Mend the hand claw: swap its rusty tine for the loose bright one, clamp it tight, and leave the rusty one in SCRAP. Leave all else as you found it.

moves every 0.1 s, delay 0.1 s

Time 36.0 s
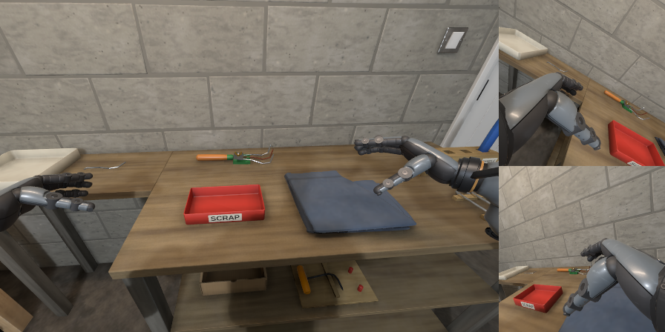C531 R570554345415548521498457590096t517487622i529606624m506607625r482607621e631548228 L414565337572544553561497420096t517513622i529394624m506393625r482393621e393595218 E511531

hold
R500498500 L500498500
R500492500e500492500 L500492500e500492500
R500484500e500483500 L500484500e500483500
R500477500e500478500 L500477500e499478501
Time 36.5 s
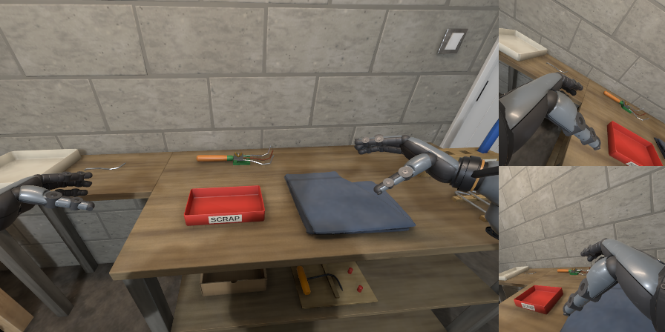C531 R570553345415548521498457590096t517487622i529606624m506607625r482607621e631548228 L414565337572544553561497420096t517513622i529394624m506393625r482393621e392596218 E511531

R500475500e500477500 L500475499e498477502
R500478500e500479500 L500478500e499479501
R500479500e500481500 L500480500e500480500
R500479500e500480500 L500479500e500480500
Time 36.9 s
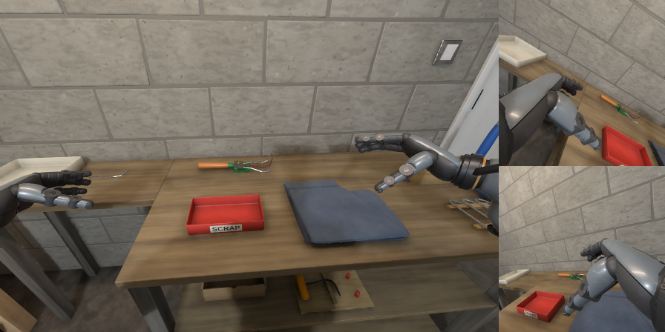C531 R570552346415548521498457590096t517487622i529606624m506607625r482607621e631548228 L414564337572544553561497420096t517513622i529394624m506393625r482393621e392596218 E511531

R500480500e500480500 L500480500e500480500
R500481499e500481500 L500481500e500481500
R500482500e500481500 L500482500e501482500
R500485500e500482500 L500485500e503483498
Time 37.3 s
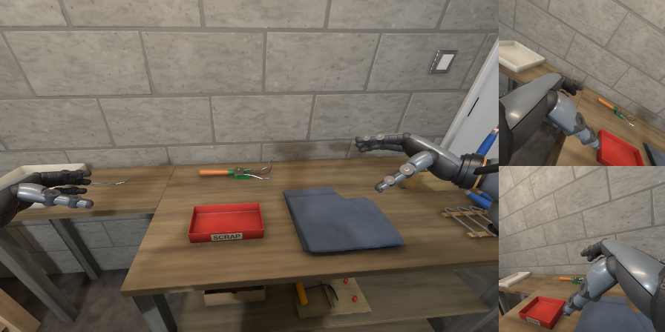C531 R570552346415548521498457590096t517487622i529606624m506607625r482607621e631547228 L414564337572544553561497420096t517513622i529394624m506393625r482393621e392595219 E511531

R500492500e500489500 L500492500e503488497
hold
hold
hold
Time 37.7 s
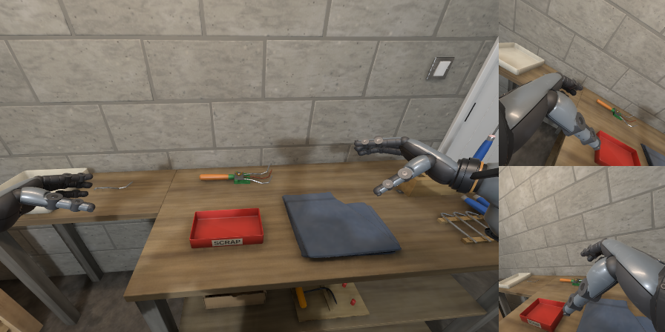C531 R570554346415548521498457590096t517487622i529606623m506607625r482607621e631548228 L414566337572544553561497420096t517513622i529394624m506393625r482393621e393595218 E511531

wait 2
Lm500502500
Lm500519498r501513502
Lm500547484r504545493
Li500501500m500556461r505560469
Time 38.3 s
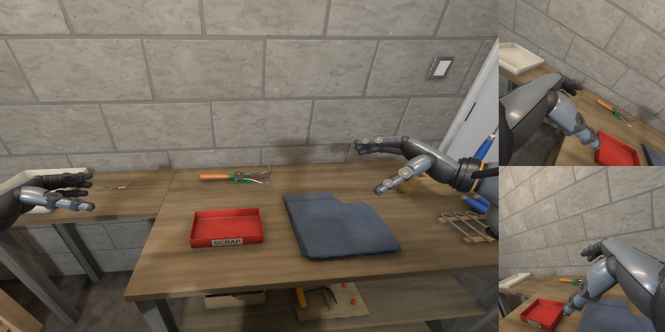C531 R570554346415548521498457590096t517487622i529606623m506607625r482607621e631548228 L414565337572544553561497420096t517513622i529394624m506406624r483401622e393595218 E511531

Lm500540455r503548451
Lm500516468r501522455
hold
Lm500501496
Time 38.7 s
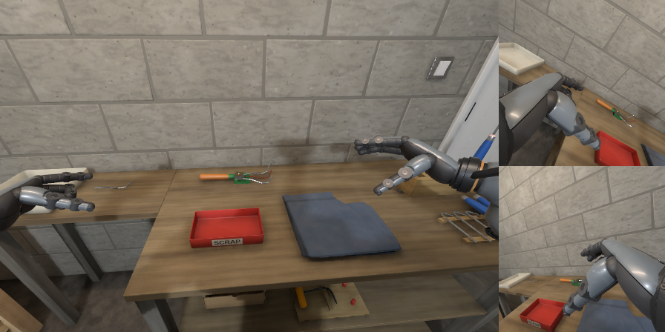C531 R570554346415548521498457590096t517487622i529606623m506607625r482607621e631548228 L414565337572544553561497420071t517513622i529395624m506455579r487459576e393595218 E511531

Lr500500497
Rm500497500
Rm500480498r501487501
Rm500453484r503461495
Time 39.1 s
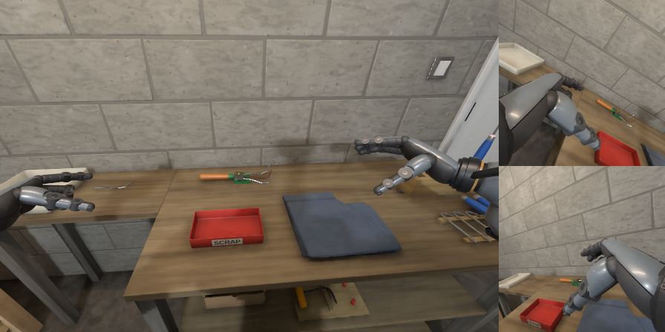C531 R570554346415548521498457590096t517487622i529606623m506605625r482606621e631548228 L414565337572544553561497420071t517513622i529395624m506456575r487460567e393595218 E511531

Ri500499500m500444461r505440469
Rm500461455r504449452
Rm500484468r501475453
hold
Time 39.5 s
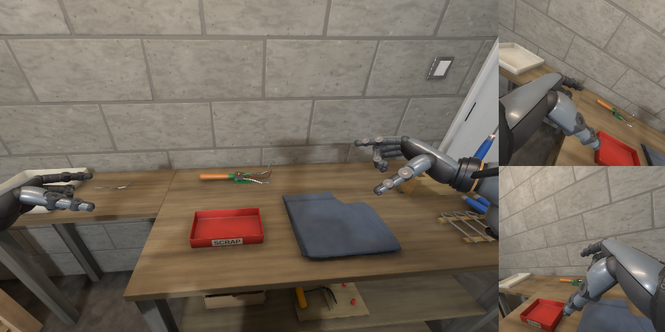C531 R570554346415548521498457590071t517487622i529605624m506545579r487540577e631548228 L414565337572544553561497420071t517513622i529395624m506456575r487460567e393595218 E511531

Rm500499496r500500491
Rr500500498
L501499500500500499500
L504497501500500497500
L508494502501501494500
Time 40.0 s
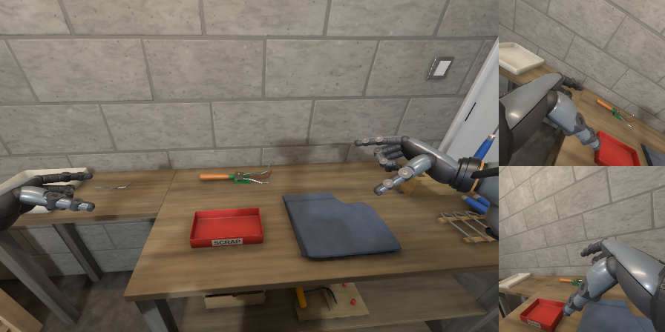C531 R570554346415548521498457590071t517487622i529605624m506544575r487540567e631548228 L414565337572544553561497420071t517513622i529395624m506456575r487460567e393595218 E511531

L513490503502502489500e499500504
L517486504502503484500e498499505
L521482505501503481500e497500508
L524478505500504476500e497501510
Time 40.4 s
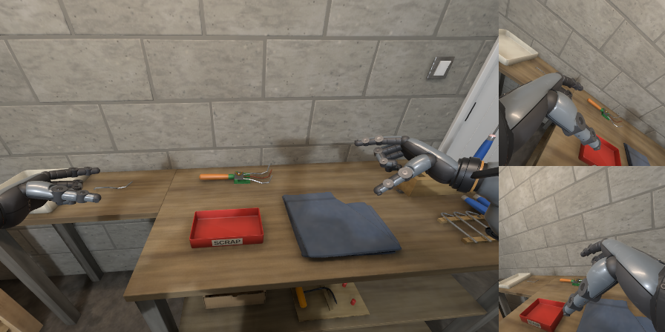C531 R570554346415548521498457590071t517487622i529605624m506544575r487540567e631548228 L420561338580530552557489419071t517513622i529395624m506456575r487460567e392596220 E511531

L526475504500505472500e497501511
L527473503498506468500e497501513
L527469503496508464500e497501515
L526467503493509460500e496500516
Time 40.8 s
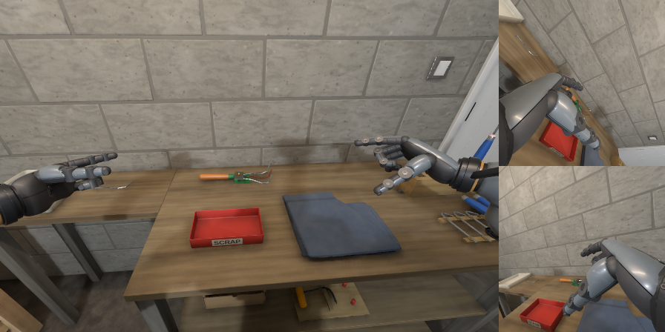C531 R570553346415548521498457590071t517487622i529605624m506544575r487540567e631548228 L431548340589495546542467415071t517513622i529395624m506456575r487460567e390596225 E511531

L523468503490511458500e496500517
L520469503487512456500e497500518
L517471505483513453500e497499518
L514474507479515452500e497498519
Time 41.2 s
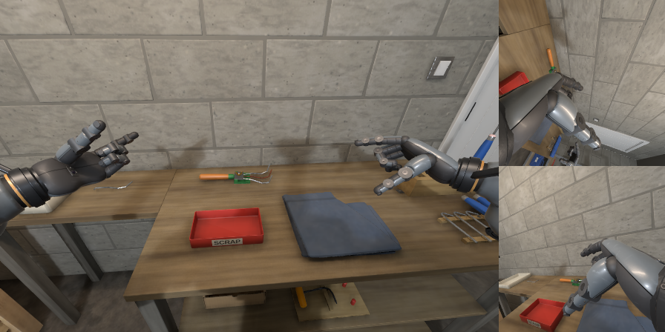C531 R570554346415548521498457590071t517487622i529605624m506544575r487540567e631548228 L441532341576446537498441419071t517513622i529395624m506456575r487460567e389595233 E511531

L512479510475517452500e497497520
L511485514472519451500e497497521
L511493518468520450500
L508498520466519451500
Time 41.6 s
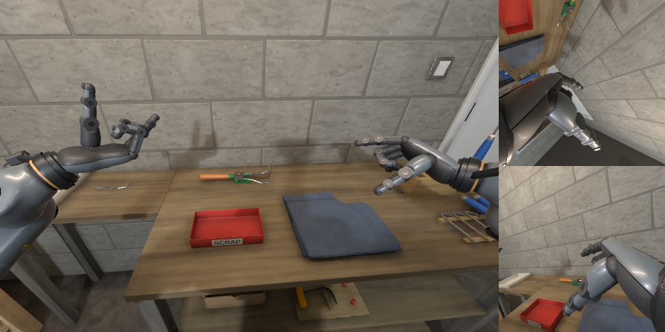C531 R570554346415548521498457590071t517487622i529605624m506544575r487540567e631548228 L446521346533420550433443452071t517513622i529395624m506456575r487460567e387594242 E511531

L505500521464519451500
L505505522462519451500
L507511523460519451500
L510516522460518452500
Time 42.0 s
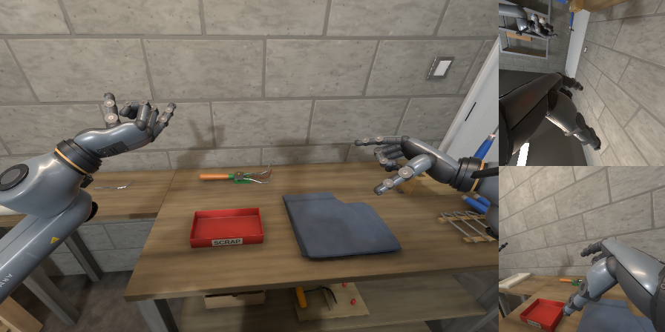C531 R570553346415548521498457590071t517487622i529605624m506544575r487540567e631548228 L447522357499447585400497496071t517513622i529395624m506456575r487460567e386591250 E511531

L513520520460517454500e500493516
L516524518459516455500
L518526516459514457500
L520528513459511460500e499490514
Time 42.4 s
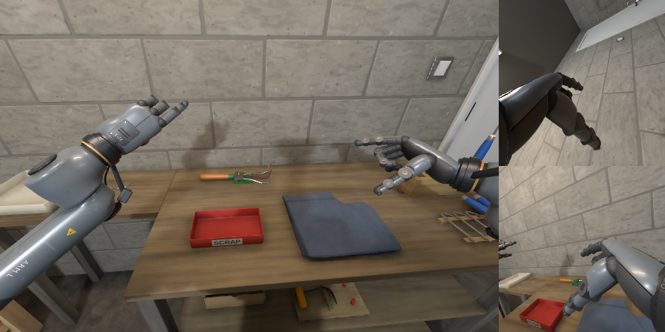C531 R570554346415548521498457590071t517487622i529605624m506544575r487540567e631548228 L453534367506507600424565500071t517513622i529395624m506456575r487460567e386588257 E511531

L521529510459508462500e498488513
L521529507460506464500e499491512
L520530504462504466500e499491510
L518529502463501470500e498489509
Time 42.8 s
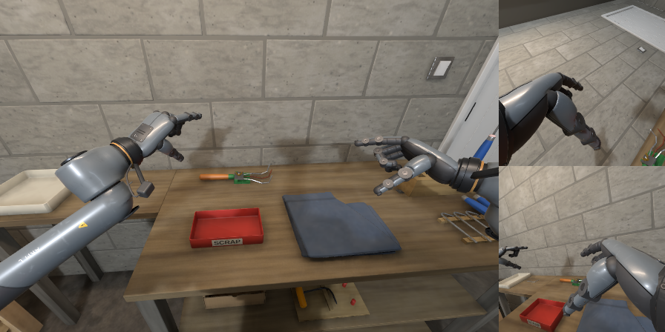C531 R570554346415548521498457590071t517487622i529605624m506544575r487540567e631548228 L464548371537552577470585457071t517513622i529395624m506456575r487460567e386584263 E511531

L516528500465499474500e499491509
L514526499468498477500e500493508
L513525498470497479500e500493507
L511523497472496482500e499491506
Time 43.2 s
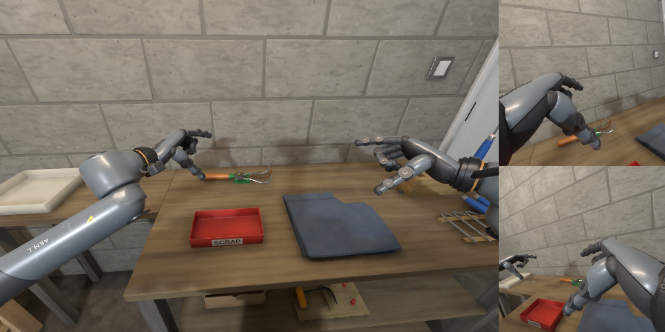C531 R570553346415548521498457590071t517487622i529605624m506544575r487540567e631548228 L472561371563563546502557418071t517513622i529395624m506456575r487460567e385581267 E511531

L509522496475495485500e499493505
L507518496479495488500e500494505
L505515496482496491500e500495504
L504513496486496493500e500497502
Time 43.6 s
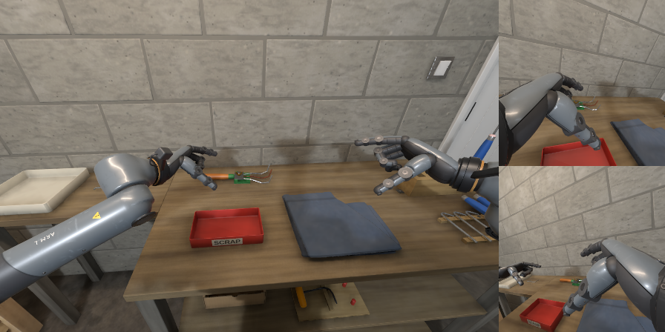C531 R570553346415548521498457590071t517487622i529605624m506544575r487540567e631548228 L477571369575560527519520404071t517513622i529395624m506456575r487460567e385578270 E511531

L503509497489497495500e500498502
L502506498493498497500e500497502
hold
L501501500499500500500
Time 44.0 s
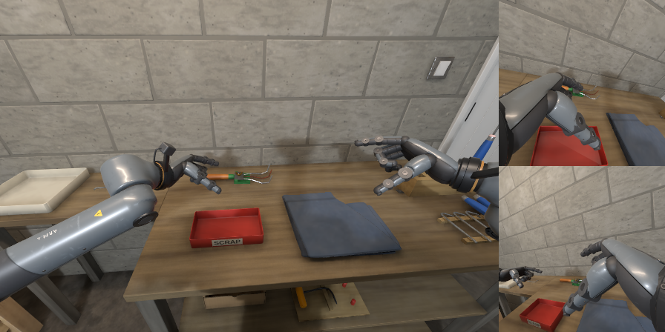C531 R570554346415548521498457590071t517487622i529605624m506544575r487540567e631548228 L478576367579557520524500403071t517513622i529395624m506456575r487460567e385577271 E511531

hold
hold
hold
R500499501500501500500
R500498504500503502500
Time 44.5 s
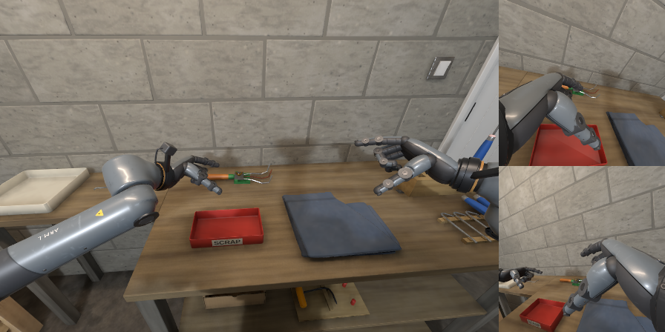C531 R570554346415548521498457590071t517487622i529605624m506544575r487540567e631548228 L478576367579557520524500403071t517513622i529395624m506456575r487460567e385577271 E511531

R500496508501507504500
R502496511500511506500
R504498513498515507500e501507496
R506502514496518507500e501509496
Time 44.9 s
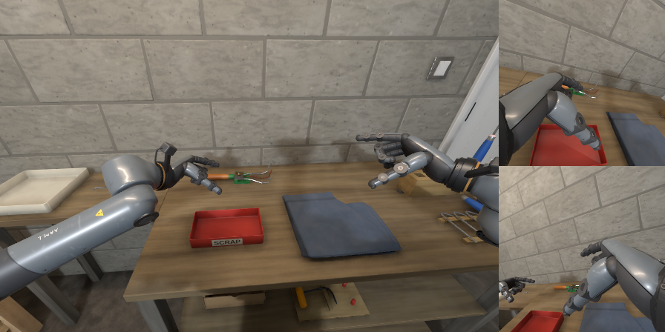C531 R571552350415542532513457590071t517487622i529605624m506544575r487540567e631550228 L478576367579557520524500403071t517513622i529395624m506456575r487460567e385577271 E511531

R508509512492519506500
R510517508489519505500e501513495
R510524502486518504500e501514494
R508531495483516502500e500514493
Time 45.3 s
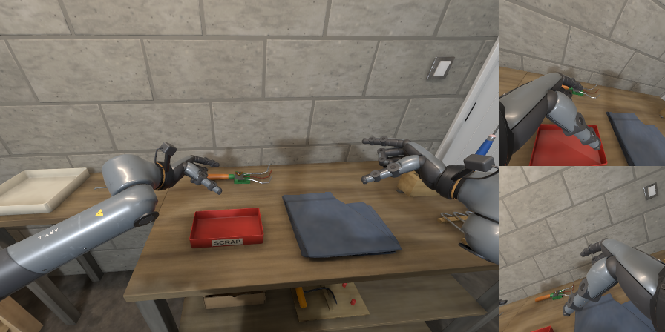C531 R575557355423540549541472587071t517487622i529605624m506544575r487540567e632554226 L478576367579557520524500403071t517513622i529395624m506456575r487460567e385577271 E511531

R505532490482513501500e500510494
R503531487483510499500e500507495
R501526487486507498500e499507495
R500519489489504499500e499505498
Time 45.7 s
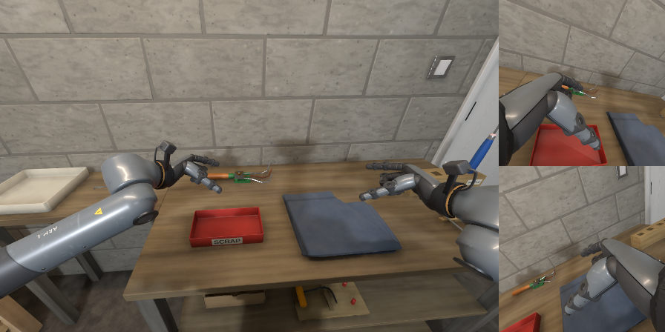C531 R578571350432553551557494582071t517487622i529605624m506544575r487540567e632558223 L478575367579557520524500403071t517513622i529395624m506456575r487460567e385576271 E511531

R500511493494502499500e500501498 L500500499
R500505497e500501500
Re500500500
hold
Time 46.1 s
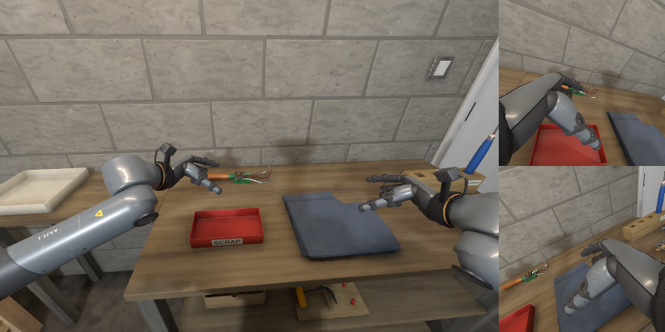C531 R578576348434557549559500581071t517487622i529605624m506544575r487540567e631560222 L478576367579557520524500403071t517513622i529395624m506456575r487460567e385577271 E511531

hold
B500500502
B500500512
B500500529
R498499501 L498500500 B500500547
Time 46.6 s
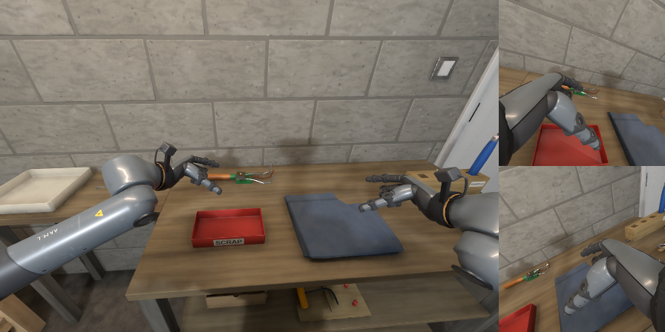C531 R578576348434557548559500581071t517487622i529605624m506544575r487540567e631560222 L478576367579558520524500403071t517513622i529395624m506456575r487460567e385577271 E511531

R497499501499499500500 B500500559
L497500500 B500500563
R499500500500500500500 B500500558
B500500547
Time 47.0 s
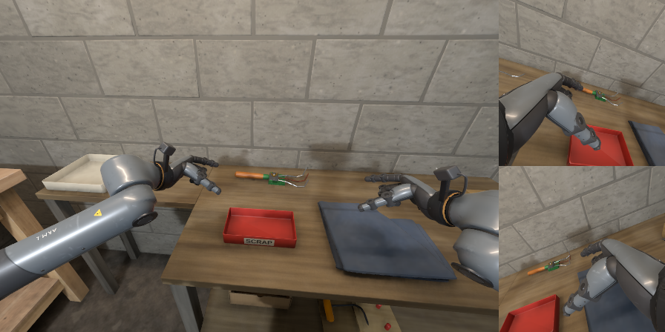C531 R577576348433558547558500581071t517487622i529605624m506544575r487540567e632560219 L478576367580557520524500403071t517513622i529395624m506456575r487460567e387576273 E511531

B500500531
R502500499 L502500500 B501500514
R503500499 L503500500 B507500501
B520500496
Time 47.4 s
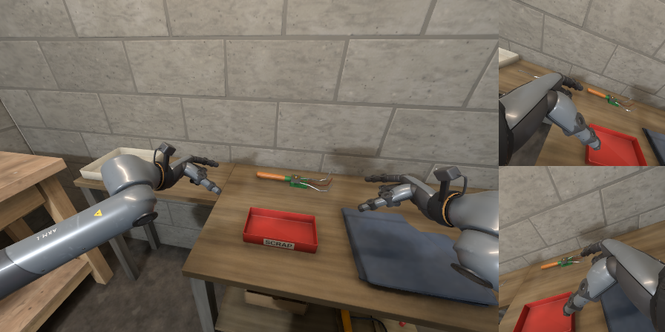C531 R578575348434557548558500581071t517487622i529605624m506544575r487540567e632560223 L478575367580557520524500403071t517513622i529395624m506456575r487460567e386577271 E511531

B535500496
B548500497
B554500498
B554500498
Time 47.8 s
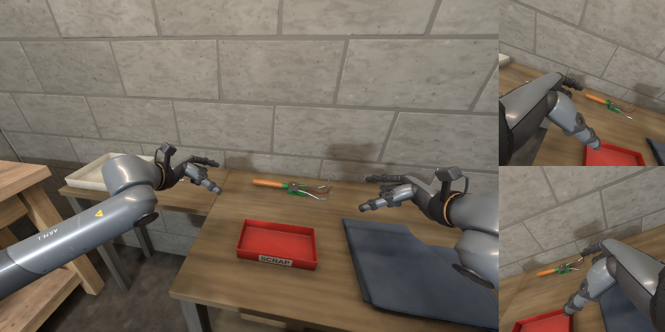C531 R578576348433557548558500581071t517487622i529605624m506544575r487540567e631560219 L478576367579557520524500403071t517513622i529395624m506456575r487460567e385577268 E511531

B551500497
B543500497
B530500498
B514500499
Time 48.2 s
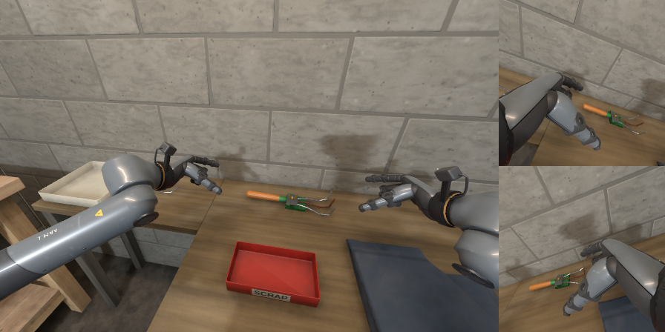C531 R578576348433558547558501581071t517487622i529605624m506544575r487540567e631560219 L478576367579558519524500403071t517513622i529395624m506456575r487460567e385577268 E511531

hold
hold
hold
hold
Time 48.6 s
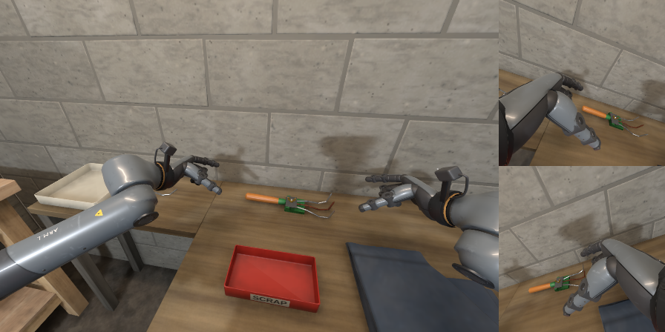C531 R578575348433557548558500581071t517487622i529605624m506544575r487540567e632560223 L478575367579557520524500403071t517513622i529395624m506456575r487460567e385577272 E511531

hold
hold
hold
E497504
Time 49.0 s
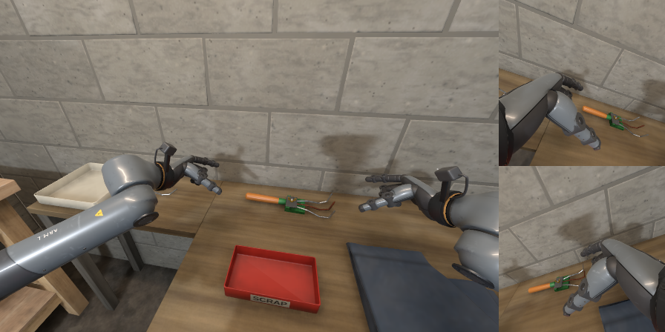C531 R578576348433557548558500581071t517487622i529605624m506544575r487540567e632560222 L478576367579557520524500403071t517513622i529395624m506456575r487460567e385577271 E511531

E483522
E465547
E452565
E454562
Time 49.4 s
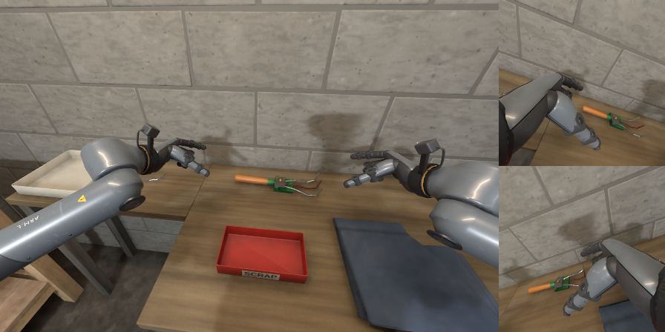C538 R567573355429557542551500586071t517487622i529605624m506544575r487540567e632557235 L466573365577557527533500406071t517513622i529395624m506456575r487460567e382574261 E506538

E469541
hold
hold
hold
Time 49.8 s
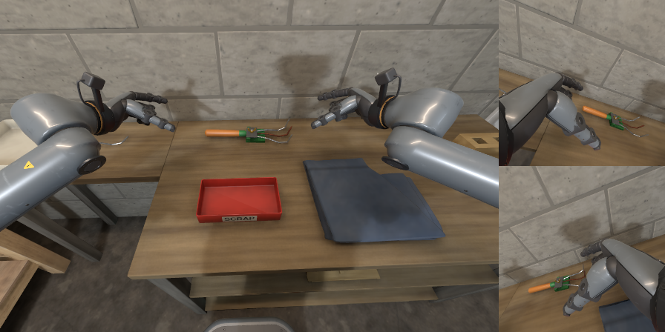C548 R549570365425557532539500592071t517487622i529605624m506544575r487540567e630554254 L448570362573557537545500411071t517513622i529395624m506456575r487460567e379570247 E498548

hold
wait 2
R496503505500497496500t500504501i499491501 L503504506499502500500t500496501i499509501
R492507510500495491500t500509502i499486502 L505509512499505501500t500491502i499514502
R489510515499493488500t500510501i499485497 L507513519498507501500t500489501i499515501
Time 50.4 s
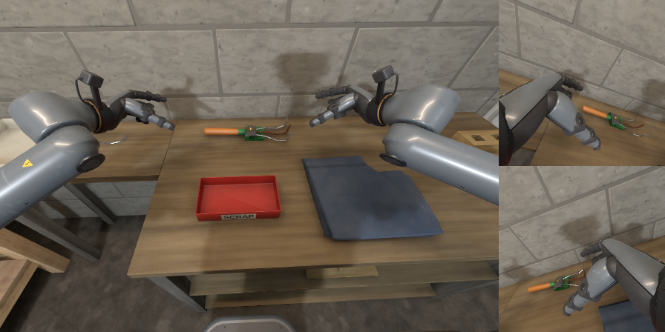C548 R548570366425559530537499593069t517488622i529603624m506544575r487540567e629553257 L448570363573558536544499410069t517512622i529398624m506456575r487460567e379570249 E498548

R486512517499491486500t500512500i499487492 L509516522498508501500t500488500i499513500
R485512518499490484500t500511495i499488486 L510516523498509501500t500488500i499511500
R485512517499490484500t500512489i499489488 L510516523497509501500t500488500i499512500
R485512517500491484500t500512485i499490492 L510516523498508501500t500486500i499512500
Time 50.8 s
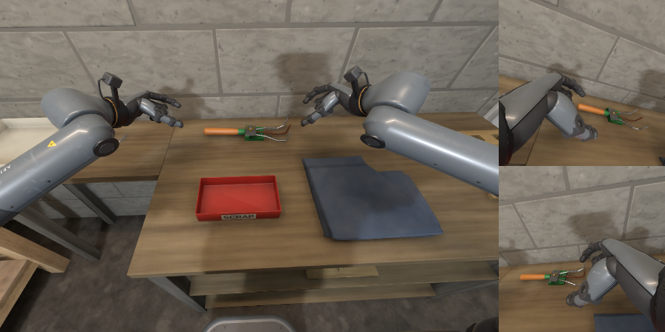C548 R542576374438576518521494597040t517505621i527580614m506544575r487540567e623556273 L453578372577560523531497405042t517496623i527417625m506456575r487460567e382571261 E498548

R485512517500491484500t500511488i499490497 L510516522498508501500t500488500i499512500
R485512517499490484500t500511494i499490499 L510516522498508501500t500490500i500505500
R484512518499490484500t500510498i499490500 L509516523498508502500t500492500i500504500
R484513518500490484500t500511500i500495500 L509517523498509502500t500502500i500504499
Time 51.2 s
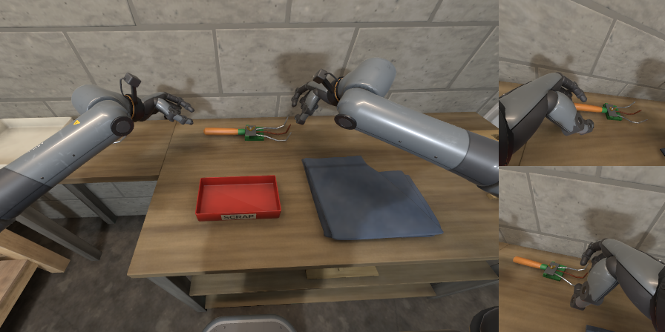C548 R537582380454588510507492599022t517518608i526569609m506544575r487540567e617558283 L457584381578562512520494402023t517483624i526429625m506456575r487460567e387572269 E498548

R485513517500491484500t500508500i500496500 L510516523498509501500t500494499i499512497m500500498r500500498
R485513517500491484500i500499500 L510516523498508501500t500497500i500500501m500500499r500500499
R484513517500491485500t500497499i499495499m500500499r500500499 L510516523498508502500t500494499i500503499
R484513517500490485500t500497500i500499500 L510516523498508502500t500499500i501494501m500500501r500500501
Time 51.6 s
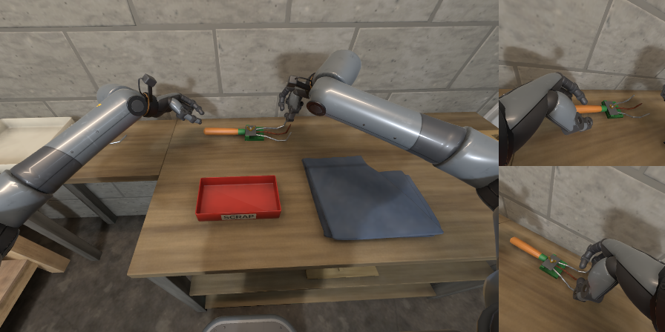C548 R531588388476597504490493599008t517529608i525563609m506544575r487540567e607558295 L461592391577563499507491401015t517478623i525437624m506456574r487460566e395574282 E498548

R484513516500491485500t500502500 L510516523498508501500
R487511514500492487500 L509513519498507501500
R490508510500494490500t500501500i500499500 L507510514499505501500
R495504505500497494500t501505497i500494497m500500498r500500498 L503505507
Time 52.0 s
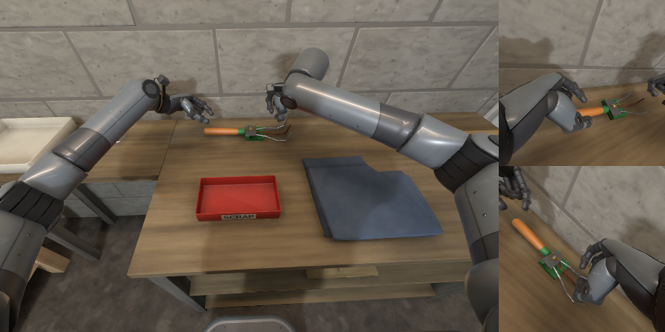C548 R524594395499600501474499596007t517529608i525561609m506544574r487540566e593557306 L466599400575564486493487401016t517476623i526431625m506456575r487460567e410573295 E498548

Rt500501500i500501500m500500501r500500501 L501501502500500501500
Rm500500501r500500501
L500499500500500500500
hold
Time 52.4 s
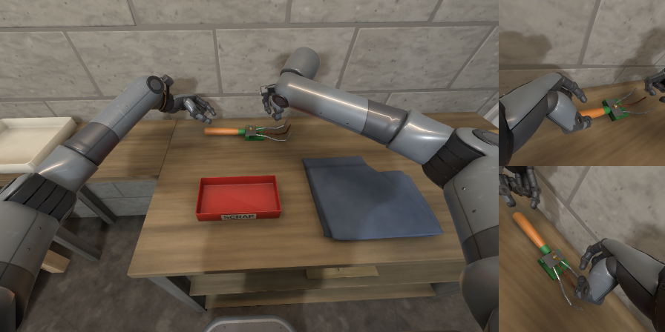C548 R523595396503600501472500596005t518531607i525561608m506544575r487540566e592556307 L467600402575565485492487401016t517476623i526431625m506456575r487460567e411573296 E498548

L500500500
R498501500 L502501500t500498500i500502500
R491506503500499500500 L510505501t499492500i499508500
R483513508500498500500 L519510503t500498500i500502500
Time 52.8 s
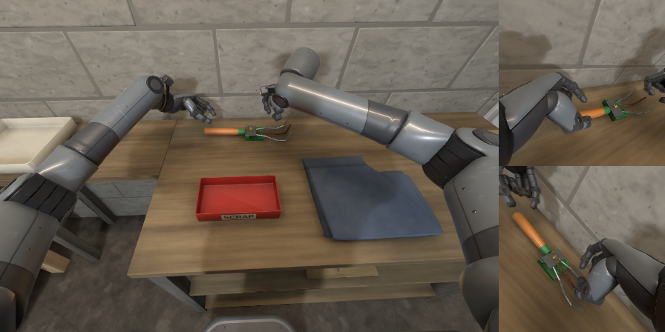C548 R523596396503600501472500596006t517530608i525562609m506544575r487540567e590557307 L467601402575565485492487401015t517475623i525432625m506456575r487460567e412573296 E498548

R475520513501497499500 L525515505t501490498i499509497m500500498r500500498
R471523514501496499500 L528516506t500498500i500503500m500499500r500500501
R473521512501496499500 L521517504m500500501r500500501
R478519510501497499500e475504507 L511518502t500500501i500500501m500500501r500500501
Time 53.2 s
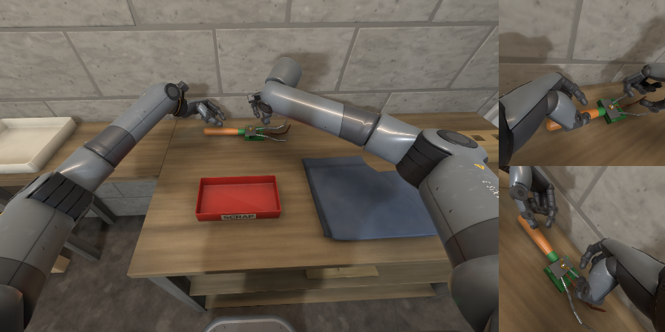C548 R513603401503600501468500595006t517530608i525562609m506544575r487540567e581560310 L477606404575565485492486401004t517468622i525439623m506456574r487460566e417575298 E498548

R486519506e484505503 L504517500t500498501i500502501
R493518503e491507501 L501515500t500495499i499506498m500500499r500500499
R498516501e497506499 L500512500t502485495i499516494m500500497r500500497
R500512501501498500500t500502500i500498500 L500511499t500499500i500499500m500501500r500500501
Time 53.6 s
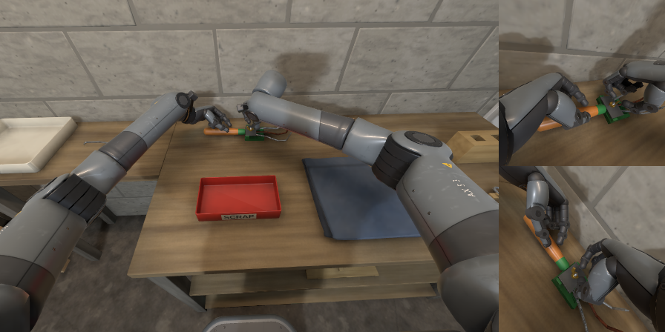C548 R506613404505600502465500594006t517530608i525562609m506544575r487540567e573563312 L480613405575565486492487401000t517466623i524443624m506456575r487460565e421577300 E498548

R499508501502490498500t500504499i500497499m500500499r500500499 L499511499i500495502m500500501
R499503501504481495500t500502500i500498500m500501500r500501500 Lr500500503
R499501501506478494500t501504499i500497499m500500499r500500499 L499510498498499499500t499503501r500500504
R499501501506477495500t501507497i500493497m500500497r500500497
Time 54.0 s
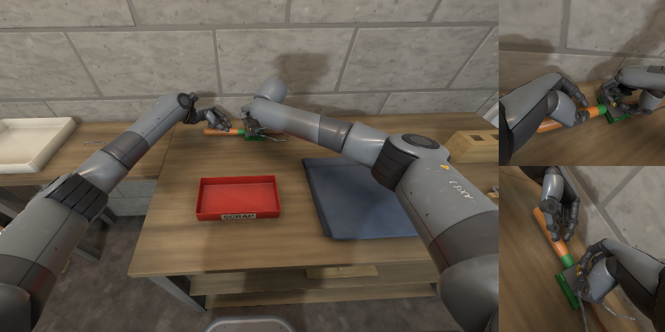C548 R506615405507600507451498587003t517533607i525560608m506544574r487540566e574563312 L480613405574566486492488401000t517465623i525442624m506456575r487460564e421577300 E498548

R499501501506477496500 Lt500501500r500500505
R499501501507477496500t500504498i500495498m500500497r500500497
R500501501508476496500t500501499i500497498m500500497r500500497 Lr500499505
R500500501507478497500i500499499m500500497 Lr500499505
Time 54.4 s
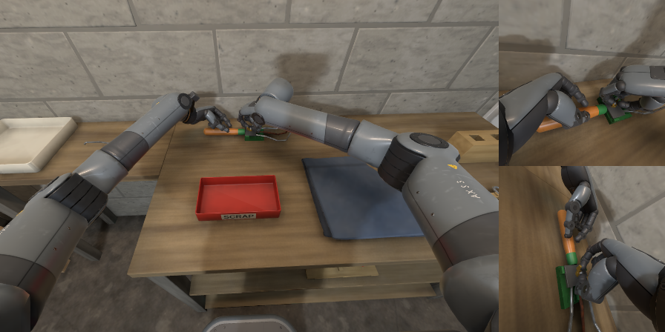C548 R506615405510597520424494564000t518535607i525559608m506544571r487540563e576562312 L480613405573566486493488401001t517467623i525441625m506456575r487460565e421577300 E498548

R500500502504487499500t499499500m500500497r500500497 Lr500499505
Ri500500499r500501498 Lr500499506
Rt499498501i500501500r500501500 L499511499
Rt500500501i500499500m500500501r500500502
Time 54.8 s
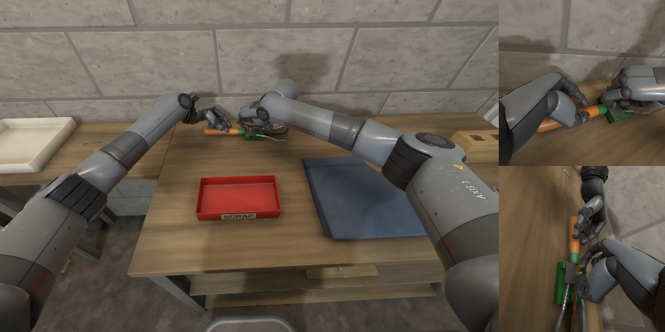C548 R506615406507595529412492546001t518534607i525560608m506544568r487541560e578562312 L480613405573567486493488401001t517467623i525441625m506456575r487460566e421577300 E498548

Rt500501500i500498500m500500502
R500502501t500499501i500500501m500500506r500500506 Lr500498505
R500502501502492499500t500497500i500503500m500500506r500499505
R500502501508477499500i500503500
R499501502511467500500m500500502
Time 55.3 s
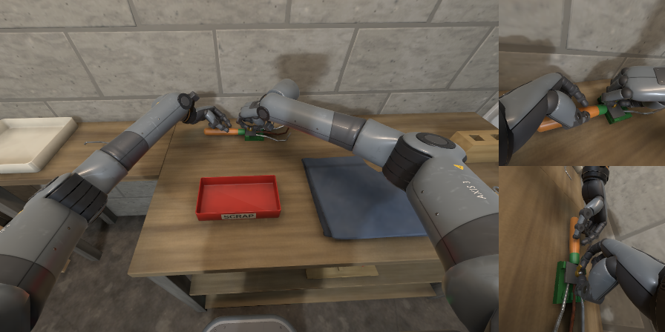C548 R506614406505594532408492537004t517532608i525562609m506544574r487540566e578562312 L480613405573567487493488401001t517467623i525441625m506456575r487460567e421577300 E498548

R499501502512465501500i500501500
R499501502513464502500
R500501502512464503500
R499501501509473504500i500499500 Lr500498504
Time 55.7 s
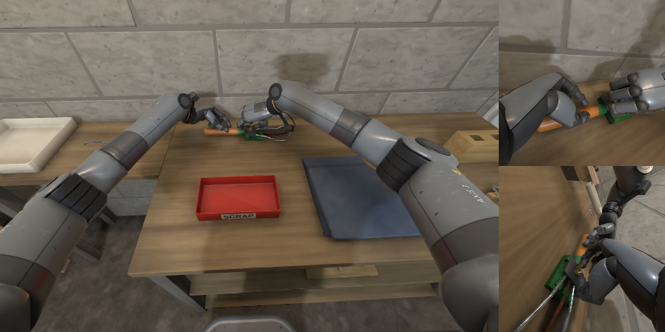C548 R505614406481587546402487483007t518530608i526564609m506544575r487540566e572566312 L480613405573567487493488401001t517467623i525441625m506456575r487460567e421577300 E498548

R499499501500499500500i500498500e502493501
R500496502492523496500i500499500e523487499
R500495501489533496500t500503499i500498499e525482499
R499497501488534498500t500501500i500499500e517481499
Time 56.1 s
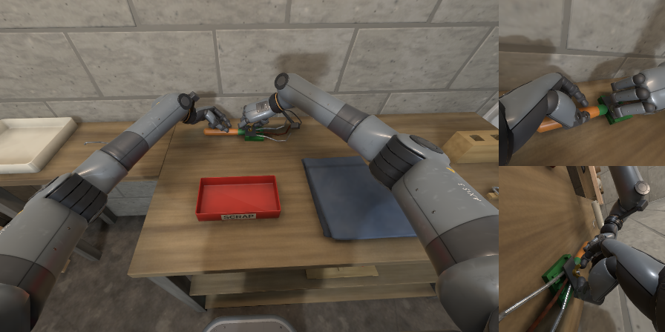C548 R505612406485588545401488491006t517530607i525563609m506544575r487540566e577561312 L480613405573567487493488401001t517467623i525441625m506456575r487460566e421577300 E498548

R499497502487534499500
R500497502487536501500t500499500e501496501
R500495502486540503500e496515498
R501496501485543506500e491517500
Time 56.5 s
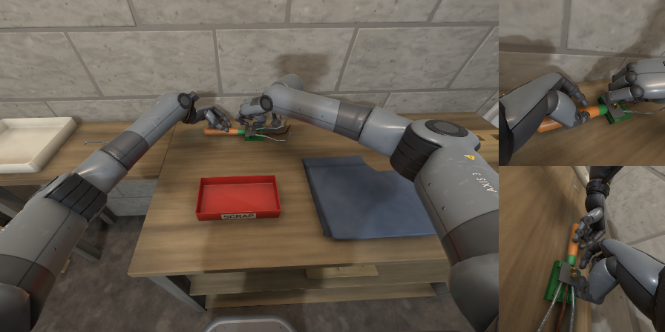C548 R506610406505595532408492538005t517531607i525562609m506544575r487540566e579557313 L480613405573567486493488401001t517467623i525441625m506456575r487459567e421577300 E498548

R501498502486547509500 Lr500500504
R501501502487549511500
R501503501488550513500
R501503501491550515500
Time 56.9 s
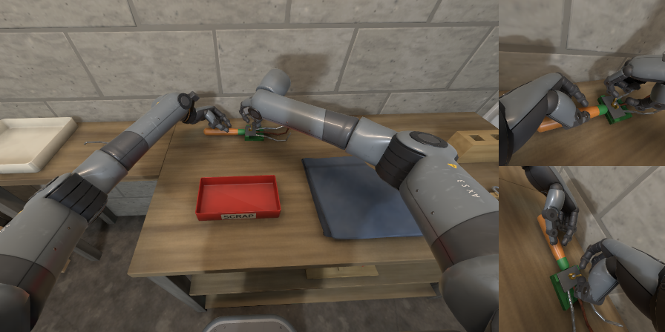C548 R506609405506600506456497590006t517530607i525562609m506544575r487540566e574562313 L480613405573567486493488401001t517467623i525441625m506456575r487460567e421577300 E498548

R501503500494551517500e490510499
R500502500497551518500
R499503499501550518500
R499504499504550517500
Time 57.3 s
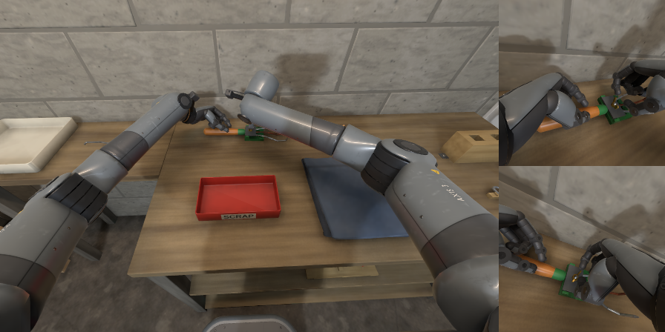C548 R506609404481598501530505595006t517530607i525562609m506544575r487540566e569567312 L480613405573567486493488401001t517467623i525441625m506456575r487460567e421577300 E498548

R499503499507550515500e479512498
R498503500510550513500
R497504500513550511500
R497507500513545508500e461501499
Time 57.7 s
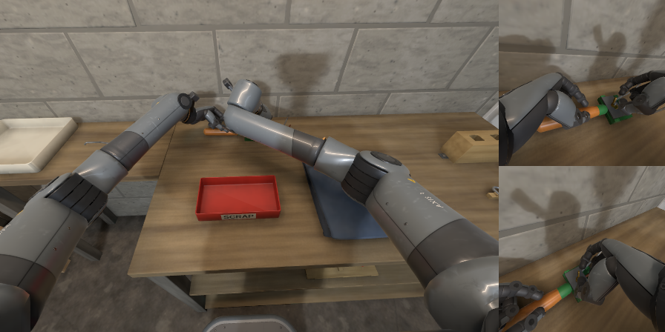C548 R505610404471590532586511549006t517530607i525562609m506544575r487540566e560573311 L480613405573567486493488401001t517467623i525441625m506456575r487460567e421577300 E498548

R498515501508527504500e474499499
R499520502502509501500e489503496
R500515501
R500506501
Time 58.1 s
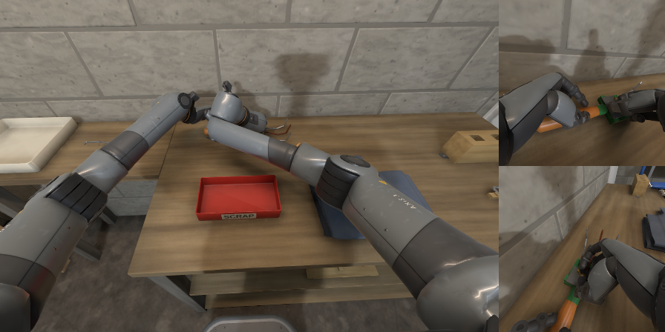C548 R505614404483583554599514510006t517530607i525562609m506544575r487540566e549574310 L480613405573567486493488401001t517467623i525441625m506456575r487460567e421577300 E498548

hold
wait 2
Rt500500501
R500502503
R500503503 Lr500500503
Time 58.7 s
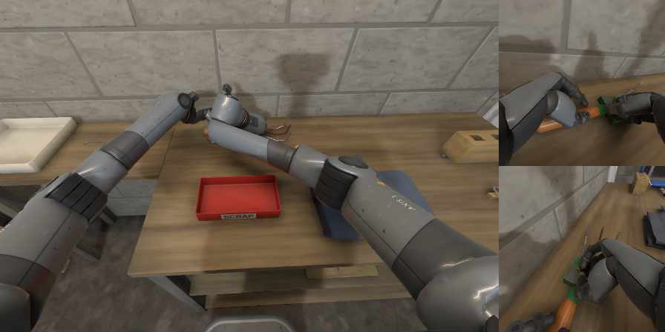C548 R505615404483583554599514510006t517530608i525562609m506544575r487540566e548575310 L480613405573567486493488401001t517467623i525441625m506456575r487460567e421577300 E498548

hold
hold
hold
R500501502494479497500
R501500503487457493500
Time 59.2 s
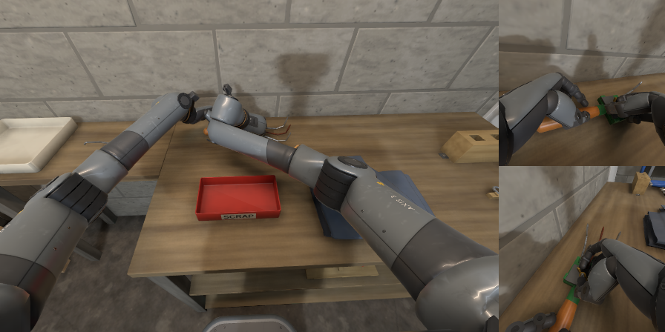C548 R505616405483583553599514510006t517530608i525562609m506544575r487540566e548575310 L480613405573567486493488401001t517467623i525441625m506456575r487460566e421577300 E498548

R503500503486450489500t500500499e543491503
R502500503489450487500t500501499 Lr500499504
R501499503491450485500
R500499503494449484500
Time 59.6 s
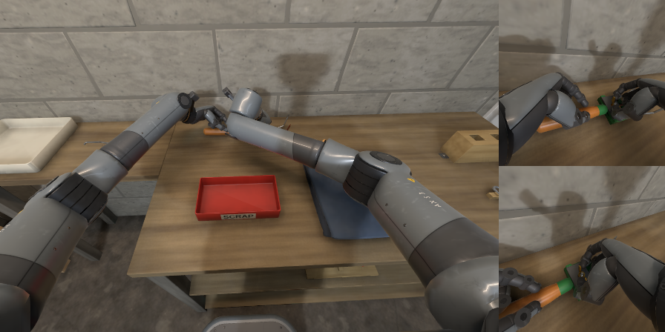C548 R505616404472595515565507576007t518529608i525562609m506544575r487540566e566571312 L480613405573567486493488401001t517467623i525441625m506456575r487460566e421577300 E498548

R500499504497449483500t499502499i500500499e514483503
R500500504501450483500e512483503
R499499503504450483500
R499499503507450484500t499502499
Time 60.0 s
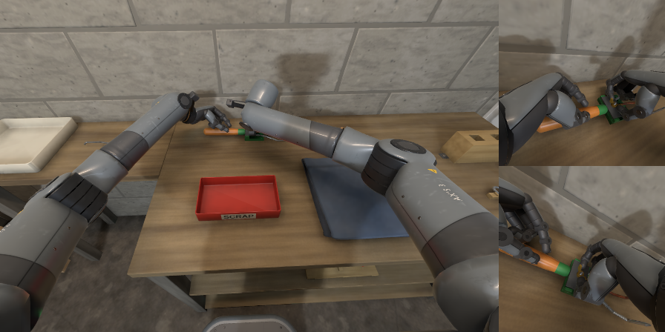C548 R506616404491600498504502600007t518530608i525563609m506544575r487540566e570566312 L480613405573567486493488401001t517467623i525441625m506456575r487460566e421577300 E498548

R499500503511451486500
R499500502513451489500i500498500
R499500502513454492500e512491499
R498500502514458494500e509489500
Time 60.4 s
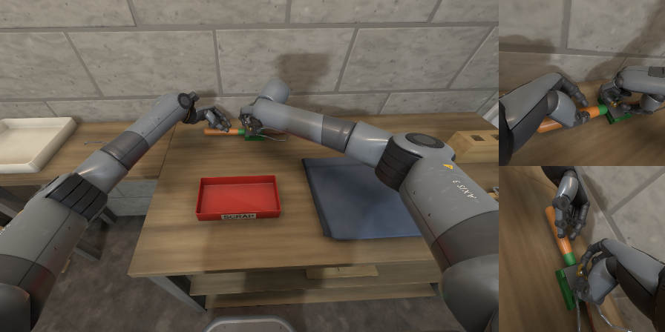C548 R506615405510598515434495575006t517530608i525563609m506544575r487540566e575562312 L480613405573567486493488401001t517467623i525441625m506456575r487460566e421577300 E498548

R498500502514461496500
R499500501513463499500
R499500501512464500500
R499500502512465501500 Lr500498503
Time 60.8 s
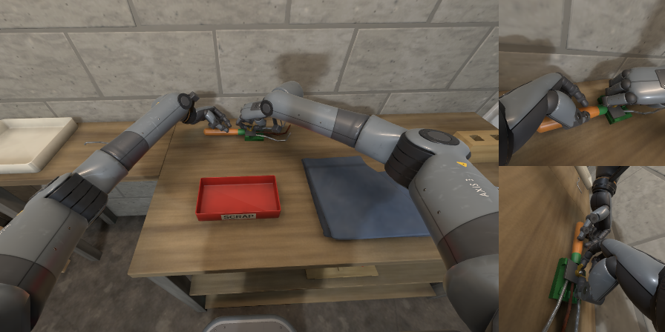C548 R505615406499592538403490521006t517530608i525562609m506544575r487540566e578561312 L480613405573567486493488401001t517467623i525441625m506456575r487460566e421577300 E498548

R500500502512465503500t501502499e477518502
R500501501511467504500
R500501500503488502500 Lr500499504
R499498501494516497500i500498499
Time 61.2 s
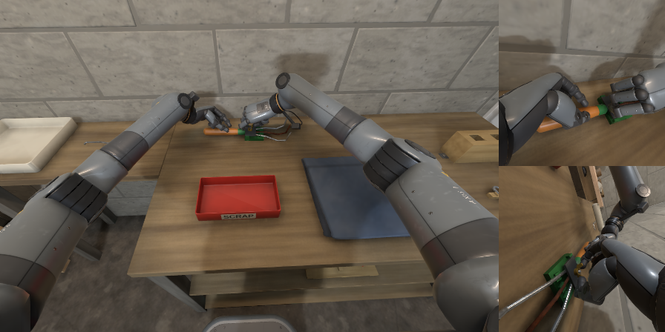C548 R504614406472584547406486469006t517531607i525562609m506544575r487540566e569566313 L480613405573567486493488401001t517467623i525441625m506456575r487459566e421577300 E498548

R500496502489531495500 Lr500500505
R499495501488535497500
R499495501488536498500t500499500i500501500
R499496501487538500500t500499501e504495500 L500511498
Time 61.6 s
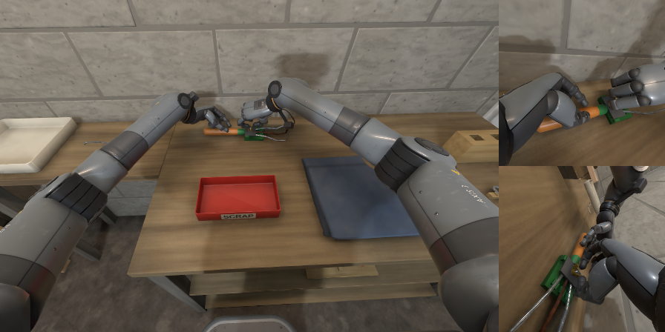C548 R505612406493591542401489507004t518532607i525561608m506544575r487540566e577564312 L480613405573567486493488401001t517467623i525441625m506456575r487460566e421577300 E498548

R500496502485541503500
R500496502485543505500
R500497501486545508500
R501500501487549511500
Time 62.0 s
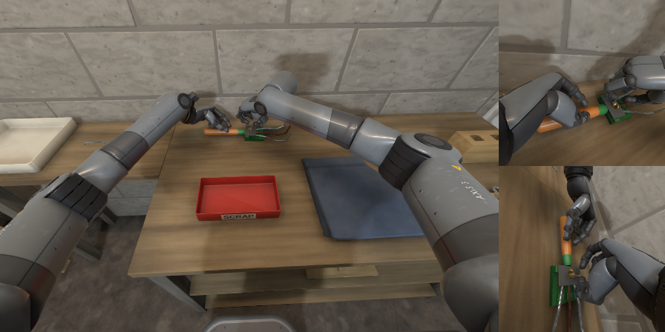C548 R506610406510598517429495570005t517531608i525562609m506544575r487540566e575563312 L480613405573567486493488401001t517467623i525441625m506456575r487460567e421577300 E498548

R501502501488551514500
R501502501491550515500e488508501
R501503500494550516500
R500503499497551518500
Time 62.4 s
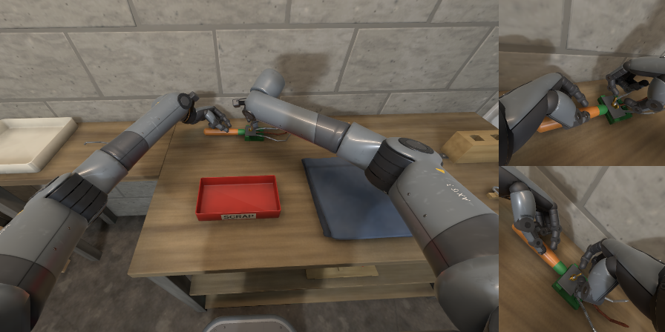C548 R506609405496600499488500599005t517531608i525562609m506544575r487540566e571566312 L480613405573567486493488401001t517467623i525441625m506456575r487460567e421577300 E498548

R500503499500550518500e488513497
R499503499503549517500 Lr500500503
R499504499507550516500
R498504500510550514500e474512497
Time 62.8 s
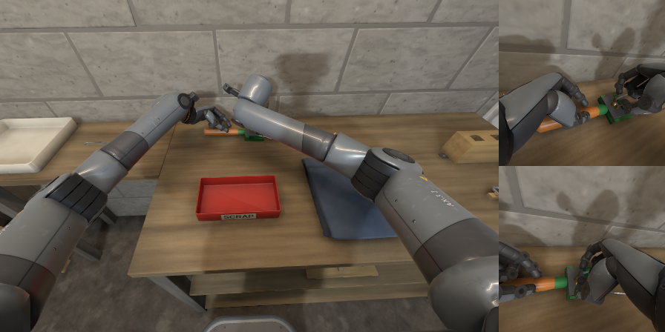C548 R505610404472595512560507580005t517531608i525562609m506544575r487540566e565572311 L480613405573567486493488401001t517467623i525441625m506456575r487460567e421577300 E498548

R497504500512550512500e465507498
R497504500513548510500e457503497
R498513500509531505500e468503496
R499521500503512501500e485504496
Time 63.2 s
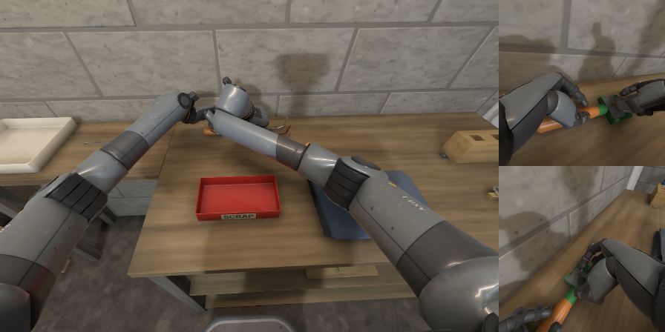C548 R505611404480583552598514515005t517531608i525562609m506544575r487540566e548576310 L480613405573567486493488401001t517467623i525441625m506456575r487460566e421577300 E498548

R500516501
R500507501
hold
hold
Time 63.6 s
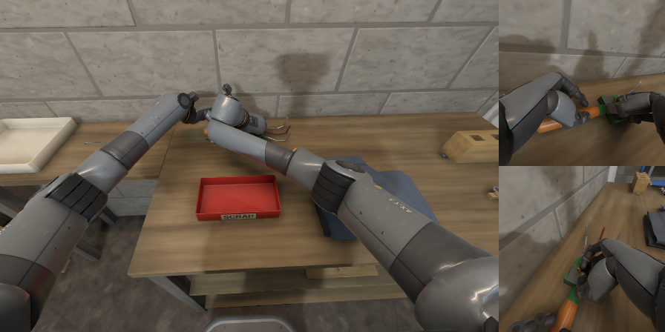C548 R505616404483583554599514510006t517531608i525562609m506544575r487540566e547577309 L480613405573567486493488401001t517467623i525441625m506456575r487460566e421577300 E498548

R501501502493479497500
R502500503487457493500
R503500504487449489500e542494504
R502500503489449487500e534489504 Lr500499504
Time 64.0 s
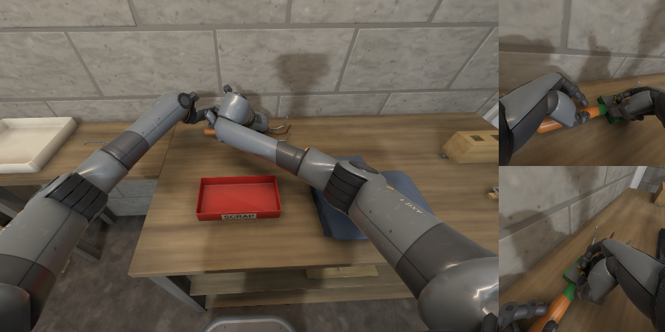C548 R505616404471590533588511547007t518530608i525562609m506544575r487540566e560576310 L480613405573567486493488401001t517467623i525441625m506456575r487460566e421577300 E498548

R501499503491450485500t499501499
R500499503494450483500
R500499503497450483500e515483504
R500500503500449483500t499502499i500499500
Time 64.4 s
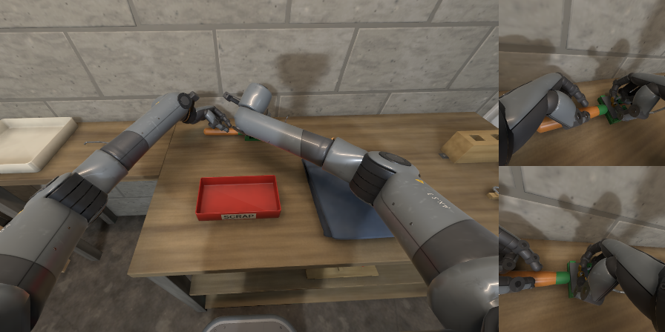C548 R506616404478598505541505591007t518529608i525563609m506544575r487540566e567572311 L480613405573567486493488401001t517467623i525441625m506456575r487460566e421577300 E498548

R499500503504449483500
R499500503508450484500i500498500
R499500503511449486500
R499500502513450488500e515488500
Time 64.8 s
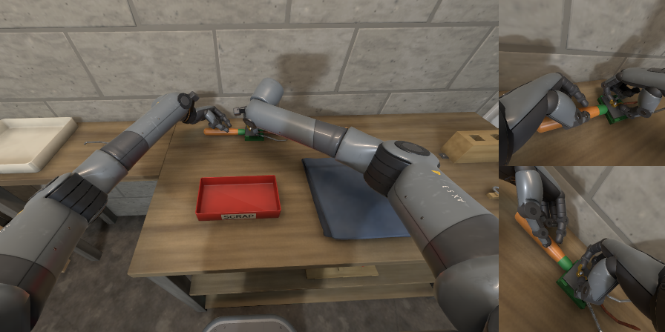C548 R506615405506600505458498591006t517530608i525563609m506544575r487540566e573566312 L480613405573567486493488401001t517467623i525441625m506456575r487460566e421577300 E498548

R499499502514454491500
R498500502513458494500t500502499
R498500502513460497500e505495500
R499500501513463499500
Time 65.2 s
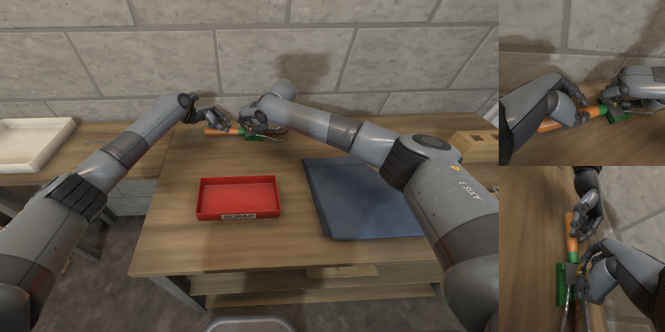C548 R506615406506595530410492543006t517530608i525562609m506544575r487540566e578562312 L480613405573567486493488401001t517467623i525441625m506456575r487460566e421577300 E498548

R499500501513464500500i500499499
R500500502513464501500
R500500502512464503500e476512503
R500500501511467504500i500498499
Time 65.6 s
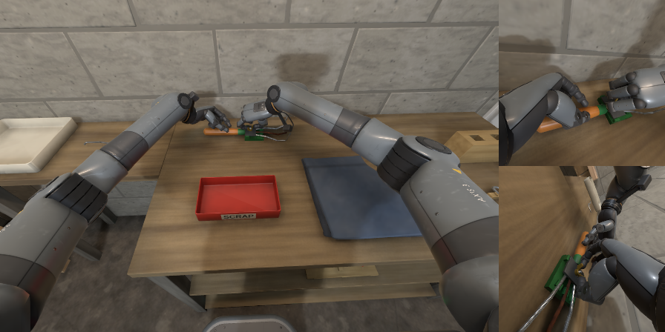C548 R505614406487588545401488494006t517531607i525563609m506544575r487540566e576565312 L480613405573567486493488401001t517467623i525441625m506456575r487460566e421577300 E498548

R499500500502490501500
R499497501493518497500e515504496
R500495501489532495500
R500495501488536497500
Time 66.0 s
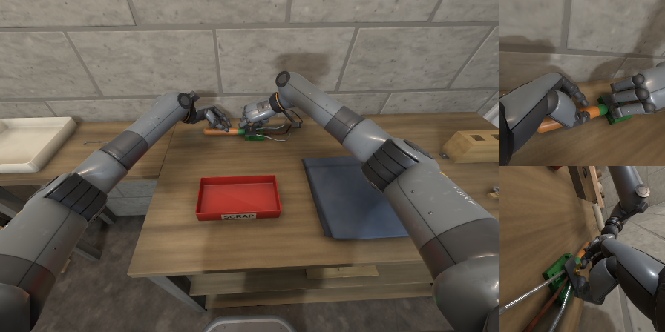C548 R505613406483588545402488487005t517531607i525561609m506544575r487540566e575567311 L480613405573567486493488401001t517467623i525441625m506456575r487460566e421577300 E498548

R499495502488537499500t500499500i500501500e513486501 Lr500499503
R499496502487538501500t500499501e506485502
R500496501486540503500
R500496501485543505500
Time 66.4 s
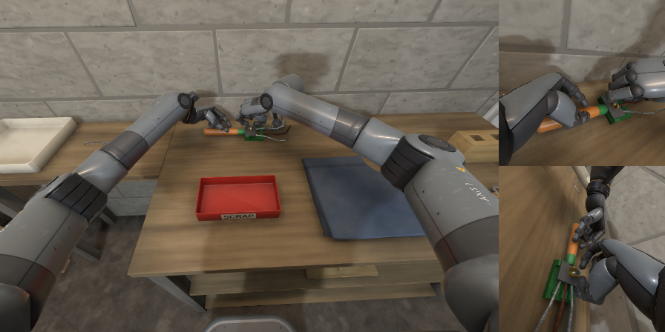C548 R506610406507595530411492544005t517531607i525562608m506544575r487540566e577562312 L480613405573567486493488401001t517467623i525441625m506456575r487460566e421577300 E498548

R500498501485546508500
R501501501487549511500 Lr500500504
R501502501489551514500
R501503500491550516500
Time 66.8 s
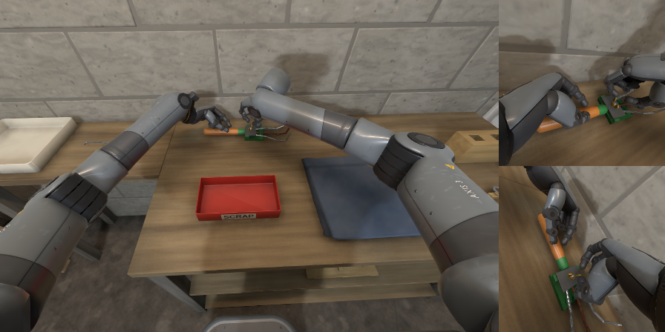C548 R506609405507600506454498589005t517531608i525562608m506544575r487540566e574563313 L480613405573567486493488401001t517467623i525441625m506456575r487460566e421577300 E498548

R500503500494550517500e490509499
R500503500497550517500
R500502499501550518500
R499503499504550518500
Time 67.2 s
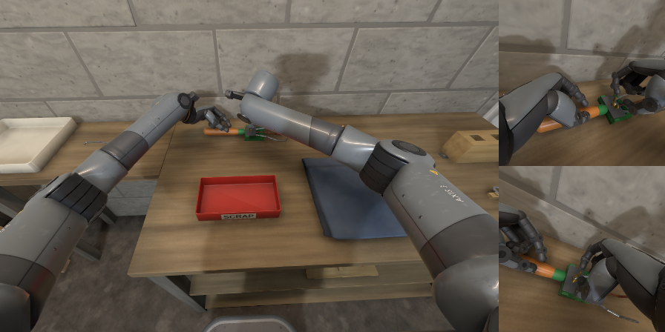C548 R506609404483598501528504596005t517531608i525562608m506544575r487540566e569568312 L480613405573567486493488401001t517467623i525441625m506456575r487460566e421577300 E498548

R499503499507550516500e480512498
R498503499510550514500
R497504499513550511500
R497506500513547509500
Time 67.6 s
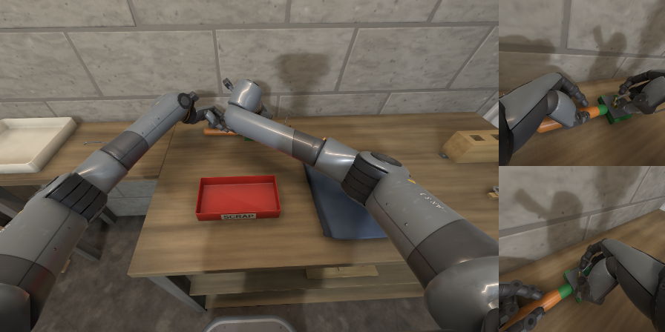C548 R505609404472588537590511542005t517531608i525562608m506544575r487540566e556575311 L480613405573567486493488401001t517467623i525441625m506456575r487460566e421577300 E498548

R497514501508529505500
R498521501
R500516501 Lr500500503
hold
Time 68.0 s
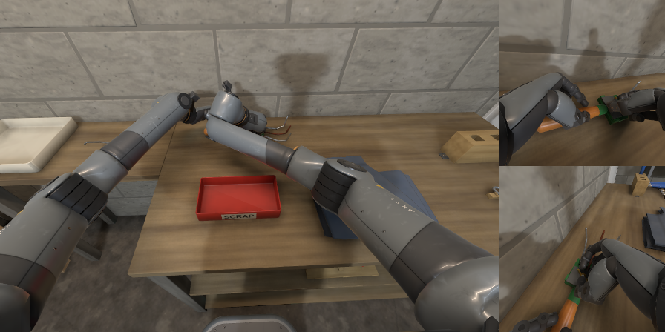C548 R505614405483582554599514510005t517531608i525562608m506544575r487540566e547576309 L480613405573566486493488401001t517467623i525441625m506456575r487460566e421577300 E498548

hold
R500502501
R500502502499497500500
R501501502493479497500e525499503
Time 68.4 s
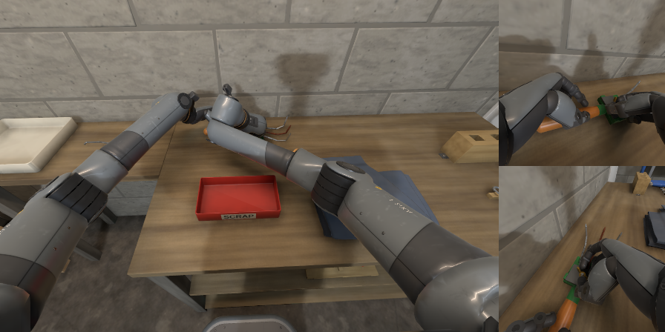C548 R505616404482583553598514512006t517531608i525562608m506544575r487540566e548577309 L480613405573567486493488401001t517467623i525441625m506456575r487460566e421577300 E498548

R502500503487460493500
R503500503486451489500
R502500503488449487500e534487504
R501499503491449485500t500501499
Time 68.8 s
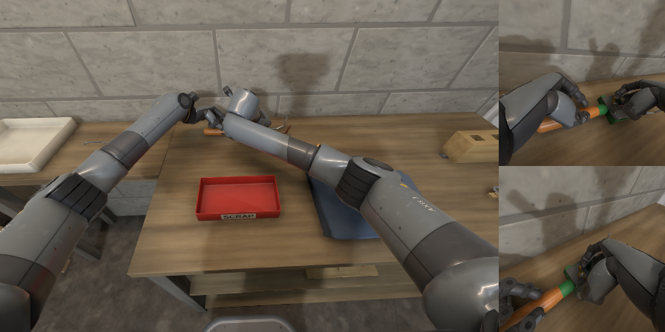C548 R505616404471594519572509569007t518530608i525562609m506544575r487540566e563574311 L480613405573567486493488401001t517467623i525441625m506456575r487460566e421577300 E498548

R501499503494449484500
R500499504498449483500
R500499504501449482500i500499500
R499499503504449483500t499502499e512485502 Lr500499504
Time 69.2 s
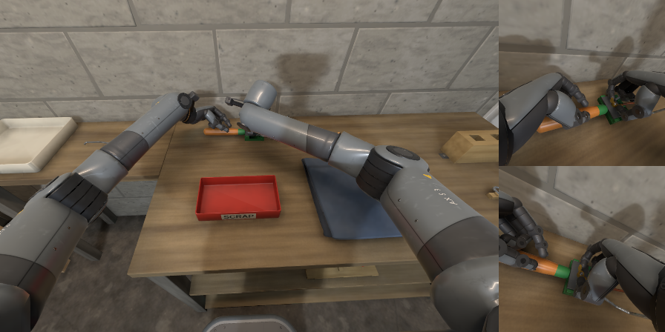C548 R506616404487599499514503599007t518530608i525563609m506544575r487540566e568570312 L480613405573567486493488401001t517467623i525441625m506456575r487460566e421577300 E498548

R499499503507449484500
R499499503511449486500
R498500502513451488500i500499500
R498499502514454491500
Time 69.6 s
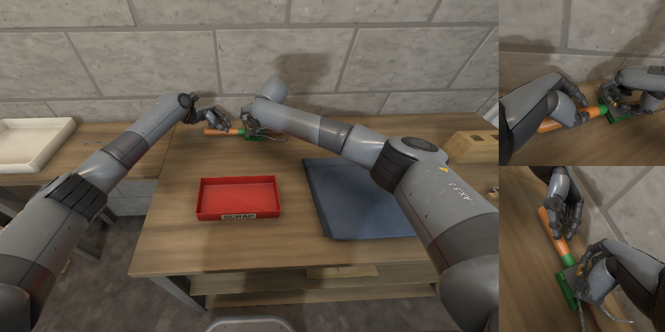C548 R506615405509599511441496581006t517530608i525563609m506544575r487540566e573565312 L480613405573567486493488401001t517467623i525441625m506456575r487460566e421577300 E498548

R499499502514458495500e512488500
R499499501513460497500t499502499
R499500501513463499500
R499501502513464500500
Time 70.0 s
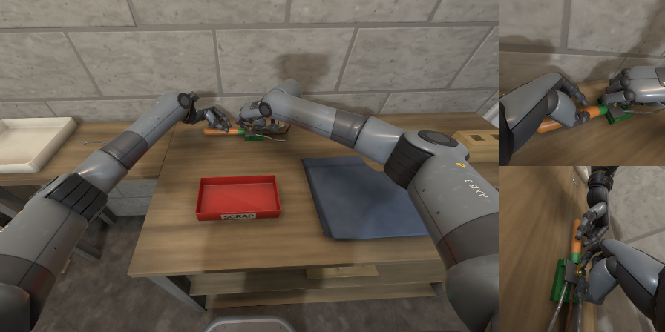C548 R505614406499593538403490522007t517530608i525563609m506544575r487540566e578562312 L480613405573567486493488401001t517467623i525441625m506456575r487460566e421577300 E498548

R500501502513464501500t500502499
R500500502512464503500i500498499e476513502
R500500501510467504500
R499500500502491501500e489505501
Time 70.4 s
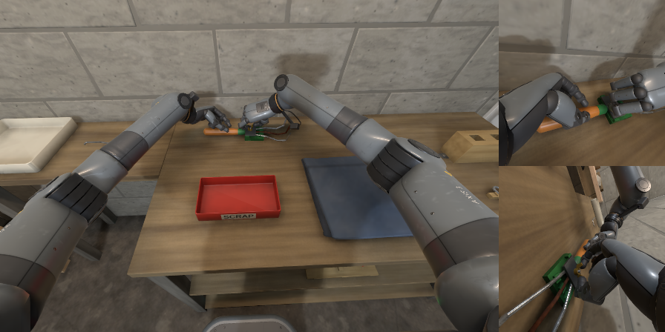C548 R504614406472584547406486468006t517531607i525563609m506544575r487540566e569566313 L480613405573567486493488401001t517467623i525441625m506456575r487460566e421577300 E498548

R499498501494518497500
R500495501489532495500
R499495500488535497500t501501500i500501500
R498495501488536499500t501499500e513486501
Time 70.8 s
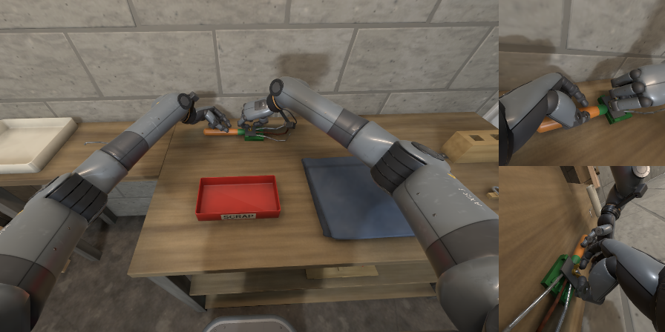C548 R505612406491590543401489501004t517532607i525561609m506544575r487540566e575567311 L480613405573567486493488401001t517467623i525441625m506456575r487460566e421577300 E498548

R499496502486538501500t500499501e504486503
R501496502485541503500e498490503
R501496501485543505500
R500498501486546508500
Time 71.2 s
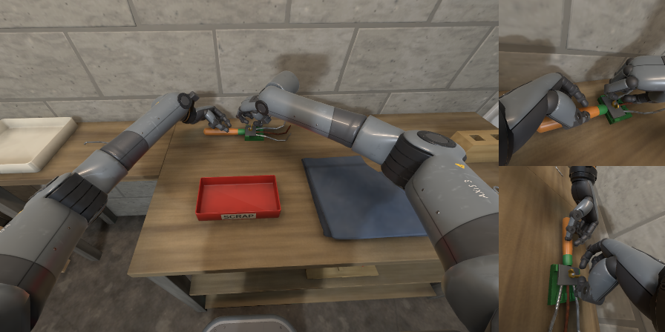C548 R506610406509597522419494559006t517531608i525562609m506544575r487540566e577561312 L480613405573567486493488401001t517467623i525441625m506456575r487460566e421577300 E498548

R500501501487548511500
R501502501489550514500
R501502501491551516500
R501503500494550517500e490510499
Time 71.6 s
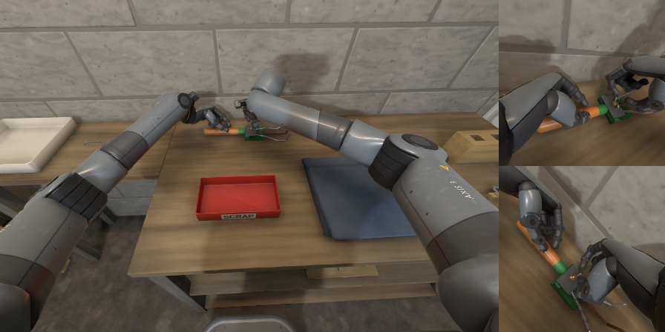C548 R506609405496600499491501600006t517531608i525562609m506544575r487540566e571565313 L480613405573567486493488401001t517467623i525441625m506456575r487460566e421577300 E498548

R500503499497550518500
R500503499501550518500
R499503499504550517500e484514498
R499503499507549515500
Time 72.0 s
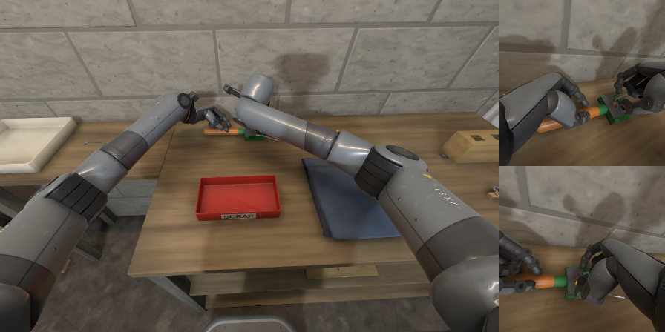C548 R506609404474596510554506584006t517531608i525562609m506544575r487540566e568569312 L480613405573567486493488401001t517467623i525441625m506456575r487460566e421577300 E498548

R498504499510550514500
R497504500512550512500e464508497
R497506500513546509500e458502498
R497514500509529505500e469502498
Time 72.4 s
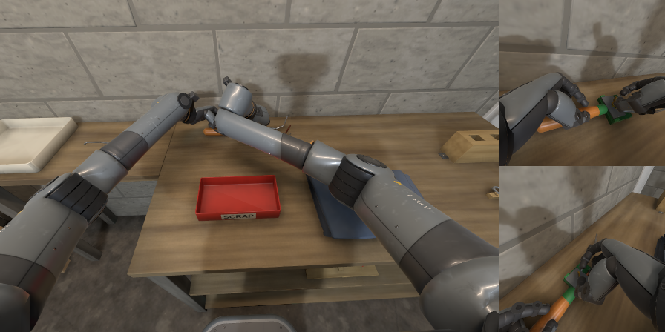C548 R505610405476586546596512527006t517531608i525562609m506544575r487540566e556574311 L480613405573567486493488401001t517467623i525441625m506456575r487460566e421577300 E498548

R499521501503511502500
R501516502
hold
hold
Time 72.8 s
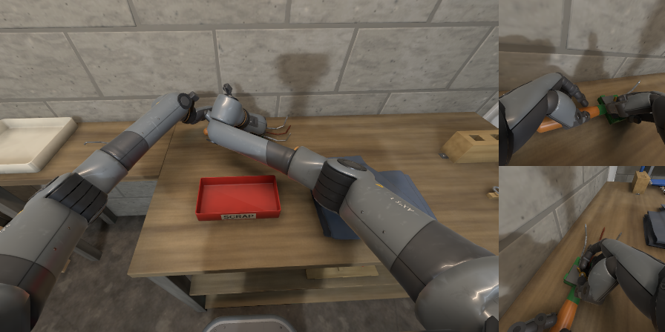C548 R505615405483582554598514510006t517531608i525562609m506544575r487540566e548576309 L480613405573567486493488401001t517467623i525441625m506456575r487460566e421577300 E498548

hold
R501501502493478496500
R502500503487457492500
R503500503486451489500
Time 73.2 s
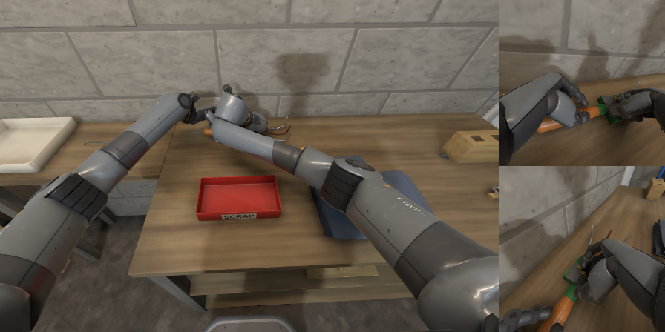C548 R505615404473588539592511539007t517530608i525563609m506544575r487540566e556576310 L480613405573567486493488401001t517467623i525441625m506456575r487460566e421577300 E498548

R502500503488449487500e534487504
R501500504491449485500t500501499
R501500504494450484500 Lr500500503
R501500503497450483500
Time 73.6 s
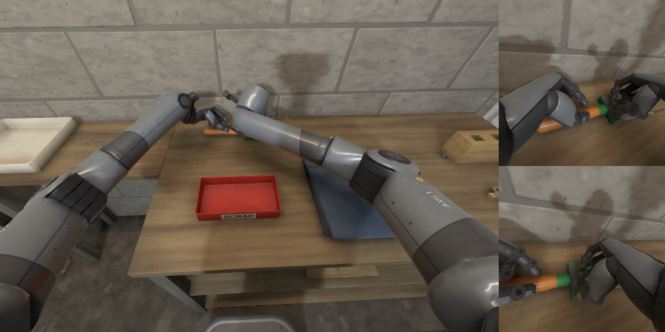C548 R505615404476597507550506587007t517530608i525563609m506544575r487540566e566572311 L480613405573567486493488401001t517467623i525441625m506456575r487460566e421577300 E498548

R500499503501449482500e513484503
R499500503504449483500t500502499i500499500
R499500503507449484500
R499500503511449486500
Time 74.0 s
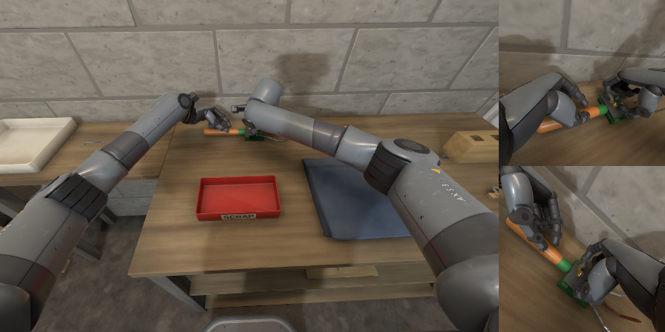C548 R506615405504600502467499594007t518530608i525563609m506544575r487540566e572565312 L480614405573567486493488401001t517467623i525441625m506456575r487460566e421577300 E498548

R499499502513450488500t499502499i500499500
R499499502514453491500e513491499 Lr500499504
R498499502513458494500i500498500e509489500
R498500501513461497500
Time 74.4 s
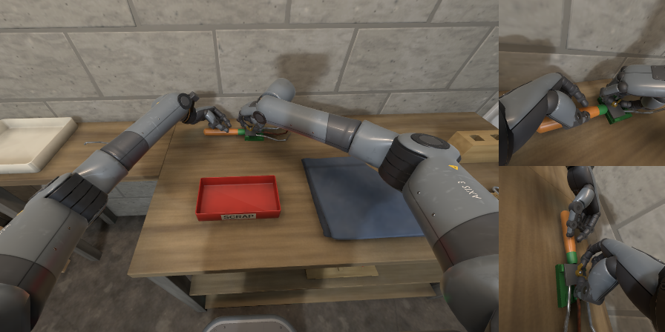C548 R506615406509597524417494556006t517530608i525563609m506544575r487540566e576563312 L480613405573567486493488401001t517467623i525441625m506456575r487460566e421577300 E498548

R499500501513463499500
R500500501513464500500
R500501502513464502500
R500501502512464504500t500502499i500498499e476513503
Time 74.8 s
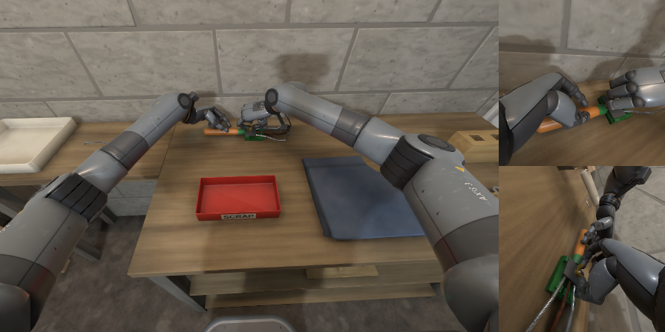C548 R505614406491589544401489501006t517530608i525562610m506544575r487540566e577563312 L480613405573567486493488401001t517467623i525441625m506456575r487460566e421577300 E498548

R500501501510467504500i500498498
R499500501503491501500e490504501
R499497501494518497500
R500495501489531495500
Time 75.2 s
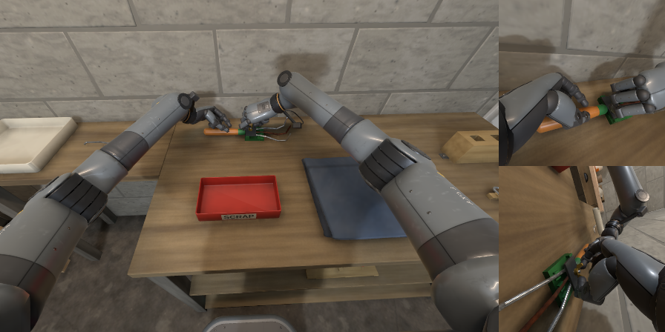C548 R505614406475585547404486474005t517531607i525561608m506544575r487540566e570567312 L480613405573567486493488401001t517467623i525441625m506456575r487460566e421577300 E498548

R500495501487535497500i500501500
R499495501487537499500t500499501i500501501
R499496501487538500500e504497500
R500495502486540503500
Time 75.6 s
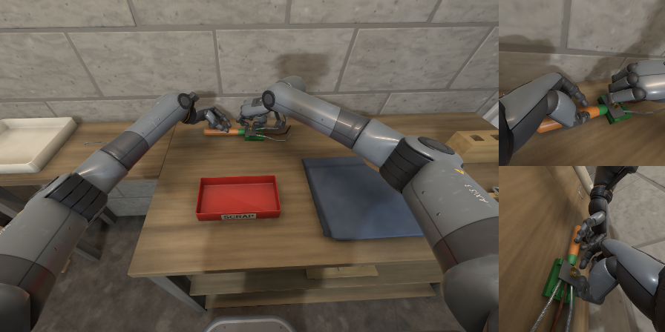C548 R506611406502594535405491529005t517532607i525562609m506544575r487540566e578564311 L480613405573567486493488401001t517467623i525441625m506456575r487460566e421577300 E498548

R500496502485544505500
R500498501485547508500
R501501501487549511500
R502502501489549513500
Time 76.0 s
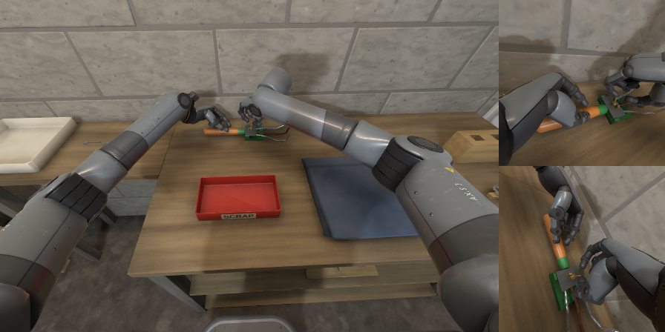C548 R506609405507600506454497589005t517531608i525562609m506544575r487540566e573565312 L480613405573567486493488401001t517467623i525441625m506456575r487460566e421577300 E498548

R501503500491550516500
R500503500494551517500e488510499
R500503500497550517500
R500503499501550518500
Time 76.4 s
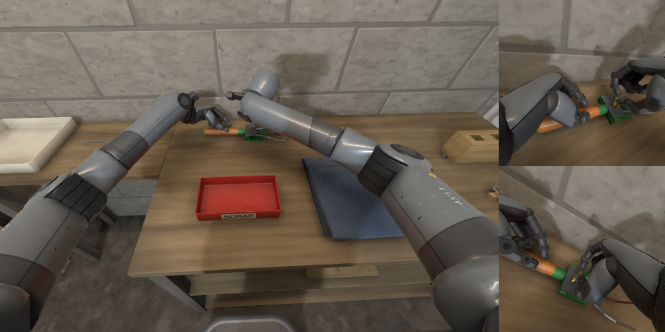C548 R506609404483598501528504596005t517531608i525562609m506544575r487540566e568570312 L480613405573567486493488401001t517467623i525441625m506456575r487460566e421577300 E498548

R499503499504550518500e485514497
R499503499507550516500
R498503500510551514500
R497504500513550512500
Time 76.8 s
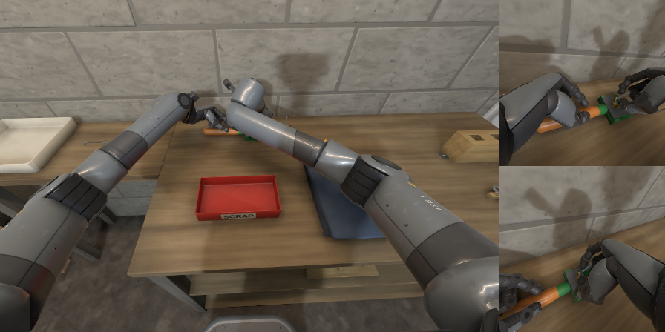C548 R505609404470590532586510550005t517531608i525562609m506544575r487540566e558576310 L480613405573567486493488401001t517467623i525441625m506456575r487460566e421577300 E498548

R497506500513546509500e459500497
R497514500508529505500
R498520501502510501500
R501517501
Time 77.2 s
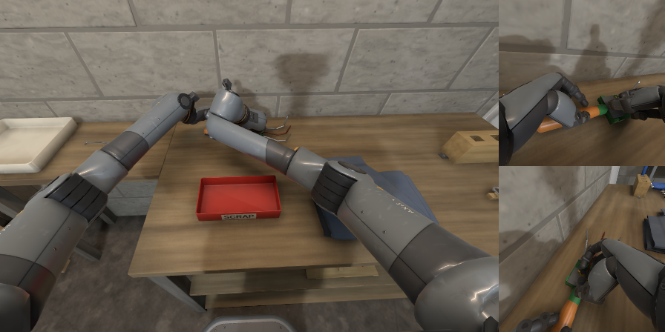C548 R505613405483582554598514510005t517531608i525562609m506544575r487540566e548577309 L480613405573566486493488401001t517467623i525441625m506456575r487460567e422577300 E498548

hold
hold
hold
R501501502493478496500
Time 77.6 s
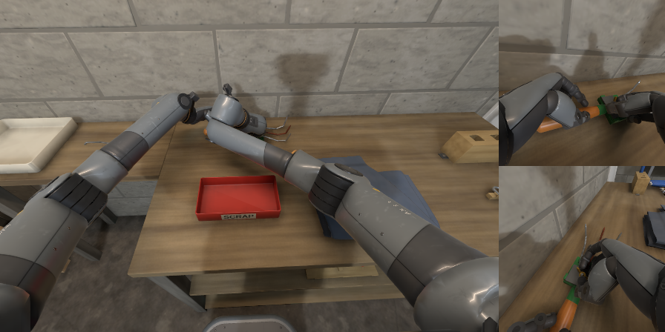C548 R505615404483583554599514510005t517531608i525562609m506544575r487540566e546578308 L480613405573567486493488401001t517467623i525441625m506456575r487460566e421577300 E498548

R501500503487457492500e542501504
R503500503486450490500
R502500503488450488500
R501500504491450485500t500501499e525486504
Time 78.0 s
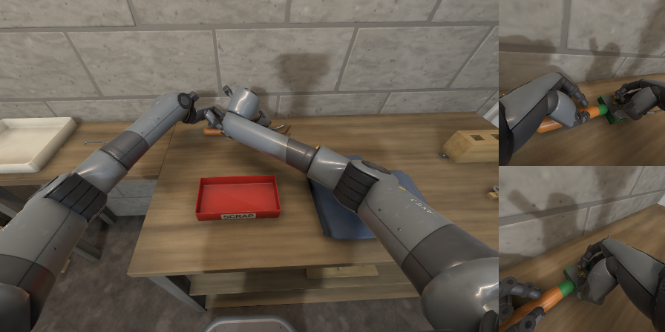C548 R505615404471594519571509569007t517530608i525562609m506544575r487540566e562576310 L480613405573567486493488401001t517467623i525441625m506456575r487460566e421577300 E498548

R500500504494449484500e520483505
R500500503498448483500e517484505
R500499503501449482500
R500499503504450483500t499502499
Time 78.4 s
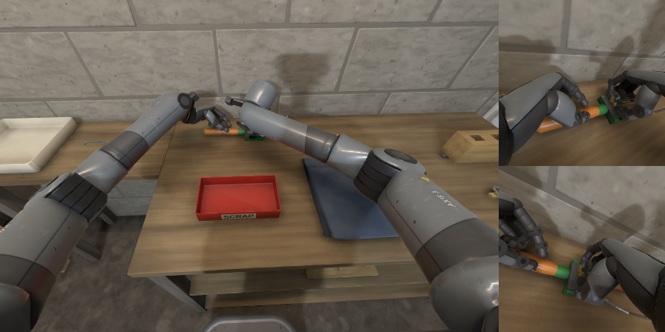C548 R506615404488599499514503599007t518530608i525562609m506544575r487540566e568571311 L480613405573567486493488401001t517467623i525441625m506456575r487460566e421577300 E498548

R499500503507449484500
R499500503510449486500
R499500502513450488500
R498499502514453492500e514490499
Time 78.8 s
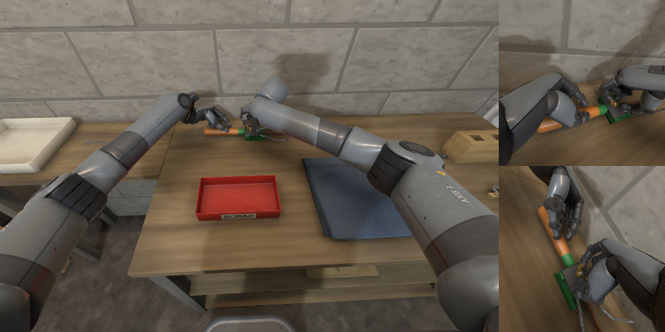C548 R506615405509599511441497581006t517530608i525562609m506544575r487540566e573567312 L480613405573567486493488401001t517467623i525441625m506456575r487460566e421577300 E498548

R498499502514456494500e512486500
R499500502514460497500
R499500501513462499500t500502499i500499499
R500501501513463500500
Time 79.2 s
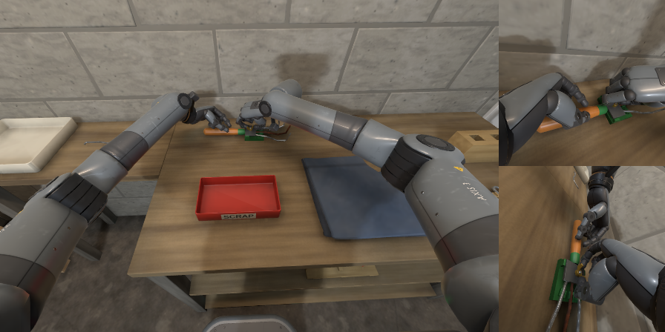C548 R506614406501593536404491527007t517530607i525563609m506544575r487540566e578563312 L480613405573567486493488401001t517467623i525441625m506456575r487460566e421577300 E498548

R500501502513463502500
R500500502512463504500
R499500501509470504500i500498499
R499499501501496501500
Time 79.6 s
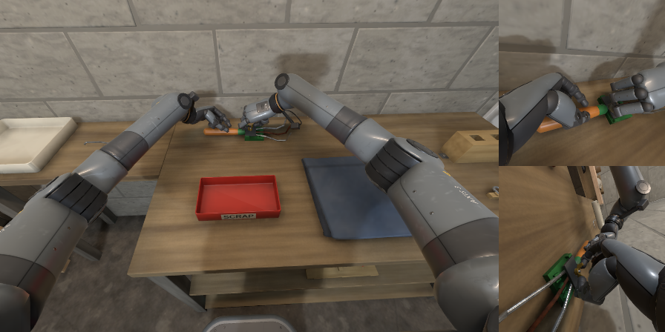C548 R504614406474585547405486472006t517531607i525563609m506544575r487540566e572566312 L480613405573567486493488401001t517467623i525441625m506456575r487460566e421577300 E498548

R499496501493522496500
R500495501489533495500t500502500
R499495501487536498500t500500501
R499496502487537499500i500501501e509494498
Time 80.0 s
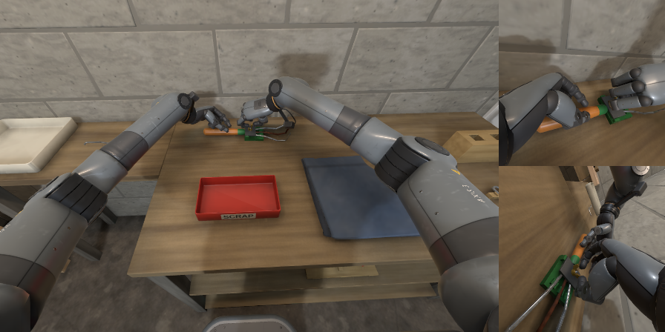C548 R505611406495591541401490511004t517532607i525561608m506544575r487540566e577563312 L480613405573567486493488401001t517467623i525441625m506456575r487460566e421577300 E498548

R500496501487538501500
R500496501486541504500t500499500
R500496502485544506500
R500498502485547509500
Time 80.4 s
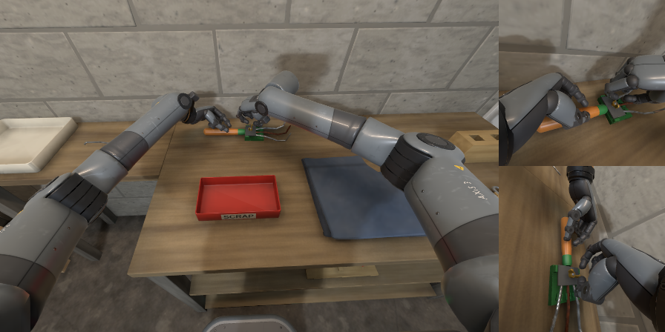C548 R506609406509597522421494561005t517531608i525562609m506544575r487540566e577562312 L480613405573567486493488401001t517467623i525441625m506456575r487460566e421577300 E498548

R501501501487549511500
R501503501489550514500
R501502501492551516500e489508500
R501503500495551517500
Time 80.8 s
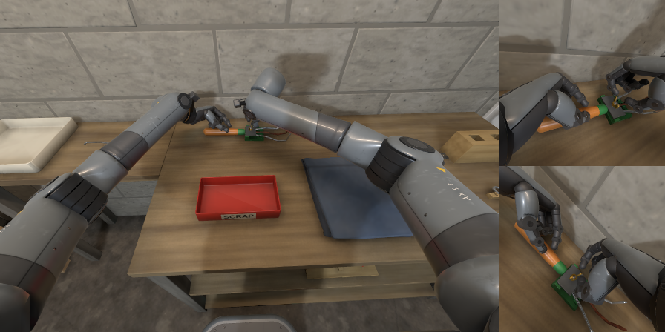C548 R506609405497600500485500599006t517531608i525562609m506544575r487540566e572565313 L480613405573567486493488401001t517467623i525441625m506456575r487460566e421577300 E498548

R500503499498550518500
R500503499501550518500
R499503499505549517500e484512499
R498504499508550515500
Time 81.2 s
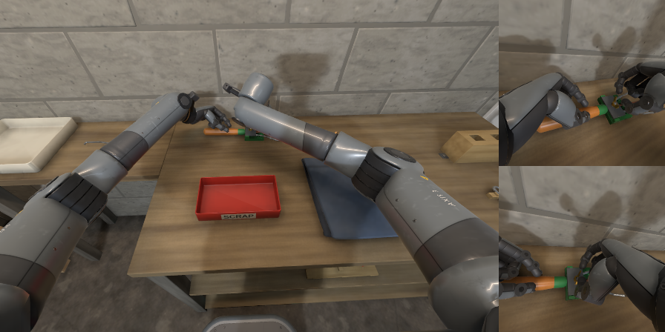C548 R506609404473596511557507582006t517531608i525562609m506544575r487540566e567571312 L480613405573567486493488401001t517467623i525441625m506456575r487460566e421577300 E498548

R498503500510550513500 Lr500500503
R497503500513550512500
R497507500513543508500
R498516500507525504500e474501497
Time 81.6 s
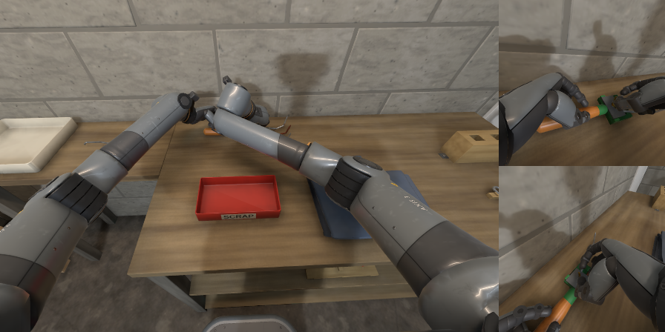C548 R505609405477585548597513523006t517531608i525562609m506544575r487540566e554575310 L480613405573567486493488401001t517467623i525441625m506456575r487460566e421577300 E498548

R499521501 Lr500500504
R501514501
R500505501
Lr500499504
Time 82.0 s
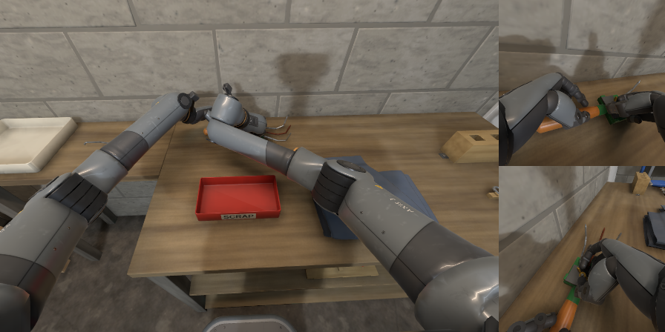C548 R505615404483582554599514510006t517531608i525562609m506544575r487540566e547576309 L480613405573567486493488401001t517467623i525441625m506456575r487461566e421577300 E498548

hold
R500502502498494499500
R501501502492475496500
R502500503487457492500
R503500503486450489500e539492504
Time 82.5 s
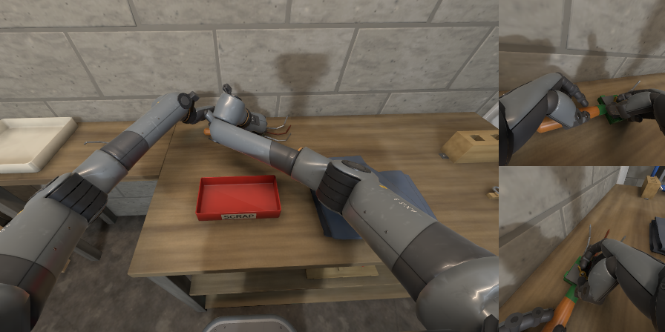C548 R505615404477586546596512525006t517531608i525562609m506544575r487540566e552577309 L480613405573566486493488401001t517467623i525441625m506456575r487460567e421577300 E498548

R502500503489450487500
R501500503492449485500t500501499
R500499503495449483500e519483504
R500499504498449482500
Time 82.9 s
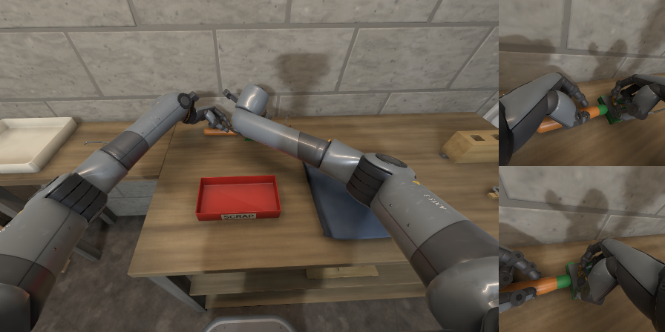C548 R506615404474596509554506584007t517530608i525563609m506544575r487540566e566573311 L480613405573567486493488401001t517467623i525441625m506456575r487460566e421577300 E498548

R500500504501450483500t500502499
R499500503505449483500
R499500503508449484500i500499499
R499500503511450487500t499502499e514488501
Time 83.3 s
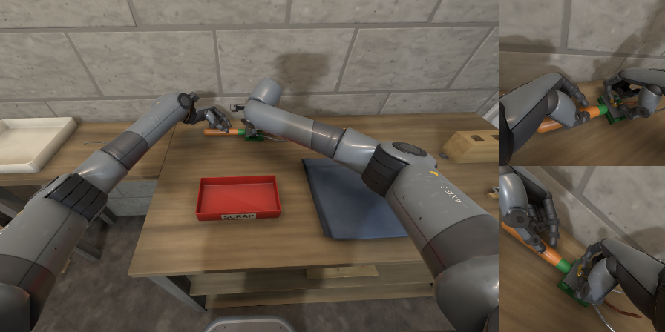C548 R506615404502600502472499596007t518530608i525563609m506544575r487540566e572566312 L480613405573567486493488401001t517467623i525441625m506456575r487460566e421577300 E498548

R498499502513451489500
R498499502514454492500i500499500
R498499502514457494500e509491499
R499499501514460497500 Lr500499503
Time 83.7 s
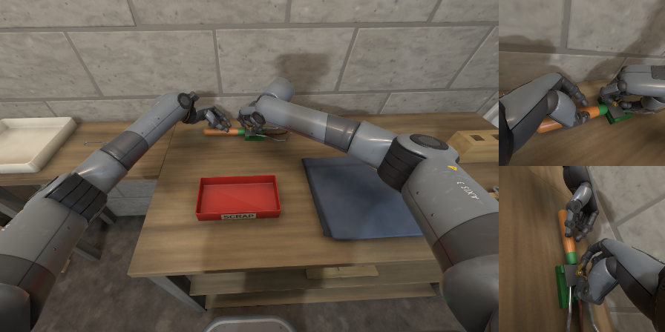C548 R506615405509597523420494559006t517530608i525563609m506544575r487540566e577563312 L480613405573567486493488401001t517467623i525441625m506456575r487460566e421577300 E498548

R499499501513462499500
R500501502512464501500
R500501502512464502500i500498499 Lr500499504
R500500502512464504500t500502500e472513502
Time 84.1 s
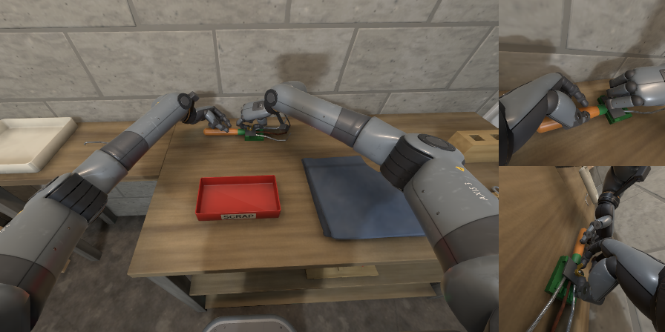C548 R505614406492590543401489504006t517530607i525563609m506544575r487540566e577563312 L480613405573567486493488401001t517467623i525441625m506456575r487460566e421577300 E498548

R499500501509473504500
R499500500500500500500
R500497501492523495500t500501500
R500496501488533495500
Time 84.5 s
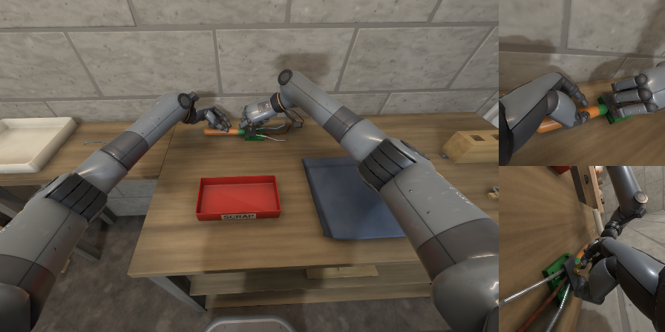C548 R504613406474584547405486472005t517531608i525562609m506544575r487540566e571567312 L480613405573567486493488401001t517467623i525441625m506456575r487460566e421577300 E498548

R499495501487536498500t500499500i500501500
R498496501487537500500
R499496501486539501500e502490502
R501495502486542503500e497491503
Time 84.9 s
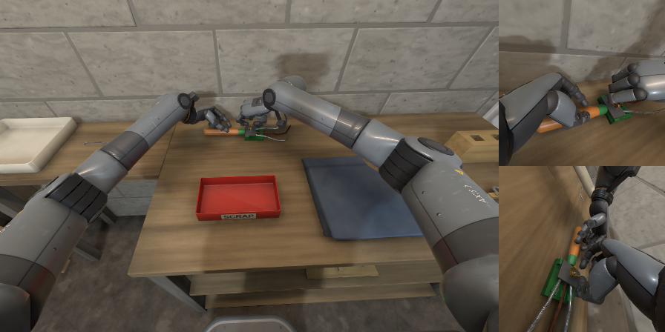C548 R505611406501593536404491526005t517531607i525562608m506544575r487540566e578564311 L480613405573567486493488401001t517467623i525441625m506456575r487460566e421577300 E498548

R501496502486544506500e493496503
R500499501486547510500
R501502501487550512500
R501502501489550515500
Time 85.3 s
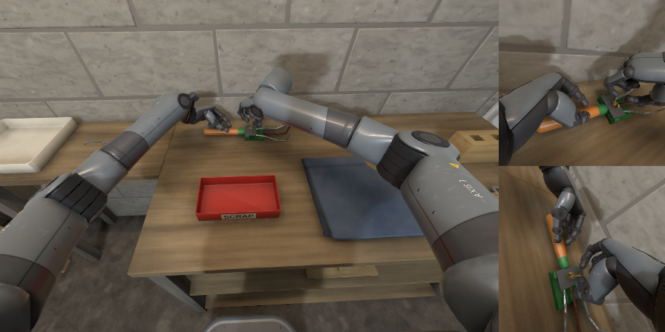C548 R506609405507599508450497587006t517531607i525562609m506544575r487540566e573563313 L480613405573567486493488401001t517467623i525441625m506456575r487460566e421577300 E498548

R501503501492550516500 Lr500500504
R501503500495550517500e490510499
R500503499498550518500
R499503499502550518500
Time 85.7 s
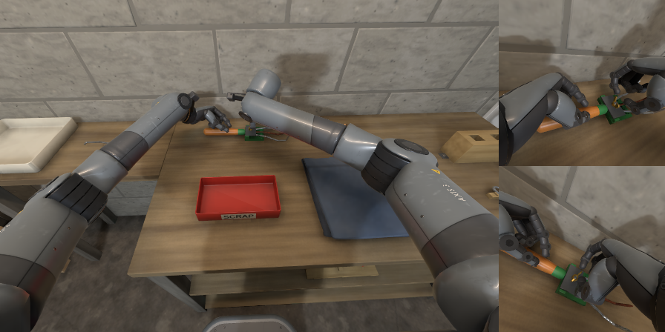C548 R506609404487599499515503599006t517531607i525562609m506544575r487540566e570567312 L480613405573567486493488401001t517467623i525441625m506456575r487460566e421577300 E498548

R498503499505550517500e483513498
R498503499508550516500
R498503500511551514500
R497504500513550511500
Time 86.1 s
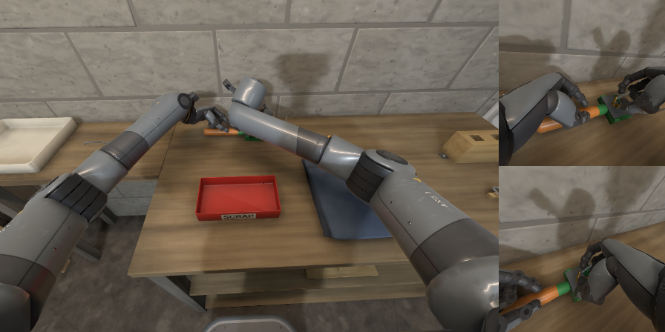C548 R505609404470592525578509562006t517531607i525562609m506544575r487540566e563573311 L480613405573567486493488401001t517467623i525441625m506456575r487460566e421577300 E498548

R497508500512542507500e460501498
R498517500506523503500
R499520501501507501500
R500513501 Lr500499504
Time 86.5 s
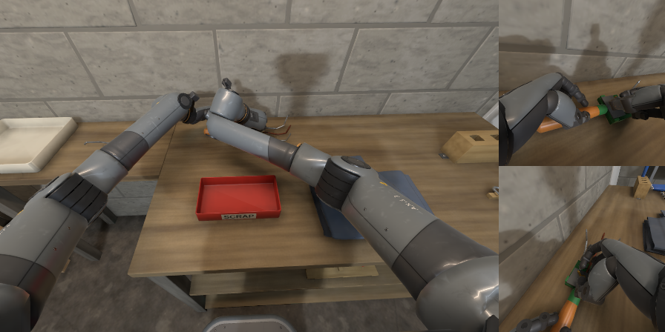C548 R505612405483583554599513511006t517531607i525562609m506544575r487540566e549575310 L480613405573566486493488401001t517467623i525441625m506456575r487460567e422577300 E498548

hold
hold
R501502503493478496500
R502501503487457493500
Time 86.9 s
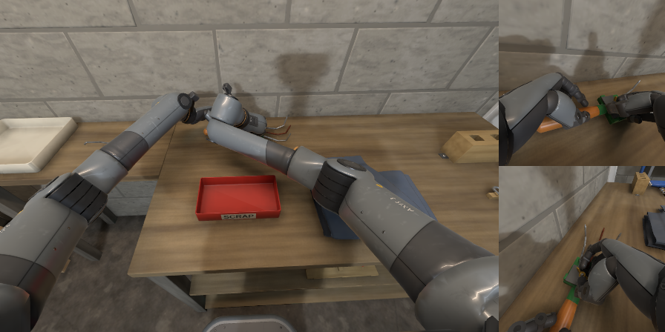C548 R505615404483583554599514510006t517531608i525562609m506544575r487540566e548576309 L480613405573567486493488401001t517467623i525441625m506456575r487460567e421577300 E498548

R503500503486451490500e542493503
R502500503488450487500
R501500504491449485500
R500499504494449484500
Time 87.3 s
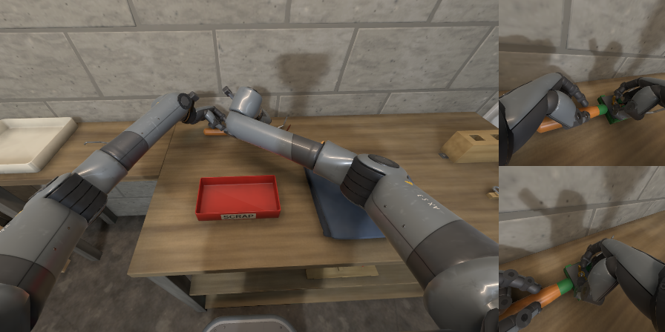C548 R505615404471594519572508569007t517530608i525563609m506544575r487540566e563574311 L480613405573567486493488401001t517467623i525441625m506456575r487460567e421577300 E498548

R500499503498449483500i500499500e517484503
R500500503501449483500t500502499
R499500503504450483500
R499500503507449484500 Lr500499503
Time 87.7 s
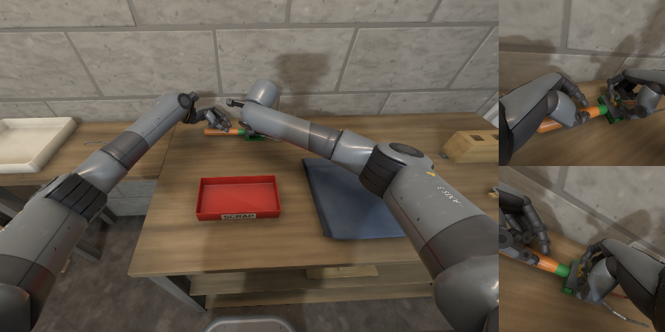C548 R506615404494600498495501600007t518530608i525563609m506544575r487540566e571566312 L480613405573567486493488401001t517467623i525441625m506456575r487460567e421577300 E498548

R499500503510449486500e514489499
R498500503513450488500t499501499i500498500
R498500502514454491500
R499499501514458494500e512490499
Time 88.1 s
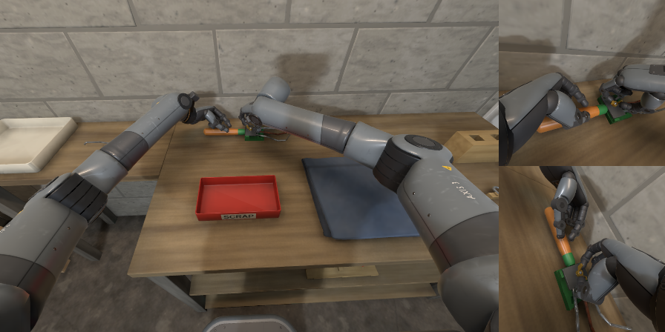C548 R506615405510598518427495569006t518530608i525562609m506544575r487540566e576563312 L480613405573567486493488401001t517467623i525441625m506456575r487460566e421577300 E498548

R499499501513461497500
R499500501513463499500
R499501502513464501500t500502500
R500501502512464502500
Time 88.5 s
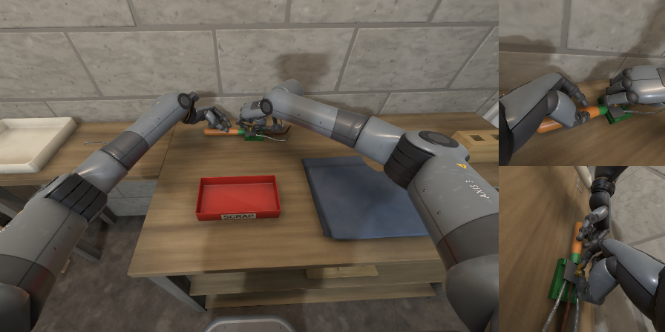C548 R505614406497591540402490515006t517530607i525562610m506544575r487540566e578563312 L480613405573567486493488401001t517467623i525441625m506456575r487460566e421577300 E498548

R500500502512464503500i500498499e476513503 Lr500500504
R500500502511467504500
R499500501502491501500
R499497501493519497500i500498498e517504496
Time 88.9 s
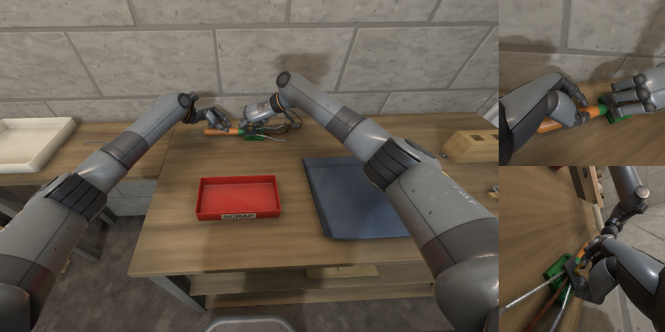C548 R504613406472584547406486468005t517531608i525562610m506544575r487540566e569566313 L480613405573567486493488401001t517467623i525441625m506456575r487460566e421577300 E498548

R500495501489531495500
R500495501488535497500t500499500i500500499
R499495501488536499500i500501501e514486500 Lr500499504
R499496501487538500500i500502501e505486502
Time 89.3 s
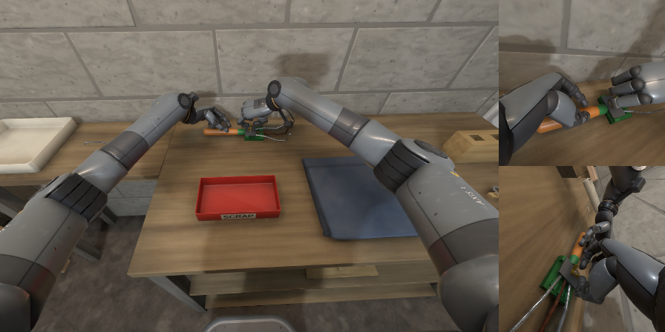C548 R505611406494591541401490508004t517532607i525560608m506544575r487540566e576565311 L480613405573567486493488401001t517467623i525441625m506456575r487460566e421577300 E498548

R500495502485541503500e498491502
R500496501485543506500
R500498501486546508500 Lr500499504
R501501501486549511500
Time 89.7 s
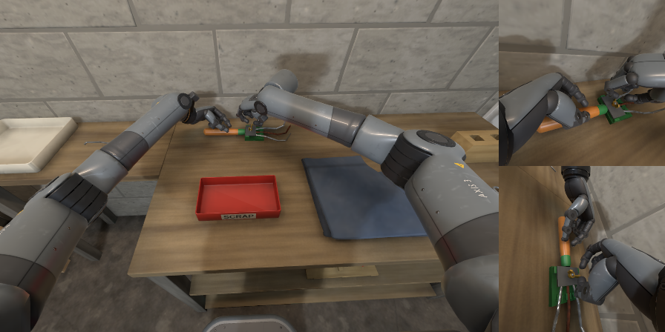C548 R506609406510598519424495565006t517531608i525562609m506544575r487540566e577561312 L480613405573567486493488401001t517467623i525441625m506456575r487460566e421577300 E498548

R502502501488550514500
R501503501491551515500e489507500
R500503500494551517500
R500502500498550518500
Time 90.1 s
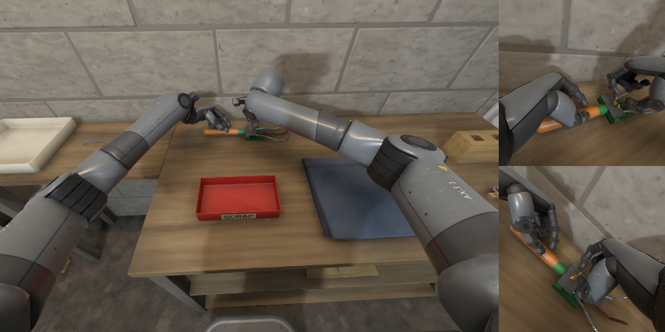C548 R506609404492600498501502600006t517531608i525562609m506544575r487540566e570565313 L480613405573567486493488401001t517467623i525441625m506456575r487460566e421577300 E498548

R500503499501549517500
R499503499504550517500
R498503499507550516500e480512498
R498504499510551515500
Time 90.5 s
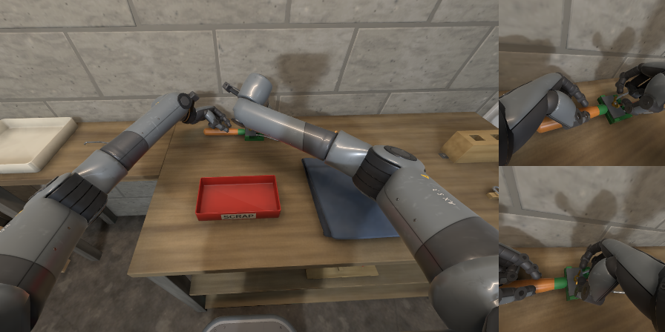C548 R505609404471594518569508572006t517531608i525562609m506544575r487540566e564572312 L480613405573567486493488401001t517467623i525441625m506456575r487460566e421577300 E498548

R498503500513550512500
R497506500513546509500
R497514501508528504500
R498521501502510501500e487502497
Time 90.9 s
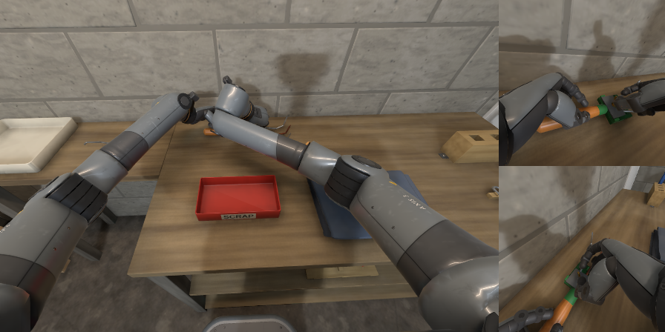C548 R505609404479584550597513518006t517530608i525562609m506544575r487540566e551575310 L480613405573567486493488401001t517467623i525441625m506456575r487460566e421577300 E498548

R501516501
hold
hold
R499502502
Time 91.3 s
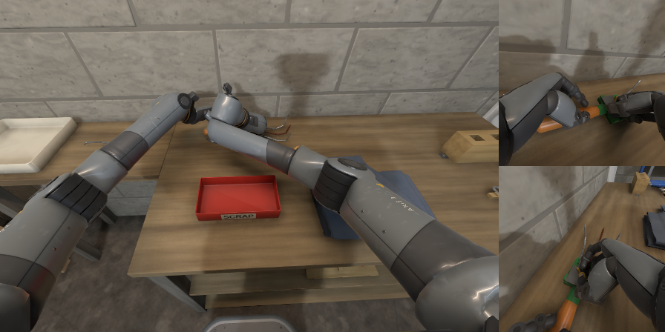C548 R505615404483582554599514510006t517530608i525562609m506544575r487540566e548576310 L480613405573567486493488401001t517467623i525441625m506456575r487460566e421577300 E498548

hold
hold
R501501502493478496500
R502500503487457492500
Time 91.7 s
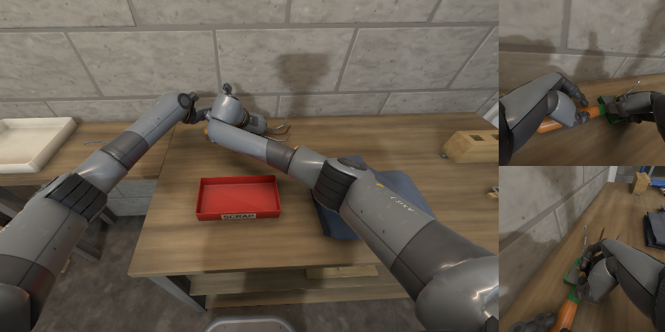C548 R505615405483583554599514510006t517530608i525562609m506544575r487540566e548576310 L480613405573567486493488401001t517467623i525441625m506456575r487460566e421577300 E498548

R503500503486450490500e542493503
R502500503488449487500
R501500504491450485500
R500500504494450484500t500502499e518484504
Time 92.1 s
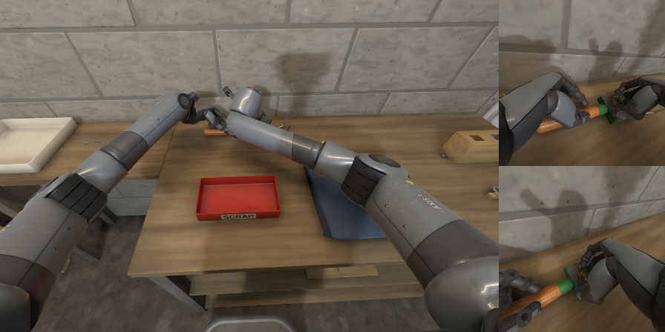C548 R505615404471594519571508570007t517529608i525563609m506544575r487540566e563573311 L480613405573567486493488401001t517467623i525441625m506456575r487460566e421577300 E498548

R500500503497450483500i500499500e516483503
R500500503501449483500
R500500503504449483500
R499500503507449484500
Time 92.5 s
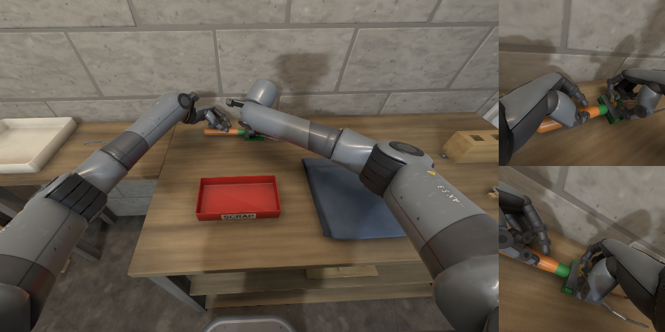C548 R506615404494600499495501600007t518530608i525563609m506544575r487540566e571566312 L480613405573567486493488401001t517467623i525441625m506456575r487460566e421577300 E498548

R499500503510449486500
R499500502513450488500t499502499e515489499
R498500502514454491500i500498500
R499500502514457494500e510490500
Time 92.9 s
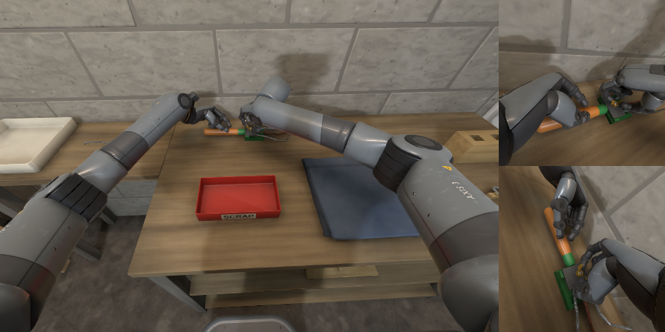C548 R506615405510599514434496575007t518530608i525563609m506544575r487540566e575563312 L480613405573567486493488401001t517467623i525441625m506456575r487460566e421577300 E498548

R499501502513460497500t500501500i500499500
R499500502513463499500t500499501i500501500
R500501501513464500500
R500501501512464502500
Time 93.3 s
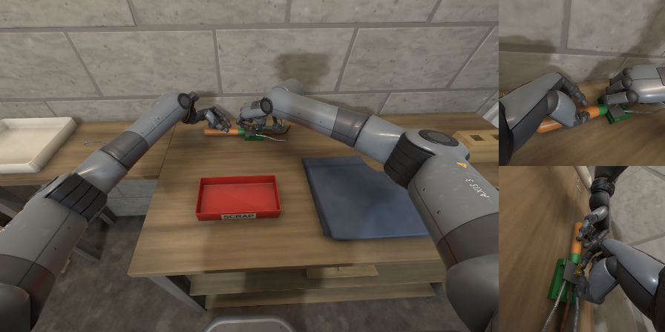C548 R505613406497592540402490515005t517531608i525562609m506544575r487540566e578562312 L480613405573567486493488401001t517467623i525441625m506456575r487460566e421577300 E498548

R500501502512464504500e476514503
R499501502511466504500
R498501501505485502500e482504503 Lr500499503
R497496502498506498500 L500510498
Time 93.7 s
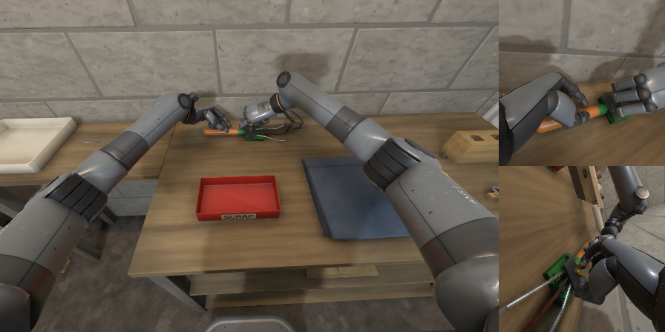C548 R504613406471584547407486467005t517531608i525562609m506544575r487540566e569566313 L480613405573567486493488401001t517467623i525441625m506456575r487460566e421577300 E498548

R500492502496514497500 L500506498
R500487502496514498500 L500500498t500503500i500496500
R500487501496512498500 L500497499t500508500i501491500r500499503
R500486500496510499500t501501500i500498500 L501495499t500513500i501486500
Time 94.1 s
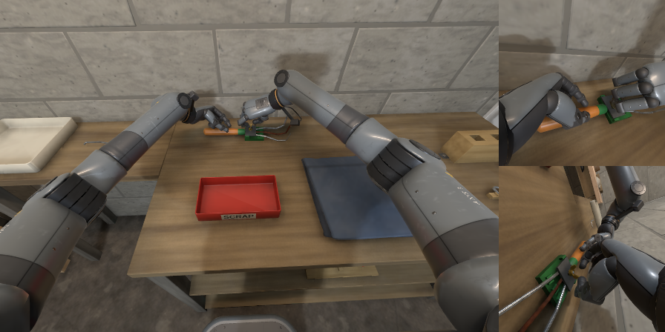C548 R504609406480586547403488481006t517531608i525562609m506544575r487540566e573566312 L480613405573566486493487401002t517467623i525441625m506456575r487459568e420577299 E498548

R502490499496511501500t501503499i500498499 L501491499t500517500i502483500
R505497499495514503500t500501500i500499500 L500489499t500518500i502483500r500501498
R508501499493519505500 L502489500501500501500t500519500i502483500
R510502499491523507500 L504492500501499502500i501488500r500501498
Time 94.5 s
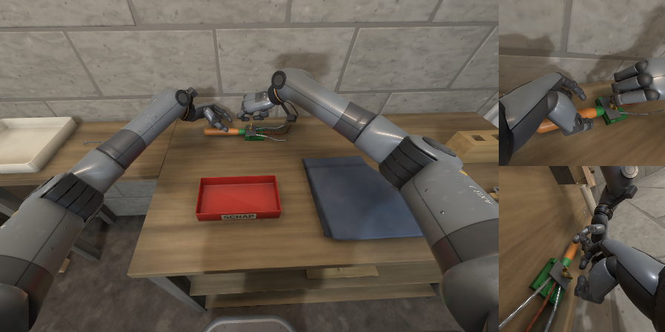C548 R505605406488589543401486501003t518533607i525561609m506544575r487540566e578564311 L480610404575565485493486401029t517485624i526422625m506456575r487459569e420576299 E498548

R510502499490525508500 L506495499501498503500
R510502498490525507500e516499494 L507497498501497504500r500500499e495495500
R510502498491525507500 L507498499501497505500
R511501499490526508500 L507498499501497505500
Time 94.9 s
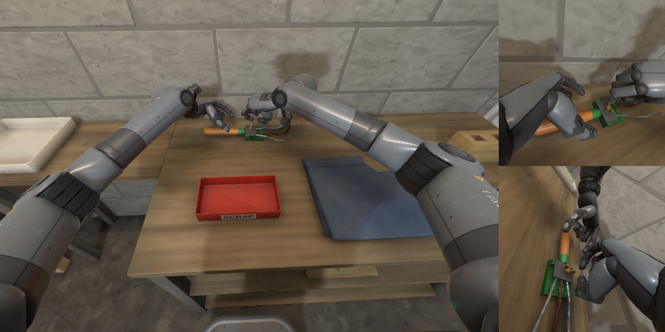C548 R511607405493594533412479543004t517532608i525561609m506544575r487540566e587565307 L483607404571570489497488401048t517498623i527410625m506456575r487460567e418574299 E498548

R511502499490526508500 L509499499501497505500
R511502500490525507500 L509499499501497505500
R511502499490525507500 L509499499501497505500
R511502499490525507500 L508499499502497505500
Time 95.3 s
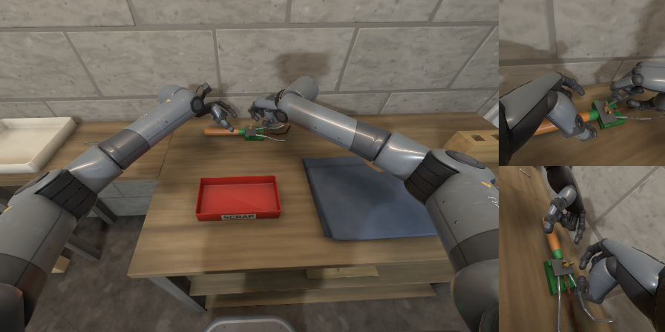C548 R515607404493597522435479573004t517532608i525561609m506544575r487540566e589567305 L486607404566574493502489401048t517498623i528410625m506456575r487460567e418574299 E498548

R511502499490525507500 L508499499502497505500
R511501499490526507500 L508499499501497505500
R511502499491525507500 L509499498501497505500
R512502499491525507500 L509499498501497505500
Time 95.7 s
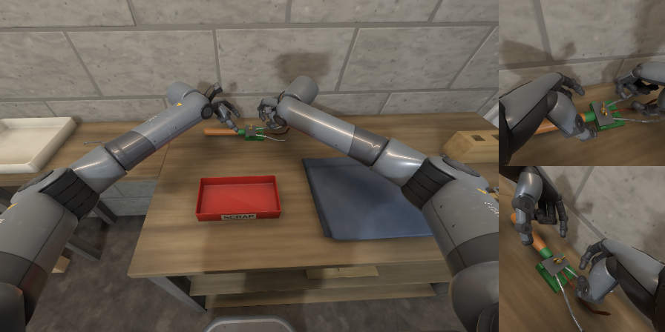C548 R521608404488599509475488596004t517532608i525561609m506544575r487540566e588572304 L490606404560580498508492401048t517498623i528410625m506456575r487460567e419573300 E498548

R512503499490525507500e496501502 L508499499501497505500
R511502499490525507500 L508499500502497505500
R510501499491522506500 L507499499502497504500
R508501499494516505500 L506499499501498503500
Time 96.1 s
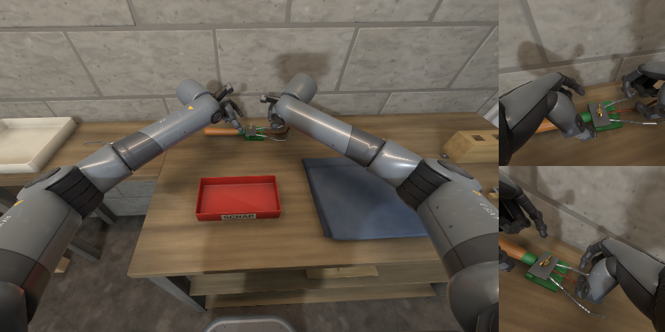C548 R525609403480598502509500600004t517532608i525561609m506544575r487540566e587572304 L493606404554584502512494401048t517498623i528410625m506456575r487460567e421573301 E498548

R504501499497509502500 L503499500500499502500
L501500500
hold
R500500500500500500500
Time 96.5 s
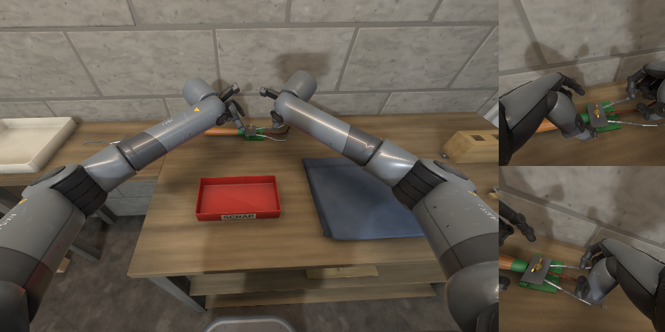C548 R527609403476597500525506597004t517532608i525561609m506544575r487540566e586573305 L494606404552586504515495401048t517498623i528410625m506456575r487460567e422573302 E498548

R500501500 L501501500
R500511499 L510507500
R500523499500501500500 L520514500500501500500
R500525502 L521516500
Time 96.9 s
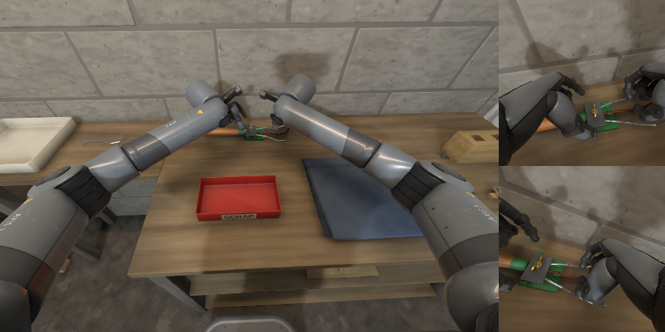C548 R527613402476597500525506597004t517532608i525561609m506544575r487540566e586573305 L497608404552586503514495401048t517498623i528410625m506456575r487460567e424574302 E498548

R500519505 L515514500
R499515503 L508513500
R500512501 L503513499
R500507500 L500508499
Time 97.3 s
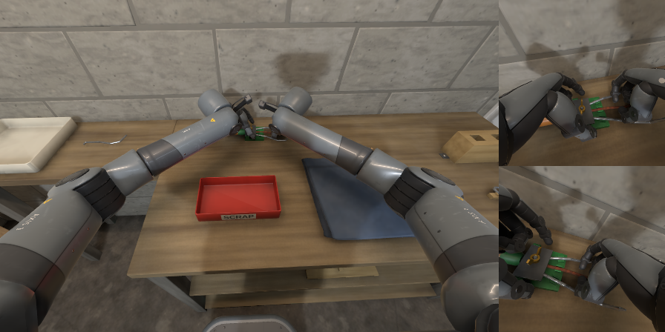C548 R527621404476597500525506597003t517532608i525560608m506544575r487540566e583577304 L503615404551586503514495401048t517498623i528410625m506456575r487460567e429577303 E498548

L500503500
hold
Rt500501500i500499501 Lt500498500i500504500
R500506499t500504500i499496501 Lt500495500i499506500
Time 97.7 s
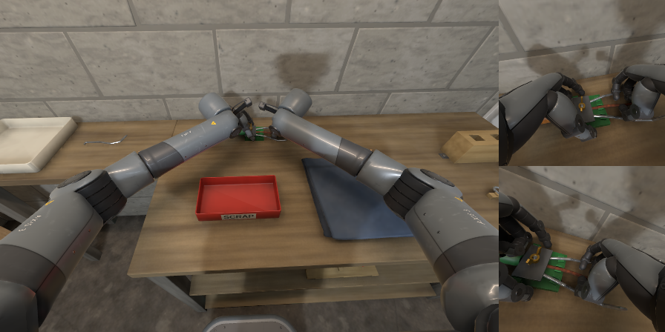C548 R527621404476597501525505597003t517532608i525560608m506544575r487540566e583577304 L503616404551586503514496401048t517498623i527411625m506456575r487460567e429577303 E498548

Lt500495500i499506500
Rt500504500i499495500 Lt500495500i499506500
Rt500504500i499495500 Lt500496500i500501500
Rt500500499i499496500 Lt500496500
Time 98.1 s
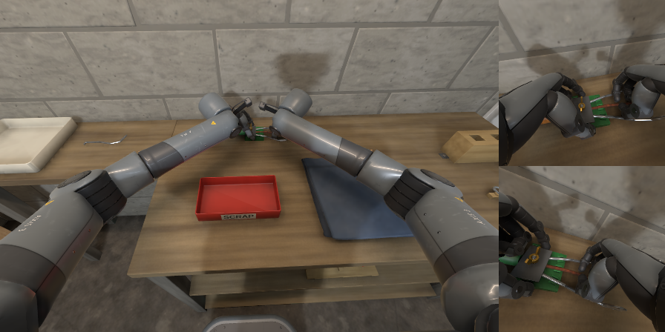C548 R527621404476597501526505597000t517536608i525555608m506544575r487540566e583577304 L503616404551586503514496401040t517492623i527416625m506456575r487460567e429577303 E498548

Rt500500499i500500499 Lt500497500
Rt501502498i500497497m500500499r500501499 Lt500497500
Rt501503499m500500497r500501498 Lt500497500
Rt501504499i500496498r500500497 Lt500499500i500504500
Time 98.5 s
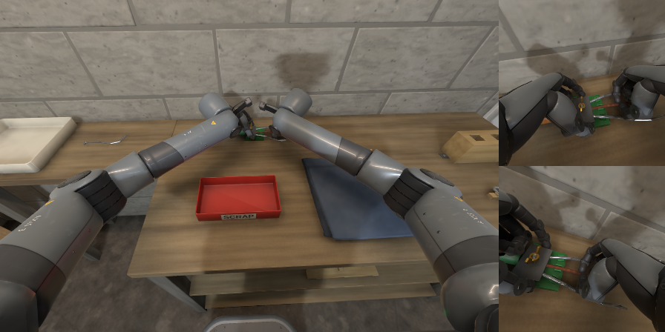C548 R527621404476597500525506597000t517537606i525554608m506544574r487540566e583577304 L503616404552586503514496401037t517489623i527415625m506456575r487460567e429577303 E498548

Rt501505499i500495498m500500497r500500497 Lt501489499i499514499m500500498r500500498
Ri500494497m500500497 Lt501479498i498524497m500500497r500500497
Rt501506498r500501498 Lt502475496i498527495m500500497r500500497
Ri499493496m500500498 L500501500m500500497r500500497
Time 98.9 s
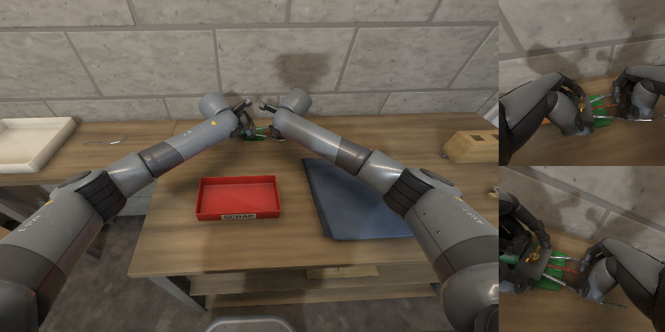C548 R527621404476597500525506597000t517538607i525553609m506544570r487541563e583577304 L503616404552586503514496401034t516488623i527418625m506456573r487460564e429577303 E498548

Rt501507497m500500498r500501498 Lt504474495i498527494m500500497r500500497
Ri499492495 L500500500i498527495m500500497r500500497e498496501
L500498500m500500497r500500497
Rt502509497i499491494m500500499r500500499 L499496501
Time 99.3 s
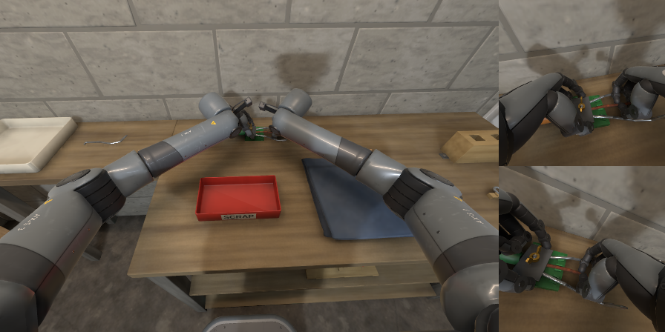C548 R527622404476597500525506597000t517538607i524553609m506544568r487542560e583577304 L503615404552585504513496401031t516485623i526421625m506456569r487460561e429577303 E498548

L499498501t503475495i498526494m500500497r500499497
Rt502510496i499489493m500500498r500500499 L499497502
L499496501m500500497
Lr500499499
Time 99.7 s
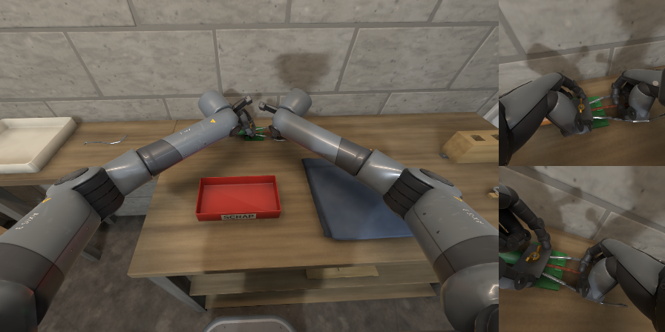C548 R527622404476597500525506597000t517538607i524553609m506544566r487542559e583577304 L503614404552586503514495401029t515484623i526422625m506456565r487459557e429576303 E498548

Rt502511495i499488491m500501499r500500498
Lm500499499r500499499
Rt503512494i499487490m500501499r500501498
hold
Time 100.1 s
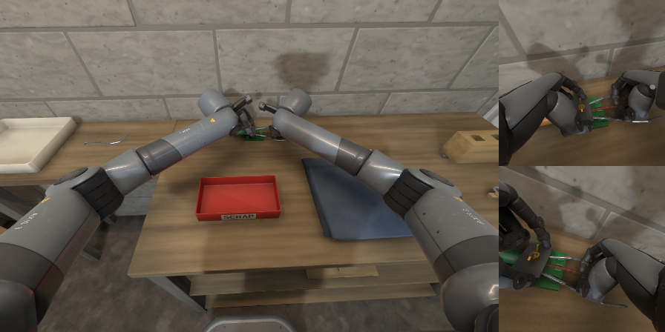C548 R527622404476597500525506597000t517538607i524553609m506545565r487542558e583577304 L503613404552586503514496401029t515484623i526422625m506455564r486458556e429575303 E498548

hold
L500501501
Rt503513494i499486490m500500499 L500502501t503481497i499520496
Lt501494499i500507499
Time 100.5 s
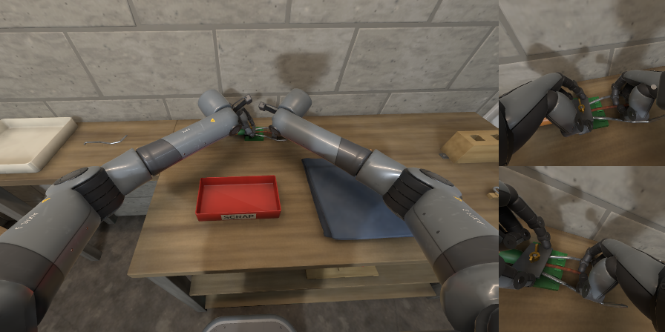C548 R527622404476597500525506597000t517539607i524553609m506545565r486543557e583577304 L503614404552586503514496401029t515484623i526422625m506455564r486457556e429575303 E498548

Lt500501500i500499500
L500501500t500501500i500499500
Lt500502500i500498500
Lt500502500i500497500
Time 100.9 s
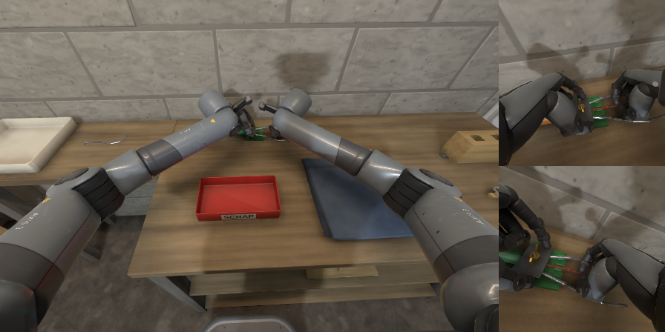C548 R527622404476597500526506596000t517539607i524553609m506545564r486543557e583577304 L503614404552586503514496401031t515486623i526421625m506455564r486457556e429576303 E498548

Lt501507500i501494500m500501503r500501502
Lt501511500i501489500m500501507r500501505
Lm500502507r500501505
Lt501506500m500500506r500501506
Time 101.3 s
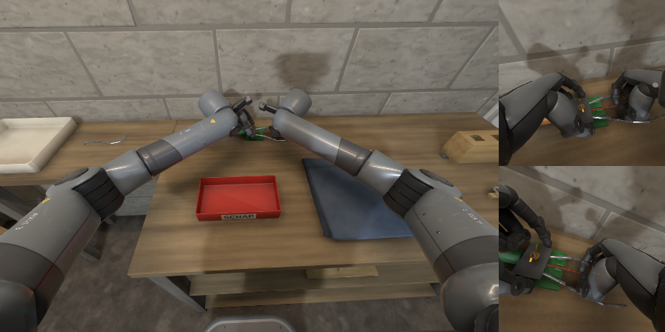C548 R527622404476597500526506596000t517539607i524553609m506545564r486543557e583578304 L503614404552586503514496401043t516494623i527412625m506456568r487459560e429576303 E498548

Lm500500505r500501505
Lr500501504
L500501501
L500505501r500500501
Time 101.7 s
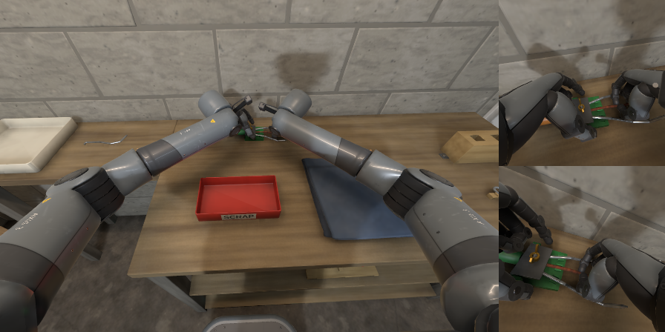C548 R527622404476597500526506597000t517539607i524553609m506545564r486543557e583578304 L503614404552586503514496401049t517498623i528409625m506457574r487460566e429576303 E498548

Rt503512495i499485489m500500499r500500499 L500509502499499500500r500500501
L500507501
L501502500499500500500
L500501500
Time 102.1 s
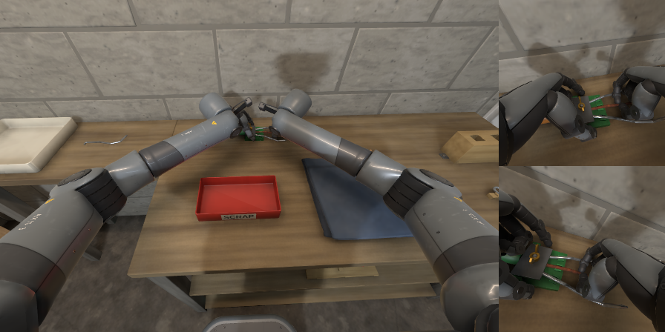C548 R527622404476597500526506597000t517539607i524553609m506545563r486543556e583578304 L503616404551586503514494401049t517498623i528409625m506457575r487460567e430576303 E498548

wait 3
L501502501
hold
hold
Lt500496501i500502500
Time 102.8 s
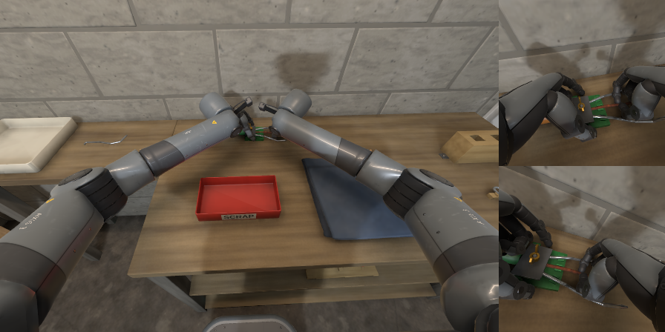C548 R527622404476597500526506597000t517539607i524553609m506545563r486543556e583578304 L503616404551586503514494401049t517498623i528409625m506457575r487460566e430576303 E498548

Lt500494501i500504500
Lt500495500
Li500504500
Lt500498500i500504500
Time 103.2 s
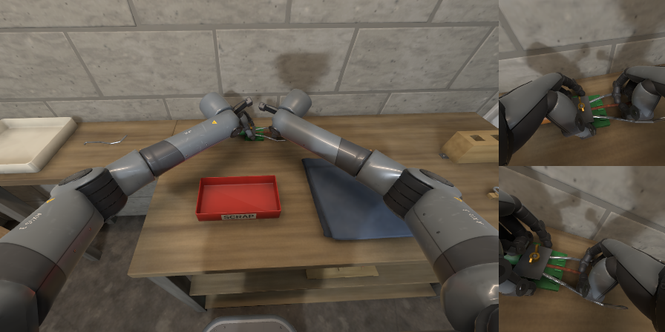C548 R527622404476597500526506597000t517539607i524553609m506545563r486543556e583578304 L503616404551586503514494401041t517492624i527413625m506457575r487460566e430576303 E498548

Lt500497500i500504500
Lt500497500i500504500
Li500504500
Lt500501500i500501500
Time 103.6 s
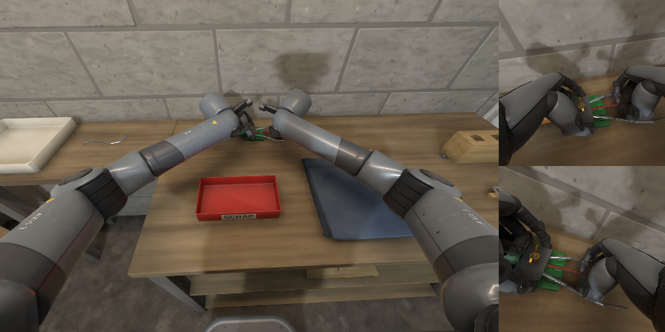C548 R527622404476597500526506597000t517539607i524553609m506545563r486543556e583578304 L503616404551586503514494401037t517490624i527417625m506457575r487460566e430576303 E498548

Lt500492500i499509499m500500499r500500499
Lt501481498i498519497m500500497r500500497
Ri499485488 Lt502474496i498525495
Lm500500497r500500497
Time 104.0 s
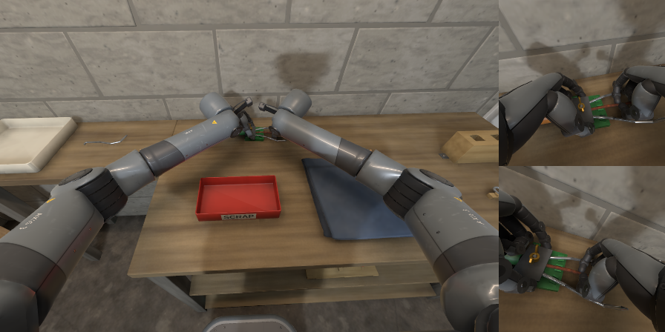C548 R527622404476597500525506597000t517539607i524553609m506545563r486543556e583578304 L503616404551586502514494401035t516489624i527419625m506456573r487460564e430576303 E498548

L500500501t503473495i498527494m500500497r500500497
L500498501m500500497r500500497
L500496501m500500497r500500497
L500494501m500500497r500500497
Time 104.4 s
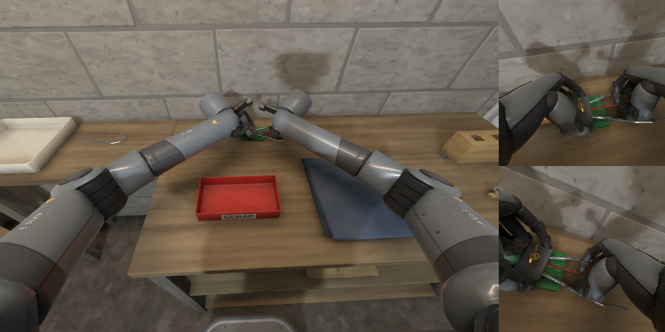C548 R527622404476597500525506597000t517539607i524553609m506545563r486543556e583578304 L503616404551586502514494401034t515488623i527419625m506456569r487460561e430576303 E498548

L499495501
L499496501t506474495m500500497r500499498
hold
hold
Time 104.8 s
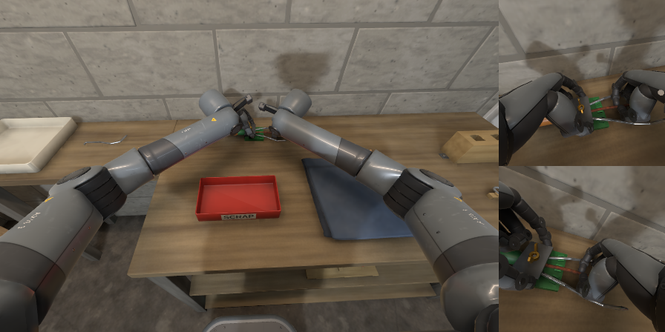C548 R527622404476597500525506597000t517539607i524553609m506545563r486543556e583578304 L503614404552586502514494401034t515488623i527419625m506456566r487459558e430575303 E498548

L500500500t504473496m500499498r500499499
hold
hold
hold
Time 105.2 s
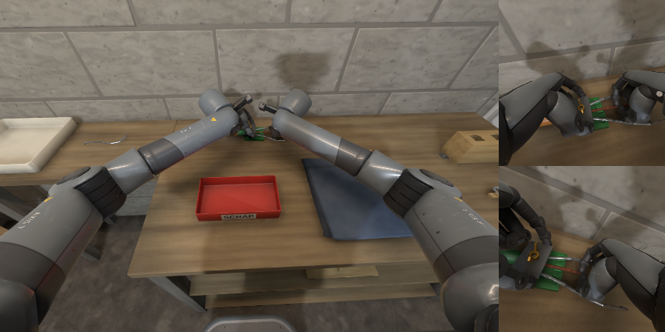C548 R527622404476597500525506597000t517539607i524553609m506545563r486543556e583578304 L503614404552586502514494401035t515488623i527419625m506455563r487458557e430575303 E498548

Rt503511496i499485487
L500499500
hold
Rt503510497i499486488
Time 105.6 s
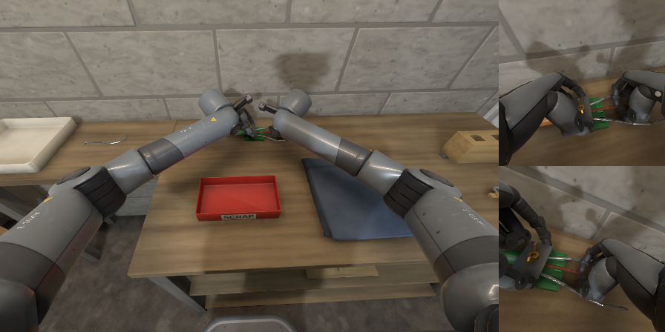C548 R527622404476597500525506597000t517538607i524553609m506545563r486543556e583578304 L503614404552586502514494401034t515488624i527419625m506455563r487458557e430575303 E498548

Rt502507499i499488490m500500501r500500501
Rt502504500i499491493m500499502r500500502
Rt501502500i499495496m500499503r500499503 Lt506473495r500499500
Ri500496497m500499504r500499504
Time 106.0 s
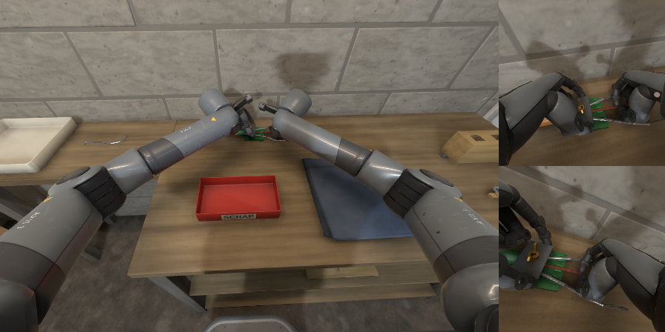C548 R527622404476597500525506597000t517538607i524553609m506544564r486543557e583578304 L503614404552586502514494401035t515488624i527419625m506455563r487458557e430575303 E498548

hold
Ri500495497m500500503r500499502
hold
R500502500t502504500i500494496
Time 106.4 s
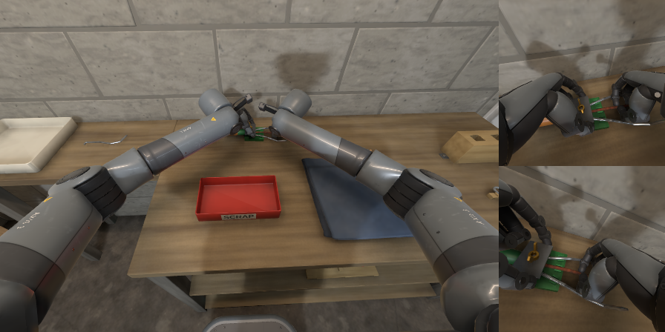C548 R527622404476597500525506597000t517538607i524553608m506544568r487541561e583578304 L503614404552586502514494401035t517488624i527419625m506455563r486457557e430575303 E498548

R500500500
R500498500t502505499i500492495m500500499
R500496500
R500494499500502499500t502506498i500491494r500500499
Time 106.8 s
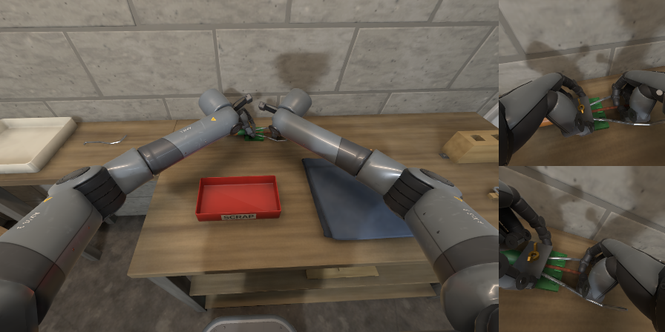C548 R527621404476597500526506596000t517538607i524553609m506544569r487541561e583577304 L503614404552586502514494401035t517488624i527419625m506455563r486457557e430575303 E498548

R501493497500504497500
R502492496500505494500t502508497i499490492m500500499r500501499
R503492496500505491500
R505493496500504490500e497491506
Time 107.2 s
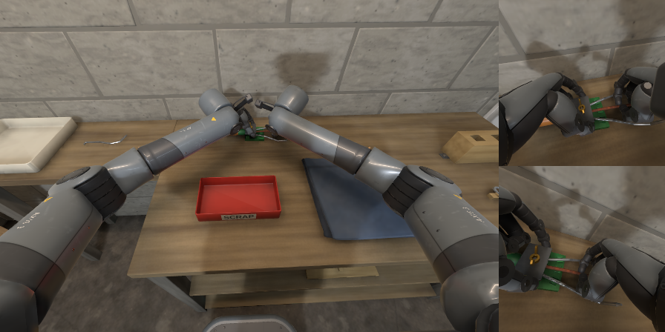C548 R528618402485599501532504595000t517538607i524553609m506544567r487542560e582576305 L503614404552586502514494401035t517488624i527419625m506455563r486457557e430575303 E498548

R507493497500503491500t502509496i499488491m500500499r500500499
R510493499499503492500
R512494500499502494500t502510495i499487490m500501498r500500498
R513492500 L495502501t500473495
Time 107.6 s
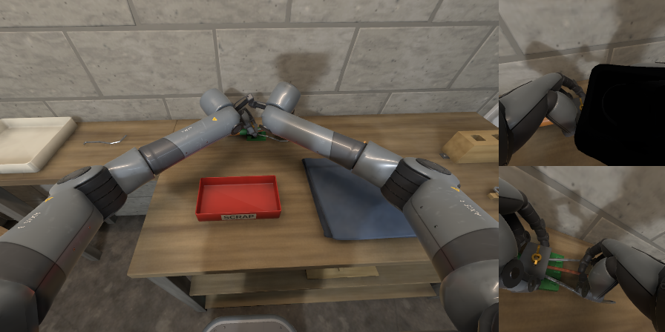C548 R529616401495600501535501594000t517538607i524553609m506544567r487542559e581573306 L504613403552585502514494401035t520489624i527419625m506455563r486457557e430575303 E498548

R513485500t502512495i499487489r500501498 L494505501
R510478500 L494507500
R503476499t503510496m500500499 L500505499t503476496i498524495
R501481500t502507498i499490492 L500504500t502489499i499511499
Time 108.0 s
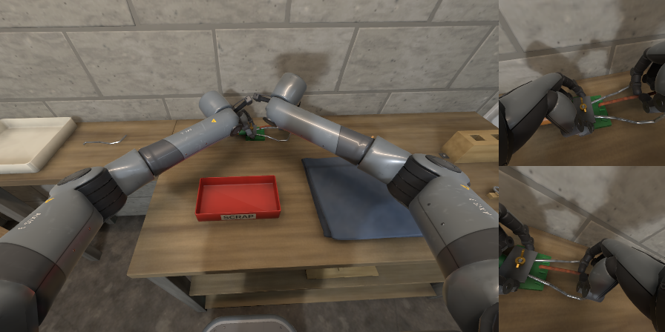C548 R534609401497600501536500593000t517539607i524553609m506545565r486543557e583571306 L503615404552586502514494401034t515488624i527419625m506455563r486457557e430576303 E498548

Rt502503499i500492494m500499501r500499501 Lt501500500i500499500
R500499500t502501500i500496496m500499503r500499503 Lt501501500
Lt501502500i500499500
Rm500500504r500499503 Lt501502500i500499500
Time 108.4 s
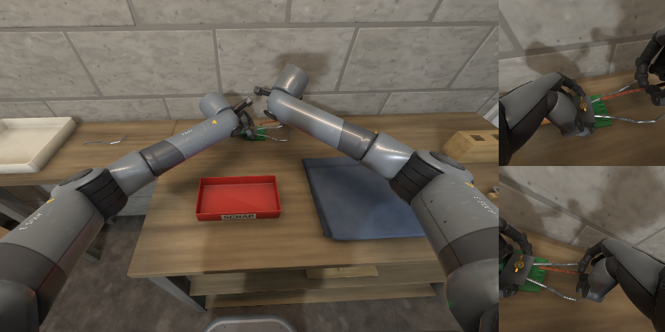C548 R534606402497600501536500593000t517538608i524553609m506544567r487542560e583569307 L503616404552586502514494401038t516491623i527417625m506455563r486457557e430576303 E498548

Lt500503500i500497500
Rt501504499i500494496 Lt500509500i501491500m500501505r500502503
Lt500507500m500500506r500501504
Rt501505498i500493495m500500499 Li500496500m500499507r500502509
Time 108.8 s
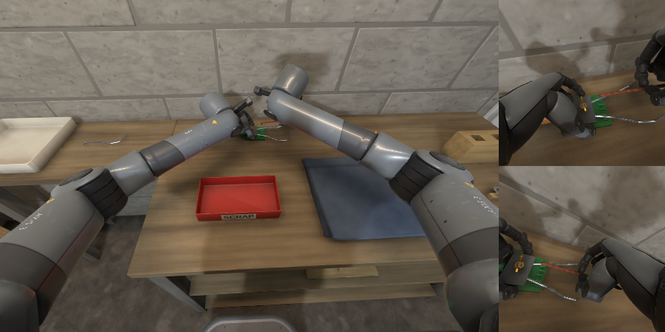C548 R534606402497600501536500593000t517537608i524553609m506544570r487541561e583569307 L503616404551586502514494401046t516496624i527411625m506456566r487458558e430576303 E498548

Lt500501500m500500506r500501508
Rt501506497i499492494 Li500501500m500500505r500500503
Lt500499500i500501500m500501504r500500503
Rt501507497i499491494m500500499r500501499 L498493500
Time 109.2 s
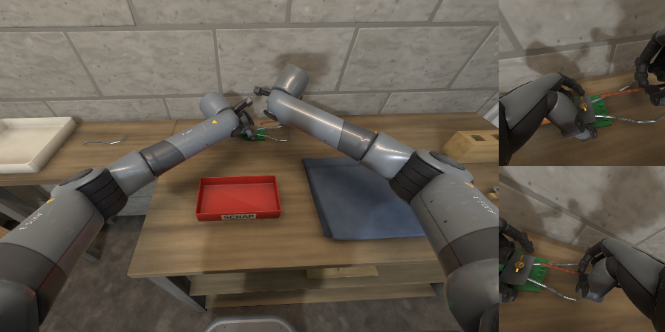C548 R534606402497600501536500593000t517538607i524553609m506544569r487541561e583569307 L503616404551586502514494401050t516499624i528409625m506456573r487459565e430576303 E498548

L495482500r500501503
Rt502508497i499490493m500500498r500501498 L485477500r500500501
L474478499500501500500r500500499
Rt502509496i499489492 L478485499
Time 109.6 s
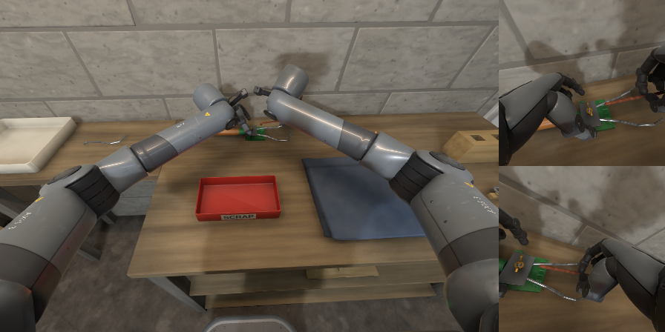C548 R534606402497600501536501593000t517538607i524553609m506544567r487542560e583569307 L498609404551586502514494401048t517498624i528409625m506456575r487460568e427574303 E498548

L490494500
Rt503510496i499488491m500500499r500500499
hold
Rt503511495i499487490m500501498r500500499
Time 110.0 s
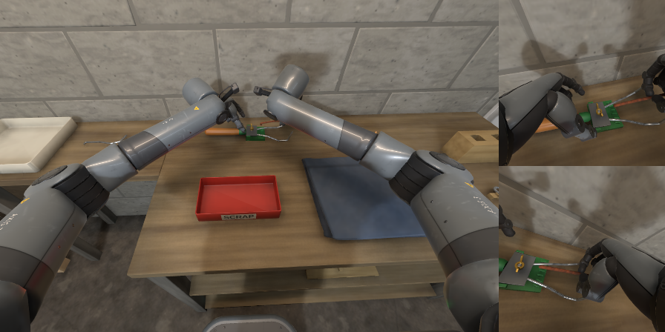C548 R534606401497600501536500593000t517538607i524553609m506544566r487542559e583569307 L494606404552586502514494401048t517498624i528409625m506456575r487460567e423573302 E498548

hold
R500499499t503512494i499486488r500501499
R500498498 L500499500
Rt503510496i499487490m500500499
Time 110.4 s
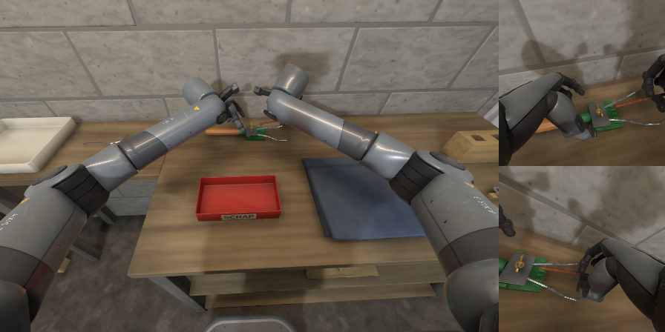C548 R534605401497600501536500593000t516539607i524553609m506545565r486543558e584569307 L494606404552586502514494401048t517498624i528409625m506456575r487460567e423573302 E498548

Rt502507497i499490492
Rt502504499i499492494m500499501r500499501
Rt502501500i500496496m500499503r500499502
Ri500496497m500499504r500498503
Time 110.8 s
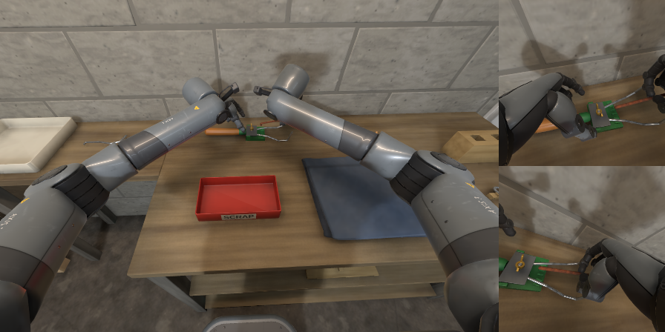C548 R534605401497600501536500593000t516539607i524553609m506544565r487542558e584569307 L494606404552586502514494401048t517498624i528409625m506456575r487460567e423573302 E498548

Lt500501500i500499500
Rm500500503r500499503 Lt500505500i500494500
Rt501503499i499495496 Lt500511500i501489500
Lt500513499i501488499
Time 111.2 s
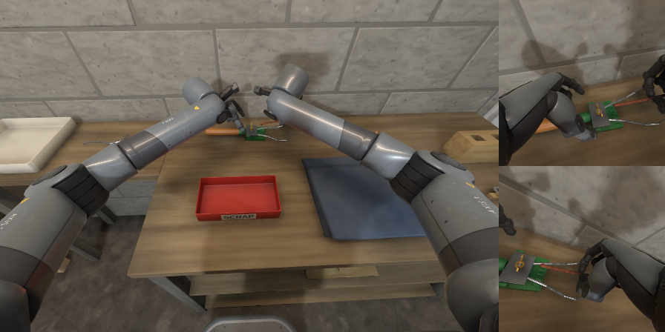C548 R534605401497600501536500593000t517538607i524553609m506544569r487541562e584569307 L494606404552586502514494401057t516503624i528403625m506456575r487460567e423573302 E498548

Rt501505498i499493495 Lt501510498i501492499
hold
Rt502506498m500500499r500501499
Ri499492494r500501498
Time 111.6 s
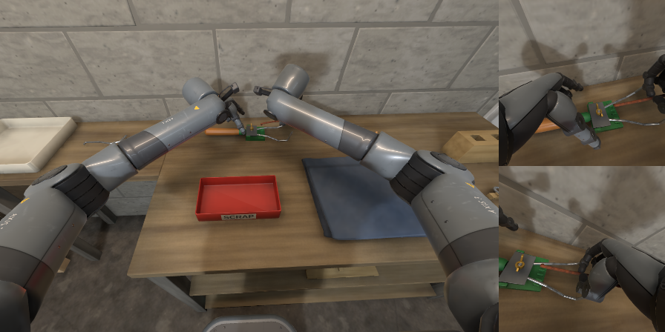C548 R534605401497600501536500593000t517538607i524553609m506544570r487541562e584569307 L494606404552586502514494401070t517513622i529396624m506456575r487460567e423573302 E498548

R500499499 L499499499t500499501i500502501
R498496495500499500500t502507497i499491493m500500498 L490496498500499501500t499493502i499507501e491495498
R495493488500499501500 L478492497500499503500t500489502i499511501
R491489481500499502500t502508497i499490493r500500499 L465488496500498504500t500487501i499511499
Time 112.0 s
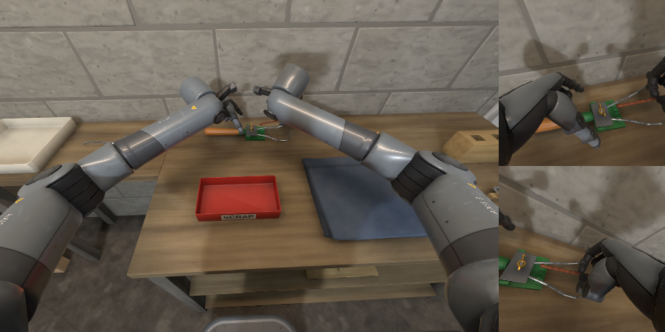C548 R533604399496600501535501594000t517538607i524553609m506544568r487542560e584569306 L491605403550586502515494401064t517510623i528402626m506456575r487460567e421572301 E498548

R488487477500499502500 L457486495499498505500t500490500i499509495
R488486475500498502500t502510496i499489492m500500499r500500498e510498496 L453485495499498506500i500510489
R488487475t503510496i499488491 L451485495499498506500i500512485
R488488474499498502500 L451486495499497506500t500499496i500511489
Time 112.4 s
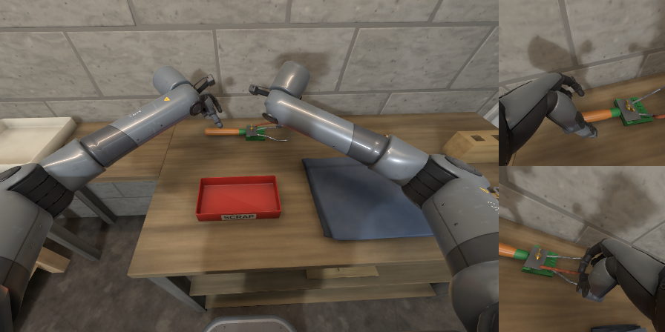C548 R527598388493600501533501594000t516539607i524553609m506544566r487542559e589570304 L469598401542591503519495402042t517497624i527420615m506456575r487460567e408567296 E498548

R488489474499498502500t503508497i499489492m500501499 L451488496499497506500t500494491i499510494e478486488
R487491474500499502500t502505499i499491494 L452491496498498506500t500488485i499510499
R487493473500498502500t502502500i500494496m500500501r500500501 L451492495498498506500t500489487i499511500
R487495473499498502500i500495497m500499503r500500503 L451495495499497506500t500490492i500505500
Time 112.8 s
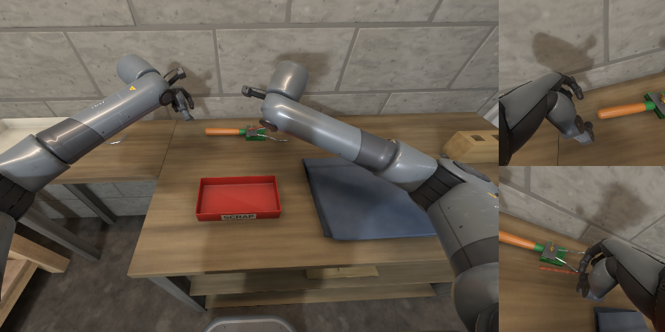C548 R522594378490600501531502595000t516538607i524553609m506545566r487542558e591571303 L449594399535594503523495403027t517487613i526431609m506456575r487460567e401563292 E498548

R487497473499498502500 L450498495499497506500t500491497i500504500
R487498473499498503500t502504499i500494496m500500502 L451499496499497506500t500489499
R487499473e503504497 L451499496499497506500t500498499i500502499
R487501472500498502500t502505498i500493495e502504497 L450500495499498506500t500497498i499506497m500500498r500500498e488490488
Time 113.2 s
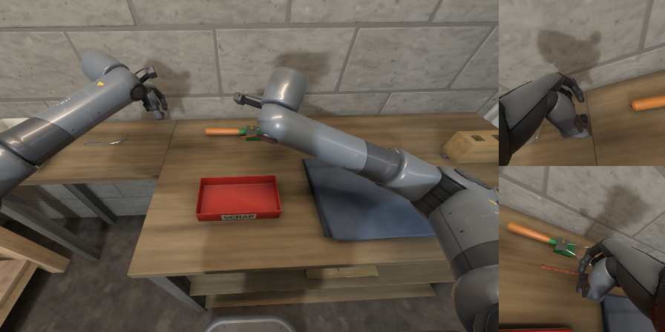C548 R516593364486599500528504596000t517538608i524553609m506544569r487542561e593574301 L424593397525597503528496404012t517475608i525437609m506456575r487460567e393559285 E498548

R487501472500498502500i500492494e501506497 L450501495499498506500t500500499i500501500m500499500r500499500
R487503473499498502500t502506498e500507497 L451503495499497506500t500497501i500499501r500500501
R487505473499498503500t502507497i499491493m500500499r500500499 L451506496499497506500t500497501m500500501r500500501
R487507473 L451507496499497506500t500496500
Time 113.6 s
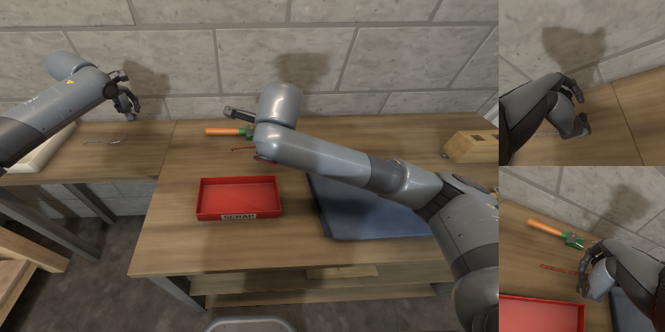C548 R510594352483598500525505597000t517538608i524553609m506544569r487542561e593577299 L401594395516599502532497405010t517473608i525437609m506456575r487460567e389556280 E498548

R487508473500498502500 L452509496499497506500t501496498i500504498m500501499r500500499
R487509474500498502500t502508496i499489492m500500499r500500499 L451512496499497506500t500498500i500499500m500501500r500500499
R487511474499498502500 L452514495499497506500i500499500m500500501r500501500
R488512475499498502500t502510496i499488491m500500498r500500499 L452515495499497506500m500500501r500500501
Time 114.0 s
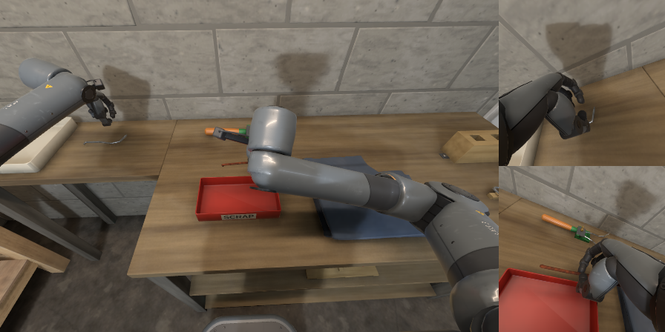C548 R504598340480598499522505597000t517538607i524553609m506544567r487542560e592581297 L379599392508600501537498407007t518470607i525438609m506457575r487460566e388556278 E498548

R488513475500498502500 L453515496499498506500e501500501
R490511478500499502500t503511495i499487490r500500499 L460514497500498506500
R492508483499499502500t503508497i499489492 L468510498500498505500
R495504490t503505499i500492494 L482506498
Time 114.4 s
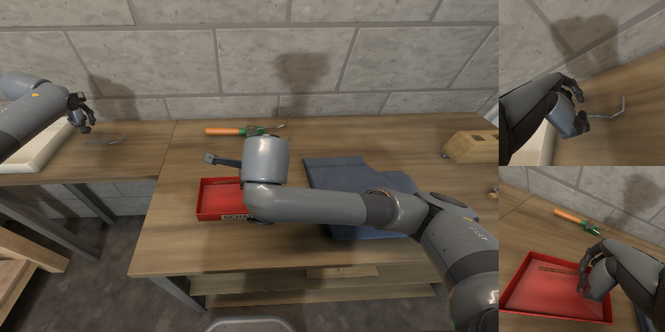C548 R499603331477597499520506598000t516539607i524553609m506544566r487542559e591586295 L361605391500600500539500408007t517470608i525437609m506457575r487460567e389557280 E498548

Rt502502499i500495496m500500501r500500501e501498501 L494501499
Rm500500503r500500502
R501500500
hold
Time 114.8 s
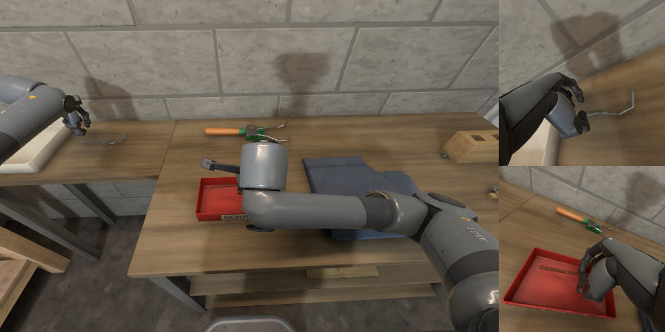C548 R499604330477597498520507598000t517538607i524553609m506544568r487542560e591585295 L359606390499600500540500408007t517470608i525437609m506457575r487460567e389557280 E498548

Rt502504499i500494496r500499501
R500502500t502505498i500493495 L500503501
R500509500 L499511501
R500515500t502506498i499492494 L498518501
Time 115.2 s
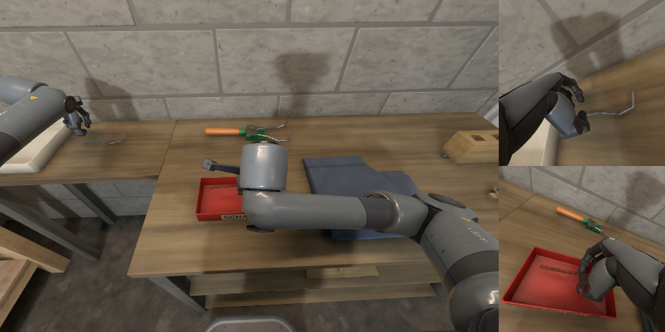C548 R499605330477597498520507598000t517538607i524553609m506544569r487541561e591585295 L359607391499600500540500408007t517470608i525437609m506457575r487460567e389558280 E498548

R500519499 L498523501
R500520499t502507497i499491493m500500499r500501499 L499523501
R501518500 L500519501
R501515500501500500500t502508497i499490493m500500498 L500514500
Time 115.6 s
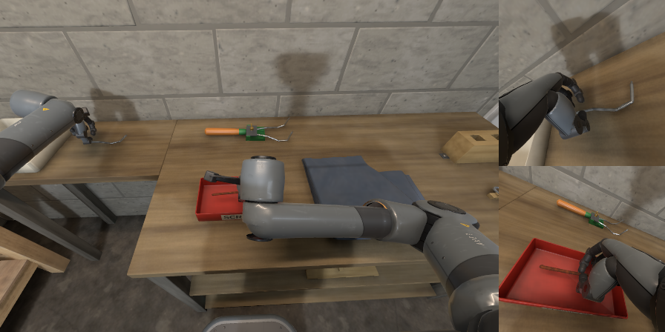C548 R499613329477597498520507598000t517538607i524553609m506544568r487541561e592588293 L359617391499600500540500408007t517470608i525437609m506457575r487460567e391561281 E498548

R500513499t503509496i499489492r500500499 L500511500
R500512499 L500509500
R500510500t503510496i499488491m500500499r500500498 L500506500
R500506500 L500504499
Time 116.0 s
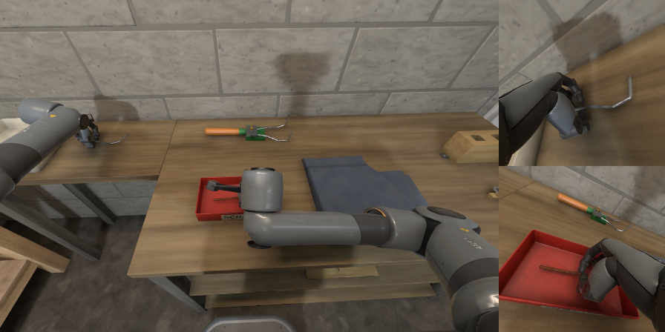C548 R499619329477597499520506598000t517538607i524552609m506544567r487542559e593590290 L358621391499600500540500408007t517470607i525437609m506457575r487460567e392564282 E498548

R500502500t503511495i499487490m500500499 L500502499
hold
Rt503507498i500490493 Lt500501501
Rt502504499i499493494m500500501r500500501 Li500500501
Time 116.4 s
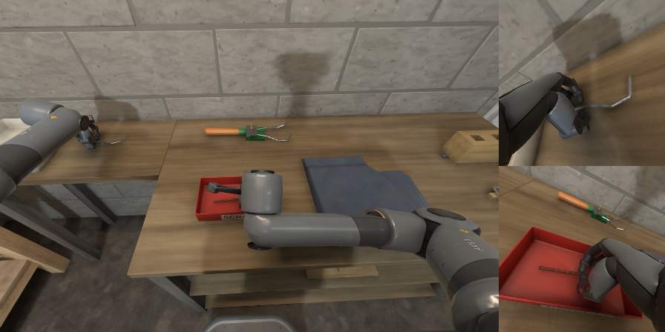C548 R499620329477597499520506598000t516538607i524553609m506544566r487542558e593590290 L358622391499600500540500408006t518470607i525437608m506457575r487460567e392564282 E498548

Rt502502499i500495496m500500502r500500502
L500501500t499502501
Rt501502500i500497498 L500500500t500497500i500504500
Rt500501500i500499500m500500499r500500499 Lt500496500i500505500
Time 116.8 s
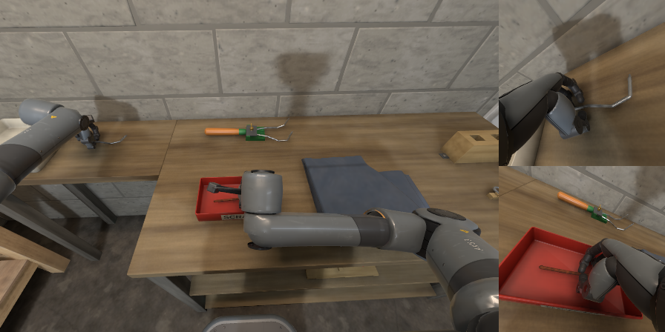C548 R499620329477597499520506598000t517538607i524553609m506544568r487542560e593590290 L358621391499600500540500408006t517470608i525438609m506457575r487460567e392564282 E498548

Rt500499500i500501500 Li500505500
Ri500502500 Lt500497500i500505500
Rt500498500i500502500 Lt500498500i500505500
Rt500497500i500503500 Lt500497500i500505500
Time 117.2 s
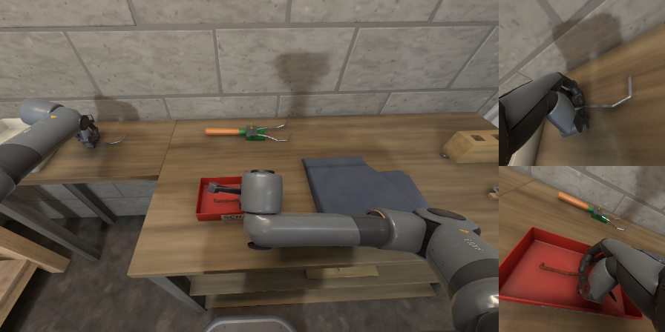C548 R499620329477597499520506598000t516537607i525554609m506544567r487542559e593590290 L358621391499600500540500408000t517466608i525444609m506457575r487460567e392564282 E498548

Rt501494500i501507500m500500503r500499503 Lt500497500i500505500
Rt501496500m500500505r500499505 Lt500496500
Rt501497500m500500506r500499505 Lt500499499i500502499r500500499
Rt500499500m500500505r500500504 Lt501497498i500503497m500500498r500500498
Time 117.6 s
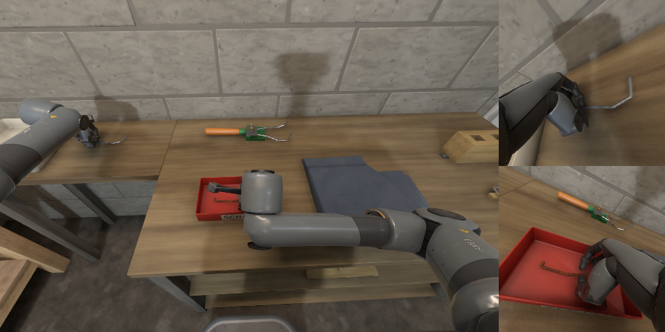C548 R499620329477597499520506598004t517532608i525561609m506544571r487540563e593590290 L358621391499600500540500408000t517464608i524448610m506457575r487460567e392564282 E498548

Rr500500503 Lt501496498i500505497m500500497r500500497
Rm500500502 Lt501495498
R500499500 L500499500i500506497m500500497r500500498
R500497500 L500497500t501494498r500499498
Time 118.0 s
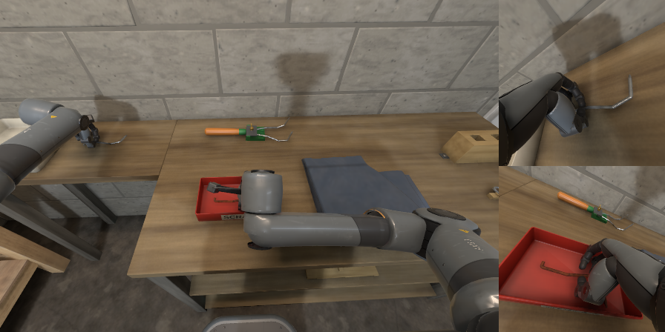C548 R499620329477597499520506598005t517531607i525561609m506544574r487540566e593590290 L358621391499600500540500408000t517463607i524448609m506457572r487460564e392564282 E498548

R500493500e500496504 L500493500i500507496m500500497r500499498
R500488499e499494505 L500490500t501493497r500499498
R500483499e498495505 L500487500t501492497i499508495
R500477500e496494507 L500482500
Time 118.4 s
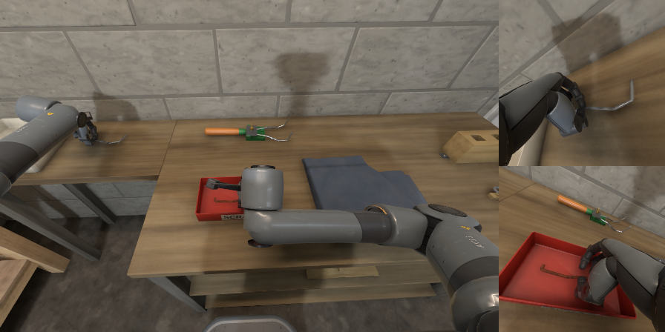C548 R499615329477597499520506598005t517531607i525562609m506544575r487540566e593588292 L358618391499600500540500408000t517463607i524448609m506456569r487458562e391562281 E498548

R500472500e495493509 L500478500t502491496i499509494m500499499r500500499
R500468500e494492510 L500473500
R501472500e494493509 L500476500t502490495i499510493m500500498r500500498
R500485499e497496505 L501487500
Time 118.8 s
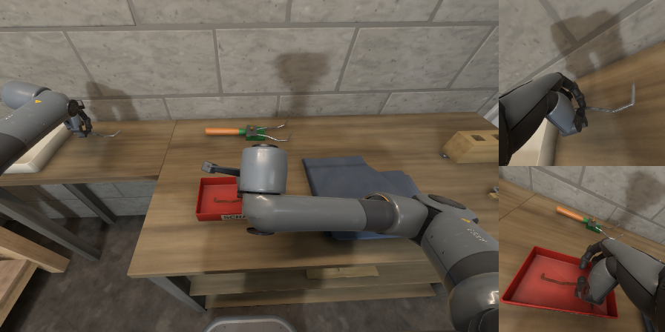C548 R499603330477597499520506598005t517531607i525562609m506544575r487540566e591586295 L358608391499600500540500408000t516463608i524448610m506456568r487458561e390559281 E498548

Lt503489494i499511492m500500498
Lt503492496i500509494
Lt503496498i500506496m500500501
Li499505497m500500502r500500502
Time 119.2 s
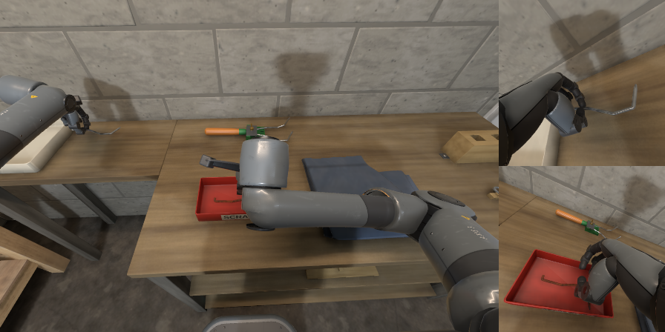C548 R499601329477597499520506598005t517531607i525562609m506544575r487540566e590585296 L358607391499600500540500408000t516462607i524448609m506456567r487458559e390558281 E498548

R501500500t500499500i500501499 L501499499
R500495507498502503500t500494500i500506499 L510495499502502501500t502496498m500500503r500501503
R500489515496503506500 L522490498505504502500
R500483522494503508500t500496500i500504500 L534485497507506503500t502494498i500506496m500500501r500500501e485493478
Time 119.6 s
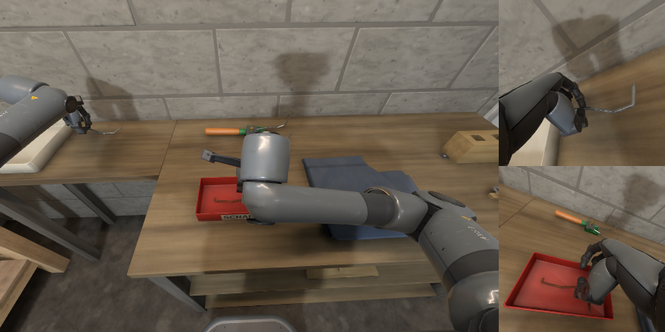C548 R499599333472596496522510597011t517527607i526566608m506544575r487540566e590585296 L363605391497600503537504407000t517463608i524449609m506456570r487459562e387558277 E498548

R500480527493504510500 L543481497509508503500
R500477531492505511500 L548479496510509503500t502493497i499507495m500500499r500500499
R500478531492506511500 L548479496510509503500
R499478531492506512500 L548479497510509504500t502492496i499509494m500500499r500500498
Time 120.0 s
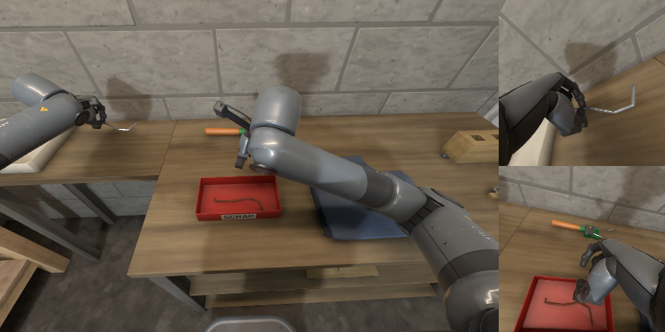C548 R498589345457589488526526593013t517526607i526567609m506544575r487540566e587584298 L383595390493598519524520405000t517463608i524448609m506456569r487459562e382555268 E498548

R499478531492505512500 L548480497510509504500t502493497i499508495m500500499
R500477531492505512500 L548479497510509503500t502495498i499506496
R500478531492505511500e491490509 L547479497510509503500t502496498i500505497m500500501r500500501
R499478531493505511500 L546480497509509504500
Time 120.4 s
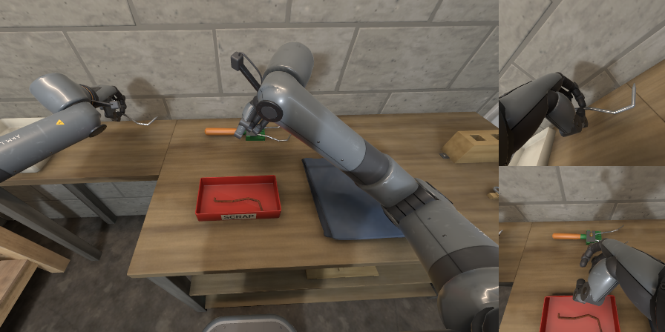C548 R497581357442579481527540587013t517526607i526567609m506544575r487540566e583582301 L401588390490594533511534407000t517463608i524449610m506456569r487459561e380555265 E498548

R499478531493506512500 L547480497510509504500
R500479530492506512500 L547481497510509503500t502495498i499506496r500500501e502505504
R500478530492505511500 L547480497510509503500t502494497e503505506
R499479530492505511500 L545480497510509504500i499507495
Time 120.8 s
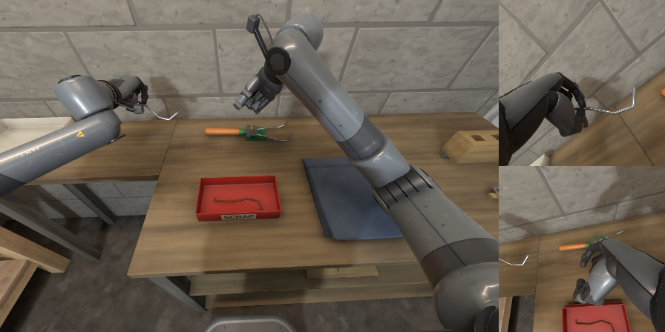C548 R496571371428565477525556579013t517526607i526567609m506544575r487540566e578577306 L422578389490587548496548412000t517463608i524449610m506456570r487459562e381557266 E498548

R498479530492506512500 L546480497510509504500
R494483527493506511500 L546480497510509503500t502496498i499505496r500500499
R488487523493505511500 L547480497510509503500
R479497513495504507500 L546480497510509504500e511508516
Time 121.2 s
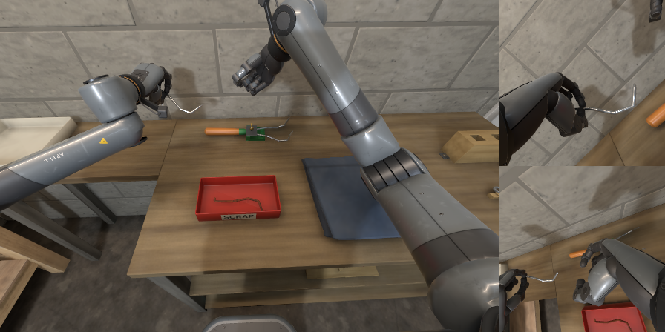C548 R493562383416549476520569570013t517526607i526567609m506544575r487540566e571571310 L443569389493578562482560422000t517463608i524449609m506456570r487459562e384562270 E498548

R471509500 L545480498510509504500t503495498r500500501e512506517
R471513494 L540483498509508503500
R477511494501500500500 L531487498507506502500t503494498i500507496
R487506496 L518492499504504501500t502493497r500500499
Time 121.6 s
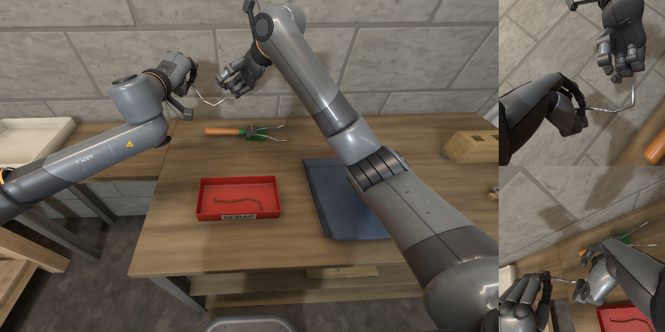C548 R482565384414544477519572567013t517526607i526567609m506544575r487540566e564571311 L462561388497569573469568434000t517463608i524449609m506456570r487459562e390566278 E498548

L507497499t502492497i499508495m500500499
R500500499 Lt502495498i499505496
hold
R500500500 Lm500500501r500500501
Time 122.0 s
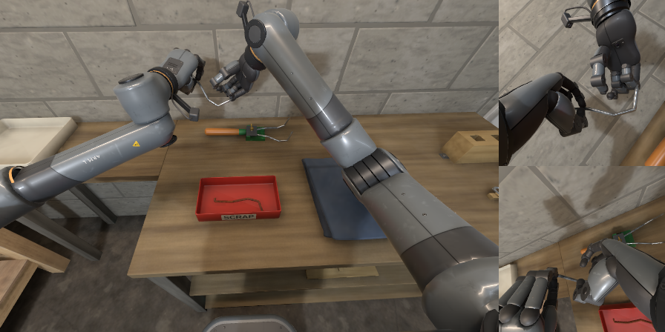C548 R480566383413545477519571567013t517526607i526567609m506544575r487540566e562572311 L465560388498567574467570436000t517463608i524449609m506456569r487459561e391567280 E498548

hold
hold
R501500500
hold
hold
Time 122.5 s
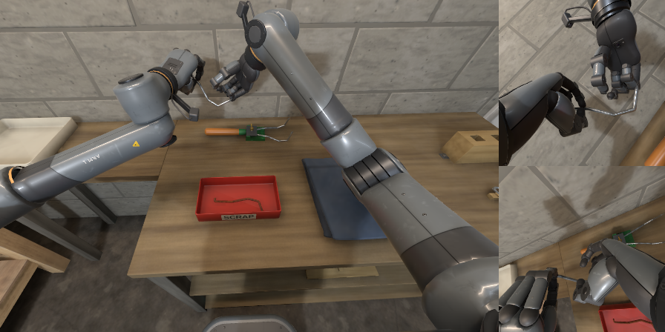C548 R480566383413545477519571567013t517526607i526567609m506544575r487540566e562572311 L465560388498567574467570436000t517463608i524449609m506456570r487459562e391567280 E498548

R500500500
hold
R497501499500499500500
R490503497500497501500
R485504496500496501500
R486505496500496501500
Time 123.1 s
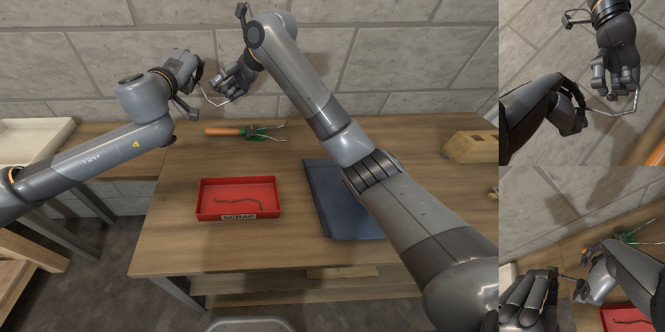C548 R478567383414544475517572568013t517526607i526567609m506544575r487540566e561572311 L465560388498567574467570436000t517463608i524449609m506456570r487459562e391567280 E498548

R489505496
R491504497
R493503497
hold
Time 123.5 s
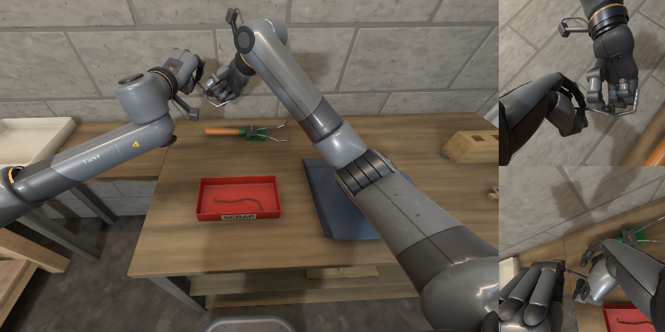C548 R472569381414543472514572568013t517526607i526567609m506544575r487540566e558572311 L465560388498567574467570436000t517463608i524449609m506456570r487459562e391567280 E498548

hold
Rt500501500i500499500
R500500500t500505500i499496500
hold
Ri499496500
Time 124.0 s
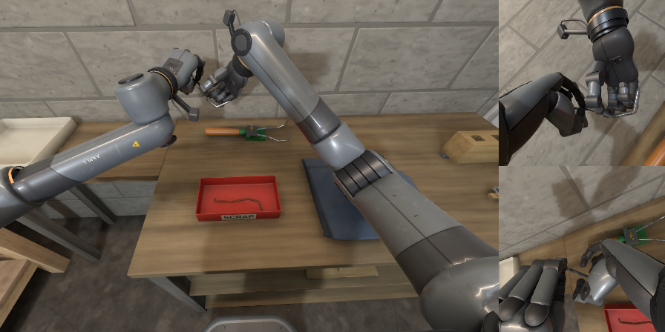C548 R472570381414543472514572568011t517527607i526566609m506544575r487540566e558573311 L465560388498567574467570436000t516463608i524449609m506456570r487459562e391567280 E498548

Ri499496500
Rt500501500i499496500
Rt500501500i499495500
Rt500502500i499495500
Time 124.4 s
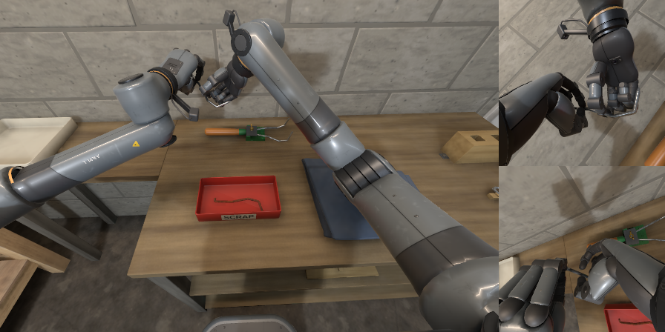C548 R472570381414543472514572568005t517531608i525560609m506544575r487540566e558573311 L465560388498567574467570436000t516463608i524449609m506456570r487459562e391567280 E498548

Rt500503500i500495500
Rt500504500i500495500
Rt500504500i500495500
Rt500504500
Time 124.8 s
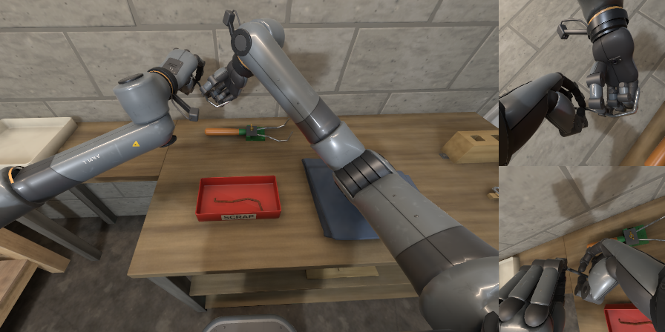C548 R472570381414543472514572568000t517534608i525554609m506544575r487540566e558573311 L465560388498567574467570436000t516463608i524449609m506456570r487459562e391567280 E498548

Rt500500499i500499499
Rt501506497i499494496m500500498r500500499
Rt502511493i499489492m500500497r500500497
Rt502514492i499487491m500500497
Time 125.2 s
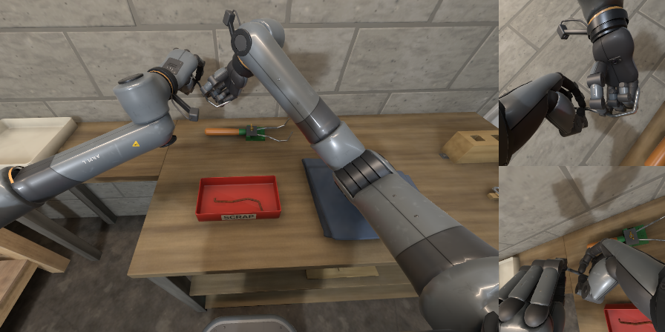C548 R472570381414543472514572568000t517535607i524552608m506544574r487540566e558573311 L465560388498567574467570436000t516463608i524449609m506456570r487459562e391567280 E498548

Rt502512494i499489492m500500497r500500497
R501499500t503513494i499488492m500500497r500500497
R503498501i499487492m500500497
R503498501t503513494i499487491m500500497r500500497
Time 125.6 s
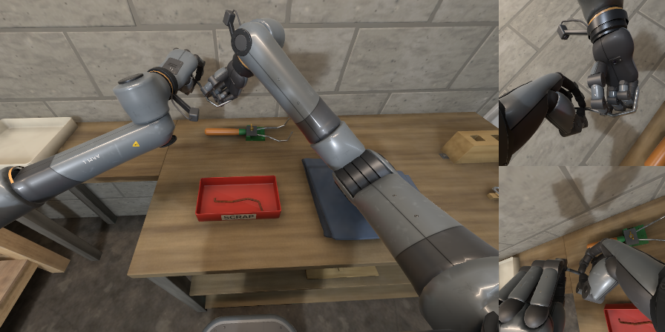C548 R472569381414543472514572568000t517537606i524551608m506544570r487541562e558572311 L465560388498567574467570436000t517463608i524449609m506456570r487459562e391567280 E498548

R502499500m500500497
Ri499487490m500500497r500501497
hold
Rm500500497r500501498 Lt502496498i499505497m500500501
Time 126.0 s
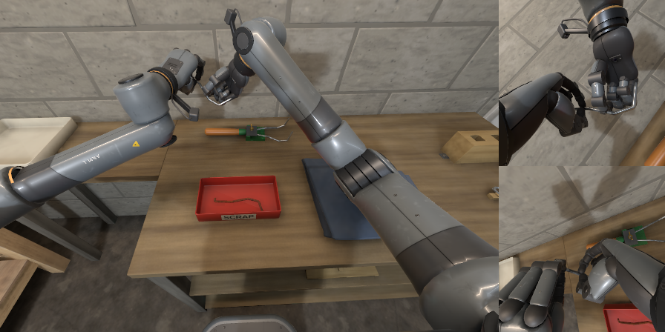C548 R473569381414543472514572568000t517537607i524551609m506544566r487541559e558572311 L465560388498567574467570436000t517463608i524448609m506456570r487459562e391567280 E498548

Lt501498499i500502499
Lt500501500i500499500m500500499
Rm500501499r500501499 Lt500501500m500500499
Lt500502500i500498500
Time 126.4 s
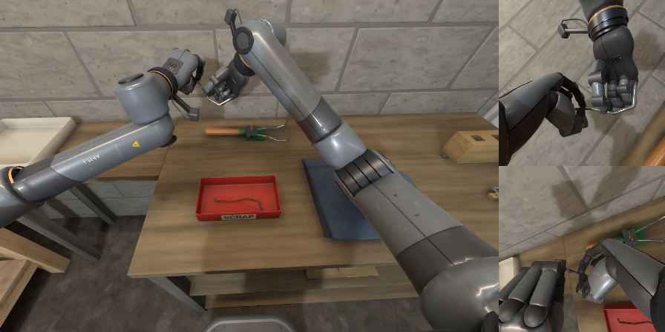C548 R473569381414543472514572568000t517537607i524551609m506544564r487542557e558572311 L465560388498567574467570436000t517464608i524448609m506456571r487459562e391567280 E498548

Lt500503500i500497500
Lt500505500i500494500
L500500500t500509501i501489500m500500503r500500502
Lt501506501m500500504r500501503
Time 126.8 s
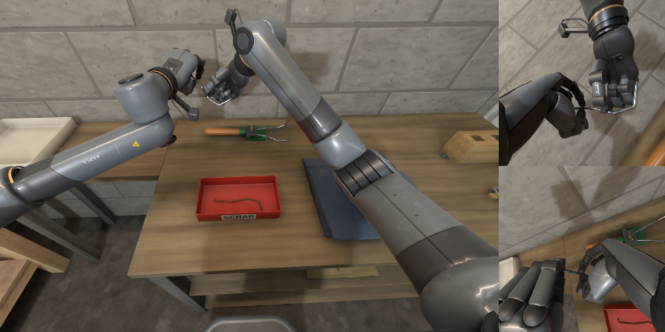C548 R473569381414543472514572568000t516538607i524551609m506545563r486543557e558572311 L465560388498567574467570436000t517467608i525445609m506456570r487459562e391567280 E498548

Lt501502500m500500504r500501503
Lr500500502
L501494493t500499499r500500502
L501487485m500500501
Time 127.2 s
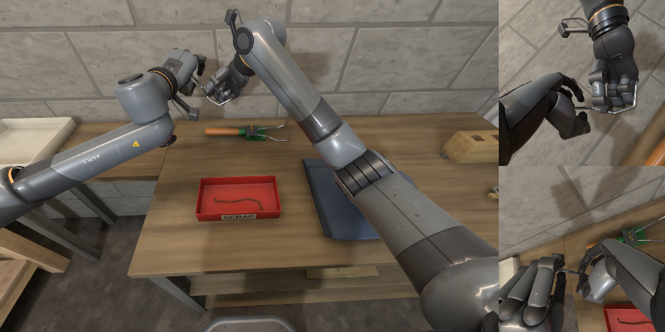C548 R473569381414543472514572568000t516538607i524551609m506545563r486543557e558572311 L465560388498567574467570436010t517472608i526435609m506456574r487460565e391567280 E498548

L500483481
L500483481
R500499500 L500489487
hold
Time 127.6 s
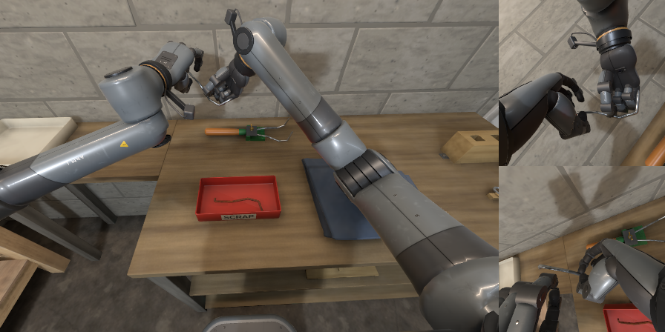C548 R473569381414543472514572568000t516538607i524551609m506545563r486543557e558572311 L465554381498567574467570436009t517472607i526435609m506456575r487460567e388563277 E498548

hold
hold
hold
Lt500500501i500500501
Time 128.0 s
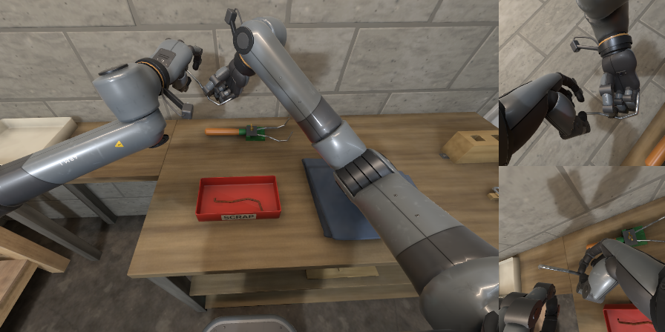C548 R473569381414543472514572568000t516538607i524551609m506545563r486543557e558572311 L465553380498567574467570436009t517472607i526435609m506456575r487460567e388562277 E498548

Lt499505506i500493508
Lt499518514i501479515
Lt500532514i503466513
Lt501532508i503469505
Lt501524501i502484500
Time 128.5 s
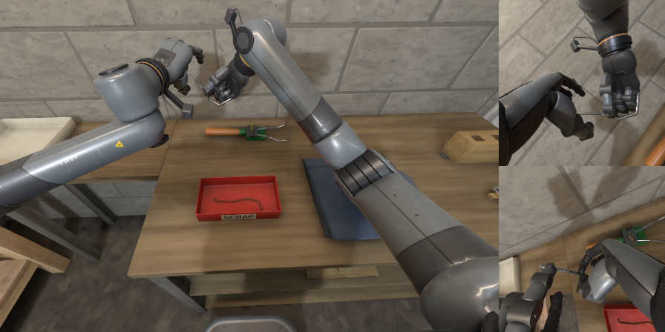C548 R473569381414543472514572568000t516538607i524551609m506545563r486543557e558572311 L465553380498567574467570436048t516495623i528406626m506456575r487460567e388562277 E498548

Li500494498
Rt504513494i499486489 Lt500505499i500498499
hold
hold
R511504503503499495500 Lt500496501i500502500
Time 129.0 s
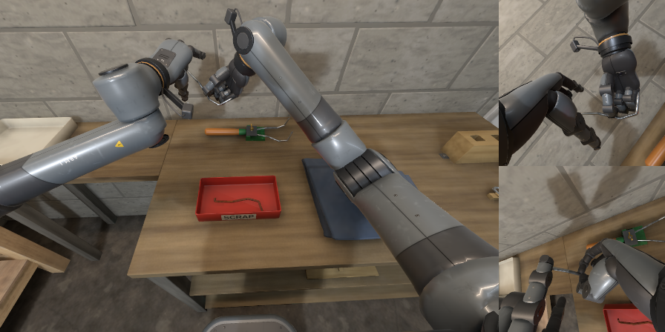C548 R473569381414543472514572568000t516538607i524551609m506545563r486543557e558572311 L465553380498567574467570436069t517513622i529399625m506456575r487460567e388562277 E498548

R523510508506498489500 L501501501499500500500t500490502i499508500
R533514511507498484500 L506507505495499497500t500489501i499509499
R539517513509497481500 L511514510490498492500
R542518515510497479500 L516522515486497488500t500495500i500500499e516504520
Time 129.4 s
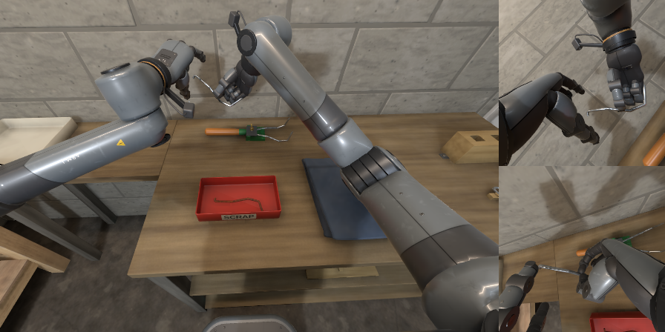C548 R482573384422557474522564574000t516538607i524551609m506545563r486543557e562571312 L466554381499569572469568434056t517504624i528408626m506456575r487460567e389563278 E498548

R542519515510497479500 L519528518483496487500t500496500i500503500e520505523
R541519514510497479500 L520529518481495486500i500501500
R541518514510498479500e519494498 L521529518481495485500
R541519514510498480500 L521530519482496485500
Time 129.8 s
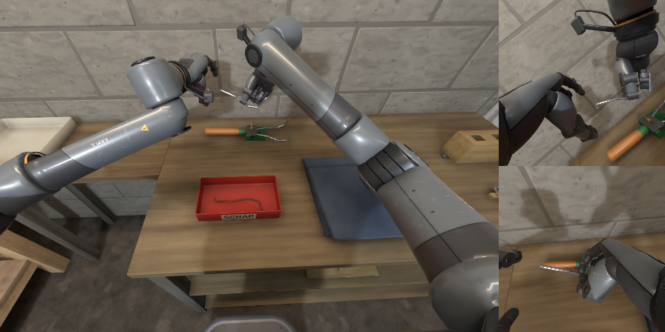C548 R501582391446582481536542583000t516538607i524551609m506545563r486543557e570568311 L474566387511584553486554417049t517499623i527411625m506456575r487460567e397566287 E498548

R540519513509497480500 L520530519482496485500
R539520513509497479500 L519530519481496485500
R539521513510498479500 L519531519481495486500
R536526512510498481500 L520531519482495486500
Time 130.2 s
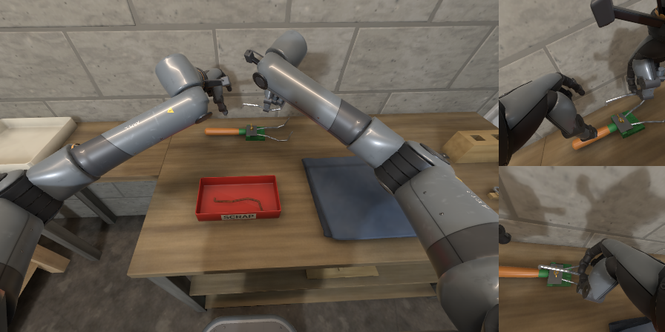C548 R520591397475597493541517589000t516538607i524551609m506545563r486543557e577567310 L484580395529591528502529404049t517498623i528410625m506456575r487460567e409570296 E498548

R529529510508497484500 L519532518483496486500
R515531506504499491500 L516534516485496487500
R502528502502500497500e500508497 L512535513488497490500
R498517500 L506533507493498495500
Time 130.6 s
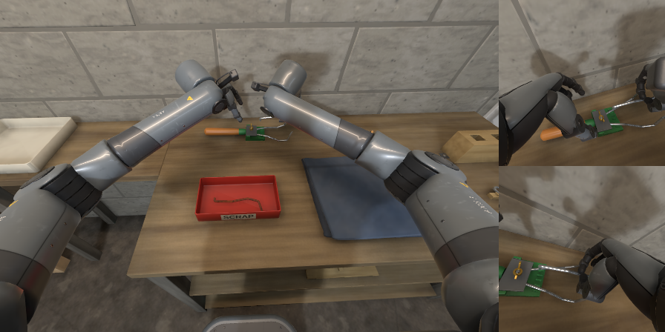C548 R533604402498600503540498591000t516538607i524551609m506545563r486543557e581570307 L493595402547588506512501401049t517498623i528410625m506456575r487460567e421573301 E498548

R499505500 L502526502
L500515499
L500504499501500500500
hold
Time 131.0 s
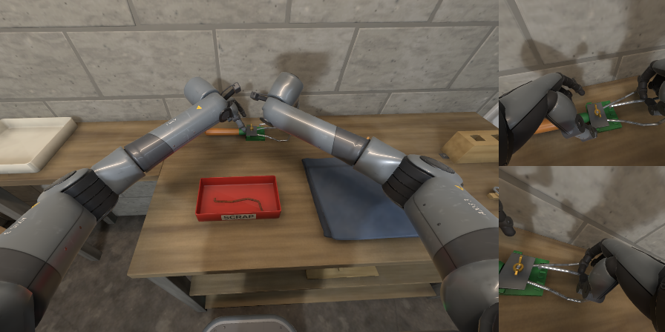C548 R533609402499600504540497591000t516538607i524551609m506545563r486543557e581572307 L495606404551586501513494401049t517498623i528410625m506456575r487460567e426576302 E498548

hold
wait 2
R500499499
hold
R500499499
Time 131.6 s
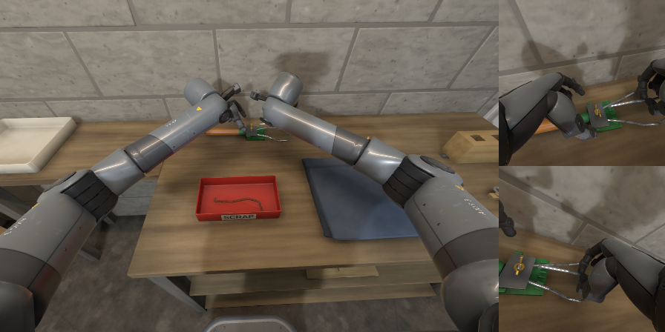C548 R533609402499600504540497591000t516538607i524551609m506545563r486543557e581572307 L495606404551586502513494401049t517498623i528410625m506456575r487460567e426576301 E498548

hold
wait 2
R500504500499500501500t505512494i499485488 L511507500
R499509500498499501500 L522515500
R499511500499499501500 L522516500
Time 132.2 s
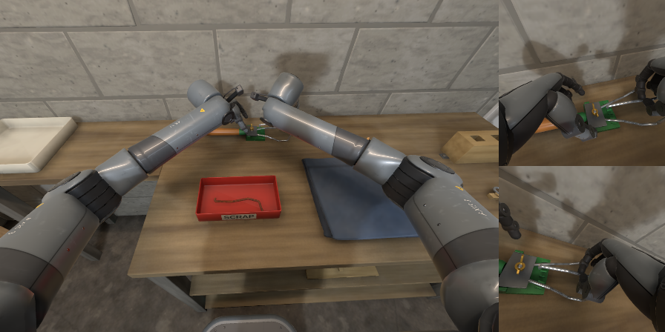C548 R533610402498600503540498592000t516537607i524551609m506545563r486543557e581572307 L500610404551586502513494401049t517498623i528410625m506456575r487460567e429578302 E498548

R499509500 L515514500e509502502
R499507499 L507513499
R499507499 L502511499
L500508499
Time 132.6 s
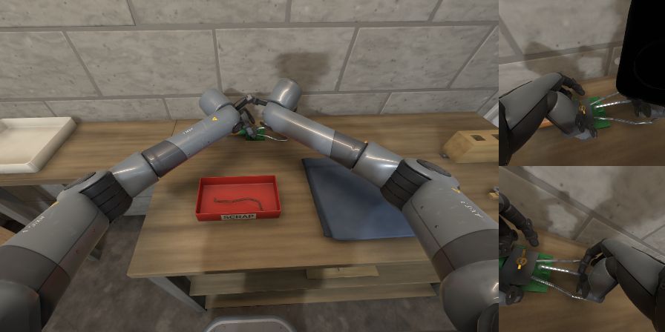C548 R533614402497600503540499592000t516537607i524551609m506545563r486543557e581574306 L504615404551586502513494401049t517498623i528410625m506456575r487460567e432579302 E498548

L501504500500500500500
hold
Lt500497500i500504500
R499499500500500500500 Lt499494500i499506500
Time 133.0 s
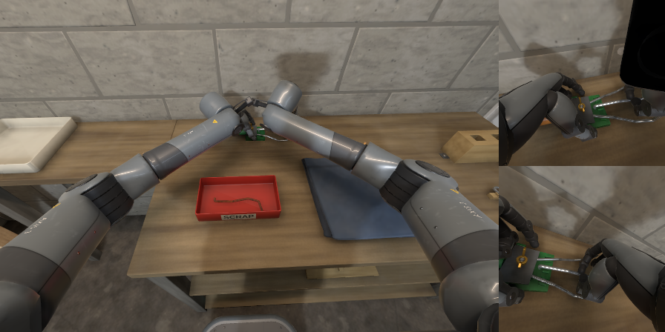C548 R533615402497600502540499592000t516537607i524551609m506545563r486543557e581574306 L504616404552585502512495401048t517498623i528410625m506456575r487460567e432579302 E498548

Li499506500
Lt500495500i500506500
Lt500496500i499506500
Lt500496500i500501500
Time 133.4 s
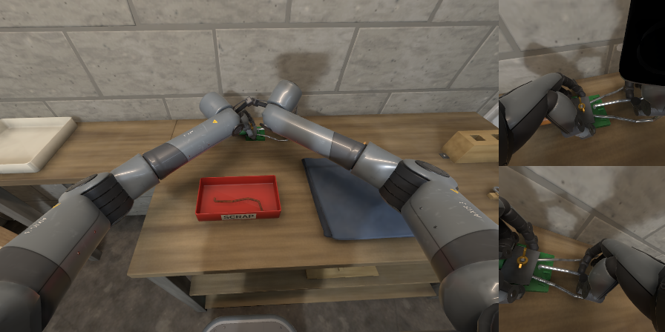C548 R532615402497600502540499592000t516537607i524551609m506545563r486543557e581574306 L504616404552585502512495401038t517491623i527418625m506456575r487460567e432579302 E498548

Lt500501500i500501500
L500500500t501491500i499510499m500500499r500500499
Lt501481498i498521497m500500497r500500497
Lt502474497i498526495
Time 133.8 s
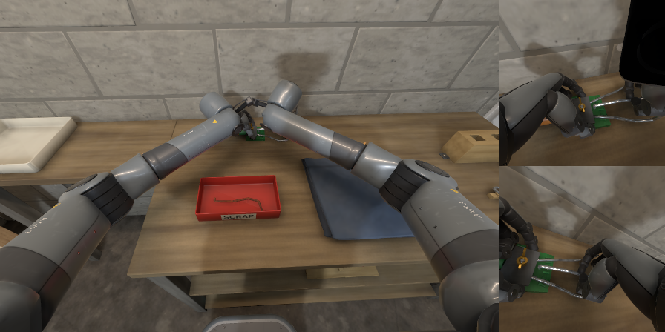C548 R533615402497600502540499592000t516537607i524551609m506545563r486543557e581574306 L504616404552585502512495401036t517491624i527419625m506456574r487460566e432579302 E498548

Lm500500497r500500497
Lt503473496i498527494m500500497r500500497
Lm500500497r500500497
L500499500m500500497r500500497
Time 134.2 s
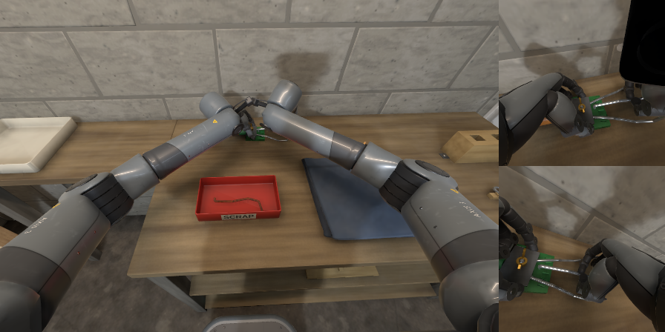C548 R532614402497600502540499592000t516537607i524551609m506545563r486543557e581574306 L504616404552585502512495401035t515490624i527420625m506456570r487460562e432579302 E498548

L500497500
L500495500t505473496m500500497r500499497
L500494500
L500494500t506473496m500500497r500499498
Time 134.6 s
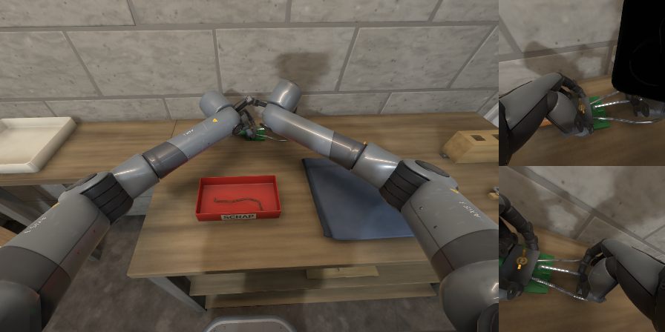C548 R532615402497600502540499592000t516537607i524551609m506545563r486543557e581574306 L504615404552586502513494401035t514490624i527420625m506456567r487459559e432579302 E498548

L500495500
Lm500499498r500499499
hold
hold
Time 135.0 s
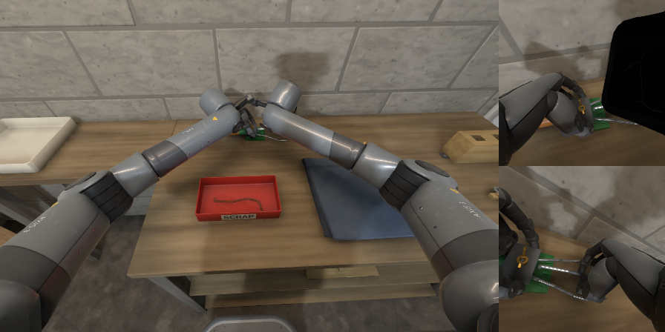C548 R532615402497600502540499592000t516537607i524551609m506545563r486543557e581574306 L504614404552586502513495401035t515490624i527421625m506455564r487458557e432578302 E498548

hold
hold
hold
hold
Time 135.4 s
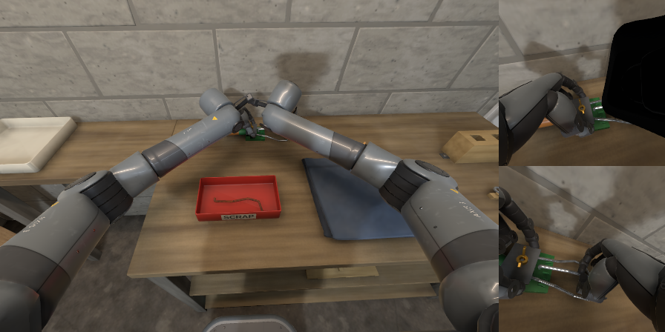C548 R532615402497600502540499592000t516537607i524551609m506545563r486543557e581574306 L504614404551586502513494401036t515490624i527421625m506455564r487458557e432578302 E498548

R498500498500501501500
R496502498500501503500t506512495i499485487
R495503499501501504500 Lt506472495r500499499
R495503500501500505500
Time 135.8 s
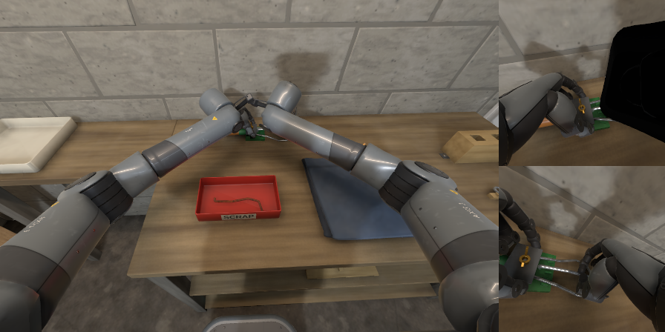C548 R532615402495600503541500591000t517537607i524551609m506545563r486543557e581575306 L504614404551586502513494401035t515490624i527420625m506455564r487458557e432578302 E498548

R494503500500498506500t505509497i499487489m500500501
R494504501500497507500t504506498i499490491m500500502r500500501
R494504501501497507500t503504499i500493495m500499503r500499502 L502499499
R495503501501498507500t502502500i500496497m500499504r500499503
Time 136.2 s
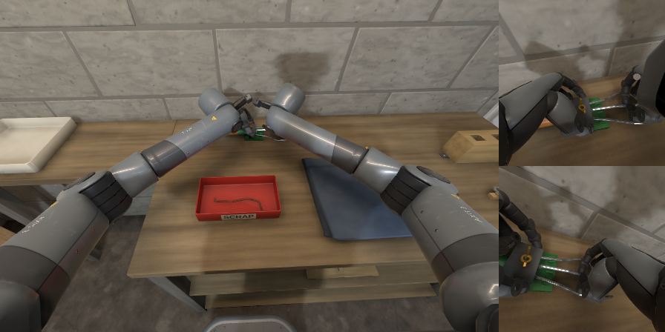C548 R530617402486599503539503592000t517537607i524551609m506545564r486543557e582576305 L503614404551586502513494401035t515489623i527420625m506455564r486457556e432578302 E498548

R497503501501498506500m500499504r500499504
R500503502501497504500m500500503
R500503502500497503500t502503499i500495496m500500502
R500503501i500494495
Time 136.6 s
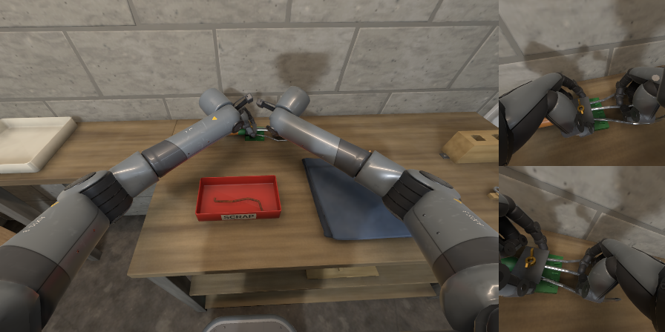C548 R528619403478597503534505594000t517537608i524551609m506544569r487541561e583578303 L504614404551586502513494401035t516489623i527420625m506455564r486457556e432578302 E498548

R499503500t502504498
R500503499t502505498i499493495
R500503499500500499500 L500501500
R500502500t502506498i499492494m500500499r500500499 L501503500
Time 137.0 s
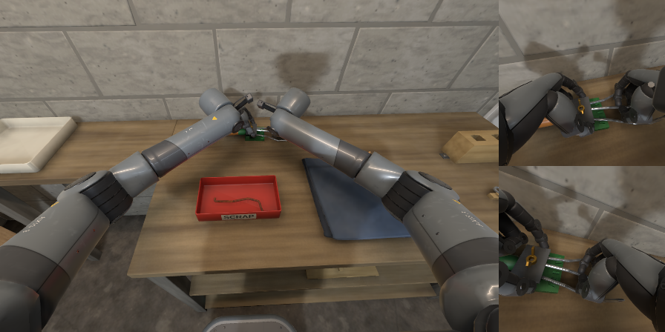C548 R528620403478597503534505594000t517537607i524551609m506544569r487541561e583579303 L504614404551586502513494401035t516489623i527420625m506455564r486457556e432578302 E498548

R500501500 L500504499
Rt502507497i499491493m500500498 L500504499
L500505500
Rt503508496i499490492r500500499 L500506500
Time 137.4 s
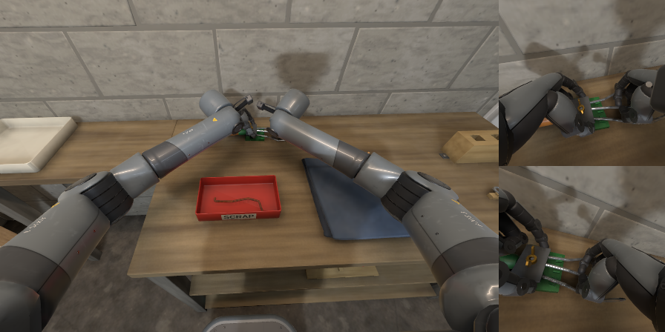C548 R528621403478598503534505594000t517537607i524551609m506544568r487541560e583579303 L504614404552586502513495401035t517489623i527420625m506455564r486457556e432579302 E498548

hold
Rt503510496i499489492m500501499r500500499
hold
Rt503511495i499488490m500500498r500501499
hold
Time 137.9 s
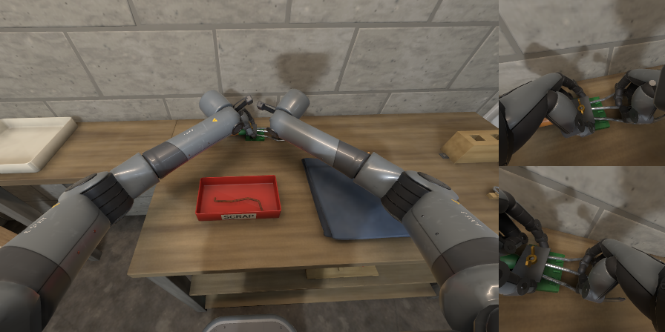C548 R528621403478598503534505594000t517537607i524551609m506545566r487542559e583579303 L504615404552585502513495401036t517490623i527420625m506455564r486457556e432579302 E498548

Rt503512494i499487489r500501498
R500501501
Rt504513494i499486489m500501499
R500501501
R500501501
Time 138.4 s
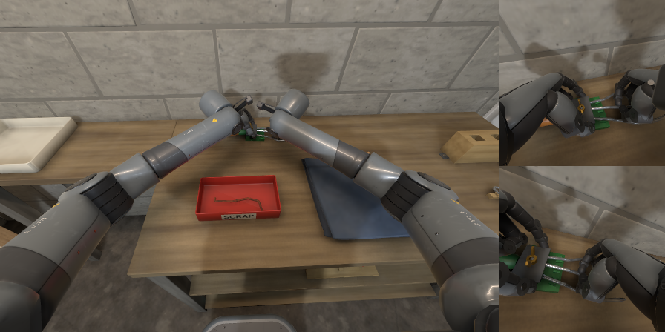C548 R528621403478598503534505594000t517537607i524551609m506544565r486543557e583579304 L504615404552585502513495401036t517490623i527420625m506455564r486457556e432579302 E498548

hold
hold
L500502500
L500498500
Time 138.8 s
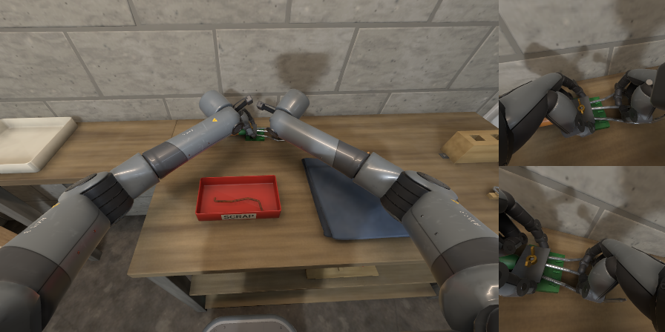C548 R528621403478598503534505594000t517537607i524551609m506545564r486543557e582579304 L504615404552586502513495401036t517490623i527420625m506455564r486457556e432579302 E498548

R501500501500498499500i499485488m500500499r500500499 L501497500
R502498500500497499500 L500497500
R503496499500498498500
R504496499500499497500
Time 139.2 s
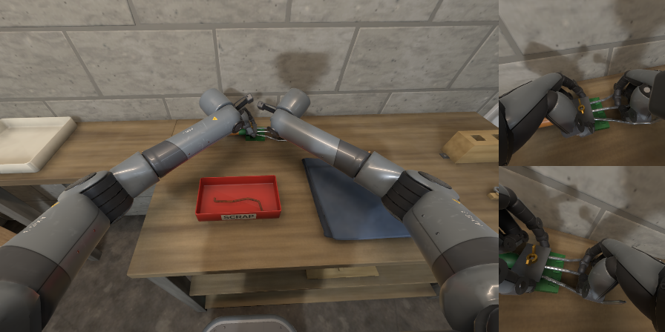C548 R529621403479598502531505595000t517538607i524551609m506545564r486543556e583579303 L504614404551586502513494401035t517489623i527420625m506455564r486457556e432578302 E498548

R505498499500499497500e503495501 L500499500
R507499500500500498500e505495500
R508499500
R508499500
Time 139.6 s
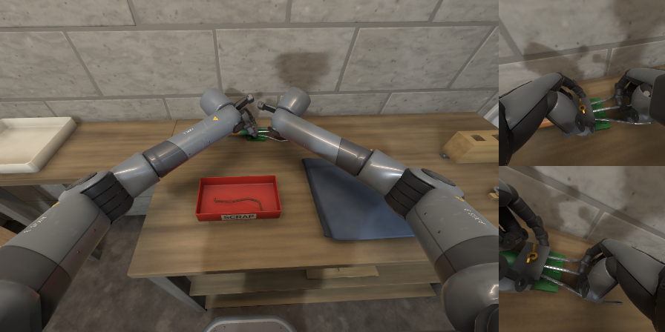C548 R530620403482598502531504595000t517537607i524551609m506545564r486543556e584577303 L505614404552586502512494401036t518490624i527420625m506455564r486457556e432578302 E498548

Lt502473496
hold
hold
R502499500
R499500500 Lt501472495
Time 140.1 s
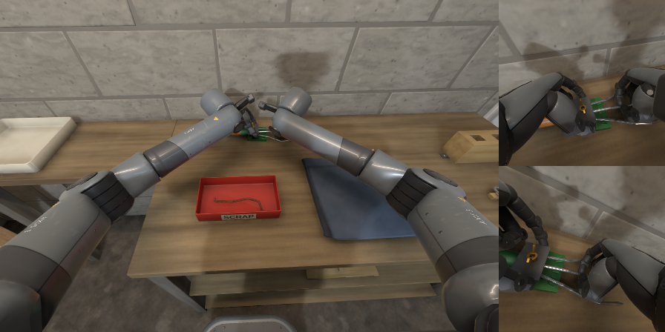C548 R531620403482598502531504595000t517537607i524551609m506545564r486543556e584577303 L505614404552586502512494401036t519490624i527420625m506455564r486457556e432578302 E498548

R497501501500501501500
R496501500500502502500
R497502500500502503500 L497501500
R498502500500502503500 L498503500
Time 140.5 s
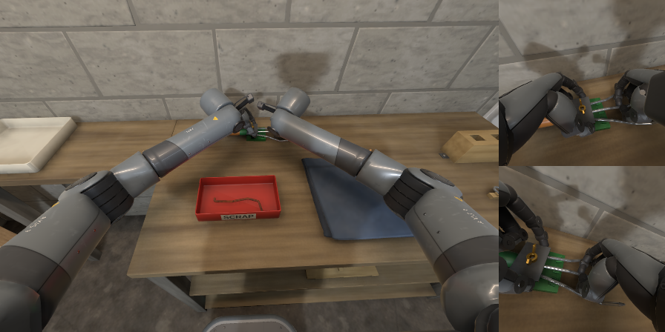C548 R529620403481598502532504595000t517537607i524551609m506545564r486543556e583577304 L504614404552586502513494401036t516490623i527420625m506455564r486457556e432578302 E498548

R499501500 L499504500
L499504500
L499503500
L499503500
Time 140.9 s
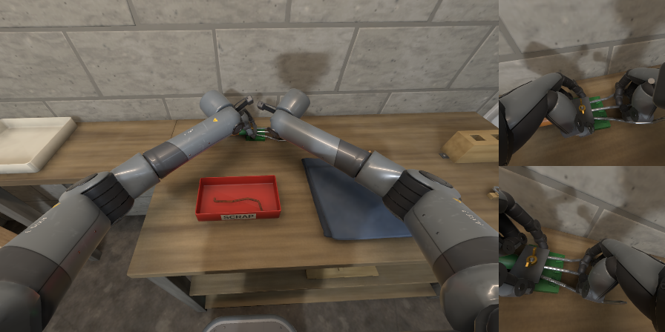C548 R529621403478598502534505594000t517537607i524551609m506545564r486543556e583578303 L504615404551586502513494401035t516490623i527420625m506455564r486457556e432579302 E498548

hold
hold
hold
Rt502506497i500492494 Lt502486499i499514498
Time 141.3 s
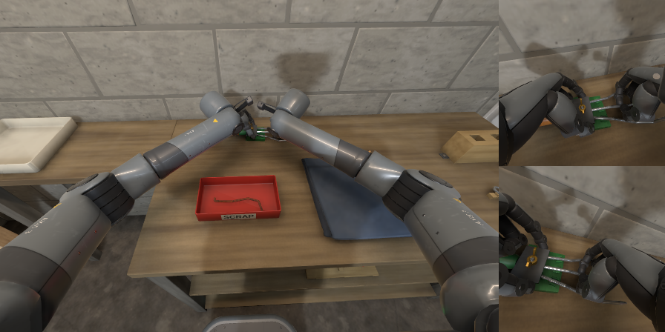C548 R529621403479598502534505594000t517538607i524551609m506545564r486543556e583578304 L504615404552586502513495401035t516490623i527420625m506455564r486457556e432579302 E498548

R500501500t500500501i500499500 Lt499500500i500501500
Rt500499500i500501500 Lt500501500i500499500
Rt500498500i500502500 Lt500501500i500499500
Rt500498500i500503500 Lt500501500i500498500
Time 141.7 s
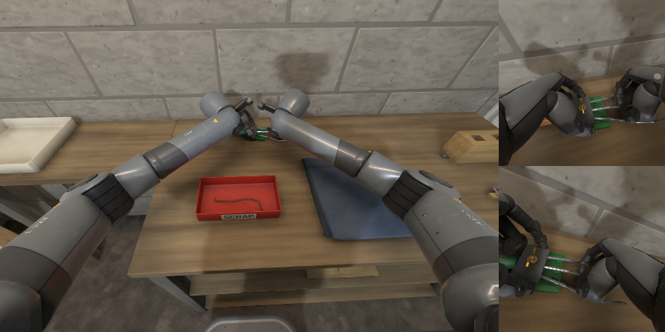C548 R529621403479598502534505594000t517537608i524552610m506545564r486543556e583578304 L504616404552586502513495401038t516492623i527419625m506455564r486457556e432579302 E498548

Rt500497500i500503500 Lt500502500i500498500
Rt501493501i501508500m500499504r500499504 Lt501507500i501492500m500501504r500502504
Rt501493501m500500506r500499505 Lt501505500i501494500m500500506r500503506
Rt500496500m500500506r500499505 Lt501503500m500500506r500502507
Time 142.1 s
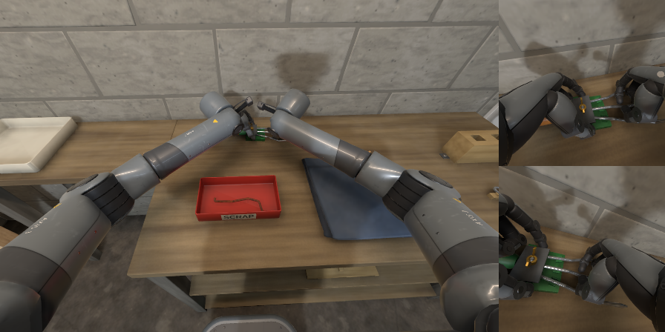C548 R529621403478598502534505594001t517533607i525556609m506545564r487542557e583578303 L504616404551586502513494401043t516494624i527415625m506455565r486457557e432579302 E498548

Rm500500506 Lm500500506r500501506
R499497500m500499505r500500503 L501498500t500499500m500501505r500500504
R500493500t500501500m500499504r500500504 L501494500r500500503
R500487500t500503500r500499506 L500490499m500500502
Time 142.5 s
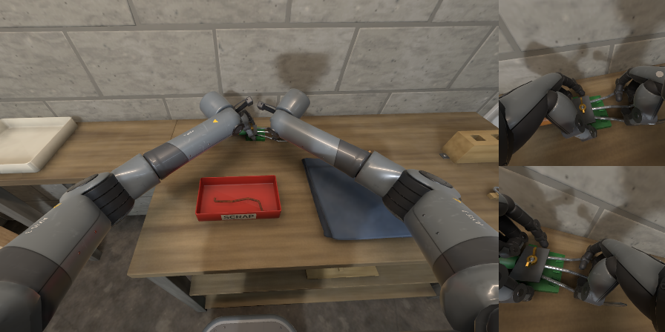C548 R529621403479598502534505594007t517529608i525561609m506544572r487541562e583578303 L504616404551586502513494401047t517497623i527411625m506456573r487460565e432579302 E498548

R500483500m500500501r500499503 L499488499m500500501
R500478501 L496487500t500501500i500498500
R499474503500498500500 L493488500
R499476507500493501500 L490489500
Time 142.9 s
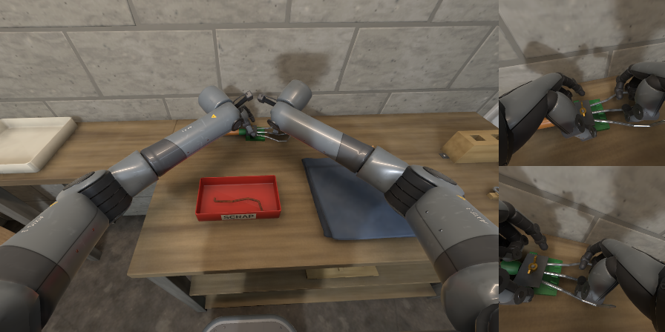C548 R529613403478598503534505594004t517532608i525561609m506544574r487540567e583576304 L503611404551586502513495401047t517497623i527411625m506456575r487460566e431578303 E498548

R499484514500484501500 L486492500
R499492517500480501500 L485494500
R498495516500482501500 L487495500
R499497511500488501500 L490496500
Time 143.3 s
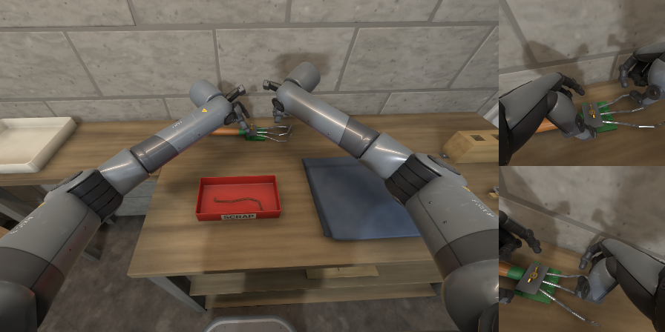C548 R528606409477597497511506599004t517532608i525561609m506544575r487540567e581569308 L497607404551586502513495401048t517498623i528409625m506456575r487460566e426577302 E498548

L496498499500501500500
hold
hold
hold
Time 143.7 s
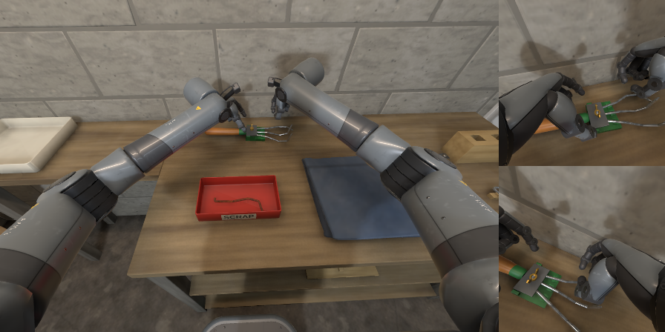C548 R528605411477597495503506600004t517532608i525561609m506544575r487540567e580569309 L495606404552586502512495401048t517498623i528409625m506456575r487460566e426576301 E498548

hold
hold
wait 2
R501506500501494497500
R502512501502488495500
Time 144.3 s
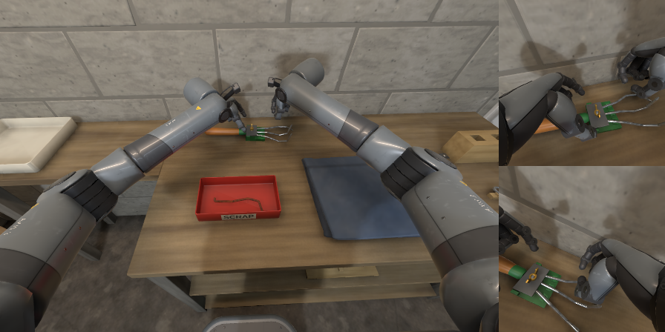C548 R528606411479598495500505600004t517532608i525561609m506544575r487540567e580569309 L495606404552586501512494401048t517498623i528409625m506456575r487460566e426576301 E498548

R502517502502487494500
R502521502501489495500
R501521501501494497500
R500519500e499503500
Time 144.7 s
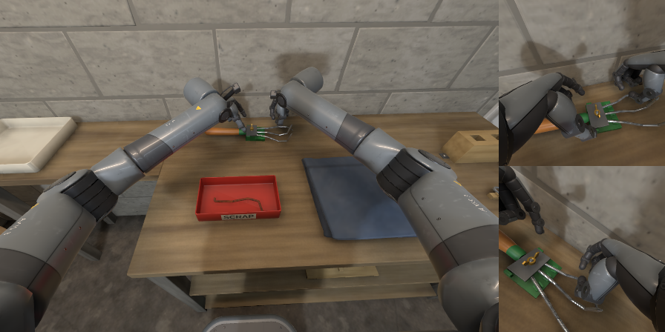C548 R529614412486599494485504599004t517532608i525561609m506544575r487540567e578570309 L495606404552586501512494401048t517498623i528409625m506456575r487460566e426576301 E498548

R500515500e499503499
R500510500
R500508500
R500506500
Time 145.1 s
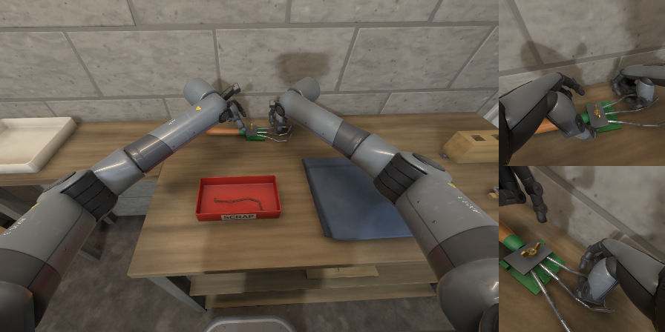C548 R529620412486599494485504599004t517532608i525561609m506544575r487540567e577572308 L495606404552586501512494401048t517498623i528409625m506456575r487460566e426576301 E498548

hold
hold
Rt501501500i500497500
Rt500504500i499495500
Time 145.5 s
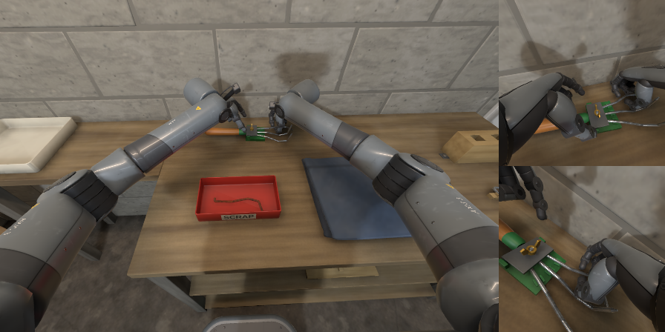C548 R529621412486599494485504599004t517532608i525561609m506544575r487540567e577572308 L495606404552586501512494401048t517498623i528409625m506456575r487460566e426576301 E498548

Ri499495500
Rt500504500i500494500
Rt500503500i499494500
Rt500503500
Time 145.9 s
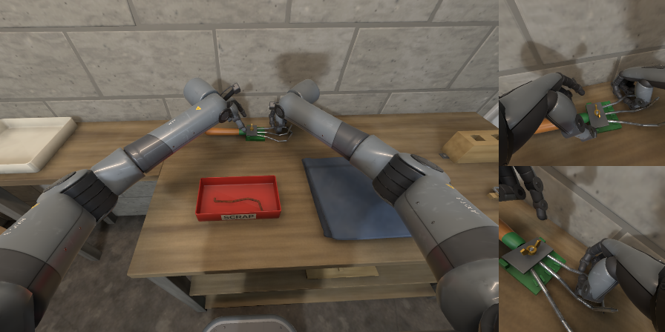C548 R529621412486599494485504599000t517536608i525555610m506544575r487540567e577572308 L495606404552586501512494401048t517498623i528409625m506456575r487460566e426576301 E498548

Rt501502498i500497497
Rt502508495i500493494m500500497r500500497
Rt502513492i499488490
Rt502513492m500500497r500500497
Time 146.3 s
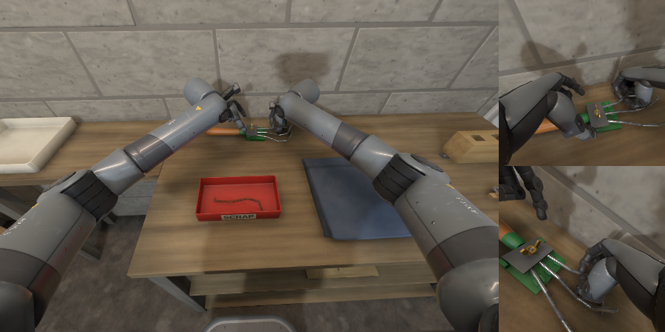C548 R529621412486599494485504599000t517537607i524552608m506544573r487540565e577572308 L495606404552586501512494401048t517498623i528409625m506456575r487460566e426576301 E498548

Rt502513493i499487492m500500497r500500497
R500499500t503512495m500500497r500500497
R501497500t503512494m500500497r500500497
R504497500m500500497r500500497
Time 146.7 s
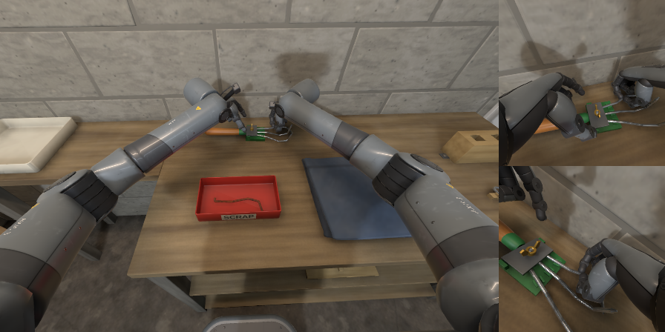C548 R529621412486599494485504599000t517538606i524552608m506544569r487540562e577572308 L495606404552586501512494401048t517498623i528409625m506456575r487460566e426576301 E498548

R506498501500499500500
R506496502t503513494m500500497r500501497
R505492504t502510496i499490494
R503488506t502507497i499492495m500501499r500502499
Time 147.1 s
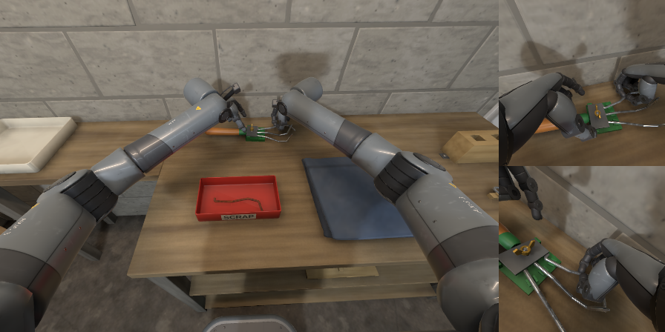C548 R532619413486599494484504599000t516539606i524551609m506544565r487541558e577571309 L495606404552586501512494401048t517498623i528409625m506456575r487460566e426576301 E498548

R501485506t503504499i500495497m500501501r500501501
R500481505t503502499i500497498m500500503r500500503
R500478503
R500475501t502502499m500499503r500499503
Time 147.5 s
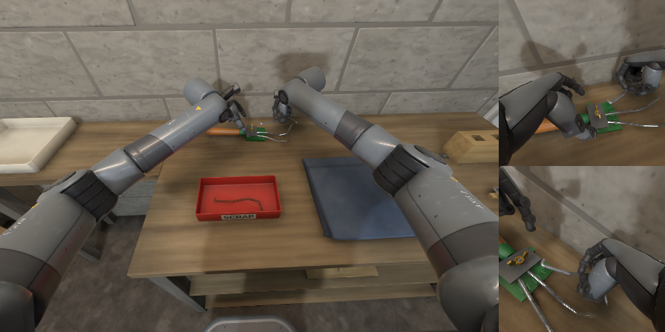C548 R532611415486599494484504599000t516538607i524552609m506544568r487542560e576567310 L495606404552586501512494401048t517498623i528409625m506456575r487460566e426576301 E498548

R500475500
R500478500m500500502r500499502
R500484500
R500491500
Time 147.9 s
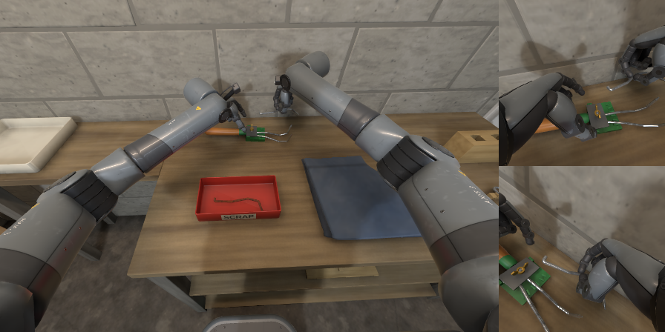C548 R532602415486599494484504599000t517538607i524552609m506544570r487541562e577564311 L495606404552586501512494401048t517498623i528409625m506456575r487460566e426576301 E498548

hold
hold
hold
R492494491 L496498500
R483487482501500499500 L491497499
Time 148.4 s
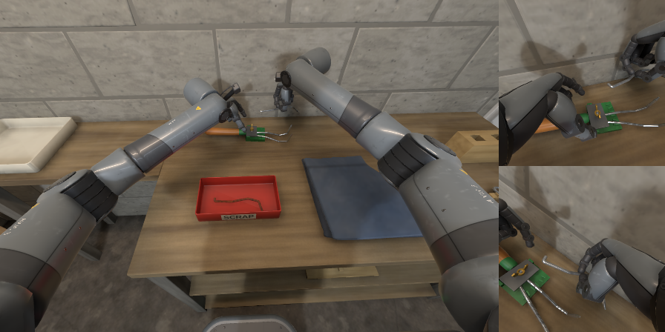C548 R532601415486599494484504599000t517538607i524552609m506544570r487540562e577563311 L495606404552586501512494401048t517498623i528409625m506456575r487460566e426576301 E498548

R475483474502500499500e514500495 L487496499e489496498
R469483468502500499500 L485495499
R466489466501500499500 L484494499
R466497466501500499500 L485495499
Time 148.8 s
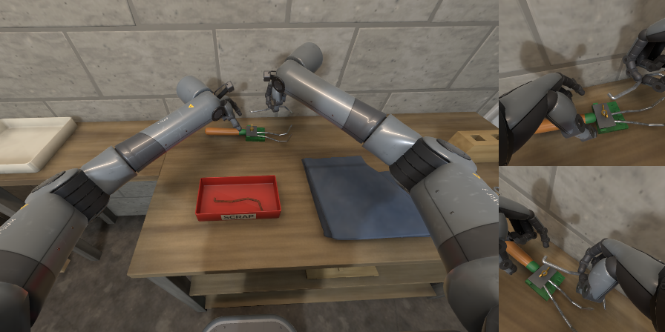C548 R521594405488599497484501599000t517538607i524552609m506544570r487540562e582564309 L490605404551586502512495401048t517498623i528409625m506456575r487460566e422575301 E498548

R466507465501500499500 L484495500
R467514467502500499500 L485495499
R471521471 L485494499
R476524476501499499500t502504498i500495497 L485494500
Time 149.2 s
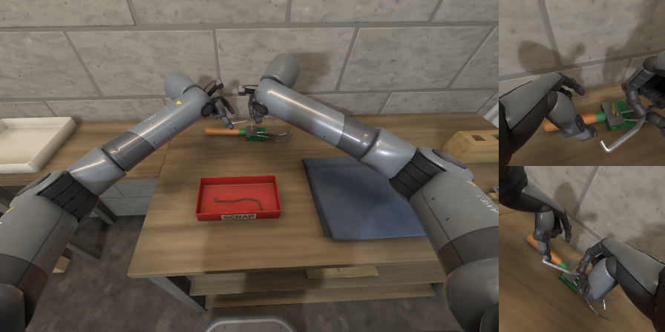C548 R507597390490599500485499599000t517538607i524552609m506544570r487540562e583569307 L483602403552586501512494401048t517498623i528409625m506456575r487460566e417574299 E498548

R484525483 L484495500
R491524490t502505498i499494496m500500499r500501499e499509497 L485496499
R496524496t502503499i500496498 L492499499
R499524499 L501501500
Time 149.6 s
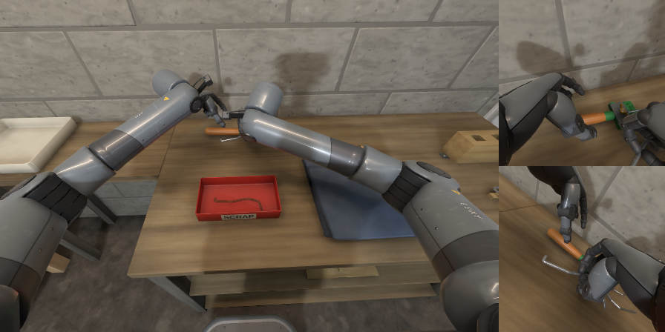C548 R499607382491600501484498599000t517538607i524552609m506544570r487541562e582575306 L477600403552586502512494401048t517498623i528409625m506456575r487460566e414573297 E498548

R500524500m500500501r500500501 L509503501
R500522500 L514504501
R500518500t502505498i500495497 L516505500
R500513500 L515506500
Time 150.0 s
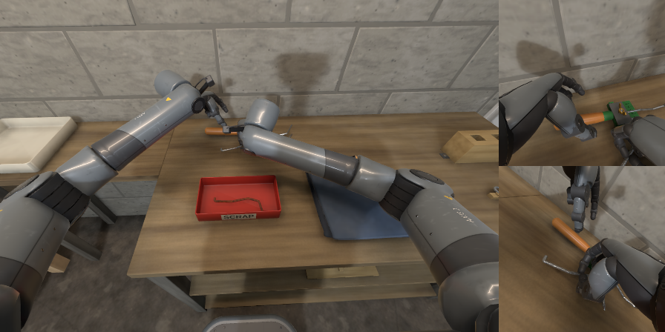C548 R499618382491600500484498599000t517537607i524552609m506544570r487541562e581579304 L479601403552586501512494401048t517498623i528409625m506456575r487460566e416574298 E498548

R500508500t502506497i499494496m500500499r500500499 L512505500
R500506499 L510503500
Rt502508497i499492495m500500498r500500498
R501501500t502505498i500494496r500500499
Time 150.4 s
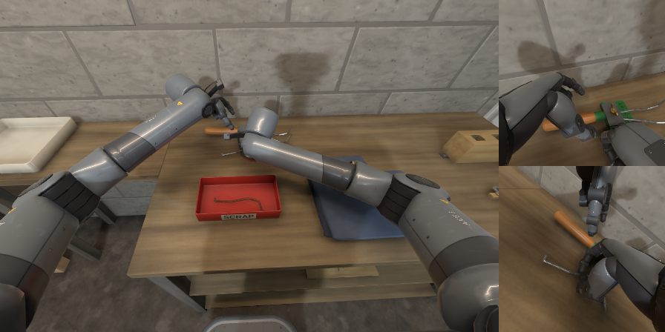C548 R499622382490600501484498599000t517538607i524552609m506544570r487541562e580581303 L485603403552586501512494401048t517498623i528409625m506456575r487460566e419575299 E498548

Rt502504499i500495497m500500501
Rr500500501 L500500500
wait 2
Rt502503499i500496498
Rt501501500i500499500
R500501500t500499500i500501500
Rt500498500
R500501500t500498500i500502500
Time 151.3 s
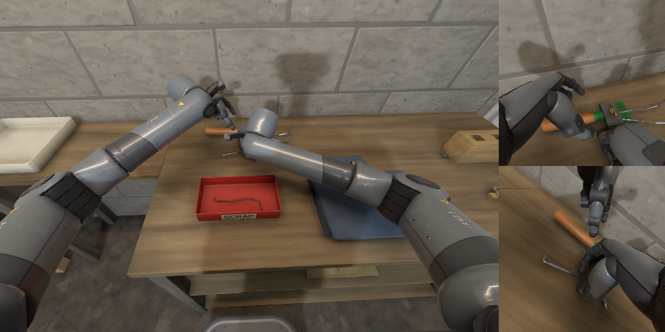C548 R499622382490600501484498599000t516537607i524553609m506544570r487541562e580581303 L485603403552586501512494401048t517498623i528409625m506456575r487460566e419575299 E498548

Rt500497500i500503500
Rt500493501i501508500m500500501
Rt501492501i501509500m500500503r500499502
Rt501492501i501508500m500500503r500499504
Ri500502500m500500503
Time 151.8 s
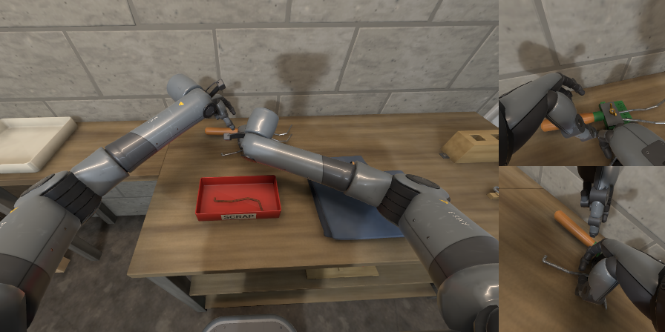C548 R499622382490600501484498599004t517531607i525561609m506544572r487541563e580581303 L485603403552586501512494401048t517498623i528409625m506456575r487460566e419575299 E498548

R500499500t500496501i500499500m500500502r500500503
R500492500t500497501
R500484500
R500475500t500503500e503487505
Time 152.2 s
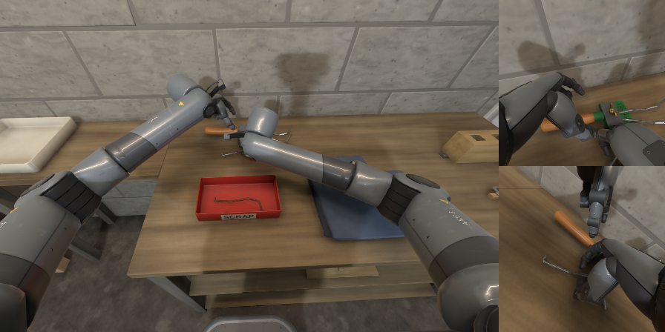C548 R499620382490600501484498599009t518527608i525561609m506544574r487540567e581580303 L485604403552586501512494401048t517498623i528409625m506456575r487460566e419575299 E498548

R500470499t500505500
R500468499
R500469500t500503500
R500474500
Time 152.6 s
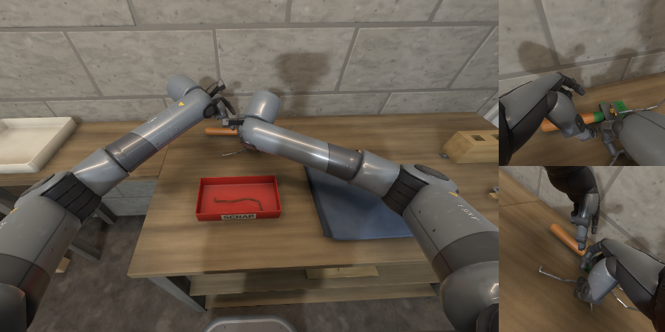C548 R499609382490600501484498599005t518530608i525561609m506544574r487540567e582575305 L485604403552586501512494401048t517498623i528409625m506456575r487460566e419575299 E498548

R500479500
R500489500
hold
hold
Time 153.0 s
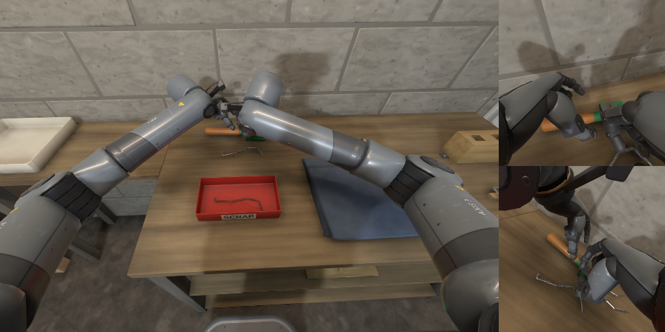C548 R499600382490600501484498599004t518532608i525561609m506544574r487540567e581572307 L485604403552586501512494401048t517498623i528409625m506456575r487460566e419575299 E498548

hold
Lt500502500i500498500
Lt500507500i501493500
Lt500511500i501488500
Lt500512498i501488499
Lt501509498
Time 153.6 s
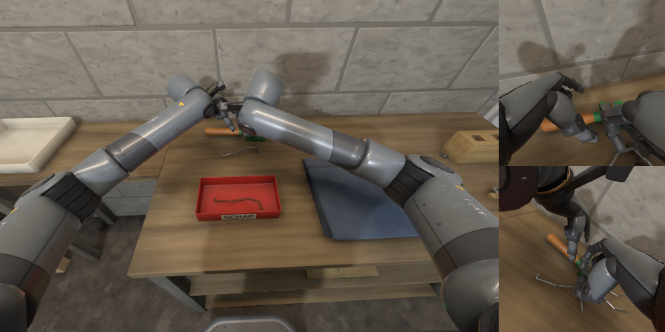C548 R499600382490600501484498599004t518532608i525561609m506544574r487540567e581572307 L485604403552586501512494401065t517508623i529397624m506456575r487460566e419575299 E498548

Lt500505499
hold
hold
hold
R510494500t499497500i500503500 Lt500497501i500502501
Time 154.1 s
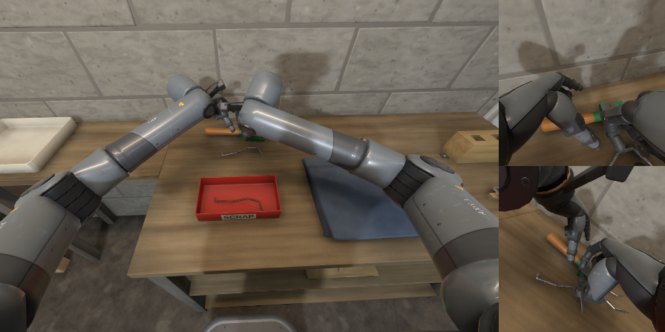C548 R499600382490600501484498599004t518532608i525561609m506544574r487540567e581572307 L485604403552586501512494401071t517513622i529395624m506456575r487460566e419575299 E498548

R521488501t500494500i501506500 L500498499500499501500t500492502i499508501
R532485501 L501490492499496505500t500489502i499511501
R539485501 L502481484497492509500t500489501i499512500
R543489501e529492487 L503476477496488513500t500489498i499511494
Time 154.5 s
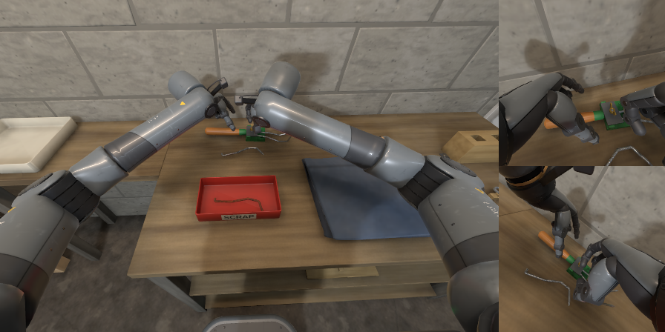C548 R509595382490600501484498599012t517527608i526566609m506544574r487540567e587570305 L485601401547588502517494402057t517504624i528405625m506456575r487460566e419575299 E498548

R544495501e529493485 L503478472495485516500t500490493i499512489
R544496502e527494483 L503487470495483518500t500489487i499512485e507484510
R542494502 L503499471495483518500t500489486i499510490
R536493501 L502514473495485517500t500490490i499510495
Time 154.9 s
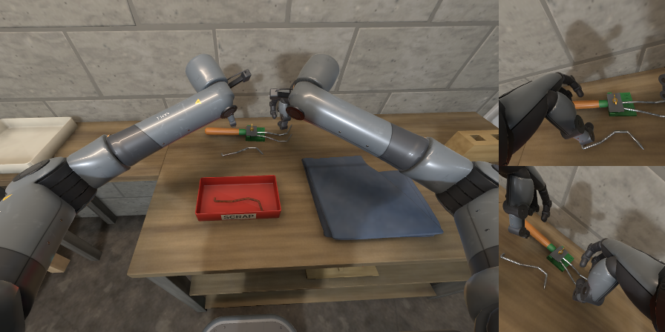C548 R529592383490600501484498599013t518526608i526567609m506544574r487540567e600568298 L486594389524597505541495409033t517489615i527422612m506456575r487460566e419569302 E498548

R527494501 L502527473495486516500t500490495i499509498
R515496501 L502529478495488514500t500490498i499511499
L502525484496491510500t500489500i499505500
L501515491498495506500i499504500
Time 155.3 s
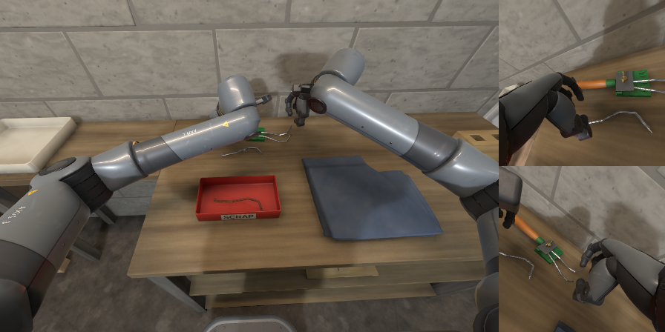C548 R539590383490600501484498599013t518526608i526567609m506544574r487540567e606566293 L486604379502600501559500419015t517477607i526434609m506456575r487460566e426570304 E498548

L500506497t501502500i500503499m500500499
Lt500505500i500502500m500500501
Lt500500499m500500501
Lt500497500
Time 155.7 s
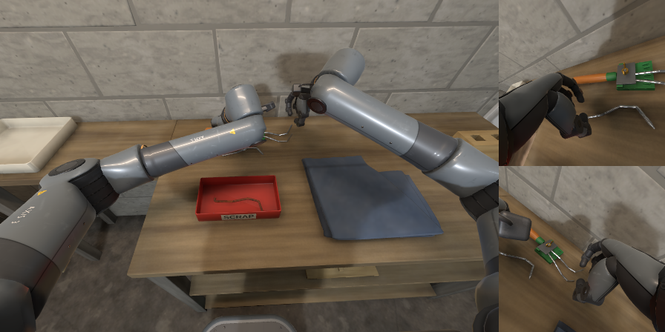C548 R539590383490600500484498599013t518526608i526567609m506544574r487540567e606566293 L486606377498600500561501421013t517476608i525437609m506456575r487460566e428571304 E498548

Lt500496500
Lt500497499i500503498m500500499
Lt500499500i500499500
Lt500497499i500503499
Lt500500501i500498501
Li500499501
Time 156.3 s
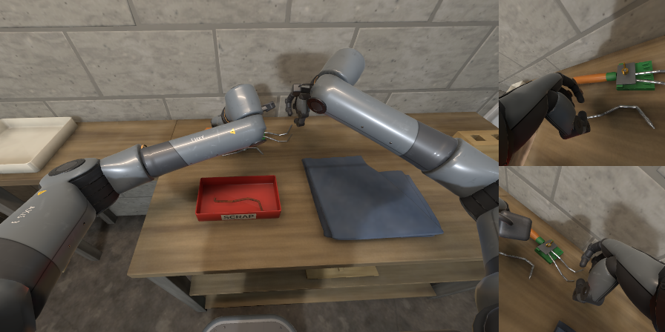C548 R539590383490600500484498599013t518526608i526567609m506544574r487540567e606566293 L486606377499600500561501421006t517470607i525439608m506456575r487460566e428571304 E498548

Li500498501
hold
L500501500
L500509499
L500517499
L500522499
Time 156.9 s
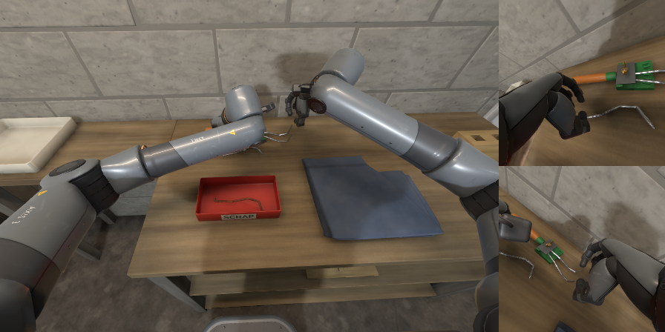C548 R539590383490600500484498599013t518526608i526567609m506544574r487540567e606566293 L486608377498600500561501421008t517471608i525437609m506456575r487460566e428572304 E498548

L501523499500499500500e500507497
L501520499e500505498
L500516499
L500512500
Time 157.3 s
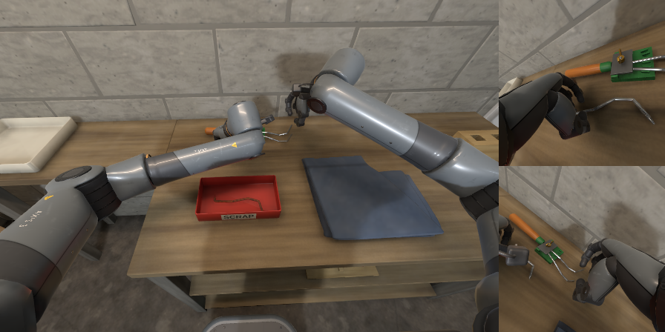C548 R539590383490600500484498599013t518526608i526567609m506544574r487540567e606566293 L486617377498600500562501421008t517471608i525437609m506456575r487460566e428575303 E498548

L500509500
L500507500
L500505500
hold
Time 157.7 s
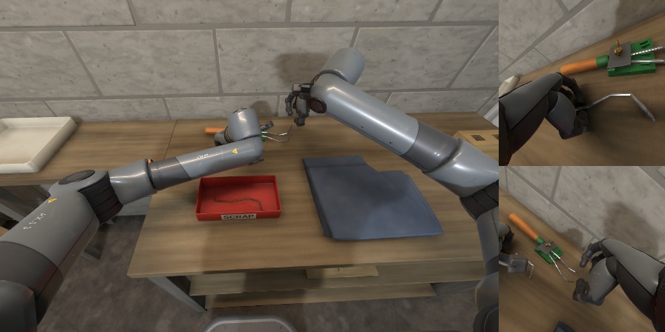C548 R539590383490600500484498599013t518526608i526567609m506544574r487540567e606566293 L486622377498600500562501421008t517471608i525437609m506456575r487460566e429577302 E498548

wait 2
L500502500
L500501500t500497500i500503500
Lt500495500i500505500
hold
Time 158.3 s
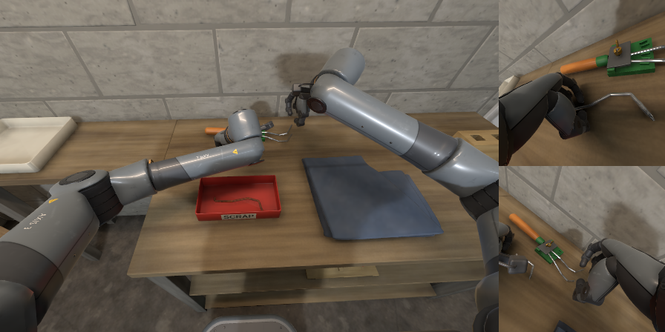C548 R539590383490600500484498599013t518526608i526567609m506544574r487540567e606566294 L486622377499600501562501421005t517469607i525438609m506456575r487460566e429577302 E498548

L499500500i500505500
Li500505500
Lt500498500i500505500
Lt500497500i500505500
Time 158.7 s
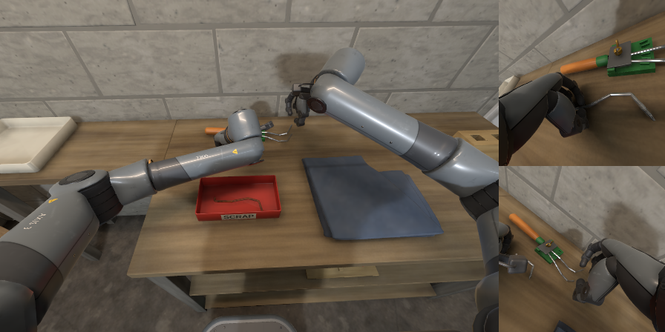C548 R539590383490600500484498599013t518526608i526567609m506544574r487540567e606566293 L486622377498600500562501421000t517465607i525445609m506456575r487460566e429577302 E498548

Lt500497500i500504500
Lt500496500
Lt501497499i500503498m500500499r500500499
Lm500500498r500500498
L500498500t501496498i500505497m500500497
L500495500t501495498i500506497m500500497r500500497
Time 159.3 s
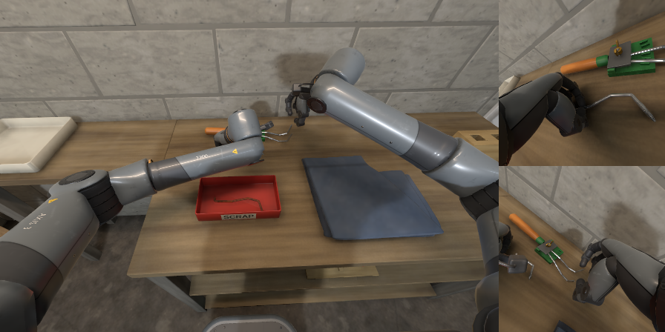C548 R539590383490600500484498599013t518526608i526567609m506544574r487540567e606566293 L486622377498600500562501421000t517463607i524447609m506456573r487460565e429577302 E498548

L500491500
L500488500t501494497i500507496m500500498r500499498
L500483500
L500479500t501493497i499508495m500500498r500499498
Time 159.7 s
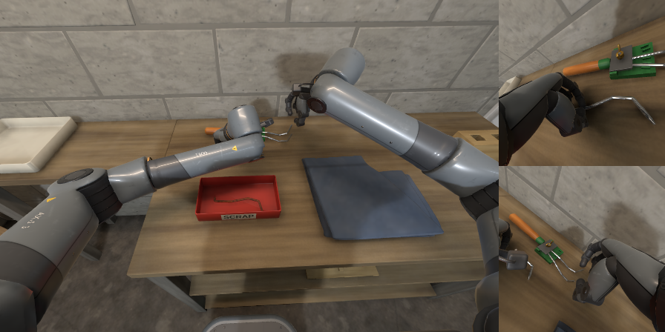C548 R539590383490600500484498599013t518526608i526567609m506544574r487540567e606565293 L486618377498600500562501421000t517463607i524448609m506456571r487459563e428576303 E498548

L500476500t502492496
L500475500e499488504
L500483500t502491496i499509494m500500499r500500499
hold
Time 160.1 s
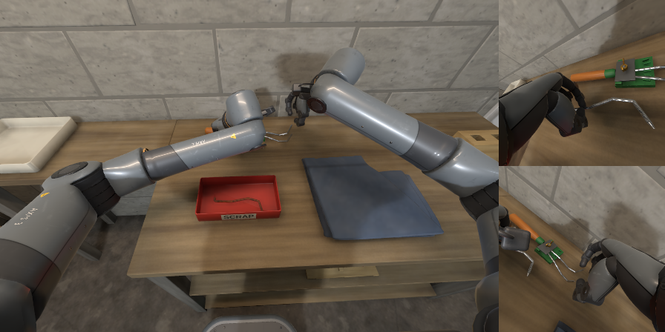C548 R539590383490600500484498599013t518526608i526567609m506544574r487540567e606566293 L486607377499600501562501421000t517463607i524448609m506456569r487458561e428571304 E498548

Lt502490495i499510493m500500498r500500499
L500500500
L501498500500500499500t502493497i499508495
L503490500497501495500t502496498i500505497m500500501
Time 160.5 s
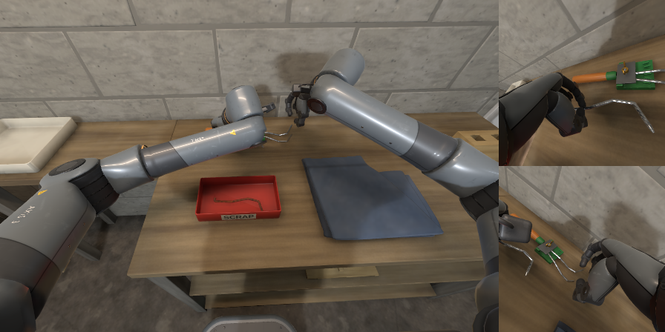C548 R539590383490600500484498599013t518526608i526567609m506544574r487540567e606566293 L486607377498600500562501421000t516462607i524448609m506456567r487458560e428571304 E498548

R501498499502500500500 L506482501494502491500m500500502r500500502
R506491494507500499500 L510474503492503487500
R511482488514500497500 L513470504491504484500m500500502r500501502
R511473482520499496500 L513472503490505483500
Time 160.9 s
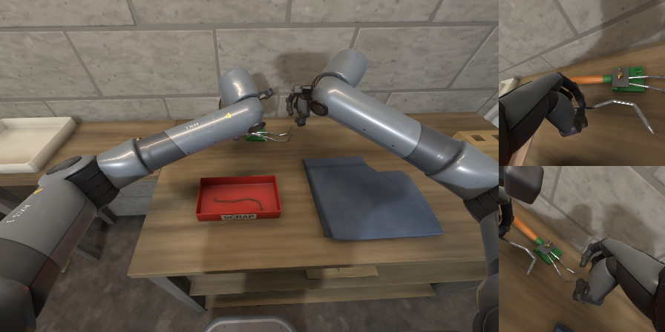C548 R541587382492599508484491598013t518526608i526567609m506544574r487540567e611565289 L490598378514598490558484420000t516463607i524448609m506456569r487459561e429569305 E498548

R506467478525498495500 L513478503490504483500
R495467477526498495500 L512483504490504483500
R484468477526498495500 L511486504489504483500
R475469479525498496500 L512486504489504483500
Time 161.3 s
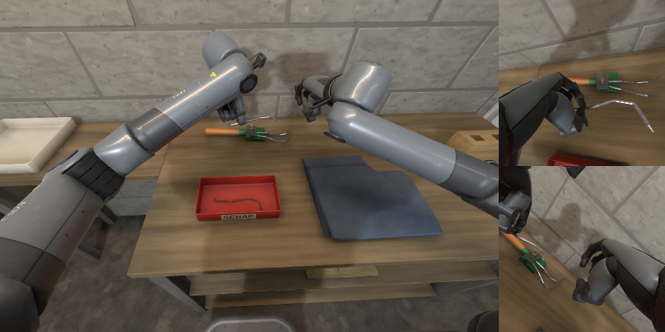C548 R542575375497592540480460590013t518526608i526567609m506544574r487540567e617565281 L496590379535590476547460421000t516463607i524448609m506456570r487459562e431567307 E498548

R468471480524498496500e491513507 L512485504490504483500
R462475481522499496500e483514517 L513483504490504483500t502494498i499506496
R459480486519499497500e477516523 L513481504490504483500
R467495505514499498500e477516520 L511483503492503486500t502493497i499508495m500500499r500499499
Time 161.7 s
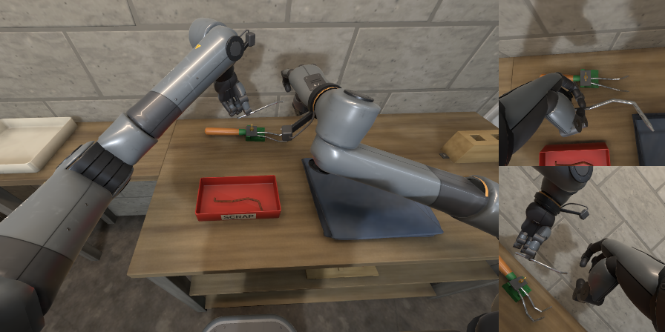C548 R529561367502571570475433569013t518526608i526567609m506544574r487540567e614570283 L502582380555573459528438427000t517463607i524448609m506456570r487459562e436565308 E498548

R479511522509499498500e480513514 L508487502494502489500
R490518528505499499500e487511507 L505493501496501494500t503492496
R498518525e492507503 L502498501t503491496i499509494m500500499r500500499
R500511514
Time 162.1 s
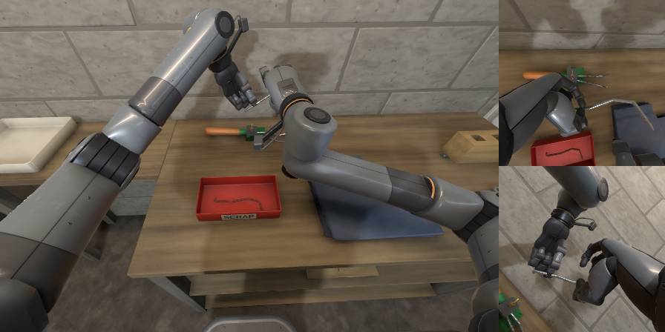C548 R518564375503560580472423558013t518526608i526567609m506544574r487540567e605577289 L507576380564558450514427433000t517463608i524448609m506456569r487458561e441561310 E498548

hold
Lt503490495i499510493m500500499r500500499
R501500500
R501501501
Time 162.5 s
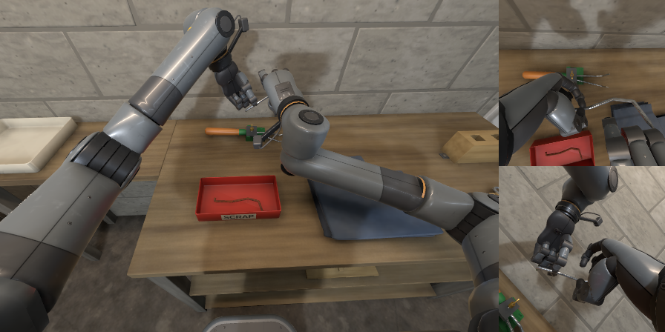C548 R518566378502560580472423558013t518526608i526567609m506544574r487540567e605577289 L507576380564558450515427433000t517463608i524448609m506456568r487459560e441562310 E498548

R501505507499499501500 Lt502493497i499508495
R500509512499498502500 Lt502496498i500505496
R500509513 Lm500500502r500500502
R500508511500499501500
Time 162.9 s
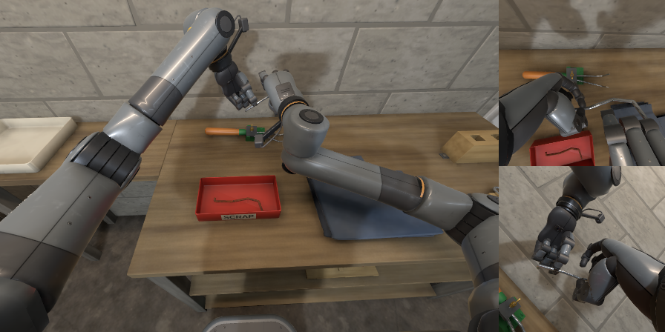C548 R519569381500560580472423558013t518526608i526567609m506544574r487540567e604579289 L507576380564558451515427433000t517463608i524448609m506456567r487459560e441562310 E498548

R500506509 Lt502494498i499507496
R500505507
R500503504 Lt502493497i499508495
hold
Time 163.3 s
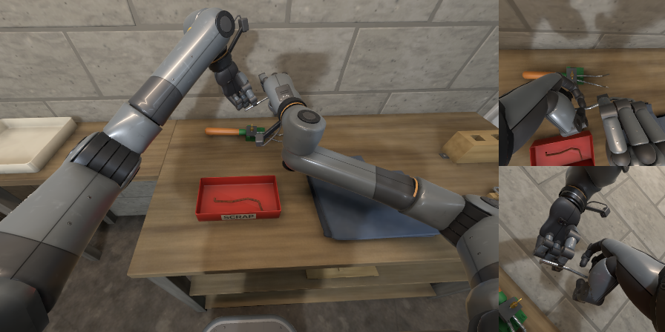C548 R519571385499560580472423558013t518526608i526567609m506544574r487540567e603579290 L507576380564559451515427433000t517463608i524448610m506456569r487459562e441562310 E498548

Lt502492496i499509494m500500499r500500499
Rt500503500i500497500
Rt500505500i500495500 Lt502490495i499510493m500500498
Ri500495500
Ri500495500 Lt503489494i499511492r500500499
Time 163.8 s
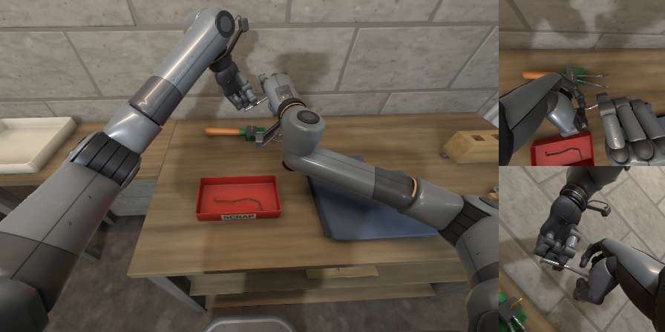C548 R519571385499560580472423558009t518528608i526564609m506544574r487540567e603580289 L507576380564558451515427433000t517463608i524448610m506456568r487459561e441562310 E498548

Ri500495500
Rt500501500i500495500
Rt500502500i500495500 Lt503487494i499513491m500499499r500499498
Rt500503500i500495500
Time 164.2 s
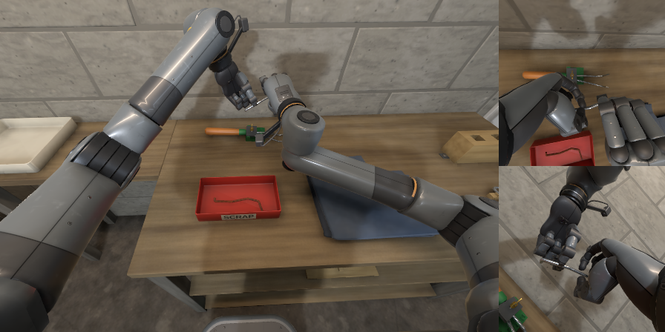C548 R519571385499560580472423558003t518531608i525558609m506544574r487540567e603580289 L507576380564559451515427433000t517463608i524448609m506456567r487459560e441562310 E498548

Rt500504500i500495500 Lt504486493i499514490m500500498
Rt500504500i500495500
Rt500505500i500500499 Lt504486492i499515489m500500498r500500499
Rt499505499
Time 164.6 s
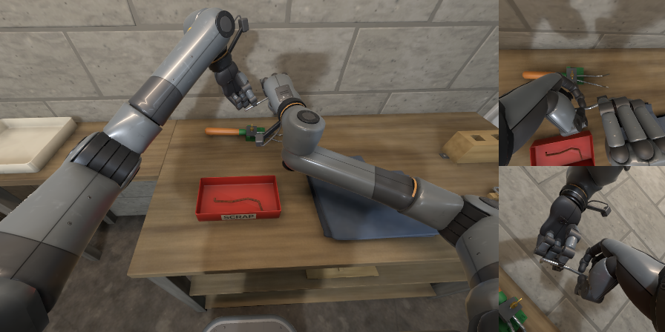C548 R519571385499560580472423558000t518535608i524553610m506544574r487540567e603580289 L507576380564559450515427433000t517462608i524448610m506456565r487458558e441562310 E498548

Rt500504497i499494496m500500499r500500499 Lt504485491i499516488
Rt501505496i499490495m500500497r500500497
Rt501503497i499491496
R500498498t501506497i499492496m500500497r500500497
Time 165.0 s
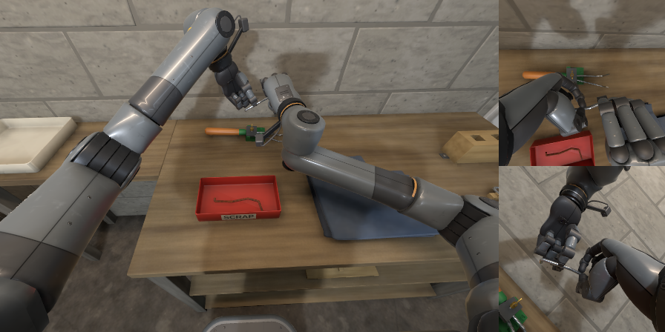C548 R519571385499560580472423558000t517537607i524552609m506544573r487540565e603580289 L507576380564559450515427433000t517462608i524449610m506455564r487458557e441562310 E498548

R500497496t502507497m500500497r500500497
Ri499492495m500500497
Rt502508496i499491494m500500497r500501498
Rt502510495i499489493r500501498
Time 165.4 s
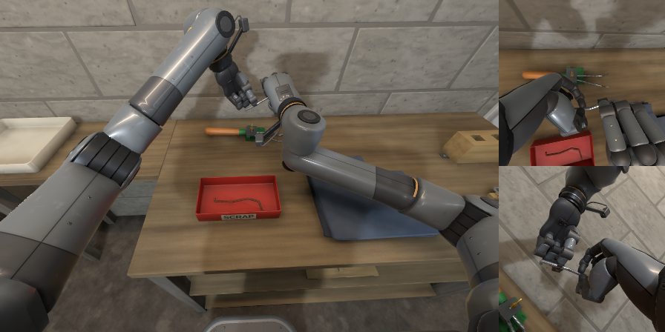C548 R519571384499560580472423558000t517537607i524552609m506544569r487541562e603579289 L507576380564559450515427433000t516462608i524449610m506455564r487458557e441562310 E498548

hold
Lt504488494i499512492m500500499r500500499
Rt503511495i499488492m500501498r500500499 Lt502496498i500504497m500500499
Rt503512494r500501498 Lt500501500i500499500m500500501r500500501
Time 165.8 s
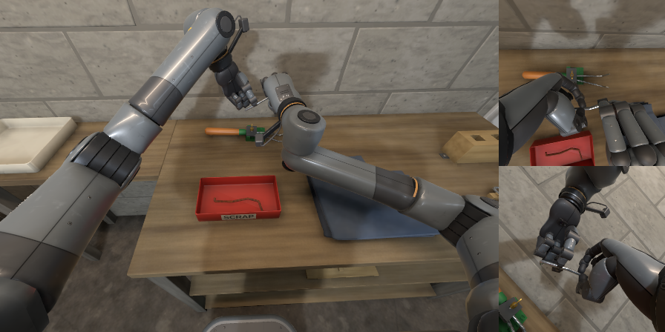C548 R518571384499560580472423558000t517537607i524551609m506544567r487542560e603579289 L507576380564559451515427433000t516462608i524449610m506455564r486458557e441562310 E498548

Rt503513494i499487491 Lt500502500m500500501r500500501
Lt500502500i500498500
Rt503514493i499486490m500500499r500500499 Lt500503500i500498500
Lt501505500i501493500m500500501r500501501
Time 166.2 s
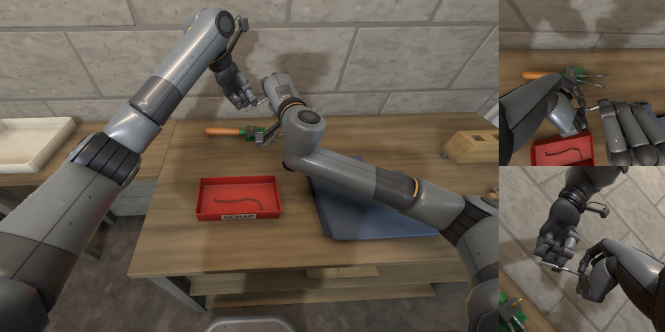C548 R519571384499560580472423558000t516537607i524551610m506545566r487542558e603579289 L507576380564559451515427433000t516464608i524447610m506455564r487458558e441562310 E498548

Rt504514492i499485488m500500498r500500499 Lt501509500i501489499m500501505r500501505
Lt501506499m500500506r500502506
Lt500503499m500500506r500501506
L499499500m500500506r500501504
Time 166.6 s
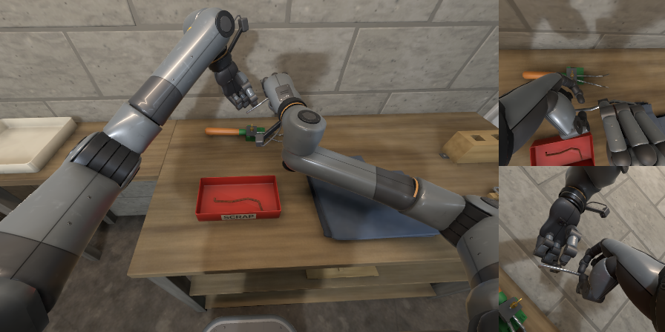C548 R519571384499560580472423558000t516537607i524551610m506545564r486543557e603579289 L507576380564558451515427433008t517472608i525437609m506456569r487459562e441562310 E498548

L493493505r500500503
L487487510
L484485512
L484486512
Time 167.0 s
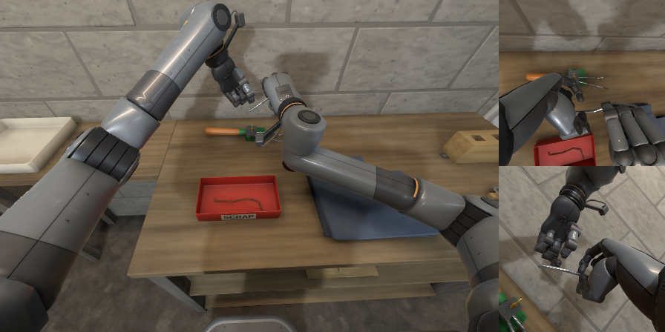C548 R519571384499560580472423558000t516537607i524551610m506545564r486543557e603579289 L503573383564558450515427433009t517472607i526436609m506456574r487460566e441556311 E498548

L490491507
L497497502
hold
hold
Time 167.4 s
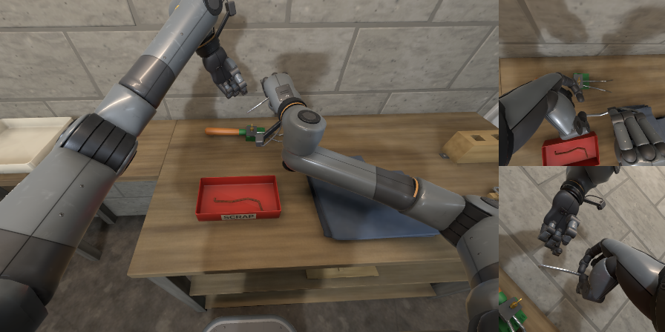C548 R519571384499560580472423558000t516537607i524551610m506545564r486543557e603579289 L499570386564558451515427433009t517472607i526436609m506456574r487460566e442554311 E498548

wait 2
Lt500500502i500499502
Lt500506508i501491510
Lt500520515i502476516
Lt500532513i503467512
Lt501532507i503472504
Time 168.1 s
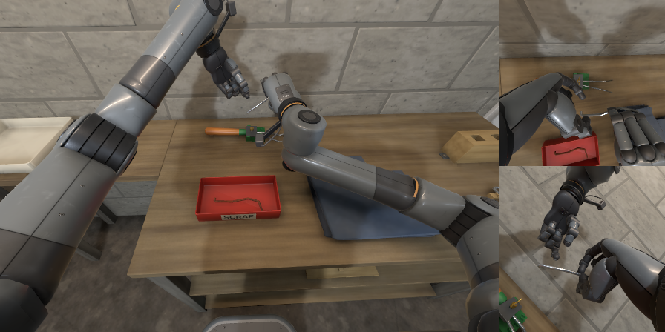C548 R519571384499560580472423558000t516537607i524551610m506545564r486543557e603579289 L499570386564558451515427433031t517484619i527418624m506456574r487460566e442554311 E498548

Lt500522500i501486499
Rt505514493r500500499 Li501494499
Lt500504499i500497499
hold
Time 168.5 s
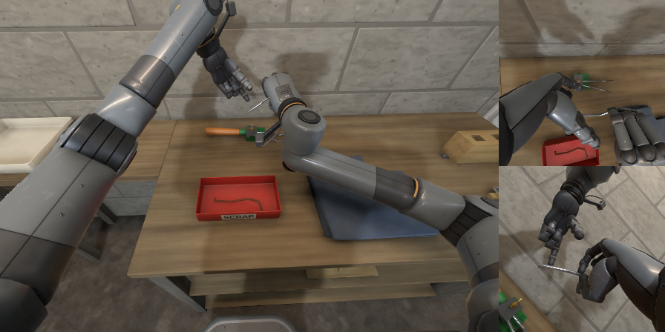C548 R519571384499560580472423558000t516537607i524551610m506545564r486543557e603579289 L499570386564558451515427433069t517512622i529396624m506456574r487460566e442554311 E498548

hold
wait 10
R504506508493502501500 L499507504506501501500t500496501i499505501
R508514517486505503500e495491510 L498514509513502502500t500491502i499511501
R511520525479508503500 L497521514518502503500t500486502i499513501
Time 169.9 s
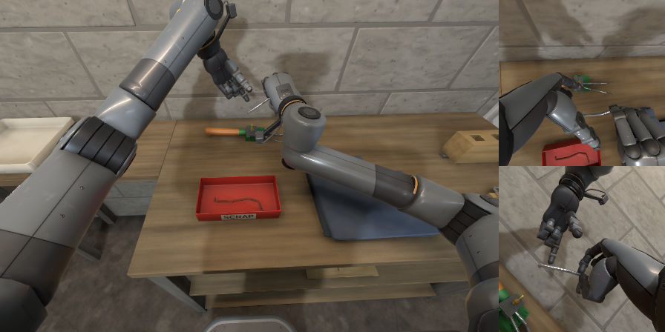C548 R520573387500566575475427564000t516537607i524551610m506545564r486543556e603579290 L499572387563562454515432428068t517512622i529398624m506456574r487460566e441555311 E498548

R514524529475509503500 L496525516521503503500t500495502i500504501e482522493
R515526531474510504500 L496527516522503504500t500489503i499509502m500500498r500500498
R516527532473510504500 L497527516523502504500t500502500i500503500m500500501r500500501
R516527532473510504500 L497528516523502503500t500498498i500501499m500500501r500500501
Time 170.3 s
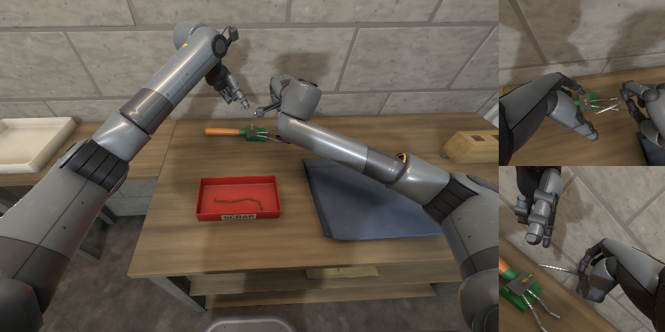C548 R526585399504589545489455589000t516537607i524551610m506545564r486543556e597574298 L497584395557578474514459410050t517499626i527410626m506456574r487460566e434564308 E498548

R515527531474510504500 L497528515522503503500t500504498i500498499r500500501
R513530528476509504500 L497530513519502503500t500501499
R511533524480507503500t506514493i499484487 L497533510515502502500t500501500i500501500
R505534514488504502500 L499532505508501501500t500489501i499511500m500500498r500500498
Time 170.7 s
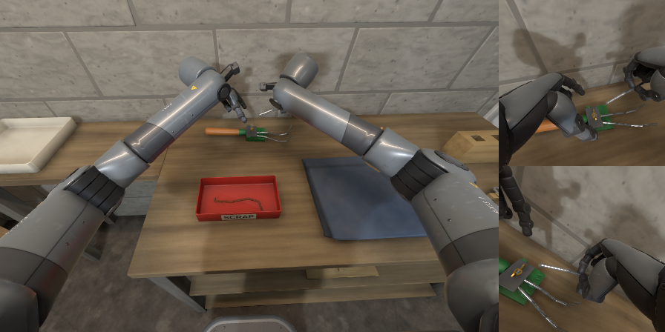C548 R533600411501600504505496600000t516537607i524551610m506545564r486543556e580568309 L495599403552586499511492401052t517502624i528409625m506456575r487460567e429578302 E498548

R499530504 L500527501t500499500i500500499m500501500r500501500
R498518500 L501514499t500497500i500503500m500501500r500500501
Lt500502499i501494500m500500501r500500501
hold
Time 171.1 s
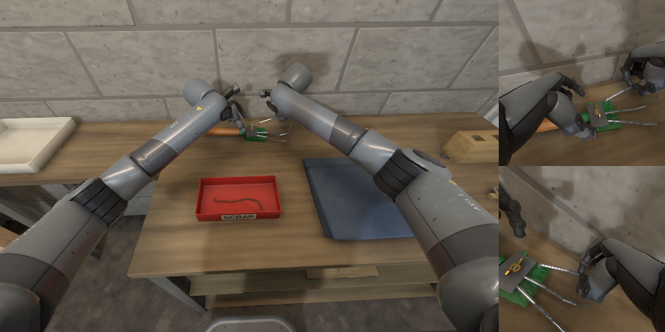C548 R533609412500600501506499600000t516537607i524551610m506545564r486543556e577570309 L495607403551586501511494401046t517497624i527413625m506457575r487460567e429581300 E498548

L499500500
R501501500 L501501500
R501505500500501500500 L511507500
R501509499 L521514499
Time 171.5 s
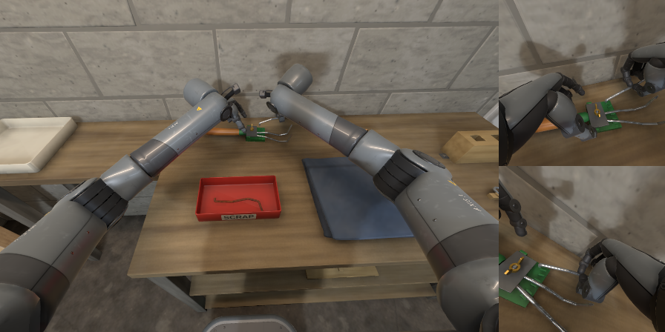C548 R533609412501600501507499600000t516537607i524551610m506545564r486543556e577570309 L496607403551586501511494401048t517498624i528409625m506456575r487460567e429581300 E498548

R500510499500501500500 L521515500
R500509500 L515513500
R499508500 L507513499e503502500
R498507499e501500500 L502513499
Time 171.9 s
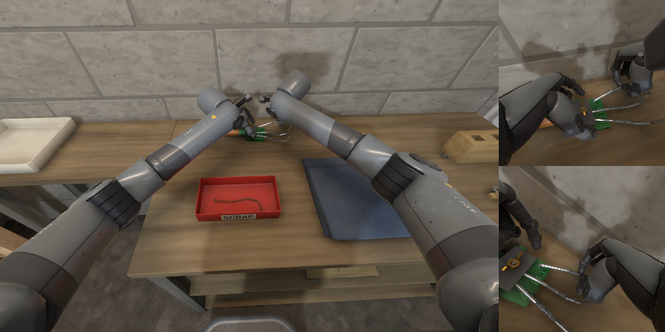C548 R533614412501600501508499600000t516537607i524551610m506545564r486543556e576572308 L504614403551586500511494401048t517498624i528409625m506456575r487460567e435583301 E498548

L499507500
R501500500
hold
R500500500 L500500500t500495500i500504500
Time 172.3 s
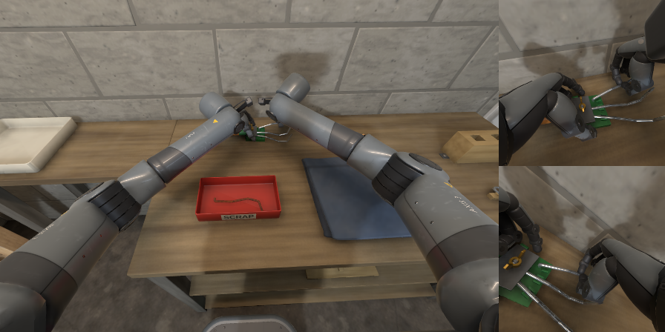C548 R533615412501600501508499600000t516537607i524551610m506545564r486542556e577572308 L504616403551586500511494401048t517498624i528409625m506456575r487460567e435583300 E498548

hold
Li500504500
Lt500496500i500504500
Lt500496500i500504500
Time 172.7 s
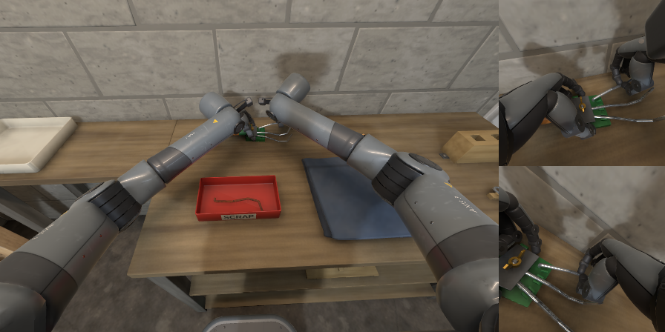C548 R533615412501600501508499600000t516537607i524551610m506545564r486542556e577572308 L504616403551586501511494401042t517493624i527414625m506456575r487460567e435583300 E498548

Li500504500
Lt500497500i500504500
Lt500501500i500500499
Lt500492500i499509499m500500498r500500499
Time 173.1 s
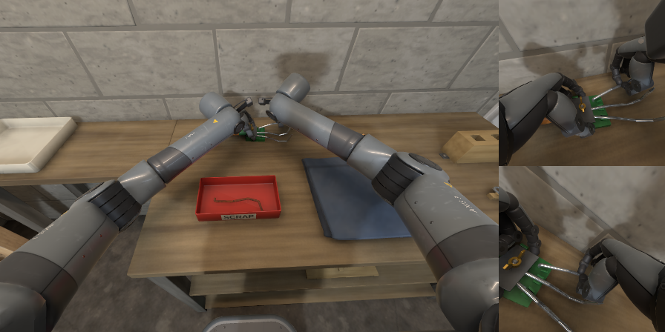C548 R533615412501600501508499600000t516537607i524551610m506545564r486542556e577572308 L504616403551586500511494401037t517490624i527417625m506456575r487460567e435583300 E498548

Lt501481498i498519497m500500497r500500497
Lt502474496i498525496m500500497
Lm500500497r500500497
Lt503473495i498527494m500500497r500500497
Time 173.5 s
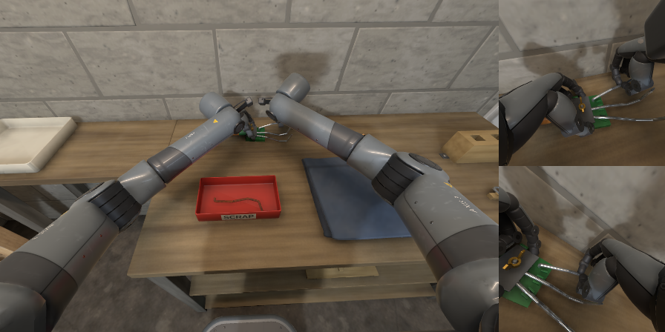C548 R533615412501600501508499600000t516537607i524551610m506545564r486542556e577572308 L504616403551586500511494401034t516488623i527419625m506456572r487460564e435583300 E498548

Lm500500497r500500497
Rt507514493i499484486 L500499500m500500497r500500497
L500497500t505474496m500500497r500500497
L500495500
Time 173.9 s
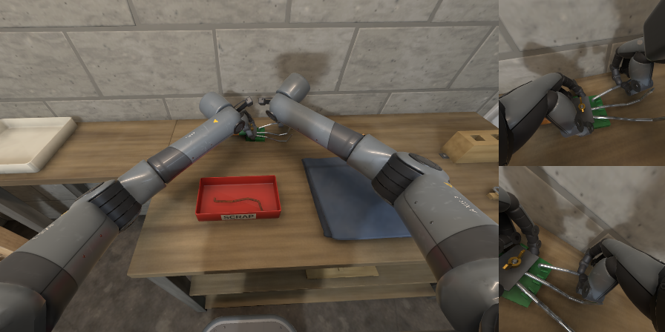C548 R533615412501600501508499600000t517537607i524551610m506545564r486542556e577572308 L504616403551586500511494401034t515488623i527419625m506456568r487460560e435583300 E498548

L500494500m500500497r500499498
L500495500
L500494500
Lt505473495m500499498r500499499
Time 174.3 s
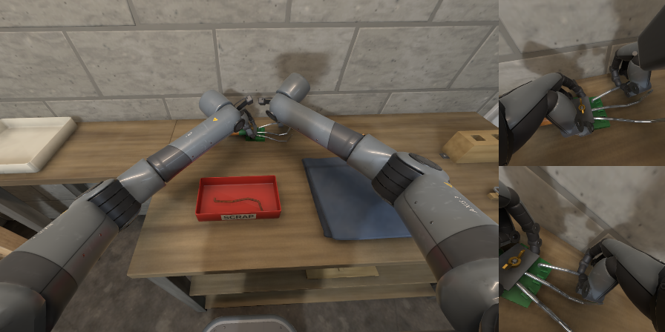C548 R533615412501600501508499600000t517537607i524551610m506545564r486542556e577572308 L504615403551586500511494401034t515488623i527419625m506456565r487459558e435583300 E498548

hold
hold
hold
hold
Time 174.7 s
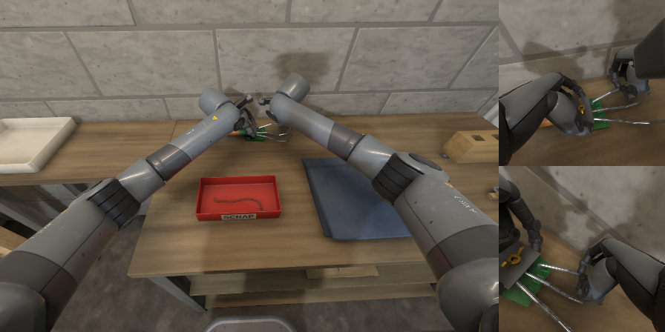C548 R533615412501600501508499600000t517537607i524551610m506545564r486542556e577572308 L504614403551586501511494401034t515488623i527419625m506455563r487458557e435582301 E498548

hold
hold
R500499499
hold
Lt506473495r500499499
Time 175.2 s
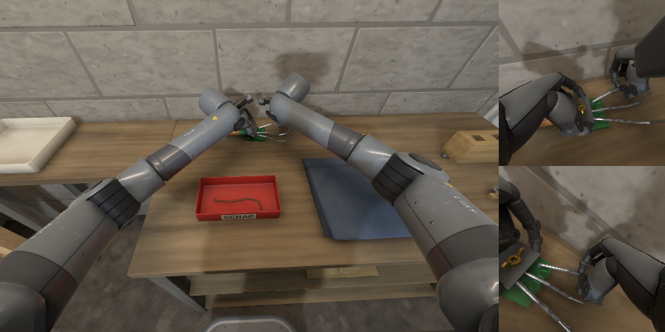C548 R533615412501600501508499600000t517537607i524551610m506545564r486542556e577572308 L504614403551586500511494401034t515488623i527419625m506455563r487458557e435582301 E498548

hold
hold
R497500500499500501500
R495501499499499502500
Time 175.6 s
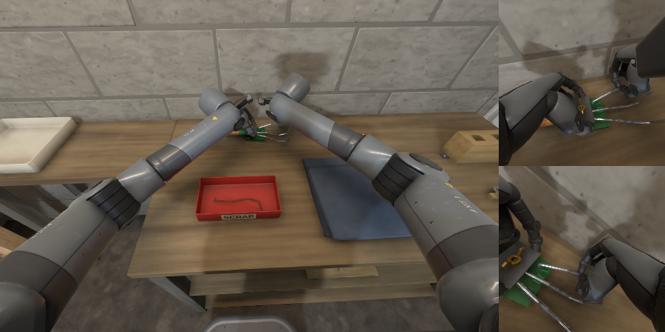C548 R533615412501600501508499600000t517537607i524551610m506545564r486542556e577572308 L504614403551586500511494401035t516488623i527419625m506455563r486457556e435582301 E498548

R494502498499499503500
R495503498499500504500
R496504499499500506500
R497504500499500507500
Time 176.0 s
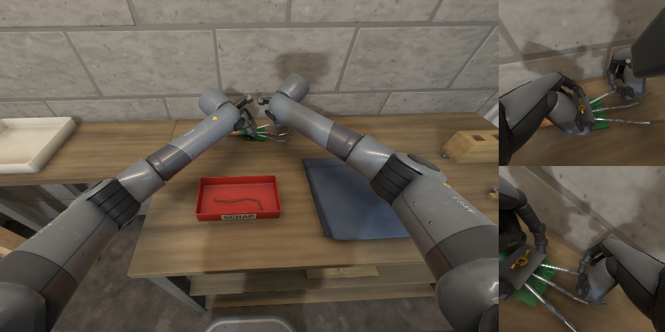C548 R530616411496600499507501600000t517537607i524551610m506545564r486542556e576572308 L504614403551586500511494401035t516488623i527419625m506455563r486457556e435582301 E498548

R498504499499500506500
R498504499499500505500
R499503500499500505500
R500503500499500505500t507514494i499483485
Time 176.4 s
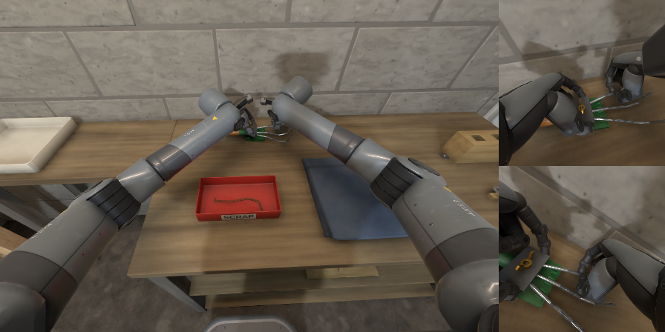C548 R529618411487599497507503600000t517537607i524551610m506545564r486542556e577574307 L504614403551586500511494401035t516488623i527419625m506455563r486457556e435582301 E498548

R500504499
R500504499500500502500
R499503500
R500503500t506511495i499485487
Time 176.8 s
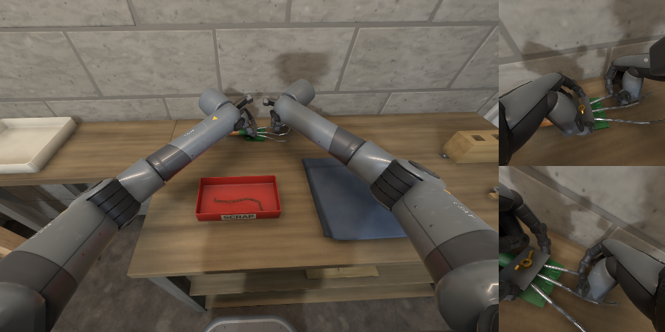C548 R528620411482598497507505600000t517537607i524551610m506545564r486542556e577575307 L504614403551586500511494401035t516488623i527419625m506455563r486457556e435582301 E498548

R499503500t504508497i499488491m500500501r500500501 L500501500
R500502500500500499500t503505498i499492494m500500502r500500502 L500503500
Rt502503499i500495496m500499504r500499503 L500504499
R500500499m500499504r500499504 L500503499
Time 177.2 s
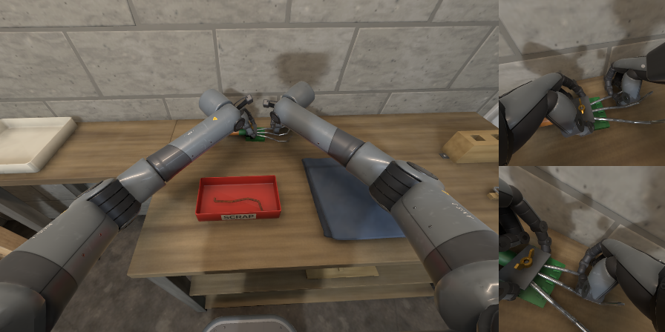C548 R528621411482598496507505600000t517537607i524551610m506545564r486542557e577576307 L504614403551586500511494401035t516488623i527419625m506455563r486457556e435583301 E498548

L500502500
Rt502504498i499494495m500500502r500499502 L500502500
hold
Rt502506498i499492495
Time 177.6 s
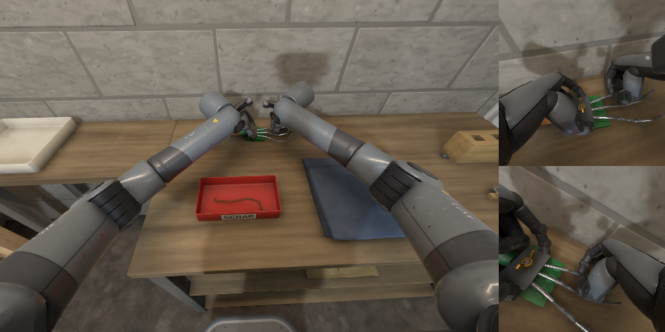C548 R528621411482598496507505600000t517536607i524551610m506544569r487541561e577576307 L504616403551586500511494401035t516488623i527419625m506455563r486457556e435583300 E498548

hold
Rt503507498i500491494m500500499r500501500
hold
Rt502506498i499493495r500500499 Lt504480497i498521497
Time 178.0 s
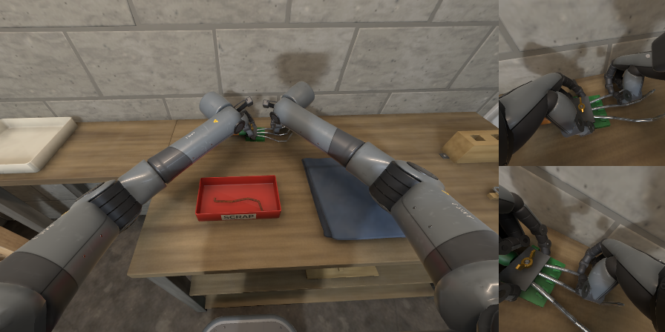C548 R528621411482598496507505600000t517536608i524551610m506544569r487541561e577576307 L504616403551586500511494401035t516488623i527419625m506455563r486457556e435583300 E498548

Rt501502499i500497498r500499500 Lt501493500i499507500
Rt500499500i500501500m500500501 Lt500501500i500499500
Rt500498500 Lt500501500i500499500
Rt500498500i500502500 Lt500501500i500498500
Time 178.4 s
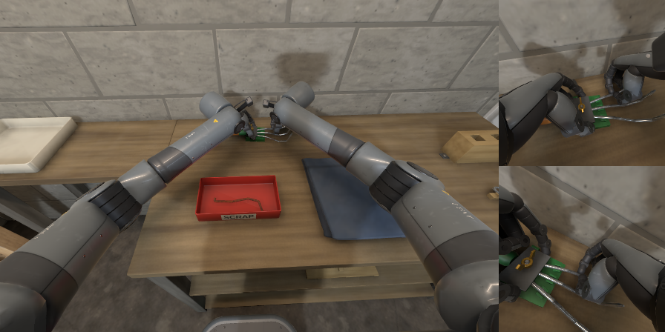C548 R528621411482598497507505600000t517536608i524552610m506544569r487540561e577576307 L504616403551586500511494401037t516490624i527417625m506455563r486457556e435583300 E498548

Rt500497500i500503500 Lt500502500i500498500
Rt500494500i501508500m500500501r500500501 Lt500506500i500495500m500500502r500501502
Rt501496500i501508500m500500503r500500503 Lt500507500i500494500m500501506r500501505
Rt501499500m500500504r500500504 Lt500505500i500497500m500502507r500503506
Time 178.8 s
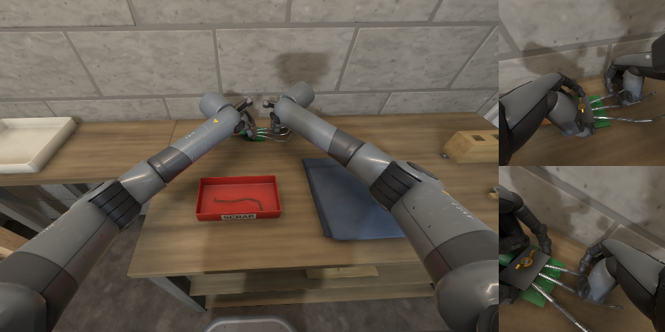C548 R528621411482598496507505600003t517531607i525557610m506544570r487540562e577576307 L504616403551586500511494401043t516494624i527413625m506455564r487458557e435583300 E498548

Rt500502500i500502499m500500504r500500504 Lm500501507r500502506
Lt501500500m500500506r500501505
R499497500t500501500 L500498500r500500504
R500494500m500500501 L500495500
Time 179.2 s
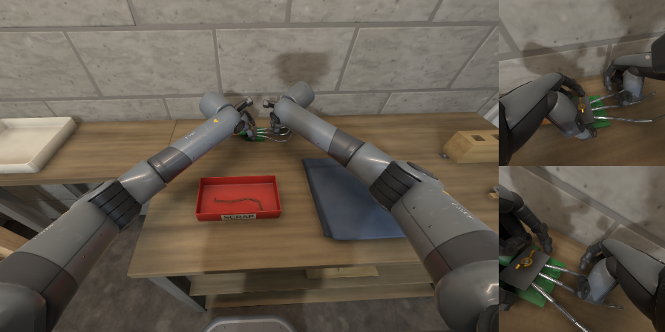C548 R528621411482598496507505600004t517532608i525561609m506544574r487540566e577576307 L504616403551586500511494401047t516497624i527411625m506457572r487460564e435583300 E498548

R500491500 L500493500
R500489500t500499500i500502500 L500492499
R500488500 L499492499
R500487500 L498492500t500498500i500503500
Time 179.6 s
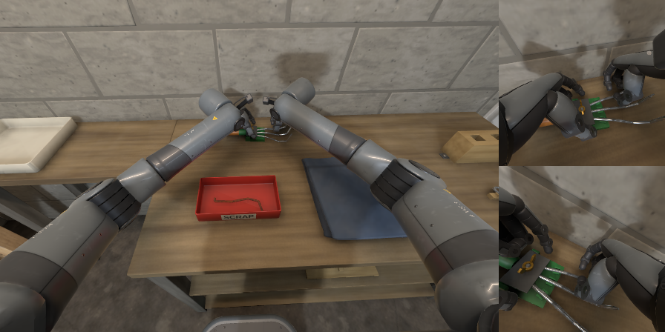C548 R528618411482598497507505600004t517532608i525561609m506544575r487540566e577575307 L504613403551586501511494401047t517497624i527411625m506457574r487460566e435582301 E498548

R499486499t500499500 L497493500500501499500t500492500i499509500
R498486499 L495494500500501498500t500489500i499512500
R495488498501495498500 L492495500500502497500t500489500i499512500
R491491497502491496500 L490497500499502496500t500491500i499512500
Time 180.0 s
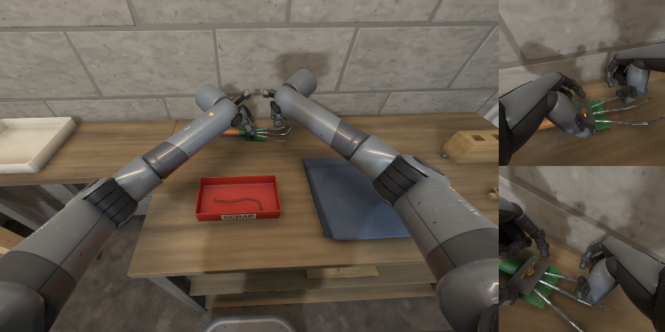C548 R528611411483598497506504600006t517531608i525562609m506544575r487540566e578572308 L502610403553585500510494401033t517489624i526421625m506457574r487460566e432582301 E498548

R488494496503489495500 L489499501499502496500t500492500i499512500
R487496495503487495500 L488499501499502495500t500493500i499512500
R487497495503487495500 L487499501499502495500t500491500
R487496495504487495500 L486499500499503495500t500490500i500506500
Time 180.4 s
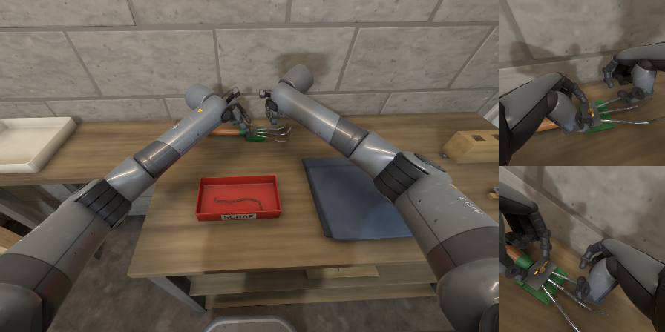C548 R523609409491600498488500599006t517531608i525562609m506544575r487540566e577571308 L498609403559581497506492401017t517479624i525436625m506457574r487460566e429582300 E498548

R486496495503487495500 L486499500499503495500t500489500i500504500
R487497495503487495500 L486499501498502495500t500498499i500505499
R486497494503487495500e501494502 L486499501498502495500t501491497i499513496m500500498r500500498
R487497495503487495500 L486499501499503495500t500497500i500499500m500500501r500500501
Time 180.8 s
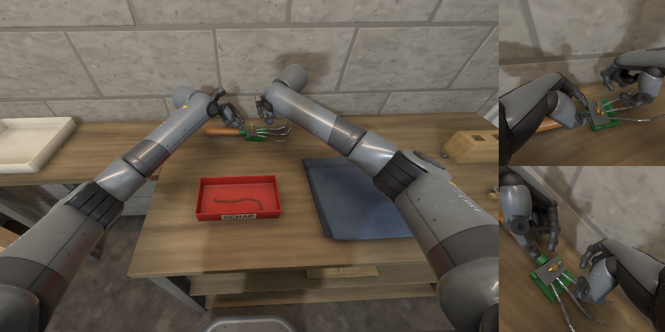C548 R518608407497600502470497595006t517531608i525562609m506544575r487540566e577571309 L492609403564577493502490401004t517470624i525441625m506456574r487460566e427582299 E498548

R488497495503488495500 L486499501499503494500t500492498i499505498m500500499r500500499
R487497495503488495500 L486499501499503494500t501486496i499511495m500500497r500500498
R486497495504487495500 L486500501499502495500t499503501i500497501m500500501r500500501
R487497495503487495500 L486500501499502495500t500505502i501492503
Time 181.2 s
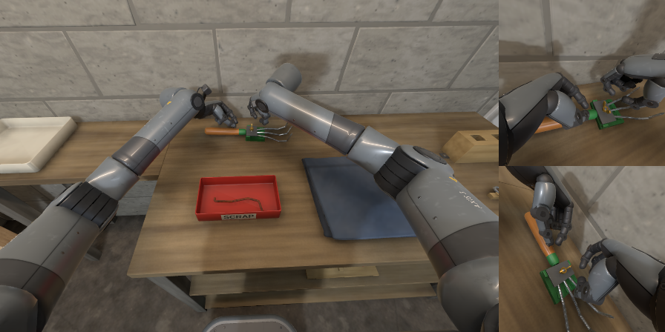C548 R512606405505600507452496588006t517531608i525562609m506544575r487540566e577568310 L487608404570571489496488401000t517461621i524449622m506456573r487460565e425582298 E498548

R490498495502490496500 L488499500499502496500t500505502r500500502
R492498496502492497500 L491499500499502497500
L496499500
hold
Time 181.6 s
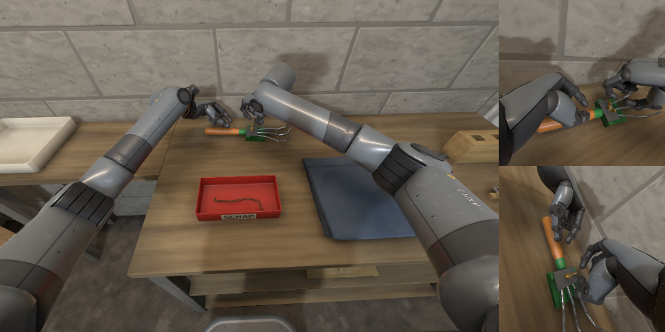C548 R508605403510599512438496578006t517531608i525562609m506544575r487540566e576567310 L481608404574566486493487401001t517466623i525442625m506457575r487460567e424581298 E498548

R500500500500500500500
hold
R500501500 L500502500
R500508500499503501500 L500510500500501500500
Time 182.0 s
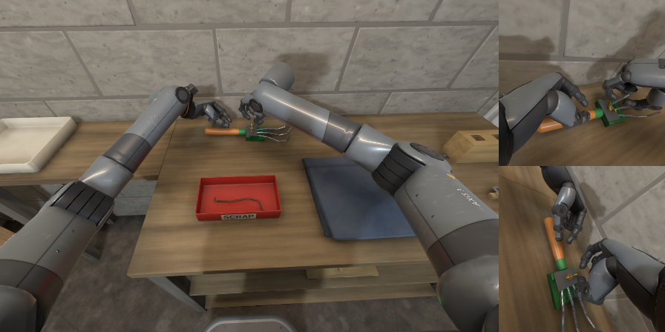C548 R507605403510599513437496578006t517531608i525562609m506544575r487540566e575567310 L481608404574566486493487401001t517466623i525441625m506457575r487460567e424581298 E498548

R500516500498506501500 L501518500e503500502
R500520501499505501500 L501519501
R500520500499505501500 L500515501
R501513499496520505500 L499512499
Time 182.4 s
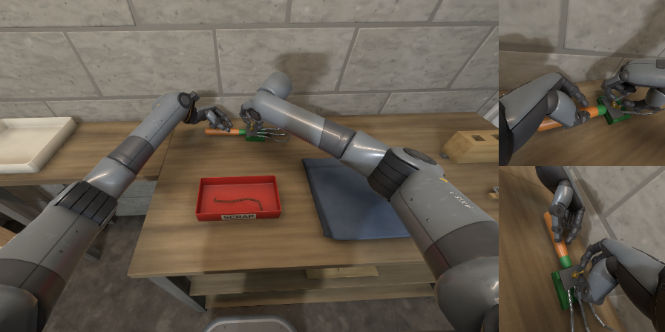C548 R507612404509599510443497582006t517531608i525562609m506544575r487540566e574570310 L482613404574566485492488401001t517466623i525441625m506457575r487460565e425581299 E498548

R501505500492537510500
R500503501492544514500 L499511499498500499500r500499503
R501502501494546515500e488509498
R501502500497546516500 Lr500499504
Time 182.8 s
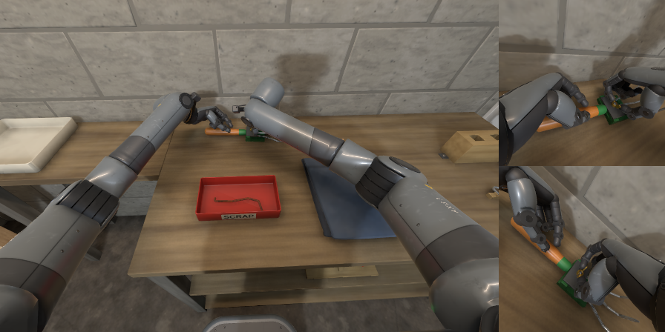C548 R507614403495600499494501600006t517530608i525562609m506544575r487540566e570575310 L482613405573567485491488401001t517466623i525441625m506457575r487460564e425581300 E498548

R501503500499546516500
R501503500502546516500 L498511499
R500503500505546515500i500499501e483512496 Lr500499505
R499503499508546514500
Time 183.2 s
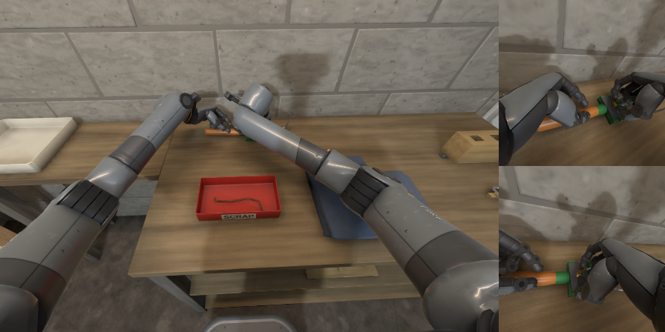C548 R506615403473596512560507580006t517530608i525562609m506544575r487540566e563580308 L482614405573567486491488401001t517466623i525441625m506457575r487460565e425581300 E498548

R498502499510546513500
R497503500512546511500 Lr500499505
R497502501511539507500
R498498502502505500500i500500499e496496501 Lr500499505
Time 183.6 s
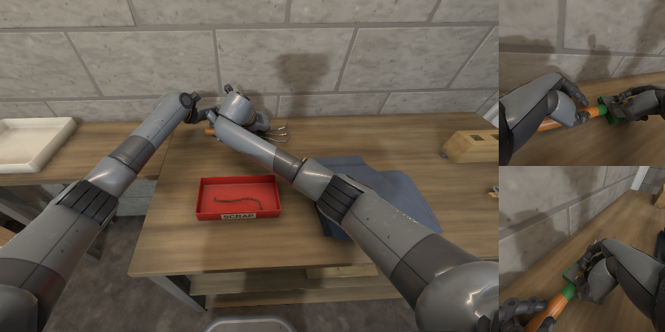C548 R506614403479585549597512520006t517530608i525562610m506544575r487540566e548583306 L481613405573567486492488401001t517466623i525441625m506457575r487460566e425581300 E498548

R500494503491469494500 Lr500499505
R503493503486453490500
R502492504488449487500e534489507
R500492504491449485500e529485507
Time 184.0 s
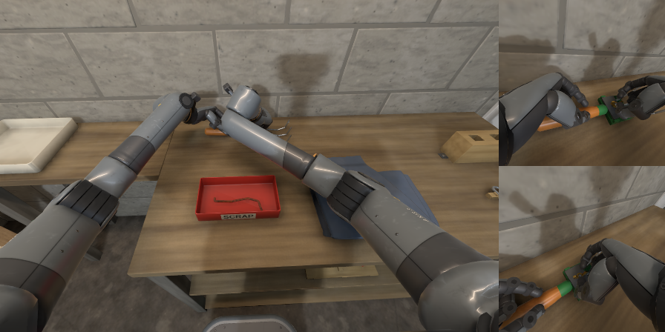C548 R506612403471593524578508563006t517530608i525562609m506544575r487540566e556582307 L481614405573567486492488401001t517466623i525441625m506457575r487460566e425581300 E498548

R500492504494450483500e522483507
R500495504497450483500e518483506
R499499504500450483500e515485504
R498500504504450483500e515487502
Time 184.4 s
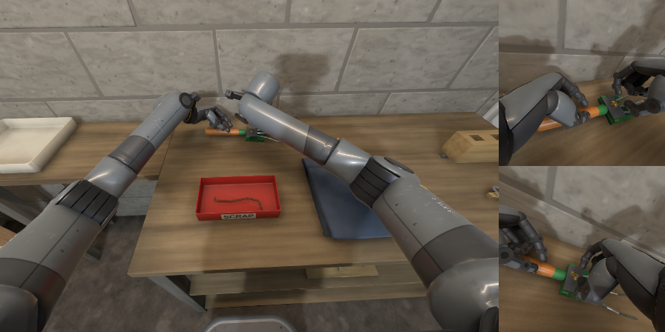C548 R507609403488599499514502599006t517530608i525562609m506544575r487540566e567575310 L481613405573567486492488401001t517466623i525441625m506457575r487460566e425581300 E498548

R498500503507450484500
R499501503510450486500
R499501503512450488500
R498501502514451491500
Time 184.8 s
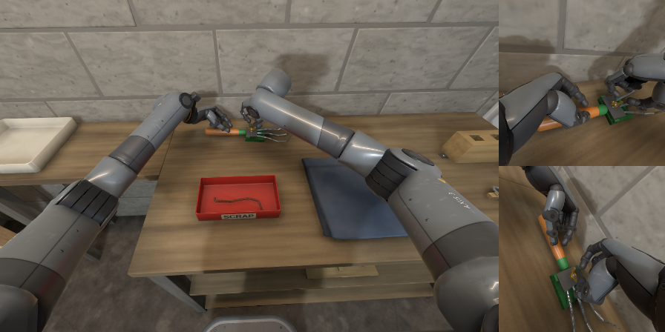C548 R507609404510599512441496580006t517530608i525562609m506544575r487540566e573570311 L481613405573567486492488401001t517466623i525441625m506457575r487460566e425581300 E498548

R498501502515453494500
R499501502515456497500e511491499
R500501502515459500500
R500501502514460501500
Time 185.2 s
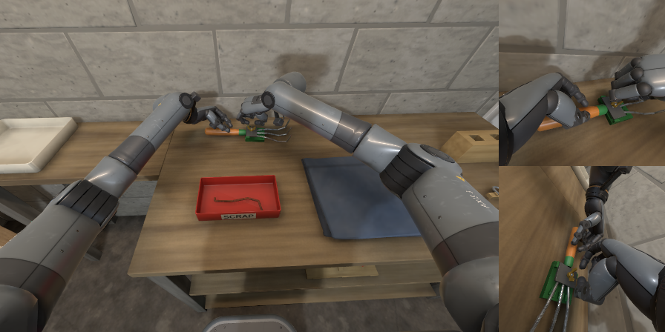C548 R506608405496591541401490514006t517530608i525562609m506544575r487540566e579567310 L481613405573567486492488401001t517466623i525441625m506457575r487460566e425581300 E498548

R500503502512460503500
R499503502511462505500
R498512501508475504500
R498520501
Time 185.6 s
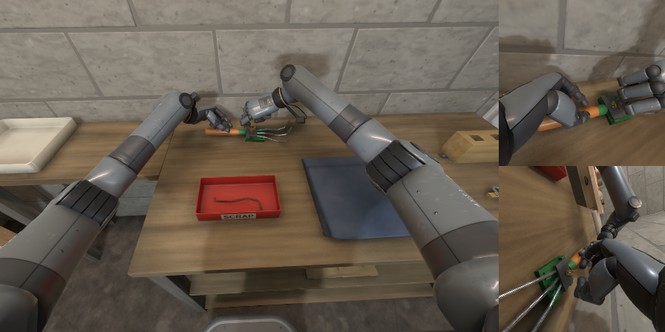C548 R505610405468582547409486461006t517530608i525562609m506544575r487540566e570567312 L481613405573567486492488401001t517466623i525441625m506457575r487460566e425581300 E498548

R500516502
R500507502
Lr500498505
hold
hold
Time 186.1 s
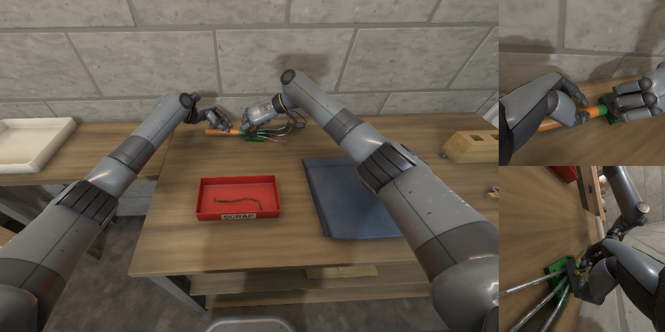C548 R505613405468582547409487460006t517530608i525562609m506544575r487540566e569568312 L481613405573567486492488401001t517466623i525441625m506457575r487460567e425581300 E498548

hold
R500503503 Lr500499504
R500504504
R499504504
hold
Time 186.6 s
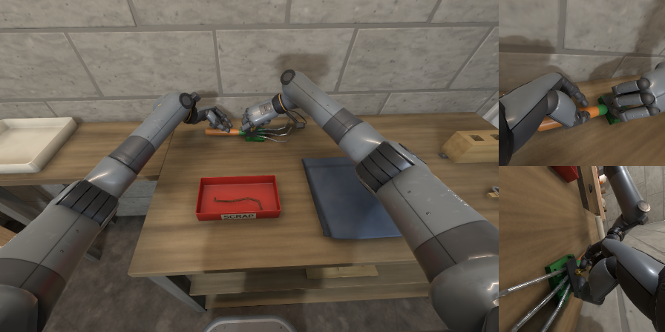C548 R505614405468582547409487461006t517530608i525562609m506544575r487540566e568568312 L481613405573567486492488401001t517466623i525441625m506457575r487460567e425581300 E498548

Ri500501501
hold
hold
R500502503496510499500
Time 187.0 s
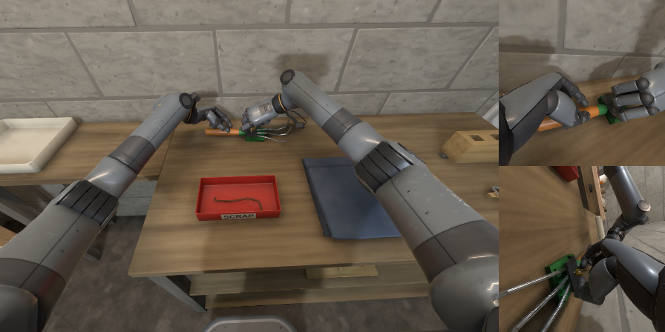C548 R505614405468582547409487461006t517530608i525562609m506544575r487540566e568568313 L481613405573567486492488401001t517466623i525441625m506457575r487460567e425581300 E498548

R501502504491526496500
R501502503488536495500e529499494
R499502502487538498500
R499502502487538500500e509500497 Lr500499503
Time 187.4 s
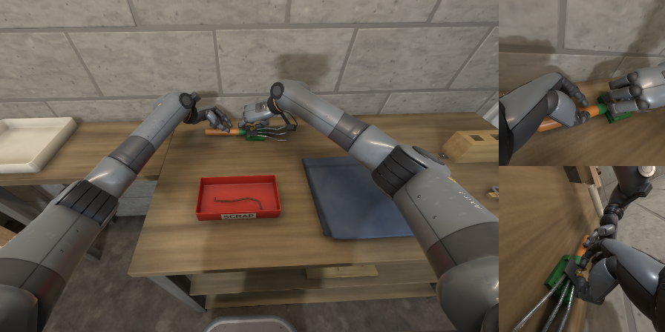C548 R506614406491590544401490501007t517530608i525564610m506544575r487540566e576568311 L481613405573567486492488401001t517466623i525441625m506457575r487460567e425581300 E498548

R500503502486539501500i500498499
R500503502485542504500
R500502502485546506500
R501502502485548509500i500498499
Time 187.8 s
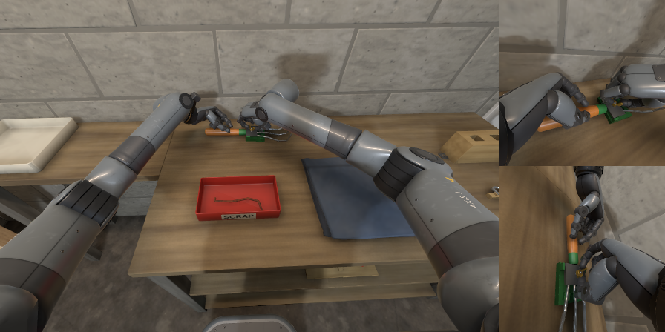C548 R507615405509597522421494561007t517530608i525563609m506544575r487540566e577569310 L481614405573567486492488401001t517466623i525441625m506457575r487460566e425581300 E498548

R501502501487550512500
R502503501489550514500t501502499
R502503500492550516500 Lr500499504
R501503500495550517500e488511498
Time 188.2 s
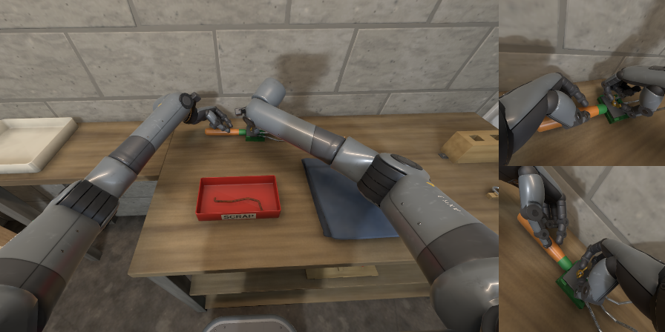C548 R507615404498600500485500599006t517530608i525562609m506544575r487540566e570573310 L481614405573567486492488401001t517466623i525441625m506457575r487460566e425581300 E498548

R500503500498550518500
R500504499501550518500
R500503499504550517500i500499500
R499504500508550515500t500499500
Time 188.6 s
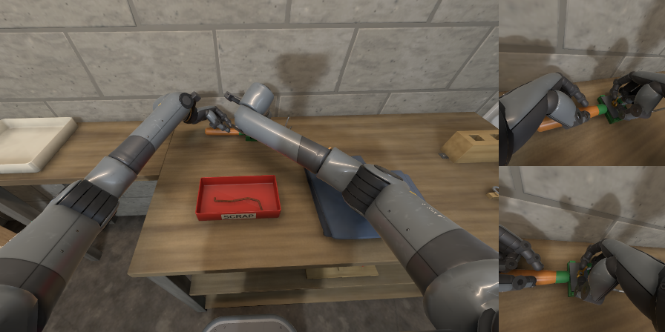C548 R506615403473596511557506582005t518531607i525562608m506544575r487540566e564579308 L481613405573567486492488401001t517466623i525441625m506457575r487460566e425581300 E498548

R498504500511550514500e471508496
R497503500513550511500t500499501e464500498
R497502501511537507500i500500501 Lr500500505
R497498502500499500500i500501501
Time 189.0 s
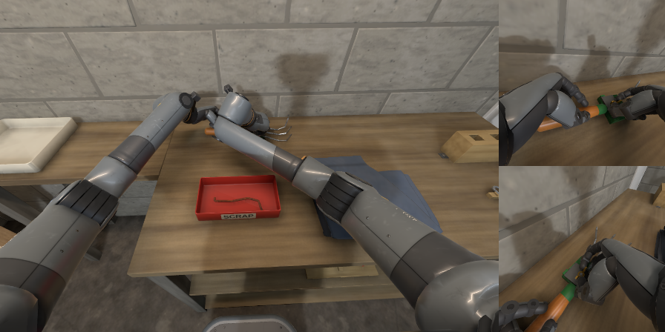C548 R506615404479584549597512520006t517530608i525561609m506544575r487540566e548582307 L481613405573567486492488401001t517466623i525441625m506457575r487460566e425581300 E498548

R499494502489465493500
R502493503487452489500 Lr500499504
R501492504489449486500
R499492504491449484500
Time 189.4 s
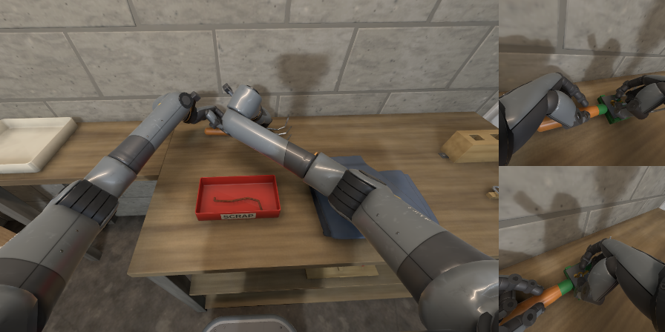C548 R506612403472594518568507573006t517530608i525562609m506544575r487540566e560581308 L481613405573567486492488401001t517466623i525441625m506457575r487461567e425581300 E498548

R499493504494450483500
R500497504498450483500
R500499504501450483500 Lr500498503
R499501503504450483500
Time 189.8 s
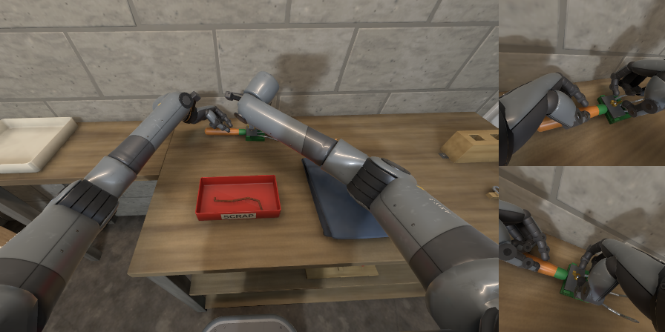C548 R506610403490599499509502600006t517530608i525562609m506544575r487540566e566576310 L481613405573567486492488401001t517466623i525441625m506457575r487461567e425581300 E498548

R498500503508451485500e516488502
R499501503511450487500
R499501502513450488500 Lr500499504
R499502502514452491500
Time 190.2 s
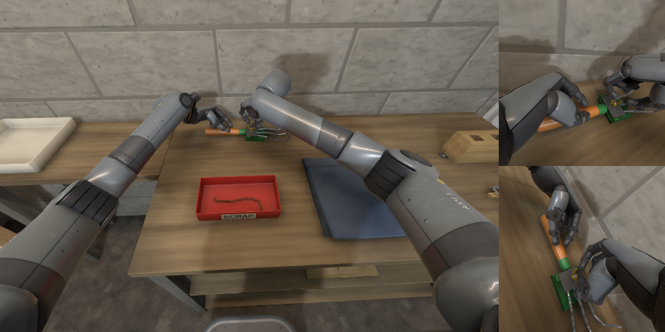C548 R506609404510598517430495572006t517530608i525562609m506544575r487540566e574570310 L481613405573567486492488401001t517466623i525441625m506457575r487460566e425581300 E498548

R498501502515453494500
R499501502515456498500
R500502502514459500500
R500502502513460502500
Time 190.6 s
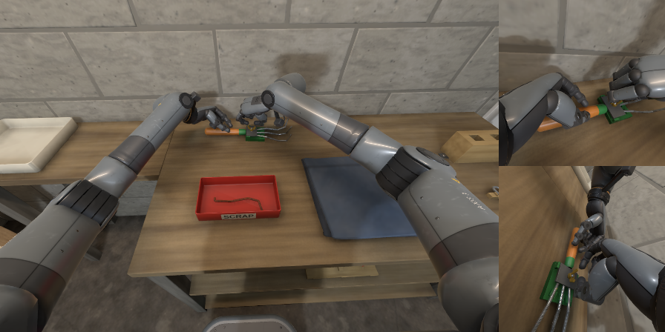C548 R506609405495591542401490510006t517530608i525562609m506544575r487540566e577569310 L481613405573567486492488401001t517466623i525441625m506457575r487460566e425581300 E498548

R500502502513460504500 Lr500499505
R500504502512464505500
R499513501507479503500
R499520502
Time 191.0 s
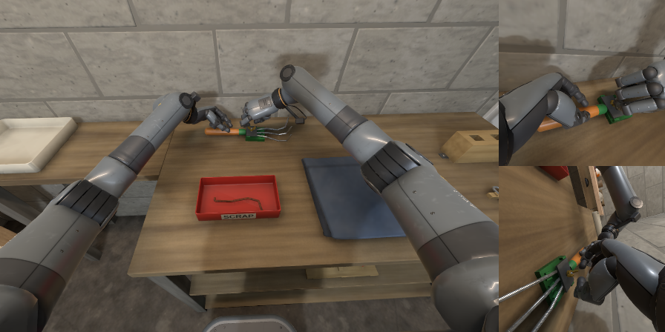C548 R505610405469582547408486463006t517530608i525562609m506544575r487540566e570568312 L481613405573567486492488401001t517466623i525441625m506457575r487460566e425581300 E498548

R501514502
hold
R500502502
hold
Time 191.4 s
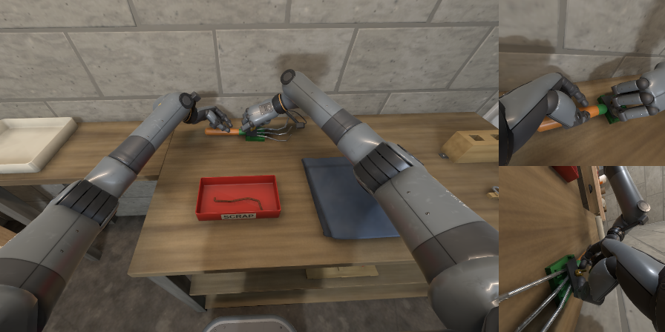C548 R505614405467582547409487460006t517530608i525562609m506544575r487540566e567569312 L481613405573567486492488401001t517466623i525441625m506457575r487460566e425581300 E498548

hold
R500502503494516497500 Lr500499504
R501502503489533495500
R501502502487539496500e528501493
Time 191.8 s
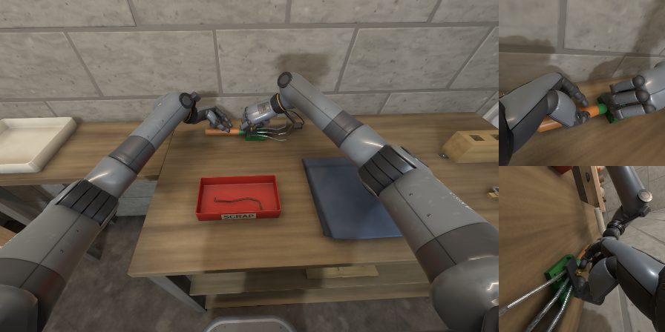C548 R505614406479586546403488477007t517530608i525562609m506544575r487540566e570569312 L481613405573567486492488401001t517466623i525441625m506457575r487460566e425581300 E498548

R500502502487539499500i500499499e514504495 Lr500500504
R499502502486539501500t500501499e499515494
R500502502485542503500
R501502502484546505500e486511499
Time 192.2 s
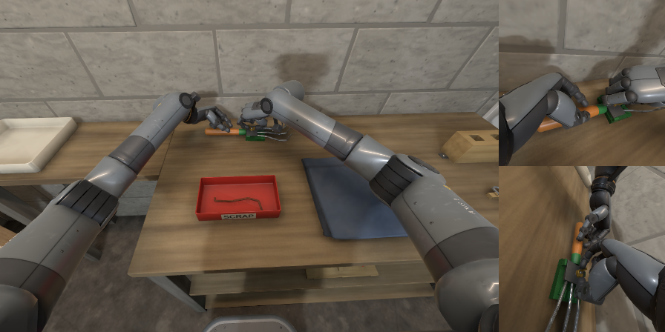C548 R506614405505595532408492538007t517530608i525563609m506544575r487540566e576573309 L481613405573567486492488401001t517466623i525441625m506457575r487460566e425581300 E498548

R501502502485549508500
R501503502486551510500 Lr500499504
R502503501488550513500t501502499i500498499
R502503500490550515500
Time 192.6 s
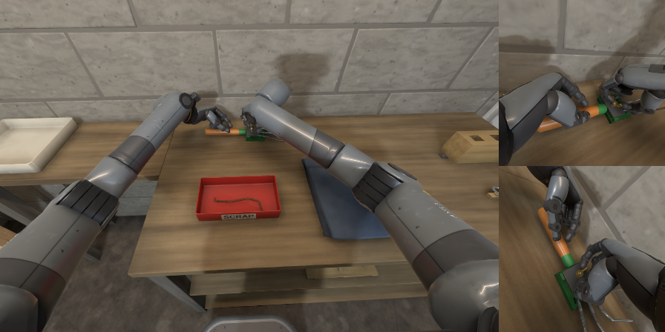C548 R507615404505600505459498591007t517530608i525563609m506544575r487540566e569578309 L481614405573567486492488401001t517466623i525441625m506457575r487460567e425581300 E498548

R501503500493550517500
R501503500497550517500e485511496
R500503500501549517500i500499500 Lr500498504
R500503499503550517500
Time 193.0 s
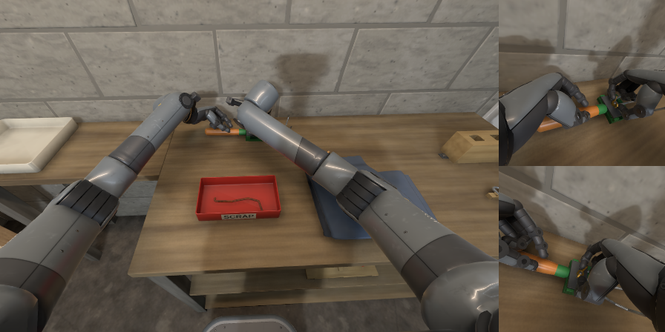C548 R507615403481598503534504594005t518531607i525562608m506544575r487540566e562582307 L481613405573567486492488401001t517466623i525441625m506457575r487460567e425581300 E498548

R499504499506550517500t500499501e484506497
R498504500510550515500e484498501
R498503500513550512500e473497500
R497503500513547509500
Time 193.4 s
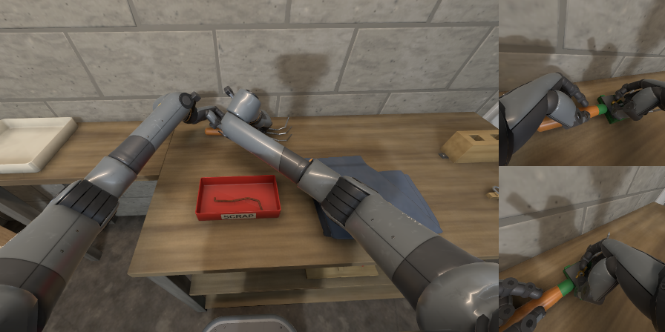C548 R506615403472589535588510546006t517530608i525561608m506544575r487540566e554585306 L481613405573567486492488401001t517466623i525441625m506457575r487460566e425581300 E498548

R497500501504515503500i500500501
R498495502493475496500i500501501 Lr500499504
R502493503487455490500
R502492504487450487500
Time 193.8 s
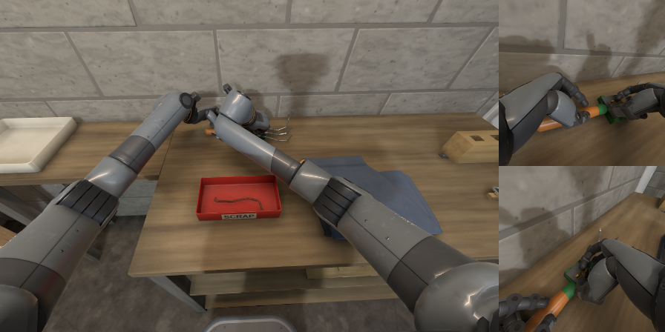C548 R505614403472589536589510544006t517530608i525562609m506544575r487540566e550585305 L481613405573567486492488401001t517466623i525441625m506457575r487460566e425581300 E498548

R500492504490449485500
R499492504493450484500
R500495504497450483500
R500499504500450483500e519485506
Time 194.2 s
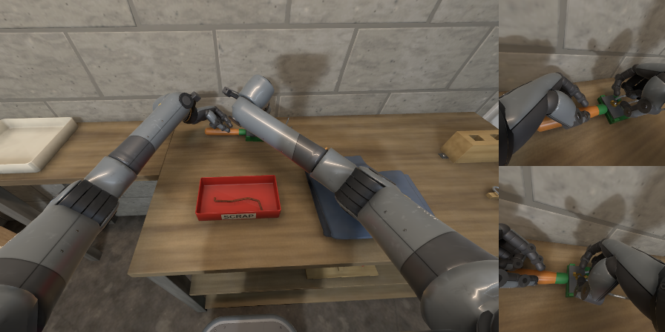C548 R506610403484599501526503596006t517530608i525562609m506544575r487540566e563579308 L481613405573567486492488401001t517466623i525441625m506457575r487460566e425581300 E498548

R499501503503450483500e519485505 Lr500500504
R499501503506450483500
R499501503510450485500
R499501503512451488500
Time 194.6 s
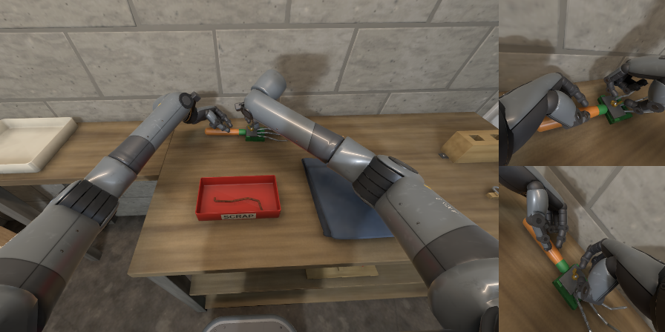C548 R506610404506600504460498592006t517530608i525562609m506544575r487540566e568575310 L481613405573567486492488401001t517466623i525441625m506457575r487460566e425581300 E498548

R499502502514451490500
R498502502515452493500
R499502502515454496500
R499501501514457499500
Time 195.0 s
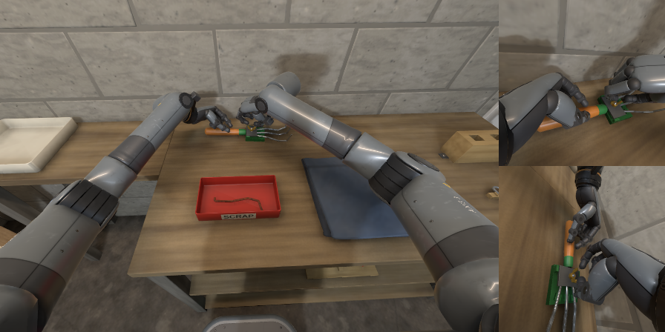C548 R506609405504594535405492531006t517530608i525562609m506544575r487540566e576571309 L481613405573567486492488401001t517466623i525441625m506457575r487460566e425581300 E498548

R500502502514459502500 Lr500499504
R500502502513459504500
R500503502512460505500
R499510501508474504500
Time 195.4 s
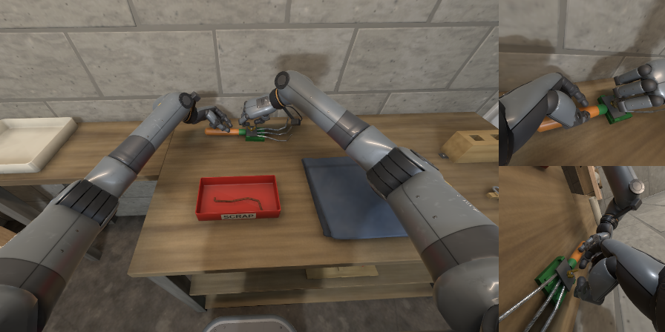C548 R505609405477585547404488476006t517530608i525562609m506544575r487540566e574570311 L481613405573567486492488401001t517466623i525441625m506457575r487460566e425581300 E498548

R499519501
R501516502
hold
R500503502
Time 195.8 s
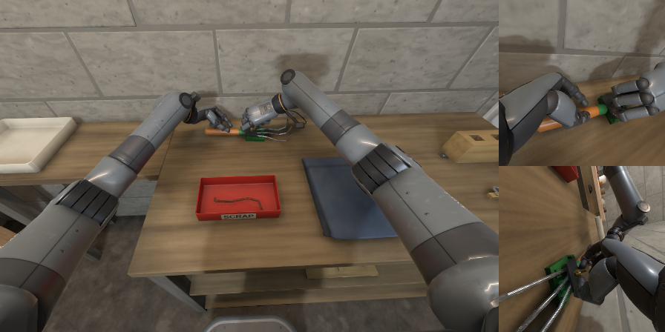C548 R505614405467582547409486460006t517530608i525562609m506544575r487540566e566569312 L481613405573567486492488401001t517466623i525441625m506457575r487460566e425581300 E498548

R500502502500500500500
hold
R500502502499502499500
R501502503495516497500
R501502503490531495500
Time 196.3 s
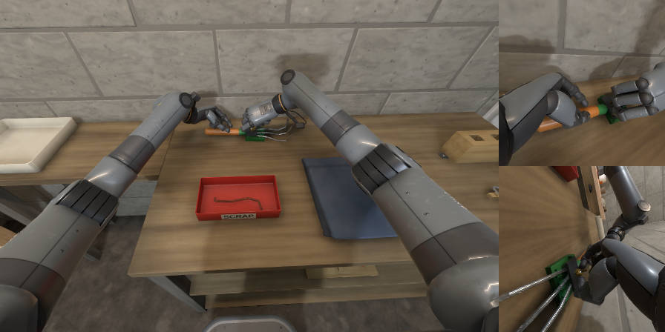C548 R505614405468582547409487461006t517530608i525562609m506544575r487540566e567570312 L481613405573567486492488401001t517466623i525441625m506457575r487460566e425581300 E498548

R500502501487538496500i500499499
R499502502486539499500e509512493
R499502502486540501500e493521493
R500502502485544503500
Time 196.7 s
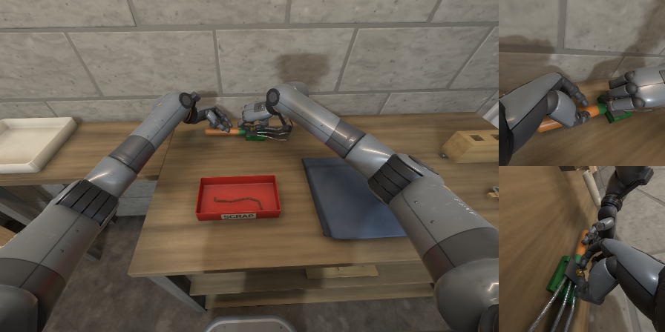C548 R506614406497592540402490515007t517530608i525563609m506544575r487540566e575574309 L481613405573567486492488401001t517466623i525441625m506457575r487460567e425581300 E498548

R501502502484548505500t500501499e483512498
R501502502484550508500
R502502502486551511500t500502499 Lr500499503
R502503501488551513500i500498499
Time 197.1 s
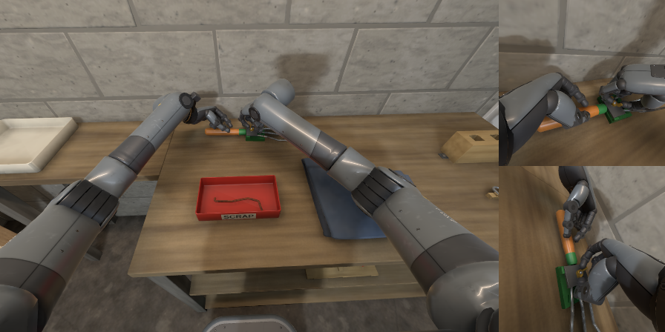C548 R507615405509599514436495577007t517530608i525563609m506544575r487540566e568581307 L481613405573567486492488401001t517466623i525441625m506457575r487460567e425581300 E498548

R502503500490550515500
R501503500494549517500t501501499
R501503500497550517500t501500500i500498500
R501503499501551517500e487508495
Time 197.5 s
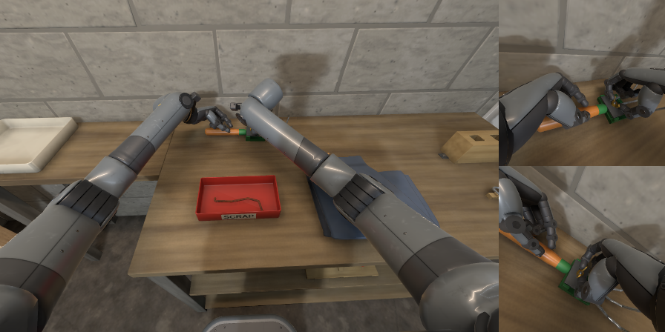C548 R507615403490599499507502600005t517531607i525562608m506544575r487540566e560585306 L481614405573567486492488401001t517466623i525441625m506457575r487460566e425581300 E498548

R499504499504550517500e494502499 Lr500499504
R499504499507550517500e494498501
R499503500510550515500e483499500
R498503500513550512500
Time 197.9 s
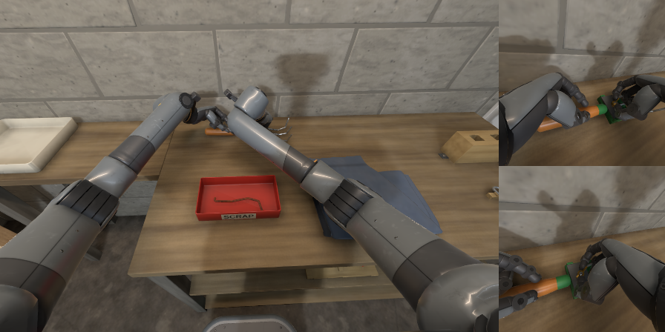C548 R506616403471593521574508567005t518531607i525561609m506544575r487540566e555586305 L481614405573567486492488401001t517466623i525441625m506457575r487460566e425581300 E498548

R496502500513545509500i500501500
R497499501503512502500
R498495503492472495500e523500504
R501493503487453490500e540496507
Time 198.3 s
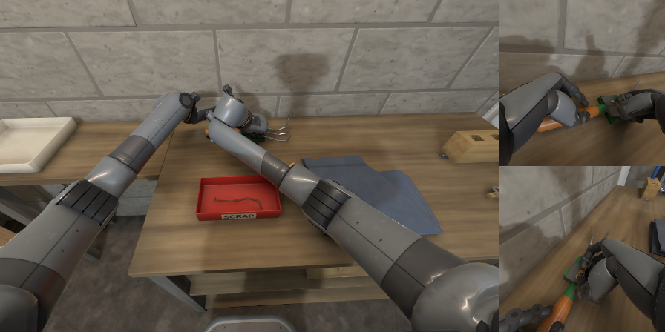C548 R506615403478585548597511523006t518531607i525562609m506544575r487540566e545585304 L482613405573567486491488401001t517466623i525441625m506457575r487460566e426581300 E498548

R502492503487449487500e536490509
R500492503490449485500e529487508
R499492504493449484500e523485508
R499495504497450483500e519485507
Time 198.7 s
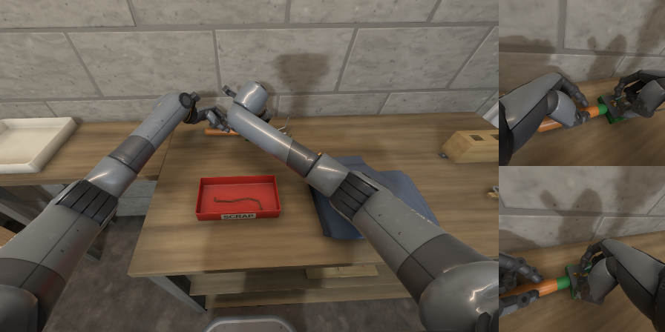C548 R506612403474596511558506581006t518531607i525562609m506544575r487540566e559582307 L481613405573567486492488401001t517466623i525441625m506457575r487460566e425581300 E498548

R500498504500449482500e517486505
R499500503503450483500e517488502
R498501503507450484500
R498501503510450486500
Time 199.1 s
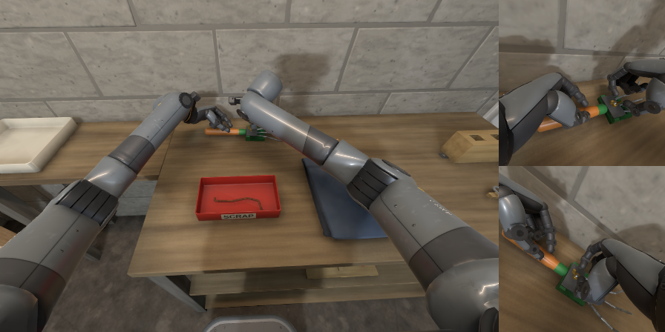C548 R507610403498600499487501599006t518531607i525562609m506544575r487540566e567576310 L481613405573567486492488401001t517466623i525441625m506457575r487460566e425581300 E498548

R499501503512450488500
R499501502514451491500
R498501502515452494500 Lr500500505
R499501502515455497500
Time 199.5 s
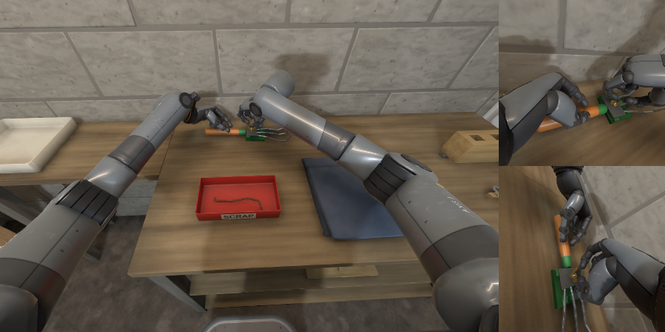C548 R506610404510597522422495562006t518531607i525562609m506544575r487540566e574573310 L481613405573567486492488401001t517466623i525441625m506457575r487460566e425581300 E498548

R499501501514457500500
R500502501513459502500 Lr500499504
R499501502513459504500
R499502502512462505500
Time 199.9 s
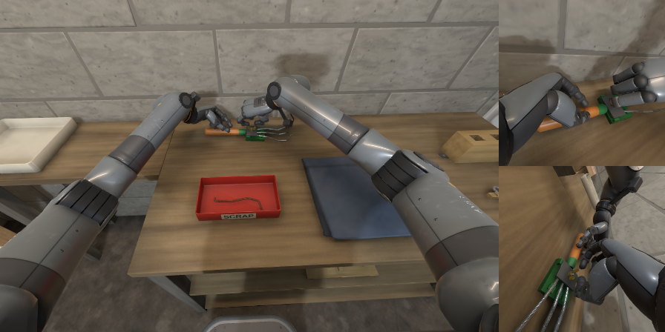C548 R505609405486588545401489490006t518531607i525562609m506544575r487540566e573570311 L481613405573567486492488401001t517466623i525441625m506457575r487460567e425581300 E498548

R499510502508475504500
R500519502503491502500
R501517502
hold
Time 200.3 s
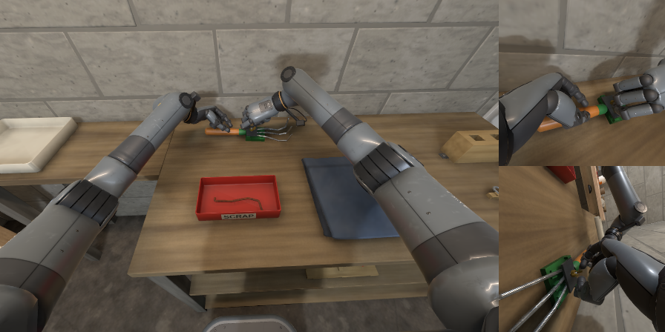C548 R505614405467582547409486460006t518531607i525562609m506544575r487540566e566569312 L481613405573567486492488401001t517466623i525441625m506457575r487460567e425581300 E498548

Lr500499503
hold
R500502502499502499500
R501502503495516497500
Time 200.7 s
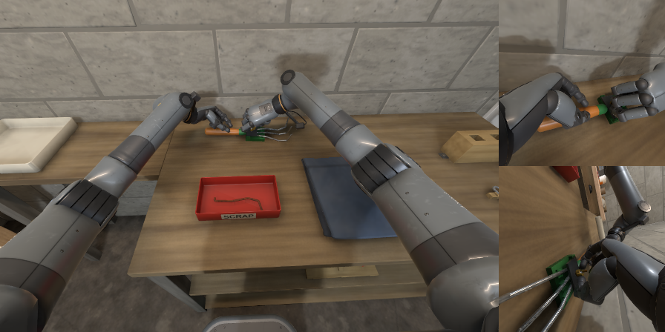C548 R505614405468582547409487460006t518531607i525562609m506544575r487540566e566569312 L481613405573567486492488401001t517466623i525441625m506457575r487460566e425581300 E498548

R501502503490532495500 Lr500499504
R500501502487538496500
R499501502486539499500e510510493
R499502502486540501500e494520493
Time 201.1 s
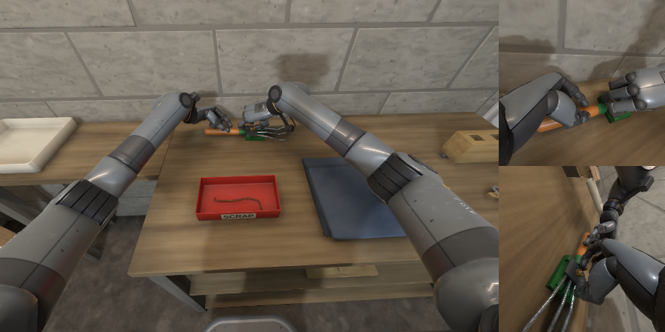C548 R506614406495591542401491508006t518531608i525563609m506544575r487540566e575572310 L481613405573567486491488401001t517466623i525441625m506457575r487460566e425581300 E498548

R500502502485544503500t499500500
R501502502484548505500e484512497
R501502502484550508500
R502502502486550511500
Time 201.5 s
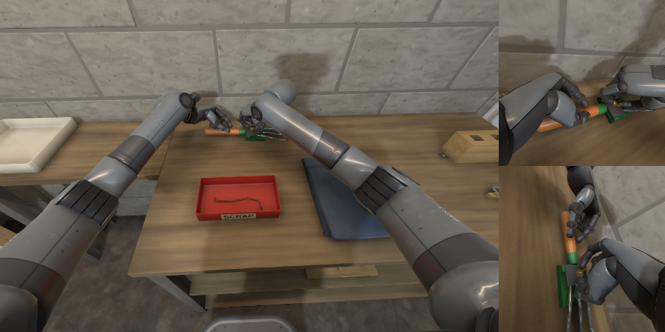C548 R507615405510598517429495570007t516530608i525563609m506544575r487540566e570579307 L481613405573567486492488401001t517466623i525441625m506457575r487460566e425581300 E498548

R502503501488551513500
R502503500491550515500t501501499
R501503500494549517500
R501503500497550518500t501501500i500498500
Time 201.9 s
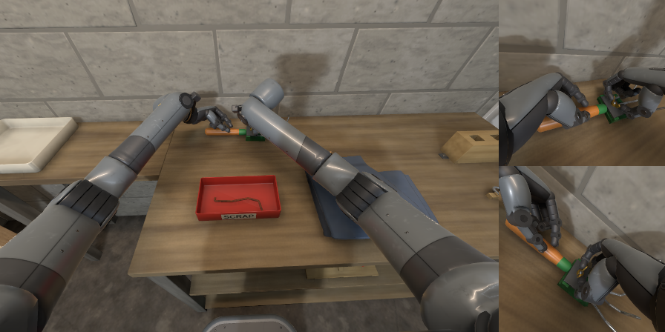C548 R507615403493600499498501600007t517530607i525563609m506544575r487540566e562583306 L481613405573567486492488401001t517466623i525441625m506457575r487460566e425581300 E498548

R501504500501550517500e487508495
R500504499504550517500e493502499
R499504499507549516500e493499501
R498503499510550515500e482499500
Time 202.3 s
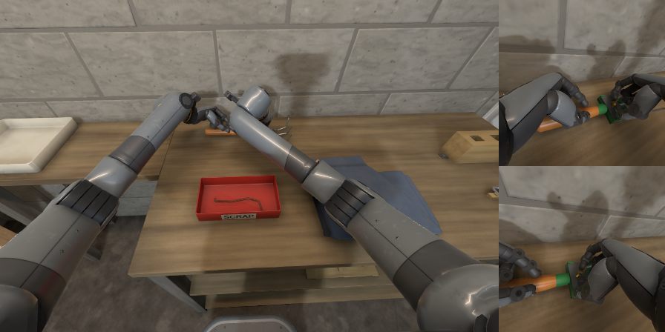C548 R506616403471594517567507574005t517531608i525561609m506544575r487540566e556587304 L481614405573567486492488401001t517466623i525441625m506457575r487460566e425581300 E498548

R498503500512550512500
R497502500513546509500i500501500
R497499501504512502500
R498495503492472495500e523501504
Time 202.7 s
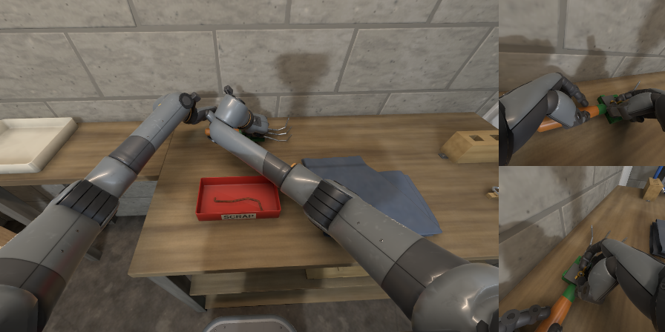C548 R506616403480585549597512520006t517531608i525562609m506544575r487540566e545586304 L481614405573567486492488401001t517466623i525441625m506457575r487460566e425581300 E498548

R501493503486453490500e537498507
R501492503487450487500e533493507
R500492503491450485500e527489507
R499492504493449484500e523485507
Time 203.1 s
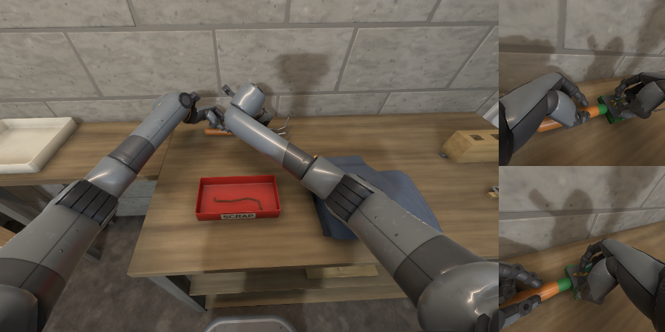C548 R506612403474596512559506581005t517531608i525562609m506544575r487540566e559583307 L481613405573567486492488401001t517466623i525441625m506457575r487460566e425581300 E498548

R500495504496449483500e520485506
R500499504500450483500e518487505
R499500504504450483500
R499500503507450484500
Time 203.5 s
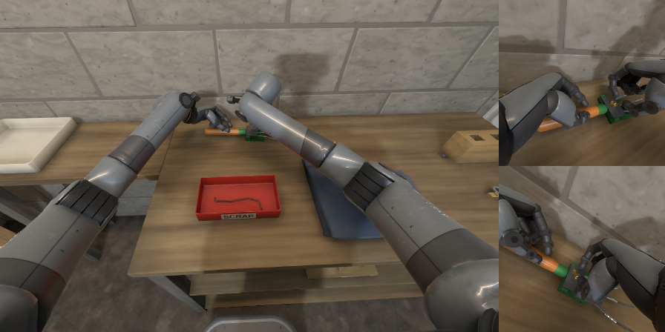C548 R506610403495600499496501600005t517531608i525562609m506544575r487540566e564578309 L481613405573567486492488401001t517466623i525441625m506457575r487460566e425581300 E498548

R499500502510450486500
R499501502512450488500
R498502502514451491500
R498501502515452494500
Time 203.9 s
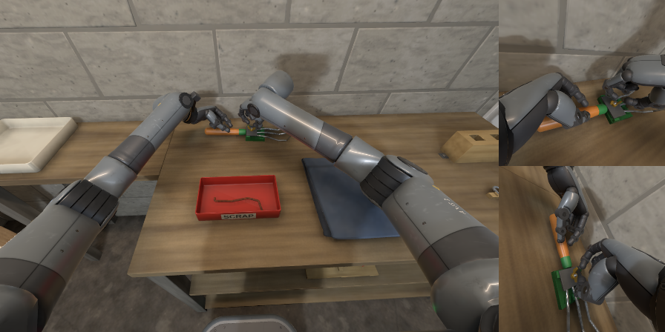C548 R506610404511598518427495568005t517531608i525562609m506544575r487540566e572574309 L481613405573567486492488401001t517466623i525441625m506457575r487460566e425581300 E498548

R499502502515455497500e513489501
R500501502515458499500
R501502502514459501500t500499500
R500501502513459504500
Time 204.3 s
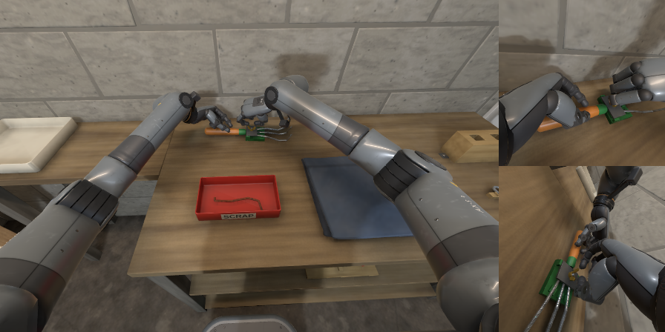C548 R506609405494590543401490506005t517531608i525562609m506544575r487540566e577570310 L481613405573567486492488401001t517466623i525441625m506457575r487460566e425581300 E498548

R499502502512462505500
R499511502508475504500 Lr500499505
R500519502
R501516502
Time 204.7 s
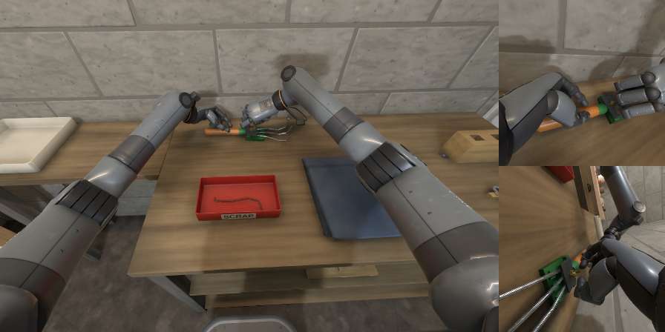C548 R505612405467582547409486460006t517530608i525562609m506544575r487540566e568568312 L481613405573567486492488401001t517466623i525441625m506457575r487460566e425581300 E498548

hold
hold
Lr500499504
R500502502499502500500
R500502503495515498500
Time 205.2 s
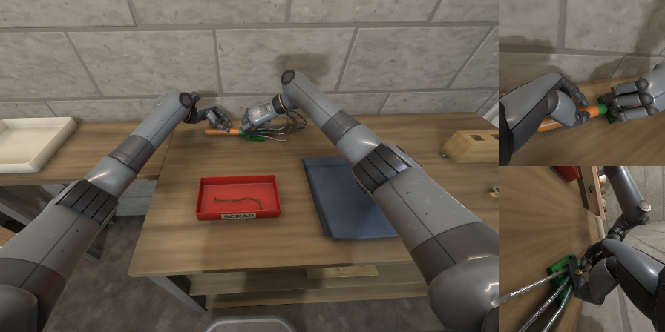C548 R505614405468582547409487461006t517530608i525562609m506544575r487540566e567569312 L481613405573567486492488401001t517466623i525441625m506457575r487460567e425581300 E498548

R499502504490530495500
R498502503488537495500
R498502503487539498500
R499502502486540501500t500501500e499514494
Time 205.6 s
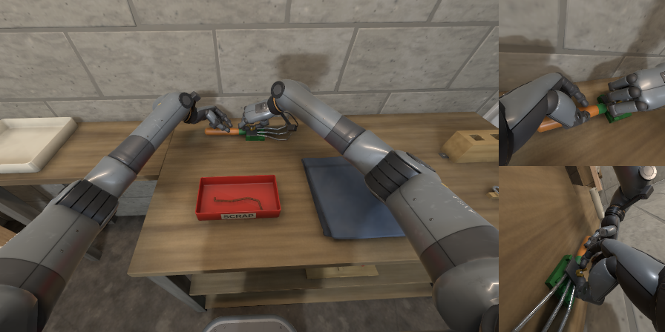C548 R506614406490589544401490498007t517530608i525562609m506544575r487540566e574572310 L481613405573567486492488401001t517466623i525441625m506457575r487460567e425581300 E498548

R500502502485543503500e487520495
R500502502484546505500
R500502502484548508500
R501502502485550510500t501502499
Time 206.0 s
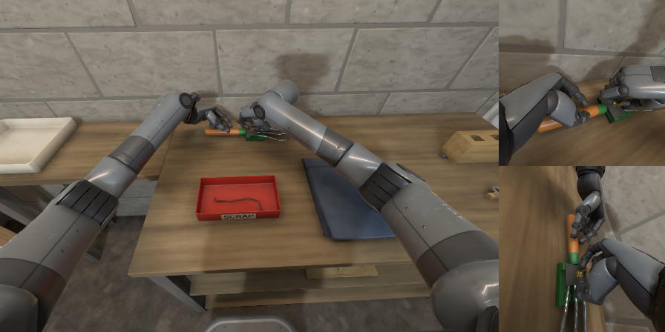C548 R506615405509597523420493560007t517530608i525562609m506544575r487540566e571578308 L481613405573567486492488401001t517466623i525441625m506457575r487460567e425581300 E498548

R501503501487551513500
R500503500490551515500
R500503499493550516500t501502499
R500503499496551517500
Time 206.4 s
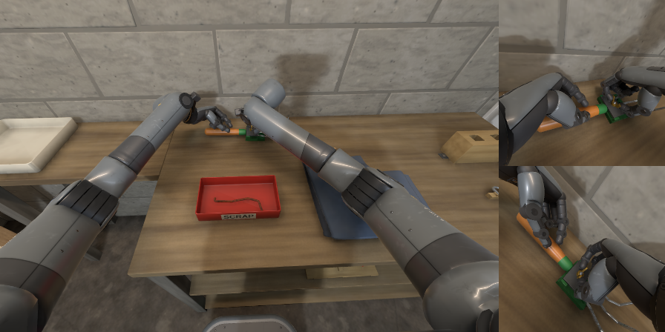C548 R507616404498600500484499599007t517530608i525562609m506544575r487540566e563582307 L481614405573567486492488401001t517466623i525441625m506457575r487460566e425581300 E498548

R500503499499551518500e483510495
R499504499502551518500e487506497
R499504499506551516500e487501499
R499503499509550515500e479501499
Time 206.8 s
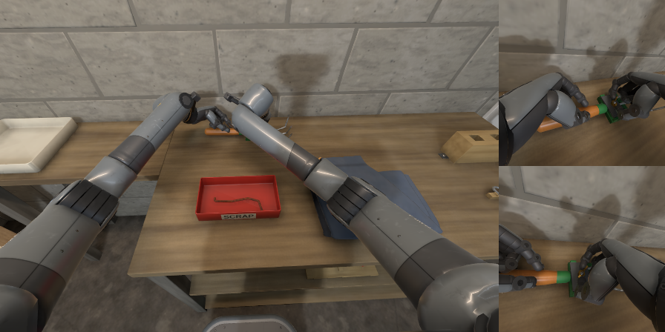C548 R506616404472595516565507576006t517531608i525562609m506544575r487540566e555586305 L481613405573567486492488401001t517466623i525441625m506457575r487460567e425581300 E498548

R498503500511550513500t502502499
R497503500513549510500
R498500500505520503500
R499496501493479496500e518501503
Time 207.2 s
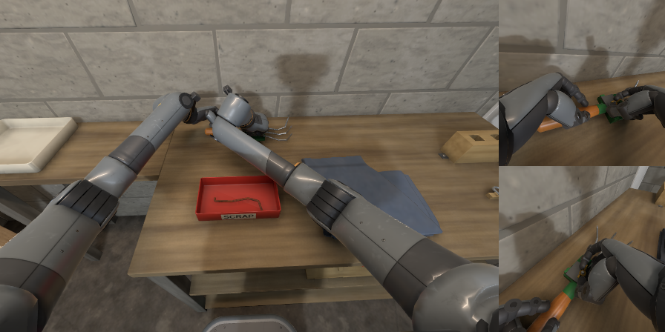C548 R505616404478585548597512523006t517531608i525562609m506544575r487540566e544585304 L481613405573567486492488401001t517466623i525441625m506457575r487460567e425581300 E498548

R502494502486456490500t501500499e534501505 Lr500499503
R502493502487450487500e530498505
R500493503490449485500t499499501
R500493504492449484500
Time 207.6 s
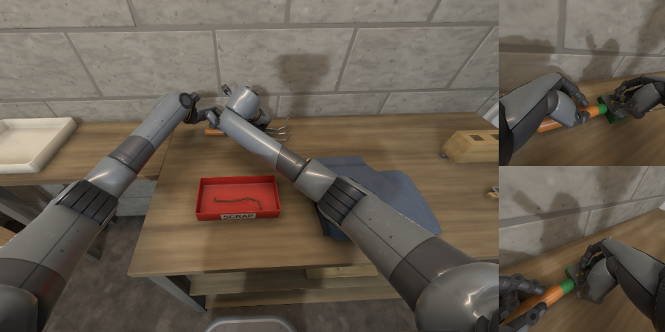C548 R505613403471593522575508566005t519532606i525562609m506544575r487540566e553585305 L481613405573567486492488401001t517466623i525441625m506457575r487460566e425581300 E498548

R500495504496450483500t499499501 Lr500499504
R500498503499450483500
R499501503502451483500
R499501503506450483500
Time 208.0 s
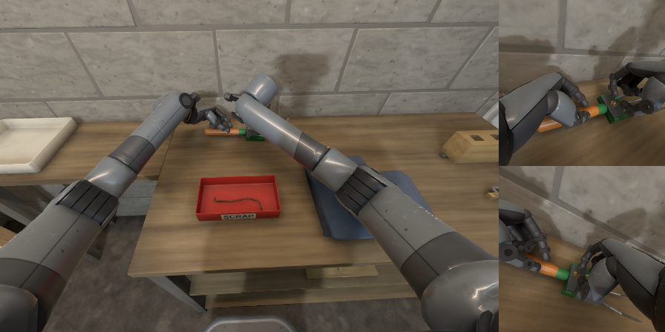C548 R506611403490599499510502600006t518531608i525562609m506544575r487540566e562580308 L481614405573567486492488401001t517466623i525441625m506457575r487460566e425581300 E498548

R499501503510450485500e520490503
R499502503512450487500
R499502502513450490500
R499502502515450493500
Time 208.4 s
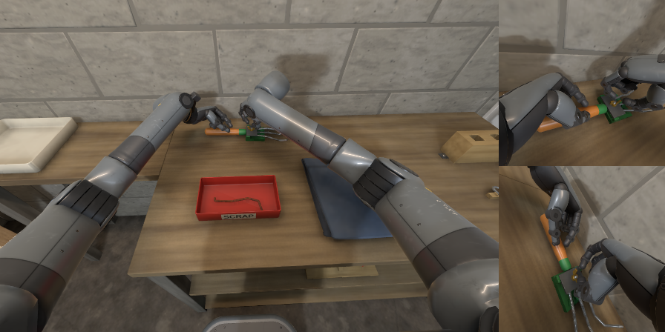C548 R506610404510599513438496578006t518531608i525562609m506544575r487540566e570575309 L481613405573567486492488401001t517466623i525441625m506457575r487460566e425581300 E498548

R499501502516453496500
R499501501515456499500
R500502501514458502500
R500502502513459504500
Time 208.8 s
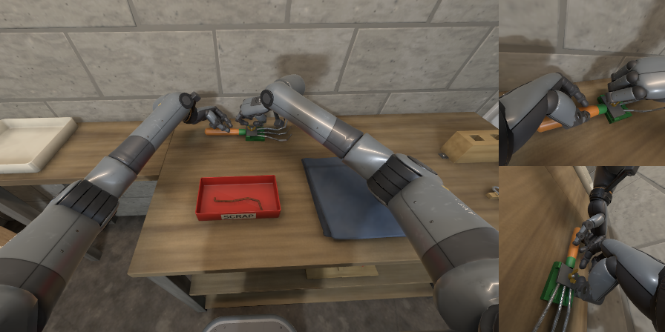C548 R505610405494590542401490508006t518531608i525562609m506544575r487540566e574572310 L481613405573567486492488401001t517466623i525441625m506457575r487460566e425581300 E498548

R500503502512460505500
R499511501508474504500 Lr500500505
R500520502
R501516502
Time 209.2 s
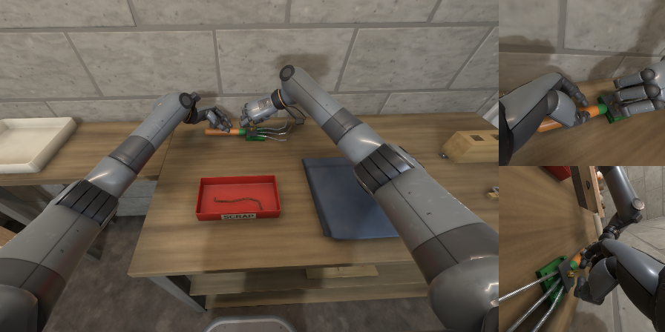C548 R504611405468582547409486461006t518531608i525562609m506544575r487540566e567569312 L481613405573567486492488401001t517466623i525441625m506457575r487460566e425581299 E498548

R500507502 Lr500499504
hold
hold
R501502503494517497500
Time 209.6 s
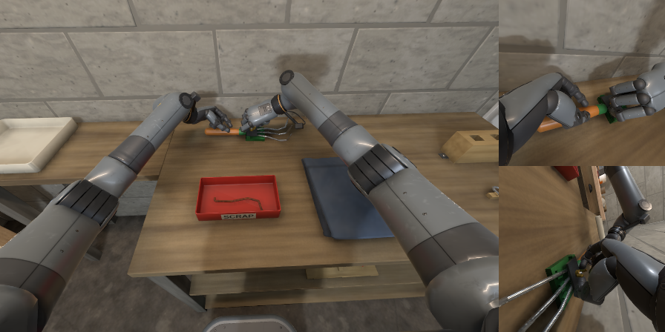C548 R504615406467582547409487461006t517531608i525562609m506544575r487540566e565570312 L481613405573567486492488401001t517466623i525441625m506457575r487461567e425581300 E498548

R501502503489534495500
R500502501487539496500
R499502501486541499500e507516492
R499501502485542501500e492521492
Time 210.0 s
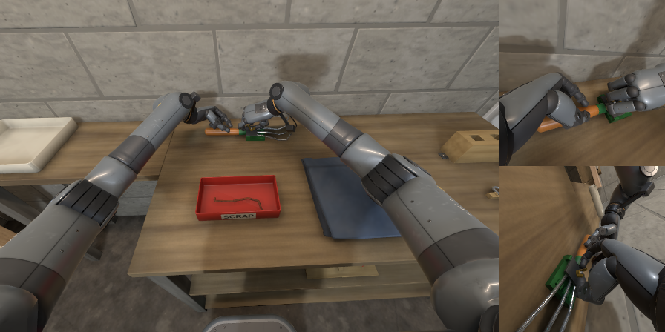C548 R506615406491590544401490501006t517530608i525563609m506544575r487540566e573574309 L481613405573567486492488401001t517466623i525441625m506457575r487460567e425581300 E498548

R500501502484546503500 Lr500498503
R501502502484549506500
R501502501485550509500
R501502501486550511500 Lr500499504
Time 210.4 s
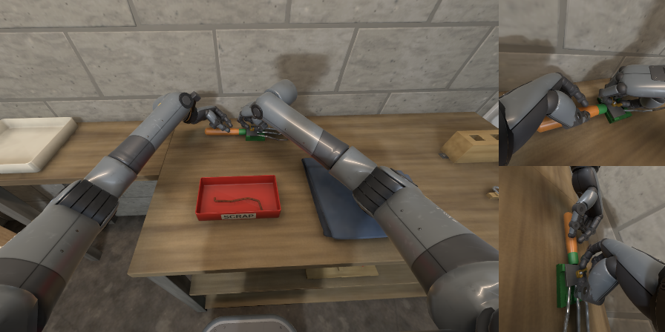C548 R507615405510598520425494566007t517530608i525563609m506544575r487540566e569580307 L481613405573567486492488401001t517466623i525441625m506457575r487460566e425581300 E498548

R501503501488551514500
R500503500491550516500
R500503499494551517500t501501499
R500503499497550517500e485506496 Lr500499505
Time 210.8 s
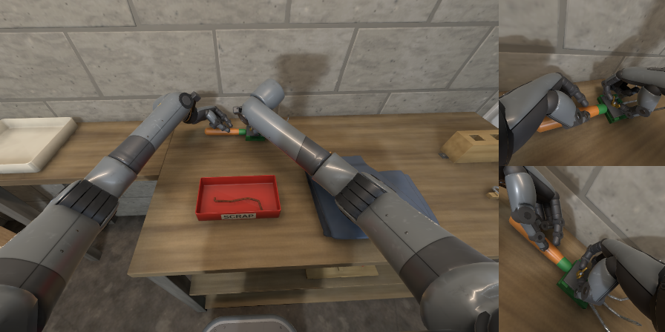C548 R507616404495600500493500600007t517530608i525562609m506544575r487540566e560584306 L481613405573567486492488401001t517466623i525441625m506457575r487460566e425581300 E498548

R499504499500550517500e492501499
R499504499504550517500t501502500e493499501
R498504499507550516500e488499501
R497503500510551514500e477499499
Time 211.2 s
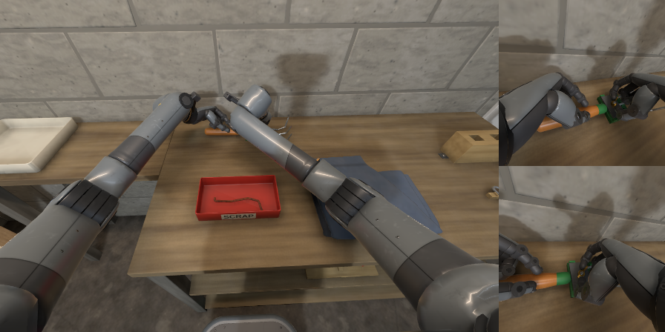C548 R506616404471594519569507572006t517530608i525562609m506544575r487540566e555586305 L481614405573567486492488401001t517466623i525441625m506457575r487460566e425581300 E498548

R497503500512551511500
R497503500511540507500
R498499500500503500500 Lr500500505
R500496502489468493500t502500499
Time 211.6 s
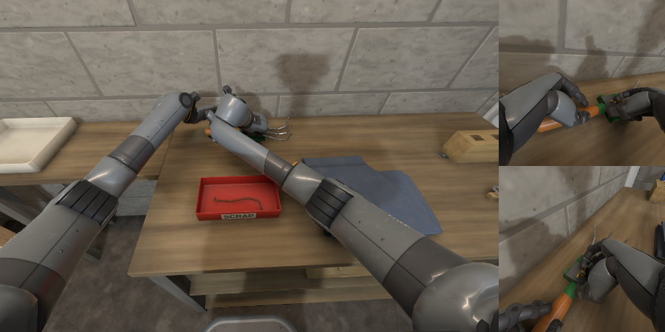C548 R505615404479584550597512521005t517531608i525563609m506544575r487540566e545585304 L481613405573567486492488401001t517466623i525441625m506457575r487460566e425581300 E498548

R502494503486452489500t500499500e535497506 L500512499
R501493503488450487500e530493506 Lr500499504
R500492503491450484500e523491506
R500493503493450483500e519488507
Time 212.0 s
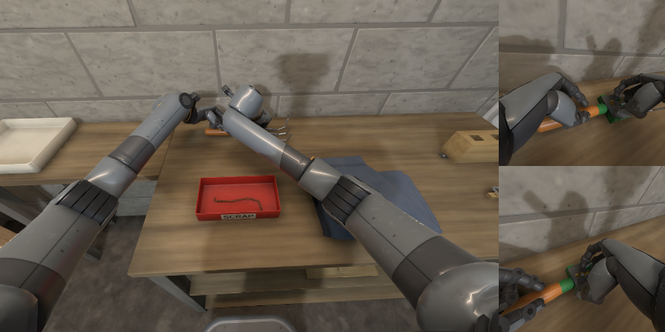C548 R505613403471594519570507571005t518531607i525562609m506544575r487540566e555584306 L481614405573567486492488401001t517466623i525441625m506457575r487460567e425581300 E498548

R500497503497450482500e518486507
R500500504501450483500 Lr500499504
R500501504504450483500
R499502503507450484500
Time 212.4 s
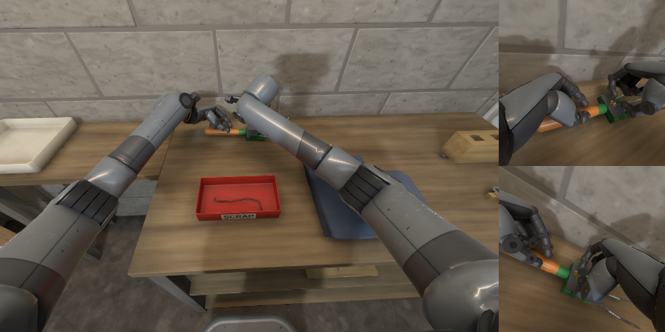C548 R506611403492600499502501600006t518531607i525562609m506544575r487540566e563579309 L481613405573567486492488401001t517466623i525441625m506457575r487460567e425581300 E498548

R499502502510450486500
R499501502512451488500
R499501502514451491500 Lr500498503
R499501502516451494500
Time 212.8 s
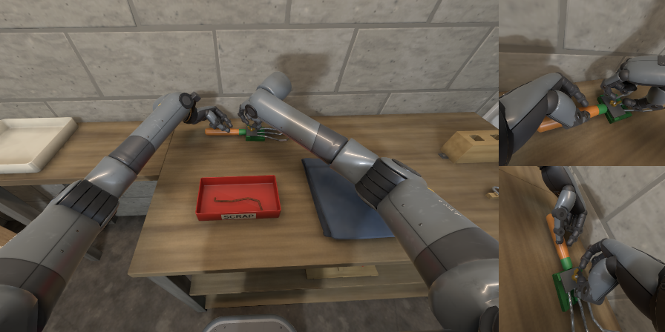C548 R506610404511598519425495566006t518531607i525562609m506544575r487540566e572574309 L481613405573567486492488401001t517466623i525441625m506457575r487460567e425581300 E498548

R499502502516454498500
R500502502514457500500 Lr500499504
R500502502513459502500
R500502502513459505500
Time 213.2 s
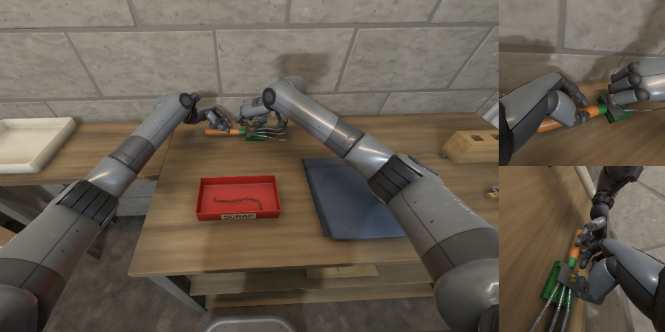C548 R505610405495591542401490509006t518531607i525562609m506544575r487540566e575573309 L481614405573567486492488401001t517466623i525441625m506457575r487460566e425581300 E498548

R500506502511465505500
R499514502506480503500 Lr500500505
R500519502
R502513502500500500500
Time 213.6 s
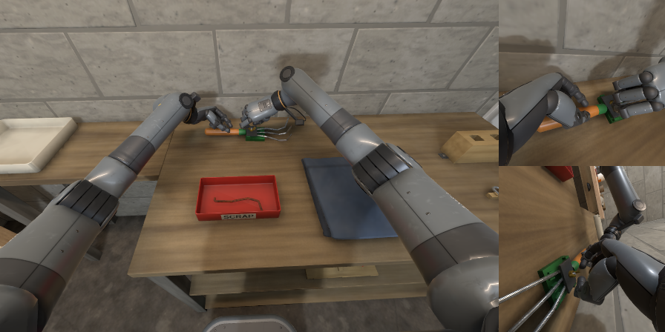C548 R504613405467582546409486460006t518531608i525562609m506544575r487540566e565570312 L481614405573567486492488401001t517466623i525441625m506457575r487460566e425581300 E498548

hold
hold
hold
R500502503494517497500
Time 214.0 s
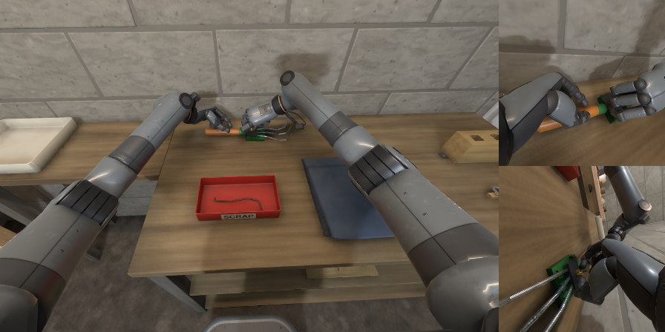C548 R504615406467582547409486461006t518531608i525562609m506544575r487540566e565570312 L481613405573567486492488401001t517466623i525441625m506457575r487460566e425581300 E498548

R501502503489534494500
R500502501487540496500
R498502502486541499500e507515492 Lr500499504
R499501502485543501500e492520493
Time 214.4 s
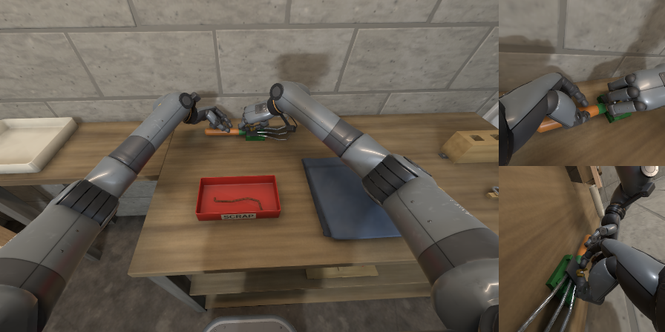C548 R506615406491589544401490501006t517530608i525563609m506544575r487540566e574574309 L481614405573567486492488401001t517466623i525441625m506457575r487460567e425581300 E498548

R500501502484546503500
R500502502484548506500
R500502501484550509500
R501502501486550512500
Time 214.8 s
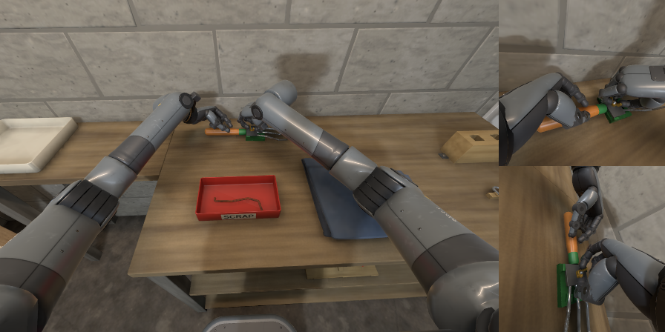C548 R507616405510598520425494566007t517530608i525562609m506544575r487540566e569580307 L481613405573567486492488401001t517466623i525441625m506457575r487460566e425581300 E498548

R501503501488551514500
R501503500491551516500t501502499
R500503500494551517500
R500503499497551517500e485507496
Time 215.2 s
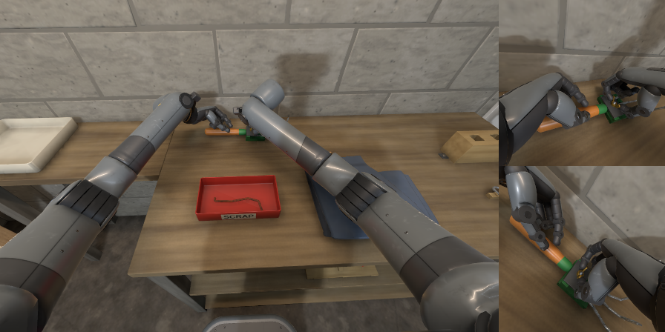C548 R507616404495600500492500600007t517530608i525562609m506544575r487540566e560584306 L481613405573567486492488401001t517466623i525441625m506457575r487460566e425581300 E498548

R499504499500550517500e491503498
R499504499504550517500e494499501 Lr500498504
R499504499507550516500e491497502
R498503500510550514500t502501499e478498500
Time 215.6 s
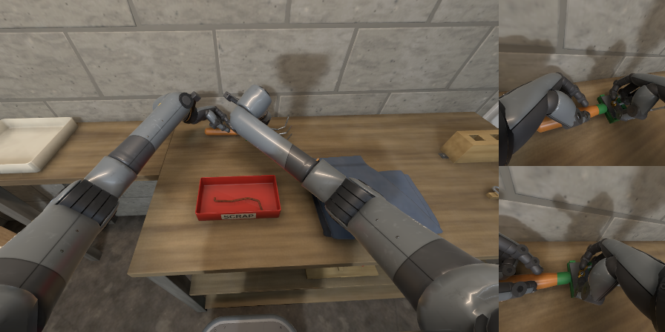C548 R506616404472595515563506577006t517530608i525562609m506544575r487540566e556586305 L481613405573567486492488401001t517466623i525441625m506457575r487460566e425581300 E498548

R498503500512550511500
R498502500511541508500
R498498501500504501500
R499495501489467494500t501502499e527501504 Lr500499504
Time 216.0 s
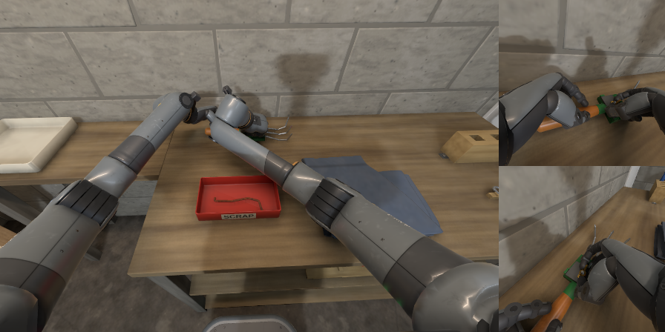C548 R505616404479584549597512520007t518530607i525563609m506544575r487540566e544585304 L481613405573567486492488401001t517466623i525441625m506457575r487460566e425581300 E498548

R502494502487452489500t500501500e537498506
R502493503488449486500t499500501e529495505
R500493504491449484500t499499501 Lr500500505
R499493504494450484500
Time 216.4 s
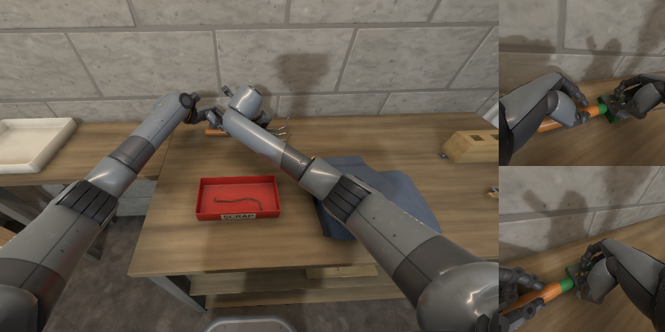C548 R505613403472594518570507571005t518531607i525562609m506544575r487540566e555584306 L481614405573567486492488401001t517466623i525441625m506457575r487460566e425581300 E498548

R500496503497450483500
R500500503500450483500
R499501504504450483500 Lr500499504
R499502503508450484500
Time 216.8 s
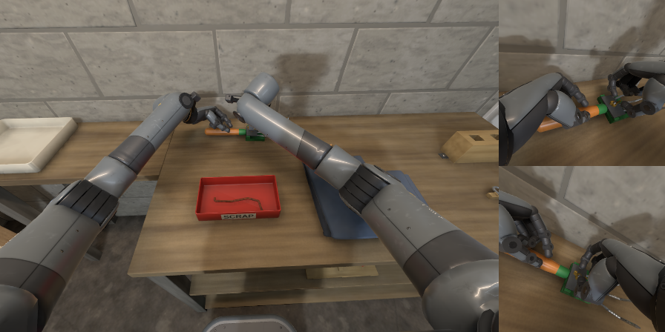C548 R506611403496600498492501600006t518531608i525562609m506544575r487540566e565577309 L481613405573567486492488401001t517466623i525441625m506457575r487460567e425581300 E498548

R499502502511451486500e520491501
R499502502512451488500
R499501503514451491500
R499501502515452494500
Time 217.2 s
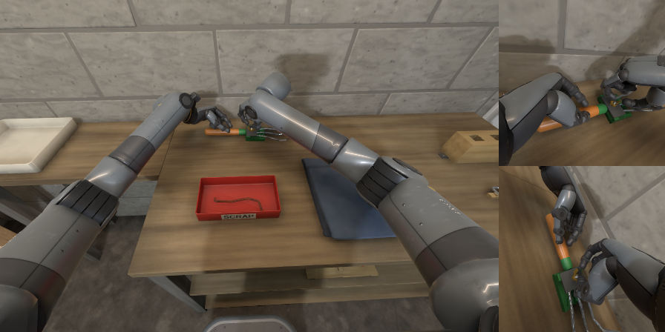C548 R506611405511598519425495566006t518531608i525562609m506544575r487540566e573574309 L481614405573567486492488401001t517466623i525441625m506457575r487460567e425581300 E498548

R500502502515455498500
R500502502514457500500
R500503501513459502500
R500502501513459504500
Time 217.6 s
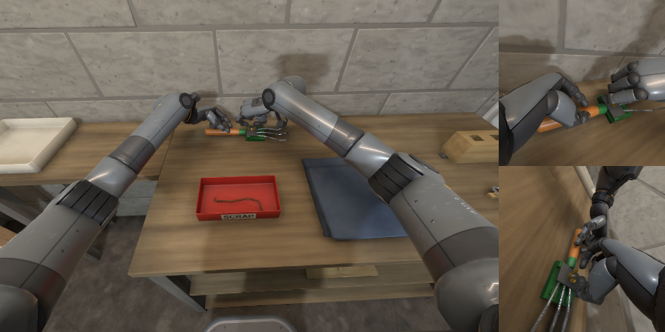C548 R505610405496591541401490511006t518531608i525562609m506544575r487540566e575572310 L481614405573567486492488401001t517466623i525441625m506457575r487460567e425581300 E498548

R500505502511464505500
R500513502507479504500
R500519502
R501514502
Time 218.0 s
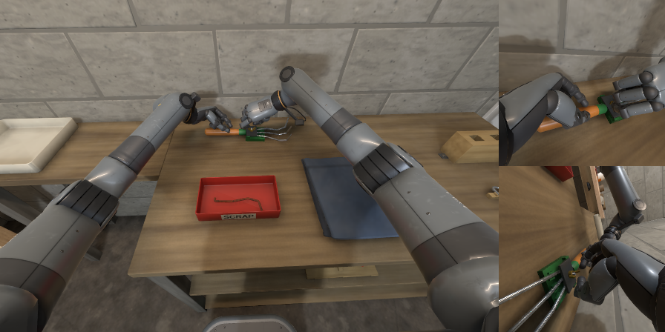C548 R504612405468582547409486461006t518531608i525562609m506544575r487540566e567569312 L481614405573567486492488401001t517466623i525441625m506457575r487460566e425581299 E498548

hold
Lr500499504
R500502502
hold
hold
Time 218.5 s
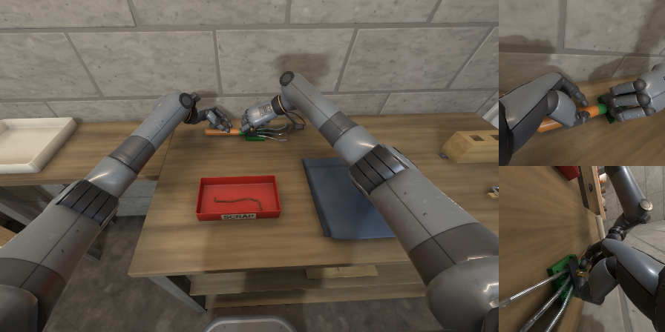C548 R505615406468582547409487461006t517531608i525562609m506544575r487540566e565570312 L481614405573567486492488401001t517466623i525441625m506457575r487460566e425581300 E498548

R501502503494517497500
R501502503489534495500
R500502502487539496500
R499501502486540499500e508513493
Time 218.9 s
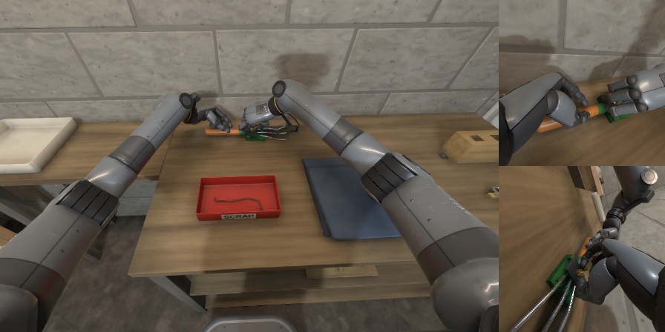C548 R506616406488588545401489494006t517530608i525563609m506544575r487540566e572573310 L481614405573567486492488401001t517466623i525441625m506457575r487460566e425581300 E498548

R499501502486541501500e491524492
R500501502484545503500e480525492
R501501502484547505500
R500499502492526503500
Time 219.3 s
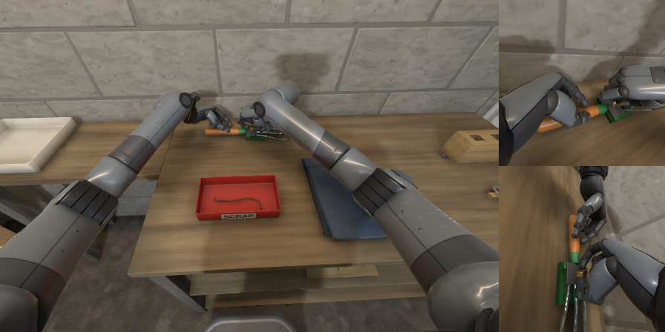C548 R506615405509597524418494557007t517530608i525563609m506544575r487540566e570580307 L481613405573567486492488401001t517466623i525441625m506457575r487460566e425581300 E498548

R500497502501499499500
R500492501504487498500
R500488501504485498500t501502499
R499486502503488498500t500501500
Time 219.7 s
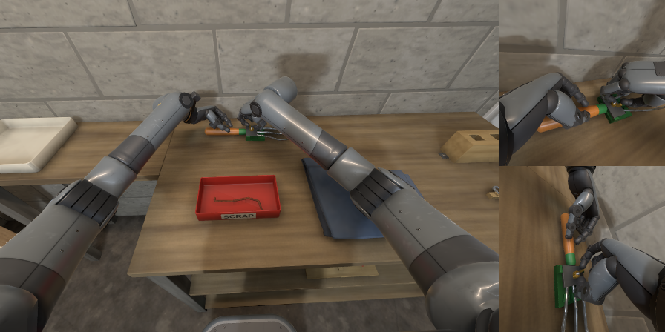C548 R506611405509596525417493556006t517530608i525562609m506544575r487540566e569580307 L481613405573567486492488401001t517466623i525441625m506457575r487460566e425581300 E498548

R500486502503490499500 Lr500498503
R510490503
R522496504500498500500t500499500
R532498505 Lr500499504
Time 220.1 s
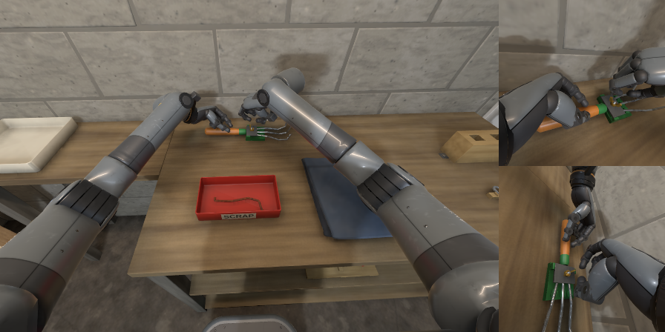C548 R510606406507595529412492548005t517531608i525562609m506544575r487540566e571578308 L481613405573567486492488401001t517466623i525441625m506457575r487459566e425581300 E498548

R539497505499500500500
R543496505
R542496505498500500500 Lr500500505
R536497506
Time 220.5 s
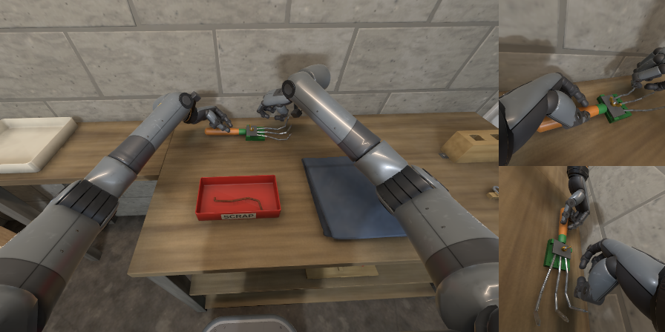C548 R527604407507596529412493547006t517530608i525562609m506544575r487540566e580577306 L481613405573567486492488401001t517466623i525441625m506457575r487459566e425581300 E498548

R528498505
R515500503
hold
hold
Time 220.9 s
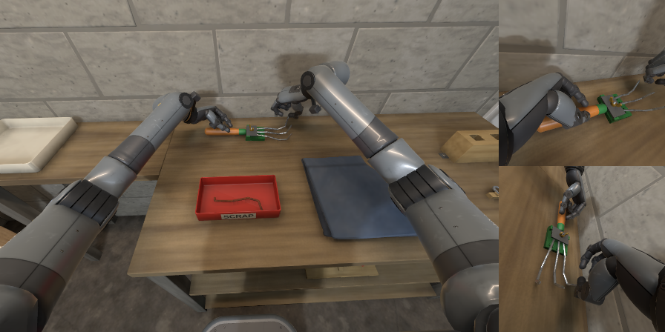C548 R537603408507596528412493547006t517530608i525562609m506544575r487540566e585576305 L481613405573567486492488401001t517466623i525441625m506457575r487460566e425581300 E498548

R499502502
R499502503
R499503513
R498505525
R497506533500501500500
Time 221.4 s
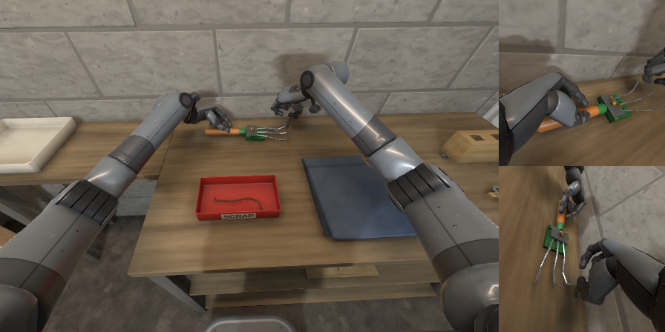C548 R537603410507596527412493547006t517530608i525562609m506544575r487540566e583575306 L481613405573567486492488401001t517466623i525441625m506457575r487460566e425581300 E498548

R497508535
R498514525
R499520512
R501521505
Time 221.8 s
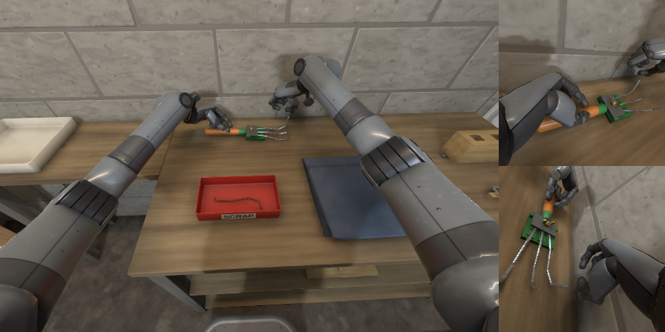C548 R536608422507596527413493548006t517530608i525562609m506544575r487540566e567565313 L481613405573567486492488401001t517466623i525441625m506457575r487460566e425581300 E498548

R501517501
R501512497
R502505495
R501502494 Lr500499505
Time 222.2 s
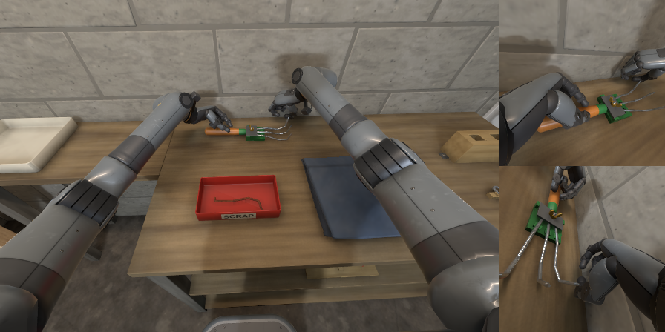C548 R536613422507596528413493548006t517530608i525562609m506544575r487540566e568568313 L481613405573567486492488401001t517466623i525441625m506457575r487460566e425581300 E498548

R501502496
R500501504
R497499510
R496493509
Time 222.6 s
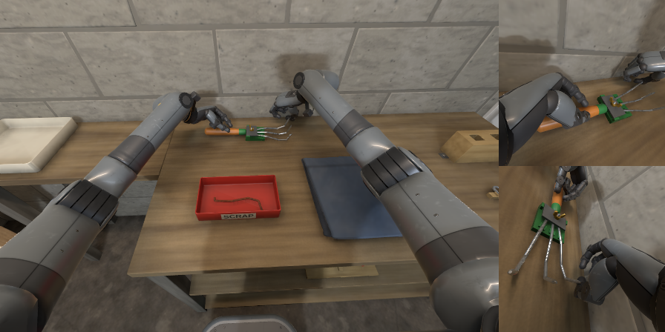C548 R537613421507596528413493548006t517530608i525562609m506544575r487540566e568568312 L481613405573567486492488401001t517466623i525441625m506457575r487460566e425581300 E498548

R499487505
R500485503
R500485501
R500490491
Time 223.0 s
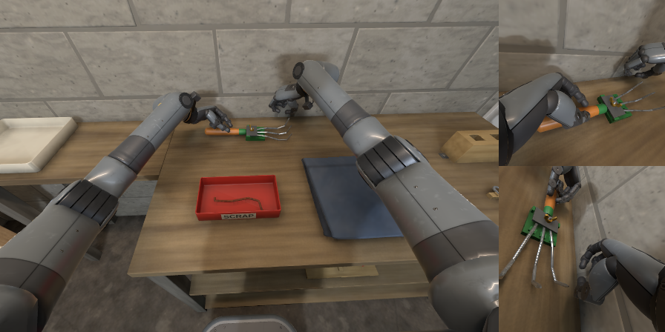C548 R536608422507596528413493548006t517530608i525562609m506544575r487540566e568566313 L481613405573567486492488401001t517466623i525441625m506457575r487460567e425581300 E498548

R502498478
R504502467e541528478
R503503462e540524475 Lr500499504
R501507467
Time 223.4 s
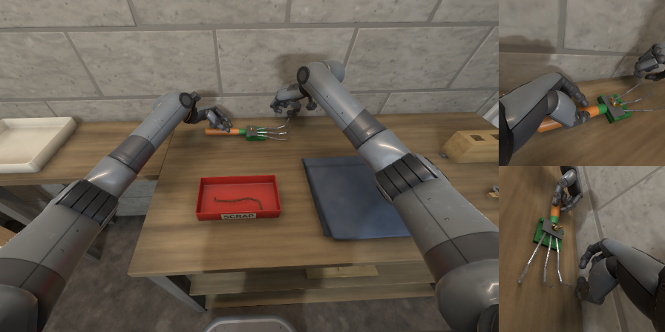C548 R537605413508596528413493548006t517530608i525562609m506544575r487540566e580574307 L481613405573567486492488401001t517466623i525441625m506457575r487460567e425581300 E498548

R501512477
R501518489
R500522498
R499517505
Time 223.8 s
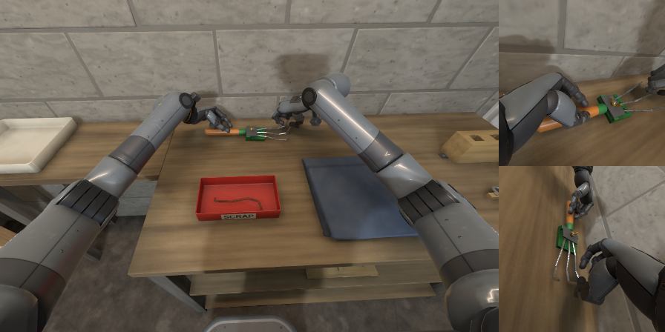C548 R538610402508596528413493548006t517530608i525562609m506544575r487540566e589582299 L481614405573567486492488401001t517466623i525441625m506457575r487460567e425581300 E498548

R499510508
R500505508
R500502507
R500496502
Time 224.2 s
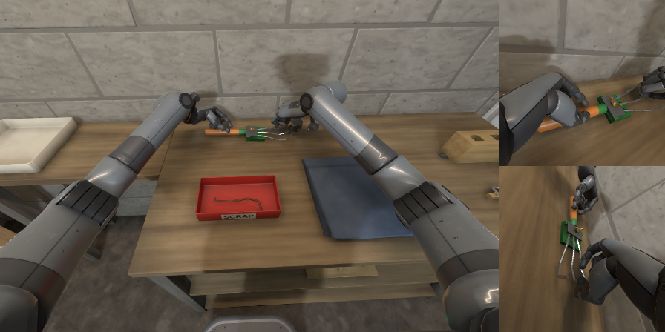C548 R538614404507596527413493548006t517530608i525562609m506544575r487540566e588582300 L481614405573567486492488401001t517466623i525441625m506457575r487460567e425581300 E498548

R499490496
R500484496
R500480498
R498487492
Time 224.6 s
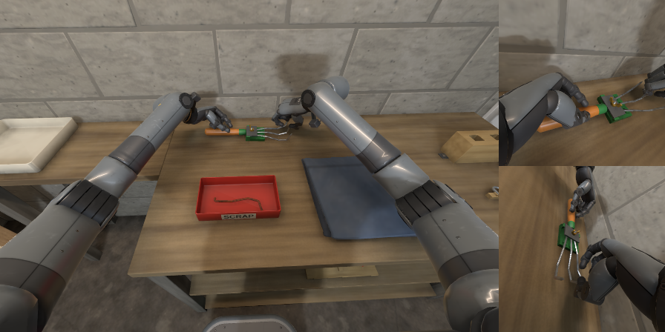C548 R538609403507596528413493548006t517530608i525562609m506544575r487540566e589581300 L481614405573567486492488401001t517466623i525441625m506457575r487460566e425581300 E498548

R496497482
R495503476
R495505476
R497512485
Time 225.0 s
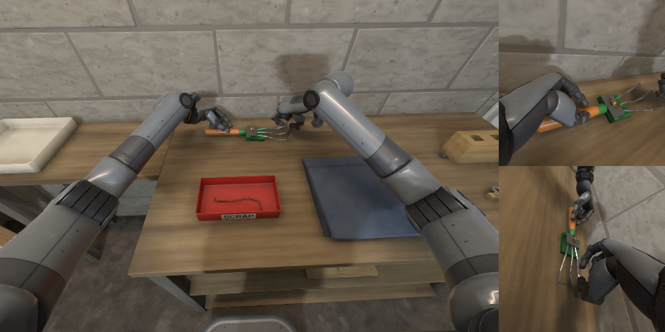C548 R536605395507596528413493548006t517530608i525562609m506544575r487540566e593583296 L481614405573567486492488401001t517466623i525441625m506457575r487460566e425581300 E498548

R498520495
R499521502
R500516504
R500510506
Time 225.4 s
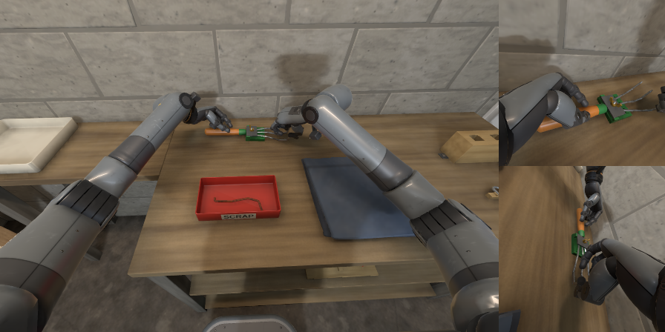C548 R536612391508596528413493548006t517530608i525562609m506544575r487540566e595586292 L481614405573567486492488401001t517466623i525441625m506457575r487460566e425581300 E498548

R501505508
R501501509
R501501507
R499500500
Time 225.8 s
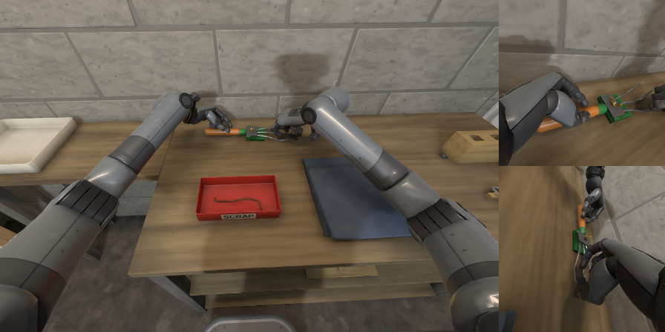C548 R536614393507596527413493548006t517530608i525562609m506544575r487540566e594586293 L481614405573567486492488401001t517466623i525441625m506457575r487460566e425581300 E498548

R498499494 Lr500498503
R499499495
hold
Lr500499504
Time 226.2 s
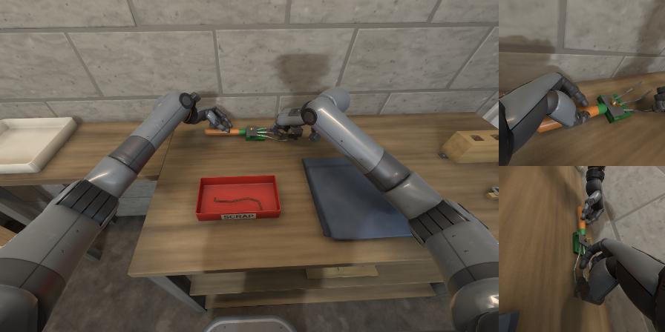C548 R536613391507596528413493548006t518530608i525562609m506544575r487540566e595587292 L481614405573567486492488401001t517466623i525441625m506457575r487459566e425581300 E498548

hold
R499501502 Lr500500505
R499495502
R499488501
R500484501
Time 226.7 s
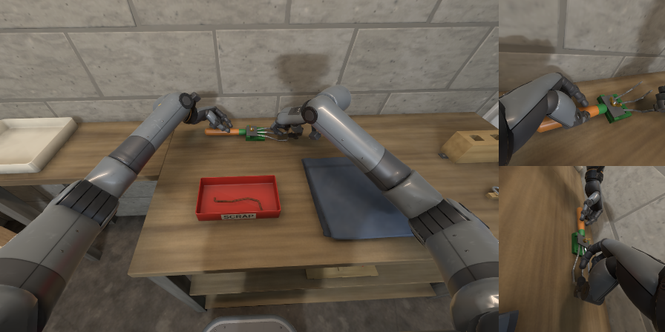C548 R536610391507596528413493548006t518530608i525562609m506544575r487540566e595586293 L481614405573567486492488401001t517466623i525441625m506457575r487460566e425581300 E498548

R499485503
R490492507500499500500
R479498512500497500500
R468502517501495499500
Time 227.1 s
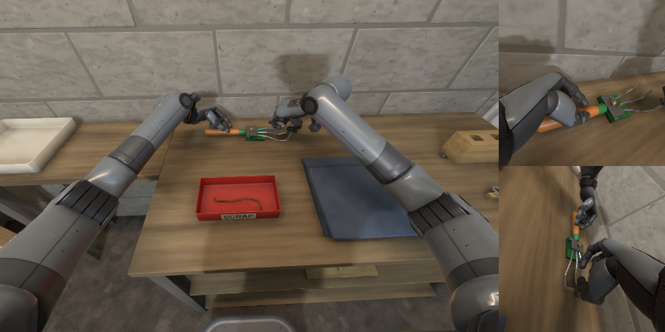C548 R533605393507596528412493547006t518530608i525562609m506544575r487540566e594584295 L481614405573567486492488401001t517466623i525441625m506457575r487460566e425581300 E498548

R461503521502494499500
R458502523502494500500
R459502522502494500500
R465502519502495499500
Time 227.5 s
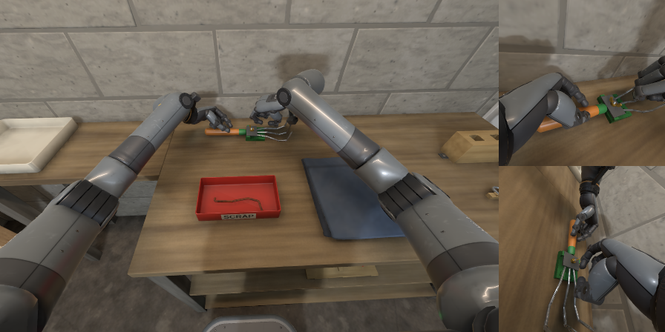C548 R516605401505595531408492539006t517530608i525562609m506544575r487540566e581580304 L481614405573567486492488401001t517466623i525441625m506457575r487460566e425581300 E498548

R473502515502496500500
R484502509
hold
hold
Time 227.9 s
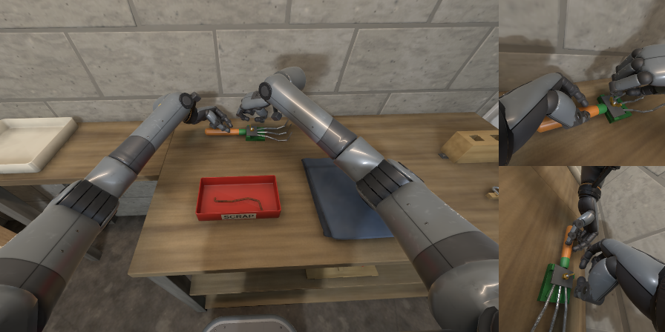C548 R506606406504594533406492534006t517530608i525562609m506544575r487540566e571576309 L481614405573567486492488401001t517466623i525441625m506457575r487460566e425581300 E498548

R500502502
R501502503
R511502505500501500500
R523501508499503500500
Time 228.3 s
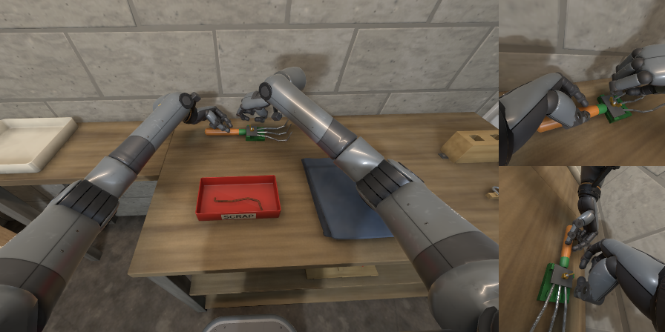C548 R508606407504594533407492535006t517530608i525562609m506544575r487540566e572577309 L481614405573567486492488401001t517466623i525441625m506457575r487460566e425581300 E498548

R536501511498505500500
R544501513497506500500
R546502513497507500500
R545502513498507501500
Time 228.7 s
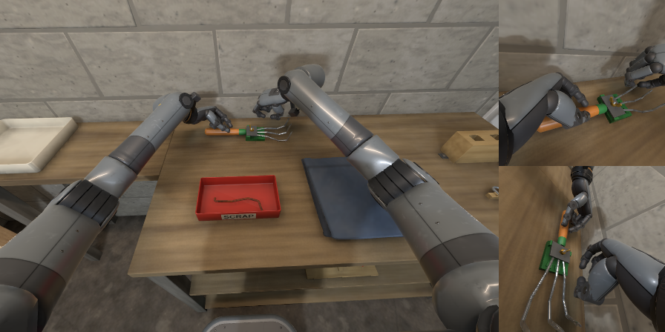C548 R526605411507595530410493543006t517530608i525562609m506544575r487540566e577575308 L481614405573567486492488401001t517466623i525441625m506457575r487460566e425581300 E498548

R537505510498505501500
R528508508498504500500
R514515506
R504521504
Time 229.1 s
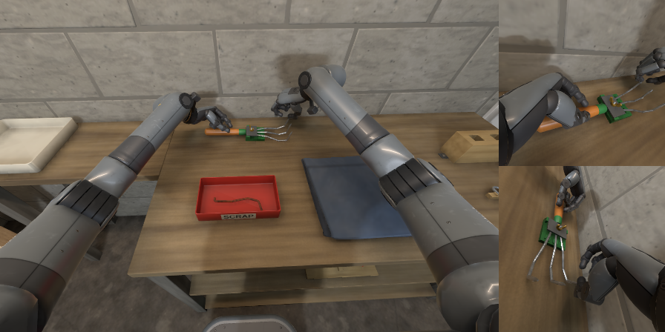C548 R538607414507596527413493548006t517530608i525562609m506544575r487540566e580574307 L481614405573567486492488401001t517466623i525441625m506457575r487460566e425581300 E498548

R499519504
R498511506
R498506507
R498502507
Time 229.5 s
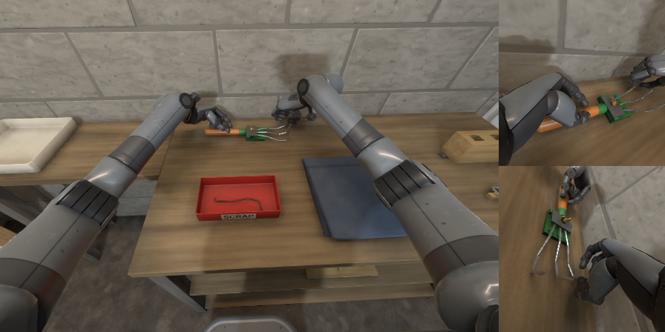C548 R539614415507596527413493549006t517530608i525562609m506544575r487540566e578575307 L481614405573567486492488401001t517466623i525441625m506457575r487460566e425581300 E498548

R499496502
R501490497
R501484497
R499481499
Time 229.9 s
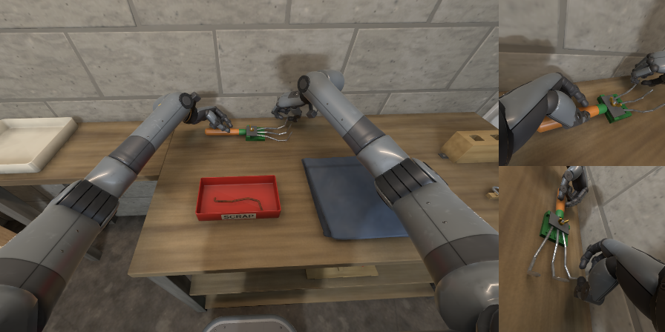C548 R539609414507596527413493549006t517530608i525562609m506544575r487540566e579574307 L481614405573567486492488401001t517466623i525441625m506457575r487460566e425581300 E498548

R489487499500499500500
R477497496501498500500
R465502493501496499500
R458503491501496499500e492504501
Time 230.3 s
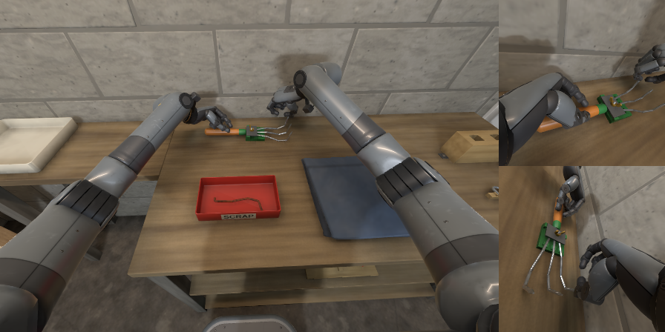C548 R532605413507596529412493546006t517530608i525562609m506544575r487540566e579574308 L481614405573567486492488401001t517466623i525441625m506457575r487460566e425581300 E498548

R455503490501496500500
R456503490501495500500
R461502491501495500500
R470502494501497500500
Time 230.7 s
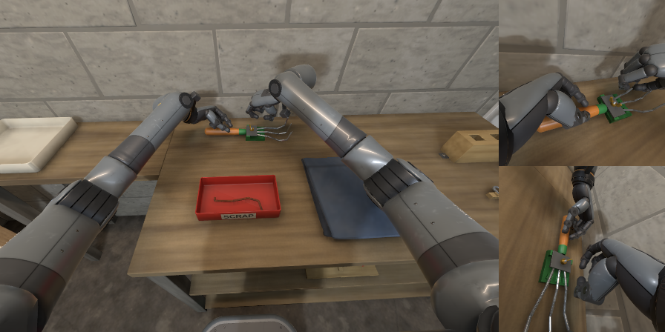C548 R513605408506595531409492540006t517530608i525562609m506544575r487540566e574576308 L481613405573567486492488401001t517466623i525441625m506457575r487460566e425581300 E498548

R483502498
R494502500
hold
hold
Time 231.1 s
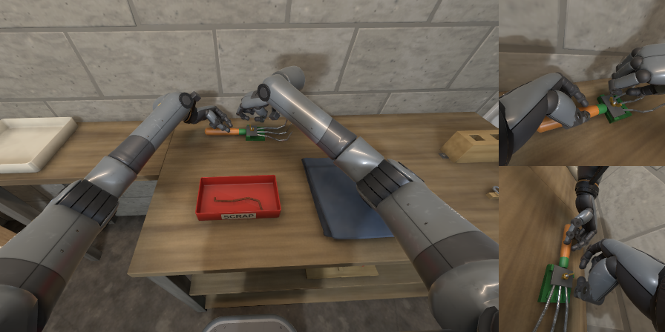C548 R506605406505595532408492538006t517530608i525562609m506544575r487540566e571576309 L481613405573567486492488401001t517466623i525441625m506457575r487460566e425581300 E498548

R500512502500499500500
R500521502
R500525502500499500500
R499523502499502500500
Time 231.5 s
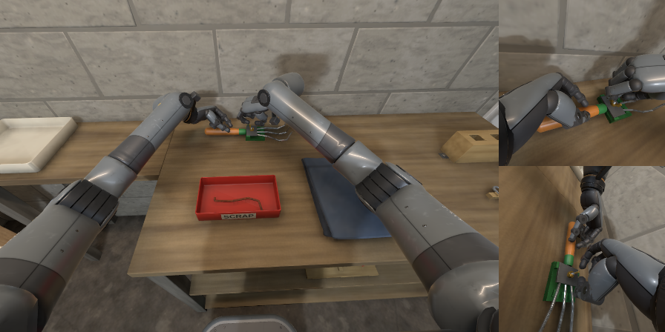C548 R507612406505595532407492537006t517530608i525562609m506544575r487540566e570579308 L481613405573567486492488401001t517466623i525441625m506457575r487460566e425581300 E498548

R500515502493519502500
R501506502487537504500
R501502501486544507500
R501503502487546510500
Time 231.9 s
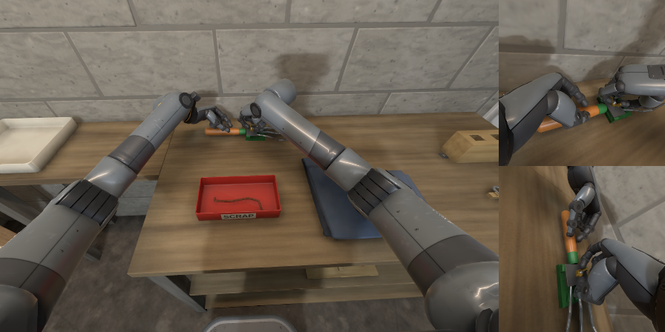C548 R507616405510598517428495569007t517530608i525563609m506544575r487540566e567581307 L481613405573567486492488401001t517466623i525441625m506457575r487460567e425581300 E498548

R501503501489546512500
R501503500491546513500t500501500
R501503500493546515500
R501503500496545516500t500503500i500498500e487507496
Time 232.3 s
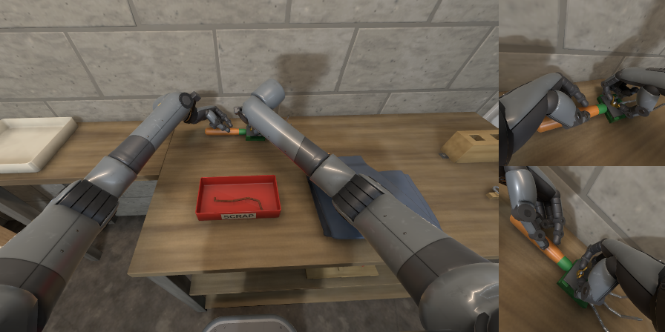C548 R507616404495600499490501600007t517530608i525563609m506544575r487540566e560584306 L481613405573567486492488401001t517466623i525441625m506457575r487460566e425581300 E498548

R500503500498539513500t501506498i500495498m500500499r500500499e495501499 Lr500499504
R500503501500531511500t502511495i499490495m500500497r500500497
R500503501501527510500t502509496i499492496e499500500
R499503500502527509500t502506497i500495498m500500497r500500497e500499501
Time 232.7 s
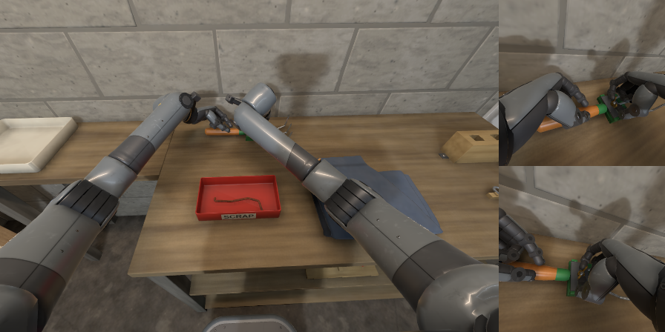C548 R506617404476597505544506590002t516533607i525559607m506544573r487540564e556586305 L481613405573567486492488401001t517466623i525441625m506457575r487460566e425581300 E498548

R499502500503527509500t503506497i500495498m500500497r500500497e499498502
R499502500504527509500m500500497e495499501
R499502501505527508500m500500497r500500497e494496502
R499502501506528507500t503506498m500500497
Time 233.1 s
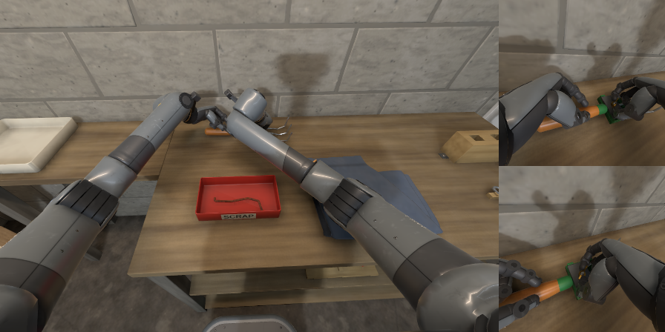C548 R506617404469593522575509565002t515533607i525559607m506544569r487540561e556586305 L481613405573567486492488401001t517466623i525441625m506457575r487460566e425581300 E498548

R499502501506528507500t504505498i500497499m500500497r500501497
R498502501507527506500t504504499i500498500m500500497
R498502501508527505500t505503500i500499500m500501498r500501499
R498503501508528505500t505502500m500501500r500501501e476492501
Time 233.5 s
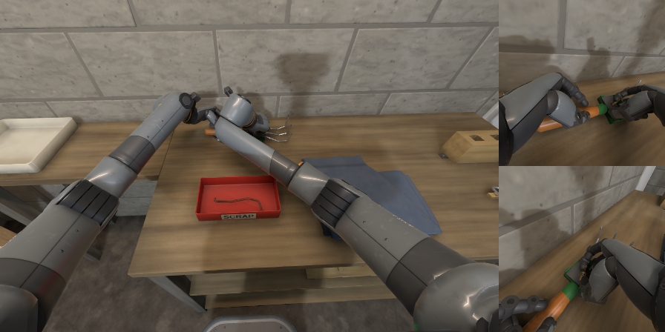C548 R505617404475586544594511531002t512533607i525559609m506544565r487541558e549586305 L481614405573567486492488401001t517466623i525441625m506457575r487460566e425581300 E498548

R498503501508528504500t506501500i500499499m500500502r500500502
R499504501508526503500m500499504r500499503
R499504502506517502500i500499499m500499504r500499503
R500504502t508499501m500500504r500499503
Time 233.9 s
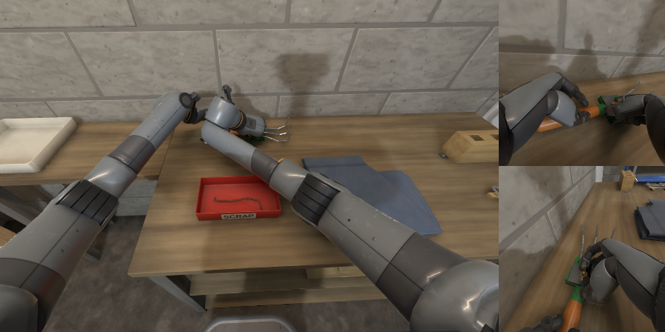C548 R506616405492579561599514495001t509534605i525560609m506544569r487541561e536580305 L481613405573567486491488401001t517466623i525441625m506457575r487460567e425581300 E498548

Rt508499502r500500503
Rm500500502
R500504502500498500500t506500502
R501500503493479498500t506499502i500500499m500500502r500500501
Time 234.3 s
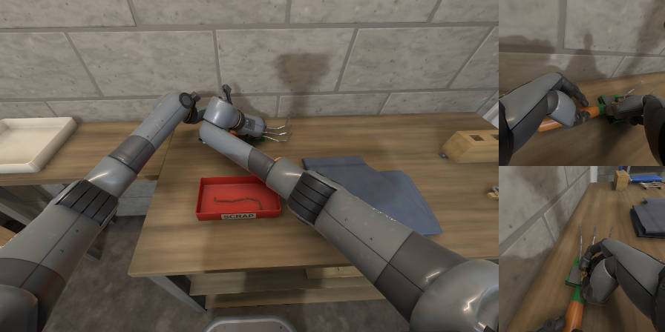C548 R506616405492579561599514495001t509534606i525560609m506544571r487541564e535580305 L481613405573567486492488401001t517466623i525441625m506457575r487460566e425581300 E498548

R503496504487458496500t505498502i500501500m500500502r500499502
R503492504486449493500t505497500i500502500m500500503r500499503e551510503
R502489503487446489500t505498499e543498506
R500486503489445485500t506500498e531492506
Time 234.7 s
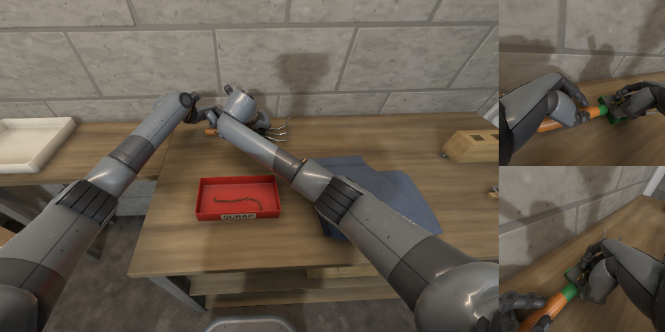C548 R506615404470592525580509559008t514528609i525562609m506544575r487540566e554584306 L481613405573567486492488401001t517467624i525441625m506457575r487460566e425581299 E498548

R500485504492445483500
R501490504496445482500t504503497
R500499504499445481500t500501500
R499500504503446482500
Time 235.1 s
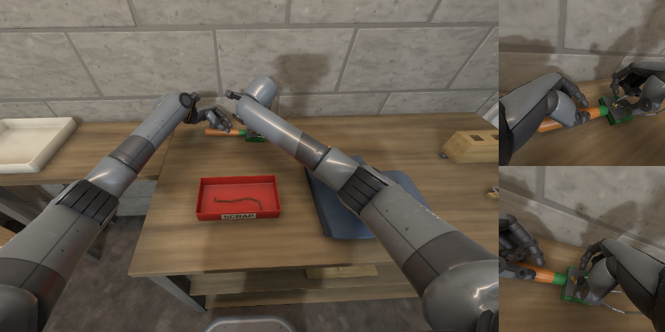C548 R507611404485599500521503598006t519530607i525562609m506544575r487540567e562580308 L481613405573567486491488401001t517467624i525441625m506457575r487460567e425581300 E498548

R498500504506446483500t498500501
R498500503510446484500e519488502
R499500503514446487500
R499501502515448490500
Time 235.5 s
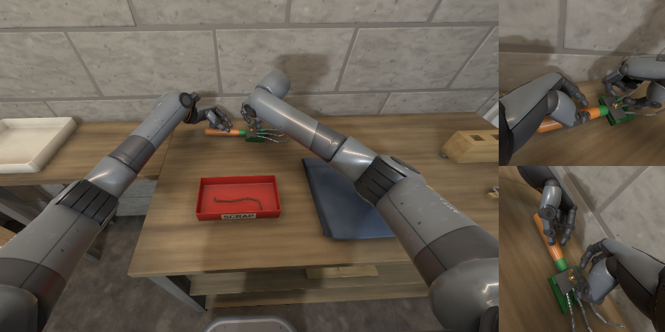C548 R507610405509599511442497581006t517530608i525562609m506544575r487540567e569574310 L481613405573567486491488401001t517467624i525441625m506457575r487460567e425581300 E498548

R499501502515452493500
R498501502515455497500
R499501502515457500500
R499501502514460502500
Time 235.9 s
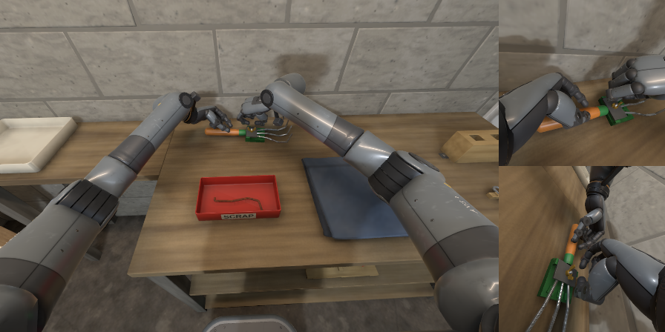C548 R506610406496591540401490513006t517530608i525562609m506544575r487540567e575571310 L481613405573567486491488401001t517467624i525441625m506457575r487460567e425581300 E498548

R499501502511467503500
R499501501508472504500 Lr500500503
R500502502508474504500
R500502502507475504500
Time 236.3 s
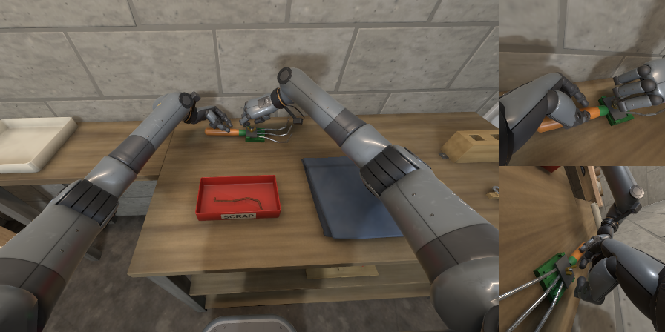C548 R505609406474585546405487471006t517530608i525562609m506544575r487540567e571570311 L481613405573567486491488401001t517467624i525441625m506457575r487460566e425581300 E498548

R499502501505484502500
R498501500502494501500
hold
hold
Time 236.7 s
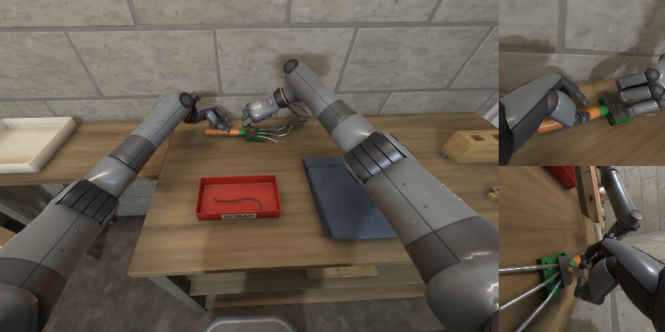C548 R505609406461580545414486452006t517530608i525562609m506544575r487540567e561564314 L481613405573567485491488401001t517467624i525441625m506457575r487460566e425581300 E498548

R496509500500499499500
R492515499 Lt499500500r500499504
R494515500
R498515501499501499500t500502500i500500503
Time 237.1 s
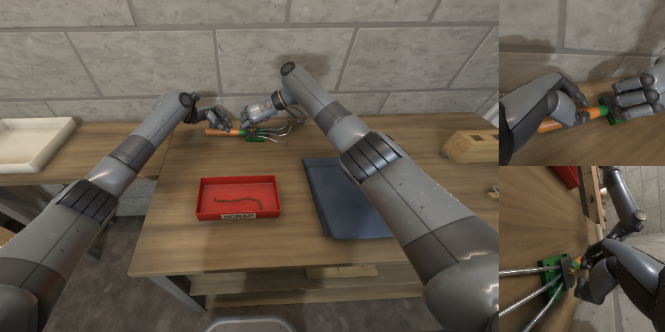C548 R503612406461580545414486451004t517530608i525559606m506544575r487540567e559564314 L481613405573567485491488401001t517467624i525441625m506457575r487460567e425581300 E498548

R500513503497508498500t501504499i500501503m500500499r500500499
R501513504495516496500t501509496i500497501m500500497r500500497 Lr500500503
R502512504494521496500t502513494i500494500 Lt501500500r500501502
R503511504493522496500t501509496m500500497r500500497e524511492
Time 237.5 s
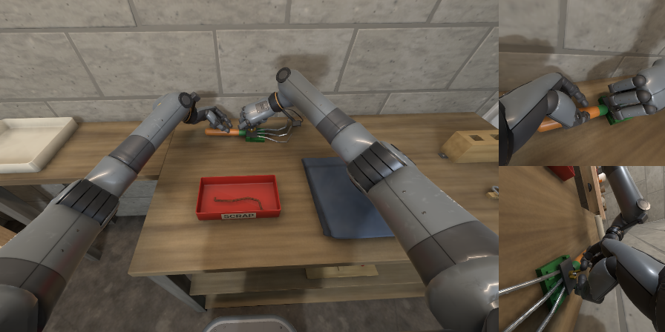C548 R502613406471584546407487466000t518537606i525555603m506544573r487540565e564569313 L481613405573567485491488401001t516467624i525441625m506457575r487459567e425581300 E498548

R504511504492522497500t499494503i500506507m500500502r500500502
R504510504492523498500t499492504i501508508m500500503
R504510503492523498500i501510508 L501512500
R503510504492523499500t500496502i501511509 Lr500501502
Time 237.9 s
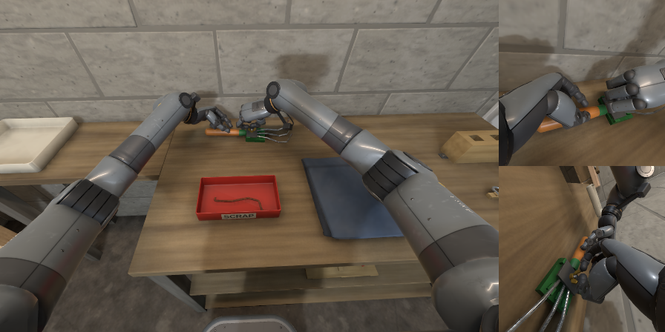C548 R503613406490590543401489500000t517536607i525555604m506544574r487540566e572572311 L481613405573567485491488401001t517467624i525441625m506457575r487460567e425581300 E498548

R502511504495516500500t501496501
R501511503498507500500t502496501i501512509 L500511499
Rt503496501i501512509 Lr500500502
Rt503496502i501513509
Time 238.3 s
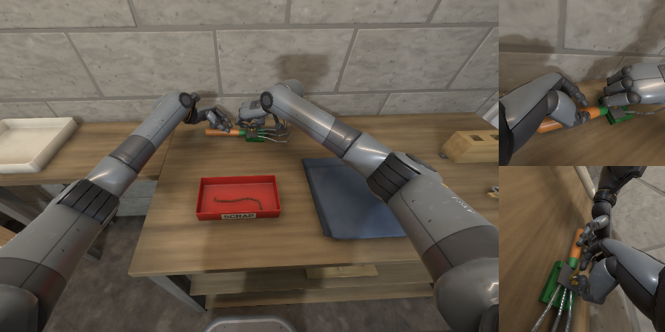C548 R504613406498592539402490519000t516534607i525557606m506544575r487540566e574572310 L481614405573567485491488401001t517467624i525441625m506457575r487460567e426581300 E498548

R502513503499500499500t503496502i501513509
Ri501513508e495509498
R501512503i500497498e489519495
Rt502495504i500491495e484525492
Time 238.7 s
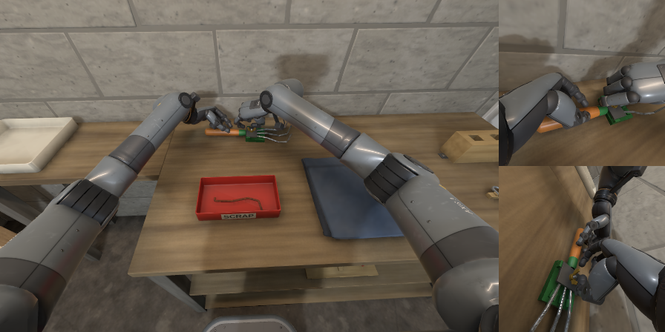C548 R504613406499592539402491518007t517533606i526569614m506544575r487540566e572575309 L481613405573567485491488401001t517467624i525441625m506457575r487460567e425581300 E498548

Ri499491495e481525491
Re478524491
Re476521491
R503512503e475518491
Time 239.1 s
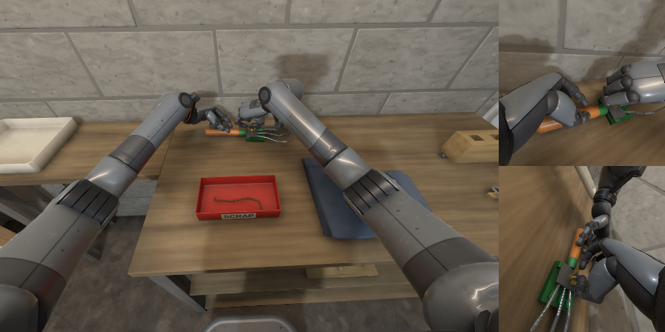C548 R503612406499592539402491518003t518532606i525560610m506544575r487540566e565582307 L481613405573567485491488401001t517467624i525441625m506457575r487460567e425581300 E498548

Re473515491 Lr500501501
Rt501496503e473512491
Re473509492
R503512503500501500500e473506492
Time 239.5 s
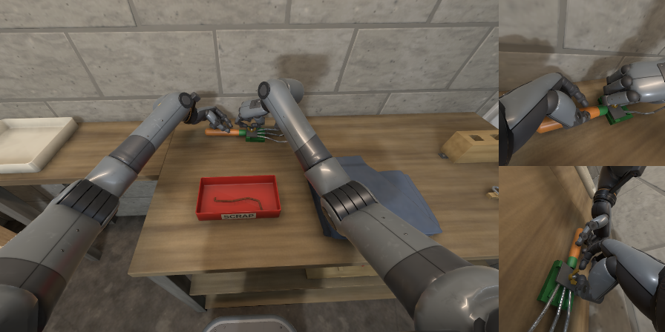C548 R504612406498592539402491518002t518533606i525560609m506544575r487540566e554587304 L481613405573567485491488401001t517467624i525441625m506457575r487460566e425581300 E498548

Rt500495504e473503493 Lr500500502
Rt500494505e473500494
Rt499494505e473497495
R503510503t499491505i500502499e479495497
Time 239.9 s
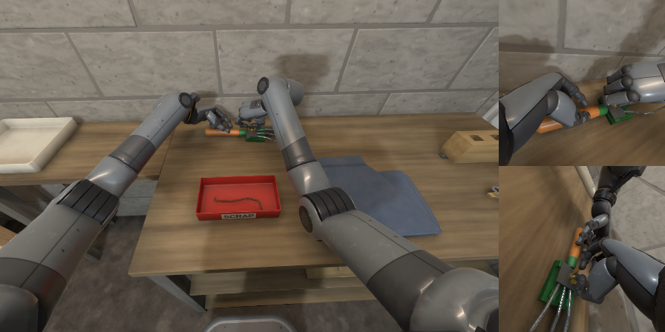C548 R504613406498592539402490518002t518534607i525560609m506544575r487540566e539587302 L481614405573567485491488401001t517467624i525441625m506457575r487460566e426581300 E498548

R503503503e493497500
R503495503t499490505i500502500e505500502
R504490503e508500503
R501488501502494501500t500499499e513499505 Lr500500503
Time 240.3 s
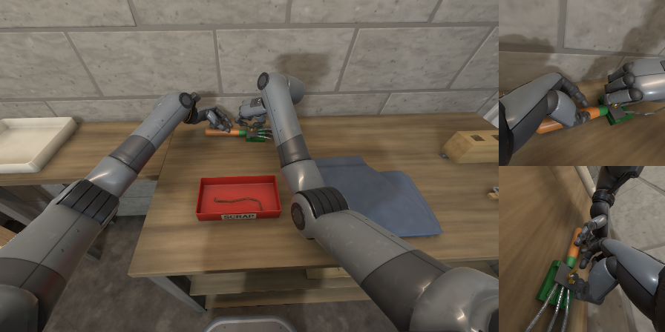C548 R504611405499592538402491519011t517526611i525562609m506544575r487540566e537586301 L481614405573567485491488401001t517467624i525441625m506457575r487461565e425581299 E498548

R498493500508474502500t500505497e522491512
R500500501512462503500t500506496 Lt499499500r500499504
R501501502509473503500
R500500501505487502500
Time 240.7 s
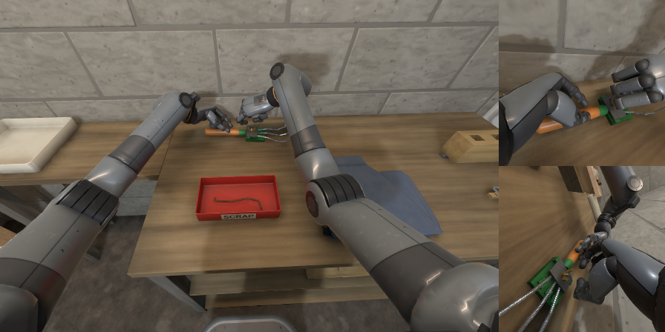C548 R503608406480587546403488481007t517529608i525562609m506544575r487540566e544582306 L481614405573567485491488401001t517467624i525441625m506457575r487461565e425581299 E498548

R499501501502492502500
R500502501501493502500
R500502501501494501500
R500502501502494501500 Lr500499504
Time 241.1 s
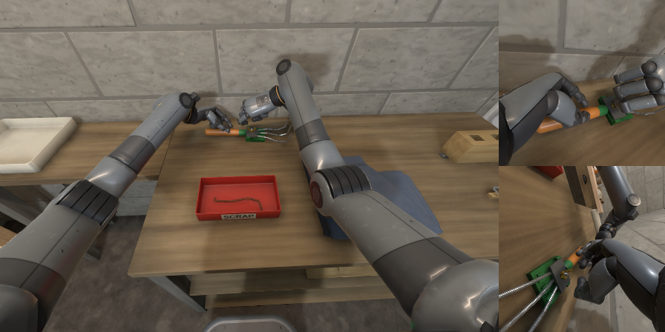C548 R503608405472584546406486468006t517530608i525562609m506544575r487540566e546578308 L481614405573567485491488401001t517466624i525441625m506457575r487460566e425581299 E498548

R500501502502493501500
R500502502501493501500
R499502501501493501500
R499502501502494501500
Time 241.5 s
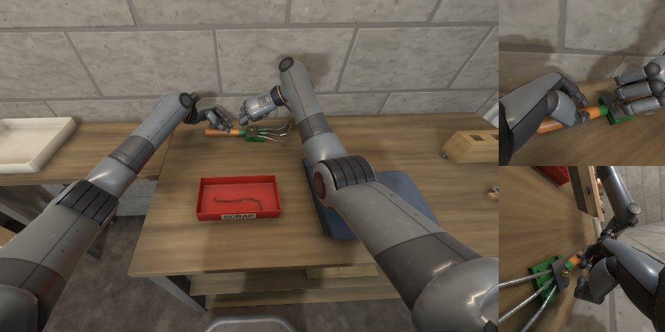C548 R502608405465582545411486457006t517530608i525562609m506544575r487540566e547572311 L481614405573567485492488401001t517466624i525441625m506457575r487460566e425581299 E498548

R500502502502494501500
R500502501501493502500 Lr500499505
R494500499502491502500e503475507
R489500496502491501500e503474508
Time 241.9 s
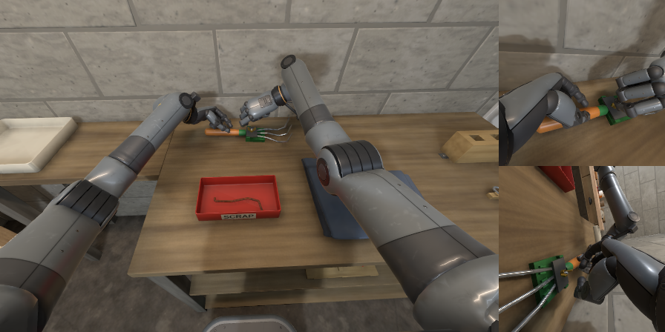C548 R501607405458580543417485446006t517530608i525562609m506544575r487540566e548564314 L481613405573567486492488401001t517466624i525441625m506457575r487460566e425581299 E498548

R500502499501495501500e504470508
R510503503 Lt500500499
R509502504e504492501
R501502502500500500500e499496501
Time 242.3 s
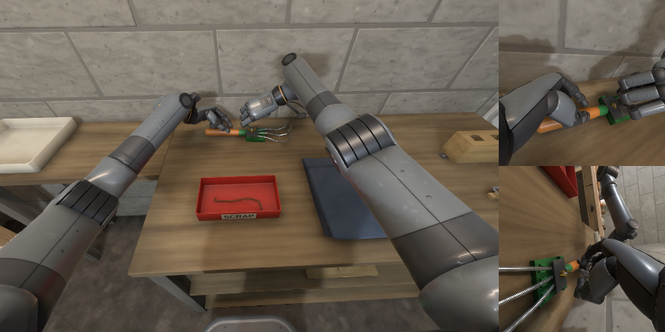C548 R502607404455579543419485443006t517530608i525562609m506544575r487540566e550556316 L481613405573567486492488401001t517466623i525441625m506457575r487460566e425581300 E498548

hold
Lt500500501
R500503501
R501507503499503500500e515524498
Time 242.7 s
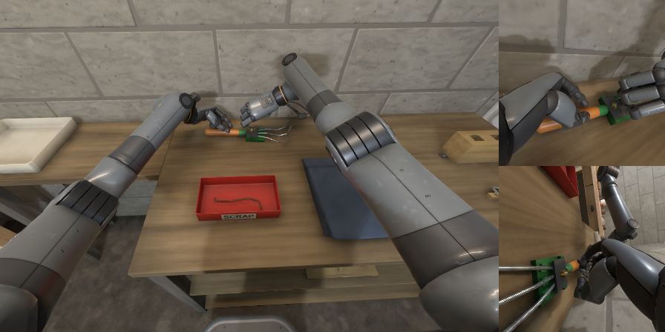C548 R503607405456579543419486443006t517530608i525562609m506544575r487540566e550555316 L481614405573567486492488401001t517467623i525441625m506457575r487460566e425581300 E498548

R503512502498506499500e529544493
R505515500498507499500 Lr500499504
R503515500 L500511499
R500514501
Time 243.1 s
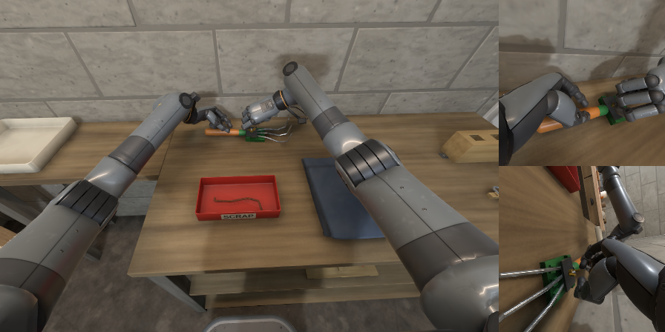C548 R504612405460580545415486450006t517530608i525562609m506544575r487540566e558569313 L481613405573567486492488401001t517467624i525441625m506457575r487460567e425581300 E498548

R499511502
R499509503499503499500t500502500
R498503502497512497500t501500499i500497499
R497502501495519496500t501502498i500496498m500500498r500501498 Lr500499504
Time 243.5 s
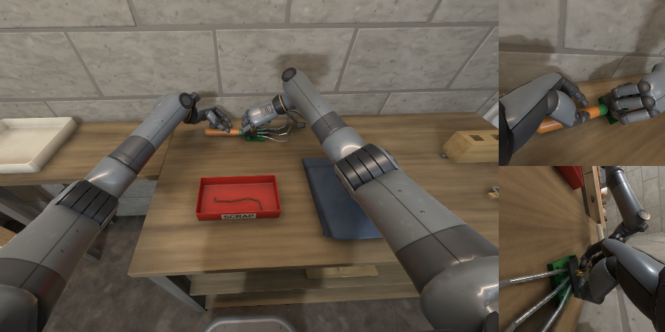C548 R504615405466582546411487457006t517531608i525562609m506544575r487540566e561574311 L481613405573567486492488401001t517466624i525441625m506457575r487460567e425581300 E498548

R498500502494522497500t501503498i500495498m500500497
R498499504493523497500t502505498i500495498m500500497r500500497
R499499504493523498500t503506498i499495499m500500497r500500497
R500499504494520499500t505507497i500494499m500500497
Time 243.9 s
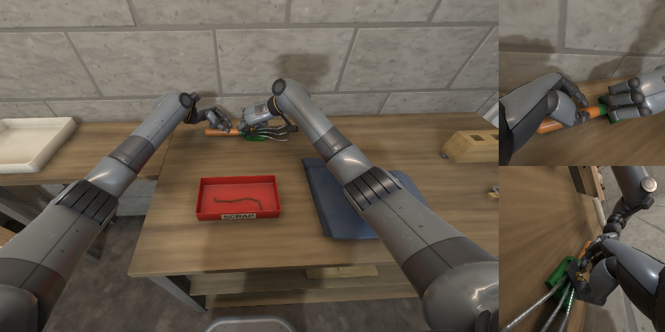C548 R504615405483587546402489486007t513528608i525561607m506544572r487541564e565581307 L481613405573567486492488401001t517466624i525441625m506457575r487460566e425581299 E498548

R500499503497511499500t506509496r500501498
Rt506510496i499493498m500500498
Lt500500499
Rt506511495i499492497m500500498r500500498
R501500503499504500500t506512495 Lr500499503
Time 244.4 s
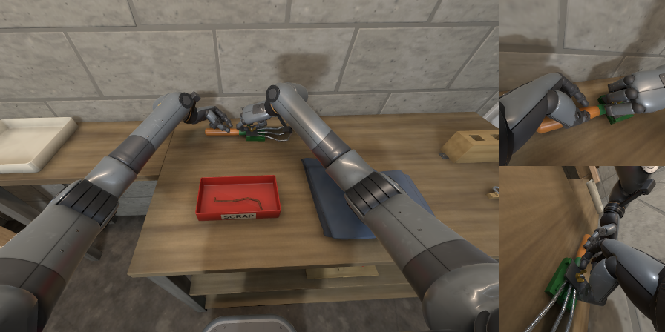C548 R504615404490589544401489499007t512528609i525560607m506544569r487541561e566583306 L481613405573567485491488401001t517466624i525441625m506457575r487460567e425581299 E498548

R503501503497511499500i499491496m500500498
R504501504495517499500t507513494m500501498r500501498 Lt500500501
R505501504494519499500t508514494i499490497m500501498
R504501504495516499500t508513494m500501498r500501498
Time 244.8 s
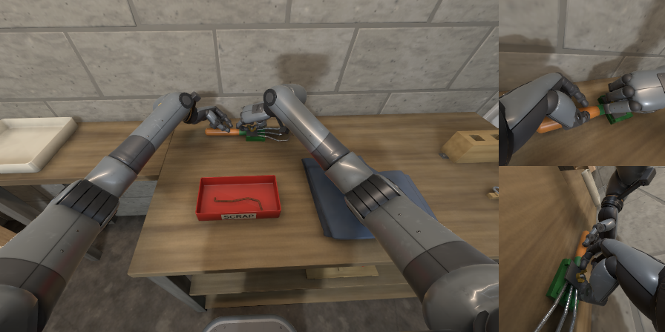C548 R505615404495591541401490512007t511529609i525560607m506544566r487542559e566584305 L481613405573567485491488401001t517467623i525441625m506457575r487460566e425581300 E498548

R505501503497510499500m500500498 L500511499
Rt508512494i499491497
Rr500500499 Lr500500503
Rt508511495i499492498
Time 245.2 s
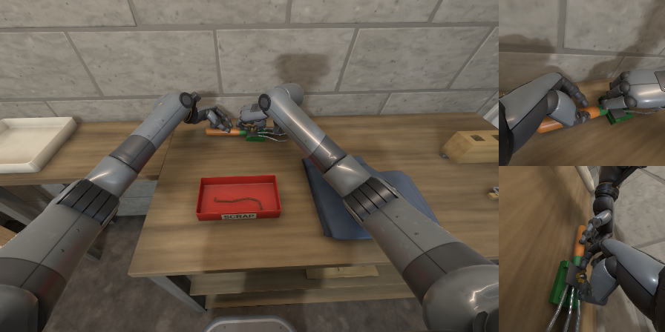C548 R505615404501593536404491526007t510529609i525560607m506545564r486543557e566585305 L482613405573567485491488401001t517467624i525441625m506457575r487460567e426581300 E498548

R504500504501499499500t508510495
R504498504503492499500t508508496i500496499m500499504r500499503 Lt500500499
R504494504505487499500t507504498i500500501m500501507r500500506
R502488503506486500500t506501499i500502501m500499510r500498509 L498511498
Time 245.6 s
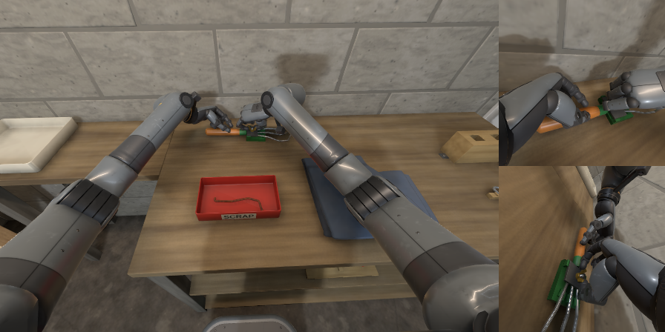C548 R505615404497592539402490516007t512529609i525560608m506544566r487542558e566585305 L482613405573567485491488401001t517467624i525441625m506457575r487460566e426581300 E498548

R501482503505488500500t506501499
R501479502504490500500t506502498i500501500r500499504 Lt500499500
R504484500502494500500t503498499i500504500 L499507498t500504500i501495500r500500504
R512488497499503501500t500491500i501509500r500500501 L500498499t500510501i501489500
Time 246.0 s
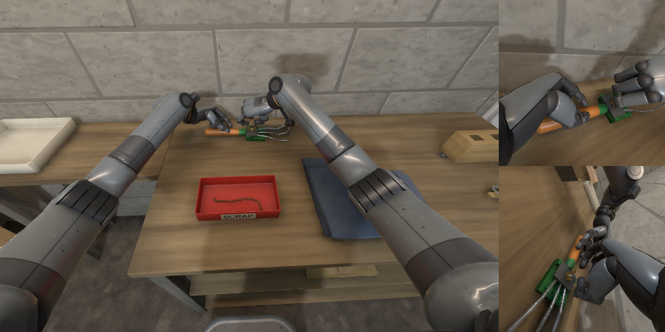C548 R505608405489589545401489498006t518530608i525562609m506543574r487540566e567581307 L481613405573567485491488401001t517467623i525441625m506457575r487460567e425581300 E498548

R521488492495511501500t499488501i501514500 L498486497t500515500i502484500
R530484488493516501500t499484506i501516506 L494473492t500518500i502483500
R535480485493519501500t499487507i501513508 L489467486500500499500t500516500i502485500r500500498
R536479485493521501500 L483470481r500500497
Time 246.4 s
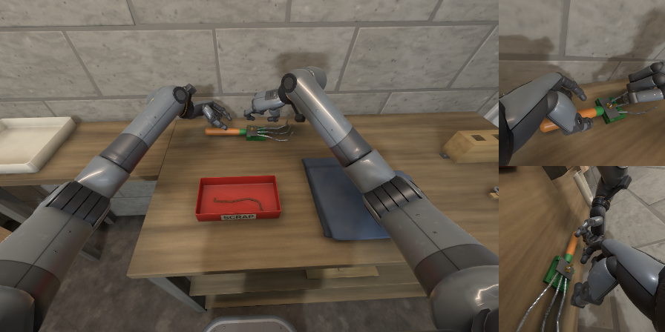C548 R518600399497592539403488521032t517513613i527581615m506543574r487540567e578584302 L479604401574566485492487401031t517486624i526421625m506457575r487460569e419581297 E498548

R535480486492520501500t500495503 L480474479
R536480486492520501500 L479476478
R537480486492521501500 L480475478
R536480486492521502500 L480475478
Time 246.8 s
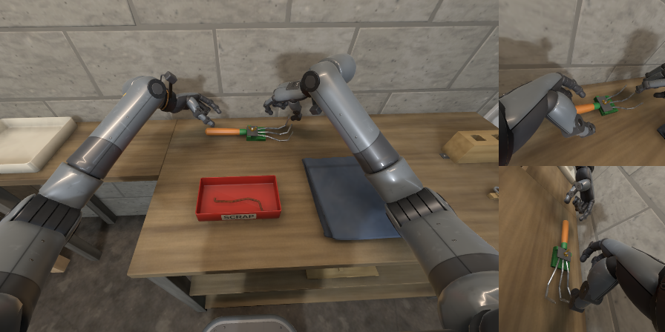C548 R533592393505596529413490548039t517509616i527584617m506543574r487540567e585585298 L471594393574566485492487401038t517491624i527416625m506457575r487460567e411581291 E498548

R534481487492519502500 L481477479
R528484489494516501500 L484481483
R519490492496511500500 L488487489
R510496497 L494494494
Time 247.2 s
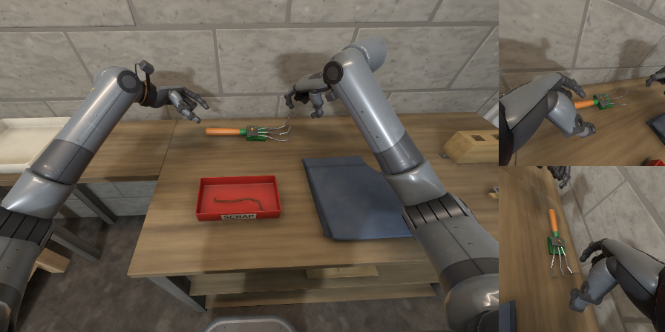C548 R547584387509598517430494572039t517509616i527584617m506543574r487540567e592584295 L463584384574565485492487401038t517491624i527416625m506457575r487460567e401580284 E498548

R502499500499501500500 L499499499
hold
hold
hold
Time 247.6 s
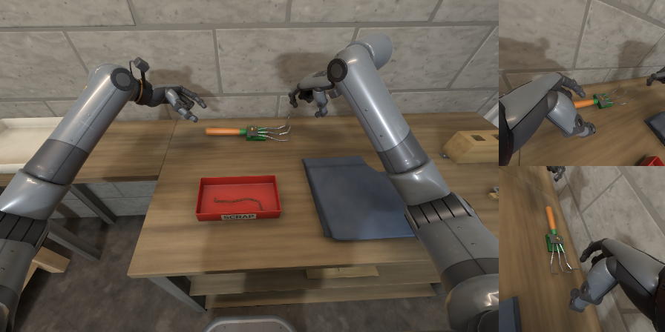C548 R548584387510598516431495572039t517509616i527584617m506543574r487540567e592584295 L463583384574565485491486401038t517491624i527416625m506457575r487460567e401580284 E498548

R500500499
R500500498
R500499498
hold
R500499499
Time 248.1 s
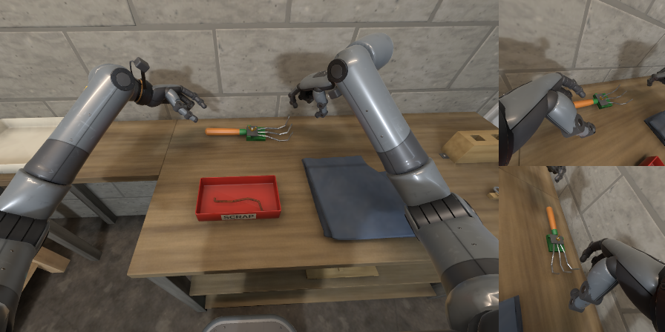C548 R548583387510598516431495572039t517509616i527584617m506543574r487540567e592584295 L463583384574565485491486401038t517491624i527416625m506457575r487460567e401580284 E498548

hold
hold
hold
hold
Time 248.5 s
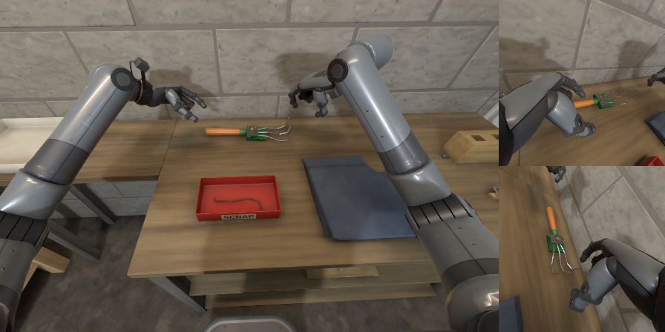C548 R548583387510598516431495572039t517509616i527584617m506543574r487540567e593584295 L463583384574565485491486401038t517491624i527416625m506457575r487460567e401580284 E498548

hold
hold
hold
hold
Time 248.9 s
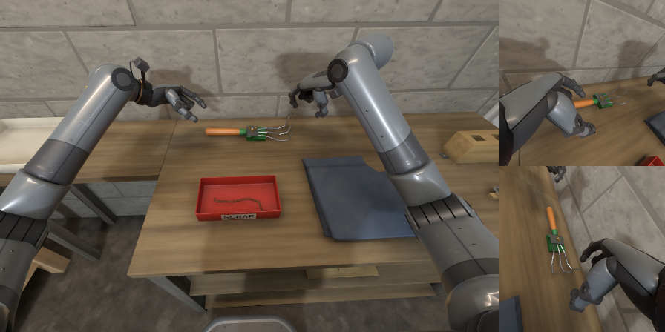C548 R548583387510598516431495572039t517509616i527584617m506543574r487540567e593584295 L463583384574565485491486401038t517491624i527416625m506457575r487460567e401580284 E498548

done
